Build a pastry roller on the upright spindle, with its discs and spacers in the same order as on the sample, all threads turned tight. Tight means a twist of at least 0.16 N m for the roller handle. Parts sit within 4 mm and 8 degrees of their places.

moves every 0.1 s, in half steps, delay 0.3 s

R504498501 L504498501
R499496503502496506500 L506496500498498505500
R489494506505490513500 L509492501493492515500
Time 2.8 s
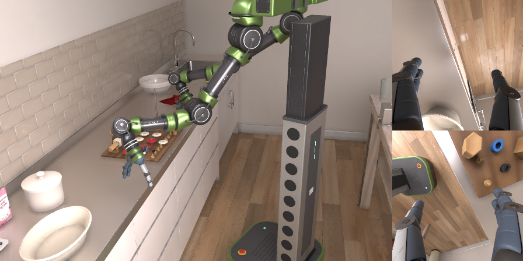C524 R477720784500600500422500562126t500425646i512574647m488574647e544639775 L428718606500600500578500438126t500575645i512426647m488426647e495659648

R481490511508482523500 L514486504490486525500
R477486514510476528500 L520478504488482532500
R480484515512472530500 L525474504489480536500
R484480514514468529500 L528470503490478537500
R490478514514468529500 L528468503493476536500
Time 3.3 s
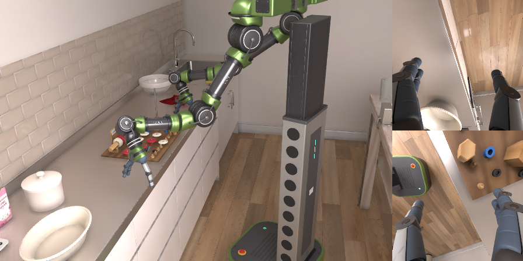C524 R473720785491600503418491556126t500425646i512574647m488574647e546642774 L429716606491599495581505442126t500575645i512426647m488426647e500662650

R496474514515466526500 L528466501495474535500
R503474514517466524500 L528464501497474535500
R509472514518464521500 L530464500499472534500
R515474514517464519500 L528464501502472535500
R520474516519464517500 L527464499505470534500
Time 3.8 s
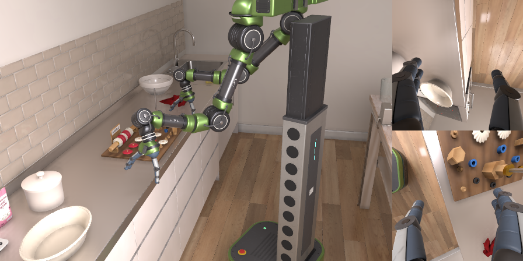C524 R469715789469595508411468533126t500425646i512574647m488574647e555653771 L434710606465593485587526457126t500575645i512426647m488426647e515671655

R527474516520462516500 L527466497507470532500
R531474517520462514500 L525466498509470531500
R537476517520462510500 L524468496509470531500
R540478518522462507500 L522468497510470530500
R546480518521462505500 L520470495512468530500
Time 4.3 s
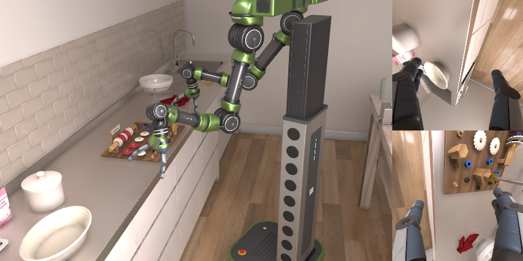C524 R473709792453588509412453501126t500425646i512574647m488574647e566662768 L439702606447581477584549477126t500575645i512426647m488426647e527675658

R550482521522462503500 L520470495514468527500
R556486521521462499500 L519472493514468527500
R558488522522460497500 L519472493514468527500
R564490525522462497500 L517474494514468527500
R566492526521462495500 L518474496515468526500
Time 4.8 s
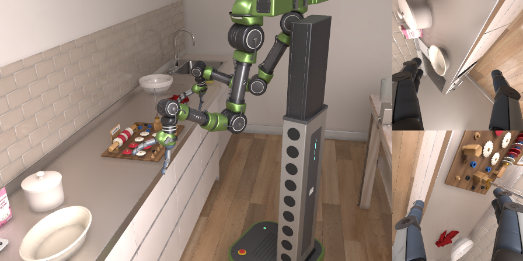C524 R482705796446584508419451467126t500425646i512574647m488574647e578669766 L443695605436571469574568502126t500575645i512426647m488426647e534677661

R569494529521462493500 L518472498513468525500
R571496528520462491500 L518472498512470521500
R576498531521462488500 L515480499507478514500
R578500530521462488500
R579502532521462486500 L504496501
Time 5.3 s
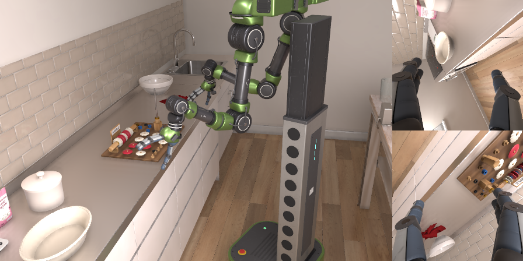C524 R496703802448585505432462437126t500425646i512574647m488574647e591674764 L446689603432561459555579527126t500575645i512426647m488426647e539678663

R581502531519462487500
R583504533519462487500
R586504534519462487500
R586504534519462489500
R586504534519462489500
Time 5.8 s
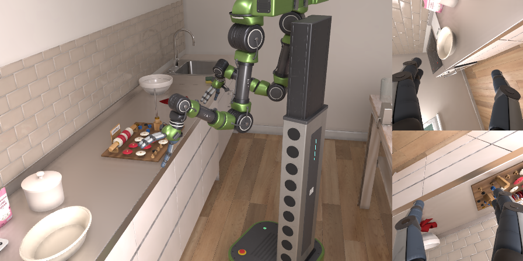C524 R513703808455589504452479415126t500425646i512574647m488574647e604678762 L447687603432559456549581532126t500575645i512426647m488426647e541678664

R583502531520464491500
R575502527519468493500
R555500519514476497500
hold
hold
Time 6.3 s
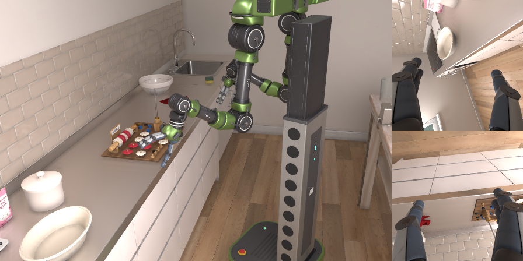C524 R531704816461592505478496403126t500425646i512574647m488574647e619679756 L447687603432559456549581532126t500575645i512426647m488426647e541678664

hold
hold
hold
hold
R506500500 L506496500
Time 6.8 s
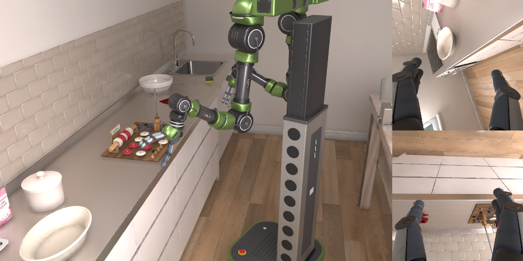C524 R536704818461592506486500401126t500425646i512574647m488574647e624679752 L447687603432559456549581532126t500575645i512426647m488426647e541678664

hold
hold
R502498499 L504498499
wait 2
B501501501
B504507510
B510518525
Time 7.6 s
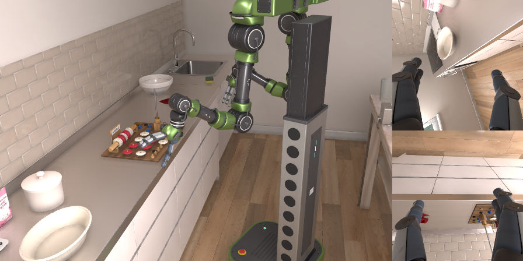C524 R537704818461592506485500401126t500425646i512574647m488574647e625678752 L448687603432559456549581532126t500575645i512426647m488426647e541678664

B517531542
B522541555
B525548564
B527551568
B526550567
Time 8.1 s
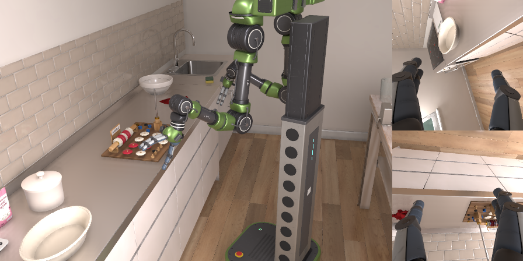C524 R523704811460592503492500400126t500425646i512574647m488574647e613678750 L449685591435558451546581535126t500575645i512426647m488426647e536678657

L508496501500500502500 B524546562
B520539554
L512492506 B515529541
B509518525
hold
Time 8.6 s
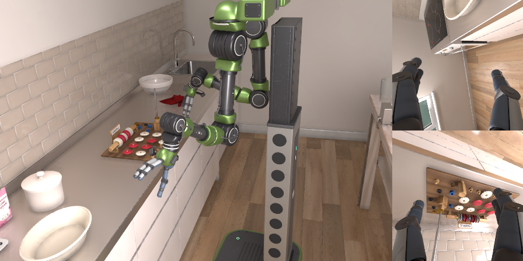C524 R469704773462592494517500401126t500425646i512574647m488574647e575678738 L451688542450559437537581546126t500575645i512426647m488426647e522678629

hold
hold
hold
hold
hold
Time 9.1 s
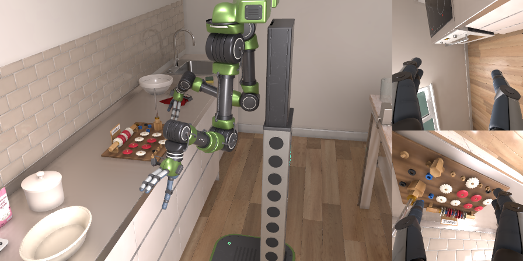C524 R456704759462592491525500403126t500425646i512574647m488574647e563678732 L457687526454559433533581549126t500575645i512426647m488426647e520678620

hold
hold
hold
hold
hold
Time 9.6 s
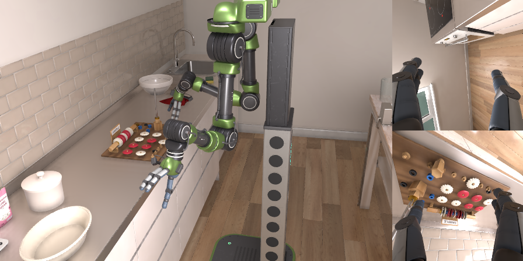C524 R456704759462592491525500403126t500425646i512574647m488574647e563678732 L457687527455559433533581549126t500575645i512426647m488426647e520678619

hold
R502502500 L502502500
R502512500e500512500 L502512500e500512500
R502526500e500528500 L502526500e500528500
R504534500e500538500 L502532500e500538498
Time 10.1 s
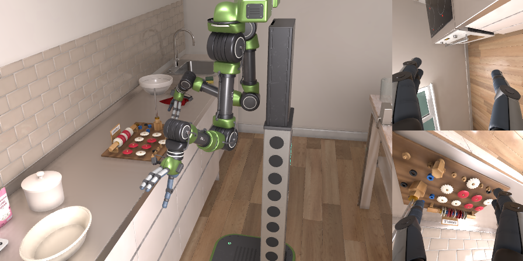C524 R456704759462592491525500403126t500425646i512574647m488574647e563678732 L457687527454559433533581549126t500575645i512426647m488426647e520678619

R502528500e498532500 L502526502e498532498
hold
hold
L504500500
hold
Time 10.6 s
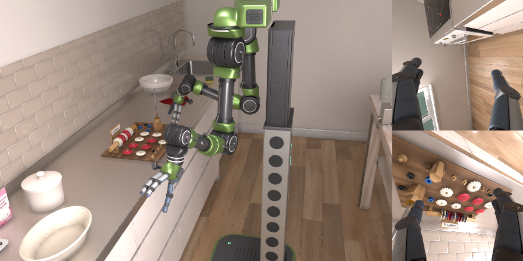C524 R456710759462592491525500403126t500425646i512574647m488574647e563684732 L457692527455559433533581549126t500575645i512426647m488426647e520684619

R504500502
hold
E495500
E474500
E442501
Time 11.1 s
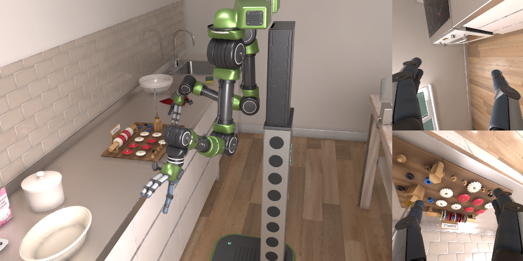C524 R456710759462592491525500403126t500425646i512574647m488574647e563684732 L457693527454559433533581549126t500575645i512426647m488426647e520684620

E410501
E391501
E392501
E412501
E446500
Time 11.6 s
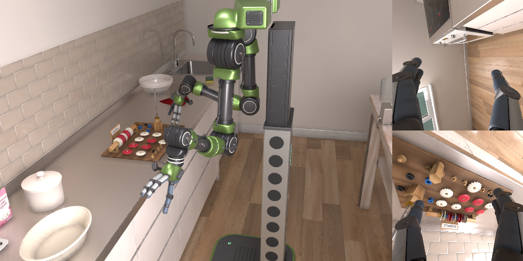C524 R456710759462592491525500403126t500425646i512574647m488574647e563684732 L457693527455559433533581549126t500575645i512426647m488426647e520684620

hold
hold
hold
hold
hold
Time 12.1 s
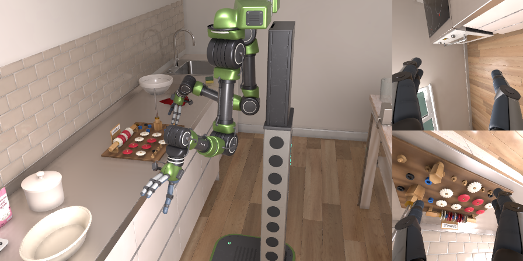C524 R456710759462592491525500403126t500425646i512574647m488574647e563684732 L457693527455559433533581549126t500575645i512426647m488426647e520684620

hold
R484490479t500505500i500495500m500495500
R467482455500502500500t500512500i500488500m500488500
R444488431497504499500
R433504417t500511499i500490499m500490499
R425516408496506500500t500511500i500489500m500489500
R425524403496506500500t500511500i500489500m500489500
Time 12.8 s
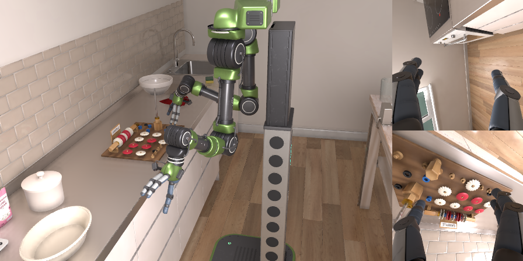C524 R453709756462592491525500403121t500430646i512568647m488568647e560685733 L457693527454559433533581549126t500575645i512426647m488426647e520684620

R426528405494508499500t500512500i500488500m500488500
R427530407494508499500t500511500i500489500m500489500
R426532410494506499500t500511500i500489500m500489500
R426538410494506499500t500508500i500493500m500493500
R428546413494506499500t500502500i500498500m500498500
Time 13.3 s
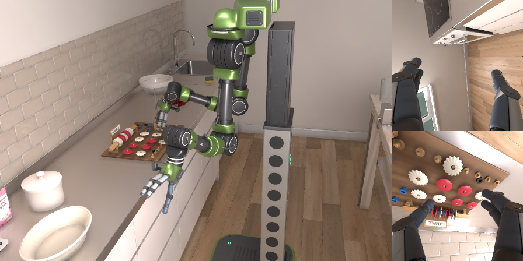C524 R437712736462592490520498402086t500448646i512551647m488551647e544684733 L457693527455559433533581549126t500575645i512426647m488426647e520684620

R433552417496506500500t500508499i500494499m500494499
R444560431496504500500t500519496i500485498m500485498
R461562449t500506500i500496500m500496500
R479546471498502501500t500494501i500503501m500503501
hold
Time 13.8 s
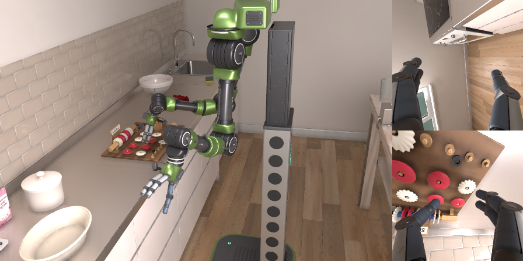C524 R420722716463592489514494401065t500459646i512541647m488541647e526680726 L457693527455559433533581549126t500575645i512426647m488426647e520684620

Ri500505500m500505500
hold
hold
hold
hold
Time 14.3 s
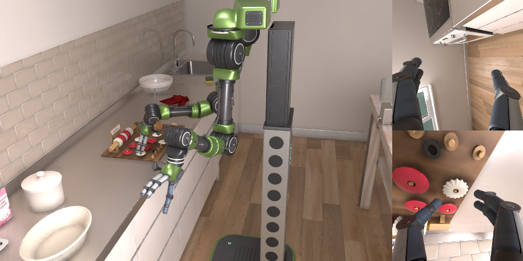C524 R414731708463592489513493401062t500460646i512539647m488539647e520677723 L457693527455559433533581549126t500575645i512426647m488426647e520684620

hold
hold
R502498503
hold
R501498502
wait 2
R501508502
R501520502
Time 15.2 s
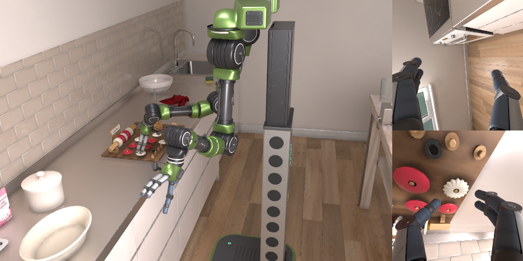C524 R414731709462592489513493401064t500459646i512540646m488540646e520677723 L457693527454559433533581549126t500575645i512426647m488426647e520684620

R500530504
R502530503499500498500
R502520503
hold
hold
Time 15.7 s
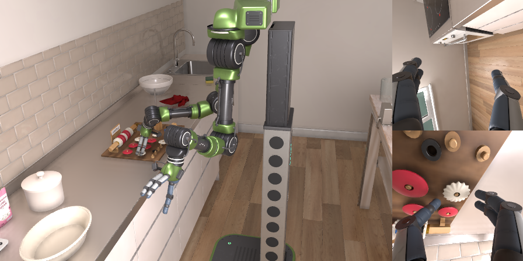C524 R414734709463592489513493401064t500459646i512540646m488540646e520677723 L457693527455559433533581549126t500575645i512426647m488426647e520684620

hold
Rt500504500i500496500m500496500
R503498501t500503500i500498500m500498500
Rt500504499i500497500m500497500
Rt500503500i500497500m500497500
Rt500505500i500495500m500495500
Rt500505500i500495500m500495500
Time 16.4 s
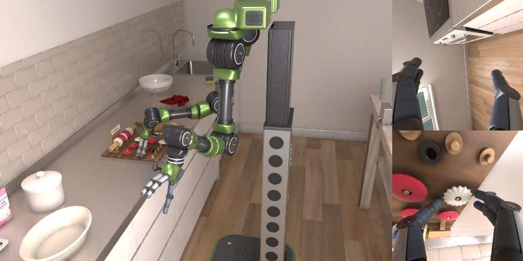C524 R414736709463592488513493401059t500462646i512538646m488538646e519677723 L457693527455559433533581549126t500575645i512426647m488426647e520684620

Rt500505500i500495500m500495500
Rt500501500i500499500m500499500
Rt500504499i500497499m500498499
Rt500506498i500495499m500497499
hold
Rt500506499i500493499m500496500
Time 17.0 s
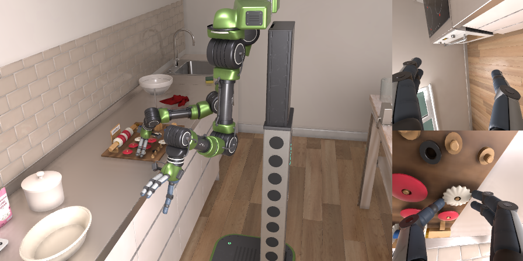C524 R414736709463592488513493401049t500467646i512534647m488532647e519677723 L457693527455559433533581549126t500575645i512426647m488426647e520684620

hold
Ri500492499
R503496501
R503478505i500491499m500499500
R504456514
R507430533
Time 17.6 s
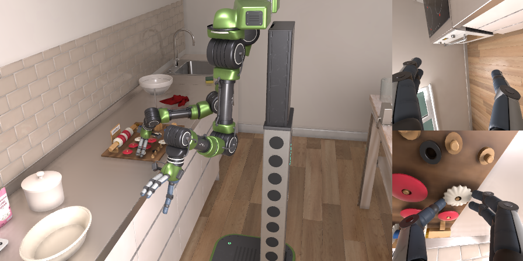C524 R414736709463592488513493401045t500469645i512534646m488528646e519677723 L457693527455559433533581549126t500575645i512426647m488426647e520684620

R512412552
R516406573
R519410585
R518416593
R519420597
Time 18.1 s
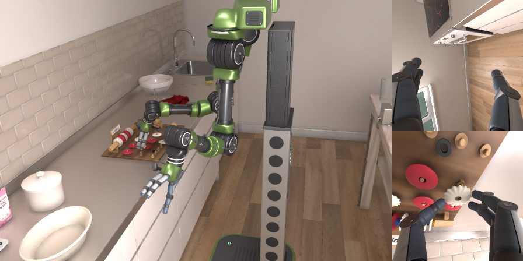C524 R415726713463592488513493401044t500469645i512534647m488527646e521678725 L457693527455559433533581549126t500575645i512426647m488426647e520684620

R520422599501500502500
R521424600
R519424601
R519424601
R518422600
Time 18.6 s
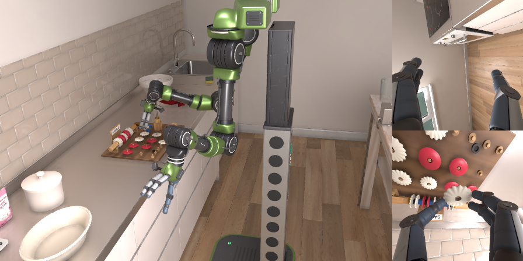C524 R418707734463592488513492401044t500469645i512534647m488527646e524679731 L457693527454559433533581549126t500575645i512426647m488426647e520684620

R520424599500502500500
R521424600
R521424600
R521424600
R521424600
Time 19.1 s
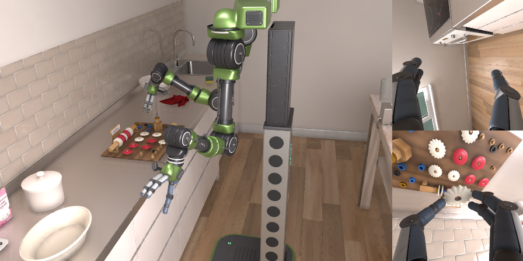C524 R422690756462592488513493401044t500469645i512534647m488527646e521678737 L457693527454559433533581549126t500575645i512426647m488426647e520684620

R520424599
R520424599
R518428593
R517438579
R512460552
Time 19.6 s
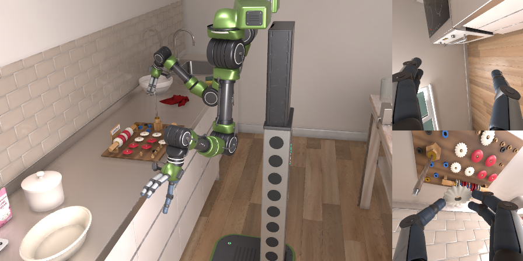C524 R426673778462592488513492401044t500469645i512534647m488527646e514674747 L457693527454559433533581549126t500575645i512426647m488426647e520684620

hold
hold
hold
hold
hold
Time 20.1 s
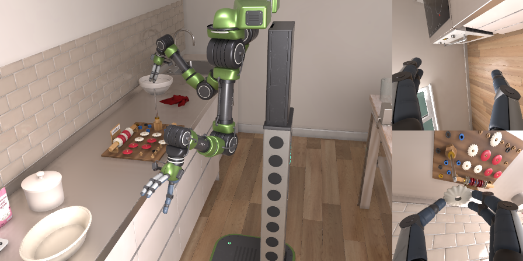C524 R429662793463592488513492401044t500469645i512534647m488527646e508669756 L457693527454559433533581549126t500575645i512426647m488426647e520684620

hold
hold
R503500498
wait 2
R503498501
hold
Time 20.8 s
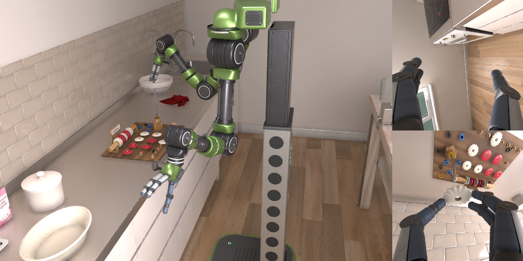C524 R429662793462592488512493401044t500469645i512534647m488527646e508669756 L457693527454559433533581549126t500575645i512426647m488426647e520684620

R503510501
R504530502
R504548502
R506552501
R504548500
R503540501
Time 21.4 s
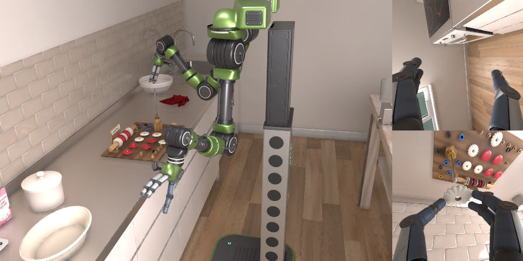C524 R429664793462592489512493401044t500469645i512534647m488527646e509670755 L457693527455559433533581549126t500575645i512426647m488426647e520684620

R503534501
R503532501
R503536501
R503548501
R503566501
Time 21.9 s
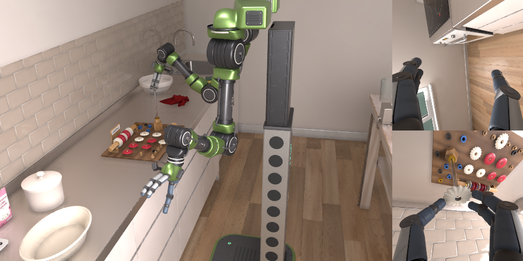C524 R429674793462592488512493401044t500469645i512534647m488527646e515674753 L457693527454559433533581549126t500575645i512426647m488426647e520684620

R502586499501500502500
R503600501
R503606501
R503608501
R504608500
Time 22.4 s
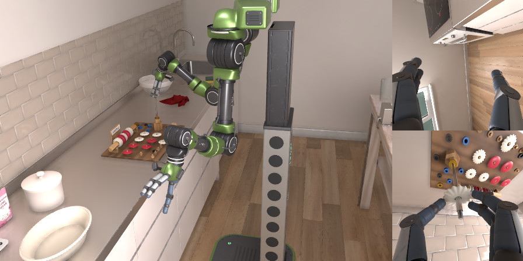C524 R429687793463592489512493401044t500469645i512534647m488527646e520677750 L457693527455559433533581549126t500575645i512426647m488426647e520684620

R504600500
R503586501
R503564501
hold
R502510499
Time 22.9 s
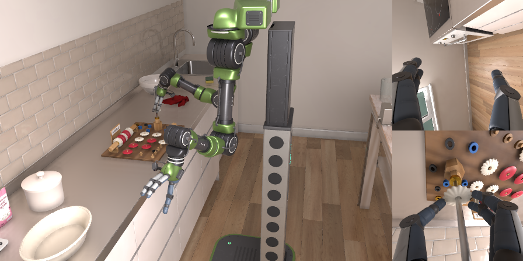C524 R429711793462592489513493401044t500469645i512534647m488527646e528680746 L457693527454559433533581549126t500575645i512426647m488426647e520684620

hold
hold
R503498501
hold
hold
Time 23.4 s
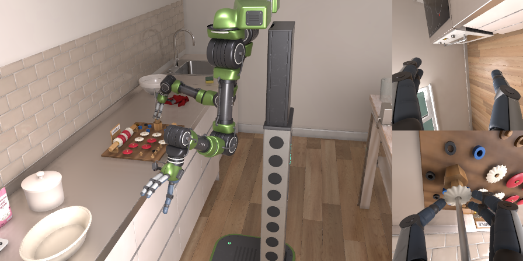C524 R429719793462592489513493401044t500469645i512534647m488527646e530681746 L457693527454559433533581549126t500575645i512426647m488426647e520684620

hold
R503498501
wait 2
Rt500503501i500493499m500502501
Rt500492504i500503502m500512503
Rt500474504i500522503m500530504
Rt500464501i500532502m500536502
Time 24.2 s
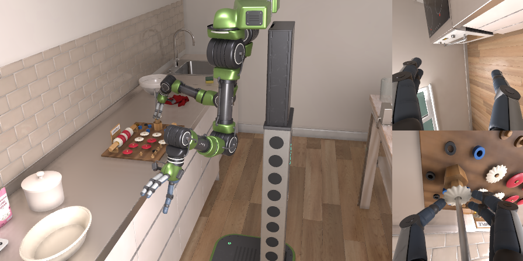C524 R429719793462592489513493401044t500469645i512534647m488527646e530681746 L457693527455559433533581549126t500575645i512426647m488426647e520684620

Rt500465497i500534498m500535498
hold
Ri500512497
Rt500496499
Rm500502499
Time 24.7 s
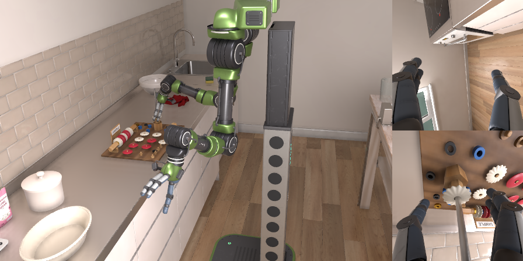C524 R429719793462592489512493401118t500431647i512566649m488567649e530681746 L457693527454559433533581549126t500575645i512426647m488426647e520684620

R517496504501498497500t500508500i500491500m500493499
R541494505500492493500t500512500i500488500m500489499
R565498509501484487500i500489500m500489500
R577508510503478482500t500510499i500490499m500489499
R567528509505474478500t500511500i500489500m500489500
R548554508504472476500t500511500i500489500m500489500
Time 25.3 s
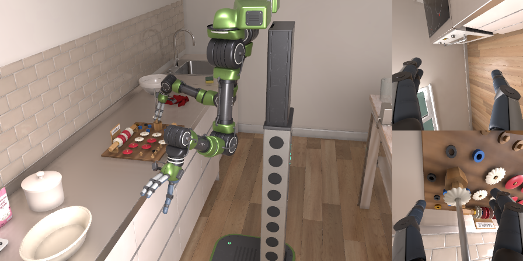C524 R432719793464593488514493401117t500432646i512566647m488566647e531681745 L457693527455559433533581549126t500575645i512426647m488426647e520684620

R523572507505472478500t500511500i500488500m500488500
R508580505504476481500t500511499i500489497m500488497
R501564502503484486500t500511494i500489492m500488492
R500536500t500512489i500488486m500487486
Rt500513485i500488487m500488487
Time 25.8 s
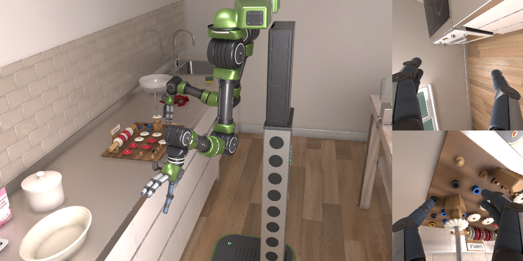C524 R445727795482597486532492405085t500448646i512550647m488550647e535682745 L457693527454559433533581549126t500575645i512426647m488426647e520684620

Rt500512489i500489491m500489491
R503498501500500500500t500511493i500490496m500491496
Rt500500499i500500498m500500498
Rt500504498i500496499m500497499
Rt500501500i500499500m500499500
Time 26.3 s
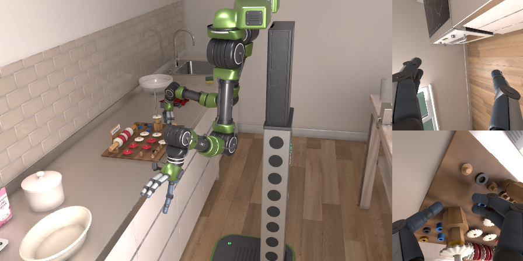C524 R445735796489598486538491408046t500467632i512531632m488530632e533681746 L457693527454559433533581549126t500575645i512426647m488426647e520684620

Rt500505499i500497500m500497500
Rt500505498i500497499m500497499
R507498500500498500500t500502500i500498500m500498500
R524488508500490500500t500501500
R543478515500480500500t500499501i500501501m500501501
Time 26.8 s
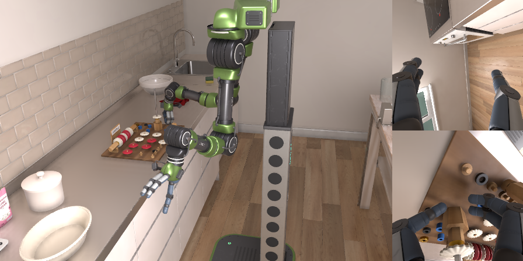C524 R445735796489598486538491408035t500474629i512525630m488525630e533681746 L457693527455559433533581549126t500575645i512426647m488426647e520684620

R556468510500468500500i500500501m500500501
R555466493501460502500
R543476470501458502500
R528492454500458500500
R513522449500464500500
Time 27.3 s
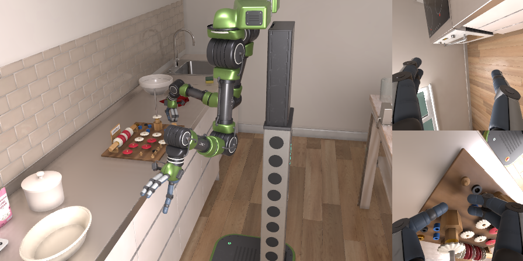C524 R452731797491598485550491414032t500475629i512524631m488524631e537682745 L457693527454559433533581549126t500575645i512426647m488426647e520684620

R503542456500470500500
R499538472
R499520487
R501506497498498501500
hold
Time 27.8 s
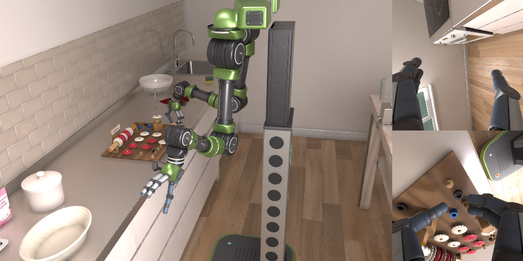C524 R456734788495599483572492431032t500475629i512524631m488524631e545684740 L457693527455559433533581549126t500575645i512426647m488426647e520684620

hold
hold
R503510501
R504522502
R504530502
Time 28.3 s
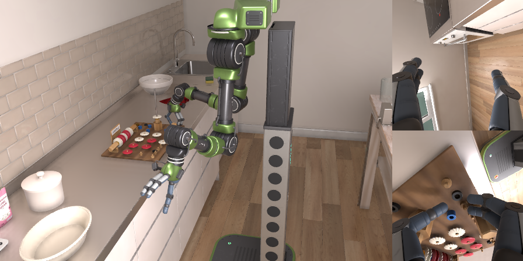C524 R456736787495598483573492433032t500475629i512524631m488524631e545684740 L457693527454559433533581549126t500575645i512426647m488426647e520684620

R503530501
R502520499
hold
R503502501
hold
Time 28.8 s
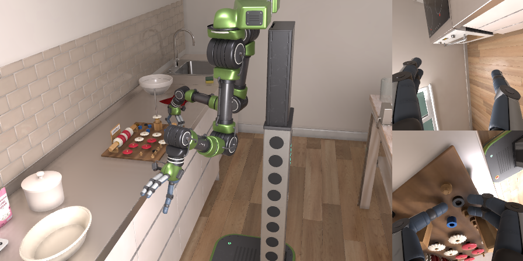C524 R456741787495598483573492433032t500475629i512524631m488524631e545684740 L457693527454559433533581549126t500575645i512426647m488426647e520684620

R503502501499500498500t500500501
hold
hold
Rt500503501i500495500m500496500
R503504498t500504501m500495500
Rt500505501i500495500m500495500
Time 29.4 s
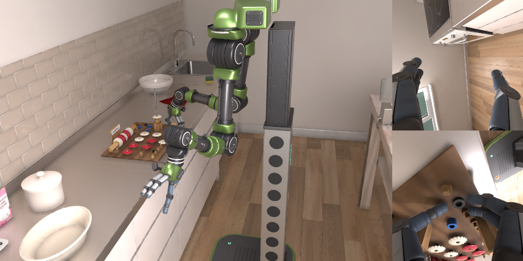C524 R456741787496598483573491433031t500475629i512524631m488524631e545684740 L457693527455559433533581549126t500575645i512426647m488426647e520684620

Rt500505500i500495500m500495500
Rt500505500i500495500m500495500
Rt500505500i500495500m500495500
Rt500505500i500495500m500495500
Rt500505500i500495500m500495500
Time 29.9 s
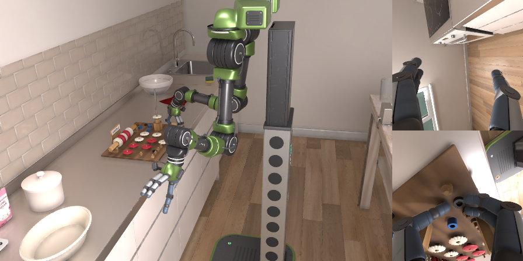C524 R456741787495598483573492433021t500480630i512518631m488518631e545684740 L457693527454559433533581549126t500575645i512426647m488426647e520684620

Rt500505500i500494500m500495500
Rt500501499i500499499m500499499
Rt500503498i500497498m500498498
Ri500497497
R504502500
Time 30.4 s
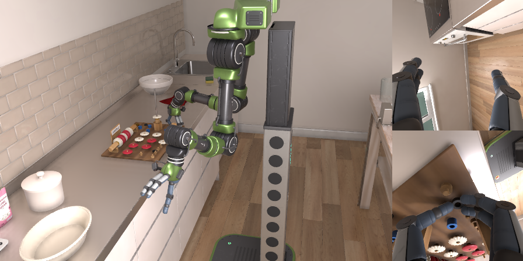C524 R456741787496598483573491433012t500484630i512513632m488513632e545684740 L457693527454559433533581549126t500575645i512426647m488426647e520684620

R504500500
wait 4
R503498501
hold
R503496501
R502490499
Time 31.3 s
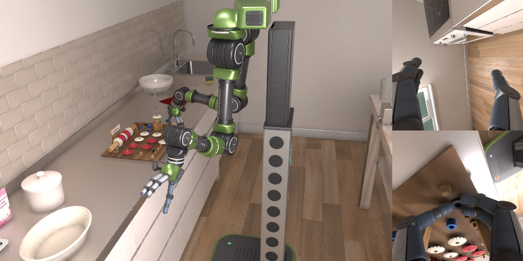C524 R456741787496598482573491433012t500484629i512513631m488513631e545684740 L457693527454559433533581549126t500575645i512426647m488426647e520684620

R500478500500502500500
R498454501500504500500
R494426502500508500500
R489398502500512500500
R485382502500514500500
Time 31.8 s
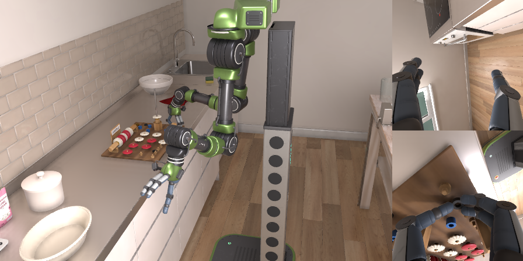C524 R456740787496598482573491432012t500484629i512513631m488513631e545684740 L457693527454559433533581549126t500575645i512426647m488426647e520684620

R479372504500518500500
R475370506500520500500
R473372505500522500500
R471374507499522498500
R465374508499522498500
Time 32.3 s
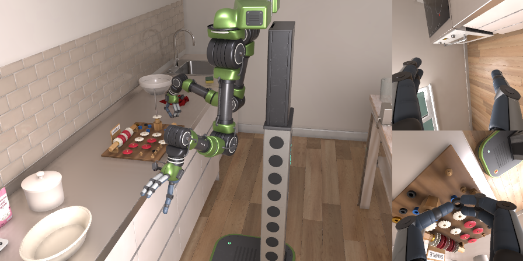C524 R453718787494598483567491426012t500484629i512513631m488513631e541683742 L457693527454559433533581549126t500575645i512426647m488426647e520684620

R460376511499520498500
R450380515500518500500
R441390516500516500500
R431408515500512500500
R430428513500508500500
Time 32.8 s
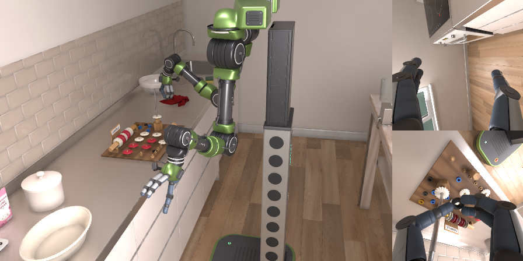C524 R445690789492598484553491416012t500484629i512513631m488513631e525678749 L457693527454559433533581549126t500575645i512426647m488426647e520684620

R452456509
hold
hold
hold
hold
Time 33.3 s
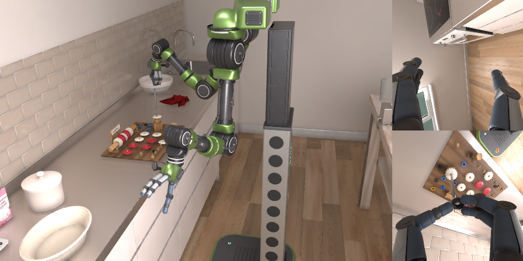C524 R431671792491598485546491412012t500484629i512513631m488513631e506668757 L457693527455559433533581549126t500575645i512426647m488426647e520684620

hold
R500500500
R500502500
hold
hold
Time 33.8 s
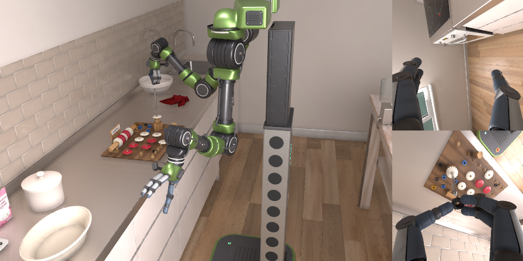C524 R431670792490598485546491411012t500484629i512513631m488513631e506667757 L457693527454559433533581549126t500575645i512426647m488426647e520684620

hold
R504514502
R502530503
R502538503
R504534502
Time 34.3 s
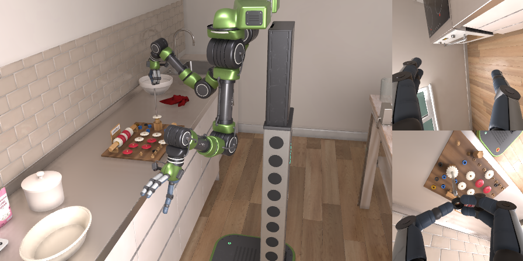C524 R430671792490598485546491412012t500484629i512513631m488513631e506667757 L457693527454559433533581549126t500575645i512426647m488426647e520684620

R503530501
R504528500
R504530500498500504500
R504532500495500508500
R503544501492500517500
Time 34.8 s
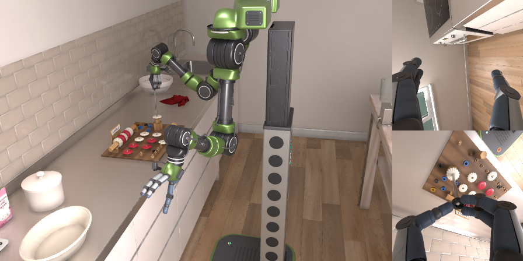C524 R430678793490598485546491412012t500484629i512513631m488513631e509670755 L457693527454559433533581549126t500575645i512426647m488426647e520684620

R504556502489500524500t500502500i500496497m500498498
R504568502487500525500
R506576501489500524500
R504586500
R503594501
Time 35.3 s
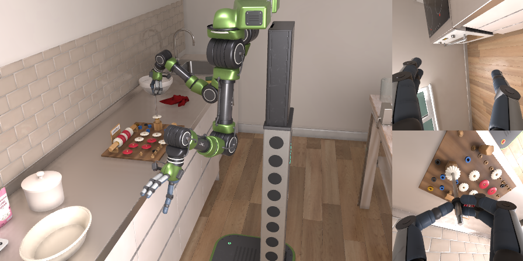C524 R430688793481596480547491412012t500484629i512513631m488513630e516674754 L457693527454559433533581549126t500575645i512426647m488426647e520684620

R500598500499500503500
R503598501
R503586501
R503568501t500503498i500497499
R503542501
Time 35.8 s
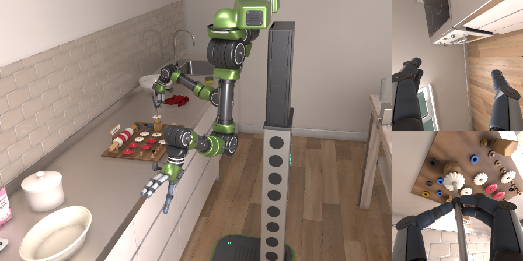C524 R430708793473593476548491412012t500483630i512513630m488512630e526678750 L457693527455559433533581549126t500575645i512426647m488426647e520684620

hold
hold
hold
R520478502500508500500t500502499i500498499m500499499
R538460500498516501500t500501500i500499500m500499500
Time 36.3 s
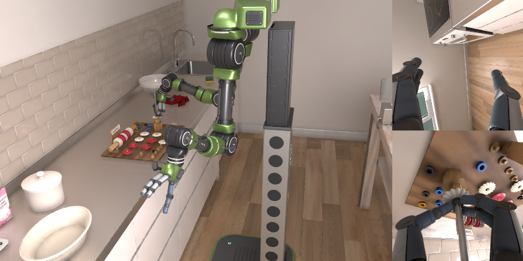C524 R430720793473593476548492412012t500484629i512513630m488513630e528680749 L457693527454559433533581549126t500575645i512426647m488426647e520684620

R549450481499526503500t500498500i500503500m500503500
R547456454501532502500t500488501i500513501m500512501
R530472431501536502500t500486501i500516501m500516501
R510490423501538502500
R491506423499540503500i500507500
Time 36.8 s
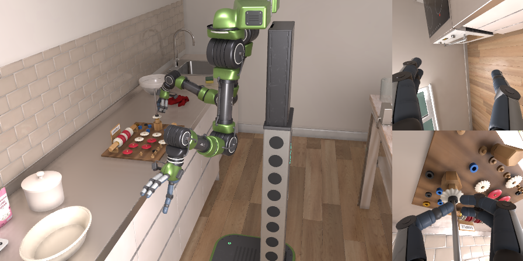C524 R436714791469593479538492408012t500484629i512513630m488513630e532681747 L457693527455559433533581549126t500575645i512426647m488426647e520684620

R478518428499540503500
R471532431499540503500
R468542435501538502500
R473554446501534502500
R480560461499528503500
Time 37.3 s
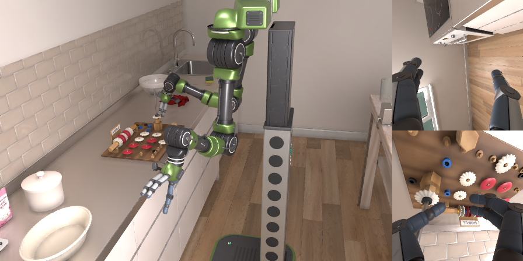C524 R436713775463592490509493401040t500471630i512528631m488528631e538683739 L457693527455559433533581549126t500575645i512426647m488426647e520684620

R491546478498518501500
hold
hold
hold
hold
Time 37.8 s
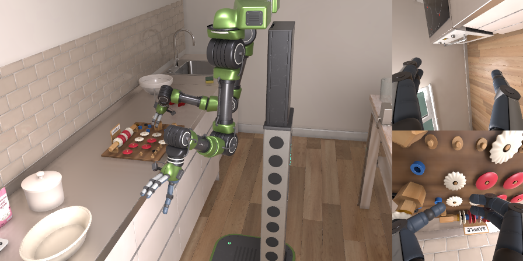C524 R431724765461592499487493401040t500471630i512528631m488528631e535683737 L457693527455559433533581549126t500575645i512426647m488426647e520684620

Rt500494506i500506506m500505506
Rt500479514i500520514m500519514
Rt500464516i500535516m500535516
Rt500464510i500538509m500539509
Ri500526503
Rt500487499i500513499m500513499
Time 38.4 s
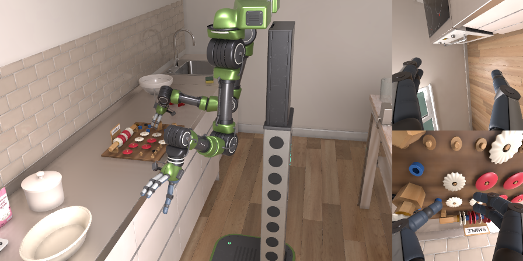C524 R431725765461592499487493401065t500458640i512540641m488540641e535682737 L457693527455559433533581549126t500575645i512426647m488426647e520684620

Rt500494499
hold
Rt500504500i500496500m500495500
Rt500512500i500488500m500487500
Rt500512500i500488500m500488500
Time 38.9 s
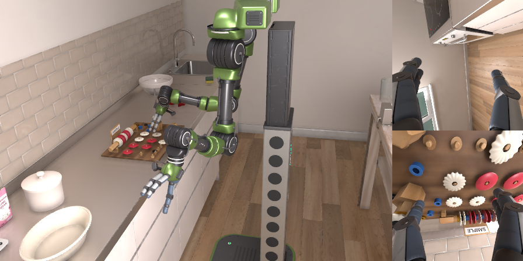C524 R431725765461592499487493401126t500425645i512573646m488574646e535682737 L457693527455559433533581549126t500575645i512426647m488426647e520684620

Rt500511500i500489500m500489500
Rt500511500i500489500m500489500
Rt500511500i500488500m500488500
Rt500511500i500489500m500488500
Rt500511500i500489500m500488500
Rt500511500i500490500m500490500
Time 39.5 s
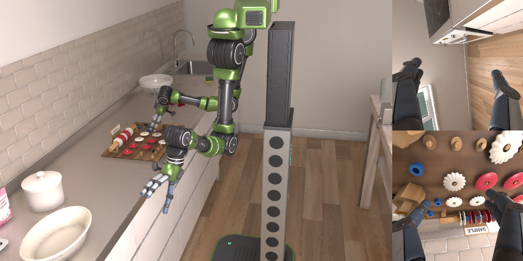C524 R431725765461592499487493401100t500441646i512558647m488558647e535682737 L457693527455559433533581549126t500575645i512426647m488426647e520684620

Rt500502500i500498500m500498500
Rt500502500i500498500m500498500
Rt500501500i500499500m500499500
Rt500506500i500495500m500495500
Rt500500499i500499500m500499500
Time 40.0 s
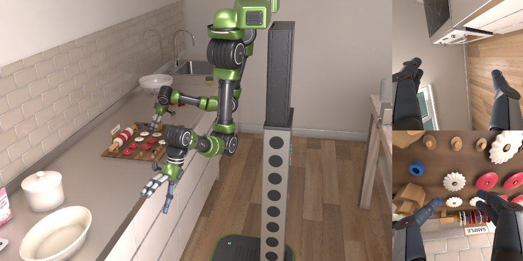C524 R431725765461592499487493401071t500455646i512544647m488543647e535682737 L457693527455559433533581549126t500575645i512426647m488426647e520684620

Rt500504500i500497500m500496500
Rt500501500i500499500m500500499
Rt500501500m500500499
Rm500501500
R501500502
R501508502
R499518503
R502524503
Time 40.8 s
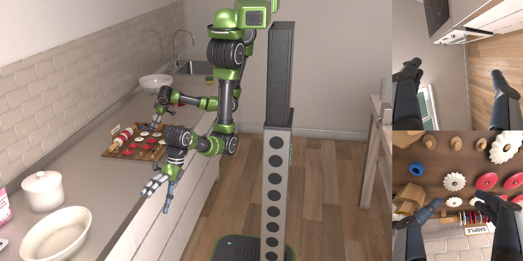C524 R431725765461592499487493401064t500459646i512540647m488540646e535682737 L457693527455559433533581549126t500575645i512426647m488426647e520684620

R502526503
R502526503
R501526502
R503524501
R503524501
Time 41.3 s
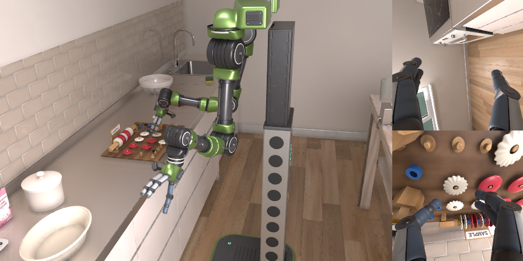C524 R430729766461592499487493401064t500459645i512540647m488540647e535683737 L457693527455559433533581549126t500575645i512426647m488426647e520684620

R503524501
R503524501
R503516501
R501508502
hold
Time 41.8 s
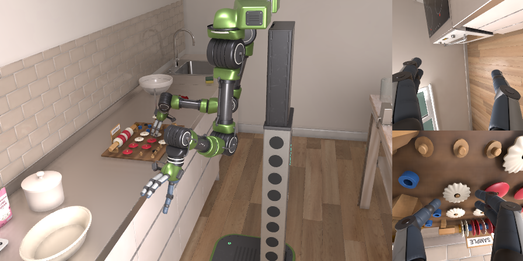C524 R430735766461592499487493401064t500459645i512540647m488540647e535683737 L457693527455559433533581549126t500575645i512426647m488426647e520684620

hold
R503498501
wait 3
R503498501
hold
hold
Rt500508500i500492500m500492500
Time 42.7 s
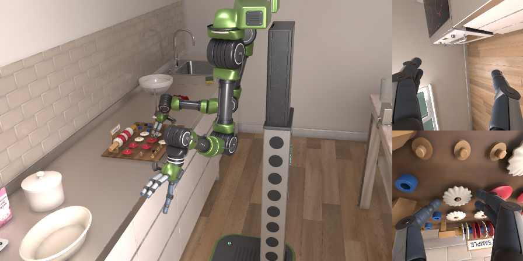C524 R430737766461592499487493401064t500459645i512540647m488540647e535683737 L457693527455559433533581549126t500575645i512426647m488426647e520684620

Rt500503500i500498500m500498500
Rt500506499i500495499m500495499
Rt500505500i500495500m500495500
hold
Rt500504500i500495500m500496500
Rt500502500i500498500m500499500
Rt500505499i500496499m500498500
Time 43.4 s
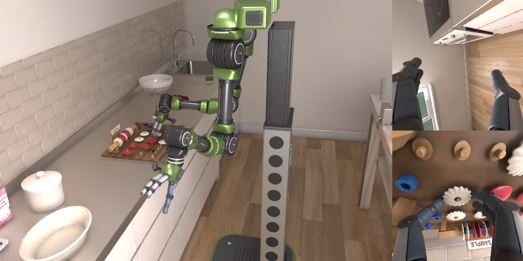C524 R430737766461592499487493401053t500465645i512535646m488535646e535683737 L457693527455559433533581549126t500575645i512426647m488426647e520684620

Rt500506499i500495499m500497500
Rt500507499i500493499m500496500
Rm500496499
Rt500506499i500492499
R503486501i500491499
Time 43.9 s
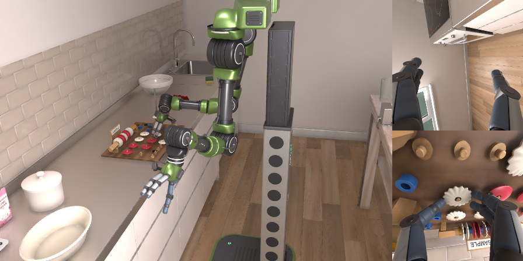C524 R430737766461592499487493401046t500469645i512533647m488530646e535683737 L457693527455559433533581549126t500575645i512426647m488426647e520684620

R504466502i500492499m500499500
R510438508t500505499
R516408514i500493499
R523388521t500504500m500501501
R528378525
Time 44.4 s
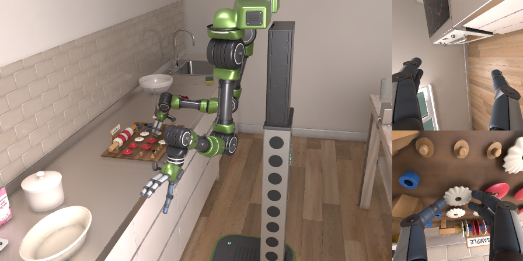C524 R430733766461592499487493401044t500469645i512533647m488527645e535683737 L457693527455559433533581549126t500575645i512426647m488426647e520684620

R531378530t500503499i500494499
R531378535t500503499m500501500
R528378537t500502499i500495499m500501500
R525378539t500502500
R515380543t500504500i500493499
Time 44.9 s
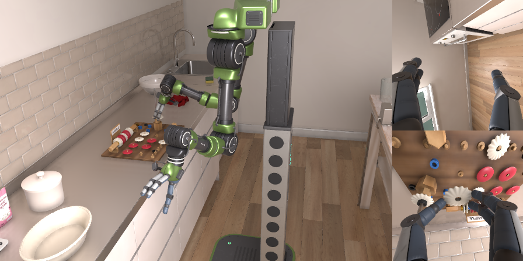C524 R436708771461592499487493401045t500469645i512533647m488528646e536683738 L457693527454559433533581549126t500575645i512426647m488426647e520684620

R504380547t500506499i500492498m500498499
R489384554t500507499i500492499
R472390560
R460402561t500505499i500493499
R453416561t500504499i500493499m500501500
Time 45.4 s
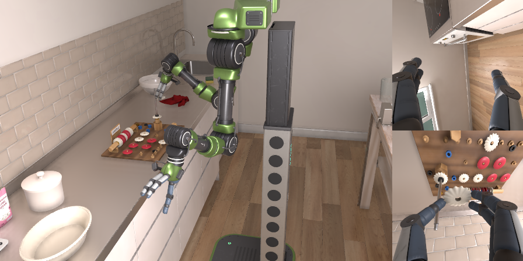C524 R439681780461592499487493401044t500469645i512533647m488528646e527680742 L457693527454559433533581549126t500575645i512426647m488426647e520684620

R462440548t500503499i500494499
R480466529
hold
Rt500505499i500491498m500499500
Rt500506499
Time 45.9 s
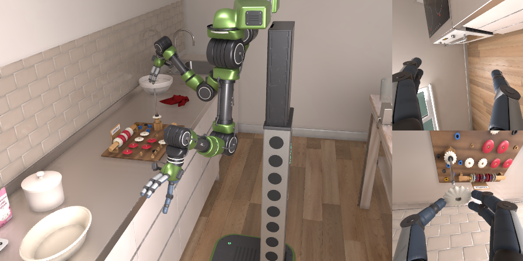C524 R430663793461592498487493401044t500469645i512533647m488527646e508670752 L457693527455559433533581549126t500575645i512426647m488426647e520684620

Rm500498500
hold
Ri500492499
hold
R503502501t500505499i500493499m500501500
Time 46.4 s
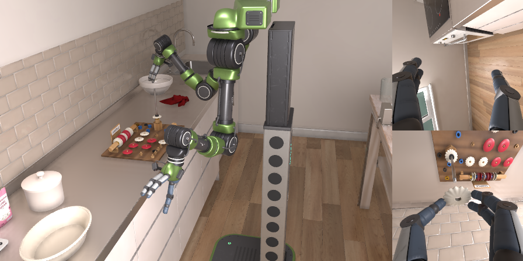C524 R430662793461592499487493401044t500469645i512533647m488526646e507669753 L457693527454559433533581549126t500575645i512426647m488426647e520684620

R501520502
R501540502t500504500i500494499m500502501
R501554502500498500500
R501554502
R501544502t500504499
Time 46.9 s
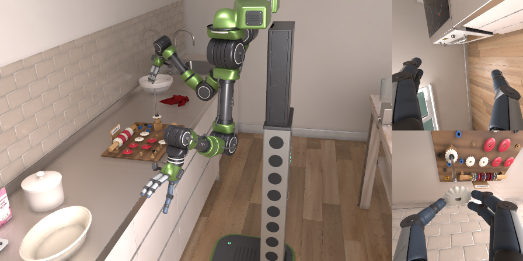C524 R429664793461592499487493401044t500469645i512533647m488526646e507669753 L457693527454559433533581549126t500575645i512426647m488426647e520684620

R503536501t500503499m500501500
R503530501t500502500i500495500
R503530501
R503536501t500504500i500493499
R503544501t500505499m500499500
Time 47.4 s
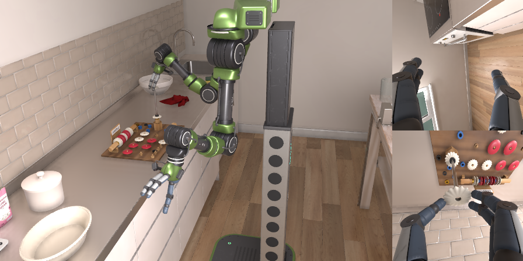C524 R429674794461592498488493401045t500469645i512533647m488528646e513673751 L457693527454559433533581549126t500575645i512426647m488426647e520684620

R503566501t500504499i500495499m500500499
R503584501t500503499
R504598500t500502499i500496499m500501500
R504602500i500495499
R503602501t500506499i500492499m500499500
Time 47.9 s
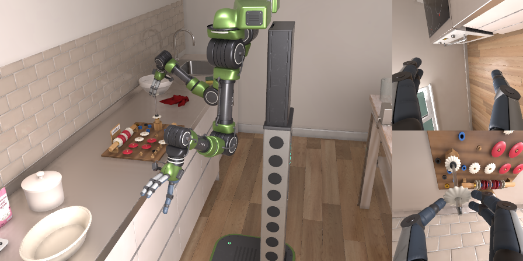C524 R429685794461592498487493401045t500469646i512533647m488528646e517675749 L457693527454559433533581549126t500575645i512426647m488426647e520684620

R503600501t500507499m500497500
R503588501i500492499
R503572501i500491498
R503542501t500505499i500493499
R503518501t500503500i500494499m500501500
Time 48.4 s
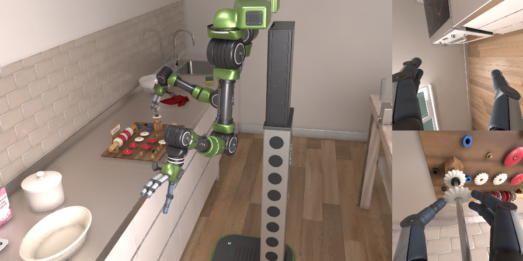C524 R429708794461592498488493401044t500469645i512533647m488527646e525679746 L457693527454559433533581549126t500575645i512426647m488426647e520684620

Rt500502500m500502500
Ri500495499m500503500
Rt500502499
R504494500t500501499i500497499
R517470497501500497500t500501500i500499500m500499500
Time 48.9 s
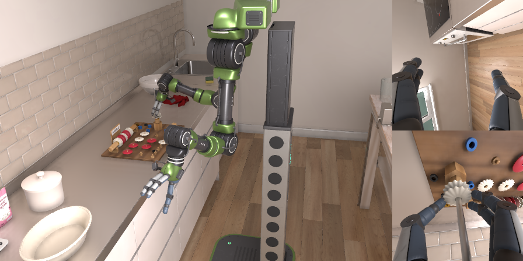C524 R429715794461592498488493401045t500469646i512533647m488528646e527680745 L457693527454559433533581549126t500575645i512426647m488426647e520684620

R525440491501498494500t500500501i500501500m500499500
R517408489502494492500t500498500i500502500m500501500
R496390493501492487500t500494500i500506500m500507500
R462390507504490483500t500492500i500506500m500510501
R434406527504488481500i500504500
R416446551503486479500m500506500
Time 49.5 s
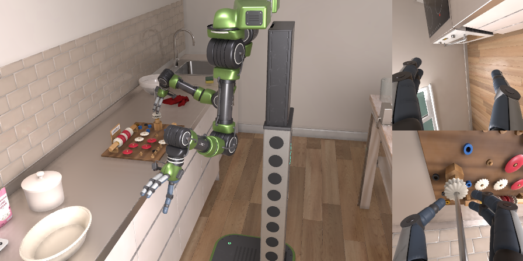C524 R432707792463593499488494401046t500468646i512534647m488528646e527680745 L457693527454559433533581549126t500575645i512426647m488426647e520684620

R414486569502486477500
R429536567503486479500
R448574552503486479500
R474606523504486481500
R496620498504488481500
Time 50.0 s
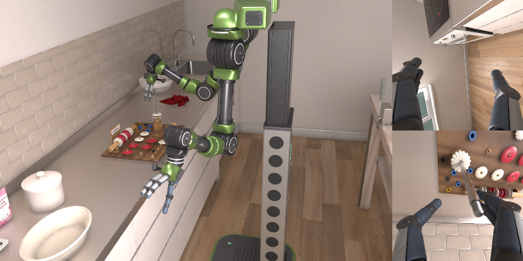C524 R418691799478598498497497400061t500460646i512539647m488538647e505668754 L457693527455559433533581549126t500575645i512426647m488426647e520684620

R511626476504488483500
R518624469505490485500
R518616469504492491500
R518600477503494493500
R514564484
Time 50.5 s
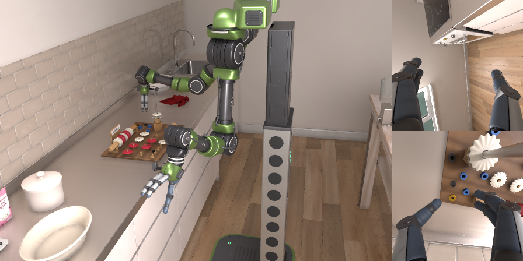C524 R412712804494600499507499400062t500460646i512539647m488539646e497662756 L457693527454559433533581549126t500575645i512426647m488426647e520684620

R507530493
hold
hold
hold
hold
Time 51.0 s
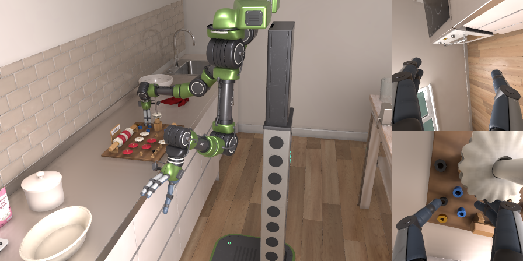C524 R415731800500600501511501401062t500460646i512539647m488539646e498663754 L457693527455559433533581549126t500575645i512426647m488426647e520684620

R503498501
R503502501t500508500i500492500m500492501
R503510501t500512500i500488500m500488501
R503516501t500512500i500488500m500488500
R503518501499500498500t500508500i500492500
R504520500t500505499i500496499m500496499
R503520501t500504500i500496500m500496500
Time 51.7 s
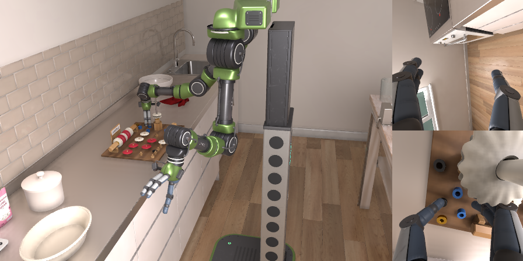C524 R415733800500600501511501401046t500468646i512531647m488531647e498663754 L457693527454559433533581549126t500575645i512426647m488426647e520684620

R503516501498500501500t500503499i500498499m500498499
Rt500505498i500496499m500496499
Rt500501500i500499500m500499500
Rt500503499i500498500m500498500
Rt500499501i500499501m500499501
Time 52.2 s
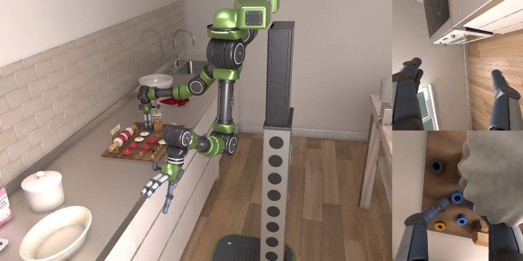C524 R415737800500600500511500401031t500476645i512524646m488524646e497662754 L457693527455559433533581549126t500575645i512426647m488426647e520684620

Rt500501500i500499500m500499500
Rt500503501i500496501m500496501
Ri500495500m500496500
Rt500504500i500495500m500495500
Rt500505500i500494500m500495500
Rm500495500
Rt500503499i500497499m500498499
Rt500505498i500495498m500497499
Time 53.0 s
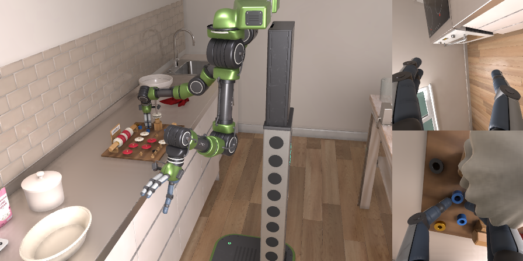C524 R415737800500600500511500401021t500481645i512518647m488519647e497662754 L457693527455559433533581549126t500575645i512426647m488426647e520684620

Rt500505498
Rt500506498i500494498m500497499
hold
hold
Rt500504499i500493498
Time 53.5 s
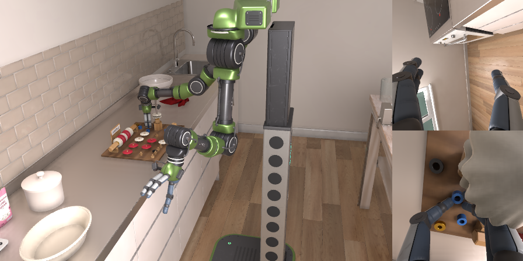C524 R415737800500600500511500401014t500484645i512516647m488514646e497662754 L457693527454559433533581549126t500575645i512426647m488426647e520684620

R501488502m500499500
R499466503
R488438510
R475412521500498500500
R465392527
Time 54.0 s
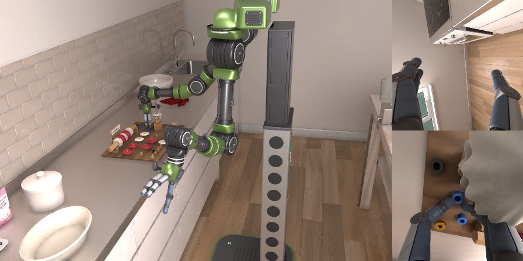C524 R415736800500600500512500401012t500485645i512516647m488512645e497662754 L457693527455559433533581549126t500575645i512426647m488426647e520684620

R464380530500496500500
R477374524500496500500
R496370512500494500500
R516370499
R533372489500494500500
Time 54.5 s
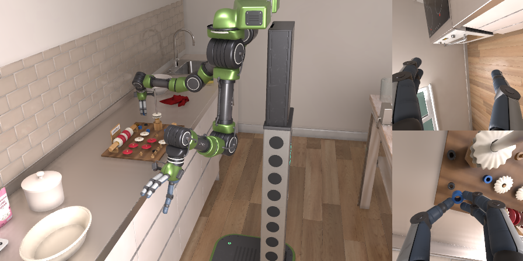C524 R409715804500600500513500401012t500485645i512516647m488512645e493658757 L457693527455559433533581549126t500575645i512426647m488426647e520684620

R544376479
R552380474499494498500
R558384468
R564388462501496497500
R564398459
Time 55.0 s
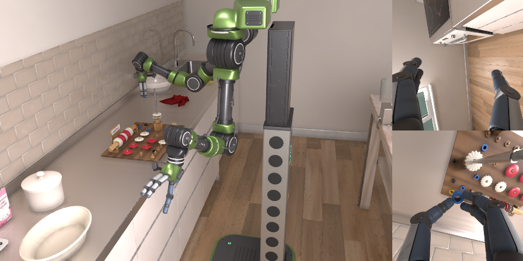C524 R413686803499600500517500401012t500485645i512516647m488512645e493658757 L457693527454559433533581549126t500575645i512426647m488426647e520684620

R563410458500496500500
R550434463
R531462478
hold
hold
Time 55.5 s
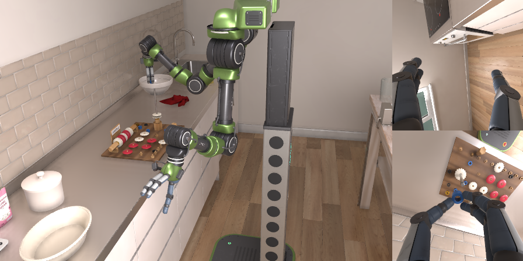C524 R427663794499600500520501402012t500485645i512516647m488512645e495660755 L457693527455559433533581549126t500575645i512426647m488426647e520684620

hold
R503500501499500498500
hold
hold
R501520502
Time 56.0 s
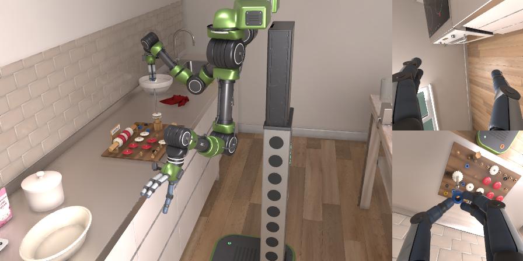C524 R429661793500600500520500402012t500485645i512516647m488512645e495660754 L457693527455559433533581549126t500575645i512426647m488426647e520684620

R501542502
R501556502
R504554502
R504544502
R503536501
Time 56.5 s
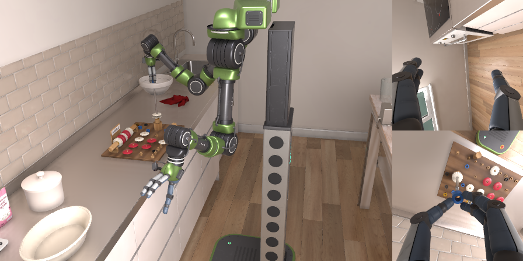C524 R429665793500600500520500402012t500485645i512516647m488512645e496661754 L457693527454559433533581549126t500575645i512426647m488426647e520684620

R503530501
R503528501
R503528501499500503500
R503526501497500507500
R506530501492500514500
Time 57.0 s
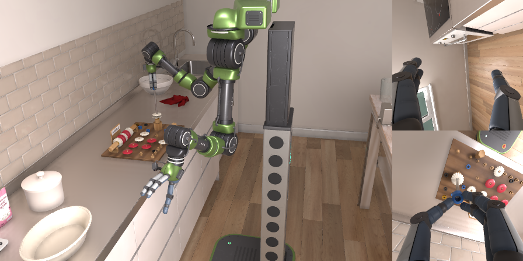C524 R429674793500600500521500402012t500485645i512516647m488512645e501665752 L457693527454559433533581549126t500575645i512426647m488426647e520684620

R507534503488500522500
R508540505484500527500i500492497m500499500
R509542504482500528500
R509544504482500531500
R508546505482500531500
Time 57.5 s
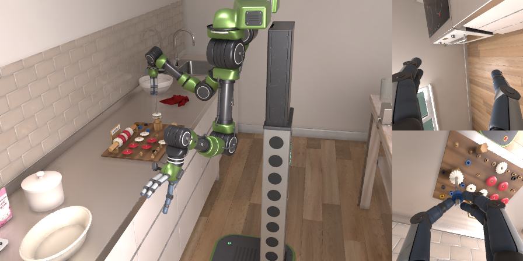C524 R429682793491599495521497402012t500485645i512516647m488512645e506669752 L457693527455559433533581549126t500575645i512426647m488426647e520684620

R507554503484500527500
R506564501487500520500
R506580501
R503590501
R503586501499502503500
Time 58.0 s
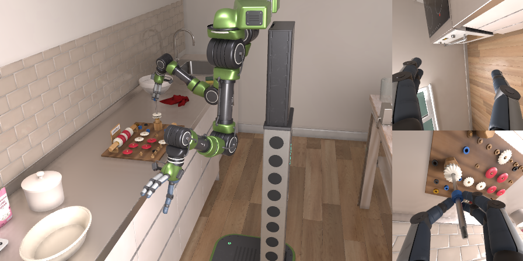C524 R429692793470594482522488403011t500485645i512516647m488511645e518675752 L457693527454559433533581549126t500575645i512426647m488426647e520684620

R503570501
R503542501
R503518501
hold
hold
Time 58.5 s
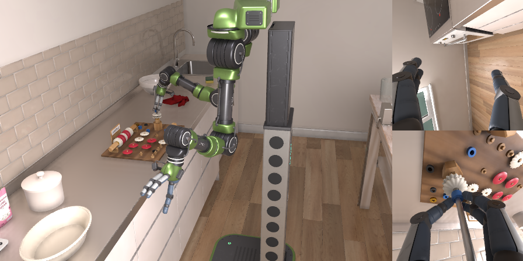C524 R430710793467592479522486403011t500485645i512516647m488511645e526679749 L457693527455559433533581549126t500575645i512426647m488426647e520684620

R503500501
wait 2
R532488494t500502499i500496499
R558478482t500499500i500499500
R568474450t500499500i500502500m500502500
R559476413501502502500t500498500i500505501m500503500
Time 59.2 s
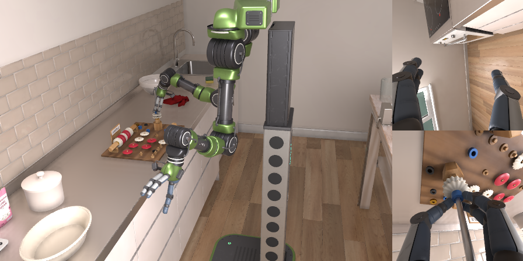C524 R430711793467592480522487403011t500485645i512516647m488511645e526679749 L457693527455559433533581549126t500575645i512426647m488426647e520684620

R531484388503502501500t500494500i500508500m500508500
R504492379503502501500t500486500i500515500m500517501
R476504380502502499500t500479500i500521500m500524501
R456514386500504500500t500481500i500518500m500521501
R441522395501504502500
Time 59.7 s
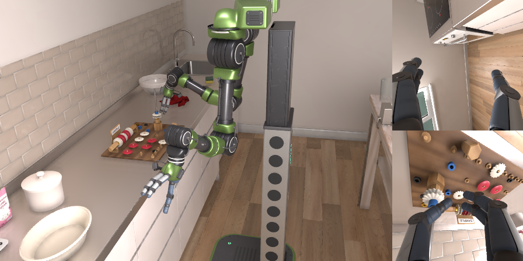C524 R441707778466592482521488403021t500480645i512520647m488516645e538683741 L458692527454559433532581549126t500575645i512426647m488426647e520684620

R431526402501504502500m500507500
R427528407501504502500
R422530407501504502500
R423532409501504502500
R423532409501504502500
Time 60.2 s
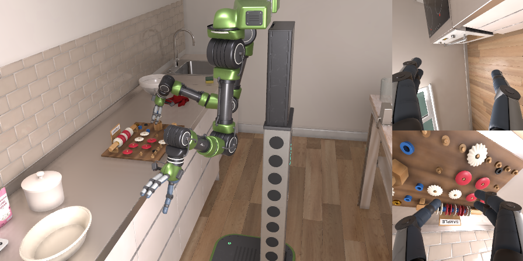C524 R429711754465592484518490402063t500459645i512540647m488539646e535683736 L457693527455559433533581549126t500575645i512426647m488426647e520684620

R425534408501504502500
R425534408
R428538408501502502500
R432542411501502502500
R441550422501502502500
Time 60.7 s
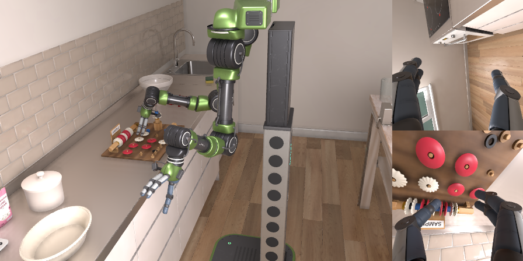C524 R411719733464592487515492401064t500459645i512540647m488540646e521678731 L457693527455559433533581549126t500575645i512426647m488426647e520684620

R454550439501502502500
R475536464
R490516485
hold
hold
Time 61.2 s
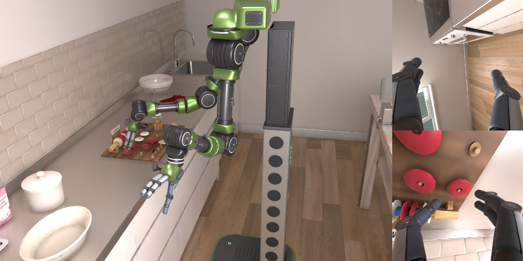C524 R397729715463592488513493401064t500459645i512540647m488540646e505670723 L457693527455559433533581549126t500575645i512426647m488426647e520684620

hold
hold
R501510502
R501522502
R501530502
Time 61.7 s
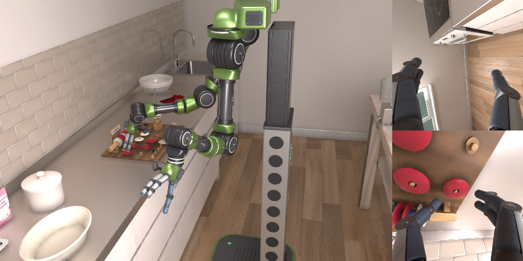C524 R396731714463592488513493401064t500459645i512540647m488540646e503668722 L457693527454559433533581549126t500575645i512426647m488426647e520684620

R501530502
R501520502
R501508502501502502500
hold
R503498501
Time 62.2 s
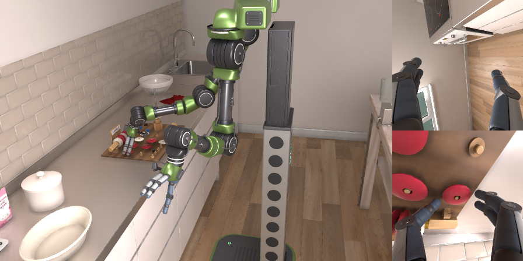C524 R396736714463592488513493401064t500459645i512540647m488540646e502667722 L457693527455559433533581549126t500575645i512426647m488426647e520684620

hold
Rt500504500i500496500m500496500
Rt500505500i500495500m500495500
Rt500505500i500495500
Rt500505500i500495500m500495500
Rt500505500i500495500m500495500
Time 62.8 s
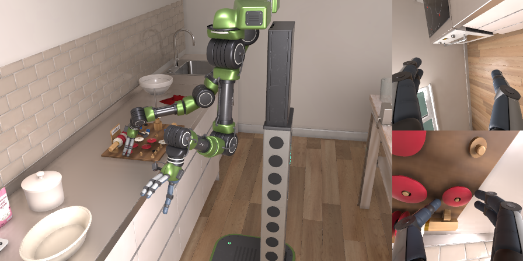C524 R396737714462592489512493401061t500460645i512539647m488538646e502667722 L457693527455559433533581549126t500575645i512426647m488426647e520684620

Rt500505500i500495500m500495500
Rt500502500i500498500m500499500
Rt500505499i500496499m500498499
Rt500505499i500495499m500497500
Rt500507499i500493499m500496500
hold
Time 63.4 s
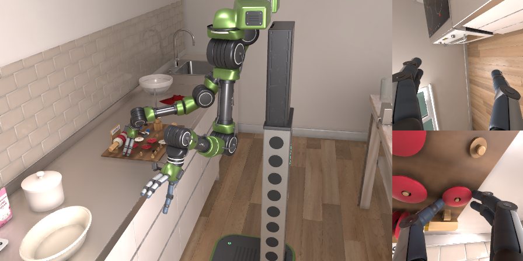C524 R396737714462592489513493401049t500467645i512534647m488531646e502667722 L457693527455559433533581549126t500575645i512426647m488426647e520684620

Ri500492499m500497500
R503494501i500491499
R505476504
R507454512
R515430531
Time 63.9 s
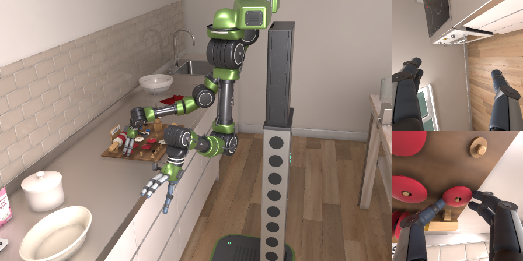C524 R396737714462592489512493401045t500468645i512534647m488527646e502667722 L457693527455559433533581549126t500575645i512426647m488426647e520684620

R523414552
R532408570t500505499i500493499
R537410581m500501500
R539416587
R541420590i500492499
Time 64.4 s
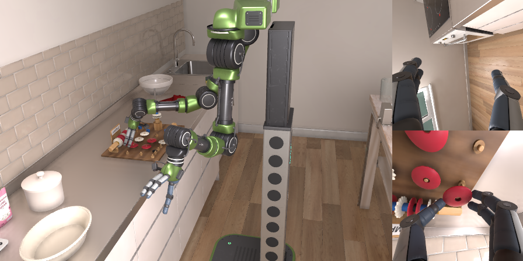C524 R398724720462592489512493401044t500468645i512533647m488526646e506670724 L457693527455559433533581549126t500575645i512426647m488426647e520684620

R542422592
R543422594
R543424594i500491498m500499499
R543424594t500506499
R541424595
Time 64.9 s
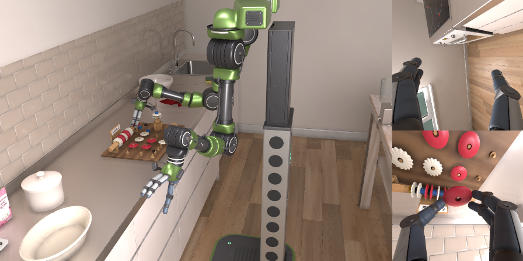C524 R407706739462592489513493401045t500469645i512534647m488527646e513675731 L457693527454559433533581549126t500575645i512426647m488426647e520684620

R541424595m500499500
R541424595
R543424594500498500500
R543424594
R543424594
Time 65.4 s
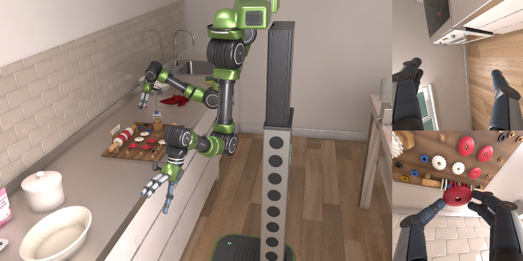C524 R415689760462592489513493401044t500469645i512533647m488526645e515676738 L457693527454559433533581549126t500575645i512426647m488426647e520684620

R542422592
R542424592
R539430587
R534440576
R524460549
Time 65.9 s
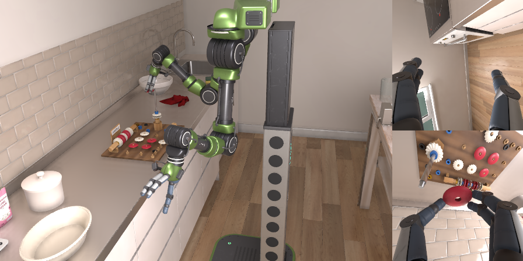C524 R424672781462592488514493401044t500469645i512533647m488525645e512673747 L457693527454559433533581549126t500575645i512426647m488426647e520684620

hold
hold
hold
hold
hold
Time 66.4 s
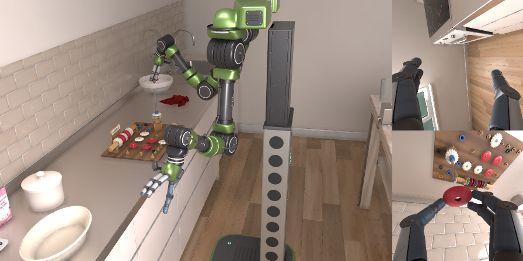C524 R430662793462592488514493401044t500469645i512533647m488525645e509670756 L457693527454559433533581549126t500575645i512426647m488426647e520684620

R500522500
R498542501
R500556500
R500552500
R503546501
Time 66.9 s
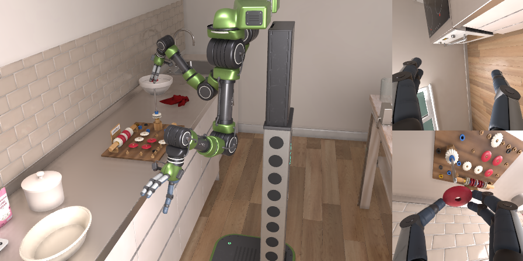C524 R429664793463592489513493401044t500469645i512533647m488525645e509670756 L457693527454559433533581549126t500575645i512426647m488426647e520684620

R503538501
R503534501
R503532501
R503540501
R503552501
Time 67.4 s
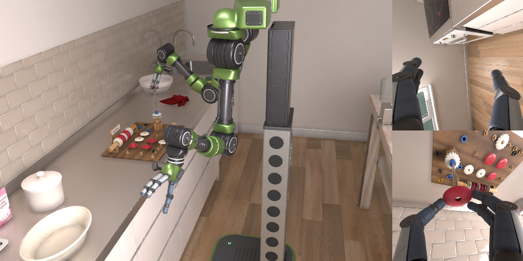C524 R429675793463592488513493401044t500469645i512533647m488525645e515673753 L457693527454559433533581549126t500575645i512426647m488426647e520684620

R503574501
R503594501
R503606501
R503608501
R502596499
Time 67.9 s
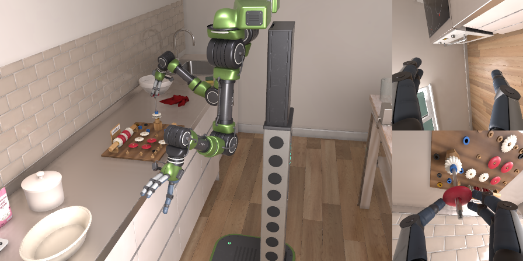C524 R429687793463592488513493401044t500469645i512533647m488525645e520676751 L457693527454559433533581549126t500575645i512426647m488426647e520684620

R503580498
R503548498
R503522501
hold
hold
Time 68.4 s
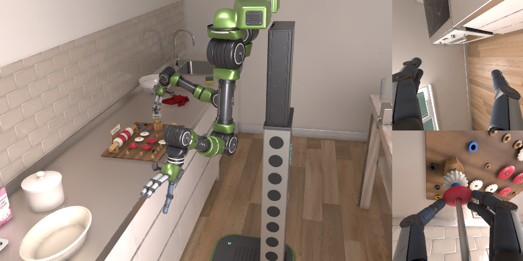C524 R429709793463592488514493401044t500469645i512533647m488525645e527679747 L457693527454559433533581549126t500575645i512426647m488426647e520684620

hold
R525480494t500503499i500495499
R550464485t500501500i500499500
R571462459502498499500t500498500i500501500m500502500
R579472431503494501500t500498500i500505500m500503500
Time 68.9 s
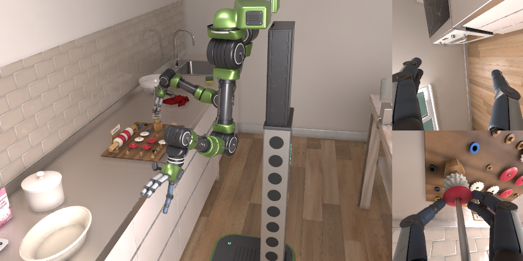C524 R429710793462592489513493401044t500469645i512533647m488525645e528680747 L457693527454559433533581549126t500575645i512426647m488426647e520684620

R577486409503492501500t500495500i500508500m500509500
R571498398503492501500t500493500m500511501
R564508395503492501500i500503500m500510501
R561512395503492501500
R562512397503492501500
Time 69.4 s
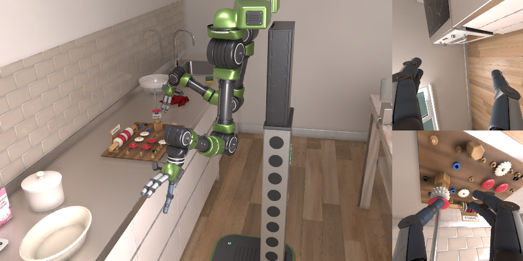C524 R444704780462592489516495401052t500464645i512537646m488530646e540683740 L458693527454559433533581549126t500575645i512426647m488426647e520684620

R562510397503492501500
R564510396503492501500m500501500
R562510397503494501500
R559510406503494501500
R548510422
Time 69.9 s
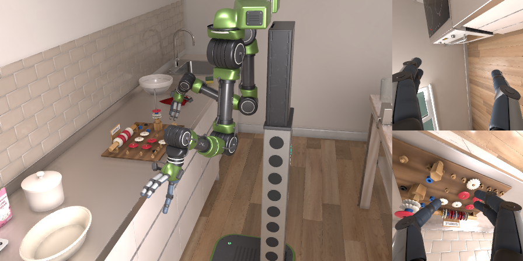C524 R457707757463592490522498402062t500460645i512539646m488538647e561685733 L457693527455559433533581549126t500575645i512426647m488426647e520684620

R531506452
R515502479
hold
hold
hold
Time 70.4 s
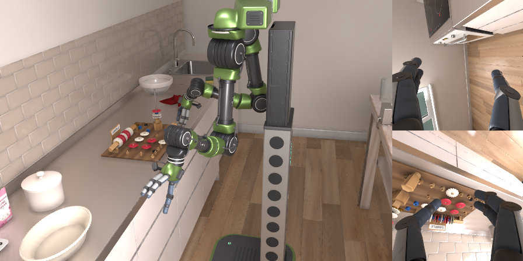C524 R468709739462592491525501403062t500460645i512539646m488539646e575683736 L457693527454559433533581549126t500575645i512426647m488426647e520684620

R503500501
B502493500
B506481500
B511468500
B514457500
B516448499
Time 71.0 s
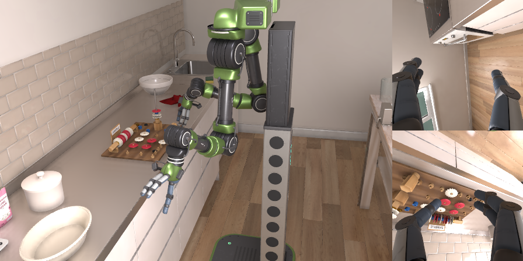C524 R468708739463592491525500403062t500460645i512539646m488539646e575682737 L457693527454559433533581549126t500575645i512426647m488426647e520684620

B518442499
B519441499
R500498496 B518444500
B516450500
B513459500
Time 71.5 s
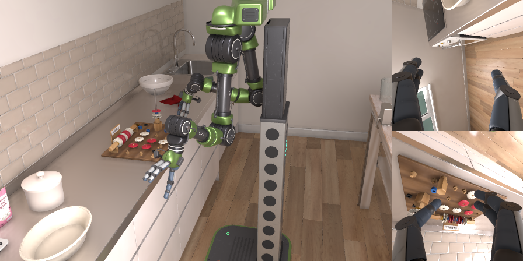C524 R467709766463592490525500403062t500460645i512539646m488539646e575682762 L456692554454559433533581549126t500575645i512426647m488426647e519684646

B510470500
B506482500
hold
hold
hold
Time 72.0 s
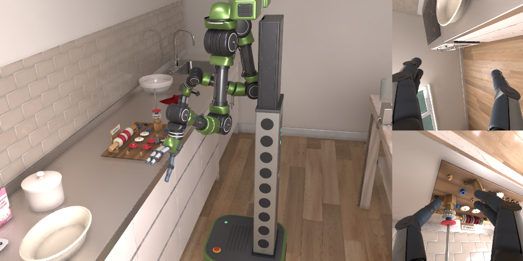C524 R466709793463592490525500403062t500460645i512539646m488539646e574682788 L455692581454558433533581548126t500575645i512426647m488426647e518684672

L501500497
hold
hold
hold
hold
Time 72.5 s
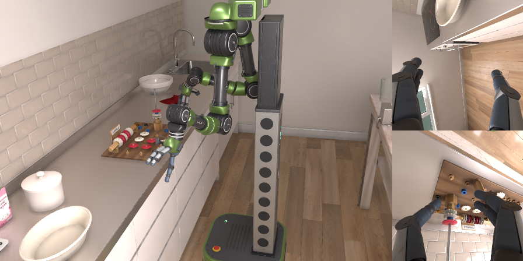C524 R466708792463592491525500403062t500460645i512539646m488539646e573682790 L455693580454559433533581549126t500575645i512426647m488426647e518684673

hold
hold
hold
hold
hold
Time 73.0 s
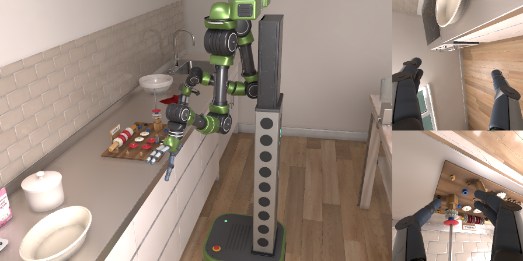C524 R466709793463592490525500403062t500460645i512539646m488539646e574682790 L455692581454559433533581549126t500575645i512426647m488426647e518684674

hold
hold
hold
hold
Ri500501500m500501500
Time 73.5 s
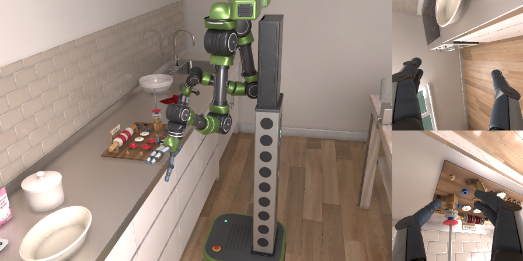C524 R466709793463592490525500403062t500460645i512539646m488539646e573682790 L455693581454559433533581549126t500575645i512426647m488426647e518684674

Rt500493502i500507502m500507502
Rt500481503i500519503m500519503
Rt500474502i500527501m500528501
Rt500476499i500526498m500527498
Rt500481497i500519497m500519497
Ri500510498
hold
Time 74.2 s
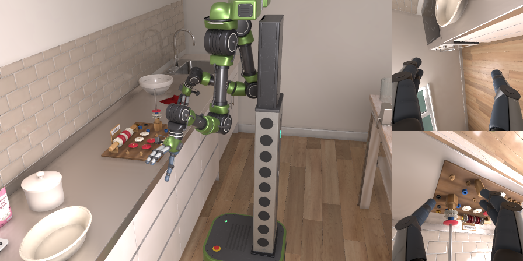C524 R466709793463592490525500403095t500444648i512555649m488555649e573682790 L455693581454559433533581549126t500575645i512426647m488426647e518684674

hold
R486478511500496500500t500506500i500494500m500494500
R468460525501492497500t500513500i500488500m500488500
R440458543501484494500i500488500m500488500
R418476557502476492500t500511500i500489500m500489500
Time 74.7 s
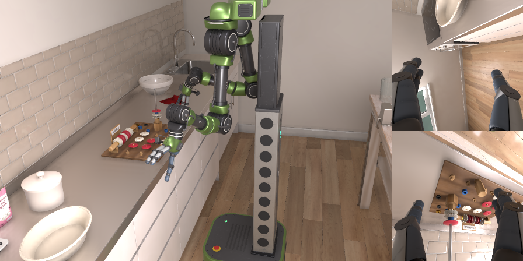C524 R466709793463592490525500403126t500425645i512574647m488574647e573682790 L455693581454559433533581549126t500575645i512426647m488426647e518684674

R404498566504470491500t500511500i500489500m500489500
R401516568505466490500t500512500i500489500m500489500
R400528563505462490500t500511500i500489500m500489500
R403536560504462488500t500511498i500489498m500489498
R405544551504460488500t500512493i500489494m500489494
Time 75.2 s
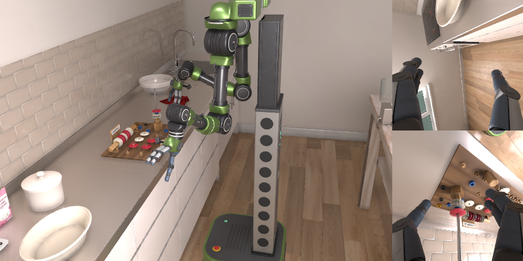C524 R452703802469594486538499408100t500441646i512558647m488558647e556685788 L455693581454559433533581549126t500575645i512426647m488426647e518684674

R404552542504460488500t500512488i500488489m500488489
R405562525504460488500t500513486i500487486m500487486
R404568506505462490500t500511490i500489489m500489489
R414576484504466491500t500511495i500490494m500490494
R425580465504468491500t500500499i500501500m500501500
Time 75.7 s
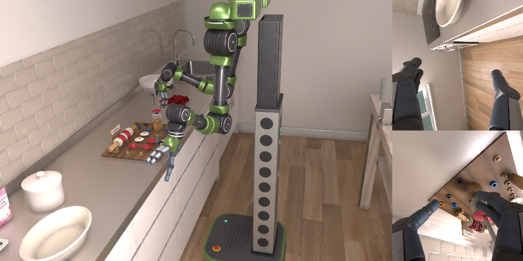C524 R430712815483597482564497423062t500460640i512539641m488539641e532682793 L455693581454559433533581549126t500575645i512426647m488426647e518684674

R446582456503474493500t500505498i500496499m500496499
R464578459502480496500t500502499i500499499m500499499
R483554473t500505498i500496498m500496498
R496526486500494500500t500502500i500497500m500497500
Rt500501500i500499500m500499500
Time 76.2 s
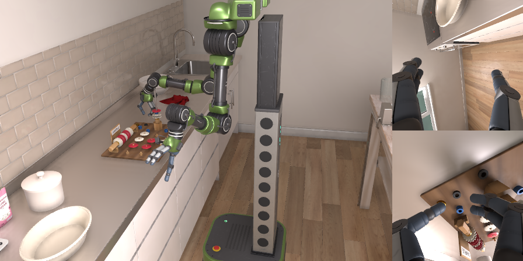C524 R412728812497598482581492442041t500471630i512529632m488529632e513675796 L455693581454559433533581549126t500575645i512426647m488426647e518684674

R504500500500500500500t500500501i500498501m500498501
R503500501t500502500i500499500m500499500
Rt500500501
hold
R503500501t500499500
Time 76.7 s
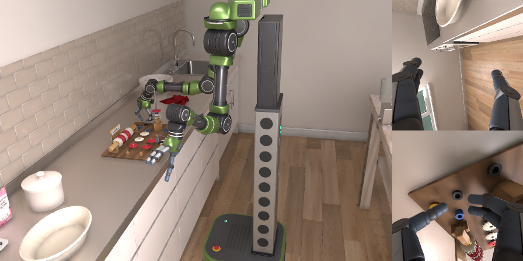C524 R409735808499598482584491446033t500475629i512525631m488525631e510674795 L455693581454559433533581549126t500575645i512426647m488426647e518684674

R504510502
R507522503
R507530503
R504528502
R503520501
hold
R503502501
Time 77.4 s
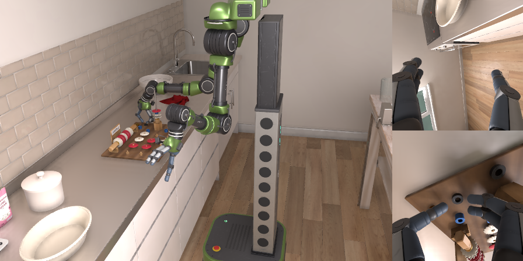C524 R410739808499598482584491446032t500475629i512524631m488524631e510674795 L455693581454559433533581549126t500575645i512426647m488426647e518684674

hold
hold
Rt500504501i500495500m500495500
hold
R504502500498500501500t500504500i500495500m500495500
Rt500505500i500495500m500495500
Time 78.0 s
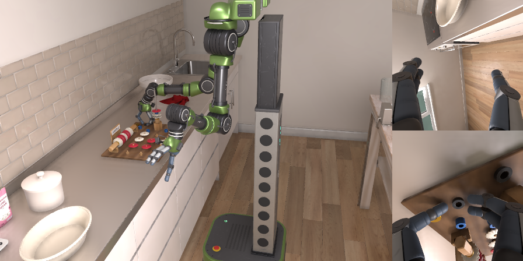C524 R410741808499598482584492446032t500475629i512524631m488524631e510674795 L455693581454559433533581549126t500575645i512426647m488426647e518684674

Rt500505500i500495500m500495500
Rt500505500i500495500m500495500
Rt500505500i500495500m500495500
Rt500505500i500495500m500495500
Rt500505500i500495500m500495500
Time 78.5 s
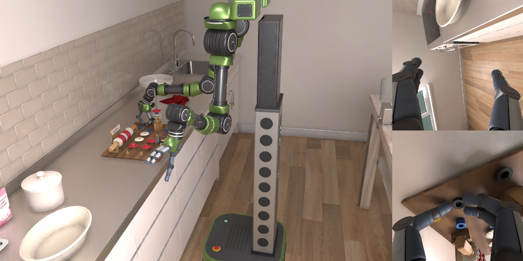C524 R410741808498598482584492446018t500481629i512516631m488516631e511674795 L455693581454559433533581549126t500575645i512426647m488426647e518684674

Rt500501499i500499499m500499499
Rt500502498i500498498m500498498
Rt500503498
Rt500504498i500497498m500497498
Ri500497499
hold
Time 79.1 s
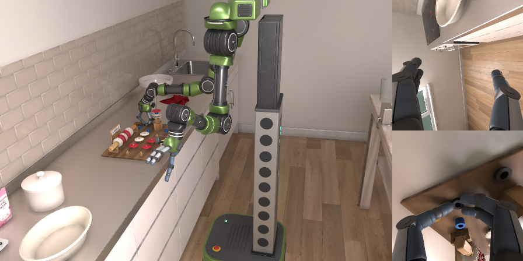C524 R410741808498598482584492446012t500484629i512513631m488513631e511674795 L455693581454559433533581549126t500575645i512426647m488426647e518684674

hold
hold
R503498501
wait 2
R501498502
R501494502
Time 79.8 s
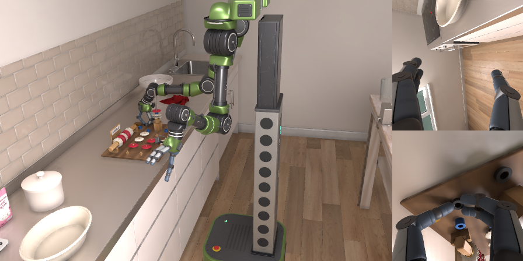C524 R410741808498598482584491446011t500485629i512513631m488513631e511674795 L455693581454559433533581549126t500575645i512426647m488426647e518684674

R501486502
R502468503
R503448508500502500500
R501422513500504500500
R500398522500508500500
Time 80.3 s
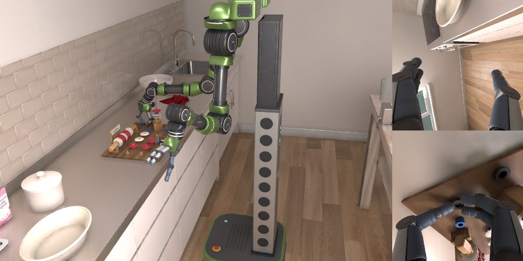C524 R410740808498598482584491446011t500485629i512513631m488513631e511674795 L455693581454559433533581549126t500575645i512426647m488426647e518684674

R500384526500510500500
R502376529500512500500
R508376523500512500500
R512374516500514500500
R522378500500516500500
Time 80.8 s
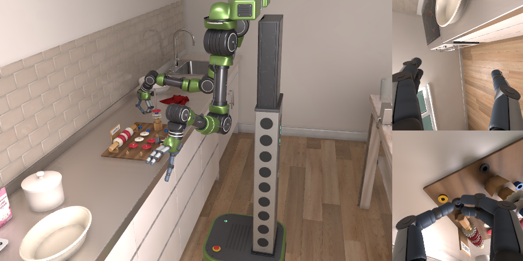C524 R410720812497598482581492442011t500485629i512513631m488513631e510674796 L455693581454559433533581549126t500575645i512426647m488426647e518684674

R533382484499516498500t500502500i500496498
R541390464501514497500
R549398447499514498500
R556408436500512500500
R563418427499512498500
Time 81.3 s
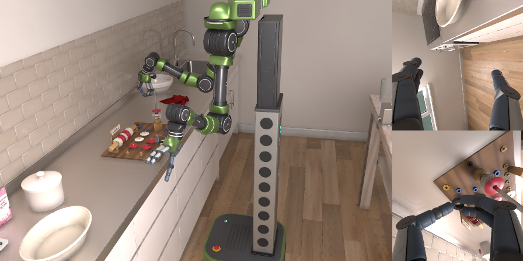C524 R414693813495598483574492433011t500485629i512513631m488513631e508672797 L455693581454559433533581549126t500575645i512426647m488426647e518684674

R563428424499508498500
R561440428499506498500
R547458444
R529478467
hold
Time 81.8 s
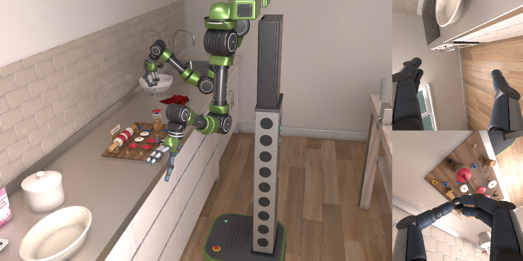C524 R426674798493598483568492427011t500484630i512512631m488513631e508673791 L455693581454559433533581549126t500575645i512426647m488426647e518684674

hold
hold
hold
hold
R503516505
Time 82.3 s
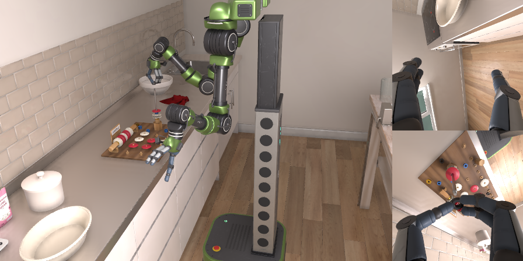C524 R430670792493598483567492426011t500484630i512512631m488513631e509673788 L455693581454559433533581549126t500575645i512426647m488426647e518684674

R502532506
R503540505t500504498
R503534505
R504530502
R504528502
R503528501499500503500
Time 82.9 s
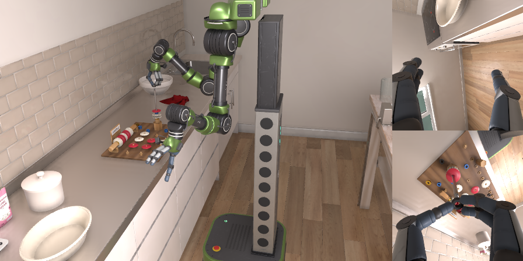C524 R430674793494598483567492426011t500484630i512512631m488513631e511675789 L455693581454559433533581549126t500575645i512426647m488426647e518684674

R503530501494500506500
R504540502489500512500
R505554504483500518500
R505566504482500521500
R504576502482500521500
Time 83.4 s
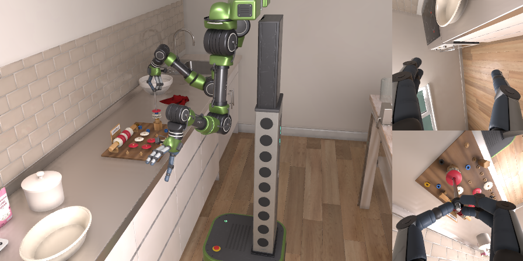C524 R430681793492598482567492426011t500485629i512512631m488513631e516677789 L455693581454559433533581549126t500575645i512426647m488426647e518684674

R504586500488500515500
R503592501
R503586501
R503570501
R503542501
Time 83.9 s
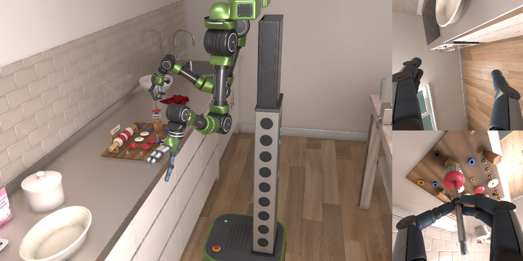C524 R430696793480593471568492427011t500485629i512512630m488513631e530682790 L455693581454559433533581549126t500575645i512426647m488426647e518684674

hold
hold
hold
R530490507500504500500t500502499i500498499m500497499
R560484505500510500500t500501500i500499500m500499500
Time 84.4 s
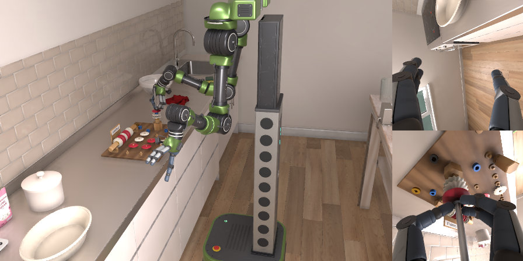C524 R430710793479593470568492427011t500485629i512512630m488513631e536683789 L455693581454559433533581549126t500575645i512426647m488426647e518684674

R576486470499518503500t500499500i500501500m500501500
R571496429499524503500t500490501i500511501m500511501
R548508393499530503500t500485500i500517500m500516500
R520518378500534500500t500488500i500514500
R487526375498536501500t500493500
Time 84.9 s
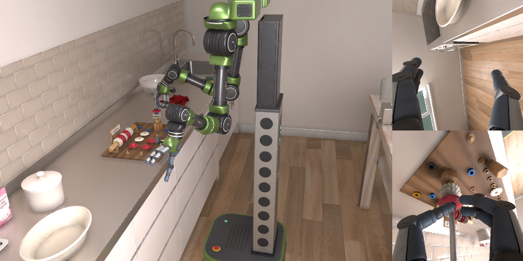C524 R438708792477593471564492424009t500486629i512511630m488512630e544684789 L455693581454559433533581549126t500575645i512426647m488426647e518684674

R463530382498538501500
R447530387498538501500
R439532389499538503500
R440534391499536503500
R443536392499532503500
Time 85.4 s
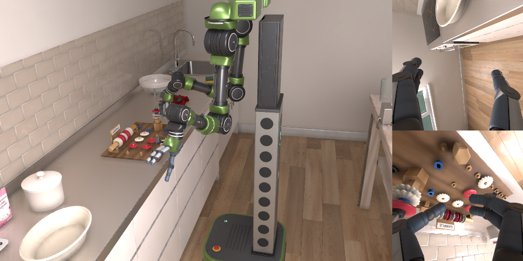C524 R441712767469593478543493410039t500472629i512527630m488528631e545684786 L455693581454559433533581549126t500575645i512426647m488426647e518684674

R445538391498526501500
R448544393498520501500
R458552408
R468556428
R483542459
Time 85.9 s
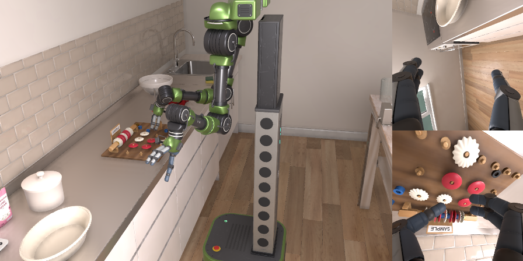C524 R427721742463592488518494402039t500471629i512528630m488528631e526679773 L455693581454559433533581549126t500575645i512426647m488426647e518684674

hold
hold
hold
hold
hold
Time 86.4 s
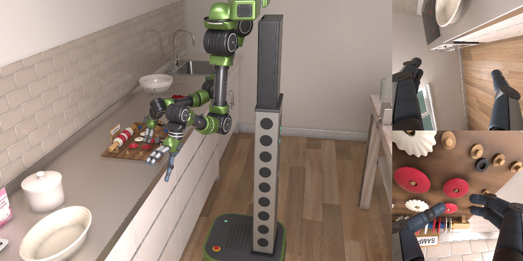C524 R420731727462592489513493401039t500471629i512528630m488528631e516673763 L455693581454559433533581549126t500575645i512426647m488426647e518684674

hold
hold
R501498502
hold
hold
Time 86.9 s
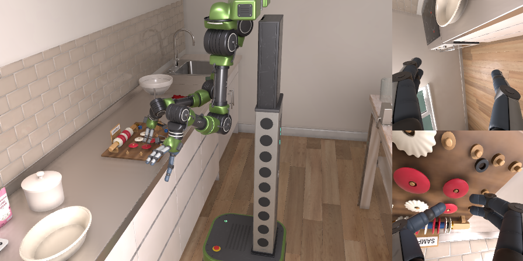C524 R420731727462592489513493401039t500471629i512528630m488528631e516673763 L455693581454559433533581549126t500575645i512426647m488426647e518684674

Rt500498502i500502502m500502502
Rt500487511i500512510m500511510
Rt500471516i500529516m500528516
Rt500461514i500535514m500535514
Rt500468506i500530507m500530507
hold
Rt500492499i500510499m500511499
Rm500506499
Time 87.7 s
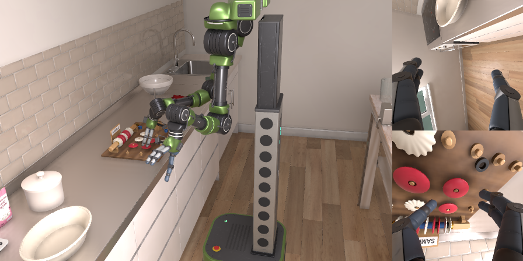C524 R420731727462592489513493401091t500445645i512553646m488553646e516673763 L455693581454559433533581549126t500575645i512426647m488426647e518684674

hold
Rt500509500i500491500m500490500
Rt500512500i500488500m500488500
Rt500511500i500489500m500489500
Rt500510499i500490499m500490499
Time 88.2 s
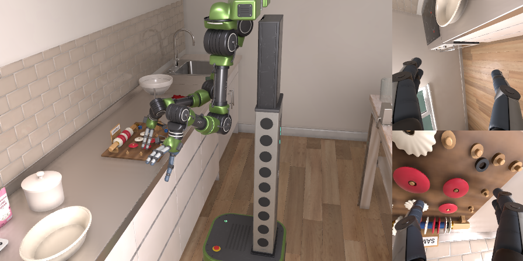C524 R420731727462592489513493401126t500425646i512573647m488574647e516673763 L455693581454559433533581549126t500575645i512426647m488426647e518684674

Rt500511500i500489500m500489500
Rt500511500i500489500m500489500
Rt500512500i500488500m500488500
Rt500511500i500488500m500488500
Rt500505500i500497500m500496500
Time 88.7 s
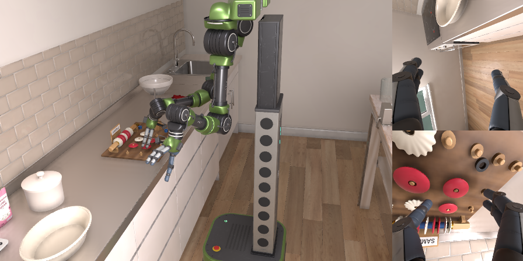C524 R420731727462592489513493401094t500444646i512554647m488555647e516673763 L455693581454559433533581549126t500575645i512426647m488426647e518684674

Rt500504500i500497500m500497500
Rt500503500i500497500m500497500
Rt500502500i500498500m500498500
Rt500505500i500495500m500495500
Rt500501500i500499500m500499500
Rt500505500i500496500m500496500
Rt500501500i500499500m500499500
Ri500500499
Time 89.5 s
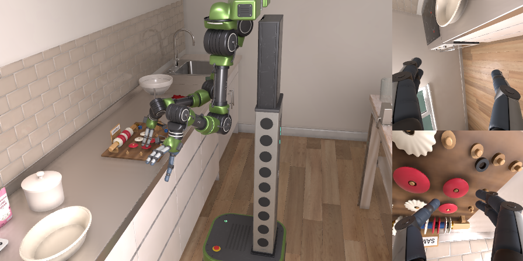C524 R420731727462592489513493401066t500458646i512541647m488541647e516673763 L455693581454559433533581549126t500575645i512426647m488426647e518684674

Rt500499500i500501500
R501502502
R501510502
R501516502
R501520502
R501520502
R501520502500500500500
R504516502
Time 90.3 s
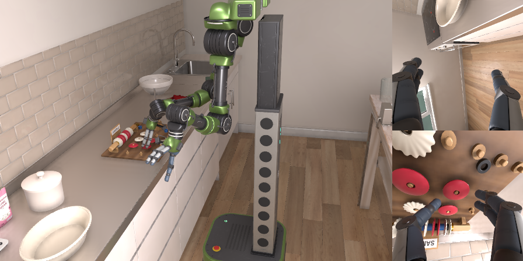C524 R419733728462592489513493401064t500459646i512540647m488540647e515673763 L455693581454559433533581549126t500575645i512426647m488426647e518684674

hold
hold
hold
hold
Rt500505500i500492500m500495500
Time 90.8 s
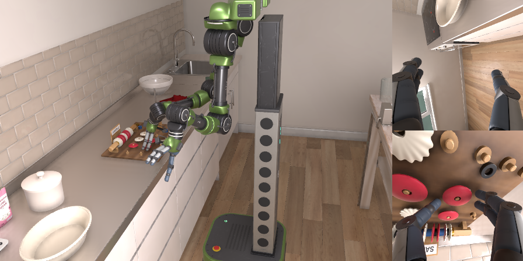C524 R419736728462592489513493401064t500459646i512540647m488540647e515673763 L455693581454559433533581549126t500575645i512426647m488426647e518684674

Ri500490500
Rt500505500i500495500m500495500
Rt500505500i500495500m500495500
Rt500505500m500495500
Rt500503499m500498499
Rt500505499i500495499m500497499
Rt500505498i500493498
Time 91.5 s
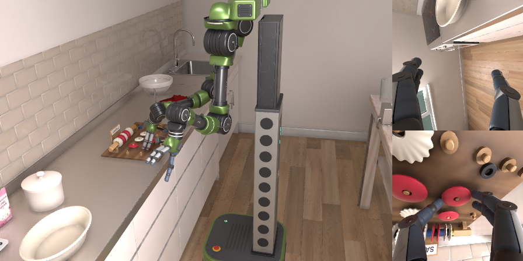C524 R419736728462592489513493401052t500464646i512533647m488534647e515673763 L455693581454559433533581549126t500575645i512426647m488426647e518684674

Rt500507499i500491499m500496500
Ri500492499
hold
Ri500491498
R502488503t500505499i500490498
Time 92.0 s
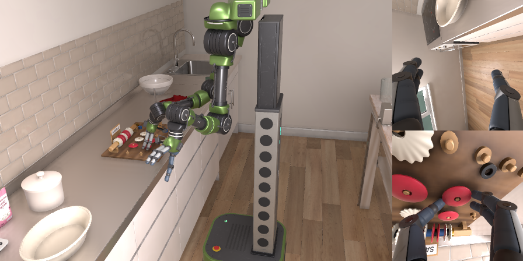C524 R419736728462592489513493401047t500467645i512533647m488530646e515673763 L455693581454559433533581549126t500575645i512426647m488426647e518684674

R503468508
R505442518
R508418535
R512404552500496500500
R514400567500494500500
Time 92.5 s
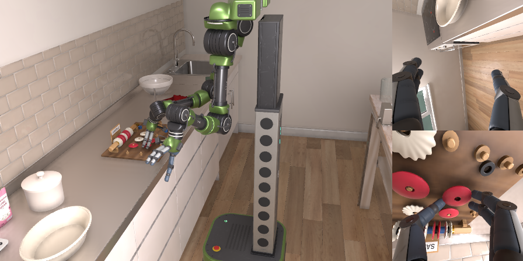C524 R419733728462592489513493401045t500468645i512533647m488527646e515673763 L455693581454559433533581549126t500575645i512426647m488426647e518684674

R515402576500492500500
R516406580500490500500
R517410582502490499500
R515410583502488499500
R514412586500488500500
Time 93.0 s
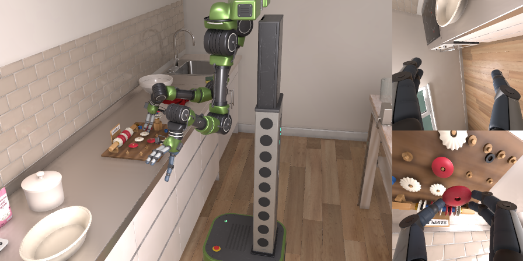C524 R422712741463592487517493402045t500468645i512533647m488527646e520677770 L455693581454559433533581549126t500575645i512426647m488426647e518684674

R514412586500488500500
R515414587500488500500
R514414589500488500500
R514416589500488500500
R515416590501488502500
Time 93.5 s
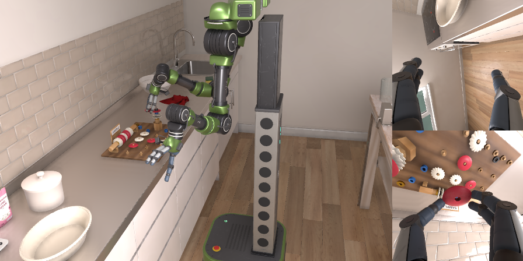C524 R425693759465592484526493404045t500468645i512533647m488527646e522679777 L455693581454559433533581549126t500575645i512426647m488426647e518684674

R515416590501490502500
R516416592500490500500
R515422587
R516428580502494499500
R513446561
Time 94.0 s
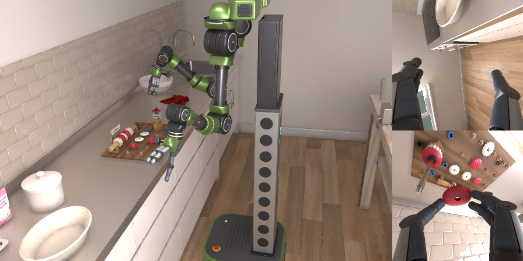C524 R427674779466592480534493406045t500468645i512533647m488527646e518678782 L455693581454559433533581549126t500575645i512426647m488426647e518684674

R507468533
hold
hold
hold
hold
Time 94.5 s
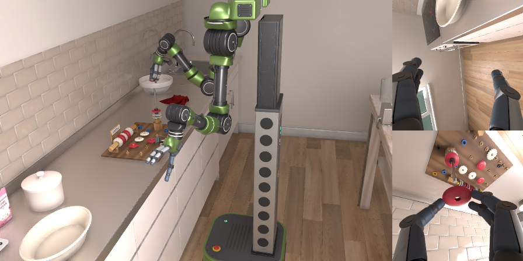C524 R429662793467592480538493408045t500468645i512533647m488527646e511675788 L455693581454559433533581549126t500575645i512426647m488426647e518684674

hold
R501522502
R501542502
R503556501
R503552501
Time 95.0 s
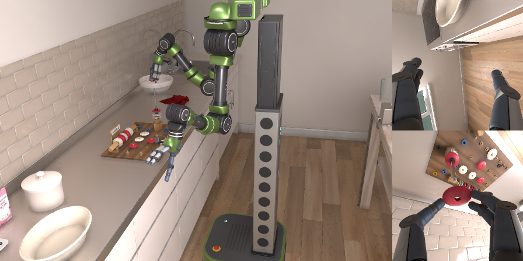C524 R429662793467592480538493408045t500468645i512533647m488527646e511675788 L455693581454559433533581549126t500575645i512426647m488426647e518684674

R503544501
R503536501
R503532501
R503530501
R503534501
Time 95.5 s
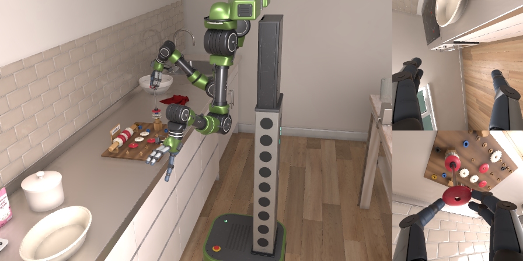C524 R429673793467592480538493408045t500468645i512533647m488527646e518678788 L455693581454559433533581549126t500575645i512426647m488426647e518684674

R504544502
R504564502
R504582502
R504596502
R504598502
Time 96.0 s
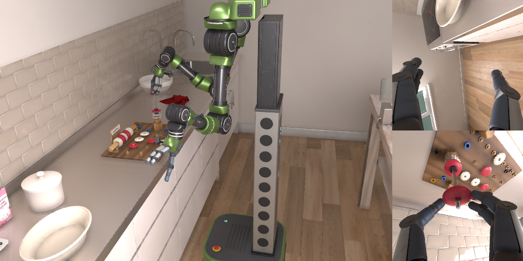C524 R429681793467592480538493408045t500468645i512533647m488527646e523680788 L455693581454559433533581549126t500575645i512426647m488426647e518684674

R503588501
R503572501
R503544501
hold
hold
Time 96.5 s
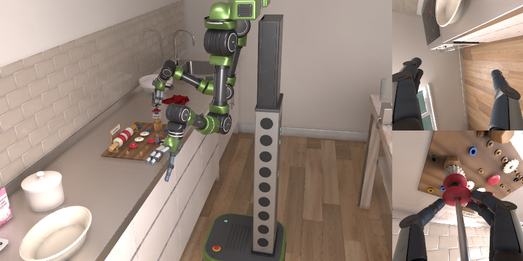C524 R429702793467592480538493408045t500468645i512533647m488527646e533682788 L455693581454559433533581549126t500575645i512426647m488426647e518684674

hold
hold
hold
R528488518498496501500t500503500i500495499
R548478538498490501500t500501500i500499500
R542472570497482499500t500498500i500501500m500502500
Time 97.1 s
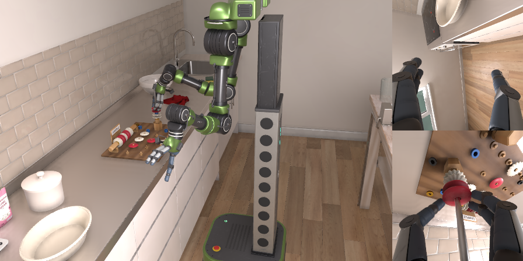C524 R429706793467592480538493408045t500468645i512533647m488527646e535683788 L455693581454559433533581549126t500575645i512426647m488426647e518684674

R514476593498472497500t500495500i500505500m500506500
R468492599498466497500t500492500i500508500m500511500
R431510589498462497500
R407532555498460497500i500504500
R400550518499458498500t500498500
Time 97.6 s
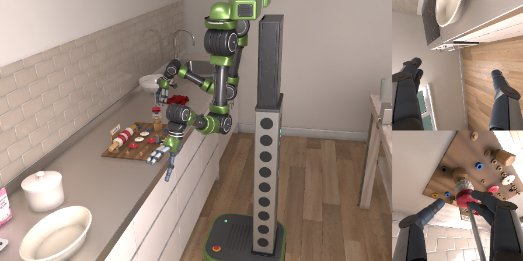C524 R435702805471592474549491413050t500465645i512534647m488530646e538683790 L455692581454559433533581549126t500575645i512426647m488426647e518684674

R407564476497460499500
R418570450497462499500
R430574431497466499500
R438578428499470498500
R450582432499478498500
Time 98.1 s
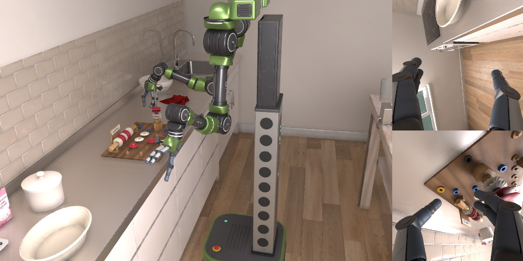C524 R414711811483592465573488433061t500460645i512539647m488538646e520678797 L455693581454559433533581549126t500575645i512426647m488426647e518684674

R463578445500488500500
R481554467
hold
R502504496499500503500
hold
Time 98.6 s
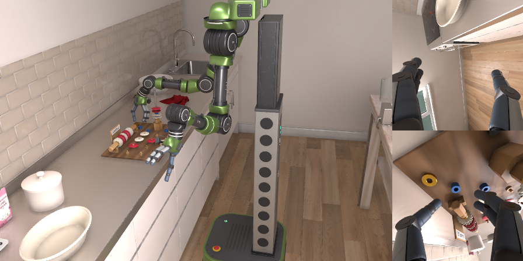C524 R402729798492592462584486447061t500460645i512539647m488538646e508673796 L455693581454559433533581549126t500575645i512426647m488426647e518684674

hold
hold
hold
R502506499t500508500i500492500m500492500
R503514498t500512500i500488500m500488500
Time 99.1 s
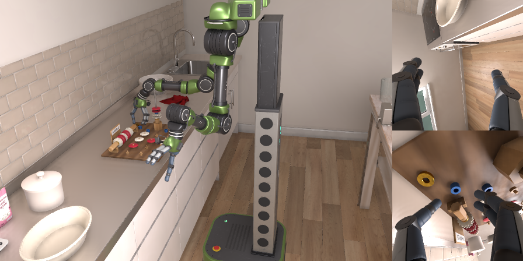C524 R402730797491592462584487447061t500460645i512539647m488538646e507672795 L455693581454559433533581549126t500575645i512426647m488426647e518684674

R503520498t500512500i500488500
R503522498t500502500i500499500m500499500
R502520499502500499500t500505499i500496499m500497500
R503520501t500501500i500499500m500499500
R501512502t500504499i500496499m500497500
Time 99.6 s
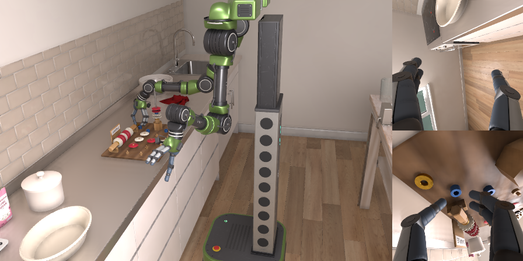C524 R402733796491592462584486447040t500471645i512528647m488528646e507672795 L455693581454559433533581549126t500575645i512426647m488426647e518684674

Rt500506499i500495499m500496499
Rt500499500i500500501m500501500
R503498501t500502500i500498500m500498500
Rt500499501i500499501
Rt500502500i500498499m500499500
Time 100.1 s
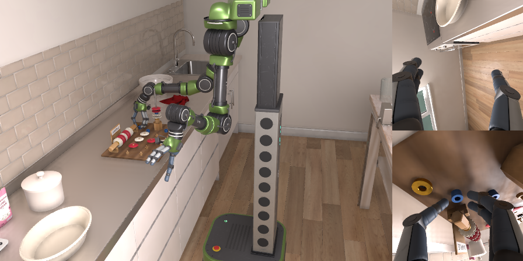C524 R402737796491592462584486447033t500476644i512525646m488526646e507672795 L455693581454559433533581549126t500575645i512426647m488426647e518684674

Rt500505499i500496499m500497500
Rt500507500i500493500m500493500
Rt500509501i500491501m500489501
Rt500501500i500499500m500499500
Rt500501500i500498500m500499500
Rt500501500m500499500
Rt500505499i500496499m500495499
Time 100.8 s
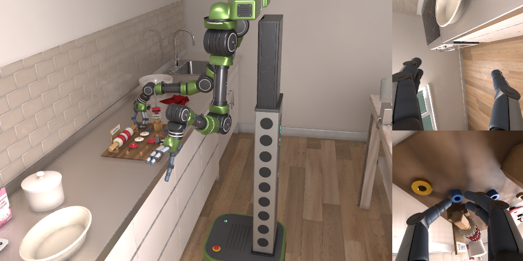C524 R402737796491592462584486447021t500481645i512519646m488520646e507672795 L455693581454559433533581549126t500575645i512426647m488426647e518684674

Rt500507498i500494498m500493498
Rm500495499
hold
Rt500503499
Ri500494498
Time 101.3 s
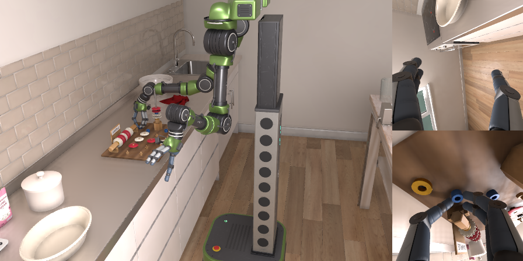C524 R402737796491592462584486447015t500484645i512517646m488515646e507672795 L455693581454559433533581549126t500575645i512426647m488426647e518684674

hold
R504488502
R503468505
R505438511500502500500
R510410520500506500500
R517390530500510500500
R523382535500514500500
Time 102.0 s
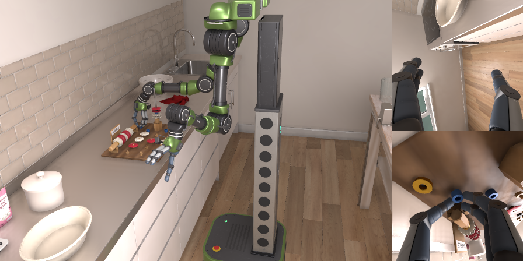C524 R402735796491592462584486447013t500485644i512517646m488513645e507672795 L455693581454559433533581549126t500575645i512426647m488426647e518684674

R526378533500518500500
R527376523498522501500
R528376511499524498500
R531376497499526498500
R537378484499526498500
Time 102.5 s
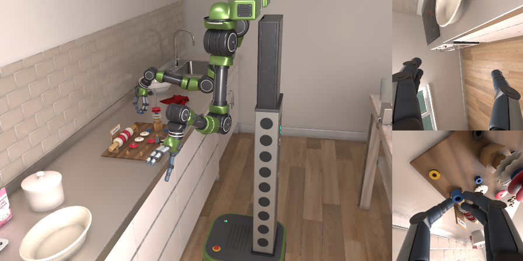C524 R405712802488592463579487440013t500485644i512517646m488513645e510674796 L455693581454559433533581549126t500575645i512426647m488426647e518684674

R543382470500526500500
R553388464500524500500
R565398461500522500500
R577414461499520498500
R584436465499516498500
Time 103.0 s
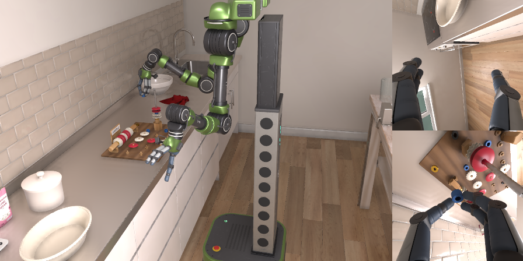C524 R412684801480592466566487426013t500485644i512517646m488513645e509673795 L455693581454559433533581549126t500575645i512426647m488426647e518684674

R571458474499510498500
R544480486
hold
hold
hold
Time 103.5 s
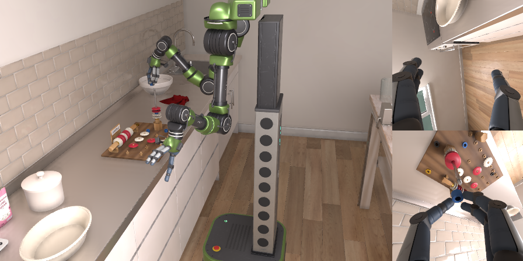C524 R427667793475592469554487417013t500485644i512517646m488513645e511675791 L455693581454559433533581549126t500575645i512426647m488426647e518684674

R503500501
hold
hold
hold
hold
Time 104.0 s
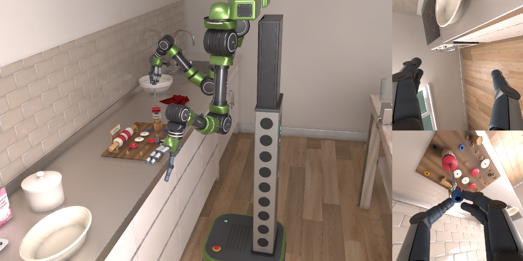C524 R429666793476592469554486417013t500485644i512517646m488513645e512675791 L455693581454559433533581549126t500575645i512426647m488426647e518684674

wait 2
R504514502
R504530502
R504538502
R501534502
R501530502
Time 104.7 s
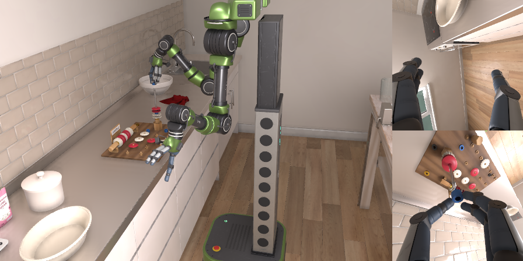C524 R429667793476592469554487417013t500485644i512517646m488513645e512675791 L455693581454559433533581549126t500575645i512426647m488426647e518684674

R503530501
R503532501
R503534501i500493498
R504552502
R504572502
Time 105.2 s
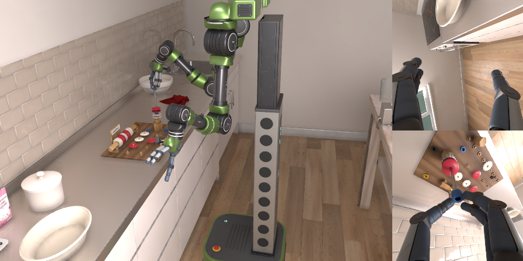C524 R429675793476592469554486417013t500485644i512517646m488513645e517677791 L455693581454559433533581549126t500575645i512426647m488426647e518684674

R504590502
R503594501
R503588501
R503572501
R504544502
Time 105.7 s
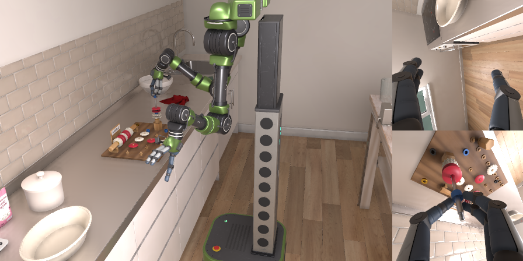C524 R429688793476592469554486417013t500485644i512517646m488513645e525680790 L455693581454559433533581549126t500575645i512426647m488426647e518684674

R504520502
hold
hold
hold
R529490505t500501500i500496499
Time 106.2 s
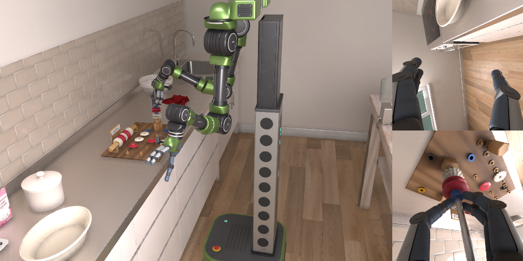C524 R429702793476592469554486417013t500485644i512517646m488513645e532682789 L455693581454559433533581549126t500575645i512426647m488426647e518684674

R556482507501502502500t500501500i500499500
R580480484501504502500t500499500i500502500m500502500
R585484451501506502500t500499499i500505500m500503500
R566496418501508502500t500493500i500508500m500509500
R536510401501508502500t500484501i500515501m500517501
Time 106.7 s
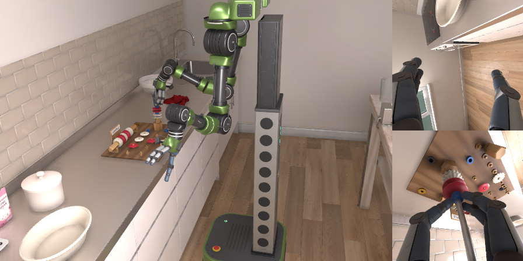C524 R433701793475592470554487417014t500483645i512515646m488513645e535683789 L455693581454559433533581549126t500575645i512426647m488426647e518684674

R495528399501510502500t500478501i500521501m500524501
R460538407503510501500i500516500
R432548427501510502500t500489500i500510500
R416554449502510503500t500495500
R410560474502510503500
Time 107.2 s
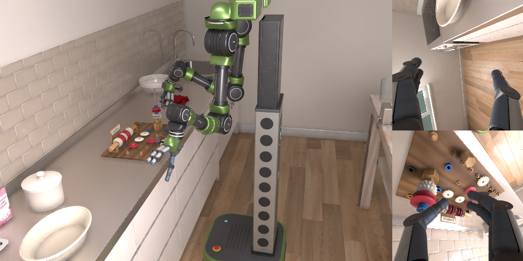C524 R444701777472592473549489413041t500470645i512530647m488528646e546684787 L455693581454559433533581549126t500575645i512426647m488426647e518684674

R409564491502508503500
R412568511502508503500
R420574523502508503500
R436576526
R456572523501506502500
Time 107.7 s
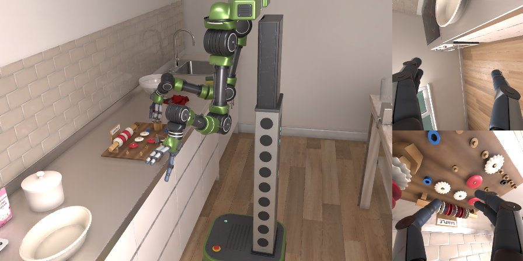C524 R426714766469592477542491410063t500459646i512540647m488539646e532682783 L455693581454559433533581549126t500575645i512426647m488426647e518684674

R476550518
hold
hold
hold
R503498501
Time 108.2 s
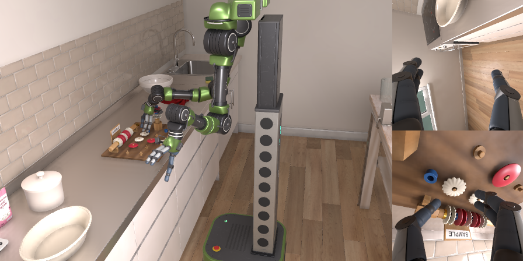C524 R412730770467592479538493408063t500459646i512540647m488539646e522679782 L455693581454559433533581549126t500575645i512426647m488426647e518684674

hold
hold
hold
R503510501
R503522501
R501532502
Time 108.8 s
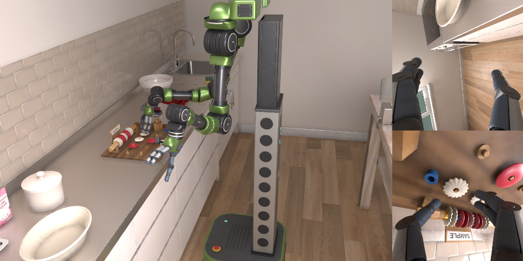C524 R412730770467592480538493408063t500459646i512540647m488539646e522679782 L455693581454559433533581549126t500575645i512426647m488426647e518684674

R501530502
R501520502498498501500
hold
hold
hold
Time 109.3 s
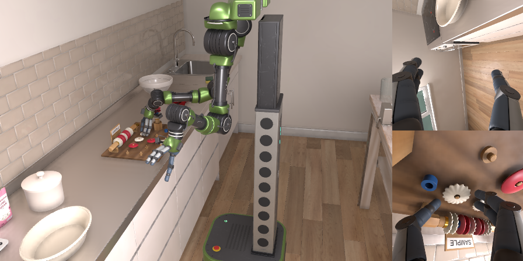C524 R412736770467592480538493408063t500459646i512540647m488539646e522679782 L455693581454559433533581549126t500575645i512426647m488426647e518684674

Rt500504500i500496500m500496500
Rt500505500i500495500m500495500
Rt500505500
Rt500505500i500495500m500495500
Rt500505500i500495500m500495500
Rt500501500i500499500m500500501
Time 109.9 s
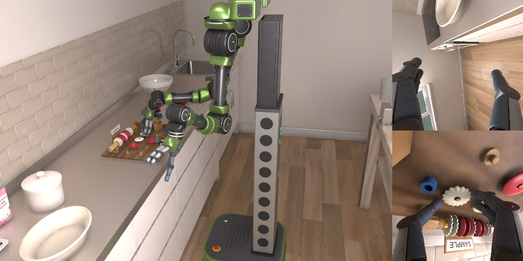C524 R412736770467592479538493408057t500463646i512536647m488536646e522679782 L455693581454559433533581549126t500575645i512426647m488426647e518684674

Rt500504499i500496499m500497500
Rt500507498i500494498m500495499
Ri500494499m500495499
Rt500507499i500494499m500496499
Ri500493499
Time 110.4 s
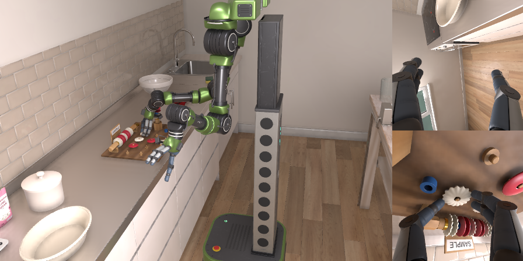C524 R412736770467592479538493408048t500467645i512533647m488532647e522679782 L455693581454559433533581549126t500575645i512426647m488426647e518684674

Rm500498500
R504496502i500492499
R504478502
R505454504
R504422507
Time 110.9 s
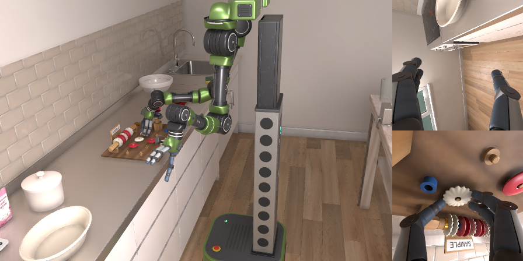C524 R412736770467592479538493408044t500469645i512533647m488527646e522679782 L455693581454559433533581549126t500575645i512426647m488426647e518684674

R505396511
R505380518t500504499i500493499m500501500
R507374522
R509374525502500499500
R512374526i500492499
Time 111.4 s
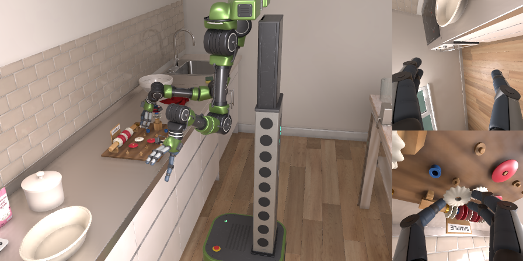C524 R412722771467592479538493408044t500469645i512533647m488526646e522679782 L455693581454559433533581549126t500575645i512426647m488426647e518684674

R514376529
R517376534t500505500i500491499m500499500
R526380540500502500500
R532384543
R546392549
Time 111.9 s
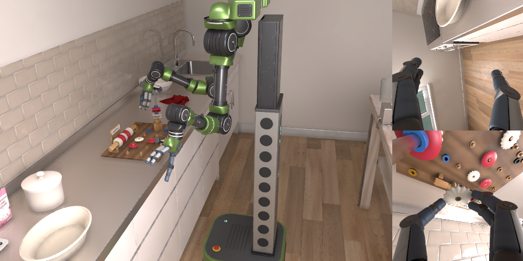C524 R414694777467592479538493408044t500469645i512533647m488527646e518678783 L455693581454559433533581549126t500575645i512426647m488426647e518684674

R556400554t500504499i500494499m500501500
R563416555t500503499i500495499
R562434548t500502499m500502500
R545460533i500495499
Rt500504499i500493499m500500501
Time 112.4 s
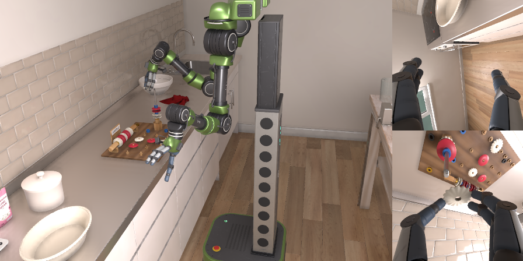C524 R423669787466592480538493408044t500469646i512533647m488527646e512675785 L455693581454559433533581549126t500575645i512426647m488426647e518684674

Rt500506499i500492499m500498500
Rt500507499
hold
Rt500506499
Rt500504500i500493499
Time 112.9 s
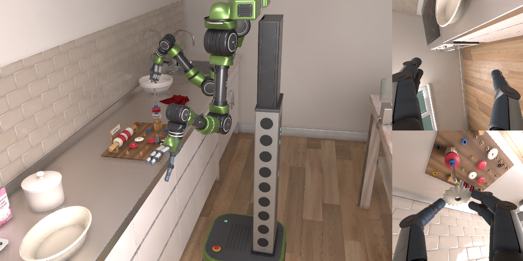C524 R429663793466592480538493408044t500469645i512533647m488527646e512675788 L455693581454559433533581549126t500575645i512426647m488426647e518684674

R504502502t500503500i500494499m500501500
R504518502t500502500m500502500
R502536503
R502546503i500495499
R504546502i500494499
R503538501t500504499i500493499m500499500
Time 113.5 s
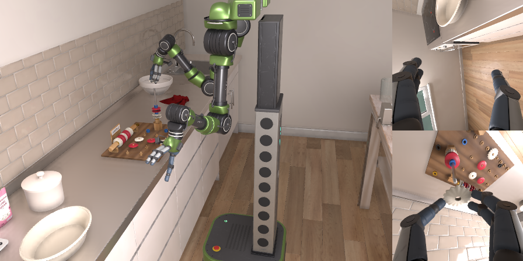C524 R429664793467592480538493408044t500469646i512533647m488527646e512675788 L455693581454559433533581549126t500575645i512426647m488426647e518684674

R503532501t500505499i500492499
R503528501
R503526501m500499500
R503526501i500493499
R504530502t500504499i500494499
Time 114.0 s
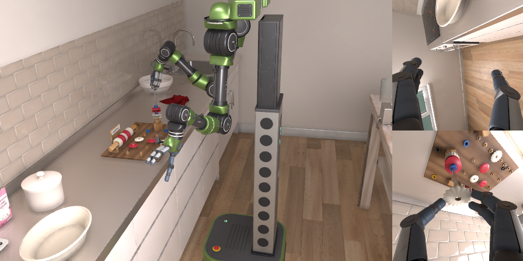C524 R429673793467592480538493408045t500469645i512533647m488528646e519678788 L455693581454559433533581549126t500575645i512426647m488426647e518684674

R504546502t500503500m500501500
R504564502
R504580502
R503586501
R503578501i500495499
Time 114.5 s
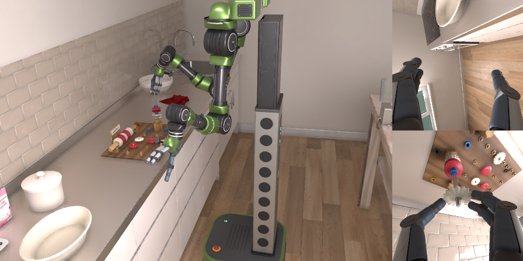C524 R429680793467592480538493408044t500469645i512533647m488527646e523680788 L455693581454559433533581549126t500575645i512426647m488426647e518684674

R503562501
R504536502
R504516502
hold
hold
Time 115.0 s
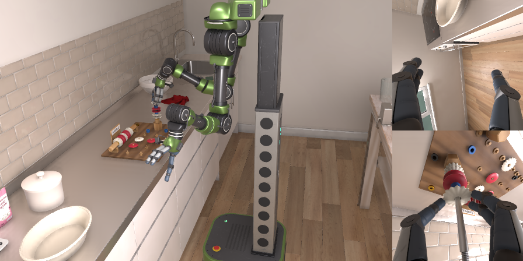C524 R429698793467592480538493408045t500468646i512533647m488528646e532682788 L455693581454559433533581549126t500575645i512426647m488426647e518684674

hold
R533496507500508500500t500502499i500497499
R564498511498518501500t500501500i500499500
R578520503497530499500t500498500i500502500m500502500
R571548485494538499500t500497500i500504500m500503500
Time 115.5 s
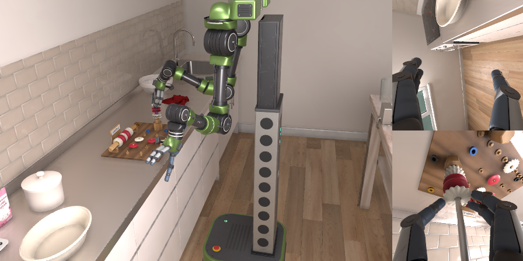C524 R430700793467592480537493407045t500468646i512533647m488528646e534683788 L455693581454559433533581549126t500575645i512426647m488426647e518684674

R547570470496544498500t500491500i500509500m500510500
R526580459496546498500i500505500
R506584454496546498500
R500588452494544499500t500498500
R498592459494540499500m500502501
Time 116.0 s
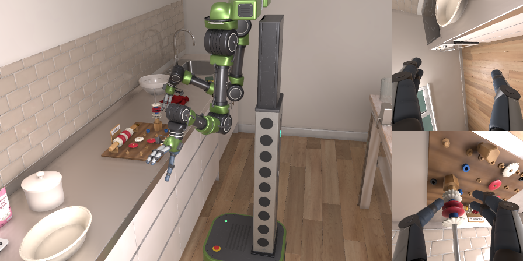C524 R443708791463592487512491401055t500463646i512537647m488533646e546684787 L455692581454559433533581549126t500575645i512426647m488426647e518684674

R500588469494532499500
R502560485497520499500
R503528493
hold
hold
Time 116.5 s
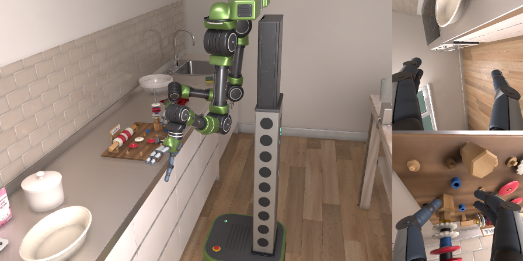C524 R443728782461592496482488402062t500460646i512539647m488539647e545684786 L455693581454559433533581549126t500575645i512426647m488426647e518684674

hold
R503506501t500508500i500492500m500492500
R504514500t500512500i500488500m500488500
R504520500497500499500t500512500i500488500m500488500
R504520500t500502499i500498499m500498499
R503522501t500506499i500495499m500495499
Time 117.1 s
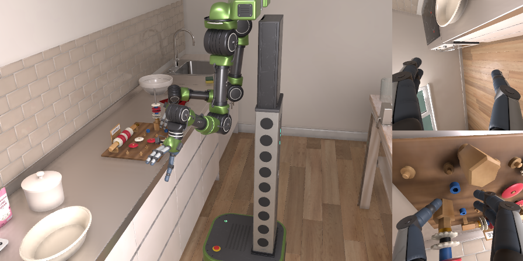C524 R443731781461592496480487403056t500463646i512536647m488536647e545684786 L455693581454559433533581549126t500575645i512426647m488426647e518684674

R503520501t500502500i500499500m500498500
R501514502t500505500i500496500m500495500
Rt500506499i500495499m500495499
Rt500501500i500499500m500499500
Rt500504499i500497499m500497499
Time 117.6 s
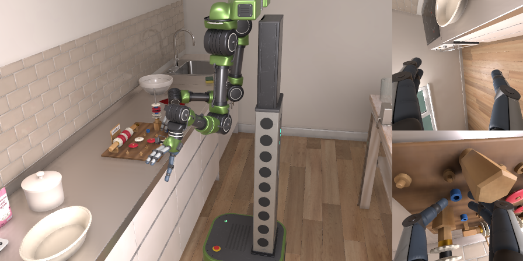C524 R443736781461592495480486403037t500473645i512527646m488527647e545684786 L455693581454559433533581549126t500575645i512426647m488426647e518684674

Rt500498501i500500501m500500501
Rt500503501i500497501m500497501
Rt500503501i500491501m500491501
Rt500505500i500495500m500495500
Rt500505500i500494500m500494500
Rt500505500i500496500m500496500
Rt500503499i500497499m500496499
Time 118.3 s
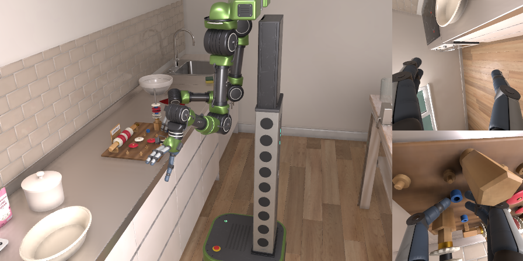C524 R443736781461592495480486403023t500479646i512519647m488519647e545684786 L455693581454559433533581549126t500575645i512426647m488426647e518684674

Rt500506498i500494498m500494498
hold
Rt500506498i500494498m500496499
Ri500493498
hold
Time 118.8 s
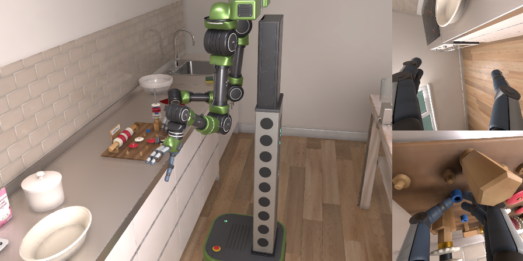C524 R443736781461592495480486403013t500484645i512516647m488512646e545684786 L455693581454559433533581549126t500575645i512426647m488426647e518684674

Rm500499500
R503496501
R504480502500498500500
R505456504500496500500
R505426508500488500500
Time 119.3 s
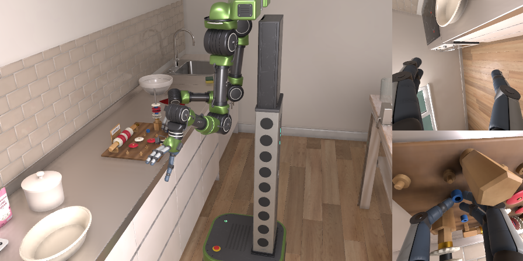C524 R443736781461592495480486403011t500485645i512516647m488509645e545684786 L455693581454559433533581549126t500575645i512426647m488426647e518684674

R506402513500482500500
R506388517500474500500
R507382522500470500500
R508380523500466500500
R506378525500464500500
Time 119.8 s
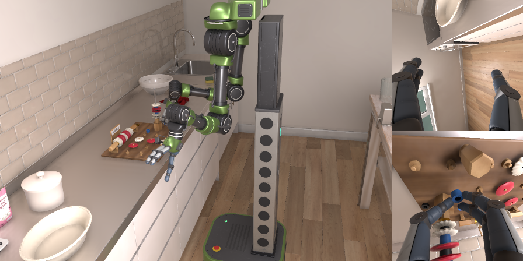C524 R443723782462592492487486402011t500485645i512516647m488509645e546684786 L455693581454559433533581549126t500575645i512426647m488426647e518684674

R506380525500462500500
R503380527501460502500
R496380527501462502500
R487382525500462500500
R467390523500466500500
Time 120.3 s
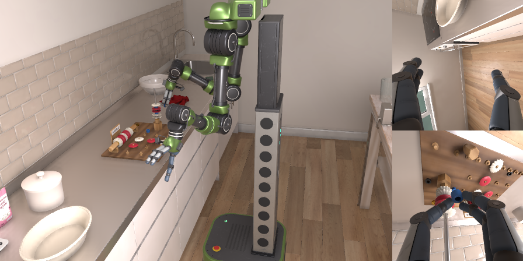C524 R444696787466592482514486402011t500485645i512516647m488509645e542684787 L455693581454559433533581549126t500575645i512426647m488426647e518684674

R446402520500468500500
R430422516500474500500
R429442512500480500500
R452466507
R479484504
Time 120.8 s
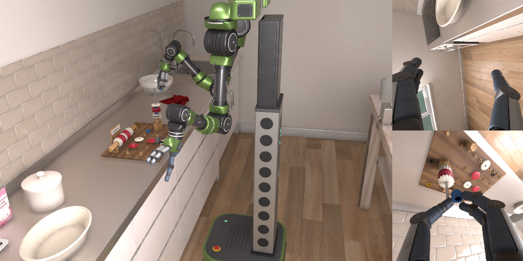C524 R437672791471592473540486410011t500485645i512516647m488509645e524680788 L455693581454559433533581549126t500575645i512426647m488426647e518684674

hold
hold
hold
hold
hold
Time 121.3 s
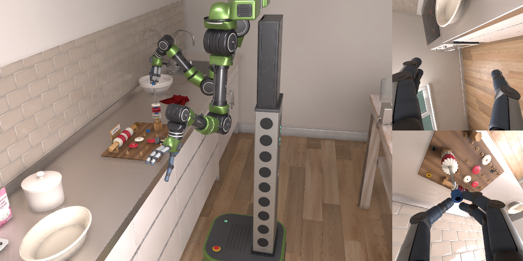C524 R429666793474592472546486412011t500485645i512516647m488509645e511675790 L455693581454559433533581549126t500575645i512426647m488426647e518684674

hold
R504514502t500504499i500492498m500499500
R505528504
R505536504
R504532502
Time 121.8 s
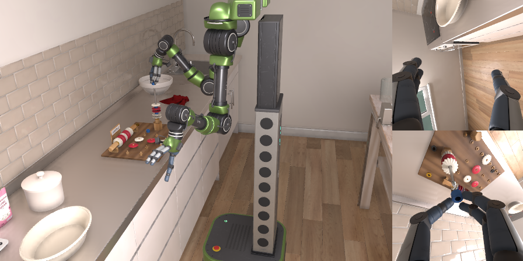C524 R429666793473592472546486412011t500485645i512516647m488509645e511675790 L455693581454559433533581549126t500575645i512426647m488426647e518684674

R504528502t500504499
R503528501t500503499i500494498m500501500
R503528501
R503528501t500502499m500502500
R504536502i500495498
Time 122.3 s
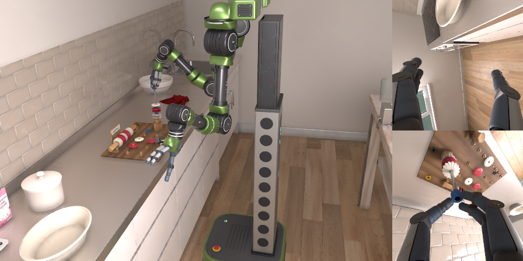C524 R429673793473592471546486412011t500484645i512515647m488508645e516677790 L455693581454559433533581549126t500575645i512426647m488426647e518684674

R504548502i500494498
R504566502t500505499i500493498m500499500
R503580501
R503576501t500506498i500493497
R503564501m500499500
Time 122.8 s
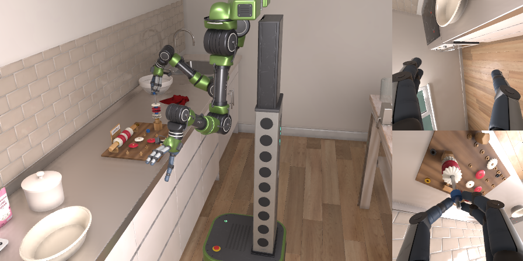C524 R429682793473592471546486412012t500483645i512515647m488510645e521679790 L455693581454559433533581549126t500575645i512426647m488426647e518684674

R503538501t500504499i500493498
Rt500503499
Ri500493498
Rm500501500
Rt500503499i500494498
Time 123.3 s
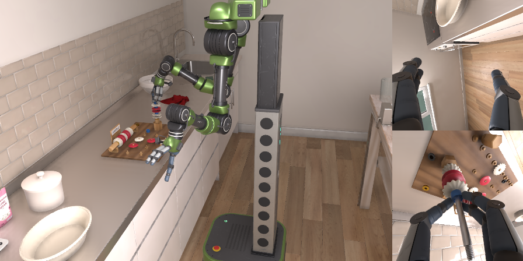C524 R429696793473592471546486412011t500484645i512516647m488509645e529681789 L455693581454559433533581549126t500575645i512426647m488426647e518684674

R500496500t500502500i500496499
R484482486500502500500t500501500i500499500
R467468467501504502500t500499500i500501500
R456466435501512502500t500498500i500502500m500502500
R458480408503520501500t500493500i500506500m500509501
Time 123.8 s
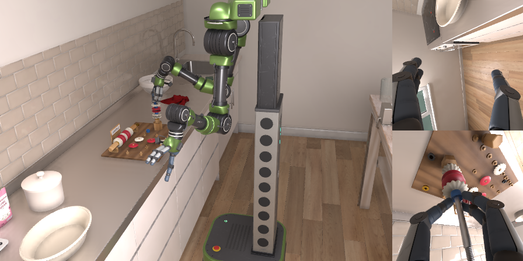C524 R429696793473592472546486412012t500483646i512516647m488509645e529682789 L455693581454559433533581549126t500575645i512426647m488426647e518684674

R474512396503528501500t500485500i500514500m500518501
R489544398504534502500t500479499i500521499m500526501
R506570406504538502500t500482500i500519500m500523501
R515584415504540502500i500513499m500515500
R517590423504540502500
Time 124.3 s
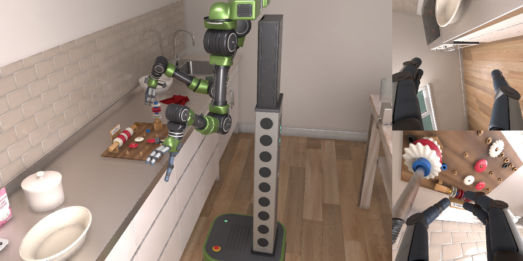C524 R421693776469592477534488407031t500474646i512524647m488520646e520679784 L455693581454559433533581549126t500575645i512426647m488426647e518684674

R517594425504538502500
R518596427504536502500i500501500
R517596430502534503500m500501500
R515592441501528502500
R511582458501522502500
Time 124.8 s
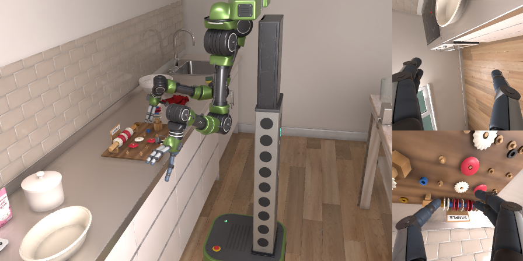C524 R423712757463592491505492400063t500459646i512540646m488539647e523679776 L455693581454559433533581549126t500575645i512426647m488426647e518684674

R507554477
R506526491
hold
hold
R501498502
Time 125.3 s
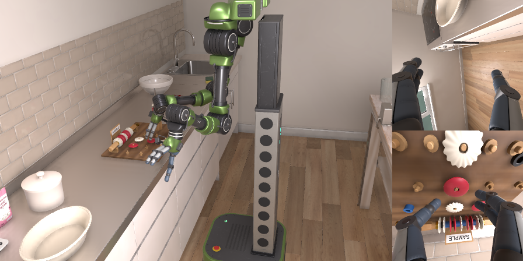C524 R425730747461592499487494401064t500459646i512540646m488540646e521677771 L455693581454559433533581549126t500575645i512426647m488426647e518684674

hold
hold
hold
R501510502
R498520501
R498530501
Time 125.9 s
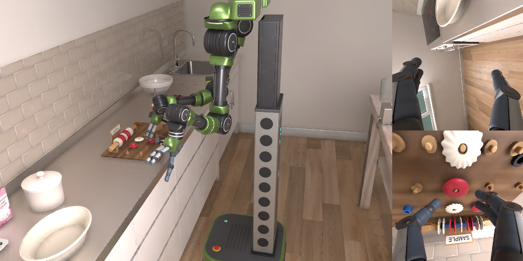C524 R425731746461592499487493401064t500459646i512540646m488540646e521677771 L455693581454559433533581549126t500575645i512426647m488426647e518684674

R498528501498502501500
R501520502
hold
R503502501
hold
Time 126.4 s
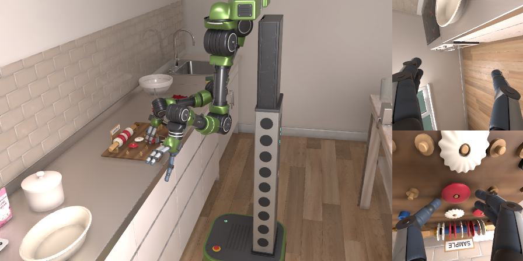C524 R424736746461592499486493401064t500459646i512540646m488540646e520677770 L455693581454559433533581549126t500575645i512426647m488426647e518684674

hold
Rt500504500i500496500m500496500
Rt500505500i500490500m500495500
Ri500494500m500495500
Rt500505500i500495500m500495500
Rt500505500i500496500m500495500
Rt500505500m500495500
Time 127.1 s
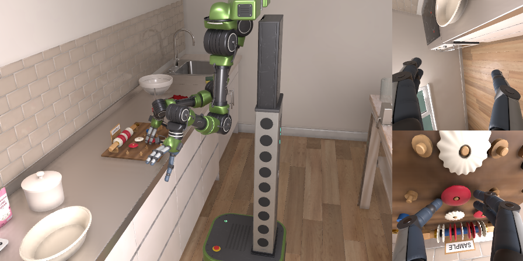C524 R424737746461592499486493401056t500463646i512535647m488537647e520677770 L455693581454559433533581549126t500575645i512426647m488426647e518684674

Rt500504499m500498500
Rt500506498i500495499m500497499
Ri500494499m500497499
Rt500507499i500492499m500496499
Rt500506499
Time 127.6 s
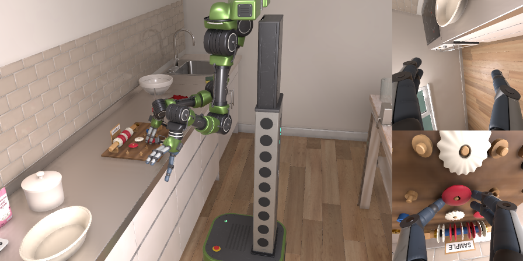C524 R424736746461592499486493401048t500467646i512533647m488531647e520677770 L455693581454559433533581549126t500575645i512426647m488426647e518684674

hold
R503494501
R502478503500498500500
R502458506500496500500
R500430514500492500500
R499406524500488500500
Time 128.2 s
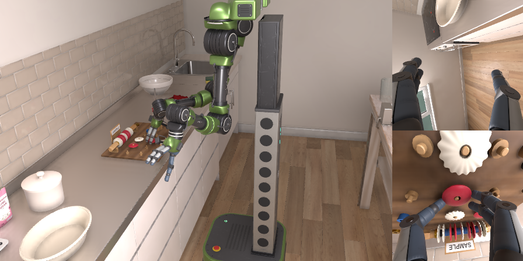C524 R424736746461592499486493401044t500468645i512532647m488527646e520677770 L455693581454559433533581549126t500575645i512426647m488426647e518684674

R498392537500484500500
R498388549500480500500
R498390556500478500500
R497390559500474500500
R501390561502474499500
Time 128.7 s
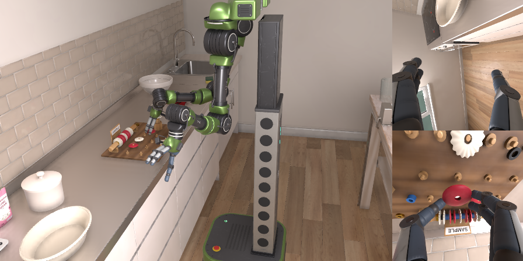C524 R424721750461592496493493400044t500469645i512533647m488527646e522678772 L455693581454559433533581549126t500575645i512426647m488426647e518684674

R502390563503474501500
R507394567501474502500
R509396570500472500500
R515400576500474500500
R517404579500476500500
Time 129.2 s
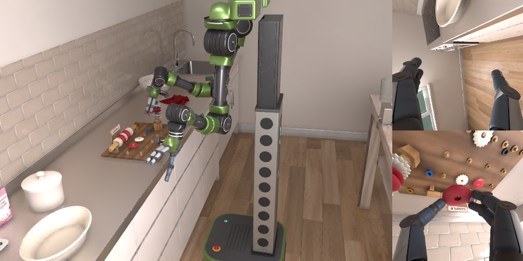C524 R423696763463592489512493401044t500469645i512533647m488527646e521678777 L455693581454559433533581549126t500575645i512426647m488426647e518684674

R520410584500478500500
R522414586500480500500
R522424583502486499500
R521436574503492501500
R517458549
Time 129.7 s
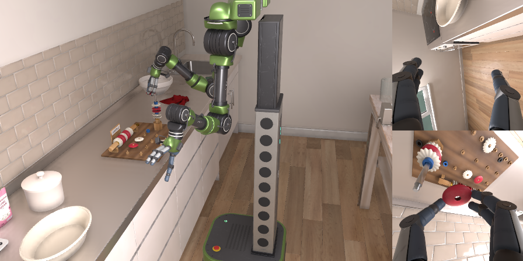C524 R426674779466592481532493405044t500469645i512533647m488527646e516677782 L455693581454559433533581549126t500575645i512426647m488426647e518684674

R510480522500498500500
hold
hold
hold
R501522502
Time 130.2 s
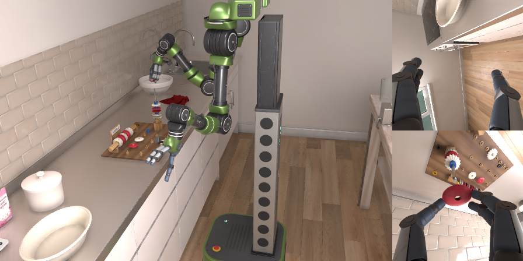C524 R429662793467592480538493408044t500469645i512533647m488527646e511675788 L455693581454559433533581549126t500575645i512426647m488426647e518684674

R499542503
R501556502
R501554502
R503546501
R503536501
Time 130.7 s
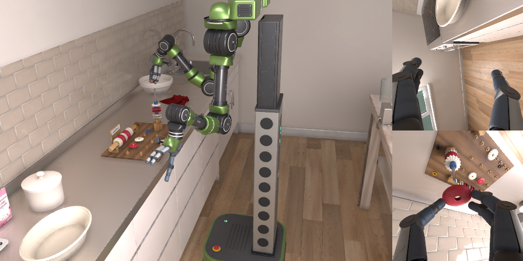C524 R429665793468592480538493408044t500469645i512533647m488527646e513675788 L455693581454559433533581549126t500575645i512426647m488426647e518684674

R503530501
R504528502t500505500i500491498
R502530503
R502536503
R503556501
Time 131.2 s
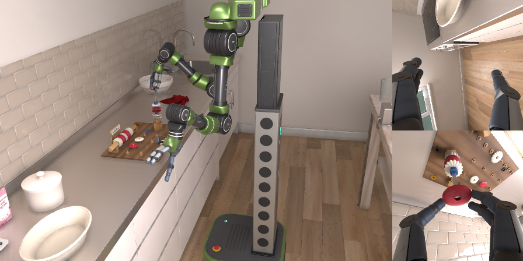C524 R429675792467592479538493408044t500469645i512533647m488527646e519678788 L455693581454559433533581549126t500575645i512426647m488426647e518684674

R503572501
R503576501t500504499i500493498
R504564502m500501500
R504540502i500494499
R504518502t500505499i500492499m500500501
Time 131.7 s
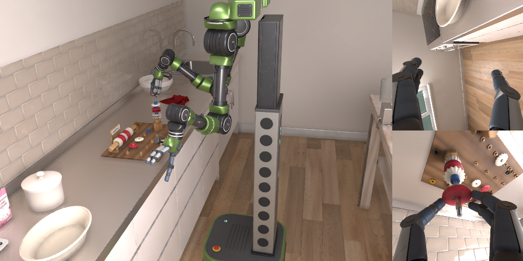C524 R428686793468592479538493408045t500468646i512532647m488527646e526681788 L455693581454559433533581549126t500575645i512426647m488426647e518684674

R503504501m500499500
Rt500506499i500491499
hold
hold
Rt500499502i500498501m500506502
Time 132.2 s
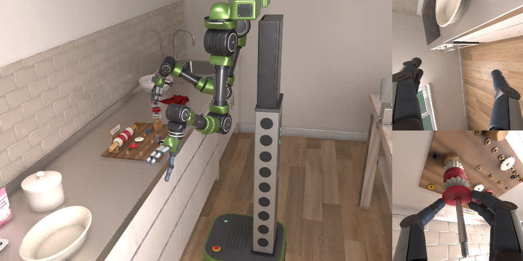C524 R429695793467592479538493408045t500468645i512532646m488528646e530682788 L455693581454559433533581549126t500575645i512426647m488426647e518684674

Rt500483504i500512503m500517504
Rt500470503i500532502m500535503
Rt500463499i500537499m500537500
Ri500527498
Ri500514497m500515497
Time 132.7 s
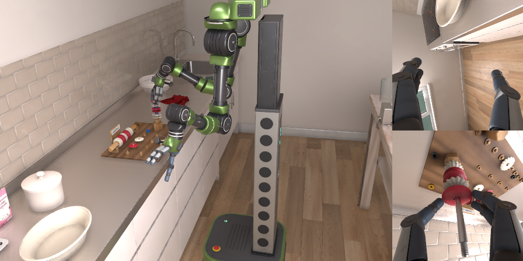C524 R429695793467592479538493408060t500460649i512538649m488537649e530682788 L455693581454559433533581549126t500575645i512426647m488426647e518684674

Rt500493498i500507498m500509498
hold
R508498505t500502499i500497499m500497499
R532496517502494499500t500511500i500489500m500488500
R559500533504486495500i500488500
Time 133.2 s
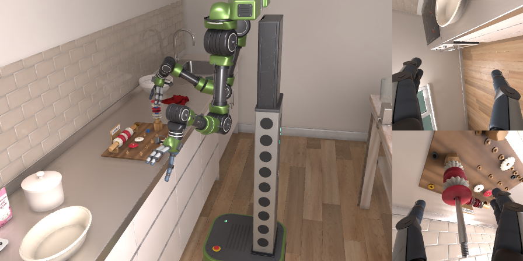C524 R429695793467592480538493408126t500427646i512572647m488572647e530682788 L455693581454559433533581549126t500575645i512426647m488426647e518684674

R570520550508474490500t500510499i500489499m500490499
R560546564510466486500t500510499i500489499m500490499
R535568566512462485500t500510500i500489500m500489500
R508582561514460484500t500511500i500487500m500488500
R485588547514458484500t500512499i500487495m500488497
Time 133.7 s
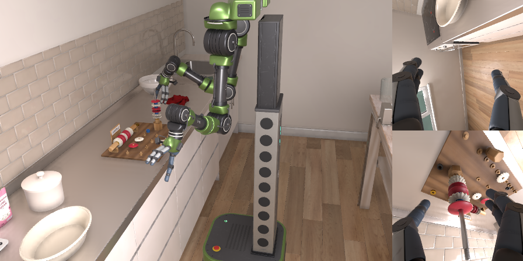C524 R438696799473594479548494412103t500439646i512558647m488559647e536683789 L455693581454559433533581549126t500575645i512426647m488426647e518684674

R471592533514458484500t500511496i500488492m500488494
R460596516512460485500t500512490i500486485m500487487
R453602501513462487500t500513485i500488488m500487487
R455602493511470491500t500512487i500489492m500489490
R465594489507478493500t500511492i500492497m500490495
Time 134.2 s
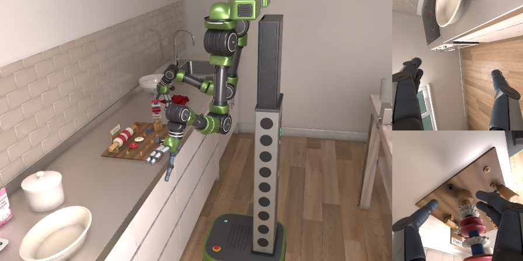C524 R437716810492598483572494431067t500456644i512539641m488541643e537683791 L455693581454559433533581549126t500575645i512426647m488426647e518684674

R481564493t500508497m500498498
R493530497i500497500m500496500
Rt500501500i500499500m500498500
R503498501501500502500t500503499i500497499m500496499
Rt500501500i500499500m500499500
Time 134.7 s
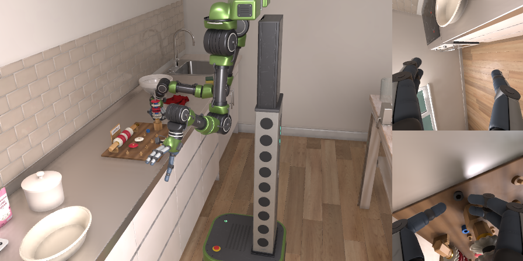C524 R429735809502599488583492445036t500473629i512525630m488527630e529681792 L455693581454559433533581549126t500575645i512426647m488426647e518684674

Rt500503499i500498499m500499499
Rt500500501i500501501m500500501
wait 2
R503510498
R507522496
R507532496
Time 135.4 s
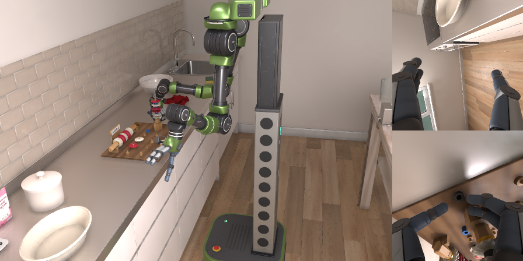C524 R429736809501599489583493445031t500475629i512523631m488524631e529681792 L455693581454559433533581549126t500575645i512426647m488426647e518684674

R506532498
R504522500
hold
hold
Rt500504500i500495500m500495500
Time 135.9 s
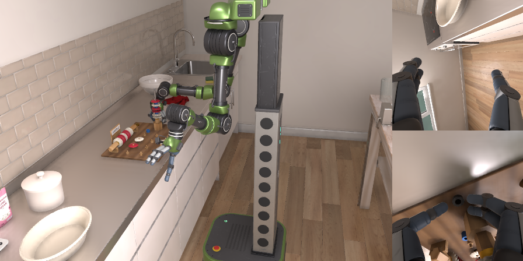C524 R430740808501599489583493445032t500475630i512524631m488524631e529682792 L455693581454559433533581549126t500575645i512426647m488426647e518684674

Rt500505500
R506504501497498499500i500495500m500494500
Rt500505500i500495499m500494499
Rt500505501i500495500m500494500
Ri500495500m500495500
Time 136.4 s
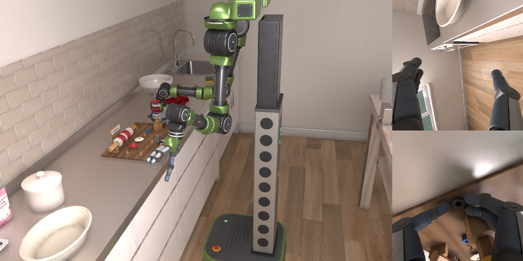C524 R430741808501599489583493445025t500478629i512520631m488520631e529682792 L455693581454559433533581549126t500575645i512426647m488426647e518684674

Rt500505500i500495500m500495500
Rt500505500i500495500m500495500
Rt500501500i500498500m500499500
Rt500502499i500499499m500498499
R504502500t500504498i500498498m500497498
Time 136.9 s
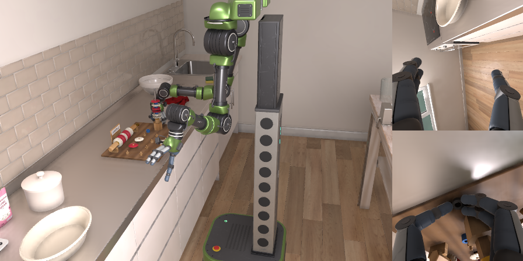C524 R430741808501599488584493446013t500484630i512514631m488513631e530682792 L455693581454559433533581549126t500575645i512426647m488426647e518684674

Rt500504498
hold
hold
hold
hold
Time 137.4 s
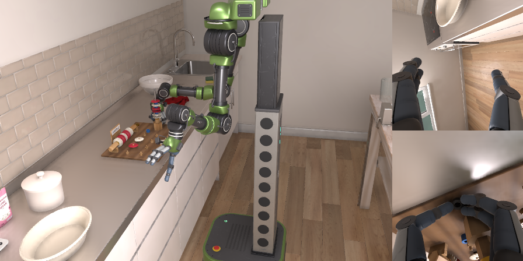C524 R430741808501599488584493446012t500484629i512513631m488513631e530682792 L455693581454559433533581549126t500575645i512426647m488426647e518684674

R503498501
hold
R503496501
R503492501
R504482502
R505462504500502500500
R510440508
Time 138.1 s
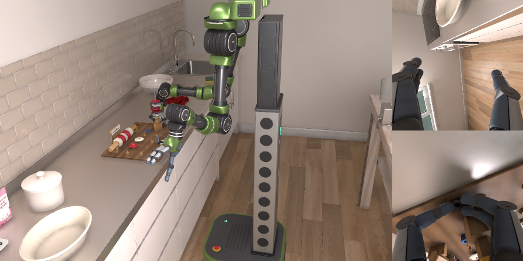C524 R430741808501599488584492446012t500484629i512514631m488513631e530682792 L455693581454559433533581549126t500575645i512426647m488426647e518684674

R519416514500504500500
R527400521500506500500
R531390523500508500500
R532386520500508500500
R528384511500508500500
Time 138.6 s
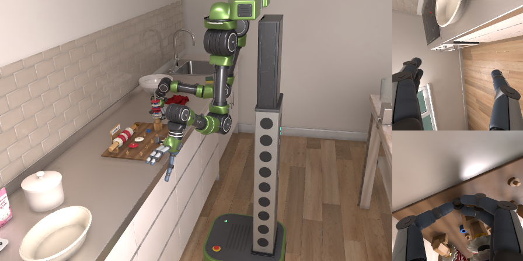C524 R431732809501599488583493445012t500484629i512514631m488513631e531682792 L455693581454559433533581549126t500575645i512426647m488426647e518684674

R523382502502508499500
R512382490501508497500
R502382477499510498500
R494386464499510498500
R487390454500508500500
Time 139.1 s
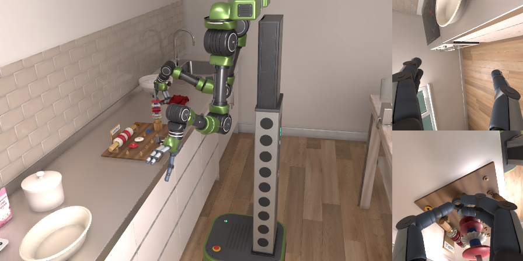C524 R438707812499599488580493440012t500484629i512514631m488513631e531682792 L455693581454559433533581549126t500575645i512426647m488426647e518684674

R480398442500508500500
R474408433
R470422431499506498500
R472438437
R481462460
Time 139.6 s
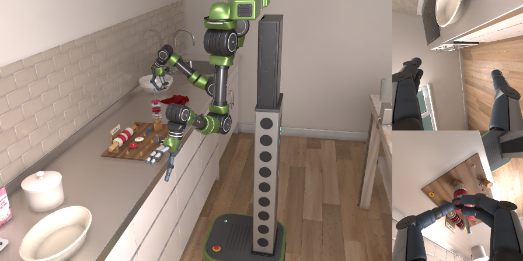C524 R436682804499599489575493434012t500484629i512514631m488513631e518678792 L455693581454559433533581549126t500575645i512426647m488426647e518684674

R493482481
hold
Rt500502499m500497497
hold
hold
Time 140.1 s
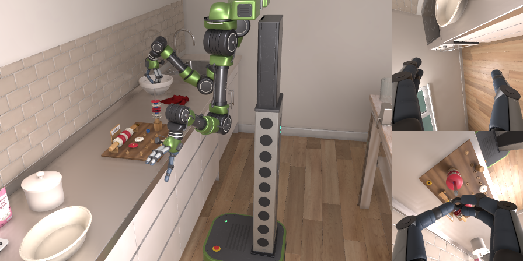C524 R430670792500599489573493432012t500484629i512514631m488513631e506672788 L455693581454559433533581549126t500575645i512426647m488426647e518684674

hold
R502520503
R503540505t500501500m500497499
R503548505
R504538502
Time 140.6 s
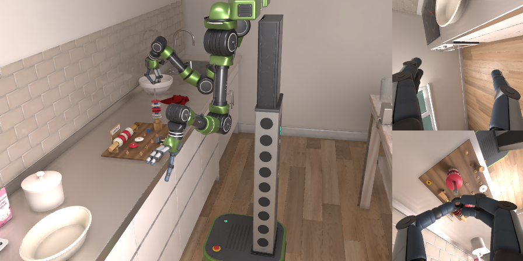C524 R430669792499599488573492432012t500484629i512513630m488513630e506672788 L455693581454559433533581549126t500575645i512426647m488426647e518684674

R504530502
R503528501
R503528501
R503530501
R504546502
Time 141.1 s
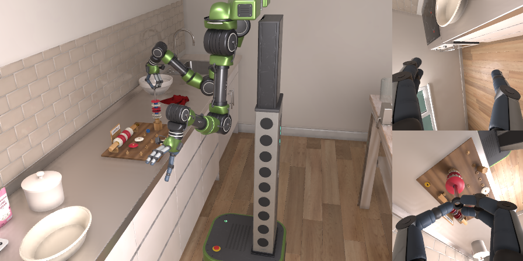C524 R430678793499599488573492432012t500484630i512513630m488513630e511675788 L455693581454559433533581549126t500575645i512426647m488426647e518684674

R504562502
R504568502
R503560501
R503538501
hold
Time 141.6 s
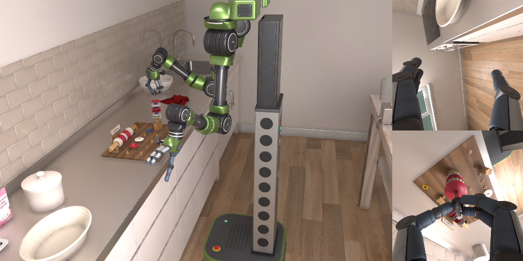C524 R430687793500599488573492432012t500484630i512513630m488513631e516677788 L455693581454559433533581549126t500575645i512426647m488426647e518684674

hold
hold
R486490478499506503500i500499500m500498499
R469486451498512504500t500501500m500499500
R452492421497520507500t500499500i500501500m500501500
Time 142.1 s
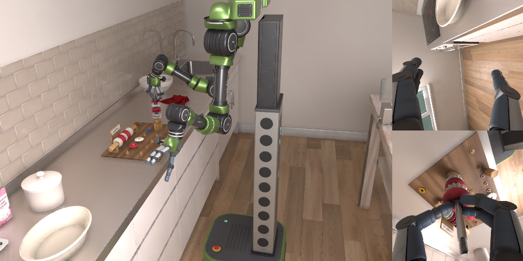C524 R430695793500599488573492432012t500484630i512513630m488513630e520679788 L455693581454559433533581549126t500575645i512426647m488426647e518684674

R449510405496526509500t500495500i500505499m500507500
R451524396496532512500t500487500i500514500m500515500
R455534396495536515500i500514500m500515500
R458540401494538516500
R461546406494540516500
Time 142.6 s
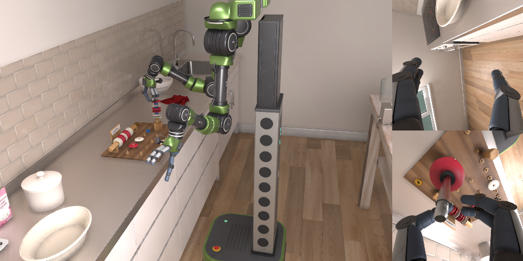C524 R423694781495599487566494425014t500483630i512514630m488513630e514676784 L455693581454559433533581549126t500575645i512426647m488426647e518684674

R462550410492540517500
R464556414492540514500
R464562414492540514500
R465568416492540514500
R466574417494538516500
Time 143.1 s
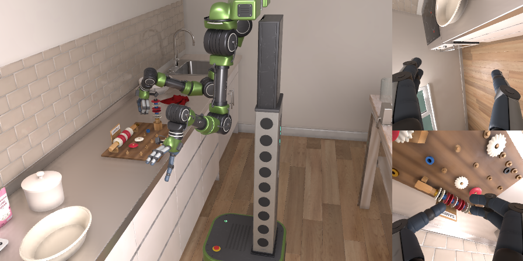C524 R412704759480597487542496409039t500471630i512528630m488528630e510673775 L455693581454559433533581549126t500575645i512426647m488426647e518684674

R468580421494536516500
R474582433496530512500
R480576451495522508500
R490552473496514505500
hold
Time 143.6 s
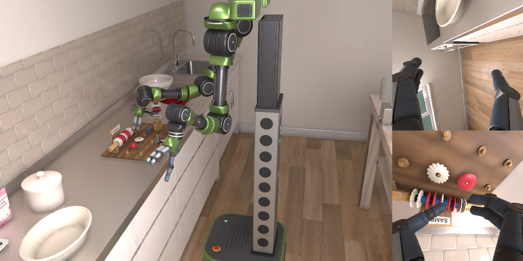C524 R403720740466594490514495401040t500471630i512528630m488528630e503667764 L455693581454559433533581549126t500575645i512426647m488426647e518684674

hold
hold
hold
Rt500499500i500500501
Rt500494506i500506506m500505506
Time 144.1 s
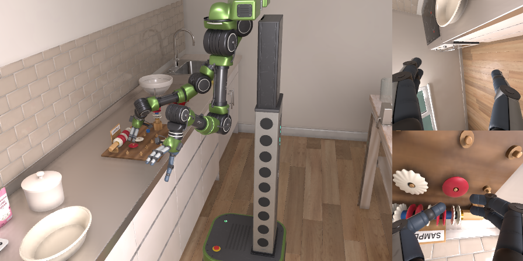C524 R400731733462592492503493400040t500471630i512528630m488528630e498661759 L455693581454559433533581549126t500575645i512426647m488426647e518684674

Rt500479514i500520514m500519514
Rt500464516i500535516m500535516
Rt500464510i500538510m500539510
hold
Rt500487499i500513499
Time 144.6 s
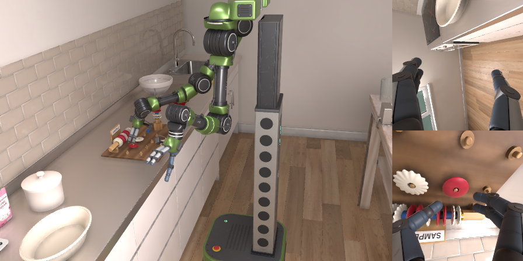C524 R400731733462592492503493400064t500459640i512540641m488540641e498661759 L455693581454559433533581549126t500575645i512426647m488426647e518684674

Rt500494499
hold
Rt500504500i500496500m500496500
Rt500512500i500488500m500488500
Rt500512500i500488500
Rt500511499i500489499m500490499
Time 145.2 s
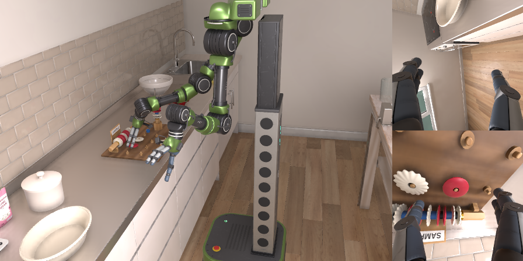C524 R400731733462592492503493400126t500425645i512574647m488574647e498661759 L455693581454559433533581549126t500575645i512426647m488426647e518684674

Rt500511500i500489500m500490500
Rt500512500i500489500m500489500
Rt500512500i500488500m500488500
Rt500512500i500488500m500489500
Rt500510500i500489500m500489500
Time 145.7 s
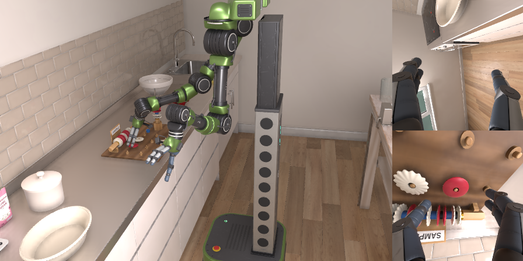C524 R400731733462592492503493400100t500441645i512558647m488559647e498661759 L455693581454559433533581549126t500575645i512426647m488426647e518684674

Rt500503500i500498500m500498500
Rt500506500i500496500m500496500
Rt500501500i500499500m500499500
Rt500504500i500496500m500496500
Rt500501500i500498500
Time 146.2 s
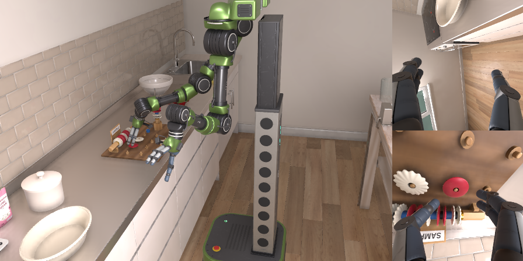C524 R400731733462592492503493400068t500458646i512542647m488543647e498661759 L455693581454559433533581549126t500575645i512426647m488426647e518684674

Rt500503500i500498500
Rt500499500
R504500502t500499500
R504506502
R506514501500498500500
R506518501
R503520501
R503520501
R504518502
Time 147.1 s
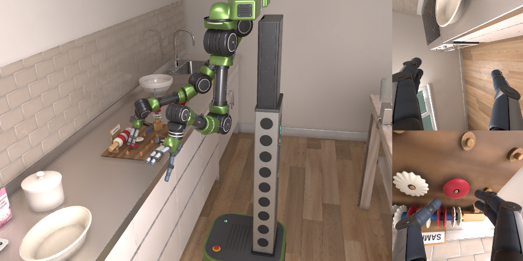C524 R401732733462592492504493400064t500459646i512540647m488540647e498661759 L455693581454559433533581549126t500575645i512426647m488426647e518684674

R504512502
hold
hold
hold
hold
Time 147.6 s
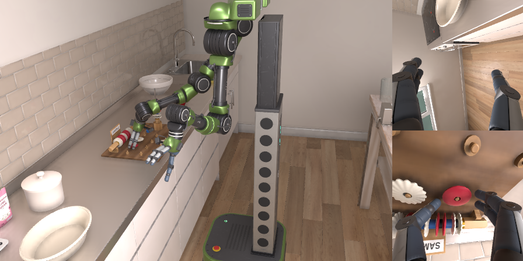C524 R401736733462592492504493400064t500459646i512540647m488540647e497660758 L455693581454559433533581549126t500575645i512426647m488426647e518684674

hold
Rt500505500i500495500m500492500
Rm500490500
Rt500505500i500495500m500495500
Rt500505500i500495500m500495500
Rt500505500i500495500
Rt500503499i500498499m500497499
Rt500505499i500496499m500495499
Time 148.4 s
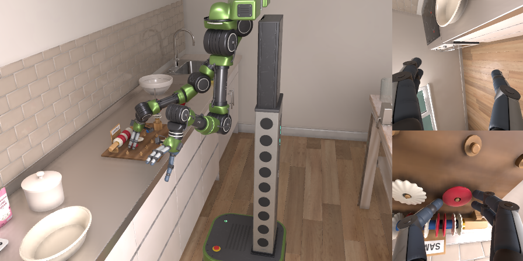C524 R401737733462592492504493400054t500463646i512535647m488533647e497660758 L455693581454559433533581549126t500575645i512426647m488426647e518684674

Rt500506499i500495499m500495499
Rt500506499i500493499m500495499
Rt500506499
Ri500492499m500497500
hold
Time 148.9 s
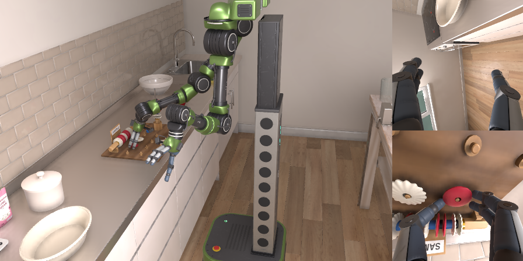C524 R401737733462592492504493400046t500467645i512534646m488528646e497660758 L455693581454559433533581549126t500575645i512426647m488426647e518684674

R502486503500498500500
R504466507
R509442518500496500500
R519420533500494500500i500493499
R526406548500492500500t500504499i500494499m500501500
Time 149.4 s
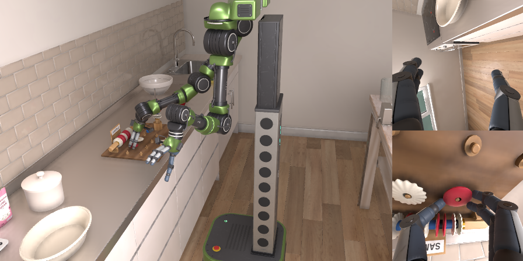C524 R401736733462592492505493400044t500468645i512533646m488524646e497660759 L455693581454559433533581549126t500575645i512426647m488426647e518684674

R531400561500490500500
R535402570500490500500t500504500
R536406575500488500500i500492499
R537410576500486500500t500505499m500499500
R538412578500486500500
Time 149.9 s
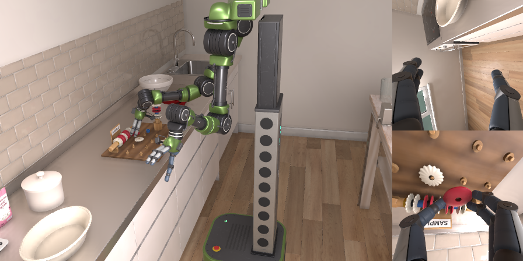C524 R404719740462592490509493401044t500468645i512534646m488524646e505669765 L455693581454559433533581549126t500575645i512426647m488426647e518684674

R539412580500486500500i500494499m500499500
R539412580500484500500t500504499m500501500
R539412580500484500500t500503500
R541414579500486500500
R539416580500486500500t500504500i500492499
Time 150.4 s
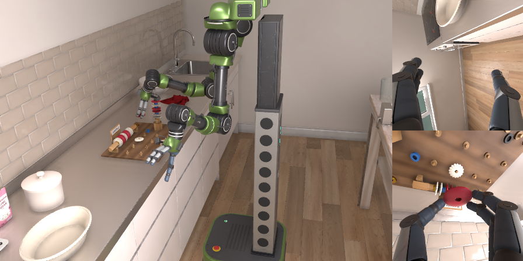C524 R412699757464592486520493402043t500468645i512534647m488524646e513675774 L455693581454559433533581549126t500575645i512426647m488426647e518684674

R540416581502486499500t500505499m500499500
R541418583502486499500
R542420585500488500500i500494499
R541426583500490500500
R538432575t500503499m500501500
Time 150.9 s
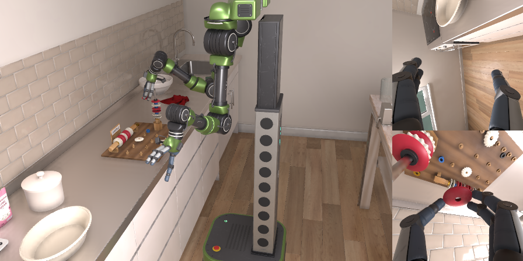C524 R421680775465592482531493405044t500468645i512533647m488525646e515676781 L455693581454559433533581549126t500575645i512426647m488426647e518684674

R529450557500496500500
R518472531t500503500
R509490513t500505500i500492499m500499500
Rt500506499
Ri500492499
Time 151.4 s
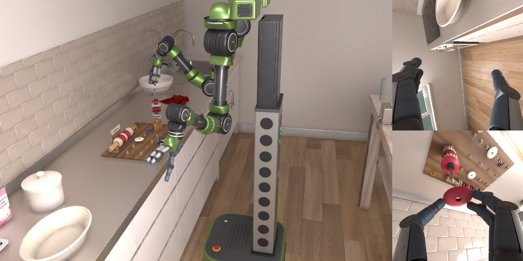C524 R429664791467592479537493408044t500468645i512534647m488525646e512675787 L455693581454559433533581549126t500575645i512426647m488426647e518684674

Ri500493499
Rt500504499i500493499
Rt500503500i500494499m500501500
R503508501t500502500m500502500
R501528502
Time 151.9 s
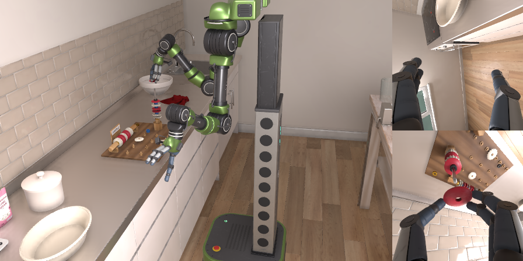C524 R429663793467592479538493408043t500469645i512534647m488524646e512675788 L455693581454559433533581549126t500575645i512426647m488426647e518684674

R501544502m500501500
R504550502t500505499i500493499m500499500
R504544502t500506499i500492499m500498500
R504536502501500502500
R501528502
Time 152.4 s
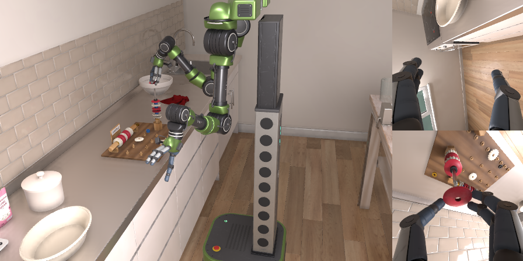C524 R429667793467592479538493408045t500468645i512533647m488526646e514676788 L455693581454559433533581549126t500575645i512426647m488426647e518684674

R503526501t500505499i500493499
R503526501t500503499i500494499m500501500
R504526502i500495499m500502500
R504534502t500502500
R504548502t500504500i500493499m500501500
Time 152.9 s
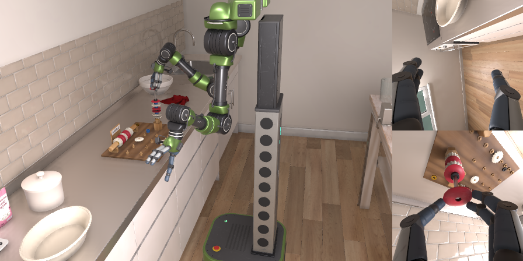C524 R429675793467592480538493408043t500468645i512533647m488524646e520679788 L455693581454559433533581549126t500575645i512426647m488426647e518684674

R503560501t500506499i500492499m500498500
R503560501t500507499i500492499
R503544501
R503524501t500505499i500493499
Rt500503499i500494499m500501500
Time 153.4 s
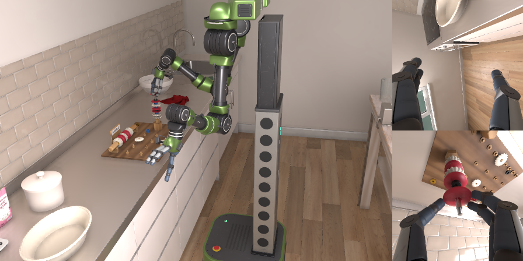C524 R429685793467592480538493408044t500468645i512533647m488525646e526681788 L455693581454559433533581549126t500575645i512426647m488426647e518684674

Rt500502500m500502500
Ri500495499
hold
R491490496501502497500t500502500i500498500
R469476484501504494500t500501500i500501500m500499500
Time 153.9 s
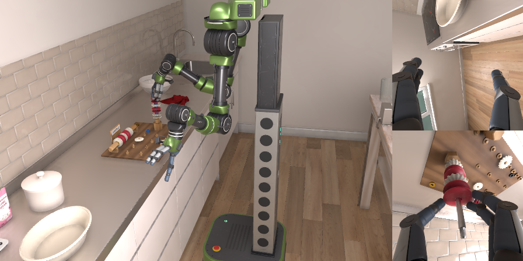C524 R429691793467592479538493408044t500468645i512534647m488524646e529682788 L455693581454559433533581549126t500575645i512426647m488426647e518684674

R445476466502510492500t500499500i500502500m500501500
R427490445503518486500t500497500i500503500m500502500
R421516432505526482500t500492500i500508500m500513500
R423536431508530479500i500505500
R438558444507532477500i500502500
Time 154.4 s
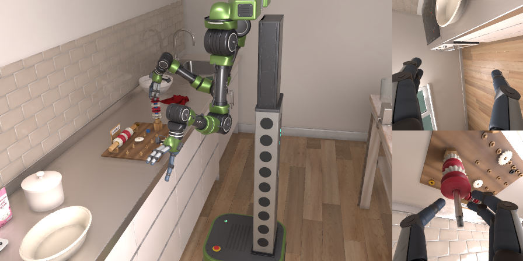C524 R424688790469593481535493407045t500468646i512534647m488525646e522679787 L455692581454559433533581549126t500575645i512426647m488426647e518684674

R462576467507532477500
R490594492507532477500m500502501
R509604511507532477500
R521608522507530477500
R527608528508528479500
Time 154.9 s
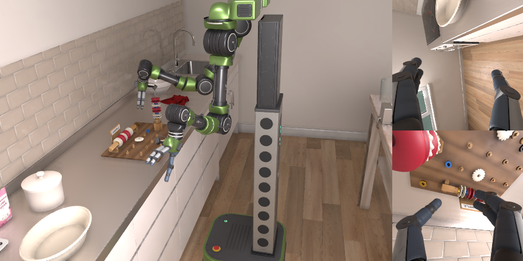C524 R409697777482598491512493401061t500460646i512539647m488537646e502669779 L455693581454559433533581549126t500575645i512426647m488426647e518684674

R526604526506522484500
R524596523502516489500
R519572514501508494500
R513540509
hold
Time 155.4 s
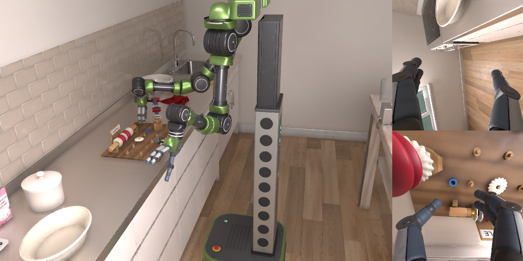C524 R413722781498600499489499401062t500460646i512539647m488539647e498666779 L455693581454559433533581549126t500575645i512426647m488426647e518684674

hold
hold
R503506501t500504500i500496500m500496500
R503514501500502500500t500512500i500488500m500488500
R503518501t500512500i500488500m500488500
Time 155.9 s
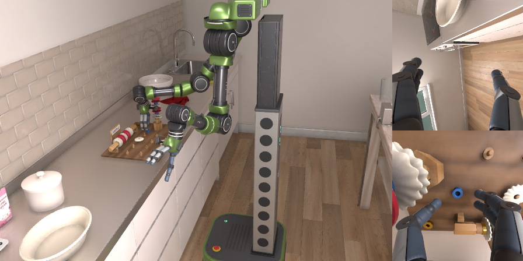C524 R415731783500600500486500401062t500460646i512539647m488539647e497666779 L455693581454559433533581549126t500575645i512426647m488426647e518684674

R503518501t500508500i500492500m500493500
R503520501t500504499i500496499m500496499
R503520501t500504500i500497500m500496500
Rt500503499m500497499
Rt500506499i500496499m500495499
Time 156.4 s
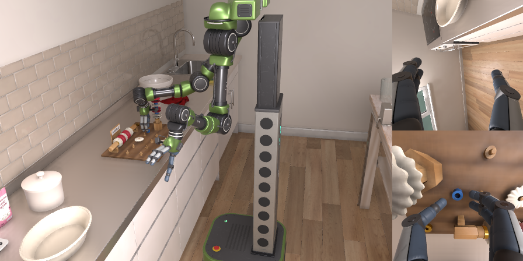C524 R415734783500600500485500401040t500471646i512528647m488528647e497665779 L455693581454559433533581549126t500575645i512426647m488426647e518684674

R503500501t500501500i500499500m500499500
Rt500504499i500497499m500497499
Rt500498501i500500501m500500501
Rt500503500i500497500m500497500
Rt500503501i500490501m500491501
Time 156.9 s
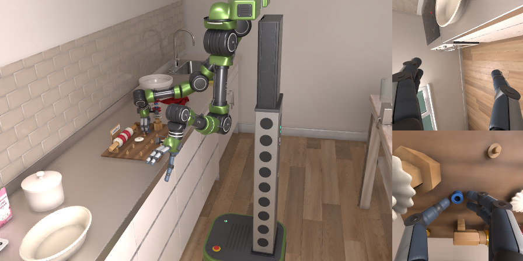C524 R415737783500600500485500401031t500476645i512524646m488524646e496665779 L455693581454559433533581549126t500575645i512426647m488426647e518684674

Rt500504500i500493500m500495500
Rt500504500m500495500
Rt500505500i500496500m500496500
Ri500497500
Rt500502499i500497499m500498499
Rt500504498i500495498m500497498
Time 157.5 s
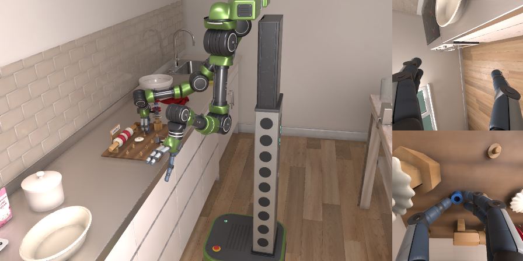C524 R415737783500600500485500401020t500480645i512517647m488517647e496665779 L455693581454559433533581549126t500575645i512426647m488426647e518684674

hold
Rt500505498i500494498m500497499
hold
Rm500498500
R503496501t500504499
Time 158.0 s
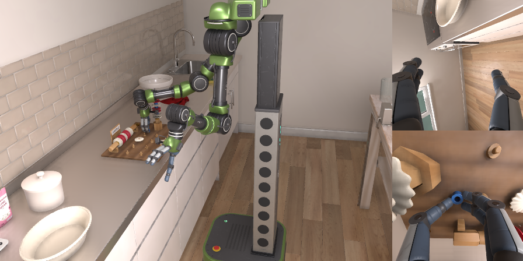C524 R415737783500600500485500401014t500483645i512516647m488513645e496665779 L455693581454559433533581549126t500575645i512426647m488426647e518684674

R502478499501498502500i500493498
R500456496501494502500
R494428483500486500500
R486408471500476500500
R482394461500468500500
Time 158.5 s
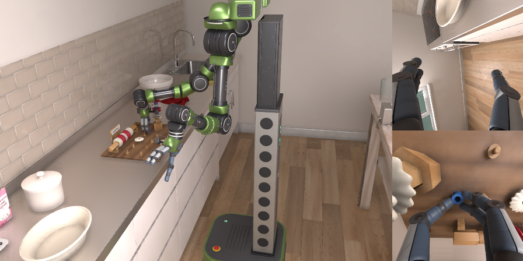C524 R415736783500600500485500401012t500484644i512516647m488510645e497665779 L455693581454559433533581549126t500575645i512426647m488426647e518684674

R482388461500462500500
R492388472500458500500
R504390491500458500500
R515396509500458500500
R524398523500458500500
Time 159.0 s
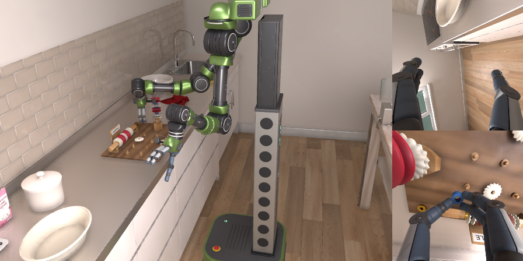C524 R412717776500600500504500400012t500484644i512516647m488510645e497665776 L455693581454559433533581549126t500575645i512426647m488426647e518684674

R530404533500456500500
R535406540500456500500
R540406544500456500500
R542404544500458500500
R548400545500460500500
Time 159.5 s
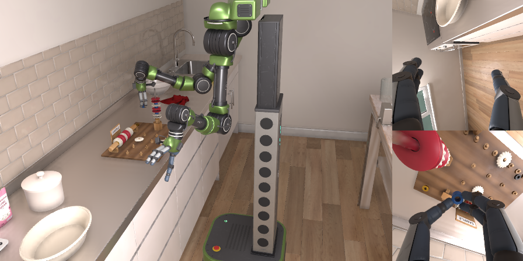C524 R414693778499600500536500407012t500484644i512516647m488510645e500668777 L455693581454559433533581549126t500575645i512426647m488426647e518684674

R552400545500462500500
R553406542500468500500
R546418535502474499500
R531446523
hold
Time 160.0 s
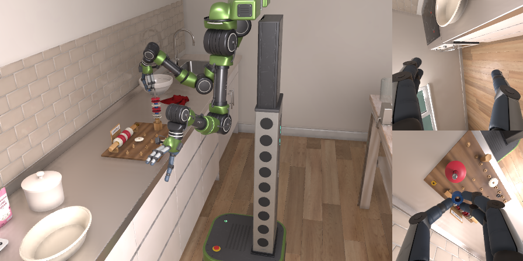C524 R423671787499600500564500423012t500484644i512516647m488510645e502670782 L455693581454559433533581549126t500575645i512426647m488426647e518684674

R507492503499498498500
R503498501
hold
hold
R504520502
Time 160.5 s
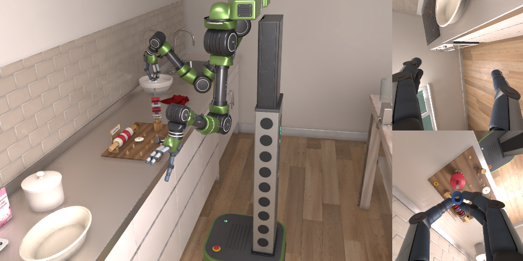C524 R429661792499600500573501431012t500484644i512516647m488510645e501669784 L455693581454559433533581549126t500575645i512426647m488426647e518684674

R504542502
R504556502
R504554502
R504544502
R504536502
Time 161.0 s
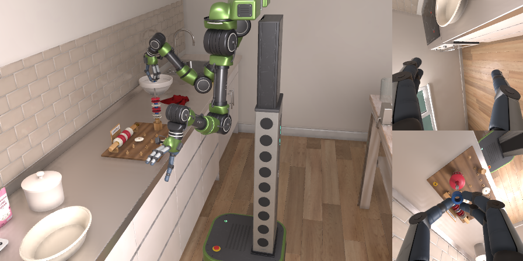C524 R429664791500600500573500431012t500484644i512516647m488510645e502670784 L455693581454559433533581549126t500575645i512426647m488426647e518684674

R504528502
R504526502
R503524501
R503526501i500492497
R503534501
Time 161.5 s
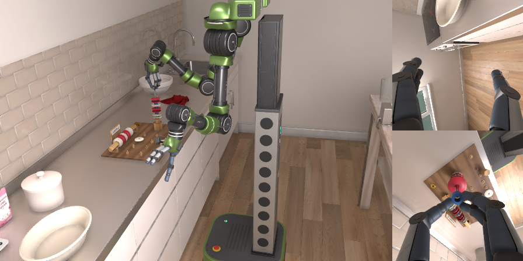C524 R430674792500600500573500431012t500484644i512516647m488510645e508673785 L455693581454559433533581549126t500575645i512426647m488426647e518684674

R504542502
R504546502
R504546502
R503532501
hold
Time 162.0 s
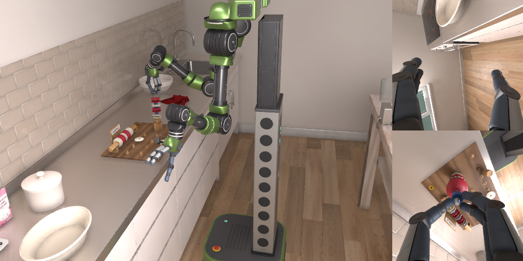C524 R429681792500600500573500431012t500484645i512515647m488510645e512675785 L455693581454559433533581549126t500575645i512426647m488426647e518684674

hold
hold
hold
R494494475497502502500t500502500i500496499
R486492445496504505500t500501500i500500501
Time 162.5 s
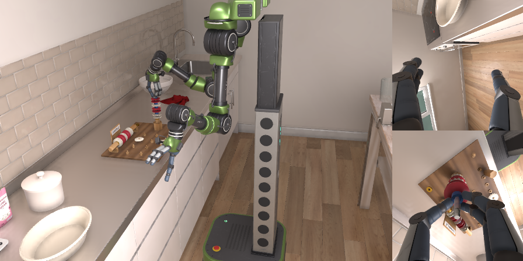C524 R430687792500600500573500431012t500484645i512515647m488510645e516677785 L455693581454559433533581549126t500575645i512426647m488426647e518684674

R491512415491506508500t500499500i500502500m500502500
R503538401488506510500t500495500i500506500m500507500
R517562399484508512500t500485500i500514499m500517501
R526574403483510514500t500478501i500521500m500524502
R535580409481510515500t500480500i500520500m500523501
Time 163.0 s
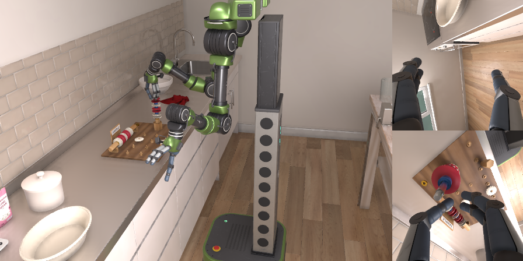C524 R427688781497600496571500430013t500484645i512516647m488511645e515676783 L455693581454559433533581549126t500575645i512426647m488426647e518684674

R537582413479510516500
R539584416479510516500m500508500
R540586418479512516500t500498500
R541588419481510515500
R542590424483508514500m500501500
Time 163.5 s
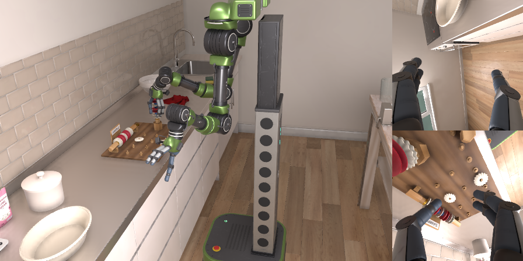C524 R433705759485598484566497425061t500460645i512538647m488538646e528681780 L455693581454559433533581549126t500575645i512426647m488426647e518684674

R536590437486506511500
R528584454490506506500
R517556475
R508526490
R503506498498500501500
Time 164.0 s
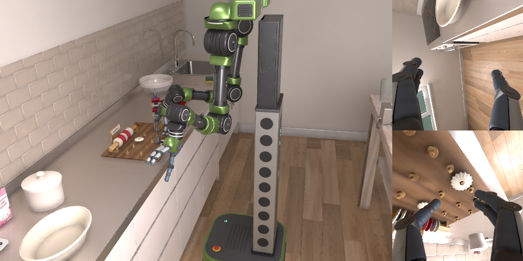C524 R441725742474593473561494421064t500459645i512539646m488540647e542684782 L455693581454559433533581549126t500575645i512426647m488426647e518684674

hold
hold
hold
hold
R501510502
R501522502
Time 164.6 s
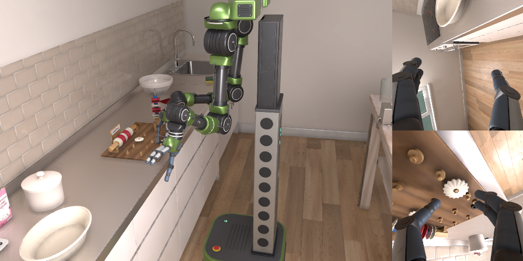C524 R442731740473592472560493420064t500459645i512539646m488540647e543684783 L455693581454559433533581549126t500575645i512426647m488426647e518684674

R501530502500498500500
R501528502
R501518502
hold
R503502501
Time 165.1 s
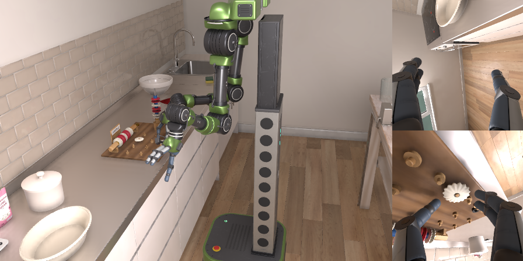C524 R442735740473592472560493421064t500459645i512539646m488540647e543684783 L455693581454559433533581549126t500575645i512426647m488426647e518684674

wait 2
Rt500504500i500496500m500496500
Rt500510500i500495500m500495500
Rt500505500i500495500m500495500
Rt500505500i500495500m500495500
Rt500504500i500495500m500495500
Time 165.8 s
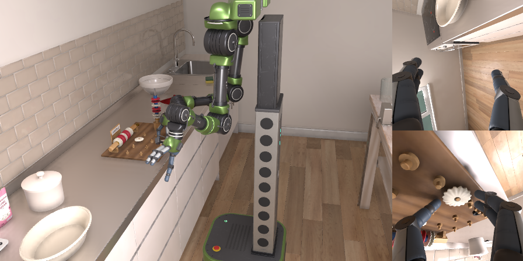C524 R442736740473592472561493421061t500460645i512538646m488538647e543684783 L455693581454559433533581549126t500575645i512426647m488426647e518684674

Rt500501500i500499500m500499500
Rt500503500i500498500m500498500
Rt500506499i500495499m500497499
hold
Rt500507499i500493499m500495499
Ri500492499
hold
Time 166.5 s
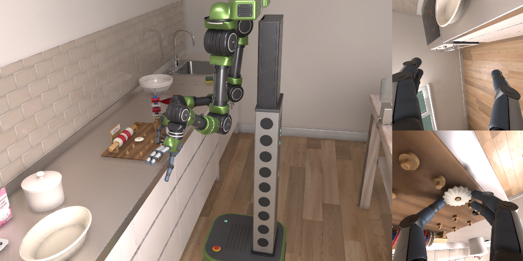C524 R442736740473592472561493421048t500468645i512534647m488531646e543684783 L455693581454559433533581549126t500575645i512426647m488426647e518684674

R502494503i500491499m500498500
R502476506
R499452510
R493422523500502500500
R489402538500504500500
R483392551500506500500
R481392560500508500500
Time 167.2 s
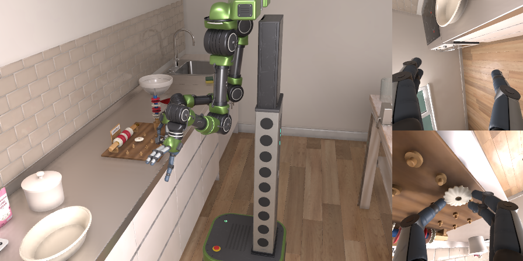C524 R442733740473592472561493421044t500469645i512534647m488527646e543684783 L455693581454559433533581549126t500575645i512426647m488426647e518684674

R478392566500510500500
R479394571500510500500
R479396571500510500500
R480398572500510500500
R481398574501510502500
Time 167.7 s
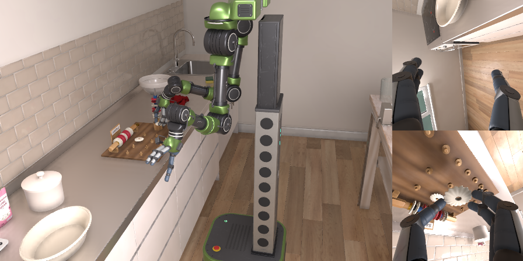C524 R437710751472592473557493418044t500469645i512534647m488526646e540684782 L455693581454559433533581549126t500575645i512426647m488426647e518684674

R483398575501508502500
R487400580500508500500
R489404583500508500500
R492408588502508499500
R494414591502506499500
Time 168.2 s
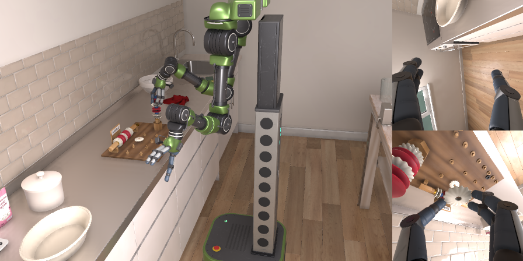C524 R432687767469592475550493414044t500469645i512534647m488526646e529681782 L455693581454559433533581549126t500575645i512426647m488426647e518684674

R497422588
R498434579
R502456551
R502478525
hold
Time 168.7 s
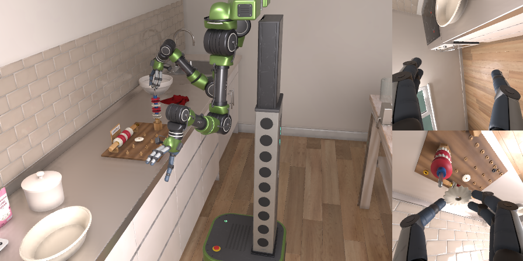C524 R430667786469592476546493412044t500469645i512534647m488526646e515677786 L455693581454559433533581549126t500575645i512426647m488426647e518684674

R503498501
hold
hold
hold
R501520502
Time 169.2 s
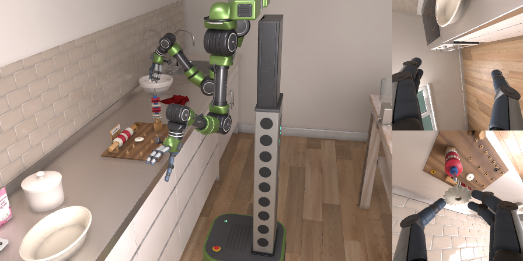C524 R430662793469592477546493411044t500469645i512534647m488526646e511675789 L455693581454559433533581549126t500575645i512426647m488426647e518684674

R501542502
R501554502
R503554501
R503544501
R503536501
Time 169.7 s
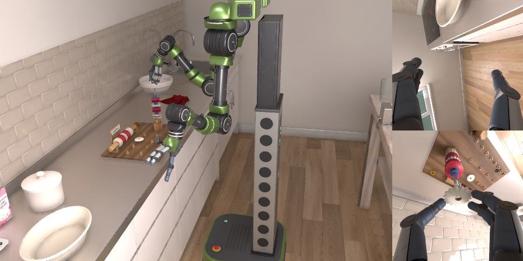C524 R429666793469592477546493411044t500469645i512534647m488526646e513676789 L455693581454559433533581549126t500575645i512426647m488426647e518684674

R504528502
R504526502
R504528502
R503532501
R503538501
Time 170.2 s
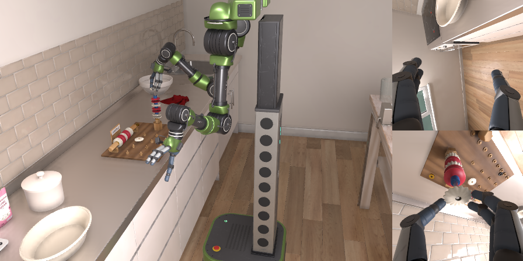C524 R429675793469592477546493412044t500469645i512534647m488526646e520679789 L455693581454559433533581549126t500575645i512426647m488426647e518684674

R503542501
R504530502
R504514502
hold
R503500501
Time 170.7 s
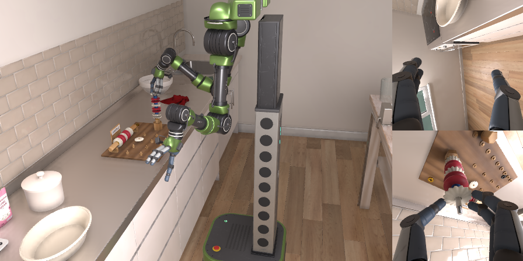C524 R429684793469592477546493411044t500469645i512534647m488526646e525680789 L455693581454559433533581549126t500575645i512426647m488426647e518684674

hold
Rt500504499m500501500
Rt500498502i500498501m500507502
Rt500484504i500513503m500518503
Rt500467503i500530502m500535503
Rt500464499i500536499m500537500
Rt500471496i500525497
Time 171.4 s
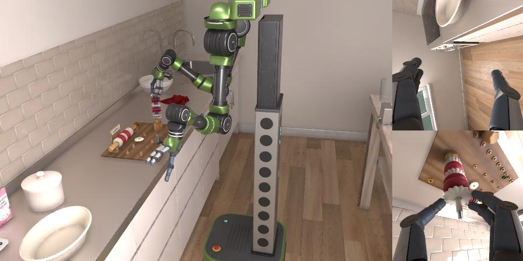C524 R429685793469592477546493411046t500468646i512534647m488528646e526681789 L455693581454559433533581549126t500575645i512426647m488426647e518684674

Rt500484496i500514497m500514497
Ri500507498m500508498
hold
R500498500498502501500t500504500i500497499m500497499
R491490494497508499500t500512500i500488500m500489500
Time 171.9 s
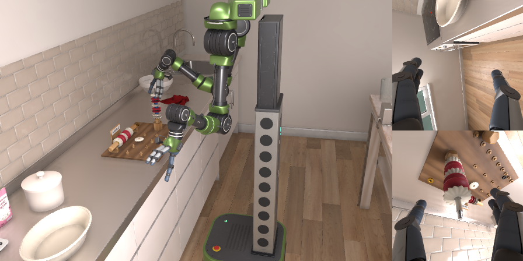C524 R429685793469592477546493411125t500428646i512570648m488569648e526681789 L455693581454559433533581549126t500575645i512426647m488426647e518684674

R476486485496514498500t500512500i500488500m500489500
R452500469497526495500t500511500i500489500m500489500
R434522456496534493500t500511500i500489500m500489500
R429538452493540493500t500511500i500489500m500489500
R433544455493542493500t500511500i500489500m500489500
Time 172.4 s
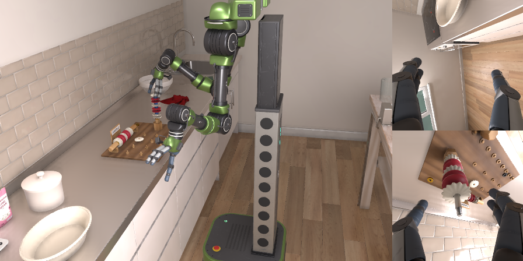C524 R427684792468592477542492410111t500435646i512563647m488563647e524680788 L455693581454559433533581549126t500575645i512426647m488426647e518684674

R444546460493544493500t500511499i500489498m500489498
R450548463493544493500t500511494i500489493m500489493
R459548465493542493500t500512490i500488489m500488489
R462550467492542491500t500513485i500487486m500488486
R468552468492542491500t500512489i500489490m500489490
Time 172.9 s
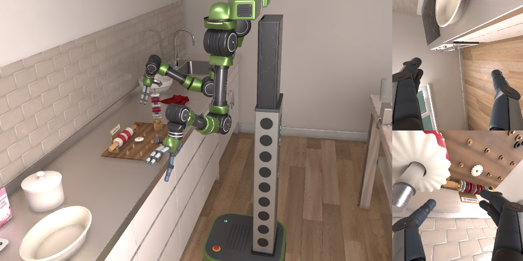C524 R412691782468593482513486402079t500451646i512548646m488547647e510674783 L455693581454559433533581549126t500575645i512426647m488426647e518684674

R473554469492542491500t500511493i500489494m500490494
R481556470493542493500t500499500i500501500m500501500
R486556471493544493500t500505498i500496499m500496499
R492556472493544493500t500502499i500499499m500499499
R496554472493542493500t500505497i500496498m500496498
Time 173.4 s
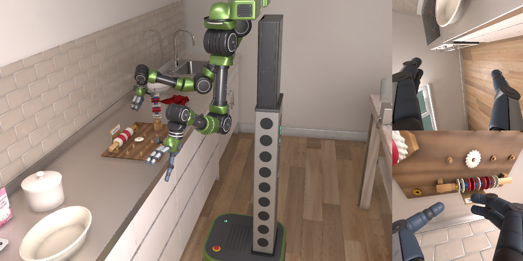C524 R404703774469594487480480404042t500470630i512529631m488529631e500668779 L455693581454559433533581549126t500575645i512426647m488426647e518684674

R501554468490542492500t500503500i500497500m500497500
R506552468490542492500t500502500i500499500m500499500
R510550467492542491500t500501501i500499501m500498501
R515548464493542493500t500502500i500498500m500498500
R519544462493542493500t500500501i500499500m500499500
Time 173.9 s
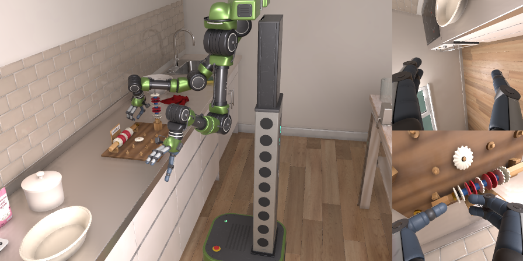C524 R401716767472596492448478418034t500474629i512525630m488526630e493662775 L455693581454559433533581549126t500575645i512426647m488426647e518684674

R524542459492542491500
R527536457492544491500t500499500
R532532454492544491500
R534524450492542491500
R538518448492542491500
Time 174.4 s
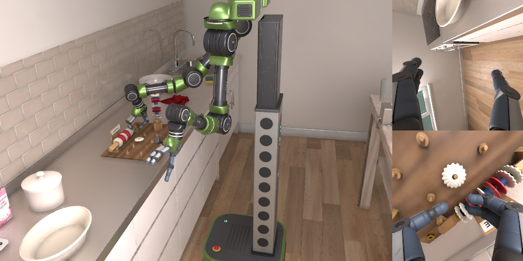C524 R404728759476597495423478440031t500475630i512524631m488524631e487656772 L455693581454559433533581549126t500575645i512426647m488426647e518684674

R538512445492542491500
R542508443492542491500
R545504440490542492500
R547502439490542492500
R547498437492542491500
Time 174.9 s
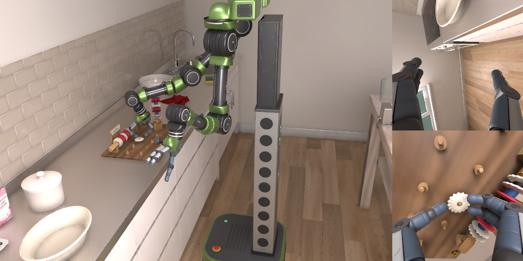C524 R411733747481598497406481471032t500475629i512524631m488524631e486653768 L455693581454559433533581549126t500575645i512426647m488426647e518684674

R550496433492542491500
R553494426492544491500
R557496421493542493500
R556504424493538493500
R553512431494532494500
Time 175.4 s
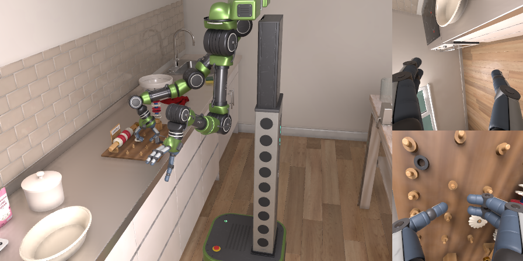C524 R421734733486599496401487504032t500475629i512524631m488524631e490657765 L455693581454559433533581549126t500575645i512426647m488426647e518684674

R536510456495522496500
R519506481
R505500497
hold
hold
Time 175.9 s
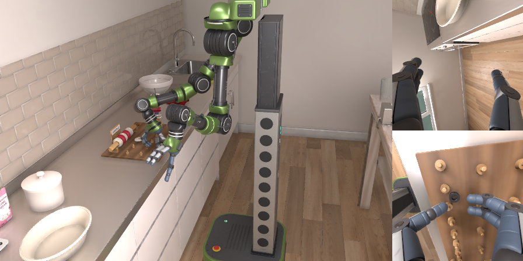C524 R432735717490599496405492531032t500475629i512524631m488524631e498662761 L455693581454559433533581549126t500575645i512426647m488426647e518684674

R503498501
hold
R503500501
R500510500
R499520498498500501500
R499528498
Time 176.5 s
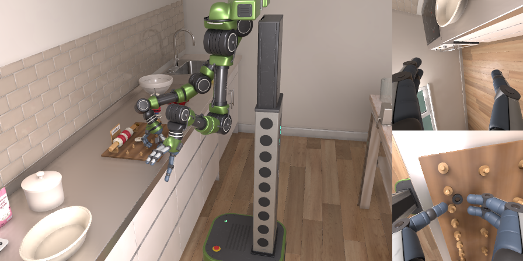C524 R432736716491599495406493533032t500475629i512524631m488524631e498662761 L455693581454559433533581549126t500575645i512426647m488426647e518684674

R500528500498498501500
R503520501
hold
hold
hold
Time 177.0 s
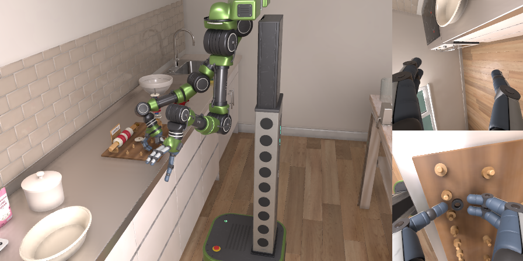C524 R432741716490599494406493532032t500475629i512524631m488524631e496660761 L455693581454559433533581549126t500575645i512426647m488426647e518684674

hold
R501500502t500504501i500495500m500495500
R501502502
R499502503498502501500i500495500m500495500
Rt500505500i500495500m500495500
Rt500505500i500495500m500495500
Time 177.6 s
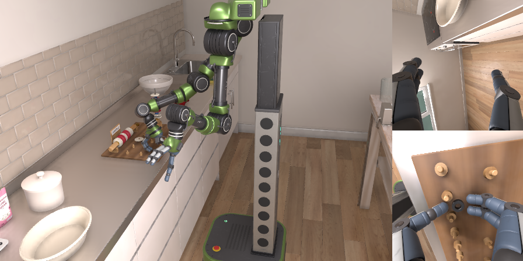C524 R432741716491599494405493532029t500476629i512522631m488522631e496660760 L455693581454559433533581549126t500575645i512426647m488426647e518684674

R499504503500500500500t500505500i500495500m500495500
Rt500505500i500495500m500495500
Ri500495500m500495500
Rt500499500i500495500m500500499
Ri500495500m500500499
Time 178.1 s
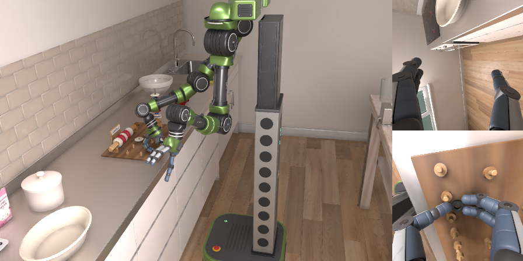C524 R432741716491599493406494532016t500482629i512515631m488515631e495660761 L455693581454559433533581549126t500575645i512426647m488426647e518684674

Ri500495500
R502500503i500495500
R504498502i500500499
R504496502t500503499i500499498m500498499
hold
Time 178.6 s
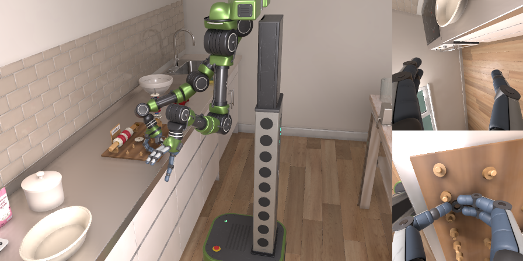C524 R432742716491599493406493532013t500481629i512508631m488514630e495659760 L455693581454559433533581549126t500575645i512426647m488426647e518684674

hold
Rm500497499
Rt500501500
hold
R503496501
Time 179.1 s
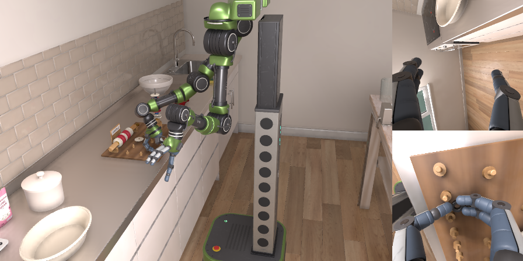C524 R432741716491599493406493532011t500483628i512506629m488514630e495660761 L455693581454559433533581549126t500575645i512426647m488426647e518684674

Rt500502499
R501492502
R499488503
R489476509499498503500
R475460521499494506500
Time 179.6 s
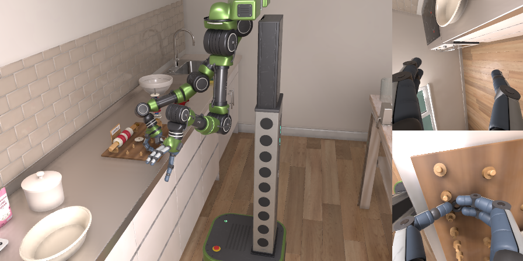C524 R432741716491599493406493532011t500483629i512506629m488514630e496660761 L455693581454559433533581549126t500575645i512426647m488426647e518684674

R458452531498484508500
R448452541498474511500
R446460542499464513500
R449468542500458514500
R453472542501456513500
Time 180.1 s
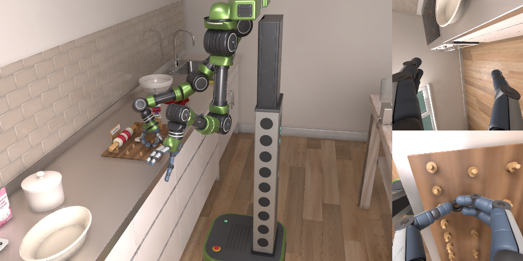C524 R426734719488599492404490527010t500483628i512506629m488514631e495660762 L455693581454559433533581549126t500575645i512426647m488426647e518684674

R456476540503456512500
R459478540505456511500
R463480538504456510500
R465478539504456510500m500497498
R468478539505456508500
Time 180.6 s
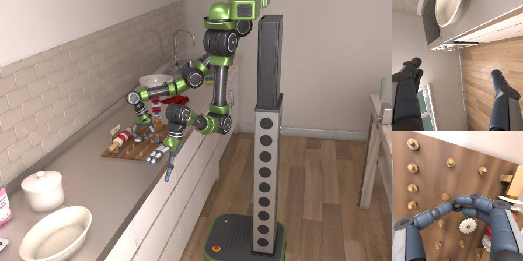C524 R414728728481597487402480495010t500483628i512506629m488514631e488654764 L455693581454559433533581549126t500575645i512426647m488426647e518684674

R468478539506456510500
R471480537508456509500t500502500
R474478538508458509500
R480476539508458509500
R483476540507456507500i500499500
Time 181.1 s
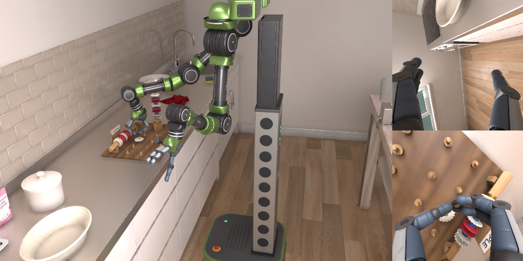C524 R406723737480596483411475462010t500483628i512506629m488514630e483649765 L455693581454559433533581549126t500575645i512426647m488426647e518684674

R487476539509456506500
R490474540509456506500
R494472539509456506500
R497472540510456505500
R501472539510456505500
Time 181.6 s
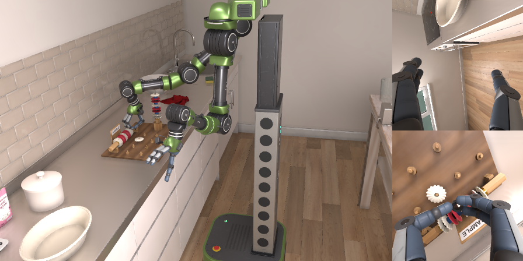C524 R401718745480596482431473433010t500483629i512506629m488514630e482649767 L455693581454559433533581549126t500575645i512426647m488426647e518684674

R503470538510458505500
R508470538510458505500
R509468537510456505500
R514470536512456504500
R515470535512456504500
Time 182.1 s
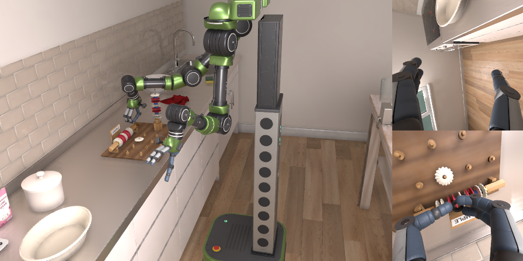C524 R400712753482597483458477412010t500483629i512506629m488514630e486654770 L455693581454559433533581549126t500575645i512426647m488426647e518684674

R519470533511456502500
R520468532511456502500
R520468532511456502500
R521468534511458502500
R523468533510458501500
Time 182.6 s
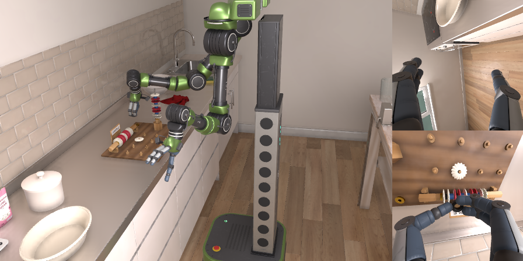C524 R403706761485598485492484402010t500483629i512506629m488514630e492661772 L455693581454559433533581549126t500575645i512426647m488426647e518684674

R523466533512456500500
R525466532511456498500
R528466532511456498500
R529466531511456498500
R530464533511456498500
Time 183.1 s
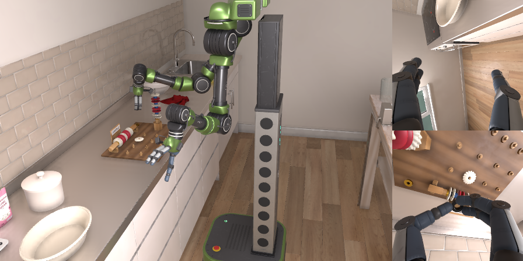C524 R407699768489599489525492404010t500483629i512506629m488514630e498666775 L455693581454559433533581549126t500575645i512426647m488426647e518684674

R530462533510456496500
R533460533510456496500
R533458533510456494500
R535456537510458494500
R536452538509458492500
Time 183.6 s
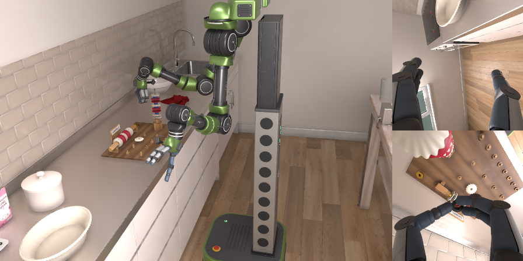C524 R413691775494600494556499417010t500483629i512506629m488514630e504670778 L455693581454559433533581549126t500575645i512426647m488426647e518684674

R541446542508458490500
R545438545509460487500
R548432550506470484500
R550428549505482482500
R540440541505494485500
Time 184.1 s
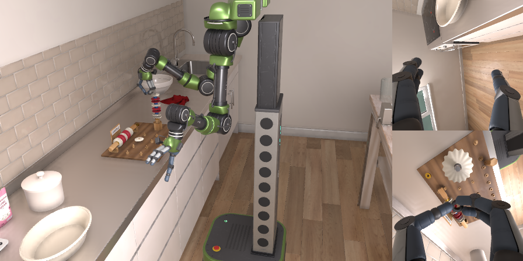C524 R421680784501600500580500440010t500483629i512506629m488514630e507672782 L455693581454559433533581549126t500575645i512426647m488426647e518684674

R525464524
hold
hold
hold
hold
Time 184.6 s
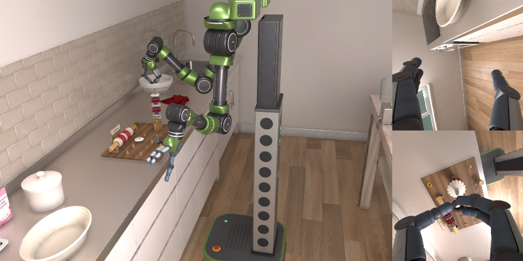C524 R429668792510599504586494449010t500483629i512506629m488514630e503670785 L455693581454559433533581549126t500575645i512426647m488426647e518684674

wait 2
R510522508
R516542514
R516548514
R510538508
R505530504
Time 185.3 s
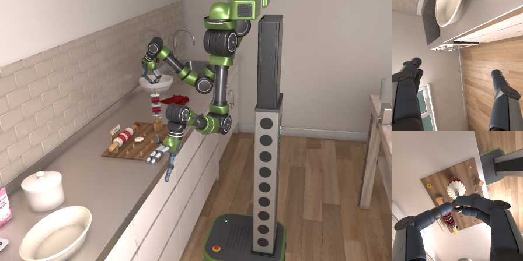C524 R430670792511599505585493449010t500483629i512506629m488514630e503670785 L455693581454559433533581549126t500575645i512426647m488426647e518684674

R504530502
R503528501
R503528501
R503532501
R504534502
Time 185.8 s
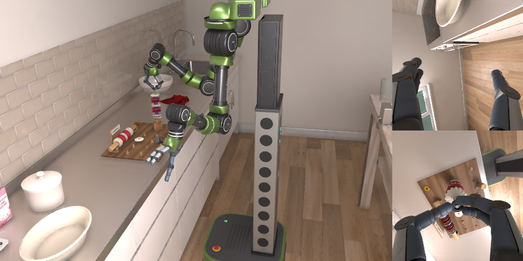C524 R431679794511599505585493448010t500483629i512506629m488514630e509674786 L455693581454559433533581549126t500575645i512426647m488426647e518684674

R504526502
hold
hold
hold
R521494529498502501500t500502499m500497500
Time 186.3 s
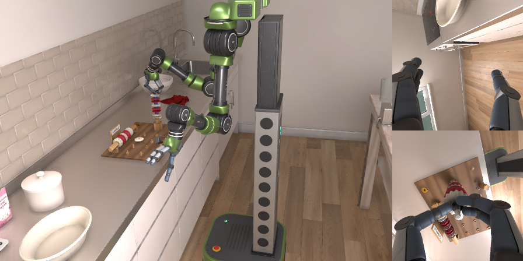C524 R432685794511599505585493448010t500483629i512506629m488514630e513676786 L455693581454559433533581549126t500575645i512426647m488426647e518684674

R541492557499508503500t500501500m500499500
R564492585499516506500t500499500i500501500m500501500
R580498596500522507500t500495500i500507500m500505500
R589504600501528509500t500491501i500516501m500510500
R593510595499532510500t500494500i500516501
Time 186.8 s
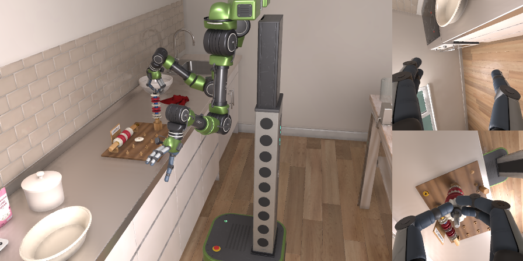C524 R435685799510599504584494446008t500484629i512506629m488513630e515677787 L455693581454559433533581549126t500575645i512426647m488426647e518684674

R596516591500534512500
R598518587500538512500t500499500
R600520586500540512500
R600520583500542514500
R600518579500542514500
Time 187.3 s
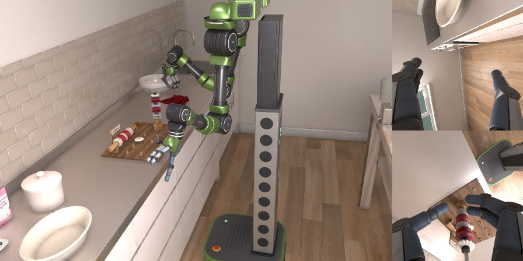C524 R455687821502600502570500428029t500476629i512522630m488522630e531682792 L455693581454559433533581549126t500575645i512426647m488426647e518684674

R599518574501542513500
R599516570501542513500
R600516567501542513500
R601516561500544514500
R601516559500544514500
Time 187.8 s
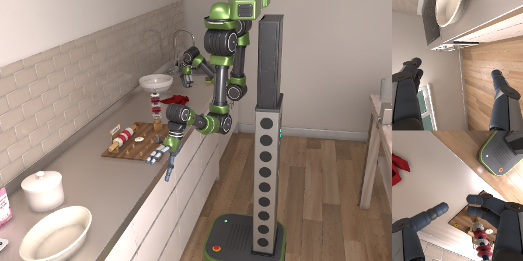C524 R477691838492600502543505410030t500476629i512523630m488523630e550685789 L455692581454559433533581549126t500575645i512426647m488426647e518684674

R604516552499544513500
R605516549500542512500
R609518544501542513500
R613520540501542513500
R617522535500544514500
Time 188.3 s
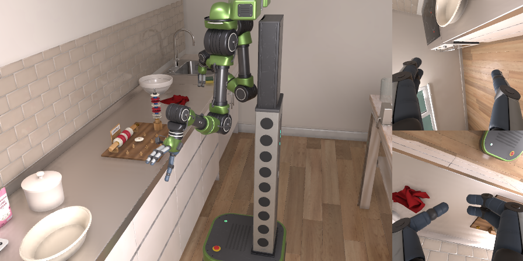C524 R499695852482598505510507401030t500476629i512523630m488523630e562684779 L455693581454559433533581549126t500575645i512426647m488426647e518684674

R621522530499544513500
R625524525500542512500
R628526518500540512500
R630528514500540512500
R630528510500538512500
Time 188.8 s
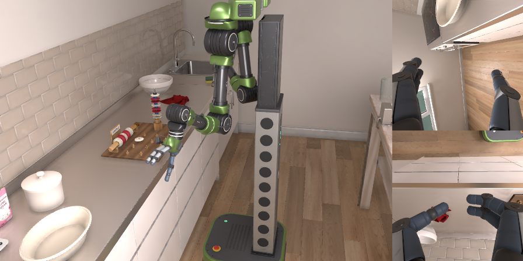C524 R524699860474596512476506403030t500476629i512523630m488523630e564681764 L455693581454559433533581549126t500575645i512426647m488426647e518684674

R630528507499534510500
R628528504501530509500
R620526502500526507500
R602522499500520504500
R567514500499512503500
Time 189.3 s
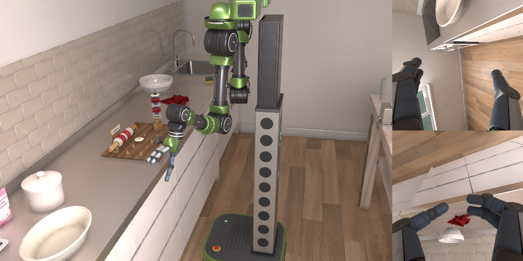C524 R552705863469593520449502414030t500476629i512523630m488523630e550679755 L455693581454559433533581549126t500575645i512426647m488426647e518684674

hold
R510502501499502498500
hold
hold
hold
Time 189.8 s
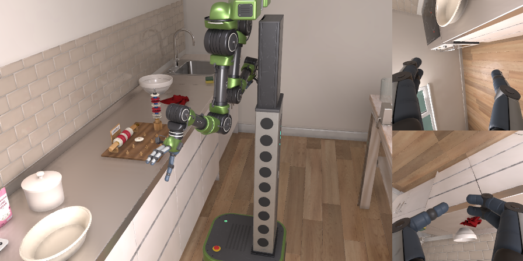C524 R569709863468592524440500420030t500476629i512523630m488523630e540680761 L455692581454559433533581549126t500575645i512426647m488426647e518684674

B502505506
B505515517
B509527529
B512538539
B515547549
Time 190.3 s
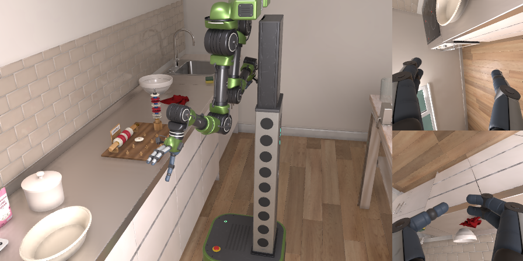C524 R567709863468592523441500420030t500476629i512523630m488523630e540680760 L456692579455558432532581549126t500575645i512426647m488426647e518684673

B517553557
R500498496 B518558562
B518561565
B518562566
B517560565
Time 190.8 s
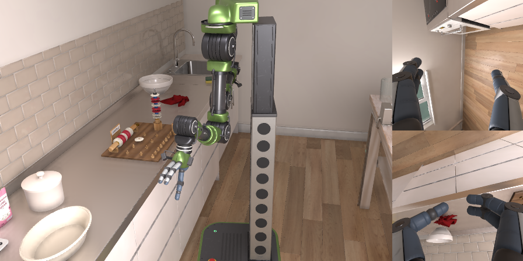C524 R530708840465592518456500410030t500476629i512523630m488523630e523680737 L471693542468559426523581554126t500575645i512426647m488426647e515684648

B517556561
B516551555
B514544547
B511535538
B508524527
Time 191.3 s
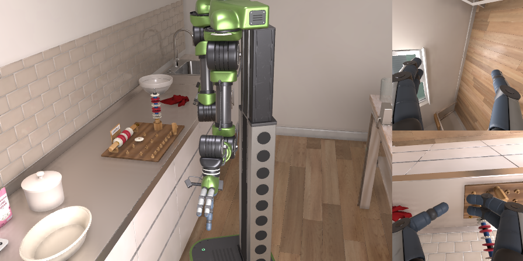C524 R488708800462592509478500402030t500476629i512523630m488523630e506680699 L502693497486559420510581558126t500575645i512426647m488426647e520684611

B504513515
hold
hold
hold
hold
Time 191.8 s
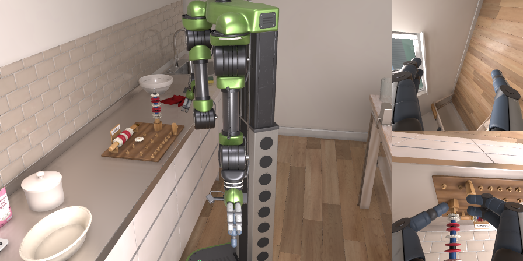C524 R473708780461592505489501401030t500476629i512523630m488523630e501680679 L519693479495559419503581559126t500575645i512426647m488426647e526684592

hold
hold
hold
hold
hold
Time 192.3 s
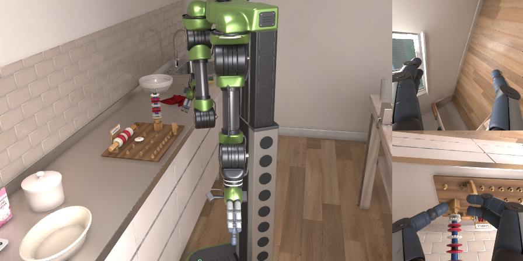C524 R473709781461592505489500401030t500476629i512523630m488523630e501680678 L519693481495559419503581559126t500575645i512426647m488426647e526684592

hold
R500494502 L500492502
R500486500e500486500 L500486500e500486500
R502482500e500482500 L502482500e500482500
Re500484498 Le500484502
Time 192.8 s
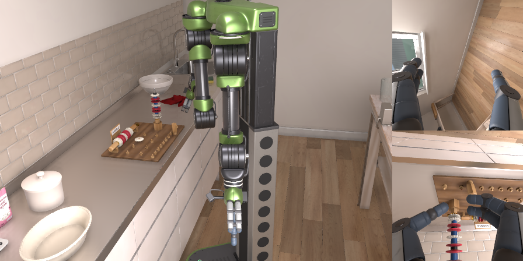C524 R473709781461592504489500401030t500476629i512523630m488523630e501680678 L519692481495559419503581558126t500575645i512426647m488426647e526684592

R502498502
hold
L500498502
hold
hold
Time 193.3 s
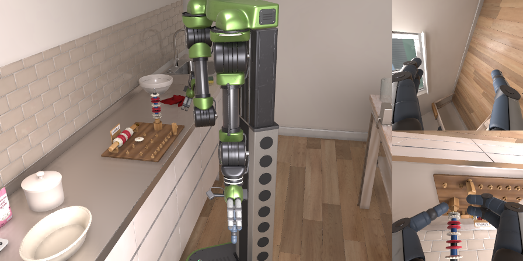C524 R474706781461592505489500401030t500476629i512523630m488523630e501677678 L519690480495559419503581559126t500575645i512426647m488426647e526682592

E497500
E479501
E449501
E416501
E391500
E382500
E391500
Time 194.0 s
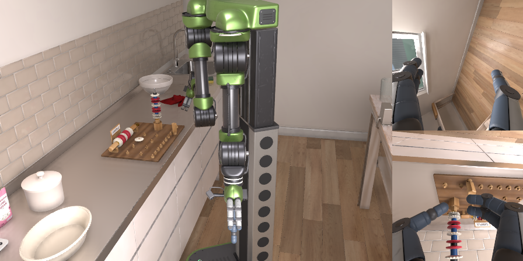C524 R473706781461592505489500401030t500476629i512523630m488523630e501677678 L519690480495559419503581559126t500575645i512426647m488426647e526682592

E418501
E452500
hold
hold
hold
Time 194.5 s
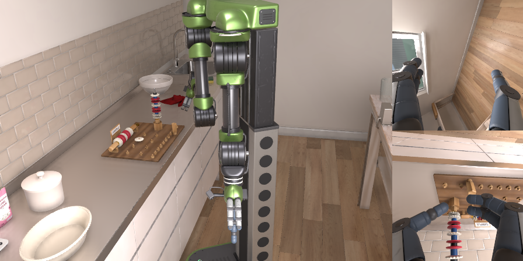C524 R473706781461592505489500401030t500476629i512523630m488523630e501677678 L519690480495559419503581559126t500575645i512426647m488426647e526682592

hold
hold
hold
R478486491t500495500i500505500m500505500
R454476480
R423482465497500500500
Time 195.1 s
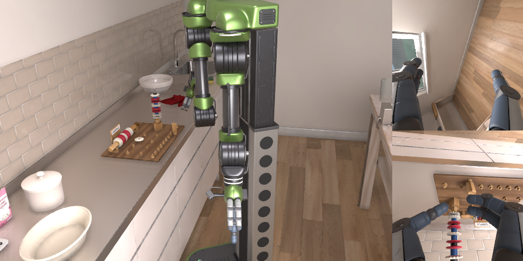C524 R473706781461592505489500401030t500476629i512523630m488523630e501677678 L519690480495559419503581559126t500575645i512426647m488426647e526682592

R407498456
R394514451
R393522452497502503500
R391528454496502501500
R391532457
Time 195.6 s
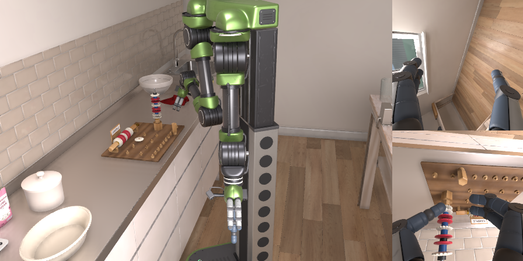C524 R460704774462592504489499401040t500471629i512528630m488528631e509677678 L519690480495559419503581559126t500575645i512426647m488426647e526682592

R391538457496500501500
R392544458496500501500
R395548458494502503500
R398552458
R401556458496500501500
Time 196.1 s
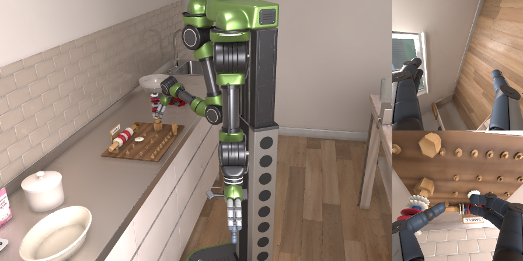C524 R435711764462592502487497401040t500471629i512528630m488528631e519678690 L519690480495559419503581559126t500575645i512426647m488426647e526682592

R405560460496500501500
R420564468
R440562477
R465544486
hold
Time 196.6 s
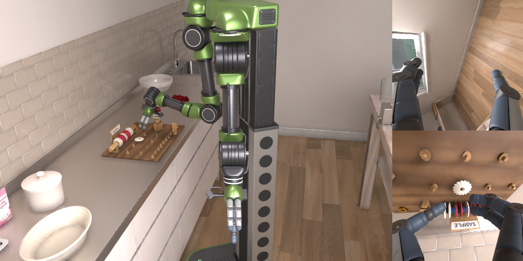C524 R412723754461592500487494401040t500471629i512528630m488528631e512681702 L519690480495559419503581559126t500575645i512426647m488426647e526682592

hold
hold
hold
hold
Rt500498502i500502502m500502502
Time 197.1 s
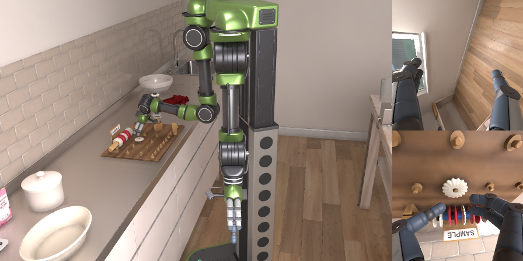C524 R406731752461592499487493401040t500471629i512528630m488528631e507682705 L519690480495559419503581559126t500575645i512426647m488426647e526682592

Rt500488511i500512510m500512510
Rt500471517i500528517m500528517
Rt500461514i500535514m500535514
Rt500467506i500530507m500530507
Rm500516501
Rt500492499i500511499m500510499
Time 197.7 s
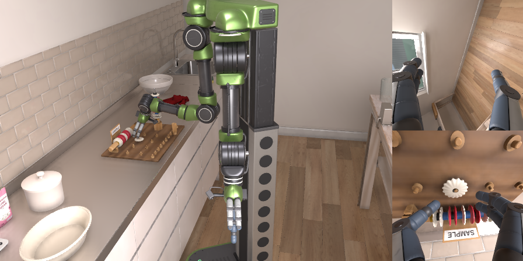C524 R406731752461592499487493401078t500452643i512547644m488547644e507682705 L519690480495559419503581559126t500575645i512426647m488426647e526682592

hold
hold
Rt500509500i500491500m500491500
Rt500512500i500488500m500488500
Ri500488500m500489500
Rt500510499i500489499m500490499
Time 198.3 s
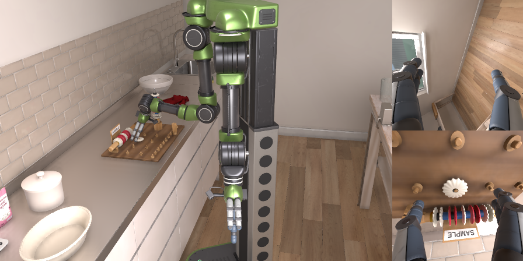C524 R406731752461592499487493401126t500425646i512574646m488573647e507682705 L519690480495559419503581559126t500575645i512426647m488426647e526682592

Rt500511500i500489500m500490500
Rt500511500i500489500m500489500
Rt500511500i500488500m500489500
Rt500511500i500488500m500489500
Rt500511500i500495500m500490500
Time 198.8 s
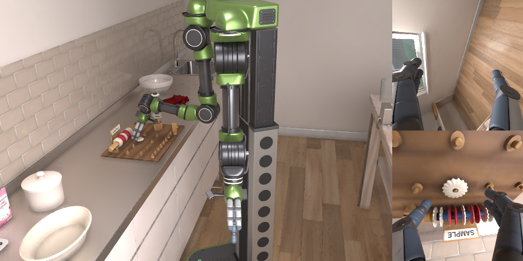C524 R406731752461592499487493401098t500442646i512556647m488556647e507682705 L519690480495559419503581559126t500575645i512426647m488426647e526682592

Rt500503500i500498500m500498500
Rt500502500i500497500m500498500
Rt500502500i500498500m500499500
Rt500506500i500495500m500495500
Rt500501500i500499500m500499500
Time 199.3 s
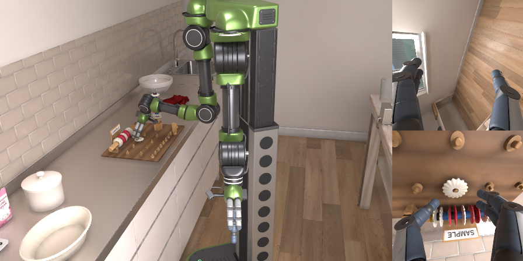C524 R406731752461592499487493401070t500456646i512544647m488543647e507682705 L519690480495559419503581559126t500575645i512426647m488426647e526682592

Rt500504499i500496499m500496499
Rt500499500i500499500m500500499
hold
Rm500501500
R501504501i500501500
R500512503
R500518503
R500520503497500500500
R503522503
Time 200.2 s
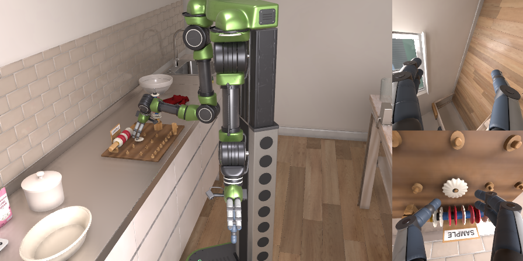C524 R406731752461592499487493401064t500459646i512540647m488540646e507682705 L519690480495559419503581559126t500575645i512426647m488426647e526682592

R503522503
R501518501
hold
hold
R503500500
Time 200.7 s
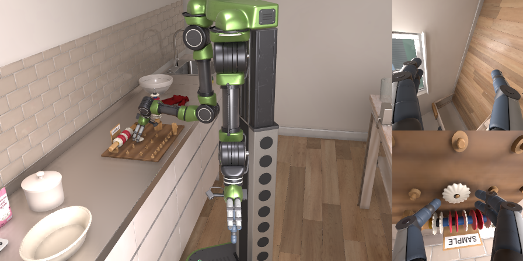C524 R406735752461592498487492401064t500459646i512540646m488540646e506682705 L519690480495559419503581559126t500575645i512426647m488426647e526682592

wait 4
R500500500
hold
hold
hold
Rt500504499i500496500m500496500
Rt500503499i500498500m500498500
Rt500504499i500497500m500497500
Rt500503500i500497500m500497500
Rt500505500i500495500m500495500
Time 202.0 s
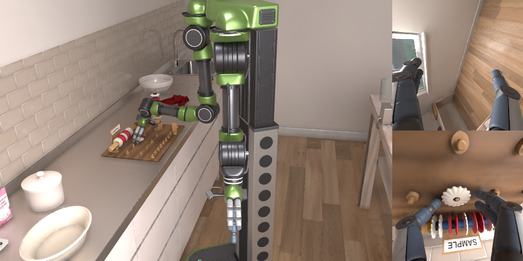C524 R406737752461592498487492401063t500459646i512540646m488539646e506682705 L519690480495559419503581559126t500575645i512426647m488426647e526682592

Ri500495500m500495500
Rt500504500i500495500m500495500
Rt500501500i500499500m500499500
Rt500504500i500497500m500498500
Rt500506499i500495499m500496499
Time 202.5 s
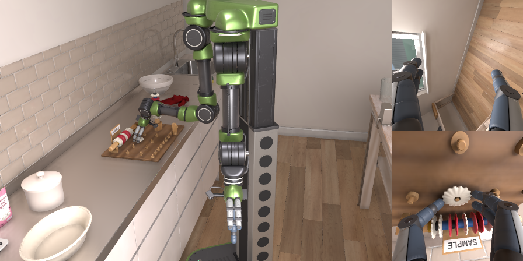C524 R406737752461592498487492401051t500466645i512534647m488533646e506682705 L519690480495559419503581559126t500575645i512426647m488426647e526682592

hold
Rt500506499i500493499m500496500
Rm500497500
Ri500492499
R503496500t500506499
R504480502m500499500
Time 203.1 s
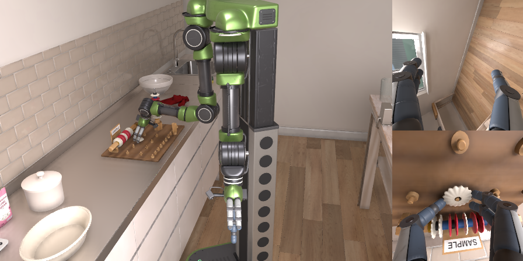C524 R406737752461592498487492401044t500469645i512533647m488528646e506682705 L519690480495559419503581559126t500575645i512426647m488426647e526682592

R505458506
R509428516
R515406525
R519392535
R523388539t500504500i500493499
R525388545
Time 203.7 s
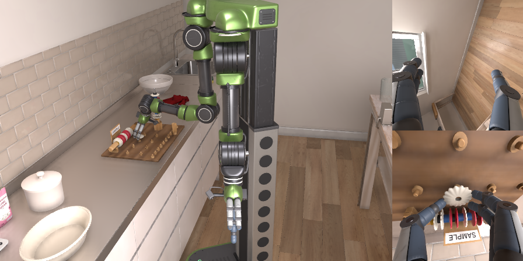C524 R407730753461592498487492401043t500470645i512534647m488526646e506682705 L519690480495559419503581559126t500575645i512426647m488426647e526682592

R527388549
R529390552m500501500
R531392553501500499500t500503499i500494499
R532394555i500495499m500502500
R532394558
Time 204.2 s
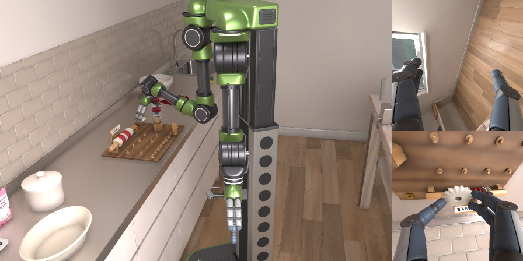C524 R411706762461592498487492401044t500469645i512533647m488526646e502682706 L519690480495559419503581559126t500575645i512426647m488426647e526682592

R536398562i500493499
R540402566t500505499i500492499m500499500
R544410574t500506499i500491499m500498500
R547418577
R544428577
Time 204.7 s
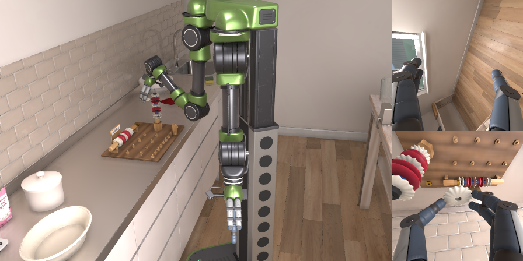C524 R418682774461592498487493401045t500469645i512534647m488528646e491682714 L519690480495559419503581559126t500575645i512426647m488426647e526682592

R540440569i500493499
R528462545t500504500
R515480522m500501500
Rt500503500i500494499
Rm500502500
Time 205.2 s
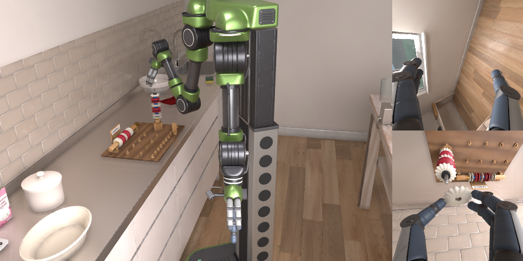C524 R427664790461592498487493401043t500469645i512533647m488526646e481678731 L519690481495559419503581558126t500575645i512426647m488426647e526682592

Rt500502499i500495499
R501500499501502501500m500502500
R503500500
Rt500506499i500493499m500499500
R503502500t500507499i500492499m500497500
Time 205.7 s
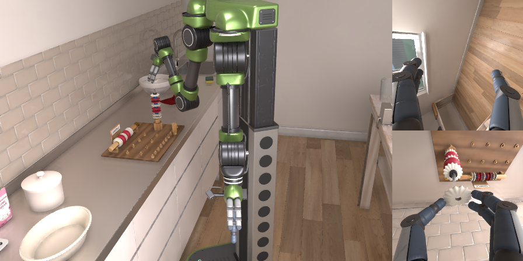C524 R429662793461592499487493401045t500469646i512533647m488528646e480677734 L519690481495559419503581558126t500575645i512426647m488426647e526682592

R501520501
R503540503
R503552503t500505499i500493499
R503552503t500503500m500501500
R504544502t500502500i500494499m500502500
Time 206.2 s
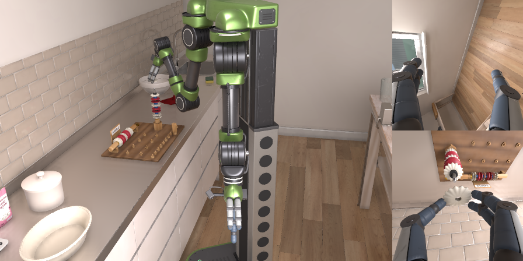C524 R429663793461592499486493401043t500470645i512534647m488526646e481677732 L519690481495559419503581558126t500575645i512426647m488426647e526682592

R503536500i500495499m500503500
R503532500
R503530500i500494499
R503532500t500504499i500493499m500499500
R501530501t500506499i500492499m500498500
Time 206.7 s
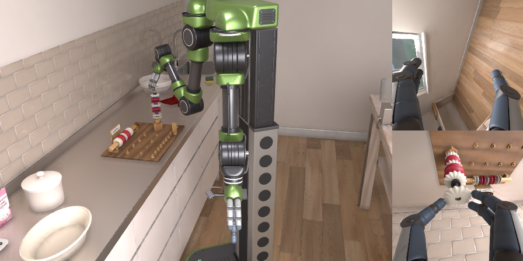C524 R429674793461592499486493401045t500469646i512533647m488527646e486680726 L519690481495559419503581558126t500575645i512426647m488426647e526682592

R503522500m500497500
Ri500491499
Rt500505499i500493499m500499500
R501500501t500503499i500494499m500501500
Rm500502500
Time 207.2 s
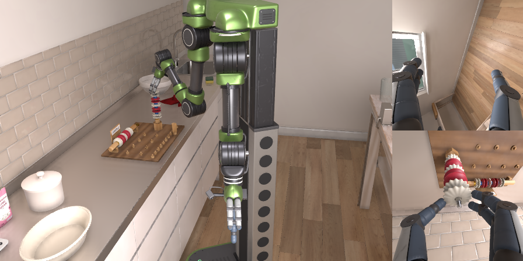C524 R429681794461592499486493401044t500469645i512533647m488527646e489681722 L519690481495559419503581558126t500575645i512426647m488426647e526682592

Rt500502500i500495500m500503501
Rt500495502i500501501m500508502
Rt500484504i500513503m500522504
Rt500467503i500531502m500531503
Rt500465500i500536499m500538499
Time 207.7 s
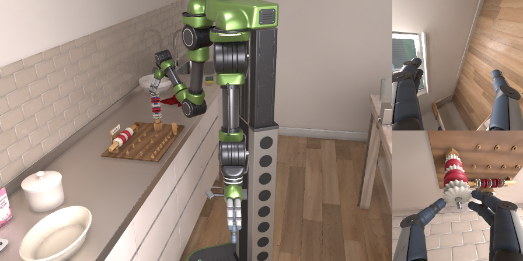C524 R429681794461592499486493401044t500469645i512534647m488527646e489681721 L519690481495559419503581558126t500575645i512426647m488426647e526682592

Rt500471496i500525497m500528497
Ri500515496
Rm500506498
Ri500504499
R496498501t500504500i500496500m500497500
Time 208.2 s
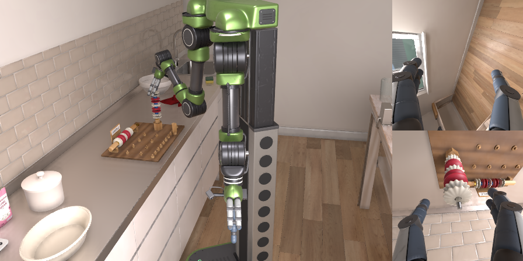C524 R429681794461592499486493401119t500432648i512568649m488568649e489681721 L519690481495559419503581558126t500575645i512426647m488426647e526682592

R471494507500500497500t500512500i500488500m500489500
R443494518499498493500t500512500
R418518530499498484500t500511499i500490499m500490499
R411548539498498474500t500511499i500489499m500491499
R412576546498500466500t500511500i500489500m500490500
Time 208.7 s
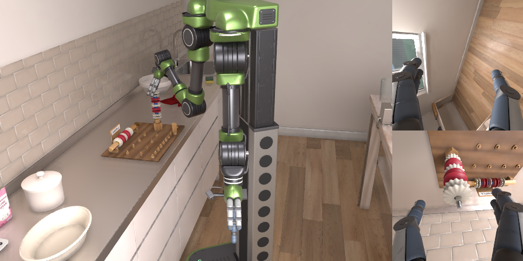C524 R428681794461592499486493401122t500430646i512568647m488569648e488681722 L519690481495559419503581559126t500575645i512426647m488426647e526682592

R419588548500500462500t500512500i500488500m500489500
R428596548500500462500t500513497i500487497m500488500
R435600547500498465500t500512493i500488493m500489497
R446606542501498475500t500513487i500487487m500489491
R455612534501500483500t500512487i500488487m500488486
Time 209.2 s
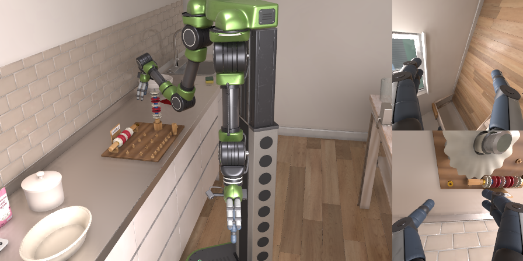C524 R409692803480598497485495401087t500448645i512551647m488553647e473675733 L519690481495559419503581558126t500575645i512426647m488426647e526682592

R468620519t500511491i500489491m500488487
R479624506t500504496i500496496m500490492
R489618497t500503498i500497498m500496496
R495602494t500502499i500498499m500498499
R500566494t500503499m500499499
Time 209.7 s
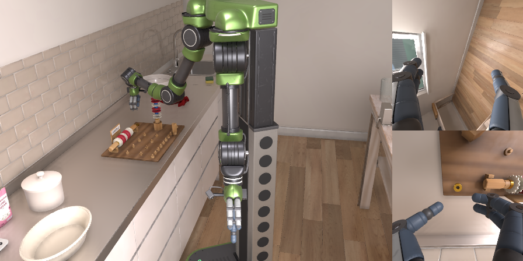C524 R397716811500600497485497401047t500468631i512531632m488533634e460668740 L519690481495559419503581558126t500575645i512426647m488426647e526682592

R502532496t500504498i500497499m500497499
Rt500501500i500499500m500499500
Rm500499500
hold
hold
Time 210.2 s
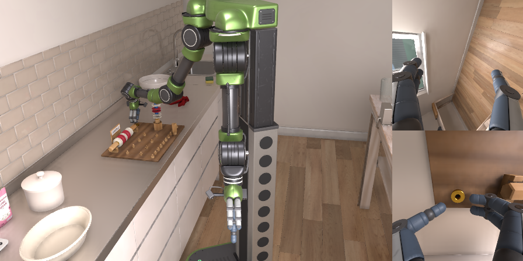C524 R395736810500600497485497401038t500472629i512527630m488528630e459667741 L519690481495559419503581558126t500575645i512426647m488426647e526682592

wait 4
R506508497
R507520496
R507528496
R504528499
R503520500
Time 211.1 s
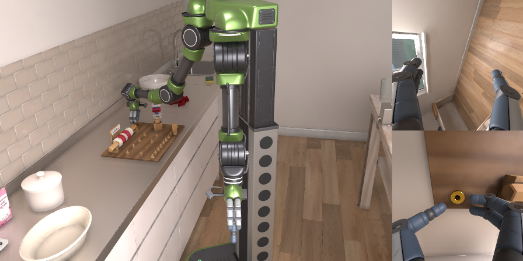C524 R395737810500600497485497401038t500472629i512527630m488527630e459668740 L519690481495559419503581558126t500575645i512426647m488426647e526682592

hold
hold
hold
Rt500505500i500495500m500495500
R501502499
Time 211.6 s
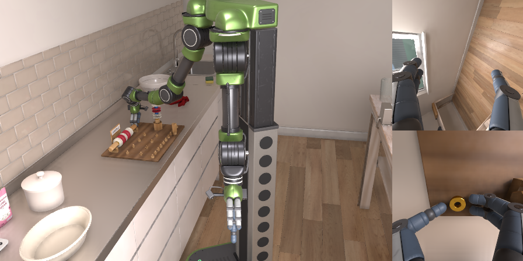C524 R396742810500600497485497401038t500472629i512527630m488527630e459667741 L519690481495559419503581558126t500575645i512426647m488426647e526682592

R501502499501500501500
Rt500505500i500495500m500495500
Ri500496500m500495500
Rt500504500i500495500
Rt500504500i500495500m500495500
Rt500504500i500496500m500495500
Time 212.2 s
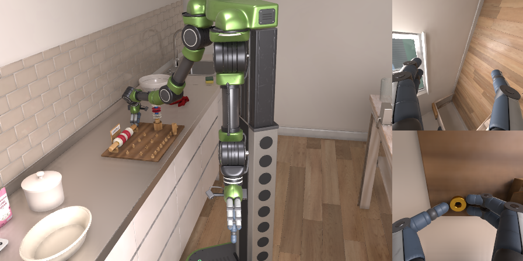C524 R396742810499600498485498401028t500477629i512522630m488522630e459668740 L519690481495559419503581558126t500575645i512426647m488426647e526682592

Rt500499500i500501500
Rt500500501i500499500m500501500
Rt500504498i500497499m500498499
Rt500509496i500493497m500496497
Rt500511494i500492496m500493496
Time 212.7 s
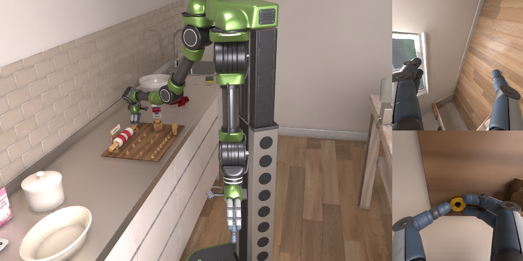C524 R396742810499600498485498401020t500480629i512517631m488516631e459668740 L519690481495559419503581558126t500575645i512426647m488426647e526682592

R501498499m500493497
hold
Rt500506498i500491496m500493497
R503498500
hold
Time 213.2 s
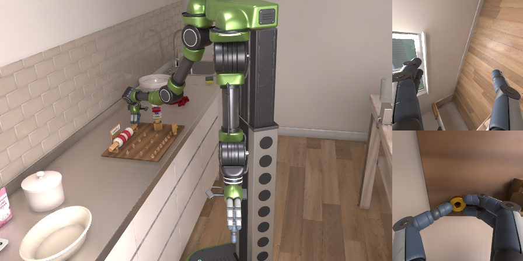C524 R396742810499600498485498401016t500484627i512517630m488515630e459668740 L519690481495559419503581558126t500575645i512426647m488426647e526682592

R503498500
hold
hold
R503498500
hold
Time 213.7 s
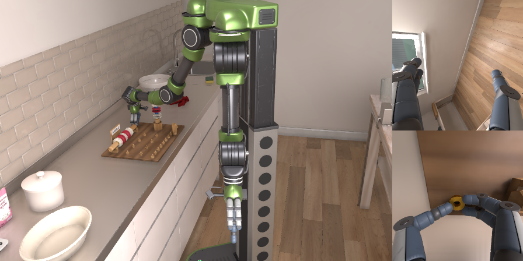C524 R396741810499600498485498401015t500483627i512516630m488514630e459668740 L519690481495559419503581558126t500575645i512426647m488426647e526682592

hold
R503494500
R503490500
R504472499500498500500
R509448497500496500500t500508497i500491496m500494497
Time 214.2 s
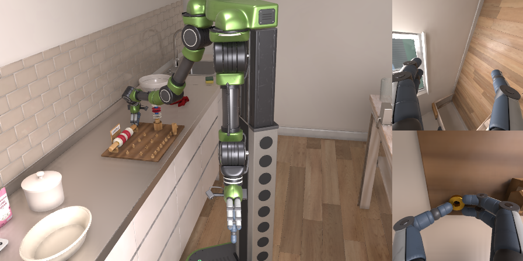C524 R396741810499600498485498401015t500483628i512516630m488514630e459668740 L519690481495559419503581558126t500575645i512426647m488426647e526682592

R517420495500494500500
R526396492500492500500
R533382491500490500500
R539376489500490500500t500510495
R543378487499488499500
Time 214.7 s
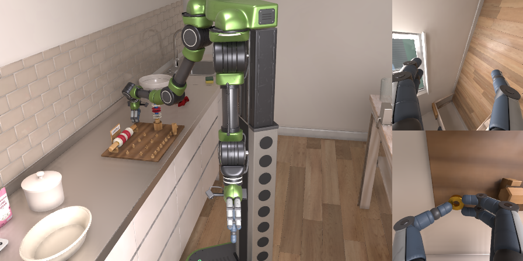C524 R397733810499600498487498401015t500482629i512515630m488513630e462670739 L519690481495559419503581558126t500575645i512426647m488426647e526682592

R546380485499488499500
R547380483499486499500
R550380481500486500500
R553384475499486499500
R559388470499486499500
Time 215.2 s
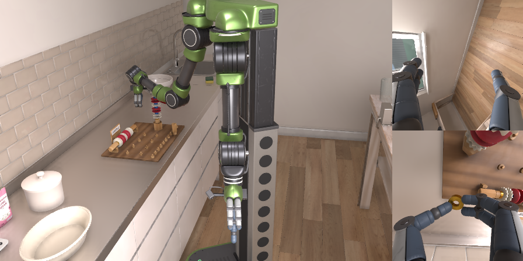C524 R405707807499600498495498400015t500482629i512515630m488513629e467673736 L519690481495559419503581558126t500575645i512426647m488426647e526682592

R564394463499488499500
R568400456500488500500
R571408453500490500500
R568420456499492499500
R554440466
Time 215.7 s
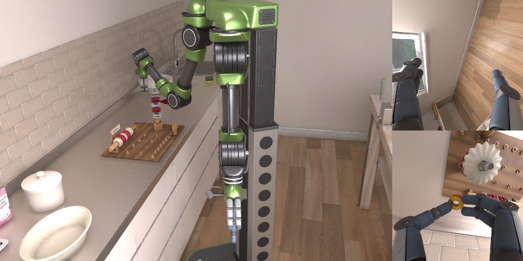C524 R417681801500600498506498400015t500482629i512515630m488513629e470674736 L519690481495559419503581558126t500575645i512426647m488426647e526682592

R532466481499498499500
hold
hold
hold
hold
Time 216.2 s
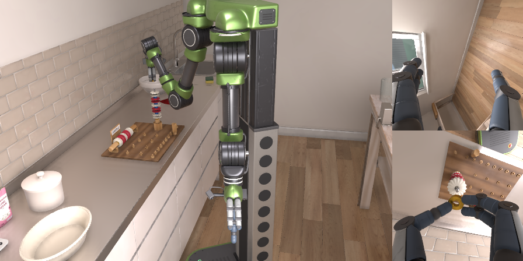C524 R430665793500600499511499401015t500482629i512515630m488513629e471674736 L519690481495559419503581558126t500575645i512426647m488426647e526682592

hold
R504520499507500502500
R504538499517500503500
R504550496524500505500
R504548496524500505500
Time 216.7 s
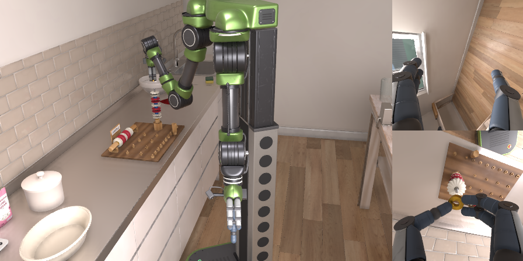C524 R430665793500600498512498401015t500482629i512515630m488513629e471674736 L519690481495559419503581558126t500575645i512426647m488426647e526682592

R504542496515500505500
R501536499t500511494m500495498
R501530501
R501528501
R501522501
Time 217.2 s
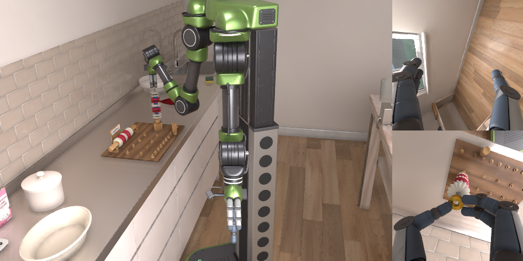C524 R430675792497599512511512401015t500482629i512515630m488513629e480679725 L519690481495559419503581559126t500575645i512426647m488426647e526682592

R503518500
R503510500
hold
hold
hold
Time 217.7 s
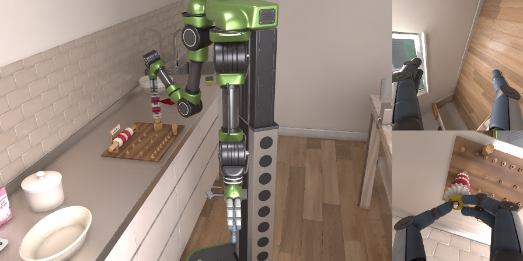C524 R430681792497599513511513401015t500482629i512515630m488513630e484680722 L519690481495559419503581558126t500575645i512426647m488426647e526682592

R530496500t500505497i500495498m500497499
R560496496t500500501i500499500m500499500
R585512483498506504500t500498500i500502500m500502500
R596534468496510507500t500498500i500505501m500501499
R585558453492516512500t500493500i500509501m500509500
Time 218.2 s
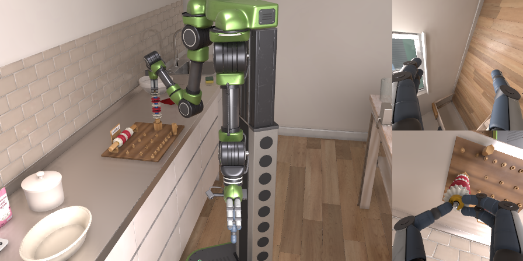C524 R432681792497599513511513402015t500482629i512515630m488513630e485680721 L519690481495559419503581558126t500575645i512426647m488426647e526682592

R568574444491518514500t500490500i500512500m500513500
R553586440490520515500m500512500
R543592441490520515500
R536598447491520514500
R530602453491518514500
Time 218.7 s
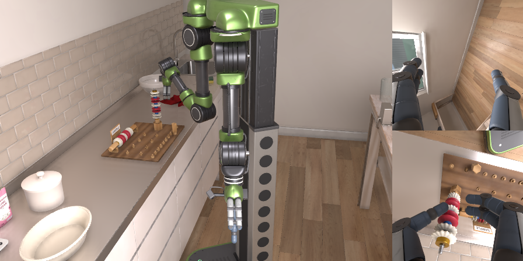C524 R450691784490599509501509400032t500474630i512524631m488523630e500682706 L519690481495559419503581559126t500575645i512426647m488426647e526682592

R522600465491514511500
R516588477494510508500
R509558489
hold
hold
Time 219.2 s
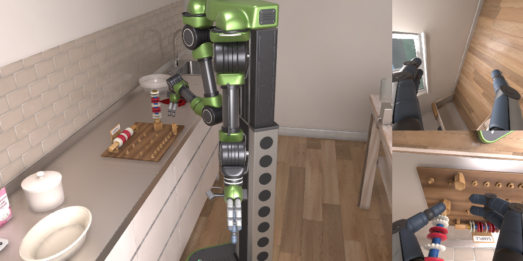C524 R456713773481598504487501401040t500471630i512528631m488528630e514678687 L519690480495559419503581559126t500575645i512426647m488426647e526682592

hold
R501500501
hold
hold
R500502503
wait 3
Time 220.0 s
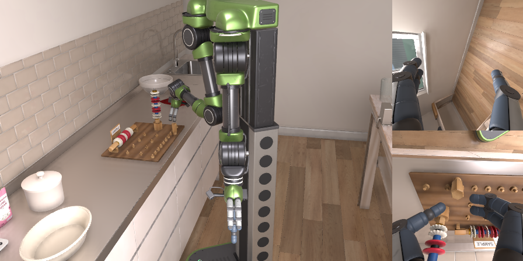C524 R457719772480598504485501401040t500471630i512528631m488528630e516677684 L519690480495559419503581559126t500575645i512426647m488426647e526682592

hold
Rt500494506i500506506m500505506
Rt500479514i500520514m500519514
Rt500464516i500535516m500535516
Rt500464511i500538510m500539510
Rt500477504
Rt500487499i500513499m500513499
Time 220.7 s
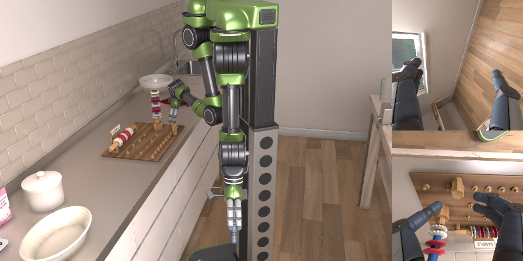C524 R457719772480598504485501401064t500459639i512540641m488540640e516677684 L519690480495559419503581559126t500575645i512426647m488426647e526682592

hold
Rm500501500
Rt500503500i500496500m500496500
Rt500512500i500488500m500487500
Ri500488500
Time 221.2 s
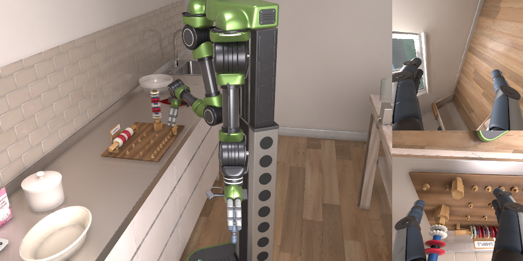C524 R457719772480598504485501401126t500426646i512573647m488574646e516677684 L519690480495559419503581559126t500575645i512426647m488426647e526682592

Rt500510499i500489499m500489499
Rt500510500i500489500m500489500
Rt500511500i500488500m500488500
Rt500511500i500488500m500487500
Rt500511500i500488500m500488500
Rt500511500i500488500m500488500
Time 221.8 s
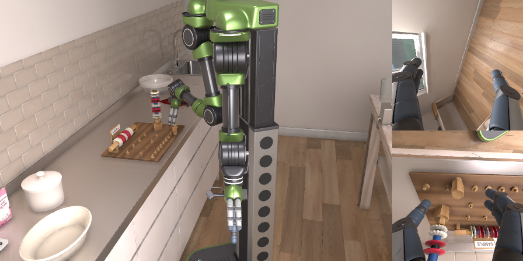C524 R457719772480598504485501401100t500440646i512558646m488557646e516677684 L519690480495559419503581559126t500575645i512426647m488426647e526682592

Rt500511500i500488500m500488500
Rt500511500i500488500m500488500
Rt500511500i500488500m500488500
Rt500512500i500494500m500495500
Rt500505500i500495500m500495500
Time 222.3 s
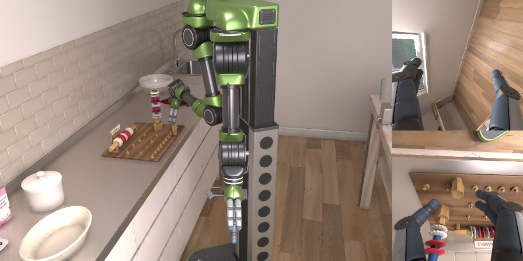C524 R457719772480598504485501401065t500457646i512540647m488539647e516677684 L519690480495559419503581559126t500575645i512426647m488426647e526682592

Rt500505500i500496500m500496500
Rt500504498i500495499m500495499
Rt500503500i500498500m500498500
Rt500501500i500499500
hold
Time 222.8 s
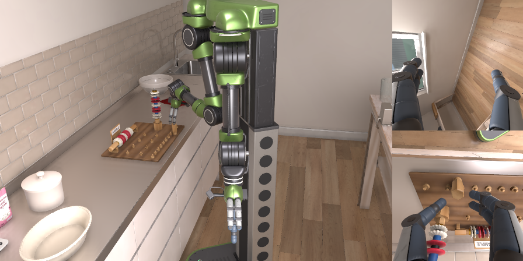C524 R457719772480598504485501401042t500470646i512529647m488529647e516677684 L519690480495559419503581559126t500575645i512426647m488426647e526682592

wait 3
R501502501
R501514501
R503528503
R503538503
R501540501499500501500
R501540501
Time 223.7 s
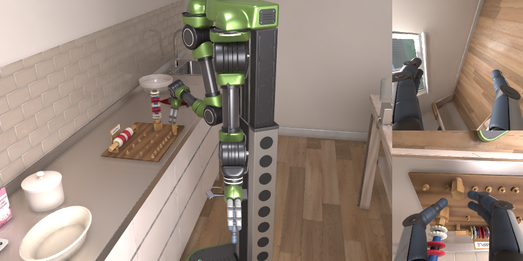C524 R457720772480598504485501401037t500472646i512526647m488527647e516677684 L519690480495559419503581559126t500575645i512426647m488426647e526682592

R501540501
R501540501
R501536501500502500500
R501524501
R501512501
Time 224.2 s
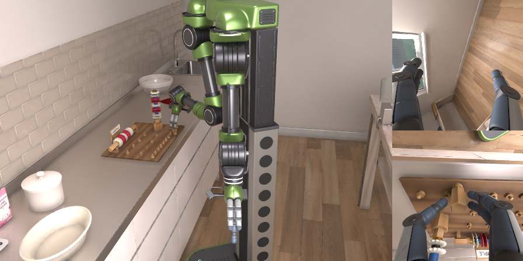C524 R457729772479598503485500401037t500472646i512526647m488527647e516677683 L519690480495559419503581559126t500575645i512426647m488426647e526682592

hold
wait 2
Rt500509500i500492500m500492500
Rt500502500i500499500m500499500
Rt500506498i500495499m500495499
Rt500505500i500495500m500495500
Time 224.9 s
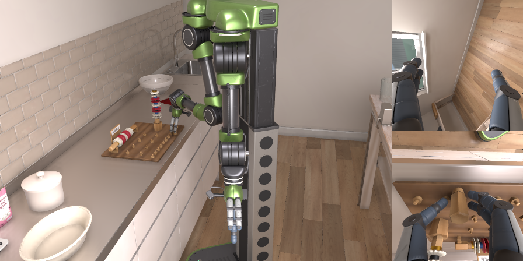C524 R457733772479598503485500401037t500472646i512526647m488527647e516677683 L519690480495559419503581559126t500575645i512426647m488426647e526682592

Rt500505500i500495500m500495500
hold
Rt500501500i500499500m500499500
Rt500505498i500496499m500496499
Rt500510496i500492497m500493497
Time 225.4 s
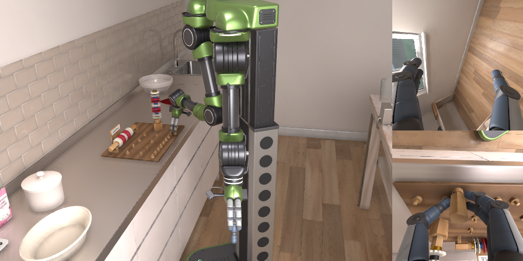C524 R457733772479598503485500401023t500480645i512520647m488520647e516677683 L519690480495559419503581559126t500575645i512426647m488426647e526682592

Rt500513495i500490497m500491497
Ri500489496
hold
hold
hold
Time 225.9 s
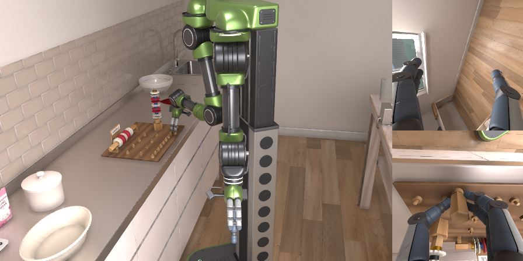C524 R457733772479598503485500401019t500482644i512520647m488517646e516677683 L519690480495559419503581559126t500575645i512426647m488426647e526682592

Rt500507498i500492497m500496499
hold
R499490501
R497468500500498500500
R491438503
R481410504500494500500
R472390505500492500500
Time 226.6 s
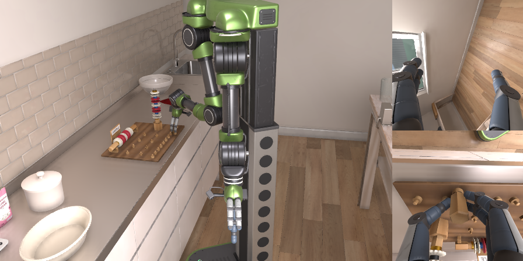C524 R457733772479598503485500401019t500482645i512520646m488517646e516677683 L519690480495559419503581559126t500575645i512426647m488426647e526682592

R462382506500488500500
R456380508499486501500i500491498
R453382511499486501500t500509497i500490497m500495498
R451382515499486501500t500510496i500489497m500494498
R451382518500484500500t500511496m500493498
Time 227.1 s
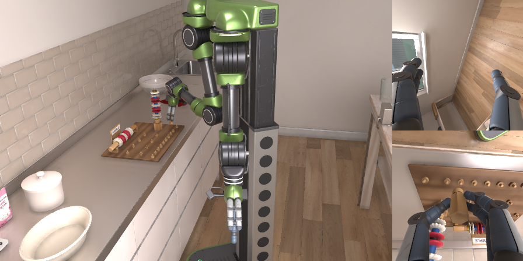C524 R452713772479598503489500401019t500482645i512520646m488517646e514679688 L519690480495559419503581559126t500575645i512426647m488426647e526682592

R454382527500484500500
R456386538499486499500i500488496
R459392552499486499500
R460398565500488500500
R461408572500488500500t500506498i500491497m500497499
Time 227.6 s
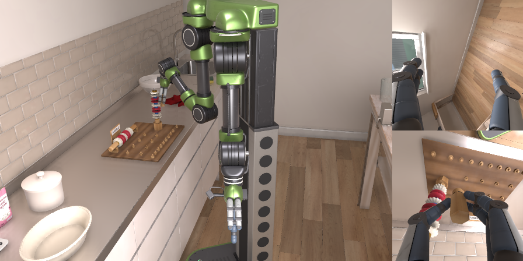C524 R441687776479598500501501400019t500483644i512520647m488517646e500682706 L519690480495559419503581559126t500575645i512426647m488426647e526682592

R466418572499492501500
R477438557499494501500
R489464532
hold
hold
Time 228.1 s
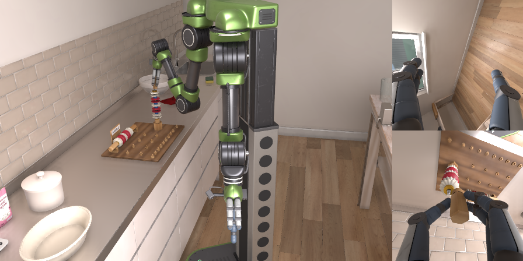C524 R432665789479598498510500401019t500482644i512520646m488517646e479677732 L519690481495559419503581558126t500575645i512426647m488426647e526682592

hold
R503500500
hold
hold
R503524500499500493500
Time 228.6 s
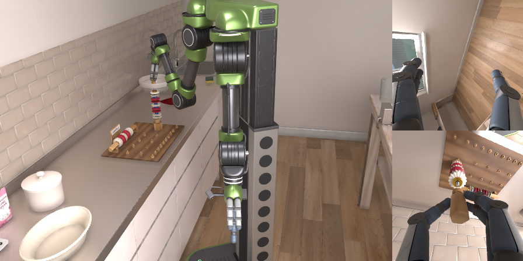C524 R430660793479598497511500401019t500482644i512520646m488517646e476675737 L519690481495559419503581558126t500575645i512426647m488426647e526682592

R501544499496500487500
R501546499498500489500
R501532499
R503520500
R503514500
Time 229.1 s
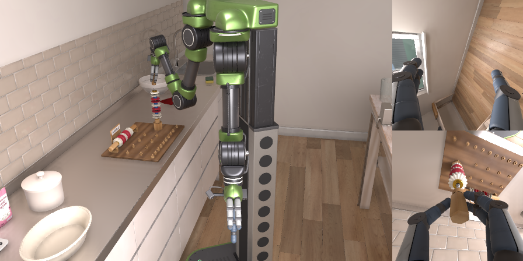C524 R430664794482598496511498401019t500482644i512520646m488517646e476676736 L519690481495559419503581558126t500575645i512426647m488426647e526682592

R503510500
hold
hold
hold
hold
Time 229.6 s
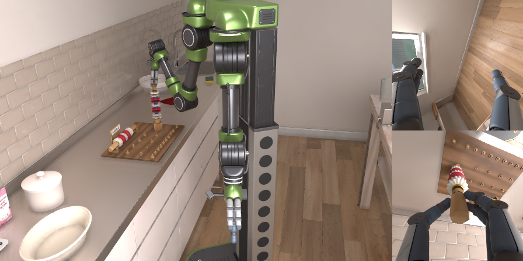C524 R430670793485599496511498401019t500482644i512520646m488517646e478677733 L519690481495559419503581558126t500575645i512426647m488426647e526682592

Rt500505499i500493498
Rt500502500i500498500m500499500
Rt500499500i500501500m500501500
Rt500498500i500502500m500502500
Rt500497500i500503500m500504500
Rt500496500i500504500m500505500
Rt500493500i500506500m500508500
hold
Rt500495501i500503500
hold
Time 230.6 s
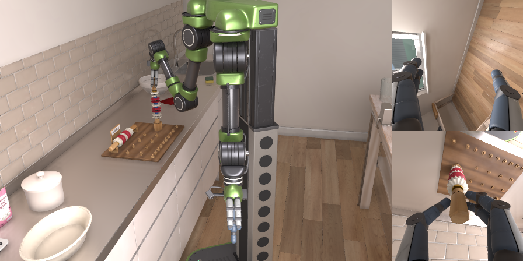C524 R430670793485599496511498401028t500478645i512524647m488521646e478677732 L519690481495559419503581558126t500575645i512426647m488426647e526682592

Rm500501501
Rt500499500
hold
hold
hold
hold
R503498500
hold
R504498499
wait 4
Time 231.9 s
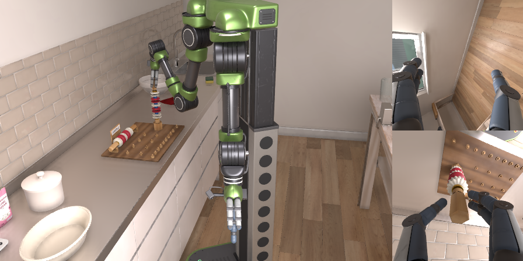C524 R430670793485599496511498401039t500471646i512527647m488527647e478677733 L519690481495559419503581558126t500575645i512426647m488426647e526682592

R500500500 L503494500
Re506490492 L503486500e500486500
Re512480486 L503476500e500474500
R503500500e518472478 L501466499e500462503
Re521468475 L503462500e500458503
Re521466475 L503458500e500456500
Re518466478 L503460500e500458500
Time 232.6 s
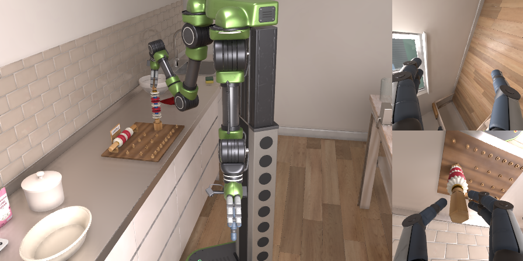C524 R430670793485599496511498401039t500471646i512527647m488527647e479676731 L519687481495559419503581558126t500575645i512426647m488426647e526680592

R503498500e515470481 L501464501e500462500
R503498500500500500500e512474486 L501470501e500470500
Re507482490 L501480501e500480500
hold
hold
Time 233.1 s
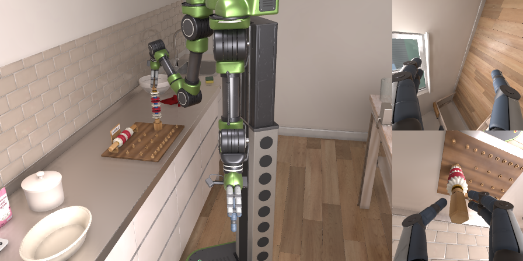C524 R430670793485599496511498401039t500471646i512527647m488527647e483668726 L519678481495559419503581559126t500575645i512426647m488426647e526671592

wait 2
R500498500
R499498501 B499501500
R497498503 B498501500
R497498503 B497502500
R494498503 B496502500
R491498503 B495503500
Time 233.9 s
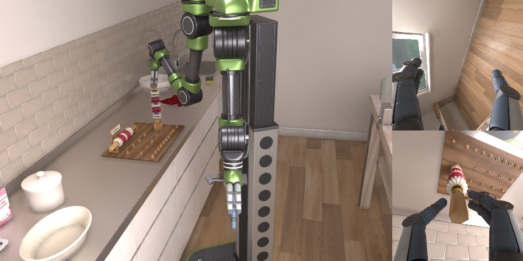C524 R430670793485599496511498401039t500471646i512527647m488527647e484666725 L519677481495559419503581558126t500575645i512426647m488426647e526668592

R489498502 B495503500
R487500504 B494503500
R486500505 B493504500
R483500508 B492505500
R481498506 B491505500
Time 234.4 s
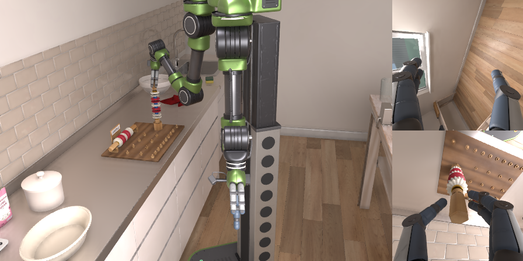C524 R431670793485599496511498401039t500471646i512527647m488527647e486666725 L522677480495559419503581558126t500575645i512426647m488426647e529668591

R479496506 B491505500
R477498508 B490505500
R474500508 B489506500
R474500508 B489506500
R473498509 B489507500
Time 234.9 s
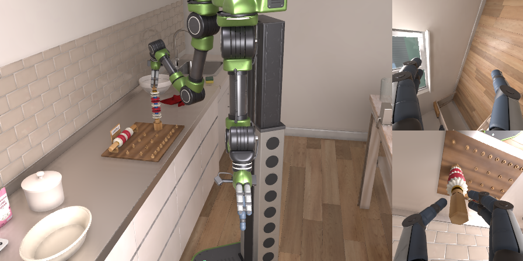C524 R431670793485599496511498401039t500471646i512527647m488527647e488665726 L526677479495559419503581558126t500575645i512426647m488426647e534668590

R471498507 B488507500
R469498507 B487507500
R469496510 B486507500
R469498510 B486508500
R467498512 B486508500
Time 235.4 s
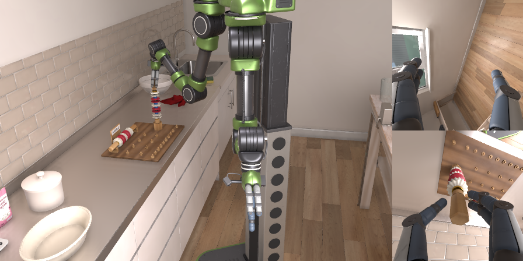C524 R431670793485599496511497401039t500471646i512527647m488527647e491663727 L533677477495559419503581558126t500575645i512426647m488426647e540668588

R466498510 B486508500
R463498510 L501500499 B485508500
R463498510 B485509500
R464500511 B485509500
R464498511 B485509499
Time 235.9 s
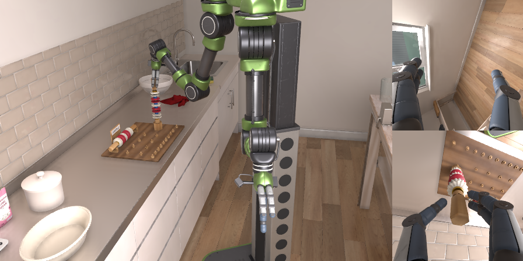C524 R432670794485599496511497401039t500471646i512527647m488527647e494661728 L542677475495559419503581558126t500575645i512426647m488426647e549668586

R463498510 B485508499
R463498510 B485508500
R463500510 B485508501
R464498512 B485508500
R466498510 B486508500
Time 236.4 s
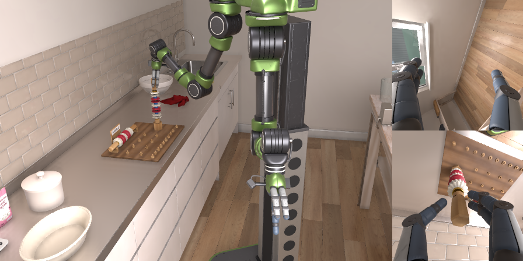C524 R432670794485599496511497401039t500471646i512527647m488527647e498658729 L550677472495559419503581558126t500575645i512426647m488426647e558668584

R466498510 B486509500
R464498509 B486509500
R464496509 B486508500
R467496509 B486507500
R469498510 B487507500
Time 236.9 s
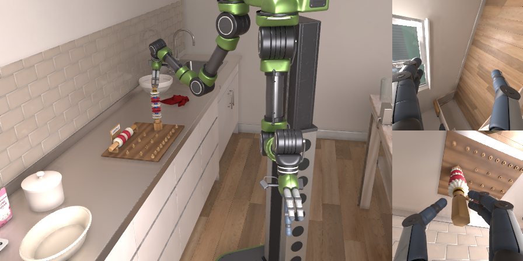C524 R432670794485599496511497401039t500471646i512527647m488527647e501655730 L559676470495559419503581558126t500575645i512426647m488426647e567668582

R470500512 B487507500
R470500509 B488507500
R471498508 B488506500
R473498506 B489506500
R474498508 B490506500
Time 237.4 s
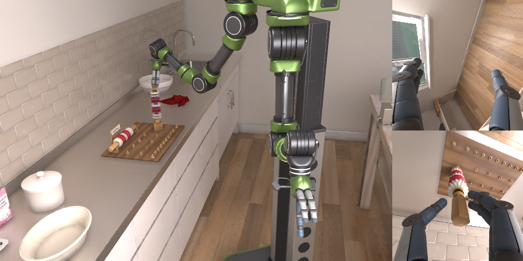C524 R432670794485599496511497401039t500471646i512527647m488527647e504651730 L568676468495559419503581558126t500575645i512426647m488426647e575668579

R477498508 B491506499
R479498506 B491505499
R480498505 B491505500
R483498505 B492504501
R486496505 B493504500
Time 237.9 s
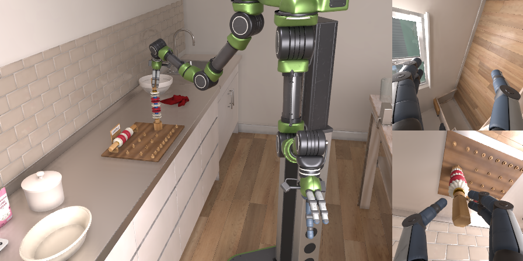C524 R432670794485599496511497401039t500471646i512527647m488527647e506647731 L574676466495559419503581558126t500575645i512426647m488426647e581668578

R487498504 B494503500
R489500502 B495503500
R490498501 B496502500
R491498503 B497502500
B498501500
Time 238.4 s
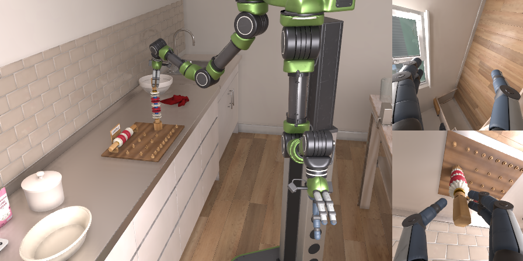C524 R433670794485599496511498401039t500471646i512527647m488527647e508644731 L579676465495559419503581558126t500575645i512426647m488426647e586668577

R499498501 B499501500
hold
hold
hold
R501498499501490499500t500502500i500499500m500498500
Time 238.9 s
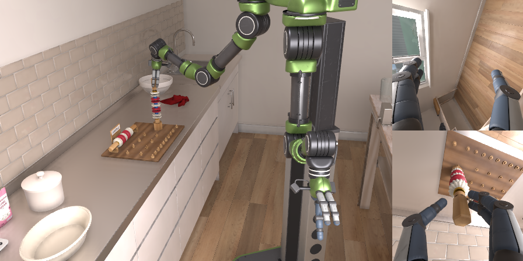C524 R432670794485599496511498401039t500471646i512527647m488527647e508643731 L580677465495559419503581558126t500575645i512426647m488426647e587668576

R500498497503478494500t500506499i500496499m500495499
R497500497504466493500t500503499i500498499m500498499
R496500496506460492500t500507498i500494499m500494499
R496500496507456490500t500499500i500499500m500501500
R496500496507456490500i500500501m500501501
R496500496506456492500t500497501
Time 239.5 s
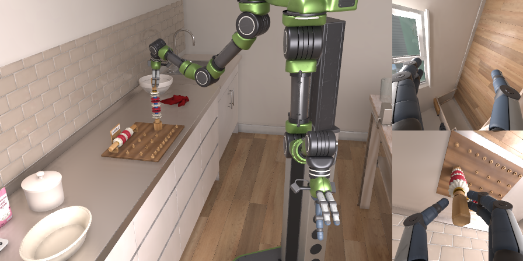C524 R431670794488599496522499402033t500475645i512525646m488524646e508643731 L580676465495559419503581558126t500575645i512426647m488426647e588668576

R496500496505458490500m500501500
R497498497504464493500
R499498496504472493500
R500498497503484497500
R502498496501492499500
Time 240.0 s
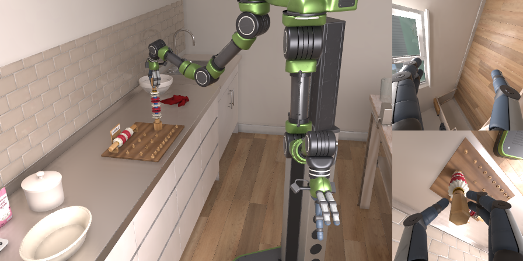C524 R430671793497600498553500415033t500474645i512524647m488525647e507643731 L580676465495559419503581558126t500575645i512426647m488426647e587668576

R501498499
hold
hold
R504498499t500504500i500495500m500496500
R504498499500502500500i500494500
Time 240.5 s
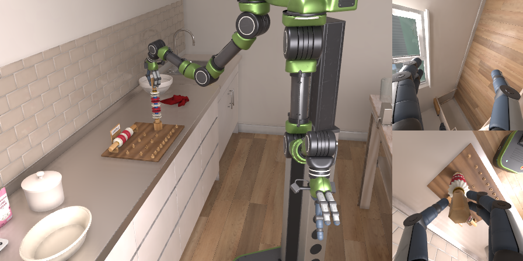C524 R430671793500600500564500423033t500474645i512524647m488524646e507642731 L580676465495559419503581558126t500575645i512426647m488426647e587668576

Rt500504500m500496500
R504498499500512500500t500504500i500495499m500495500
R504498499499550501500t500504500
R504498499500596500500t500502499m500499500
R504498499500628500500t500506498i500494498m500497499
R503496500501640499500t500509496i500493497m500493497
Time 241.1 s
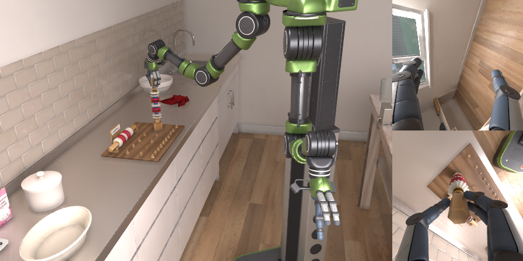C524 R430671793500600500562500421024t500478645i512519647m488520646e507642731 L580676465495559419503581558126t500575645i512426647m488426647e587668576

R503496500501642499500t500511495i500492497m500490496
R503496500501642499500t500512495i500492497m500489496
R504494499501642499500t500511496i500493498
R506494500501634499500t500511496i500492498m500488496
R507494499503594497500
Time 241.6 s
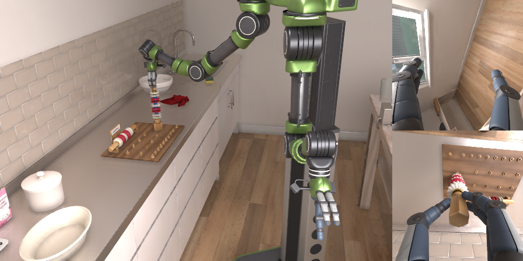C524 R430671793500600499478499403019t500481644i512515645m488519646e498634732 L580677465495559419504581558126t500575645i512426647m488426647e587668576

Ri500493498
R504494499501514499500
hold
hold
hold
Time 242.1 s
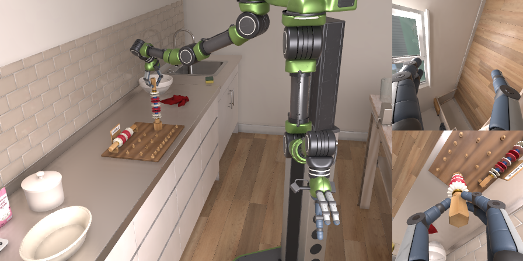C524 R430671793500600500412500452018t500482644i512515645m488519646e488616738 L580676465495558419504581558126t500575645i512426647m488426647e588668576

hold
hold
R503492497
R504490496
hold
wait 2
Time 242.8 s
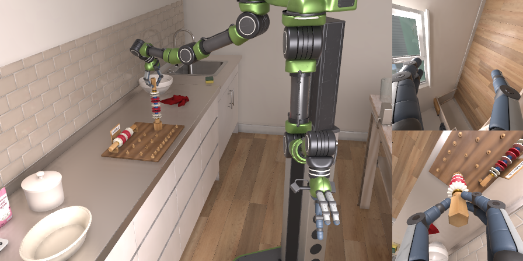C524 R430671793500600500412500453018t500482644i512515645m488518646e488615738 L580676465495558419504581558126t500575645i512426647m488426647e588668576

Rt500509497i500495499m500490497
R504494499499492501500t500504499i500498500m500496499
R501496499499450501500t500499500i500501500m500501500
R501496499499404501500t500498500i500502500m500502500
R503496497500372500500t500497500i500503500m500503500
R504496499501360501500t500497500i500503500m500503500
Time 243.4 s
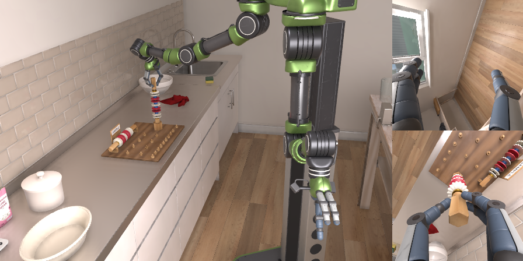C524 R430671793500600500414500450019t500481644i512515646m488519646e488616738 L580676465495559419504581558126t500575645i512426647m488426647e588668576

R504498499503358500500
R504500499503358500500
R503500500503358500500
R503498500501366501500
R501496501501408501500
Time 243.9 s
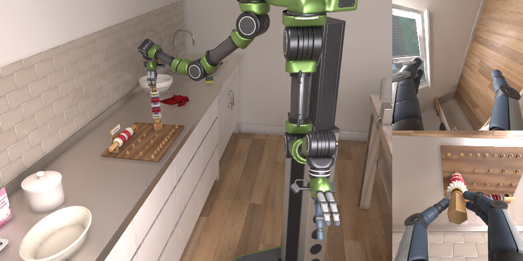C524 R430670793500600499494499400026t500477644i512518646m488523646e498634731 L580677465495559419503581558126t500575645i512426647m488426647e588668576

R501496501501454501500
Rt500501500
hold
hold
R504498499t500501500
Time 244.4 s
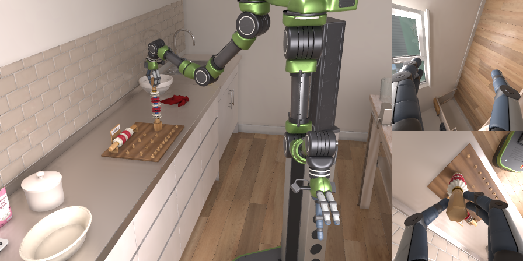C524 R430670793500600500563500422027t500477644i512519646m488523646e507642731 L580676465495559419503581558126t500575645i512426647m488426647e588668576

hold
R506500500
R506502500
R504502499
hold
hold
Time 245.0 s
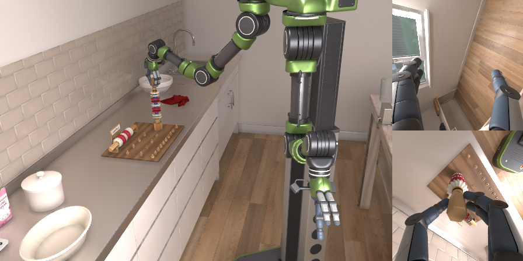C524 R430670793500600500563500422026t500478644i512519646m488523646e507642731 L580676465495559419503581558126t500575645i512426647m488426647e587668576

hold
Rt500502501i500498500m500496500
R503498500
R501498501500502500500t500503501i500501501m500496500
R501500501500510500500t500499500m500501500
R503500500500550500500t500505498i500496499m500497499
R504500499500596500500t500510496i500490497m500493498
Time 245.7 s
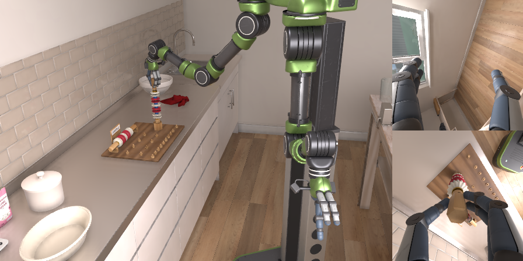C524 R430671793500600500563500422023t500479645i512519646m488520646e507643731 L580676465495559419503581558126t500575645i512426647m488426647e587668576

R504496499500628500500t500514495i500488496m500490497
R503496500503638500500
R503496500503640500500t500513495i500487495m500492497
R503496500503642500500
R504496499501642499500i500487496
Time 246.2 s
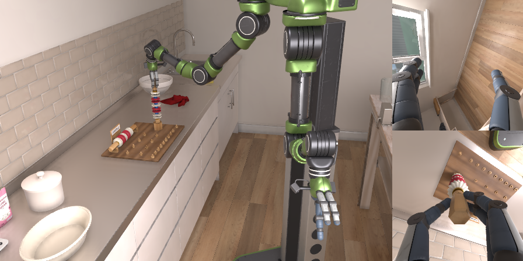C524 R430671793500600499521499402019t500482644i512518646m488517646e503639731 L580676465495559419503581558126t500575645i512426647m488426647e587668576

R504494499501634499500
R506494500501592499500
R506494500501546499500
R504494499500514500500
hold
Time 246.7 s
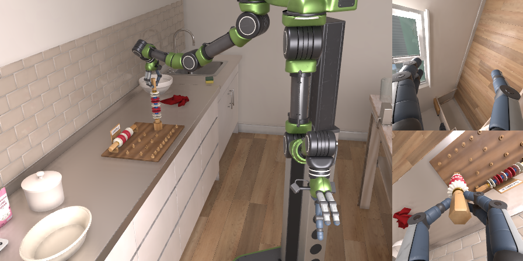C524 R430671793500600500424499436018t500482644i512518646m488516645e490621736 L580676465495559419503581558126t500575645i512426647m488426647e588668576

hold
hold
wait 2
R500492497
hold
hold
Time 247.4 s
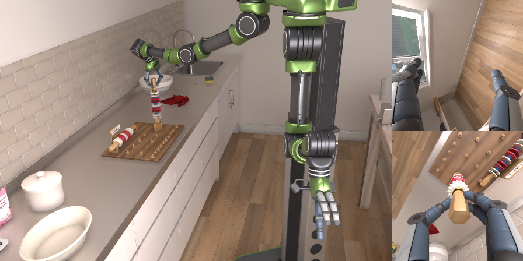C524 R431671793500600500412500452018t500482644i512518647m488516645e488616738 L580676465495559419504581558126t500575645i512426647m488426647e588668576

hold
R506490497t500510497i500489496m500493498
R507490496500490500500t500504499i500495499m500497499
R507492496501450501500t500499500i500501500m500501500
R504496496501404501500t500498500i500502500m500502500
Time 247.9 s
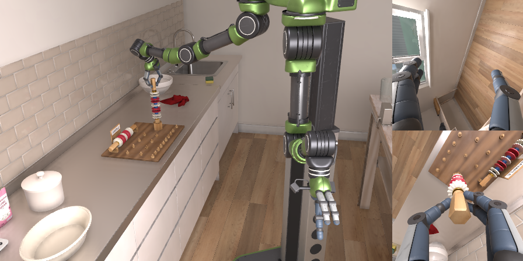C524 R430671793500600500412500452018t500482644i512518647m488516645e488615738 L580676465495558419504581558126t500575645i512426647m488426647e588668576

R504496496500372500500t500497500i500503500m500504500
R504496499501362499500t500497500i500503500m500504500
R503498500501358499500
R503500500503358500500
R503500500501358501500
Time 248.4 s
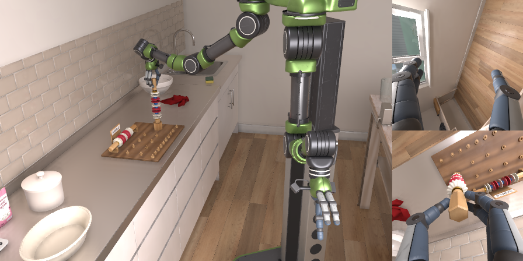C524 R430670793499600499453499412024t500479645i512522647m488519645e494627734 L580676465495559419503581558126t500575645i512426647m488426647e588668576

R503498500501368501500i500501499m500501500
R503496500501408501500t500499500m500502500
R503498500501454501500m500502501
R503498500t500498500m500502501
hold
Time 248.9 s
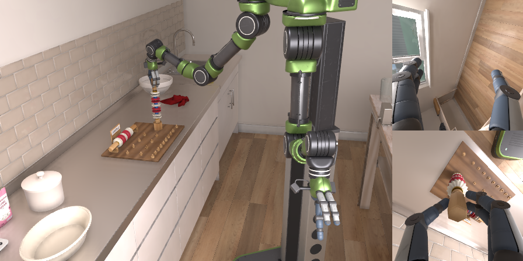C524 R430670793500600499554499416028t500477645i512523647m488521645e505641731 L580676465495559419503581558126t500575645i512426647m488426647e588668576

hold
Rm500501500
hold
R504500499
R506502500
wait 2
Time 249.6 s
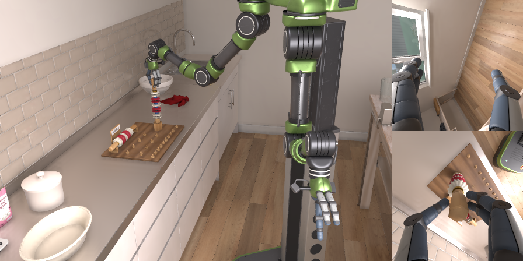C524 R430670793500600500563500423031t500475645i512524646m488524646e507643731 L580676465495559419503581558126t500575645i512426647m488426647e587668576

hold
R501498499t500502500i500497500m500497500
R500500500t500503500i500496500m500495500
R500500500500502500500
R503498500500510500500t500503500i500496500m500495500
R504498499500550500500t500503500i500496500
R504498499500594500500t500503500
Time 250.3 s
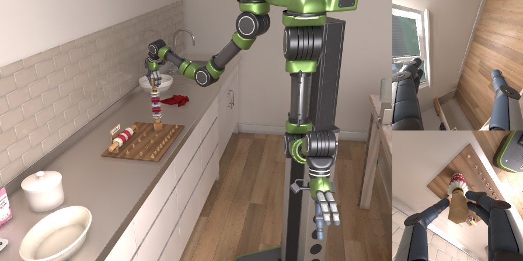C524 R430671793500600500563500422028t500477645i512522646m488522646e507643731 L580676465495559419503581558126t500575645i512426647m488426647e587668576

R501498499500626500500t500501500i500499500
R503496500501638499500t500507498i500496499m500493498
R503496500501642499500t500512495i500492497m500489496
R503496500501642499500t500513495i500490496m500490496
R503496500503642500500t500510496m500493497
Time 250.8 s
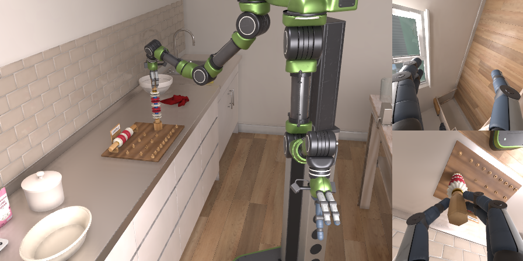C524 R430671793500600499521499402022t500479645i512518646m488519647e503640730 L580676465495559419503581558126t500575645i512426647m488426647e587668576

R506494500501634499500t500508497i500492497m500495498
R507494499503594497500t500509497i500491497m500494498
R507494499t500506498i500493498m500497499
hold
hold
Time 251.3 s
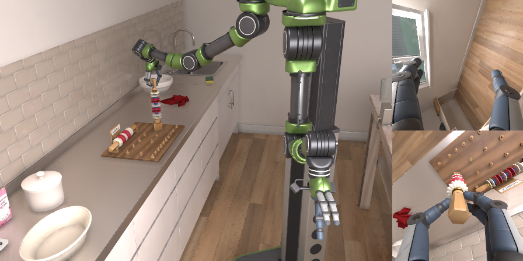C524 R430671793499600499424499435018t500482644i512518646m488515645e491621736 L580676465495559419504581558126t500575645i512426647m488426647e588668576

hold
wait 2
R501492499
R500492497t500508498i500492498m500495499
hold
hold
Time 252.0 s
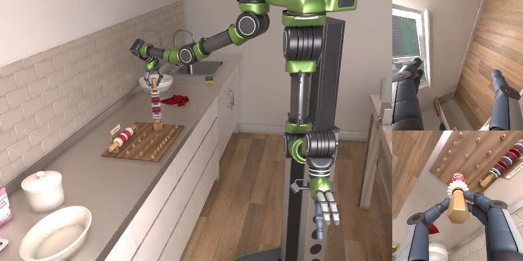C524 R431671793501600500412501452018t500481644i512518646m488515645e488616738 L580676465495559419504581558126t500575645i512426647m488426647e588668576

Rt500509497i500491497m500494498
hold
R506494497t500507498i500493498m500496499
R506494497500500503500t500502499i500498499m500499499
R509494497500492503500t500499500i500501500m500501500
R506494497499452501500t500498500i500502500m500502500
R504496499499406501500t500497500i500503500m500504500
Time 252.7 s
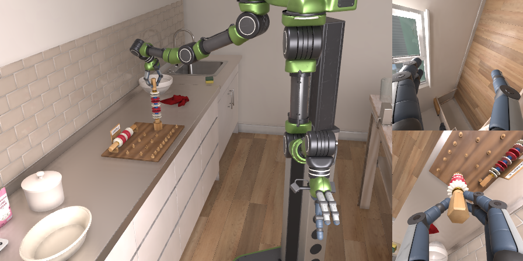C524 R430671793501600500412501452018t500481645i512518646m488515646e488615738 L580676465495559419504581558126t500575645i512426647m488426647e588668576

R503498497500372500500t500496500i500504500m500505500
R504498499500360500500
R504498499503358500500m500503500
R503498500503360500500m500503500
R503498500501360501500
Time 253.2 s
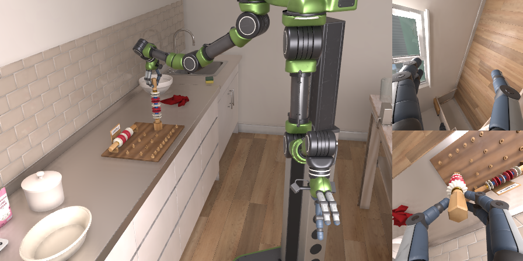C524 R430670793499600499443498418025t500478645i512522647m488519646e494627734 L580676465495559419503581558126t500575645i512426647m488426647e588668576

R503498500501368501500m500502500
R503498500501406501500
R503498500
hold
hold
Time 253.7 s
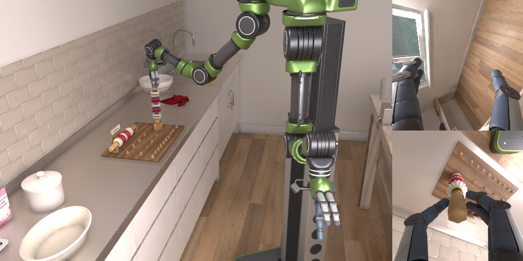C524 R430670793501600499546499411030t500476645i512524647m488523646e505641731 L580676465495559419503581558126t500575645i512426647m488426647e588668576

R504498499500500500500
Rt500499501m500501501
hold
R503498500t500499500
hold
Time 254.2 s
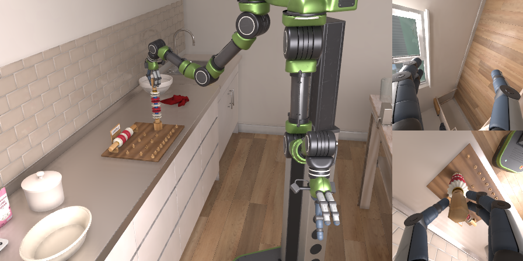C524 R430670793500600499563499422031t500476645i512524647m488523646e507642731 L580677465495559419504581558126t500575645i512426647m488426647e587668576

Rt500506500i500495500m500494500
R501500499501502501500t500505500
R500502500t500505500i500495500m500494500
Ri500498499m500498499
R503500500500528500500t500506498i500495498m500495498
R504498499500574500500t500511496i500492497m500492497
R504498499500614500500
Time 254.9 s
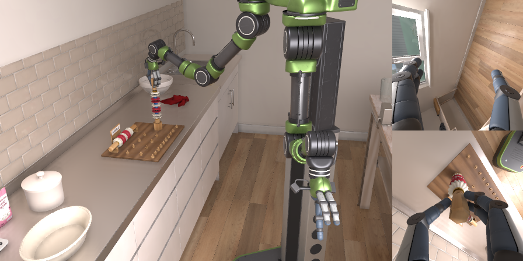C524 R430671793500600500563500422023t500479646i512520647m488519647e507643731 L580676465495559419504581558126t500575645i512426647m488426647e587668576

R501498499500634500500t500510496m500490497
R503496500501640499500t500511496i500493498m500489497
R503496500501642499500t500513495i500491497m500488496
R504496499501642499500
R504496499501642499500m500488496
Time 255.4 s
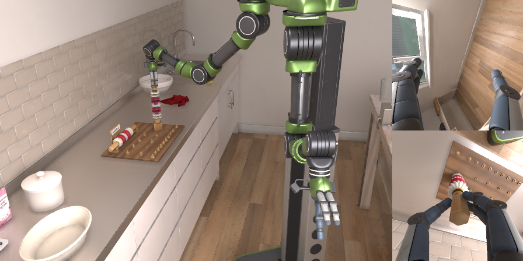C524 R430671793500600499510499401019t500482645i512517646m488518646e502638731 L580676465495559419503581558126t500575645i512426647m488426647e587668576

R507496499503616497500
R507496499502570496500
hold
hold
hold
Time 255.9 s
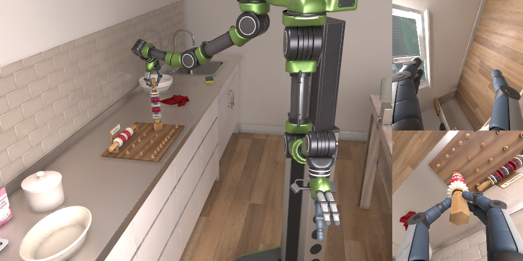C524 R430671793499600500419500442018t500482644i512516646m488518646e490619737 L580676465495559419503581558126t500575645i512426647m488426647e588668576

hold
R504494499500500503500t500507498i500496499m500494498
R504492499500492503500t500501500i500499500m500499500
R503494500499450501500t500499500i500501500m500501500
R501494499499404501500t500497500i500503500m500503500
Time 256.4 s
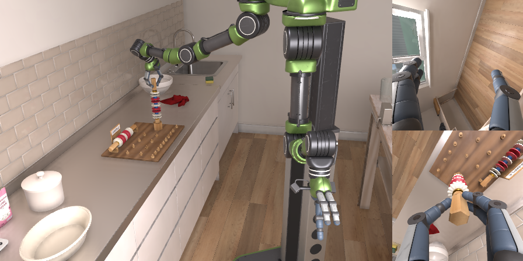C524 R431671793501600500412501452018t500482644i512516645m488518646e488615738 L580676465495559419503581558126t500575645i512426647m488426647e588668576

R503496497500372500500t500497500i500504500m500504500
R503496497501360501500
R504498499503358500500
R503498500503358500500
R503498500503358500500t500499500i500501500
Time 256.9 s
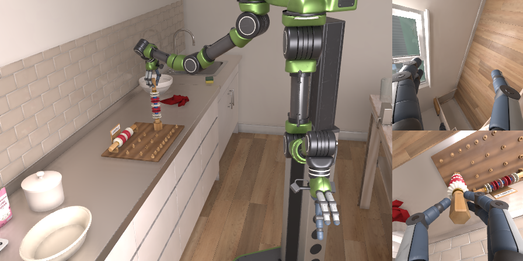C524 R430671793499600498452498412026t500478645i512520646m488522647e494627734 L580676465495559419503581558126t500575645i512426647m488426647e588668576

R503498500501366501500
R501498501501408501500i500501500
R501498501501454501500t500499500i500501500m500501500
Rt500499500i500502500
Rt500499500
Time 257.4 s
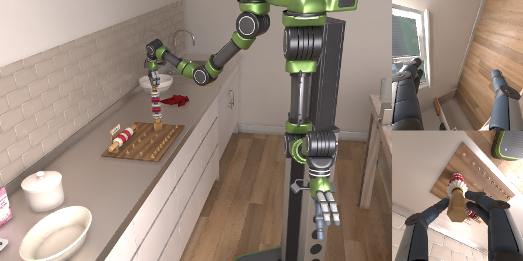C524 R430670793501600499554499416028t500477645i512522646m488523647e505641731 L580676465495559419503581558126t500575645i512426647m488426647e587668576

R504498499t500499500
Rt500503501i500497501m500495500
R506500497t500504501
R506500497500502500500t500505500i500496500m500495500
R504500499t500502500m500499500
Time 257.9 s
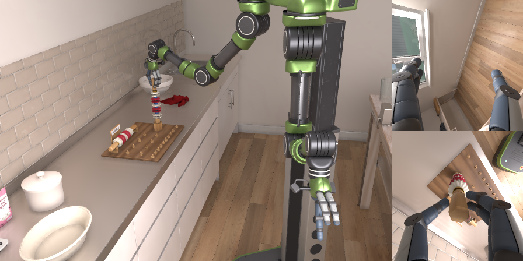C524 R430670793500600500563500423031t500476645i512524646m488524647e507642731 L580677465495559419504581558126t500575645i512426647m488426647e587668576

R503500500500510500500t500505498i500496499m500496499
R504500499500550500500t500510496i500492497m500492497
R504498499500596500500t500515494i500488496m500488496
R504498499500628500500i500488496
R503496500503638500500
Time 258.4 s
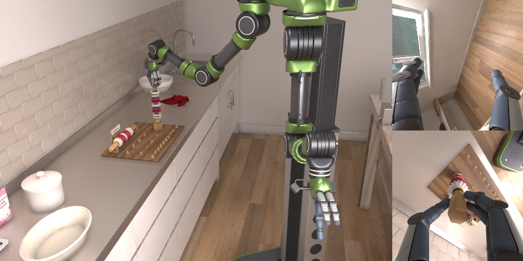C524 R430671793500600500560499420021t500481645i512520647m488518647e507643731 L580676465495559419503581558126t500575645i512426647m488426647e587668576

R503496500503640500500i500488496m500492497
R503496500501642499500
R503496500501642499500
R504496499501634499500
R507496499501594499500
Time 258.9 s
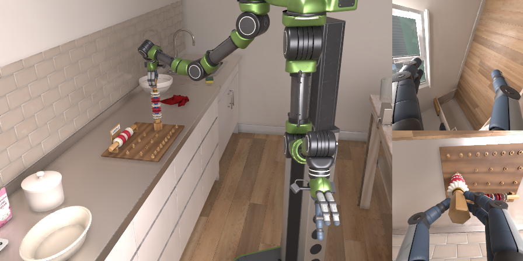C524 R431671793500600499467499405018t500483644i512519646m488516646e498635731 L580677465495559419504581558126t500575645i512426647m488426647e587668576

hold
hold
hold
hold
R501494499t500509497i500491497m500494498
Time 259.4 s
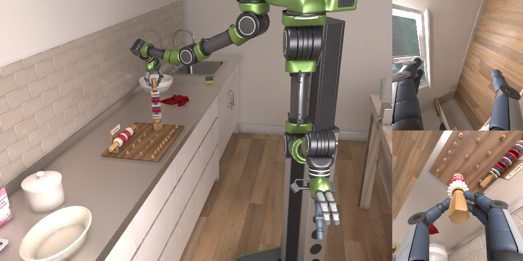C524 R431671793500600500412500452018t500483644i512519646m488516645e489617738 L580676465495558419504581558126t500575645i512426647m488426647e588668576

R499492499501490501500t500503499i500497499m500498499
R499494499501450501500t500499500i500501500m500501500
R499494499501404501500t500498500i500502500m500502500
R503494497501372499500t500497500i500503500m500503500
R504496499501362499500t500497500i500503500m500504500
R504498499501358499500
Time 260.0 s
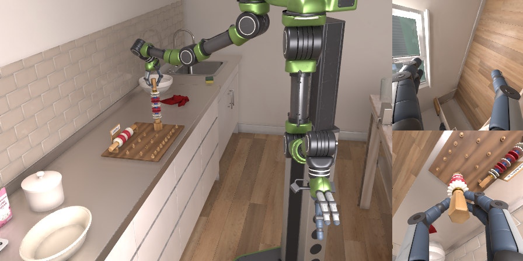C524 R430671793499600500417499444020t500481645i512520646m488516646e490619737 L580676465495558419504581558126t500575645i512426647m488426647e588668576

R503498500501358501500i500501500
R503498500501358501500
R503498500501366501500m500502500
R501498501501408501500t500499500
R501498501501454501500t500498500m500503501
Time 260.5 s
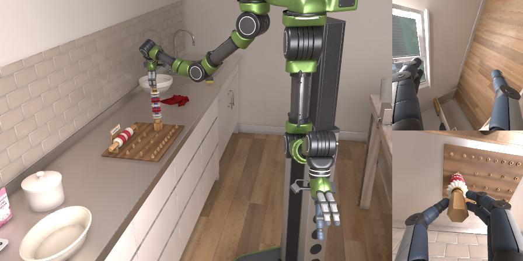C524 R430670793500600499506499400027t500477645i512523646m488520646e501638731 L580677465495559419503581558126t500575645i512426647m488426647e588668576

hold
R504498499
hold
Rt500503501i500496500m500496500
R504500499m500495500
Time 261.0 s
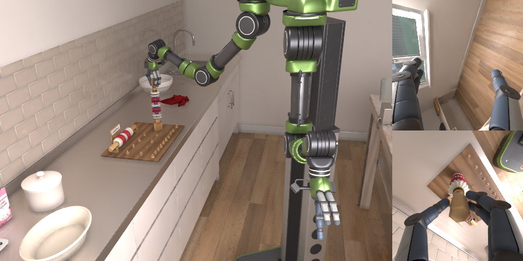C524 R430670793500600500563500423030t500476645i512523646m488523646e507642731 L580676465495559419503581558126t500575645i512426647m488426647e587668576

R507500499t500504500i500496500m500495500
R504500499500502500500t500505500i500495500m500496500
R504498499500510500500t500505498i500497499m500497499
R504500499500550500500t500510497i500493498m500493498
R504500499500596500500t500515494i500490496m500489496
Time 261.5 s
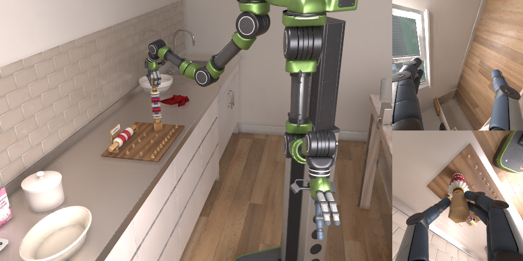C524 R430671793500600500563500423024t500478646i512520646m488519647e507643731 L580676465495559419503581558126t500575645i512426647m488426647e587668576

R504498499500628500500
R503498500501638499500i500491497m500487496
R503496500501642499500
R503496500501642499500
R503496500501642499500
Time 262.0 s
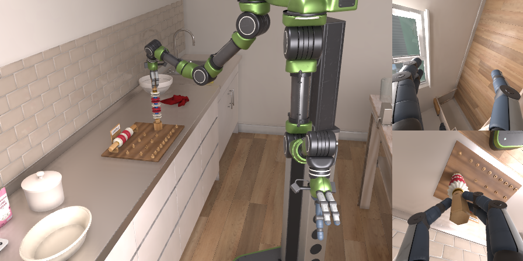C524 R431671793500600499521499402018t500482644i512517646m488518646e503640730 L580676465495559419503581558126t500575645i512426647m488426647e587668576

R504496499501634499500
R506496500503592497500
R507496499501546499500
hold
hold
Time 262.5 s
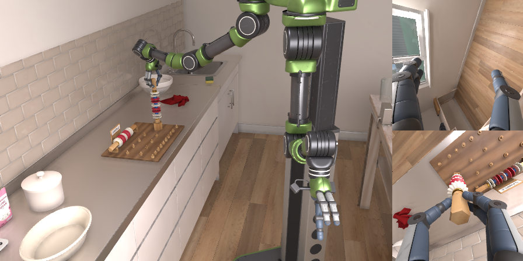C524 R431671793499600499423499436018t500482644i512517646m488518646e491622736 L580676465495559419504581558126t500575645i512426647m488426647e588668576

R503496497500500500500
hold
hold
R501496499t500510497i500493498m500490497
R500494500500490500500t500503499i500498499m500497499
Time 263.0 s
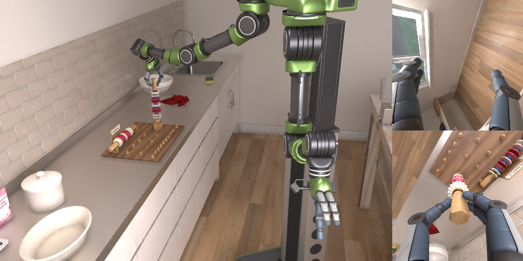C524 R431671793500600500412500452018t500482644i512517646m488518646e489617738 L580676465495559419503581558126t500575645i512426647m488426647e588668576

R500494500500450500500t500499500i500501500m500501500
R500496500500404500500t500498500i500502500m500502500
R503496497500372500500t500497500i500503500m500503500
R503496497501362501500t500497500i500504500m500503500
R504498499501358501500i500503500m500503500
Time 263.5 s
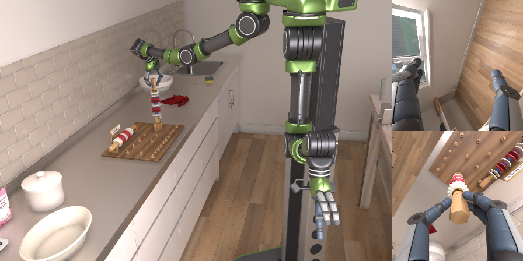C524 R430671793500600500417500444020t500481645i512517646m488519647e489618737 L580676465495559419504581558126t500575645i512426647m488426647e588668576

R503498500501358501500i500502500
R503498500503358500500t500499500i500502500
R503498500503366500500t500499500m500501500
R503498500501408501500
R503498503501454501500i500501501
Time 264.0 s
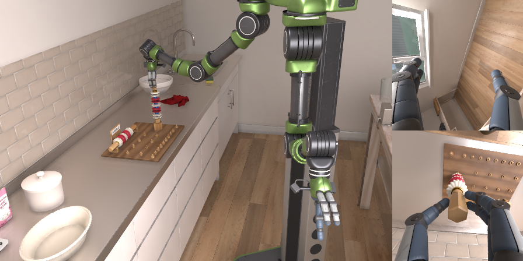C524 R430671793500600499506499400028t500477645i512521646m488523647e501638731 L580677465495559419503581558126t500575645i512426647m488426647e588668576

Rt500499501
hold
R503498497t500499500
Rt500505500i500496500m500495500
R506498497t500506500i500495500
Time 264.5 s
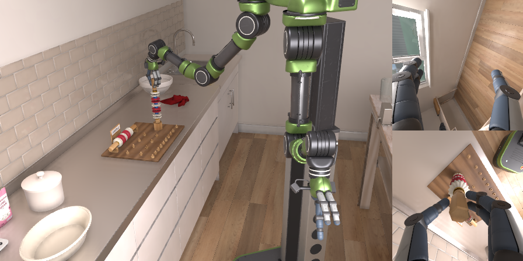C524 R430670793500600500563500423031t500476645i512523647m488524647e507642731 L580676465495559419503581558126t500575645i512426647m488426647e587668576

R506500497i500495500m500495500
R504500499499502501500t500502499i500498499m500498499
R504500499499510501500t500506497i500495498m500495498
R504500499500550500500t500512495i500490497m500491497
R504498499500596500500t500515494i500488496m500489496
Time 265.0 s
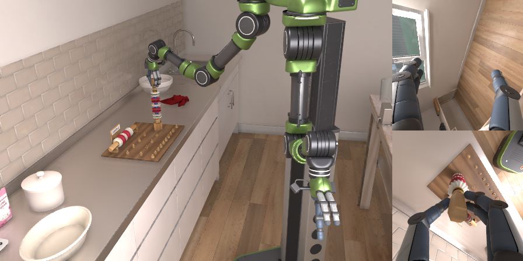C524 R430671793500600500563500423022t500480646i512520647m488519647e507643731 L580676465495559419503581558126t500575645i512426647m488426647e587668576

R503498497500628500500t500513495i500488496m500491497
R503496500501638499500t500511496m500494498
R503496500501642499500t500512496m500493498
R503496500501642499500i500488496
R503496500503642500500
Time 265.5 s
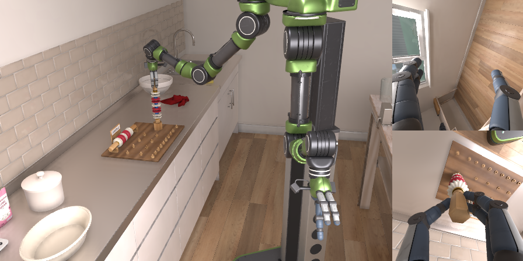C524 R431671793500600499510499401017t500483644i512519646m488515645e503640730 L580676465495559419503581558126t500575645i512426647m488426647e587668576

R504496499501634499500m500492497
R507496499501592499500
R507496499501546499500t500509497i500489497m500494498
Rt500507498i500491498m500496499
hold
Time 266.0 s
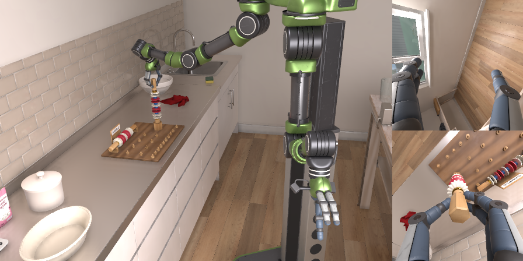C524 R431671793499600500418500442017t500483644i512519646m488515645e491622736 L580676465495559419504581558126t500575645i512426647m488426647e588668576

Ri500491497
R503496497500500500500
hold
R503496500t500504499i500496499m500498499
R501496501t500501500i500500501m500501500
R500496500499472501500t500499500i500502500m500502500
R500496500499426501500t500497500i500503500m500503500
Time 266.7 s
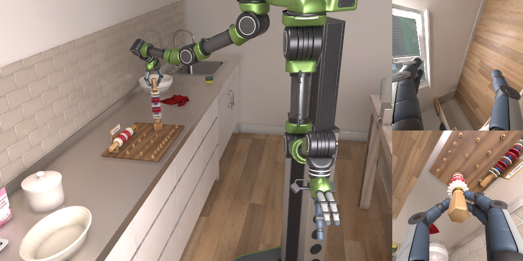C524 R431671793500600500412500452018t500482645i512519646m488515646e489617738 L580676465495559419503581558126t500575645i512426647m488426647e588668576

R501498499499386501500t500496500i500503499m500504500
R503498497500366500500t500496500i500503500
R504498499501358499500i500502500
R504498499503358500500i500501500
R503498500501358501500m500502500
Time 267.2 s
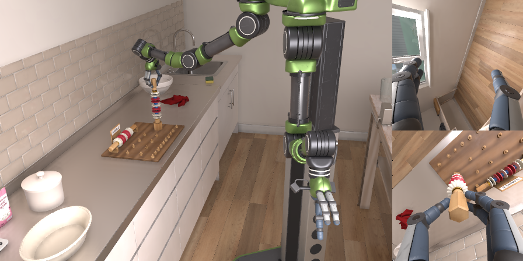C524 R430671793499600499435499424024t500479645i512522647m488518646e492625735 L580676465495559419504581558126t500575645i512426647m488426647e588668576

R503498500501358501500t500499500
R501496501501384501500m500503501
R501496501503432503500t500499500
hold
R501498499500494500500
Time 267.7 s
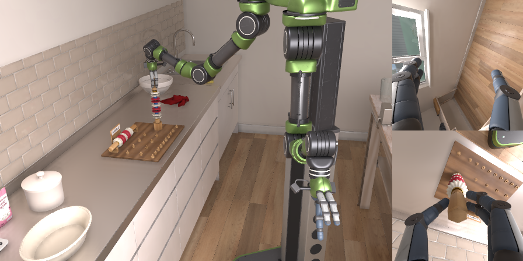C524 R430671793501600499537499407029t500476645i512524647m488522646e504640731 L580676465495559419503581558126t500575645i512426647m488426647e587668576

hold
R504498499
hold
Rt500504500i500495500m500495500
R506500500
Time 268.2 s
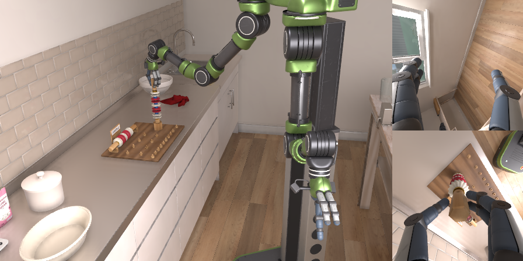C524 R430671793500600500563500423031t500475645i512524647m488523647e507642731 L580676465495559419504581558126t500575645i512426647m488426647e587668576

R506500497499502501500t500504500i500495500m500495500
R504500499t500504500i500496500m500496500
R504500499500528500500t500504499i500497499m500497499
R504500499500574500500t500509497i500493498m500493498
R504498499500614500500t500514494i500489496m500489496
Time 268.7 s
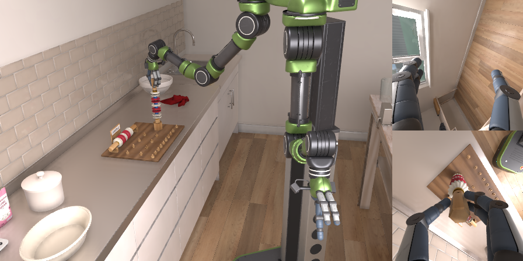C524 R430671793500600500563500422024t500479645i512520647m488519647e507643731 L580676465495559419503581558126t500575645i512426647m488426647e587668576

R501498499503634500500i500491497
R503496500501640499500t500513495i500491497m500487495
R503496500501642499500
R504496502501642499500
R503496500501642499500
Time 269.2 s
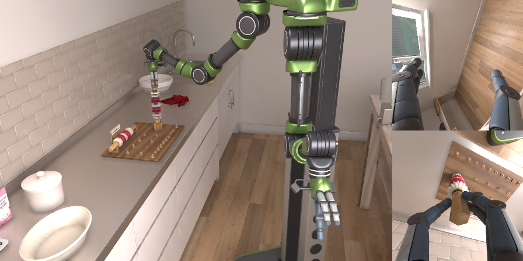C524 R431671793500600499511499401018t500482644i512516646m488518646e502639731 L580677465495559419503581558126t500575645i512426647m488426647e587668576

R504494499503616497500
R507494499503570497500
Rt500511496i500494498m500489496
Rt500509497i500496499m500491497
hold
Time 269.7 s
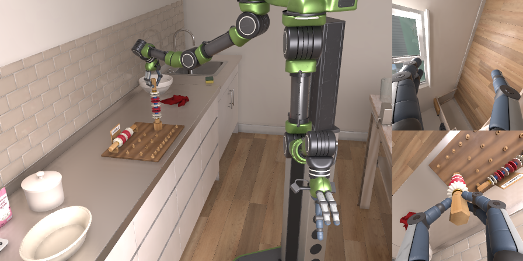C524 R431671793500600499418499442018t500482644i512515646m488518646e490619737 L580676465495559419503581558126t500575645i512426647m488426647e588668576

hold
R501494499t500505499i500498500m500495499
R501494499499490501500t500501500i500499500m500499500
R499494499500450503500t500499500i500501500m500501500
R501494499500404503500t500497499i500503499m500503499
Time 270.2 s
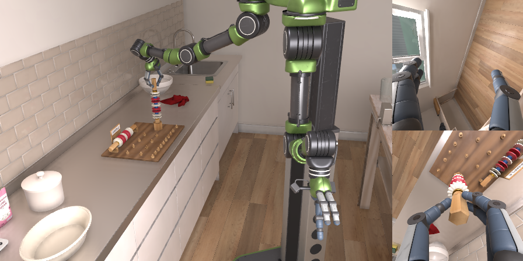C524 R431671793500600500412500453018t500481645i512516646m488518646e489616738 L580676465495559419503581558126t500575645i512426647m488426647e588668576

R503496497500372500500t500496499i500504499m500504499
R504496499500360500500m500503500
R504498499501358499500i500502500
R503498500501358501500t500499501i500503501m500502501
R503498500501358501500i500503501m500501500
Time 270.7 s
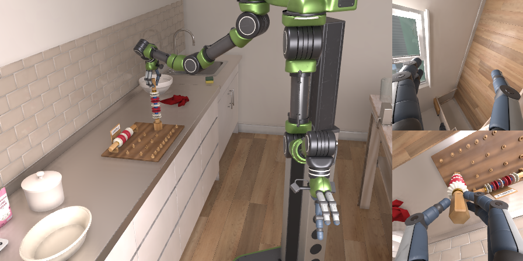C524 R430671793499600499452498412026t500477644i512519646m488522646e494627734 L580676465495559419504581558126t500575645i512426647m488426647e588668576

R503498500501366501500m500501500
R503498500503408503500t500499500i500502500
R501498501503454503500t500499500
R501498499501486501500i500501500
hold
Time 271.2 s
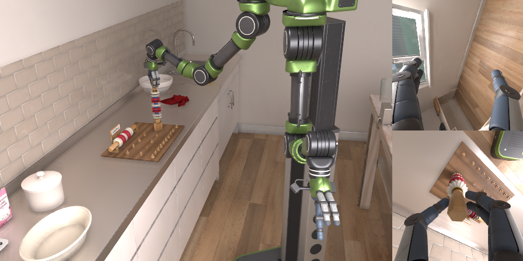C524 R430670793501600499554499416030t500476645i512523646m488523647e505641731 L580676465495559419503581558126t500575645i512426647m488426647e587668576

hold
hold
hold
R504498502
R504500502
hold
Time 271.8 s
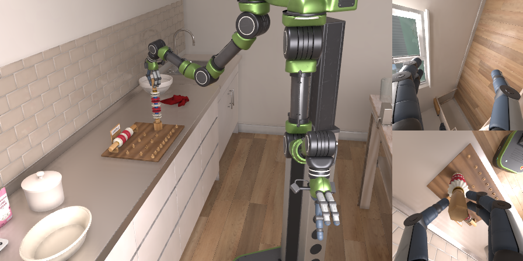C524 R430671793500600500564500423032t500475645i512524646m488524647e507643731 L580677465495559419504581558126t500575645i512426647m488426647e587668576

R504500499
hold
hold
hold
Rt500504500i500496500m500495500
R501496499500502500500
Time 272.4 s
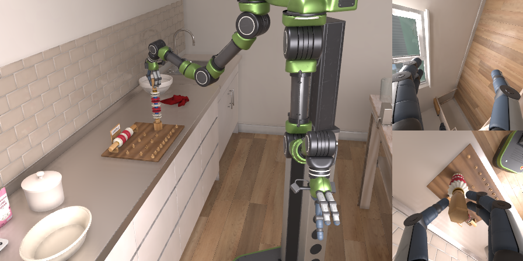C524 R430671793500600500563500423032t500475645i512524646m488524647e507643731 L580676465495559419503581558126t500575645i512426647m488426647e587668576

Rt500504500i500496500m500495500
R501496499500510500500t500504500i500496500m500496500
R504498499500550500500t500501500i500499500m500499500
R504498499500596500500t500506498i500496498m500495498
R504498499500628500500t500511496i500492497m500492497
R503496500500638500500t500509497i500493498m500493498
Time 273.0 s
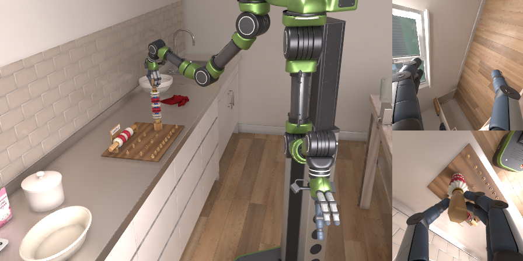C524 R430671793500600500560500420022t500480645i512520647m488518647e507642731 L580676465495559419503581558126t500575645i512426647m488426647e587668576

R503496500501640499500t500508497i500492498
R503496500501642499500t500509497i500491498m500493498
R503496500501642499500t500511496i500490497m500492497
R504496499503634500500i500489497
R507496499503592497500t500512495i500489496m500491497
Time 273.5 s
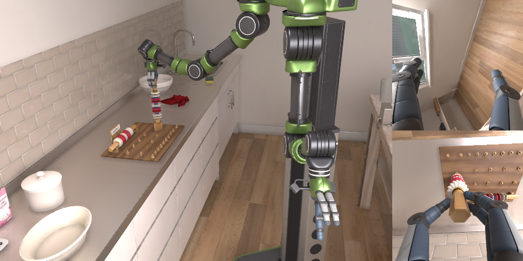C524 R431671793500600498467498405019t500482644i512519646m488516646e498634732 L580677465495559419504581558126t500575645i512426647m488426647e587668576

R507494499501546499500t500513495
hold
hold
hold
R503496497500500500500
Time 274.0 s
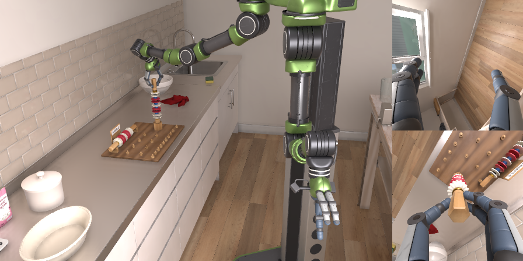C524 R431671793500600500412500452018t500482644i512518646m488515646e489617738 L580676465495558419504581558126t500575645i512426647m488426647e588668576

hold
Rt500506498i500494499m500496499
R501494499t500499500i500499500m500499500
R501494499500472500500t500498500i500501500m500501500
R500496497500426500500t500498500i500503500m500503500
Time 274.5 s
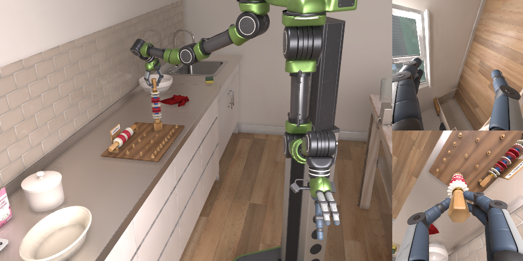C524 R431671793500600500412500452018t500482644i512518646m488515646e489616738 L580676465495559419503581558126t500575645i512426647m488426647e588668576

R502498496500386500500t500497500i500504500m500504500
R503498497501366501500
R504496499503360500500
R506496500503358500500
R503498500503358500500
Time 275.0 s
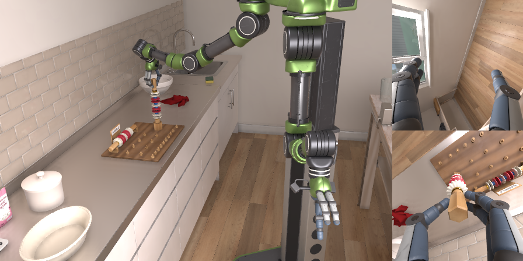C524 R430671793500600499443499418025t500478645i512522647m488518646e492625735 L580676465495559419504581558126t500575645i512426647m488426647e588668576

R503498500501358501500m500503500
R501498501501384501500
R501496501501432501500t500499500i500501500m500503500
hold
Rt500499501m500502501
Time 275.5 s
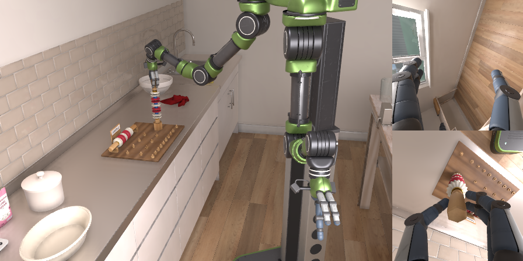C524 R430671793500600499547499411028t500477645i512523647m488521646e505641730 L580676465495559419503581558126t500575645i512426647m488426647e588668576

Rt500499501
R504498499500500500500
hold
hold
R504500499t500506500i500495500m500494500
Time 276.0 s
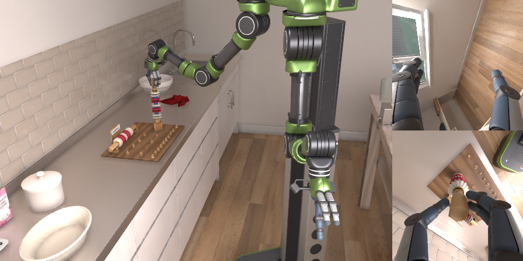C524 R430670793500600500563500422032t500475646i512524647m488524647e507642731 L580677465495559419504581558126t500575645i512426647m488426647e587668576

R504502499
R504502499499502501500t500506500i500495500m500494500
R503500500499510501500t500502499i500499499m500498499
R504498499500550500500t500506498i500496499m500495498
R504498499500596500500t500511496i500493498m500492497
R504498499500628500500t500513495i500491497m500489496
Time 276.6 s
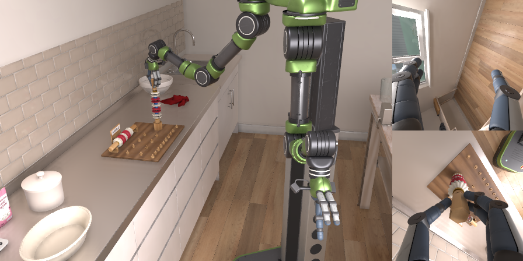C524 R430671793500600500562500422022t500480646i512520647m488519647e507643731 L580676465495559419503581558126t500575645i512426647m488426647e587668576

R503496500501638499500t500513495i500491497m500488496
R503496500501640499500t500513495
R503496500501642499500i500491497m500487496
R503496500503642500500
R504496499501634499500
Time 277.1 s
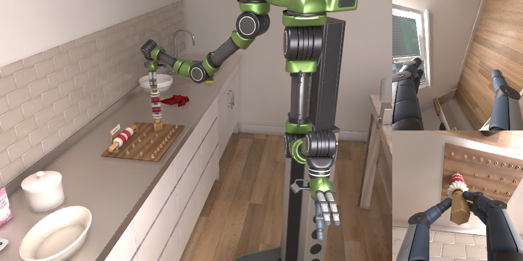C524 R431671793500600499489499401018t500483645i512517646m488519646e501638731 L580677465495559419504581558126t500575645i512426647m488426647e587668576

R506496500501592499500
R506494500501546499500
hold
hold
R503496497500500500500
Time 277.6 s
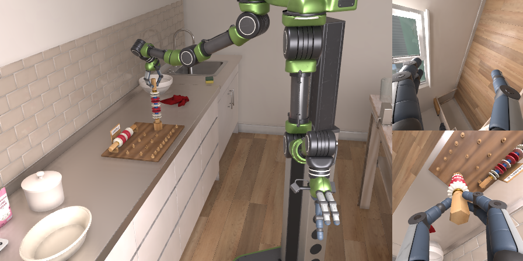C524 R431671793500600500413500450018t500482645i512517646m488519646e489618737 L580676465495558419504581558126t500575645i512426647m488426647e588668576

hold
hold
R503494497t500510496i500493498m500490497
R503492497500490500500t500503499i500498499m500497499
R501492499500450500500t500499500i500501500m500501500
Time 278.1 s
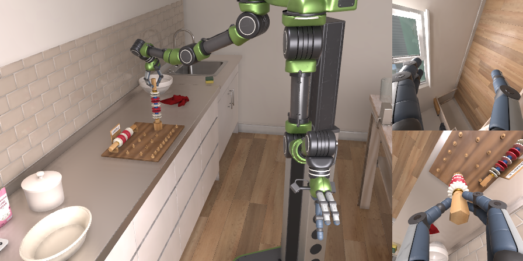C524 R431671793500600500412500452018t500482645i512517646m488519646e489616738 L580676465495559419503581558126t500575645i512426647m488426647e588668576

R501494499500404500500t500498500i500502500m500502500
R503494497500372500500t500497500i500503500m500503500
R504496499500362500500t500497500i500504500m500504500
R504498499501358499500t500497500
R503498500503358500500m500502500
R503500500501358501500i500501500
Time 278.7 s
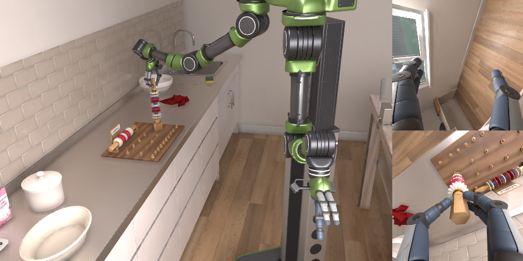C524 R430671793500600499443499418023t500479645i512519646m488521647e494627734 L580676465495559419504581558126t500575645i512426647m488426647e588668576

R503498500501366501500i500501500
R501498501501408501500
R503498500501454501500t500499500i500501500
Ri500501501
Ri500501501
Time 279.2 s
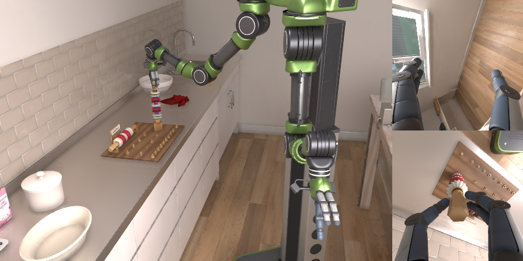C524 R430670793501600499547499411029t500477645i512522646m488524647e506641731 L580676465495559419503581558126t500575645i512426647m488426647e587668576

Ri500501501
Rt500503500i500496500m500495500
Rt500504500i500495500
R504500502i500495500m500495500
R503500500500502500500t500504501i500496500m500495500
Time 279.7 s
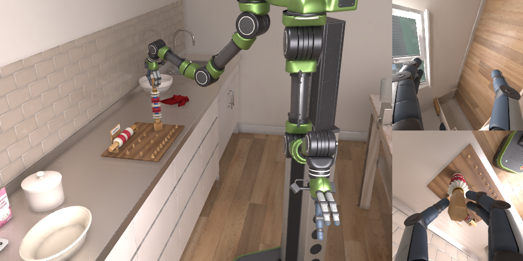C524 R430671793500600500563500423031t500476645i512523647m488524647e507643731 L580677465495559419504581558126t500575645i512426647m488426647e587668576

R503500500500510500500t500502499i500498499m500497499
R504498499500550500500t500507498i500494498m500494498
R504498499500596500500t500512495i500489496m500491496
R504498499500628500500t500513495i500489496m500491497
R503496500501640501500t500513495i500487496m500491497
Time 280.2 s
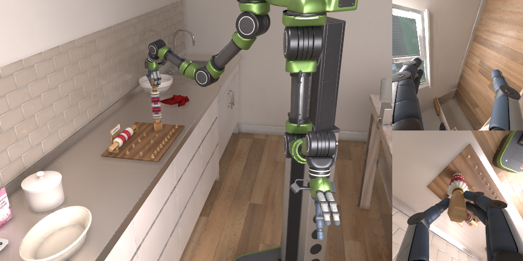C524 R430671793500600500562500421021t500480646i512519647m488518647e507643731 L580676465495559419503581558126t500575645i512426647m488426647e587668576

R503496500503642500500
R503496500501642499500
R503496500501642499500
R504496499501634499500
R506496500501592499500
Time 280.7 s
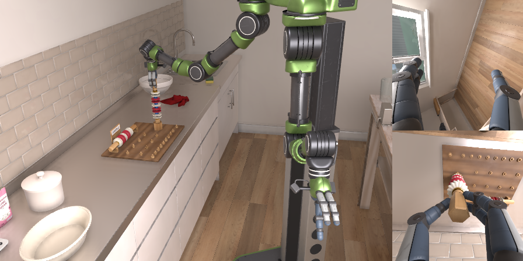C524 R431671793499600499477499403018t500482644i512518646m488515645e498635731 L580677465495559419504581558126t500575645i512426647m488426647e587668576

R507496499501546499500t500510496i500489496m500494498
Rt500508497i500491497m500496499
hold
hold
hold
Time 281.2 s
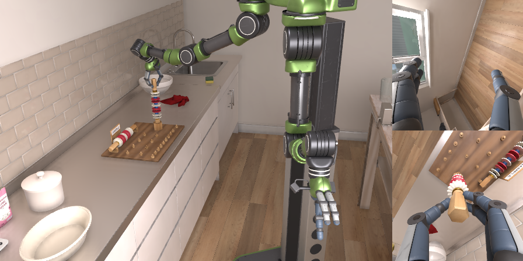C524 R431671793500600500413500452018t500482644i512518646m488515645e489617738 L580676465495558419504581558126t500575645i512426647m488426647e588668576

hold
R501494499
hold
hold
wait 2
R503494497t500504499i500495499m500498500
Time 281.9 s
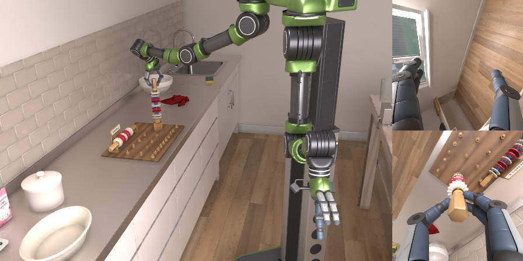C524 R431671793500600500412500452018t500481644i512518646m488515646e489616738 L580676465495559419504581558126t500575645i512426647m488426647e588668576

R503494497500492500500t500500499i500499500m500499500
R503494497499450501500t500499500i500501500m500501500
R501496499499404501500t500497500i500503500m500503500
R503498497500372500500t500497500i500504500m500505500
R503496497503360500500t500497500m500504500
R504496499503358500500
R504498499501358501500
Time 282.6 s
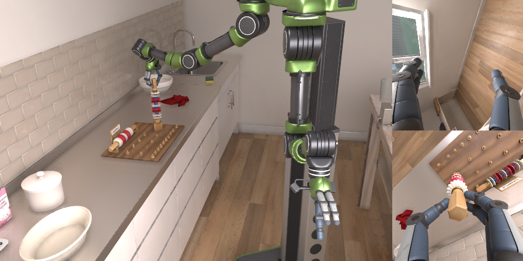C524 R430671793499600499435498424023t500479645i512521647m488517646e491623736 L580676465495559419504581558126t500575645i512426647m488426647e588668576

R503498500501358501500m500501500
R503498500501366501500i500501499m500503500
R501498501501408501500
R503498500501454501500t500499501i500501500
R503498500m500502500
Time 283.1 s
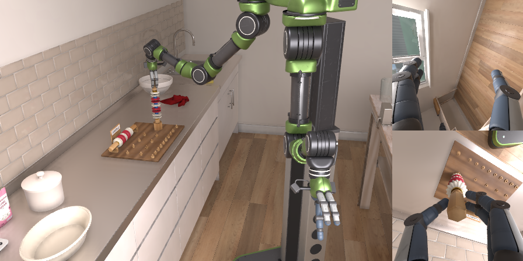C524 R430670793500600499537499407028t500476645i512523647m488520646e504640730 L580677465495559419503581558126t500575645i512426647m488426647e588668576

hold
hold
hold
hold
hold
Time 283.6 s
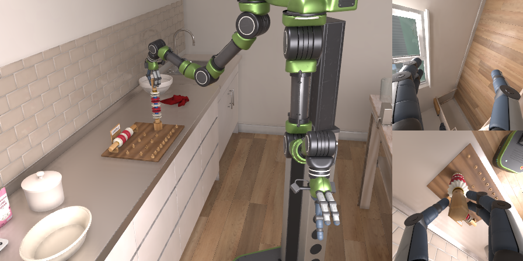C524 R430670793500600500564500423032t500475645i512524647m488524646e507643731 L580676465495559419504581558126t500575645i512426647m488426647e587668576

R504500499
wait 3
R503498500t500504500i500495500m500497501
Rt500505500m500496501
R503498500500502500500t500505500i500495500m500496500
R503498500500510500500t500504500i500495500m500494500
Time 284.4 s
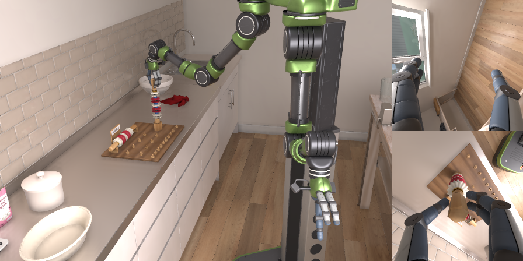C524 R430671793500600500563500423032t500475646i512524647m488524646e507643731 L580676465495559419503581558126t500575645i512426647m488426647e587668576

R503498500500550500500t500504499i500496499m500496499
R504498499500596500500t500508497i500493498m500494498
R503498497501628499500t500510496i500493497m500493497
R501498499501638499500t500510496m500492497
R503496500501642499500t500512496i500494498m500490497
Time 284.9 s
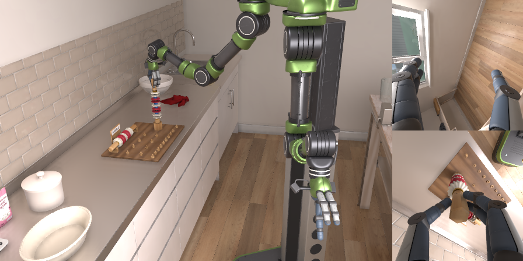C524 R431671793500600499549499413021t500480646i512518647m488519647e507642731 L580676465495559419503581558126t500575645i512426647m488426647e587668576

R504496502501642499500t500513495i500493497m500489496
R503496500501642499500
R504496499503634497500t500513495i500492497m500487496
R507494499503592497500
R507494499501546499500
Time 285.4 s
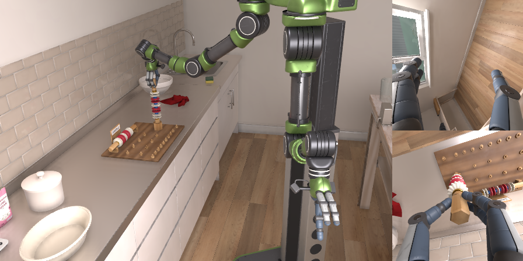C524 R431671793499600499448499415018t500483644i512516646m488519646e496631733 L580677465495559419504581558126t500575645i512426647m488426647e587668576

hold
hold
R504494499500500500500
hold
hold
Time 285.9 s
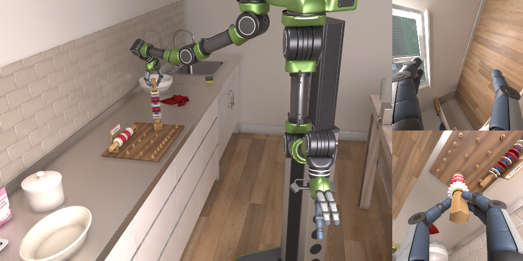C524 R431671793500600500412500452018t500483644i512515645m488519646e489616738 L580676465495558419504581558126t500575645i512426647m488426647e588668576

hold
hold
R503494497
R500492497
hold
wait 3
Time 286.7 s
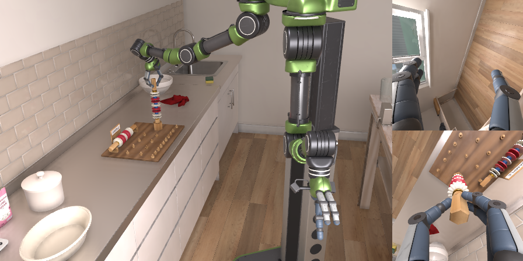C524 R431671793500600500412500452018t500483645i512515645m488519646e489616738 L580676465495558419504581558126t500575645i512426647m488426647e588668576

R506492497t500507498i500496499m500493498
R507492496501492501500t500499500i500499500m500499500
R506492497501450501500t500499500i500502500m500501500
R503494497501404501500t500498500i500503500m500503500
R503498497500372500500t500497500i500504500m500504500
R504498499501362499500i500504500
R504498499501358499500t500497500m500502500
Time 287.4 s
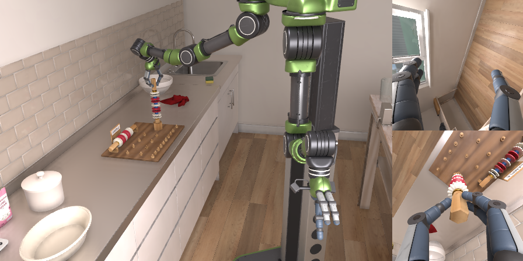C524 R431670793499600500417499444020t500481645i512516646m488520647e490619737 L580676465495559419504581558126t500575645i512426647m488426647e588668576

R504498499500358500500i500502500
R503498500501358501500
R503498500501368501500i500501500
R503498500503408503500i500501500
R503498500501454501500
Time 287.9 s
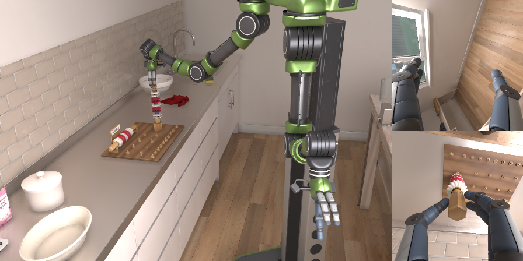C524 R430670793500600499506499400028t500477645i512521646m488524647e501638731 L580677465495559419503581558126t500575645i512426647m488426647e588668576

Rt500499500i500502500
Ri500502501
hold
hold
hold
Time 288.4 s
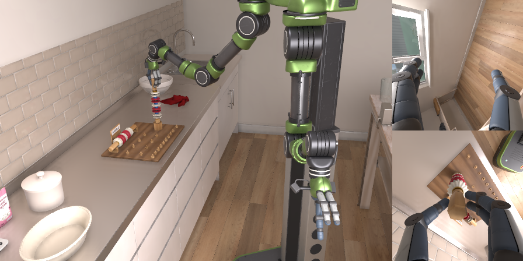C524 R430670793500600500563500423030t500476645i512522646m488524647e507643731 L580676465495559419503581558126t500575645i512426647m488426647e587668576

R506500500
hold
hold
R503500500
hold
hold
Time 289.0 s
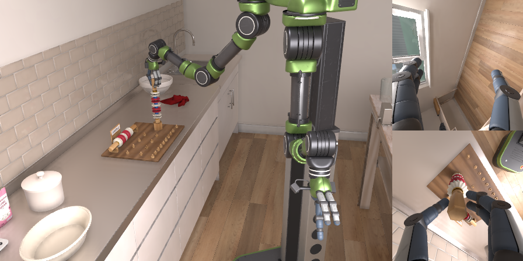C524 R431670793500600500563500422031t500475645i512524647m488524647e508643731 L580676465495559419503581558126t500575645i512426647m488426647e587668576

hold
R501498499t500504501i500495500m500494500
hold
R501498499501502501500t500505500i500495500
R501498499501510501500t500502499i500498499m500498499
R503500500500550500500t500507497i500494498m500495498
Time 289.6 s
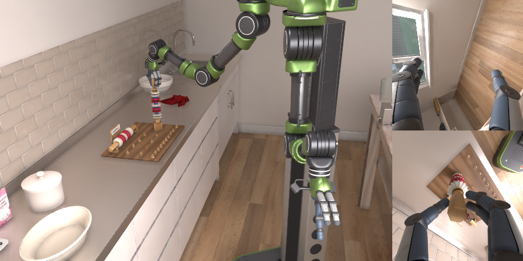C524 R430671793500600500563500422028t500477646i512522647m488522647e508643731 L580676465495559419503581558126t500575645i512426647m488426647e587668576

R504500499499594499500t500512496i500490497m500491497
R504498499501626499500t500515494i500488496m500489496
R503496500501638499500t500514495
R503496500501642499500i500488496m500491497
R503496500501642499500
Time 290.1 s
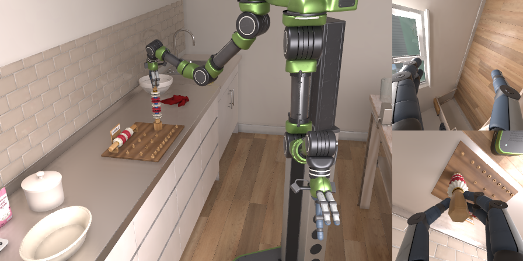C524 R431671793500600499531499405018t500482645i512518646m488516646e505641730 L580676465495559419503581558126t500575645i512426647m488426647e587668576

R503496500501642499500
R504496499501634499500
R506496500503594497500
hold
R504494499
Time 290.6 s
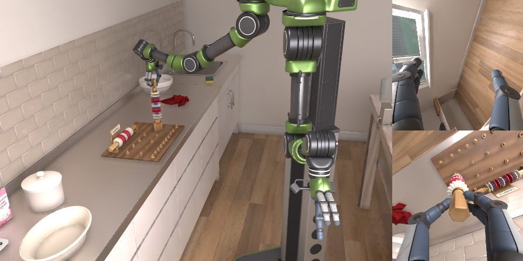C524 R431671793500600499431499428017t500482644i512518646m488515645e493626734 L580676465495559419504581558126t500575645i512426647m488426647e587668576

hold
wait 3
R503494497
hold
R502492496
hold
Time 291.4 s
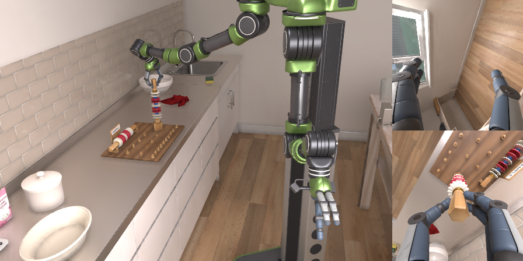C524 R431671793501600500412501452017t500482644i512518646m488515645e488615738 L580676465495558419504581558126t500575645i512426647m488426647e588668576

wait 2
R506496500500500503500t500509497i500490497m500493498
R506496500500492503500t500503499i500497499m500498499
R506496500500450503500t500499500i500501500m500501500
R504496499500404503500t500498500i500502500m500502500
R503496497501372501500t500497500i500503500m500503500
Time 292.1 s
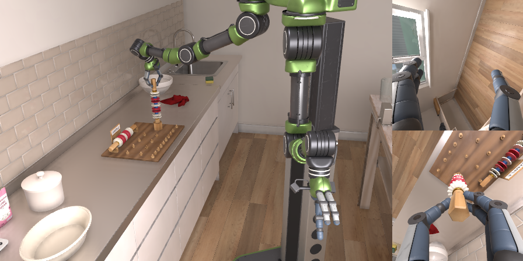C524 R431671793501600500412500452018t500482645i512518646m488515646e488616738 L580676465495559419504581558126t500575645i512426647m488426647e588668576

R504496496501362499500t500497500i500503500m500504500
R504498499501360499500m500504500
R504498499503358500500t500498500
R503498500501358501500t500499500m500501500
R503498500501366501500m500501500
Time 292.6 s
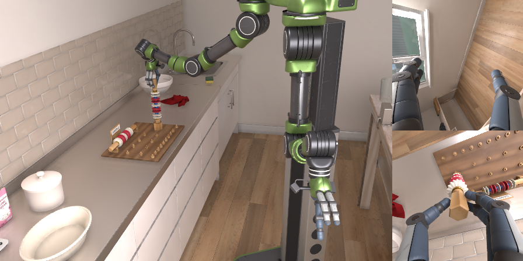C524 R430670793499600499463499407025t500478645i512522647m488519646e496632732 L580676465495559419503581558126t500575645i512426647m488426647e588668576

R501498501501408501500m500501500
R503498503501454501500t500499500m500502500
Rm500502501
Rm500502501
R503498497t500499500
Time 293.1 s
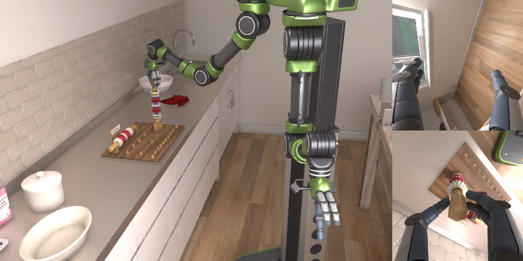C524 R430670793500600499558499419029t500477645i512523647m488521646e507642731 L580676465495559419503581558126t500575645i512426647m488426647e588668576

Rm500501500
hold
R504500499
R504502499
hold
R504500499
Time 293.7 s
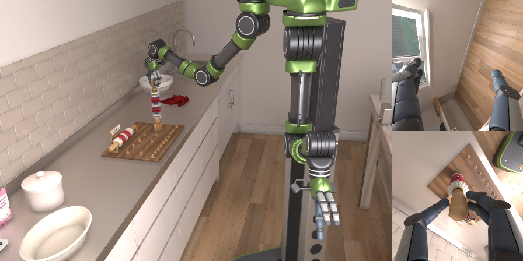C524 R430670793500600499563500423031t500475645i512523647m488524647e507642731 L580676465495559419503581558126t500575645i512426647m488426647e587668576

hold
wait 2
R501496499t500504500i500495500m500495500
hold
R500496500501502501500t500504500i500495500m500495500
R501498499501510501500t500504500i500496500m500496500
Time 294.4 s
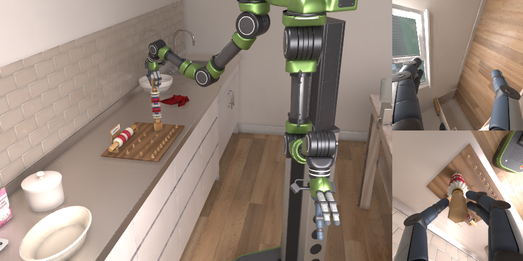C524 R431671793500600499563500422031t500475645i512523647m488524647e508643731 L580676465495559419503581558126t500575645i512426647m488426647e587668576

R504498499500550500500t500501500i500498500m500498500
R504498499499596499500t500506498i500495498m500496498
R503498500501628499500t500509496i500493497m500493497
R503496500501638499500t500511496i500493497m500491497
R503496500503640500500t500511496i500493498m500490497
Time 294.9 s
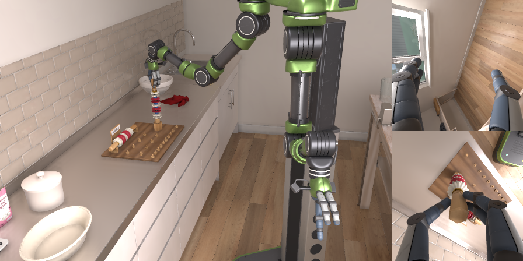C524 R431671793500600499549499413022t500479645i512518647m488519647e507642731 L580676465495559419503581558126t500575645i512426647m488426647e587668576

R503496500501642499500t500512496i500492498m500488496
R503496500501642499500i500493498
R506494500501634499500t500512496i500492498m500487496
R507494499503594497500
hold
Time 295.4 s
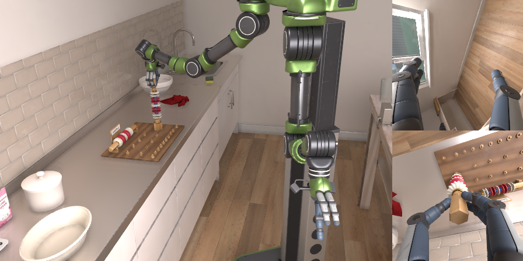C524 R431671793499600499448499415018t500482644i512515645m488518646e496631733 L580676465495559419504581558126t500575645i512426647m488426647e587668576

R504494499
hold
hold
hold
hold
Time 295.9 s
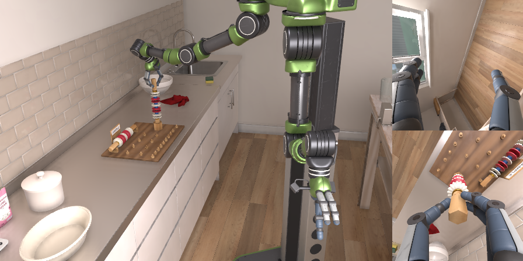C524 R431671793501600500412501452018t500481645i512514646m488518646e488616738 L580676465495558419504581558126t500575645i512426647m488426647e588668576

hold
R501492499
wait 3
R504492499500500503500t500510496i500495498m500491497
R506492497500492503500t500503499i500498499m500497499
R506494497500450503500t500499500i500501500m500501500
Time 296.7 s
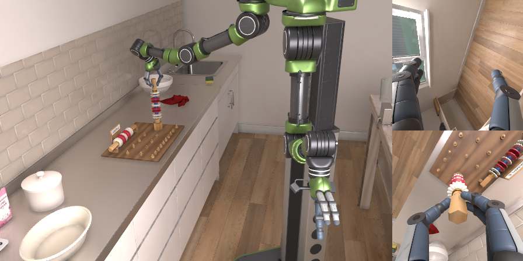C524 R431671793501600500412501452018t500481645i512514646m488518646e488616738 L580676465495558419504581558126t500575645i512426647m488426647e588668576

R503496497500404500500t500498500i500502500m500502500
R503496497500372500500t500497500i500504500m500503500
R503498497501362499500t500496500i500504500m500504500
R504498499503360500500
R503500500503358500500i500502500
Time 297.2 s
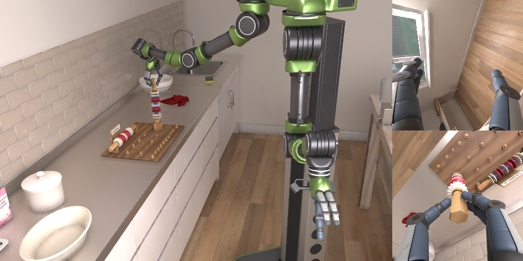C524 R431670793499600499428499431021t500480645i512515646m488520647e492623736 L580676465495559419503581558126t500575645i512426647m488426647e588668576

R503498500501358501500t500501500i500503500
R503498500501366501500t500501500i500504500
R503498500501408501500t500500501
R504498502501454501500t500499500
Rt500499500
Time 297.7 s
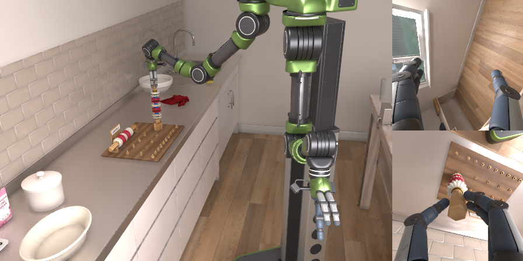C524 R430670793500600499527499404029t500476645i512520646m488523647e504640730 L580677465495559419503581558126t500575645i512426647m488426647e588668576

Rt500499500i500501501
hold
hold
hold
R504500499
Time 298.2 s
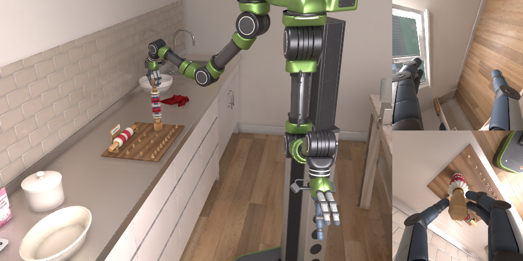C524 R430670793500600500563500423031t500476645i512523646m488523647e507643731 L580676465495559419503581558126t500575645i512426647m488426647e587668576

hold
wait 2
R501500499t500504500i500495500m500496500
R501502499i500494500m500495500
R501500499500502500500t500505500i500494500m500495500
R503500500500510500500t500504500m500496500
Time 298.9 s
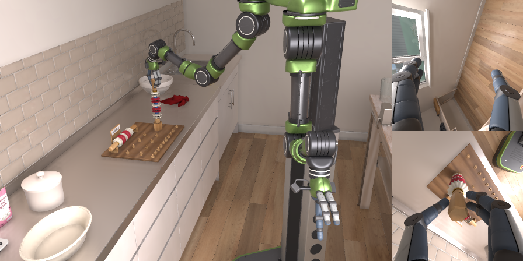C524 R430670793500600500563500422031t500475645i512524647m488523647e507643731 L580676465495559419503581558126t500575645i512426647m488426647e587668576

R503498500500550500500t500504499i500496499m500497499
R504498499501596499500t500509497i500492497m500494498
R503498497501628499500t500514494i500488495m500490496
R503498500501638499500
R503496500503640500500t500514495i500487495m500491497
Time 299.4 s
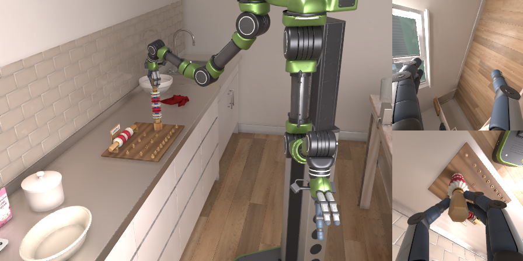C524 R431671793500600499549499413021t500480645i512519647m488517646e507642731 L580676465495559419503581558126t500575645i512426647m488426647e587668576

R504496502503642500500t500511496i500488496m500493498
R504496499503642500500t500512496i500487496m500492498
R504496499501634499500t500511496i500488496m500493498
R506494500501592499500t500512496i500487496m500492498
R506494500501546499500t500508497i500490497m500495498
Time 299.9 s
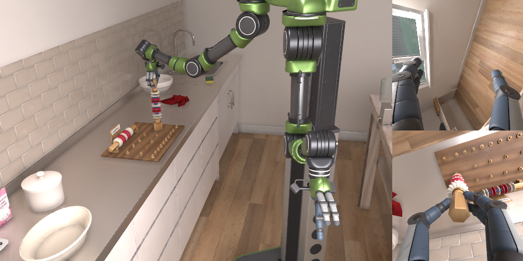C524 R431671793500600499447499415018t500482644i512518646m488516646e496631733 L580676465495559419504581558126t500575645i512426647m488426647e587668576

R504496499500514500500
Rt500509497
hold
Rt500507498i500493498m500496499
R503494497t500502499i500497499m500499499
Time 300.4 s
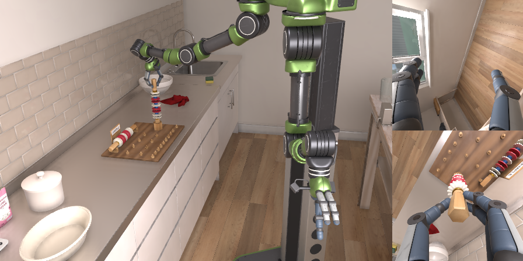C524 R431671793500600500412500453018t500481645i512518647m488516646e489616738 L580676465495558419504581558126t500575645i512426647m488426647e588668576

R503492497500490500500t500499500i500501500m500501500
R503492497500450500500t500498500i500502500m500502500
R503494497499404501500t500497500i500503500m500503500
R503498497500372500500t500497500i500503500m500504500
R504498499501362501500t500497500
R504498499503358500500i500502500
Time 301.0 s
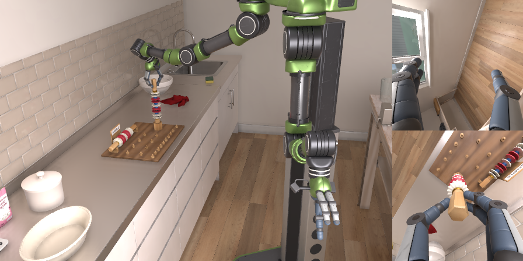C524 R431671793500600500417500444022t500480645i512520647m488517646e489618737 L580676465495558419504581558126t500575645i512426647m488426647e588668576

R504498499501358501500
R503498500501358501500i500501500m500501500
R501498501501366501500i500501500m500501500
R501496501501408501500m500502500
R503496500501454501500m500502501
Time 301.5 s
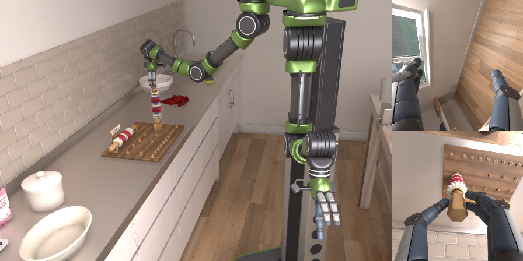C524 R430671793500600499506499400029t500476645i512523647m488521646e501638731 L580677465495559419503581558126t500575645i512426647m488426647e588668576

R501498499501486501500m500502501
hold
Rt500499500m500501500
R504498499t500503501i500495500m500496500
Rt500504501i500494500m500495500
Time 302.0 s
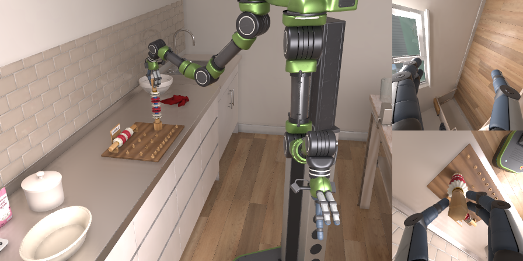C524 R430670793500600500563500423030t500476645i512524647m488523646e507643731 L580676465495559419503581558126t500575645i512426647m488426647e587668576

R504500502500502500500t500504500
Rt500501500i500499500m500499500
R503500500500510500500t500506498i500495498m500496499
R504498499500550500500t500509497i500493497m500494498
R504498499500596500500t500507497i500495498m500496498
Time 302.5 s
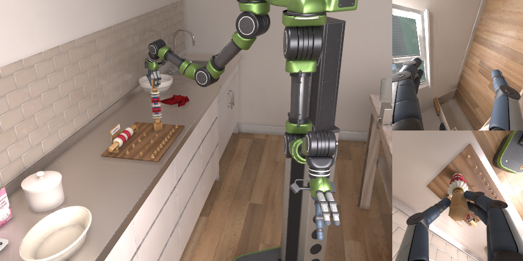C524 R430671793500600500563500423024t500478646i512519647m488519647e507643731 L580676465495559419503581558126t500575645i512426647m488426647e587668576

R504498499500628500500t500507498i500495499m500494498
R503496500500640500500t500507498i500495499m500493498
R503496500500642500500t500509497i500493498m500491497
R503496500501642499500t500510496i500492497m500490497
R503496500501642499500t500512496i500491497m500489497
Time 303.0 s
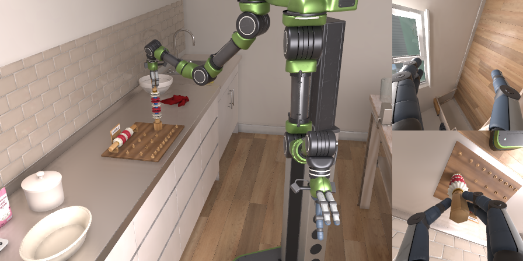C524 R431671793500600499521499402020t500481645i512517646m488519646e503640730 L580676465495559419503581558126t500575645i512426647m488426647e587668576

R504496499501634499500m500489496
R506496500501592499500t500513495i500491497m500488496
R506496500501546499500
hold
hold
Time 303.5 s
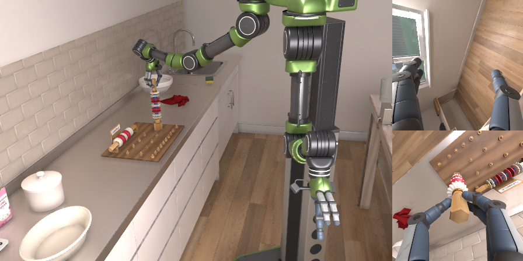C524 R431671793499600499423499436018t500482644i512516646m488518646e491622736 L580676465495559419504581558126t500575645i512426647m488426647e588668576

hold
R503496497500500500500
hold
R503494497t500506498i500495499m500494498
Rt500501500i500499500m500499500
R501494499500472500500t500498500i500501500m500502500
R501494499500426500500t500497500i500503500m500503500
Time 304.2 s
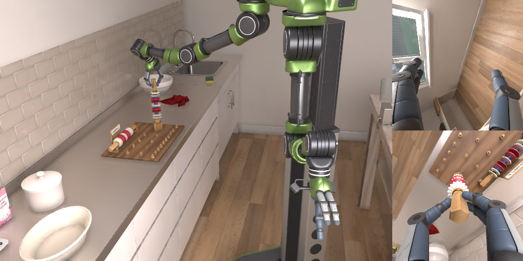C524 R431671793500600500412500453018t500482644i512516646m488518646e489616738 L580676465495559419503581558126t500575645i512426647m488426647e588668576

R501496499500384500500t500497500i500504500m500504500
R503496497501364501500m500503500
R504498499503360500500t500498500
R504498499503358500500t500499500i500503500
R503498500503358500500t500499500m500501500
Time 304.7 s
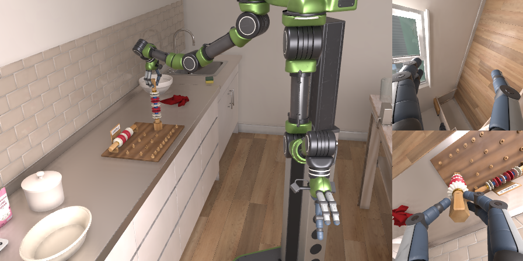C524 R430671793500600499443499418026t500478645i512519646m488522646e492625735 L580676465495559419504581558126t500575645i512426647m488426647e588668576

R503498500501358501500t500499500
R501498501501386501500i500502500
R501498501501432501500i500501500
Rt500499500i500501500
hold
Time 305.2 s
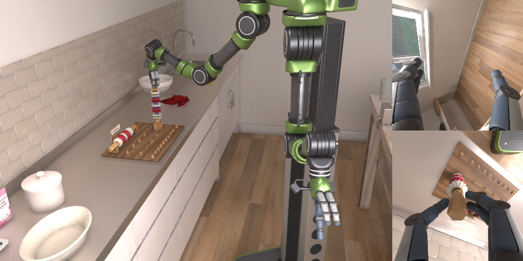C524 R430670793500600500547499412030t500476645i512523646m488523646e505641730 L580676465495559419503581558126t500575645i512426647m488426647e587668576

hold
hold
Rt500504500i500495500m500496500
R504498499
R504500499499502501500m500496500
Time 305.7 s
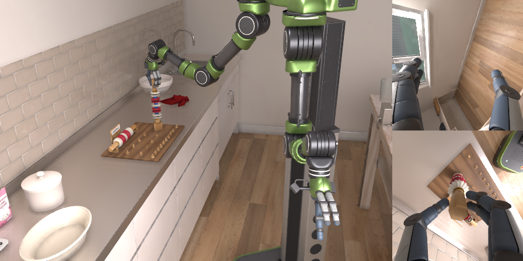C524 R430671793500600500563500422031t500475645i512524646m488523646e507643731 L580677465495559419504581558126t500575645i512426647m488426647e587668576

R504500499499504501500t500504500i500495500m500496500
R504498499500514500500t500504500m500496500
R504498499500526500500t500504499i500496499m500497499
R503498500500534500500t500516493i500487494m500488495
R503498500500538500500t500526486i500478490m500481491
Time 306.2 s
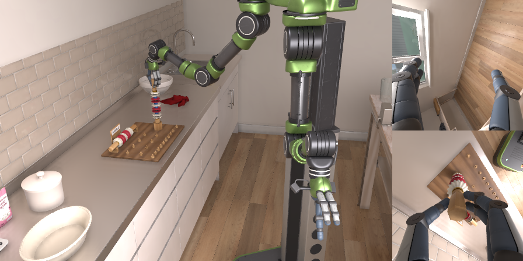C524 R430671793499600499562500421022t500479645i512519647m488519646e507643731 L580676465495559419503581558126t500575645i512426647m488426647e587668576

R503498500500538500500t500524488i500479491m500483493
R504496499500538500500t500518492i500482493m500488496
R504496499500538500500t500516494i500483494m500490497
R504496499501538499500
R501496499503536500500t500518493i500482494m500488496
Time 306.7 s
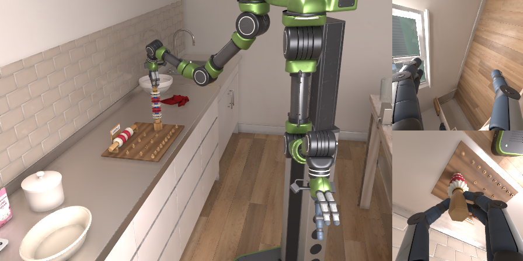C524 R430671793500600499539499408016t500483644i512518646m488514645e506642730 L580676465495559419504581558126t500575645i512426647m488426647e587668576

R501496499503536500500t500520491i500481492m500487495
R504496499500538500500t500522489i500479491m500485494
R504496499500538500500t500523489
R504496499500538500500
R504496499500536500500t500521490m500486494
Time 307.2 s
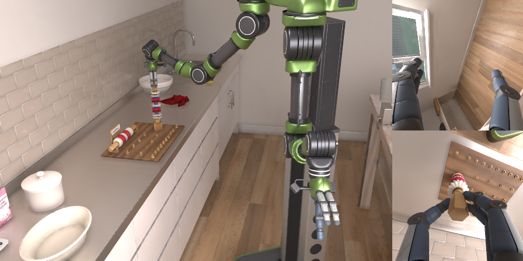C524 R430671793500600500512500401016t500482644i512518646m488514645e503639730 L580676465495559419504581558126t500575645i512426647m488426647e588668576

R506496497500530500500i500480492
R506496497500522500500
R504496499500500500500
hold
hold
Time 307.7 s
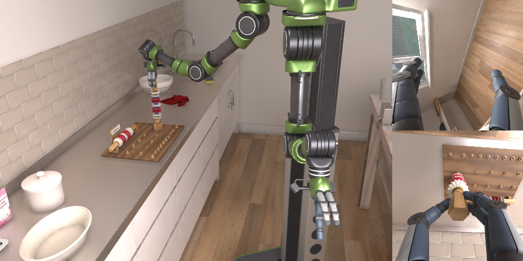C524 R430671793500600500486499401016t500483644i512517646m488514645e499636731 L580676465495559419504581558126t500575645i512426647m488426647e588668576

hold
hold
R503496497503508500500
R504494496503518500500
R506494497503524500500
R506494497500524500500
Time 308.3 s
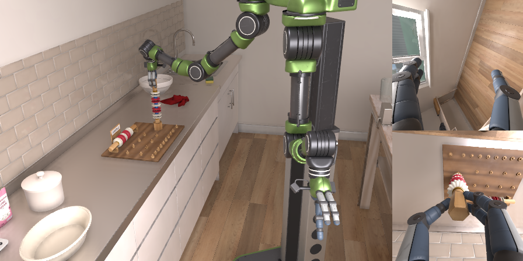C524 R430671793500600499487499401016t500483644i512518646m488514645e499636731 L580676465495559419504581558126t500575645i512426647m488426647e588668576

R504494499500518500500
hold
hold
Rt500521491i500479491m500487495
hold
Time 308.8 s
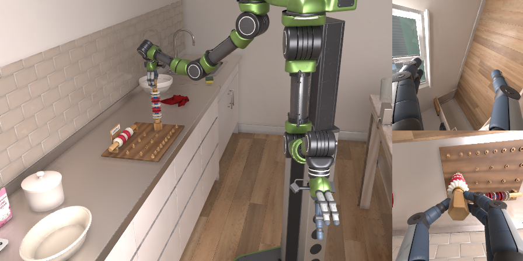C524 R430671793500600500474500404016t500483644i512518646m488514645e498634731 L580676465495558419504581558126t500575645i512426647m488426647e588668576

Rt500516494i500484494m500490497
Rt500506498i500494498m500497499
Rt500499500i500501500m500501500
Rt500498500i500502500m500502500
Rt500497500i500503500m500503500
Rt500497500i500504500m500504500
R503498497t500486500i500512500m500516500
Rt500477501i500520500m500524501
Rt500473501i500525500m500529501
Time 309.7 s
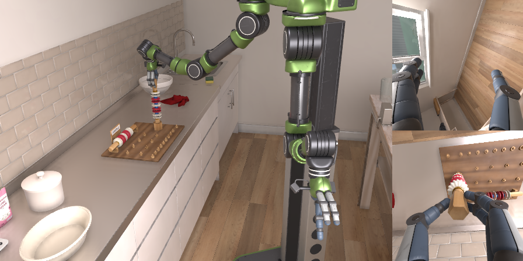C524 R431671793500600500473500404022t500479644i512520646m488516645e498634731 L580676465495559419503581558126t500575645i512426647m488426647e588668576

Rt500472501i500528500m500529501
Rt500473500i500528500m500528500
Rt500474499i500524500m500527499
Rm500519499
Ri500511499
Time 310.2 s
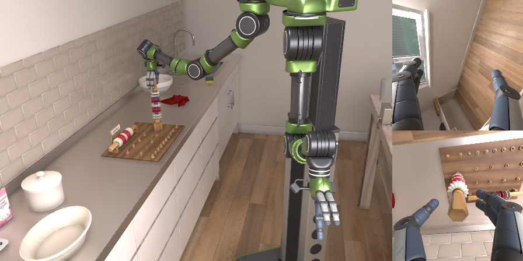C524 R431671793500600500472500404078t500451646i512546647m488546647e498634731 L580676465495559419504581558126t500575645i512426647m488426647e588668576

Rt500497500
hold
hold
hold
hold
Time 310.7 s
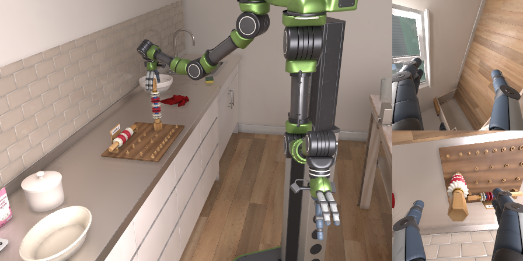C524 R431671793500600500472500404126t500425645i512574646m488574646e498634731 L580676465495559419503581558126t500575645i512426647m488426647e588668576

hold
R507494499
R523480495501500504500
R543464493504498510500
R568452499505498520500
R586450513506498527500
R595462534509496533500
R595474548510496534500
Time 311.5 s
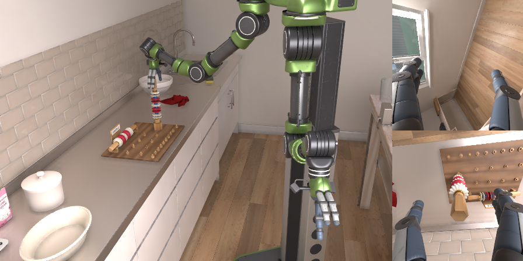C524 R435667793496600502473501404126t500425645i512574646m488574646e500637731 L580676465495559419504581558126t500575645i512426647m488426647e588668576

R593482558510496534500
R589484560507498531500
R576486549506498524500
R558490536504498516500
R533494521503498509500
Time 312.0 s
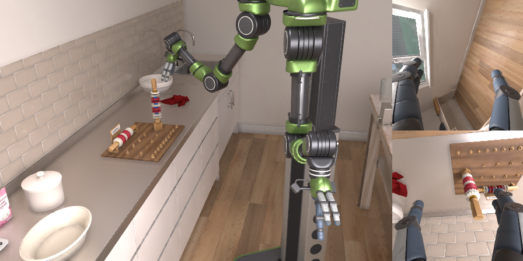C524 R454660802471595508475500403126t500425645i512574646m488574646e518650730 L580676465495559419503581558126t500575645i512426647m488426647e588668576

R517496509
hold
hold
hold
hold
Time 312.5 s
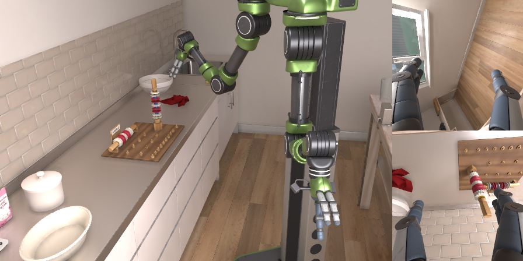C524 R463658808462592509477500403126t500425645i512574646m488574646e527654731 L580676465495559419503581558126t500575645i512426647m488426647e587668576

hold
R501498499
hold
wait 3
R503498500
hold
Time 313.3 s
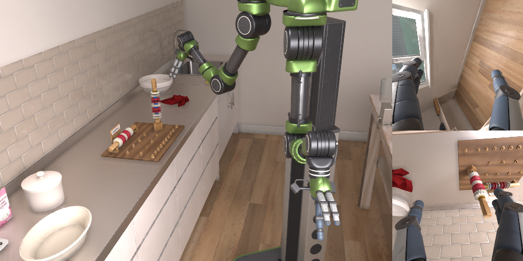C524 R463658808462592509477500403126t500425645i512574646m488574646e527654731 L580676465495559419503581558126t500575645i512426647m488426647e587668576

hold
hold
hold
hold
hold
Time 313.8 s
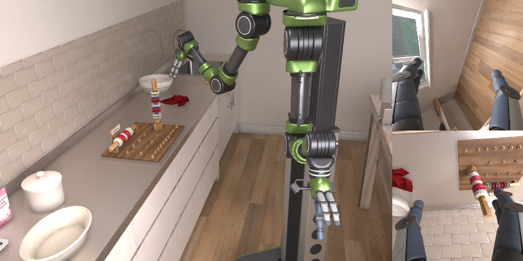C524 R463658808462592509477500403126t500425645i512574646m488574646e527654731 L580676465495559419503581558126t500575645i512426647m488426647e587668576

hold
hold
hold
hold
hold
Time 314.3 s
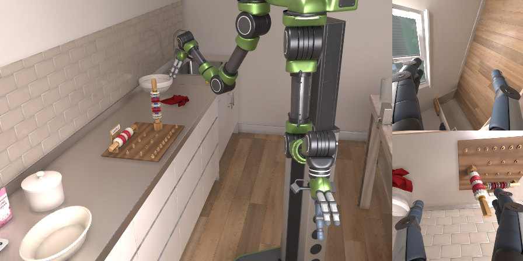C524 R463658808462592509477500403126t500425645i512574646m488574646e527654731 L580676465495559419503581558126t500575645i512426647m488426647e587668576

done
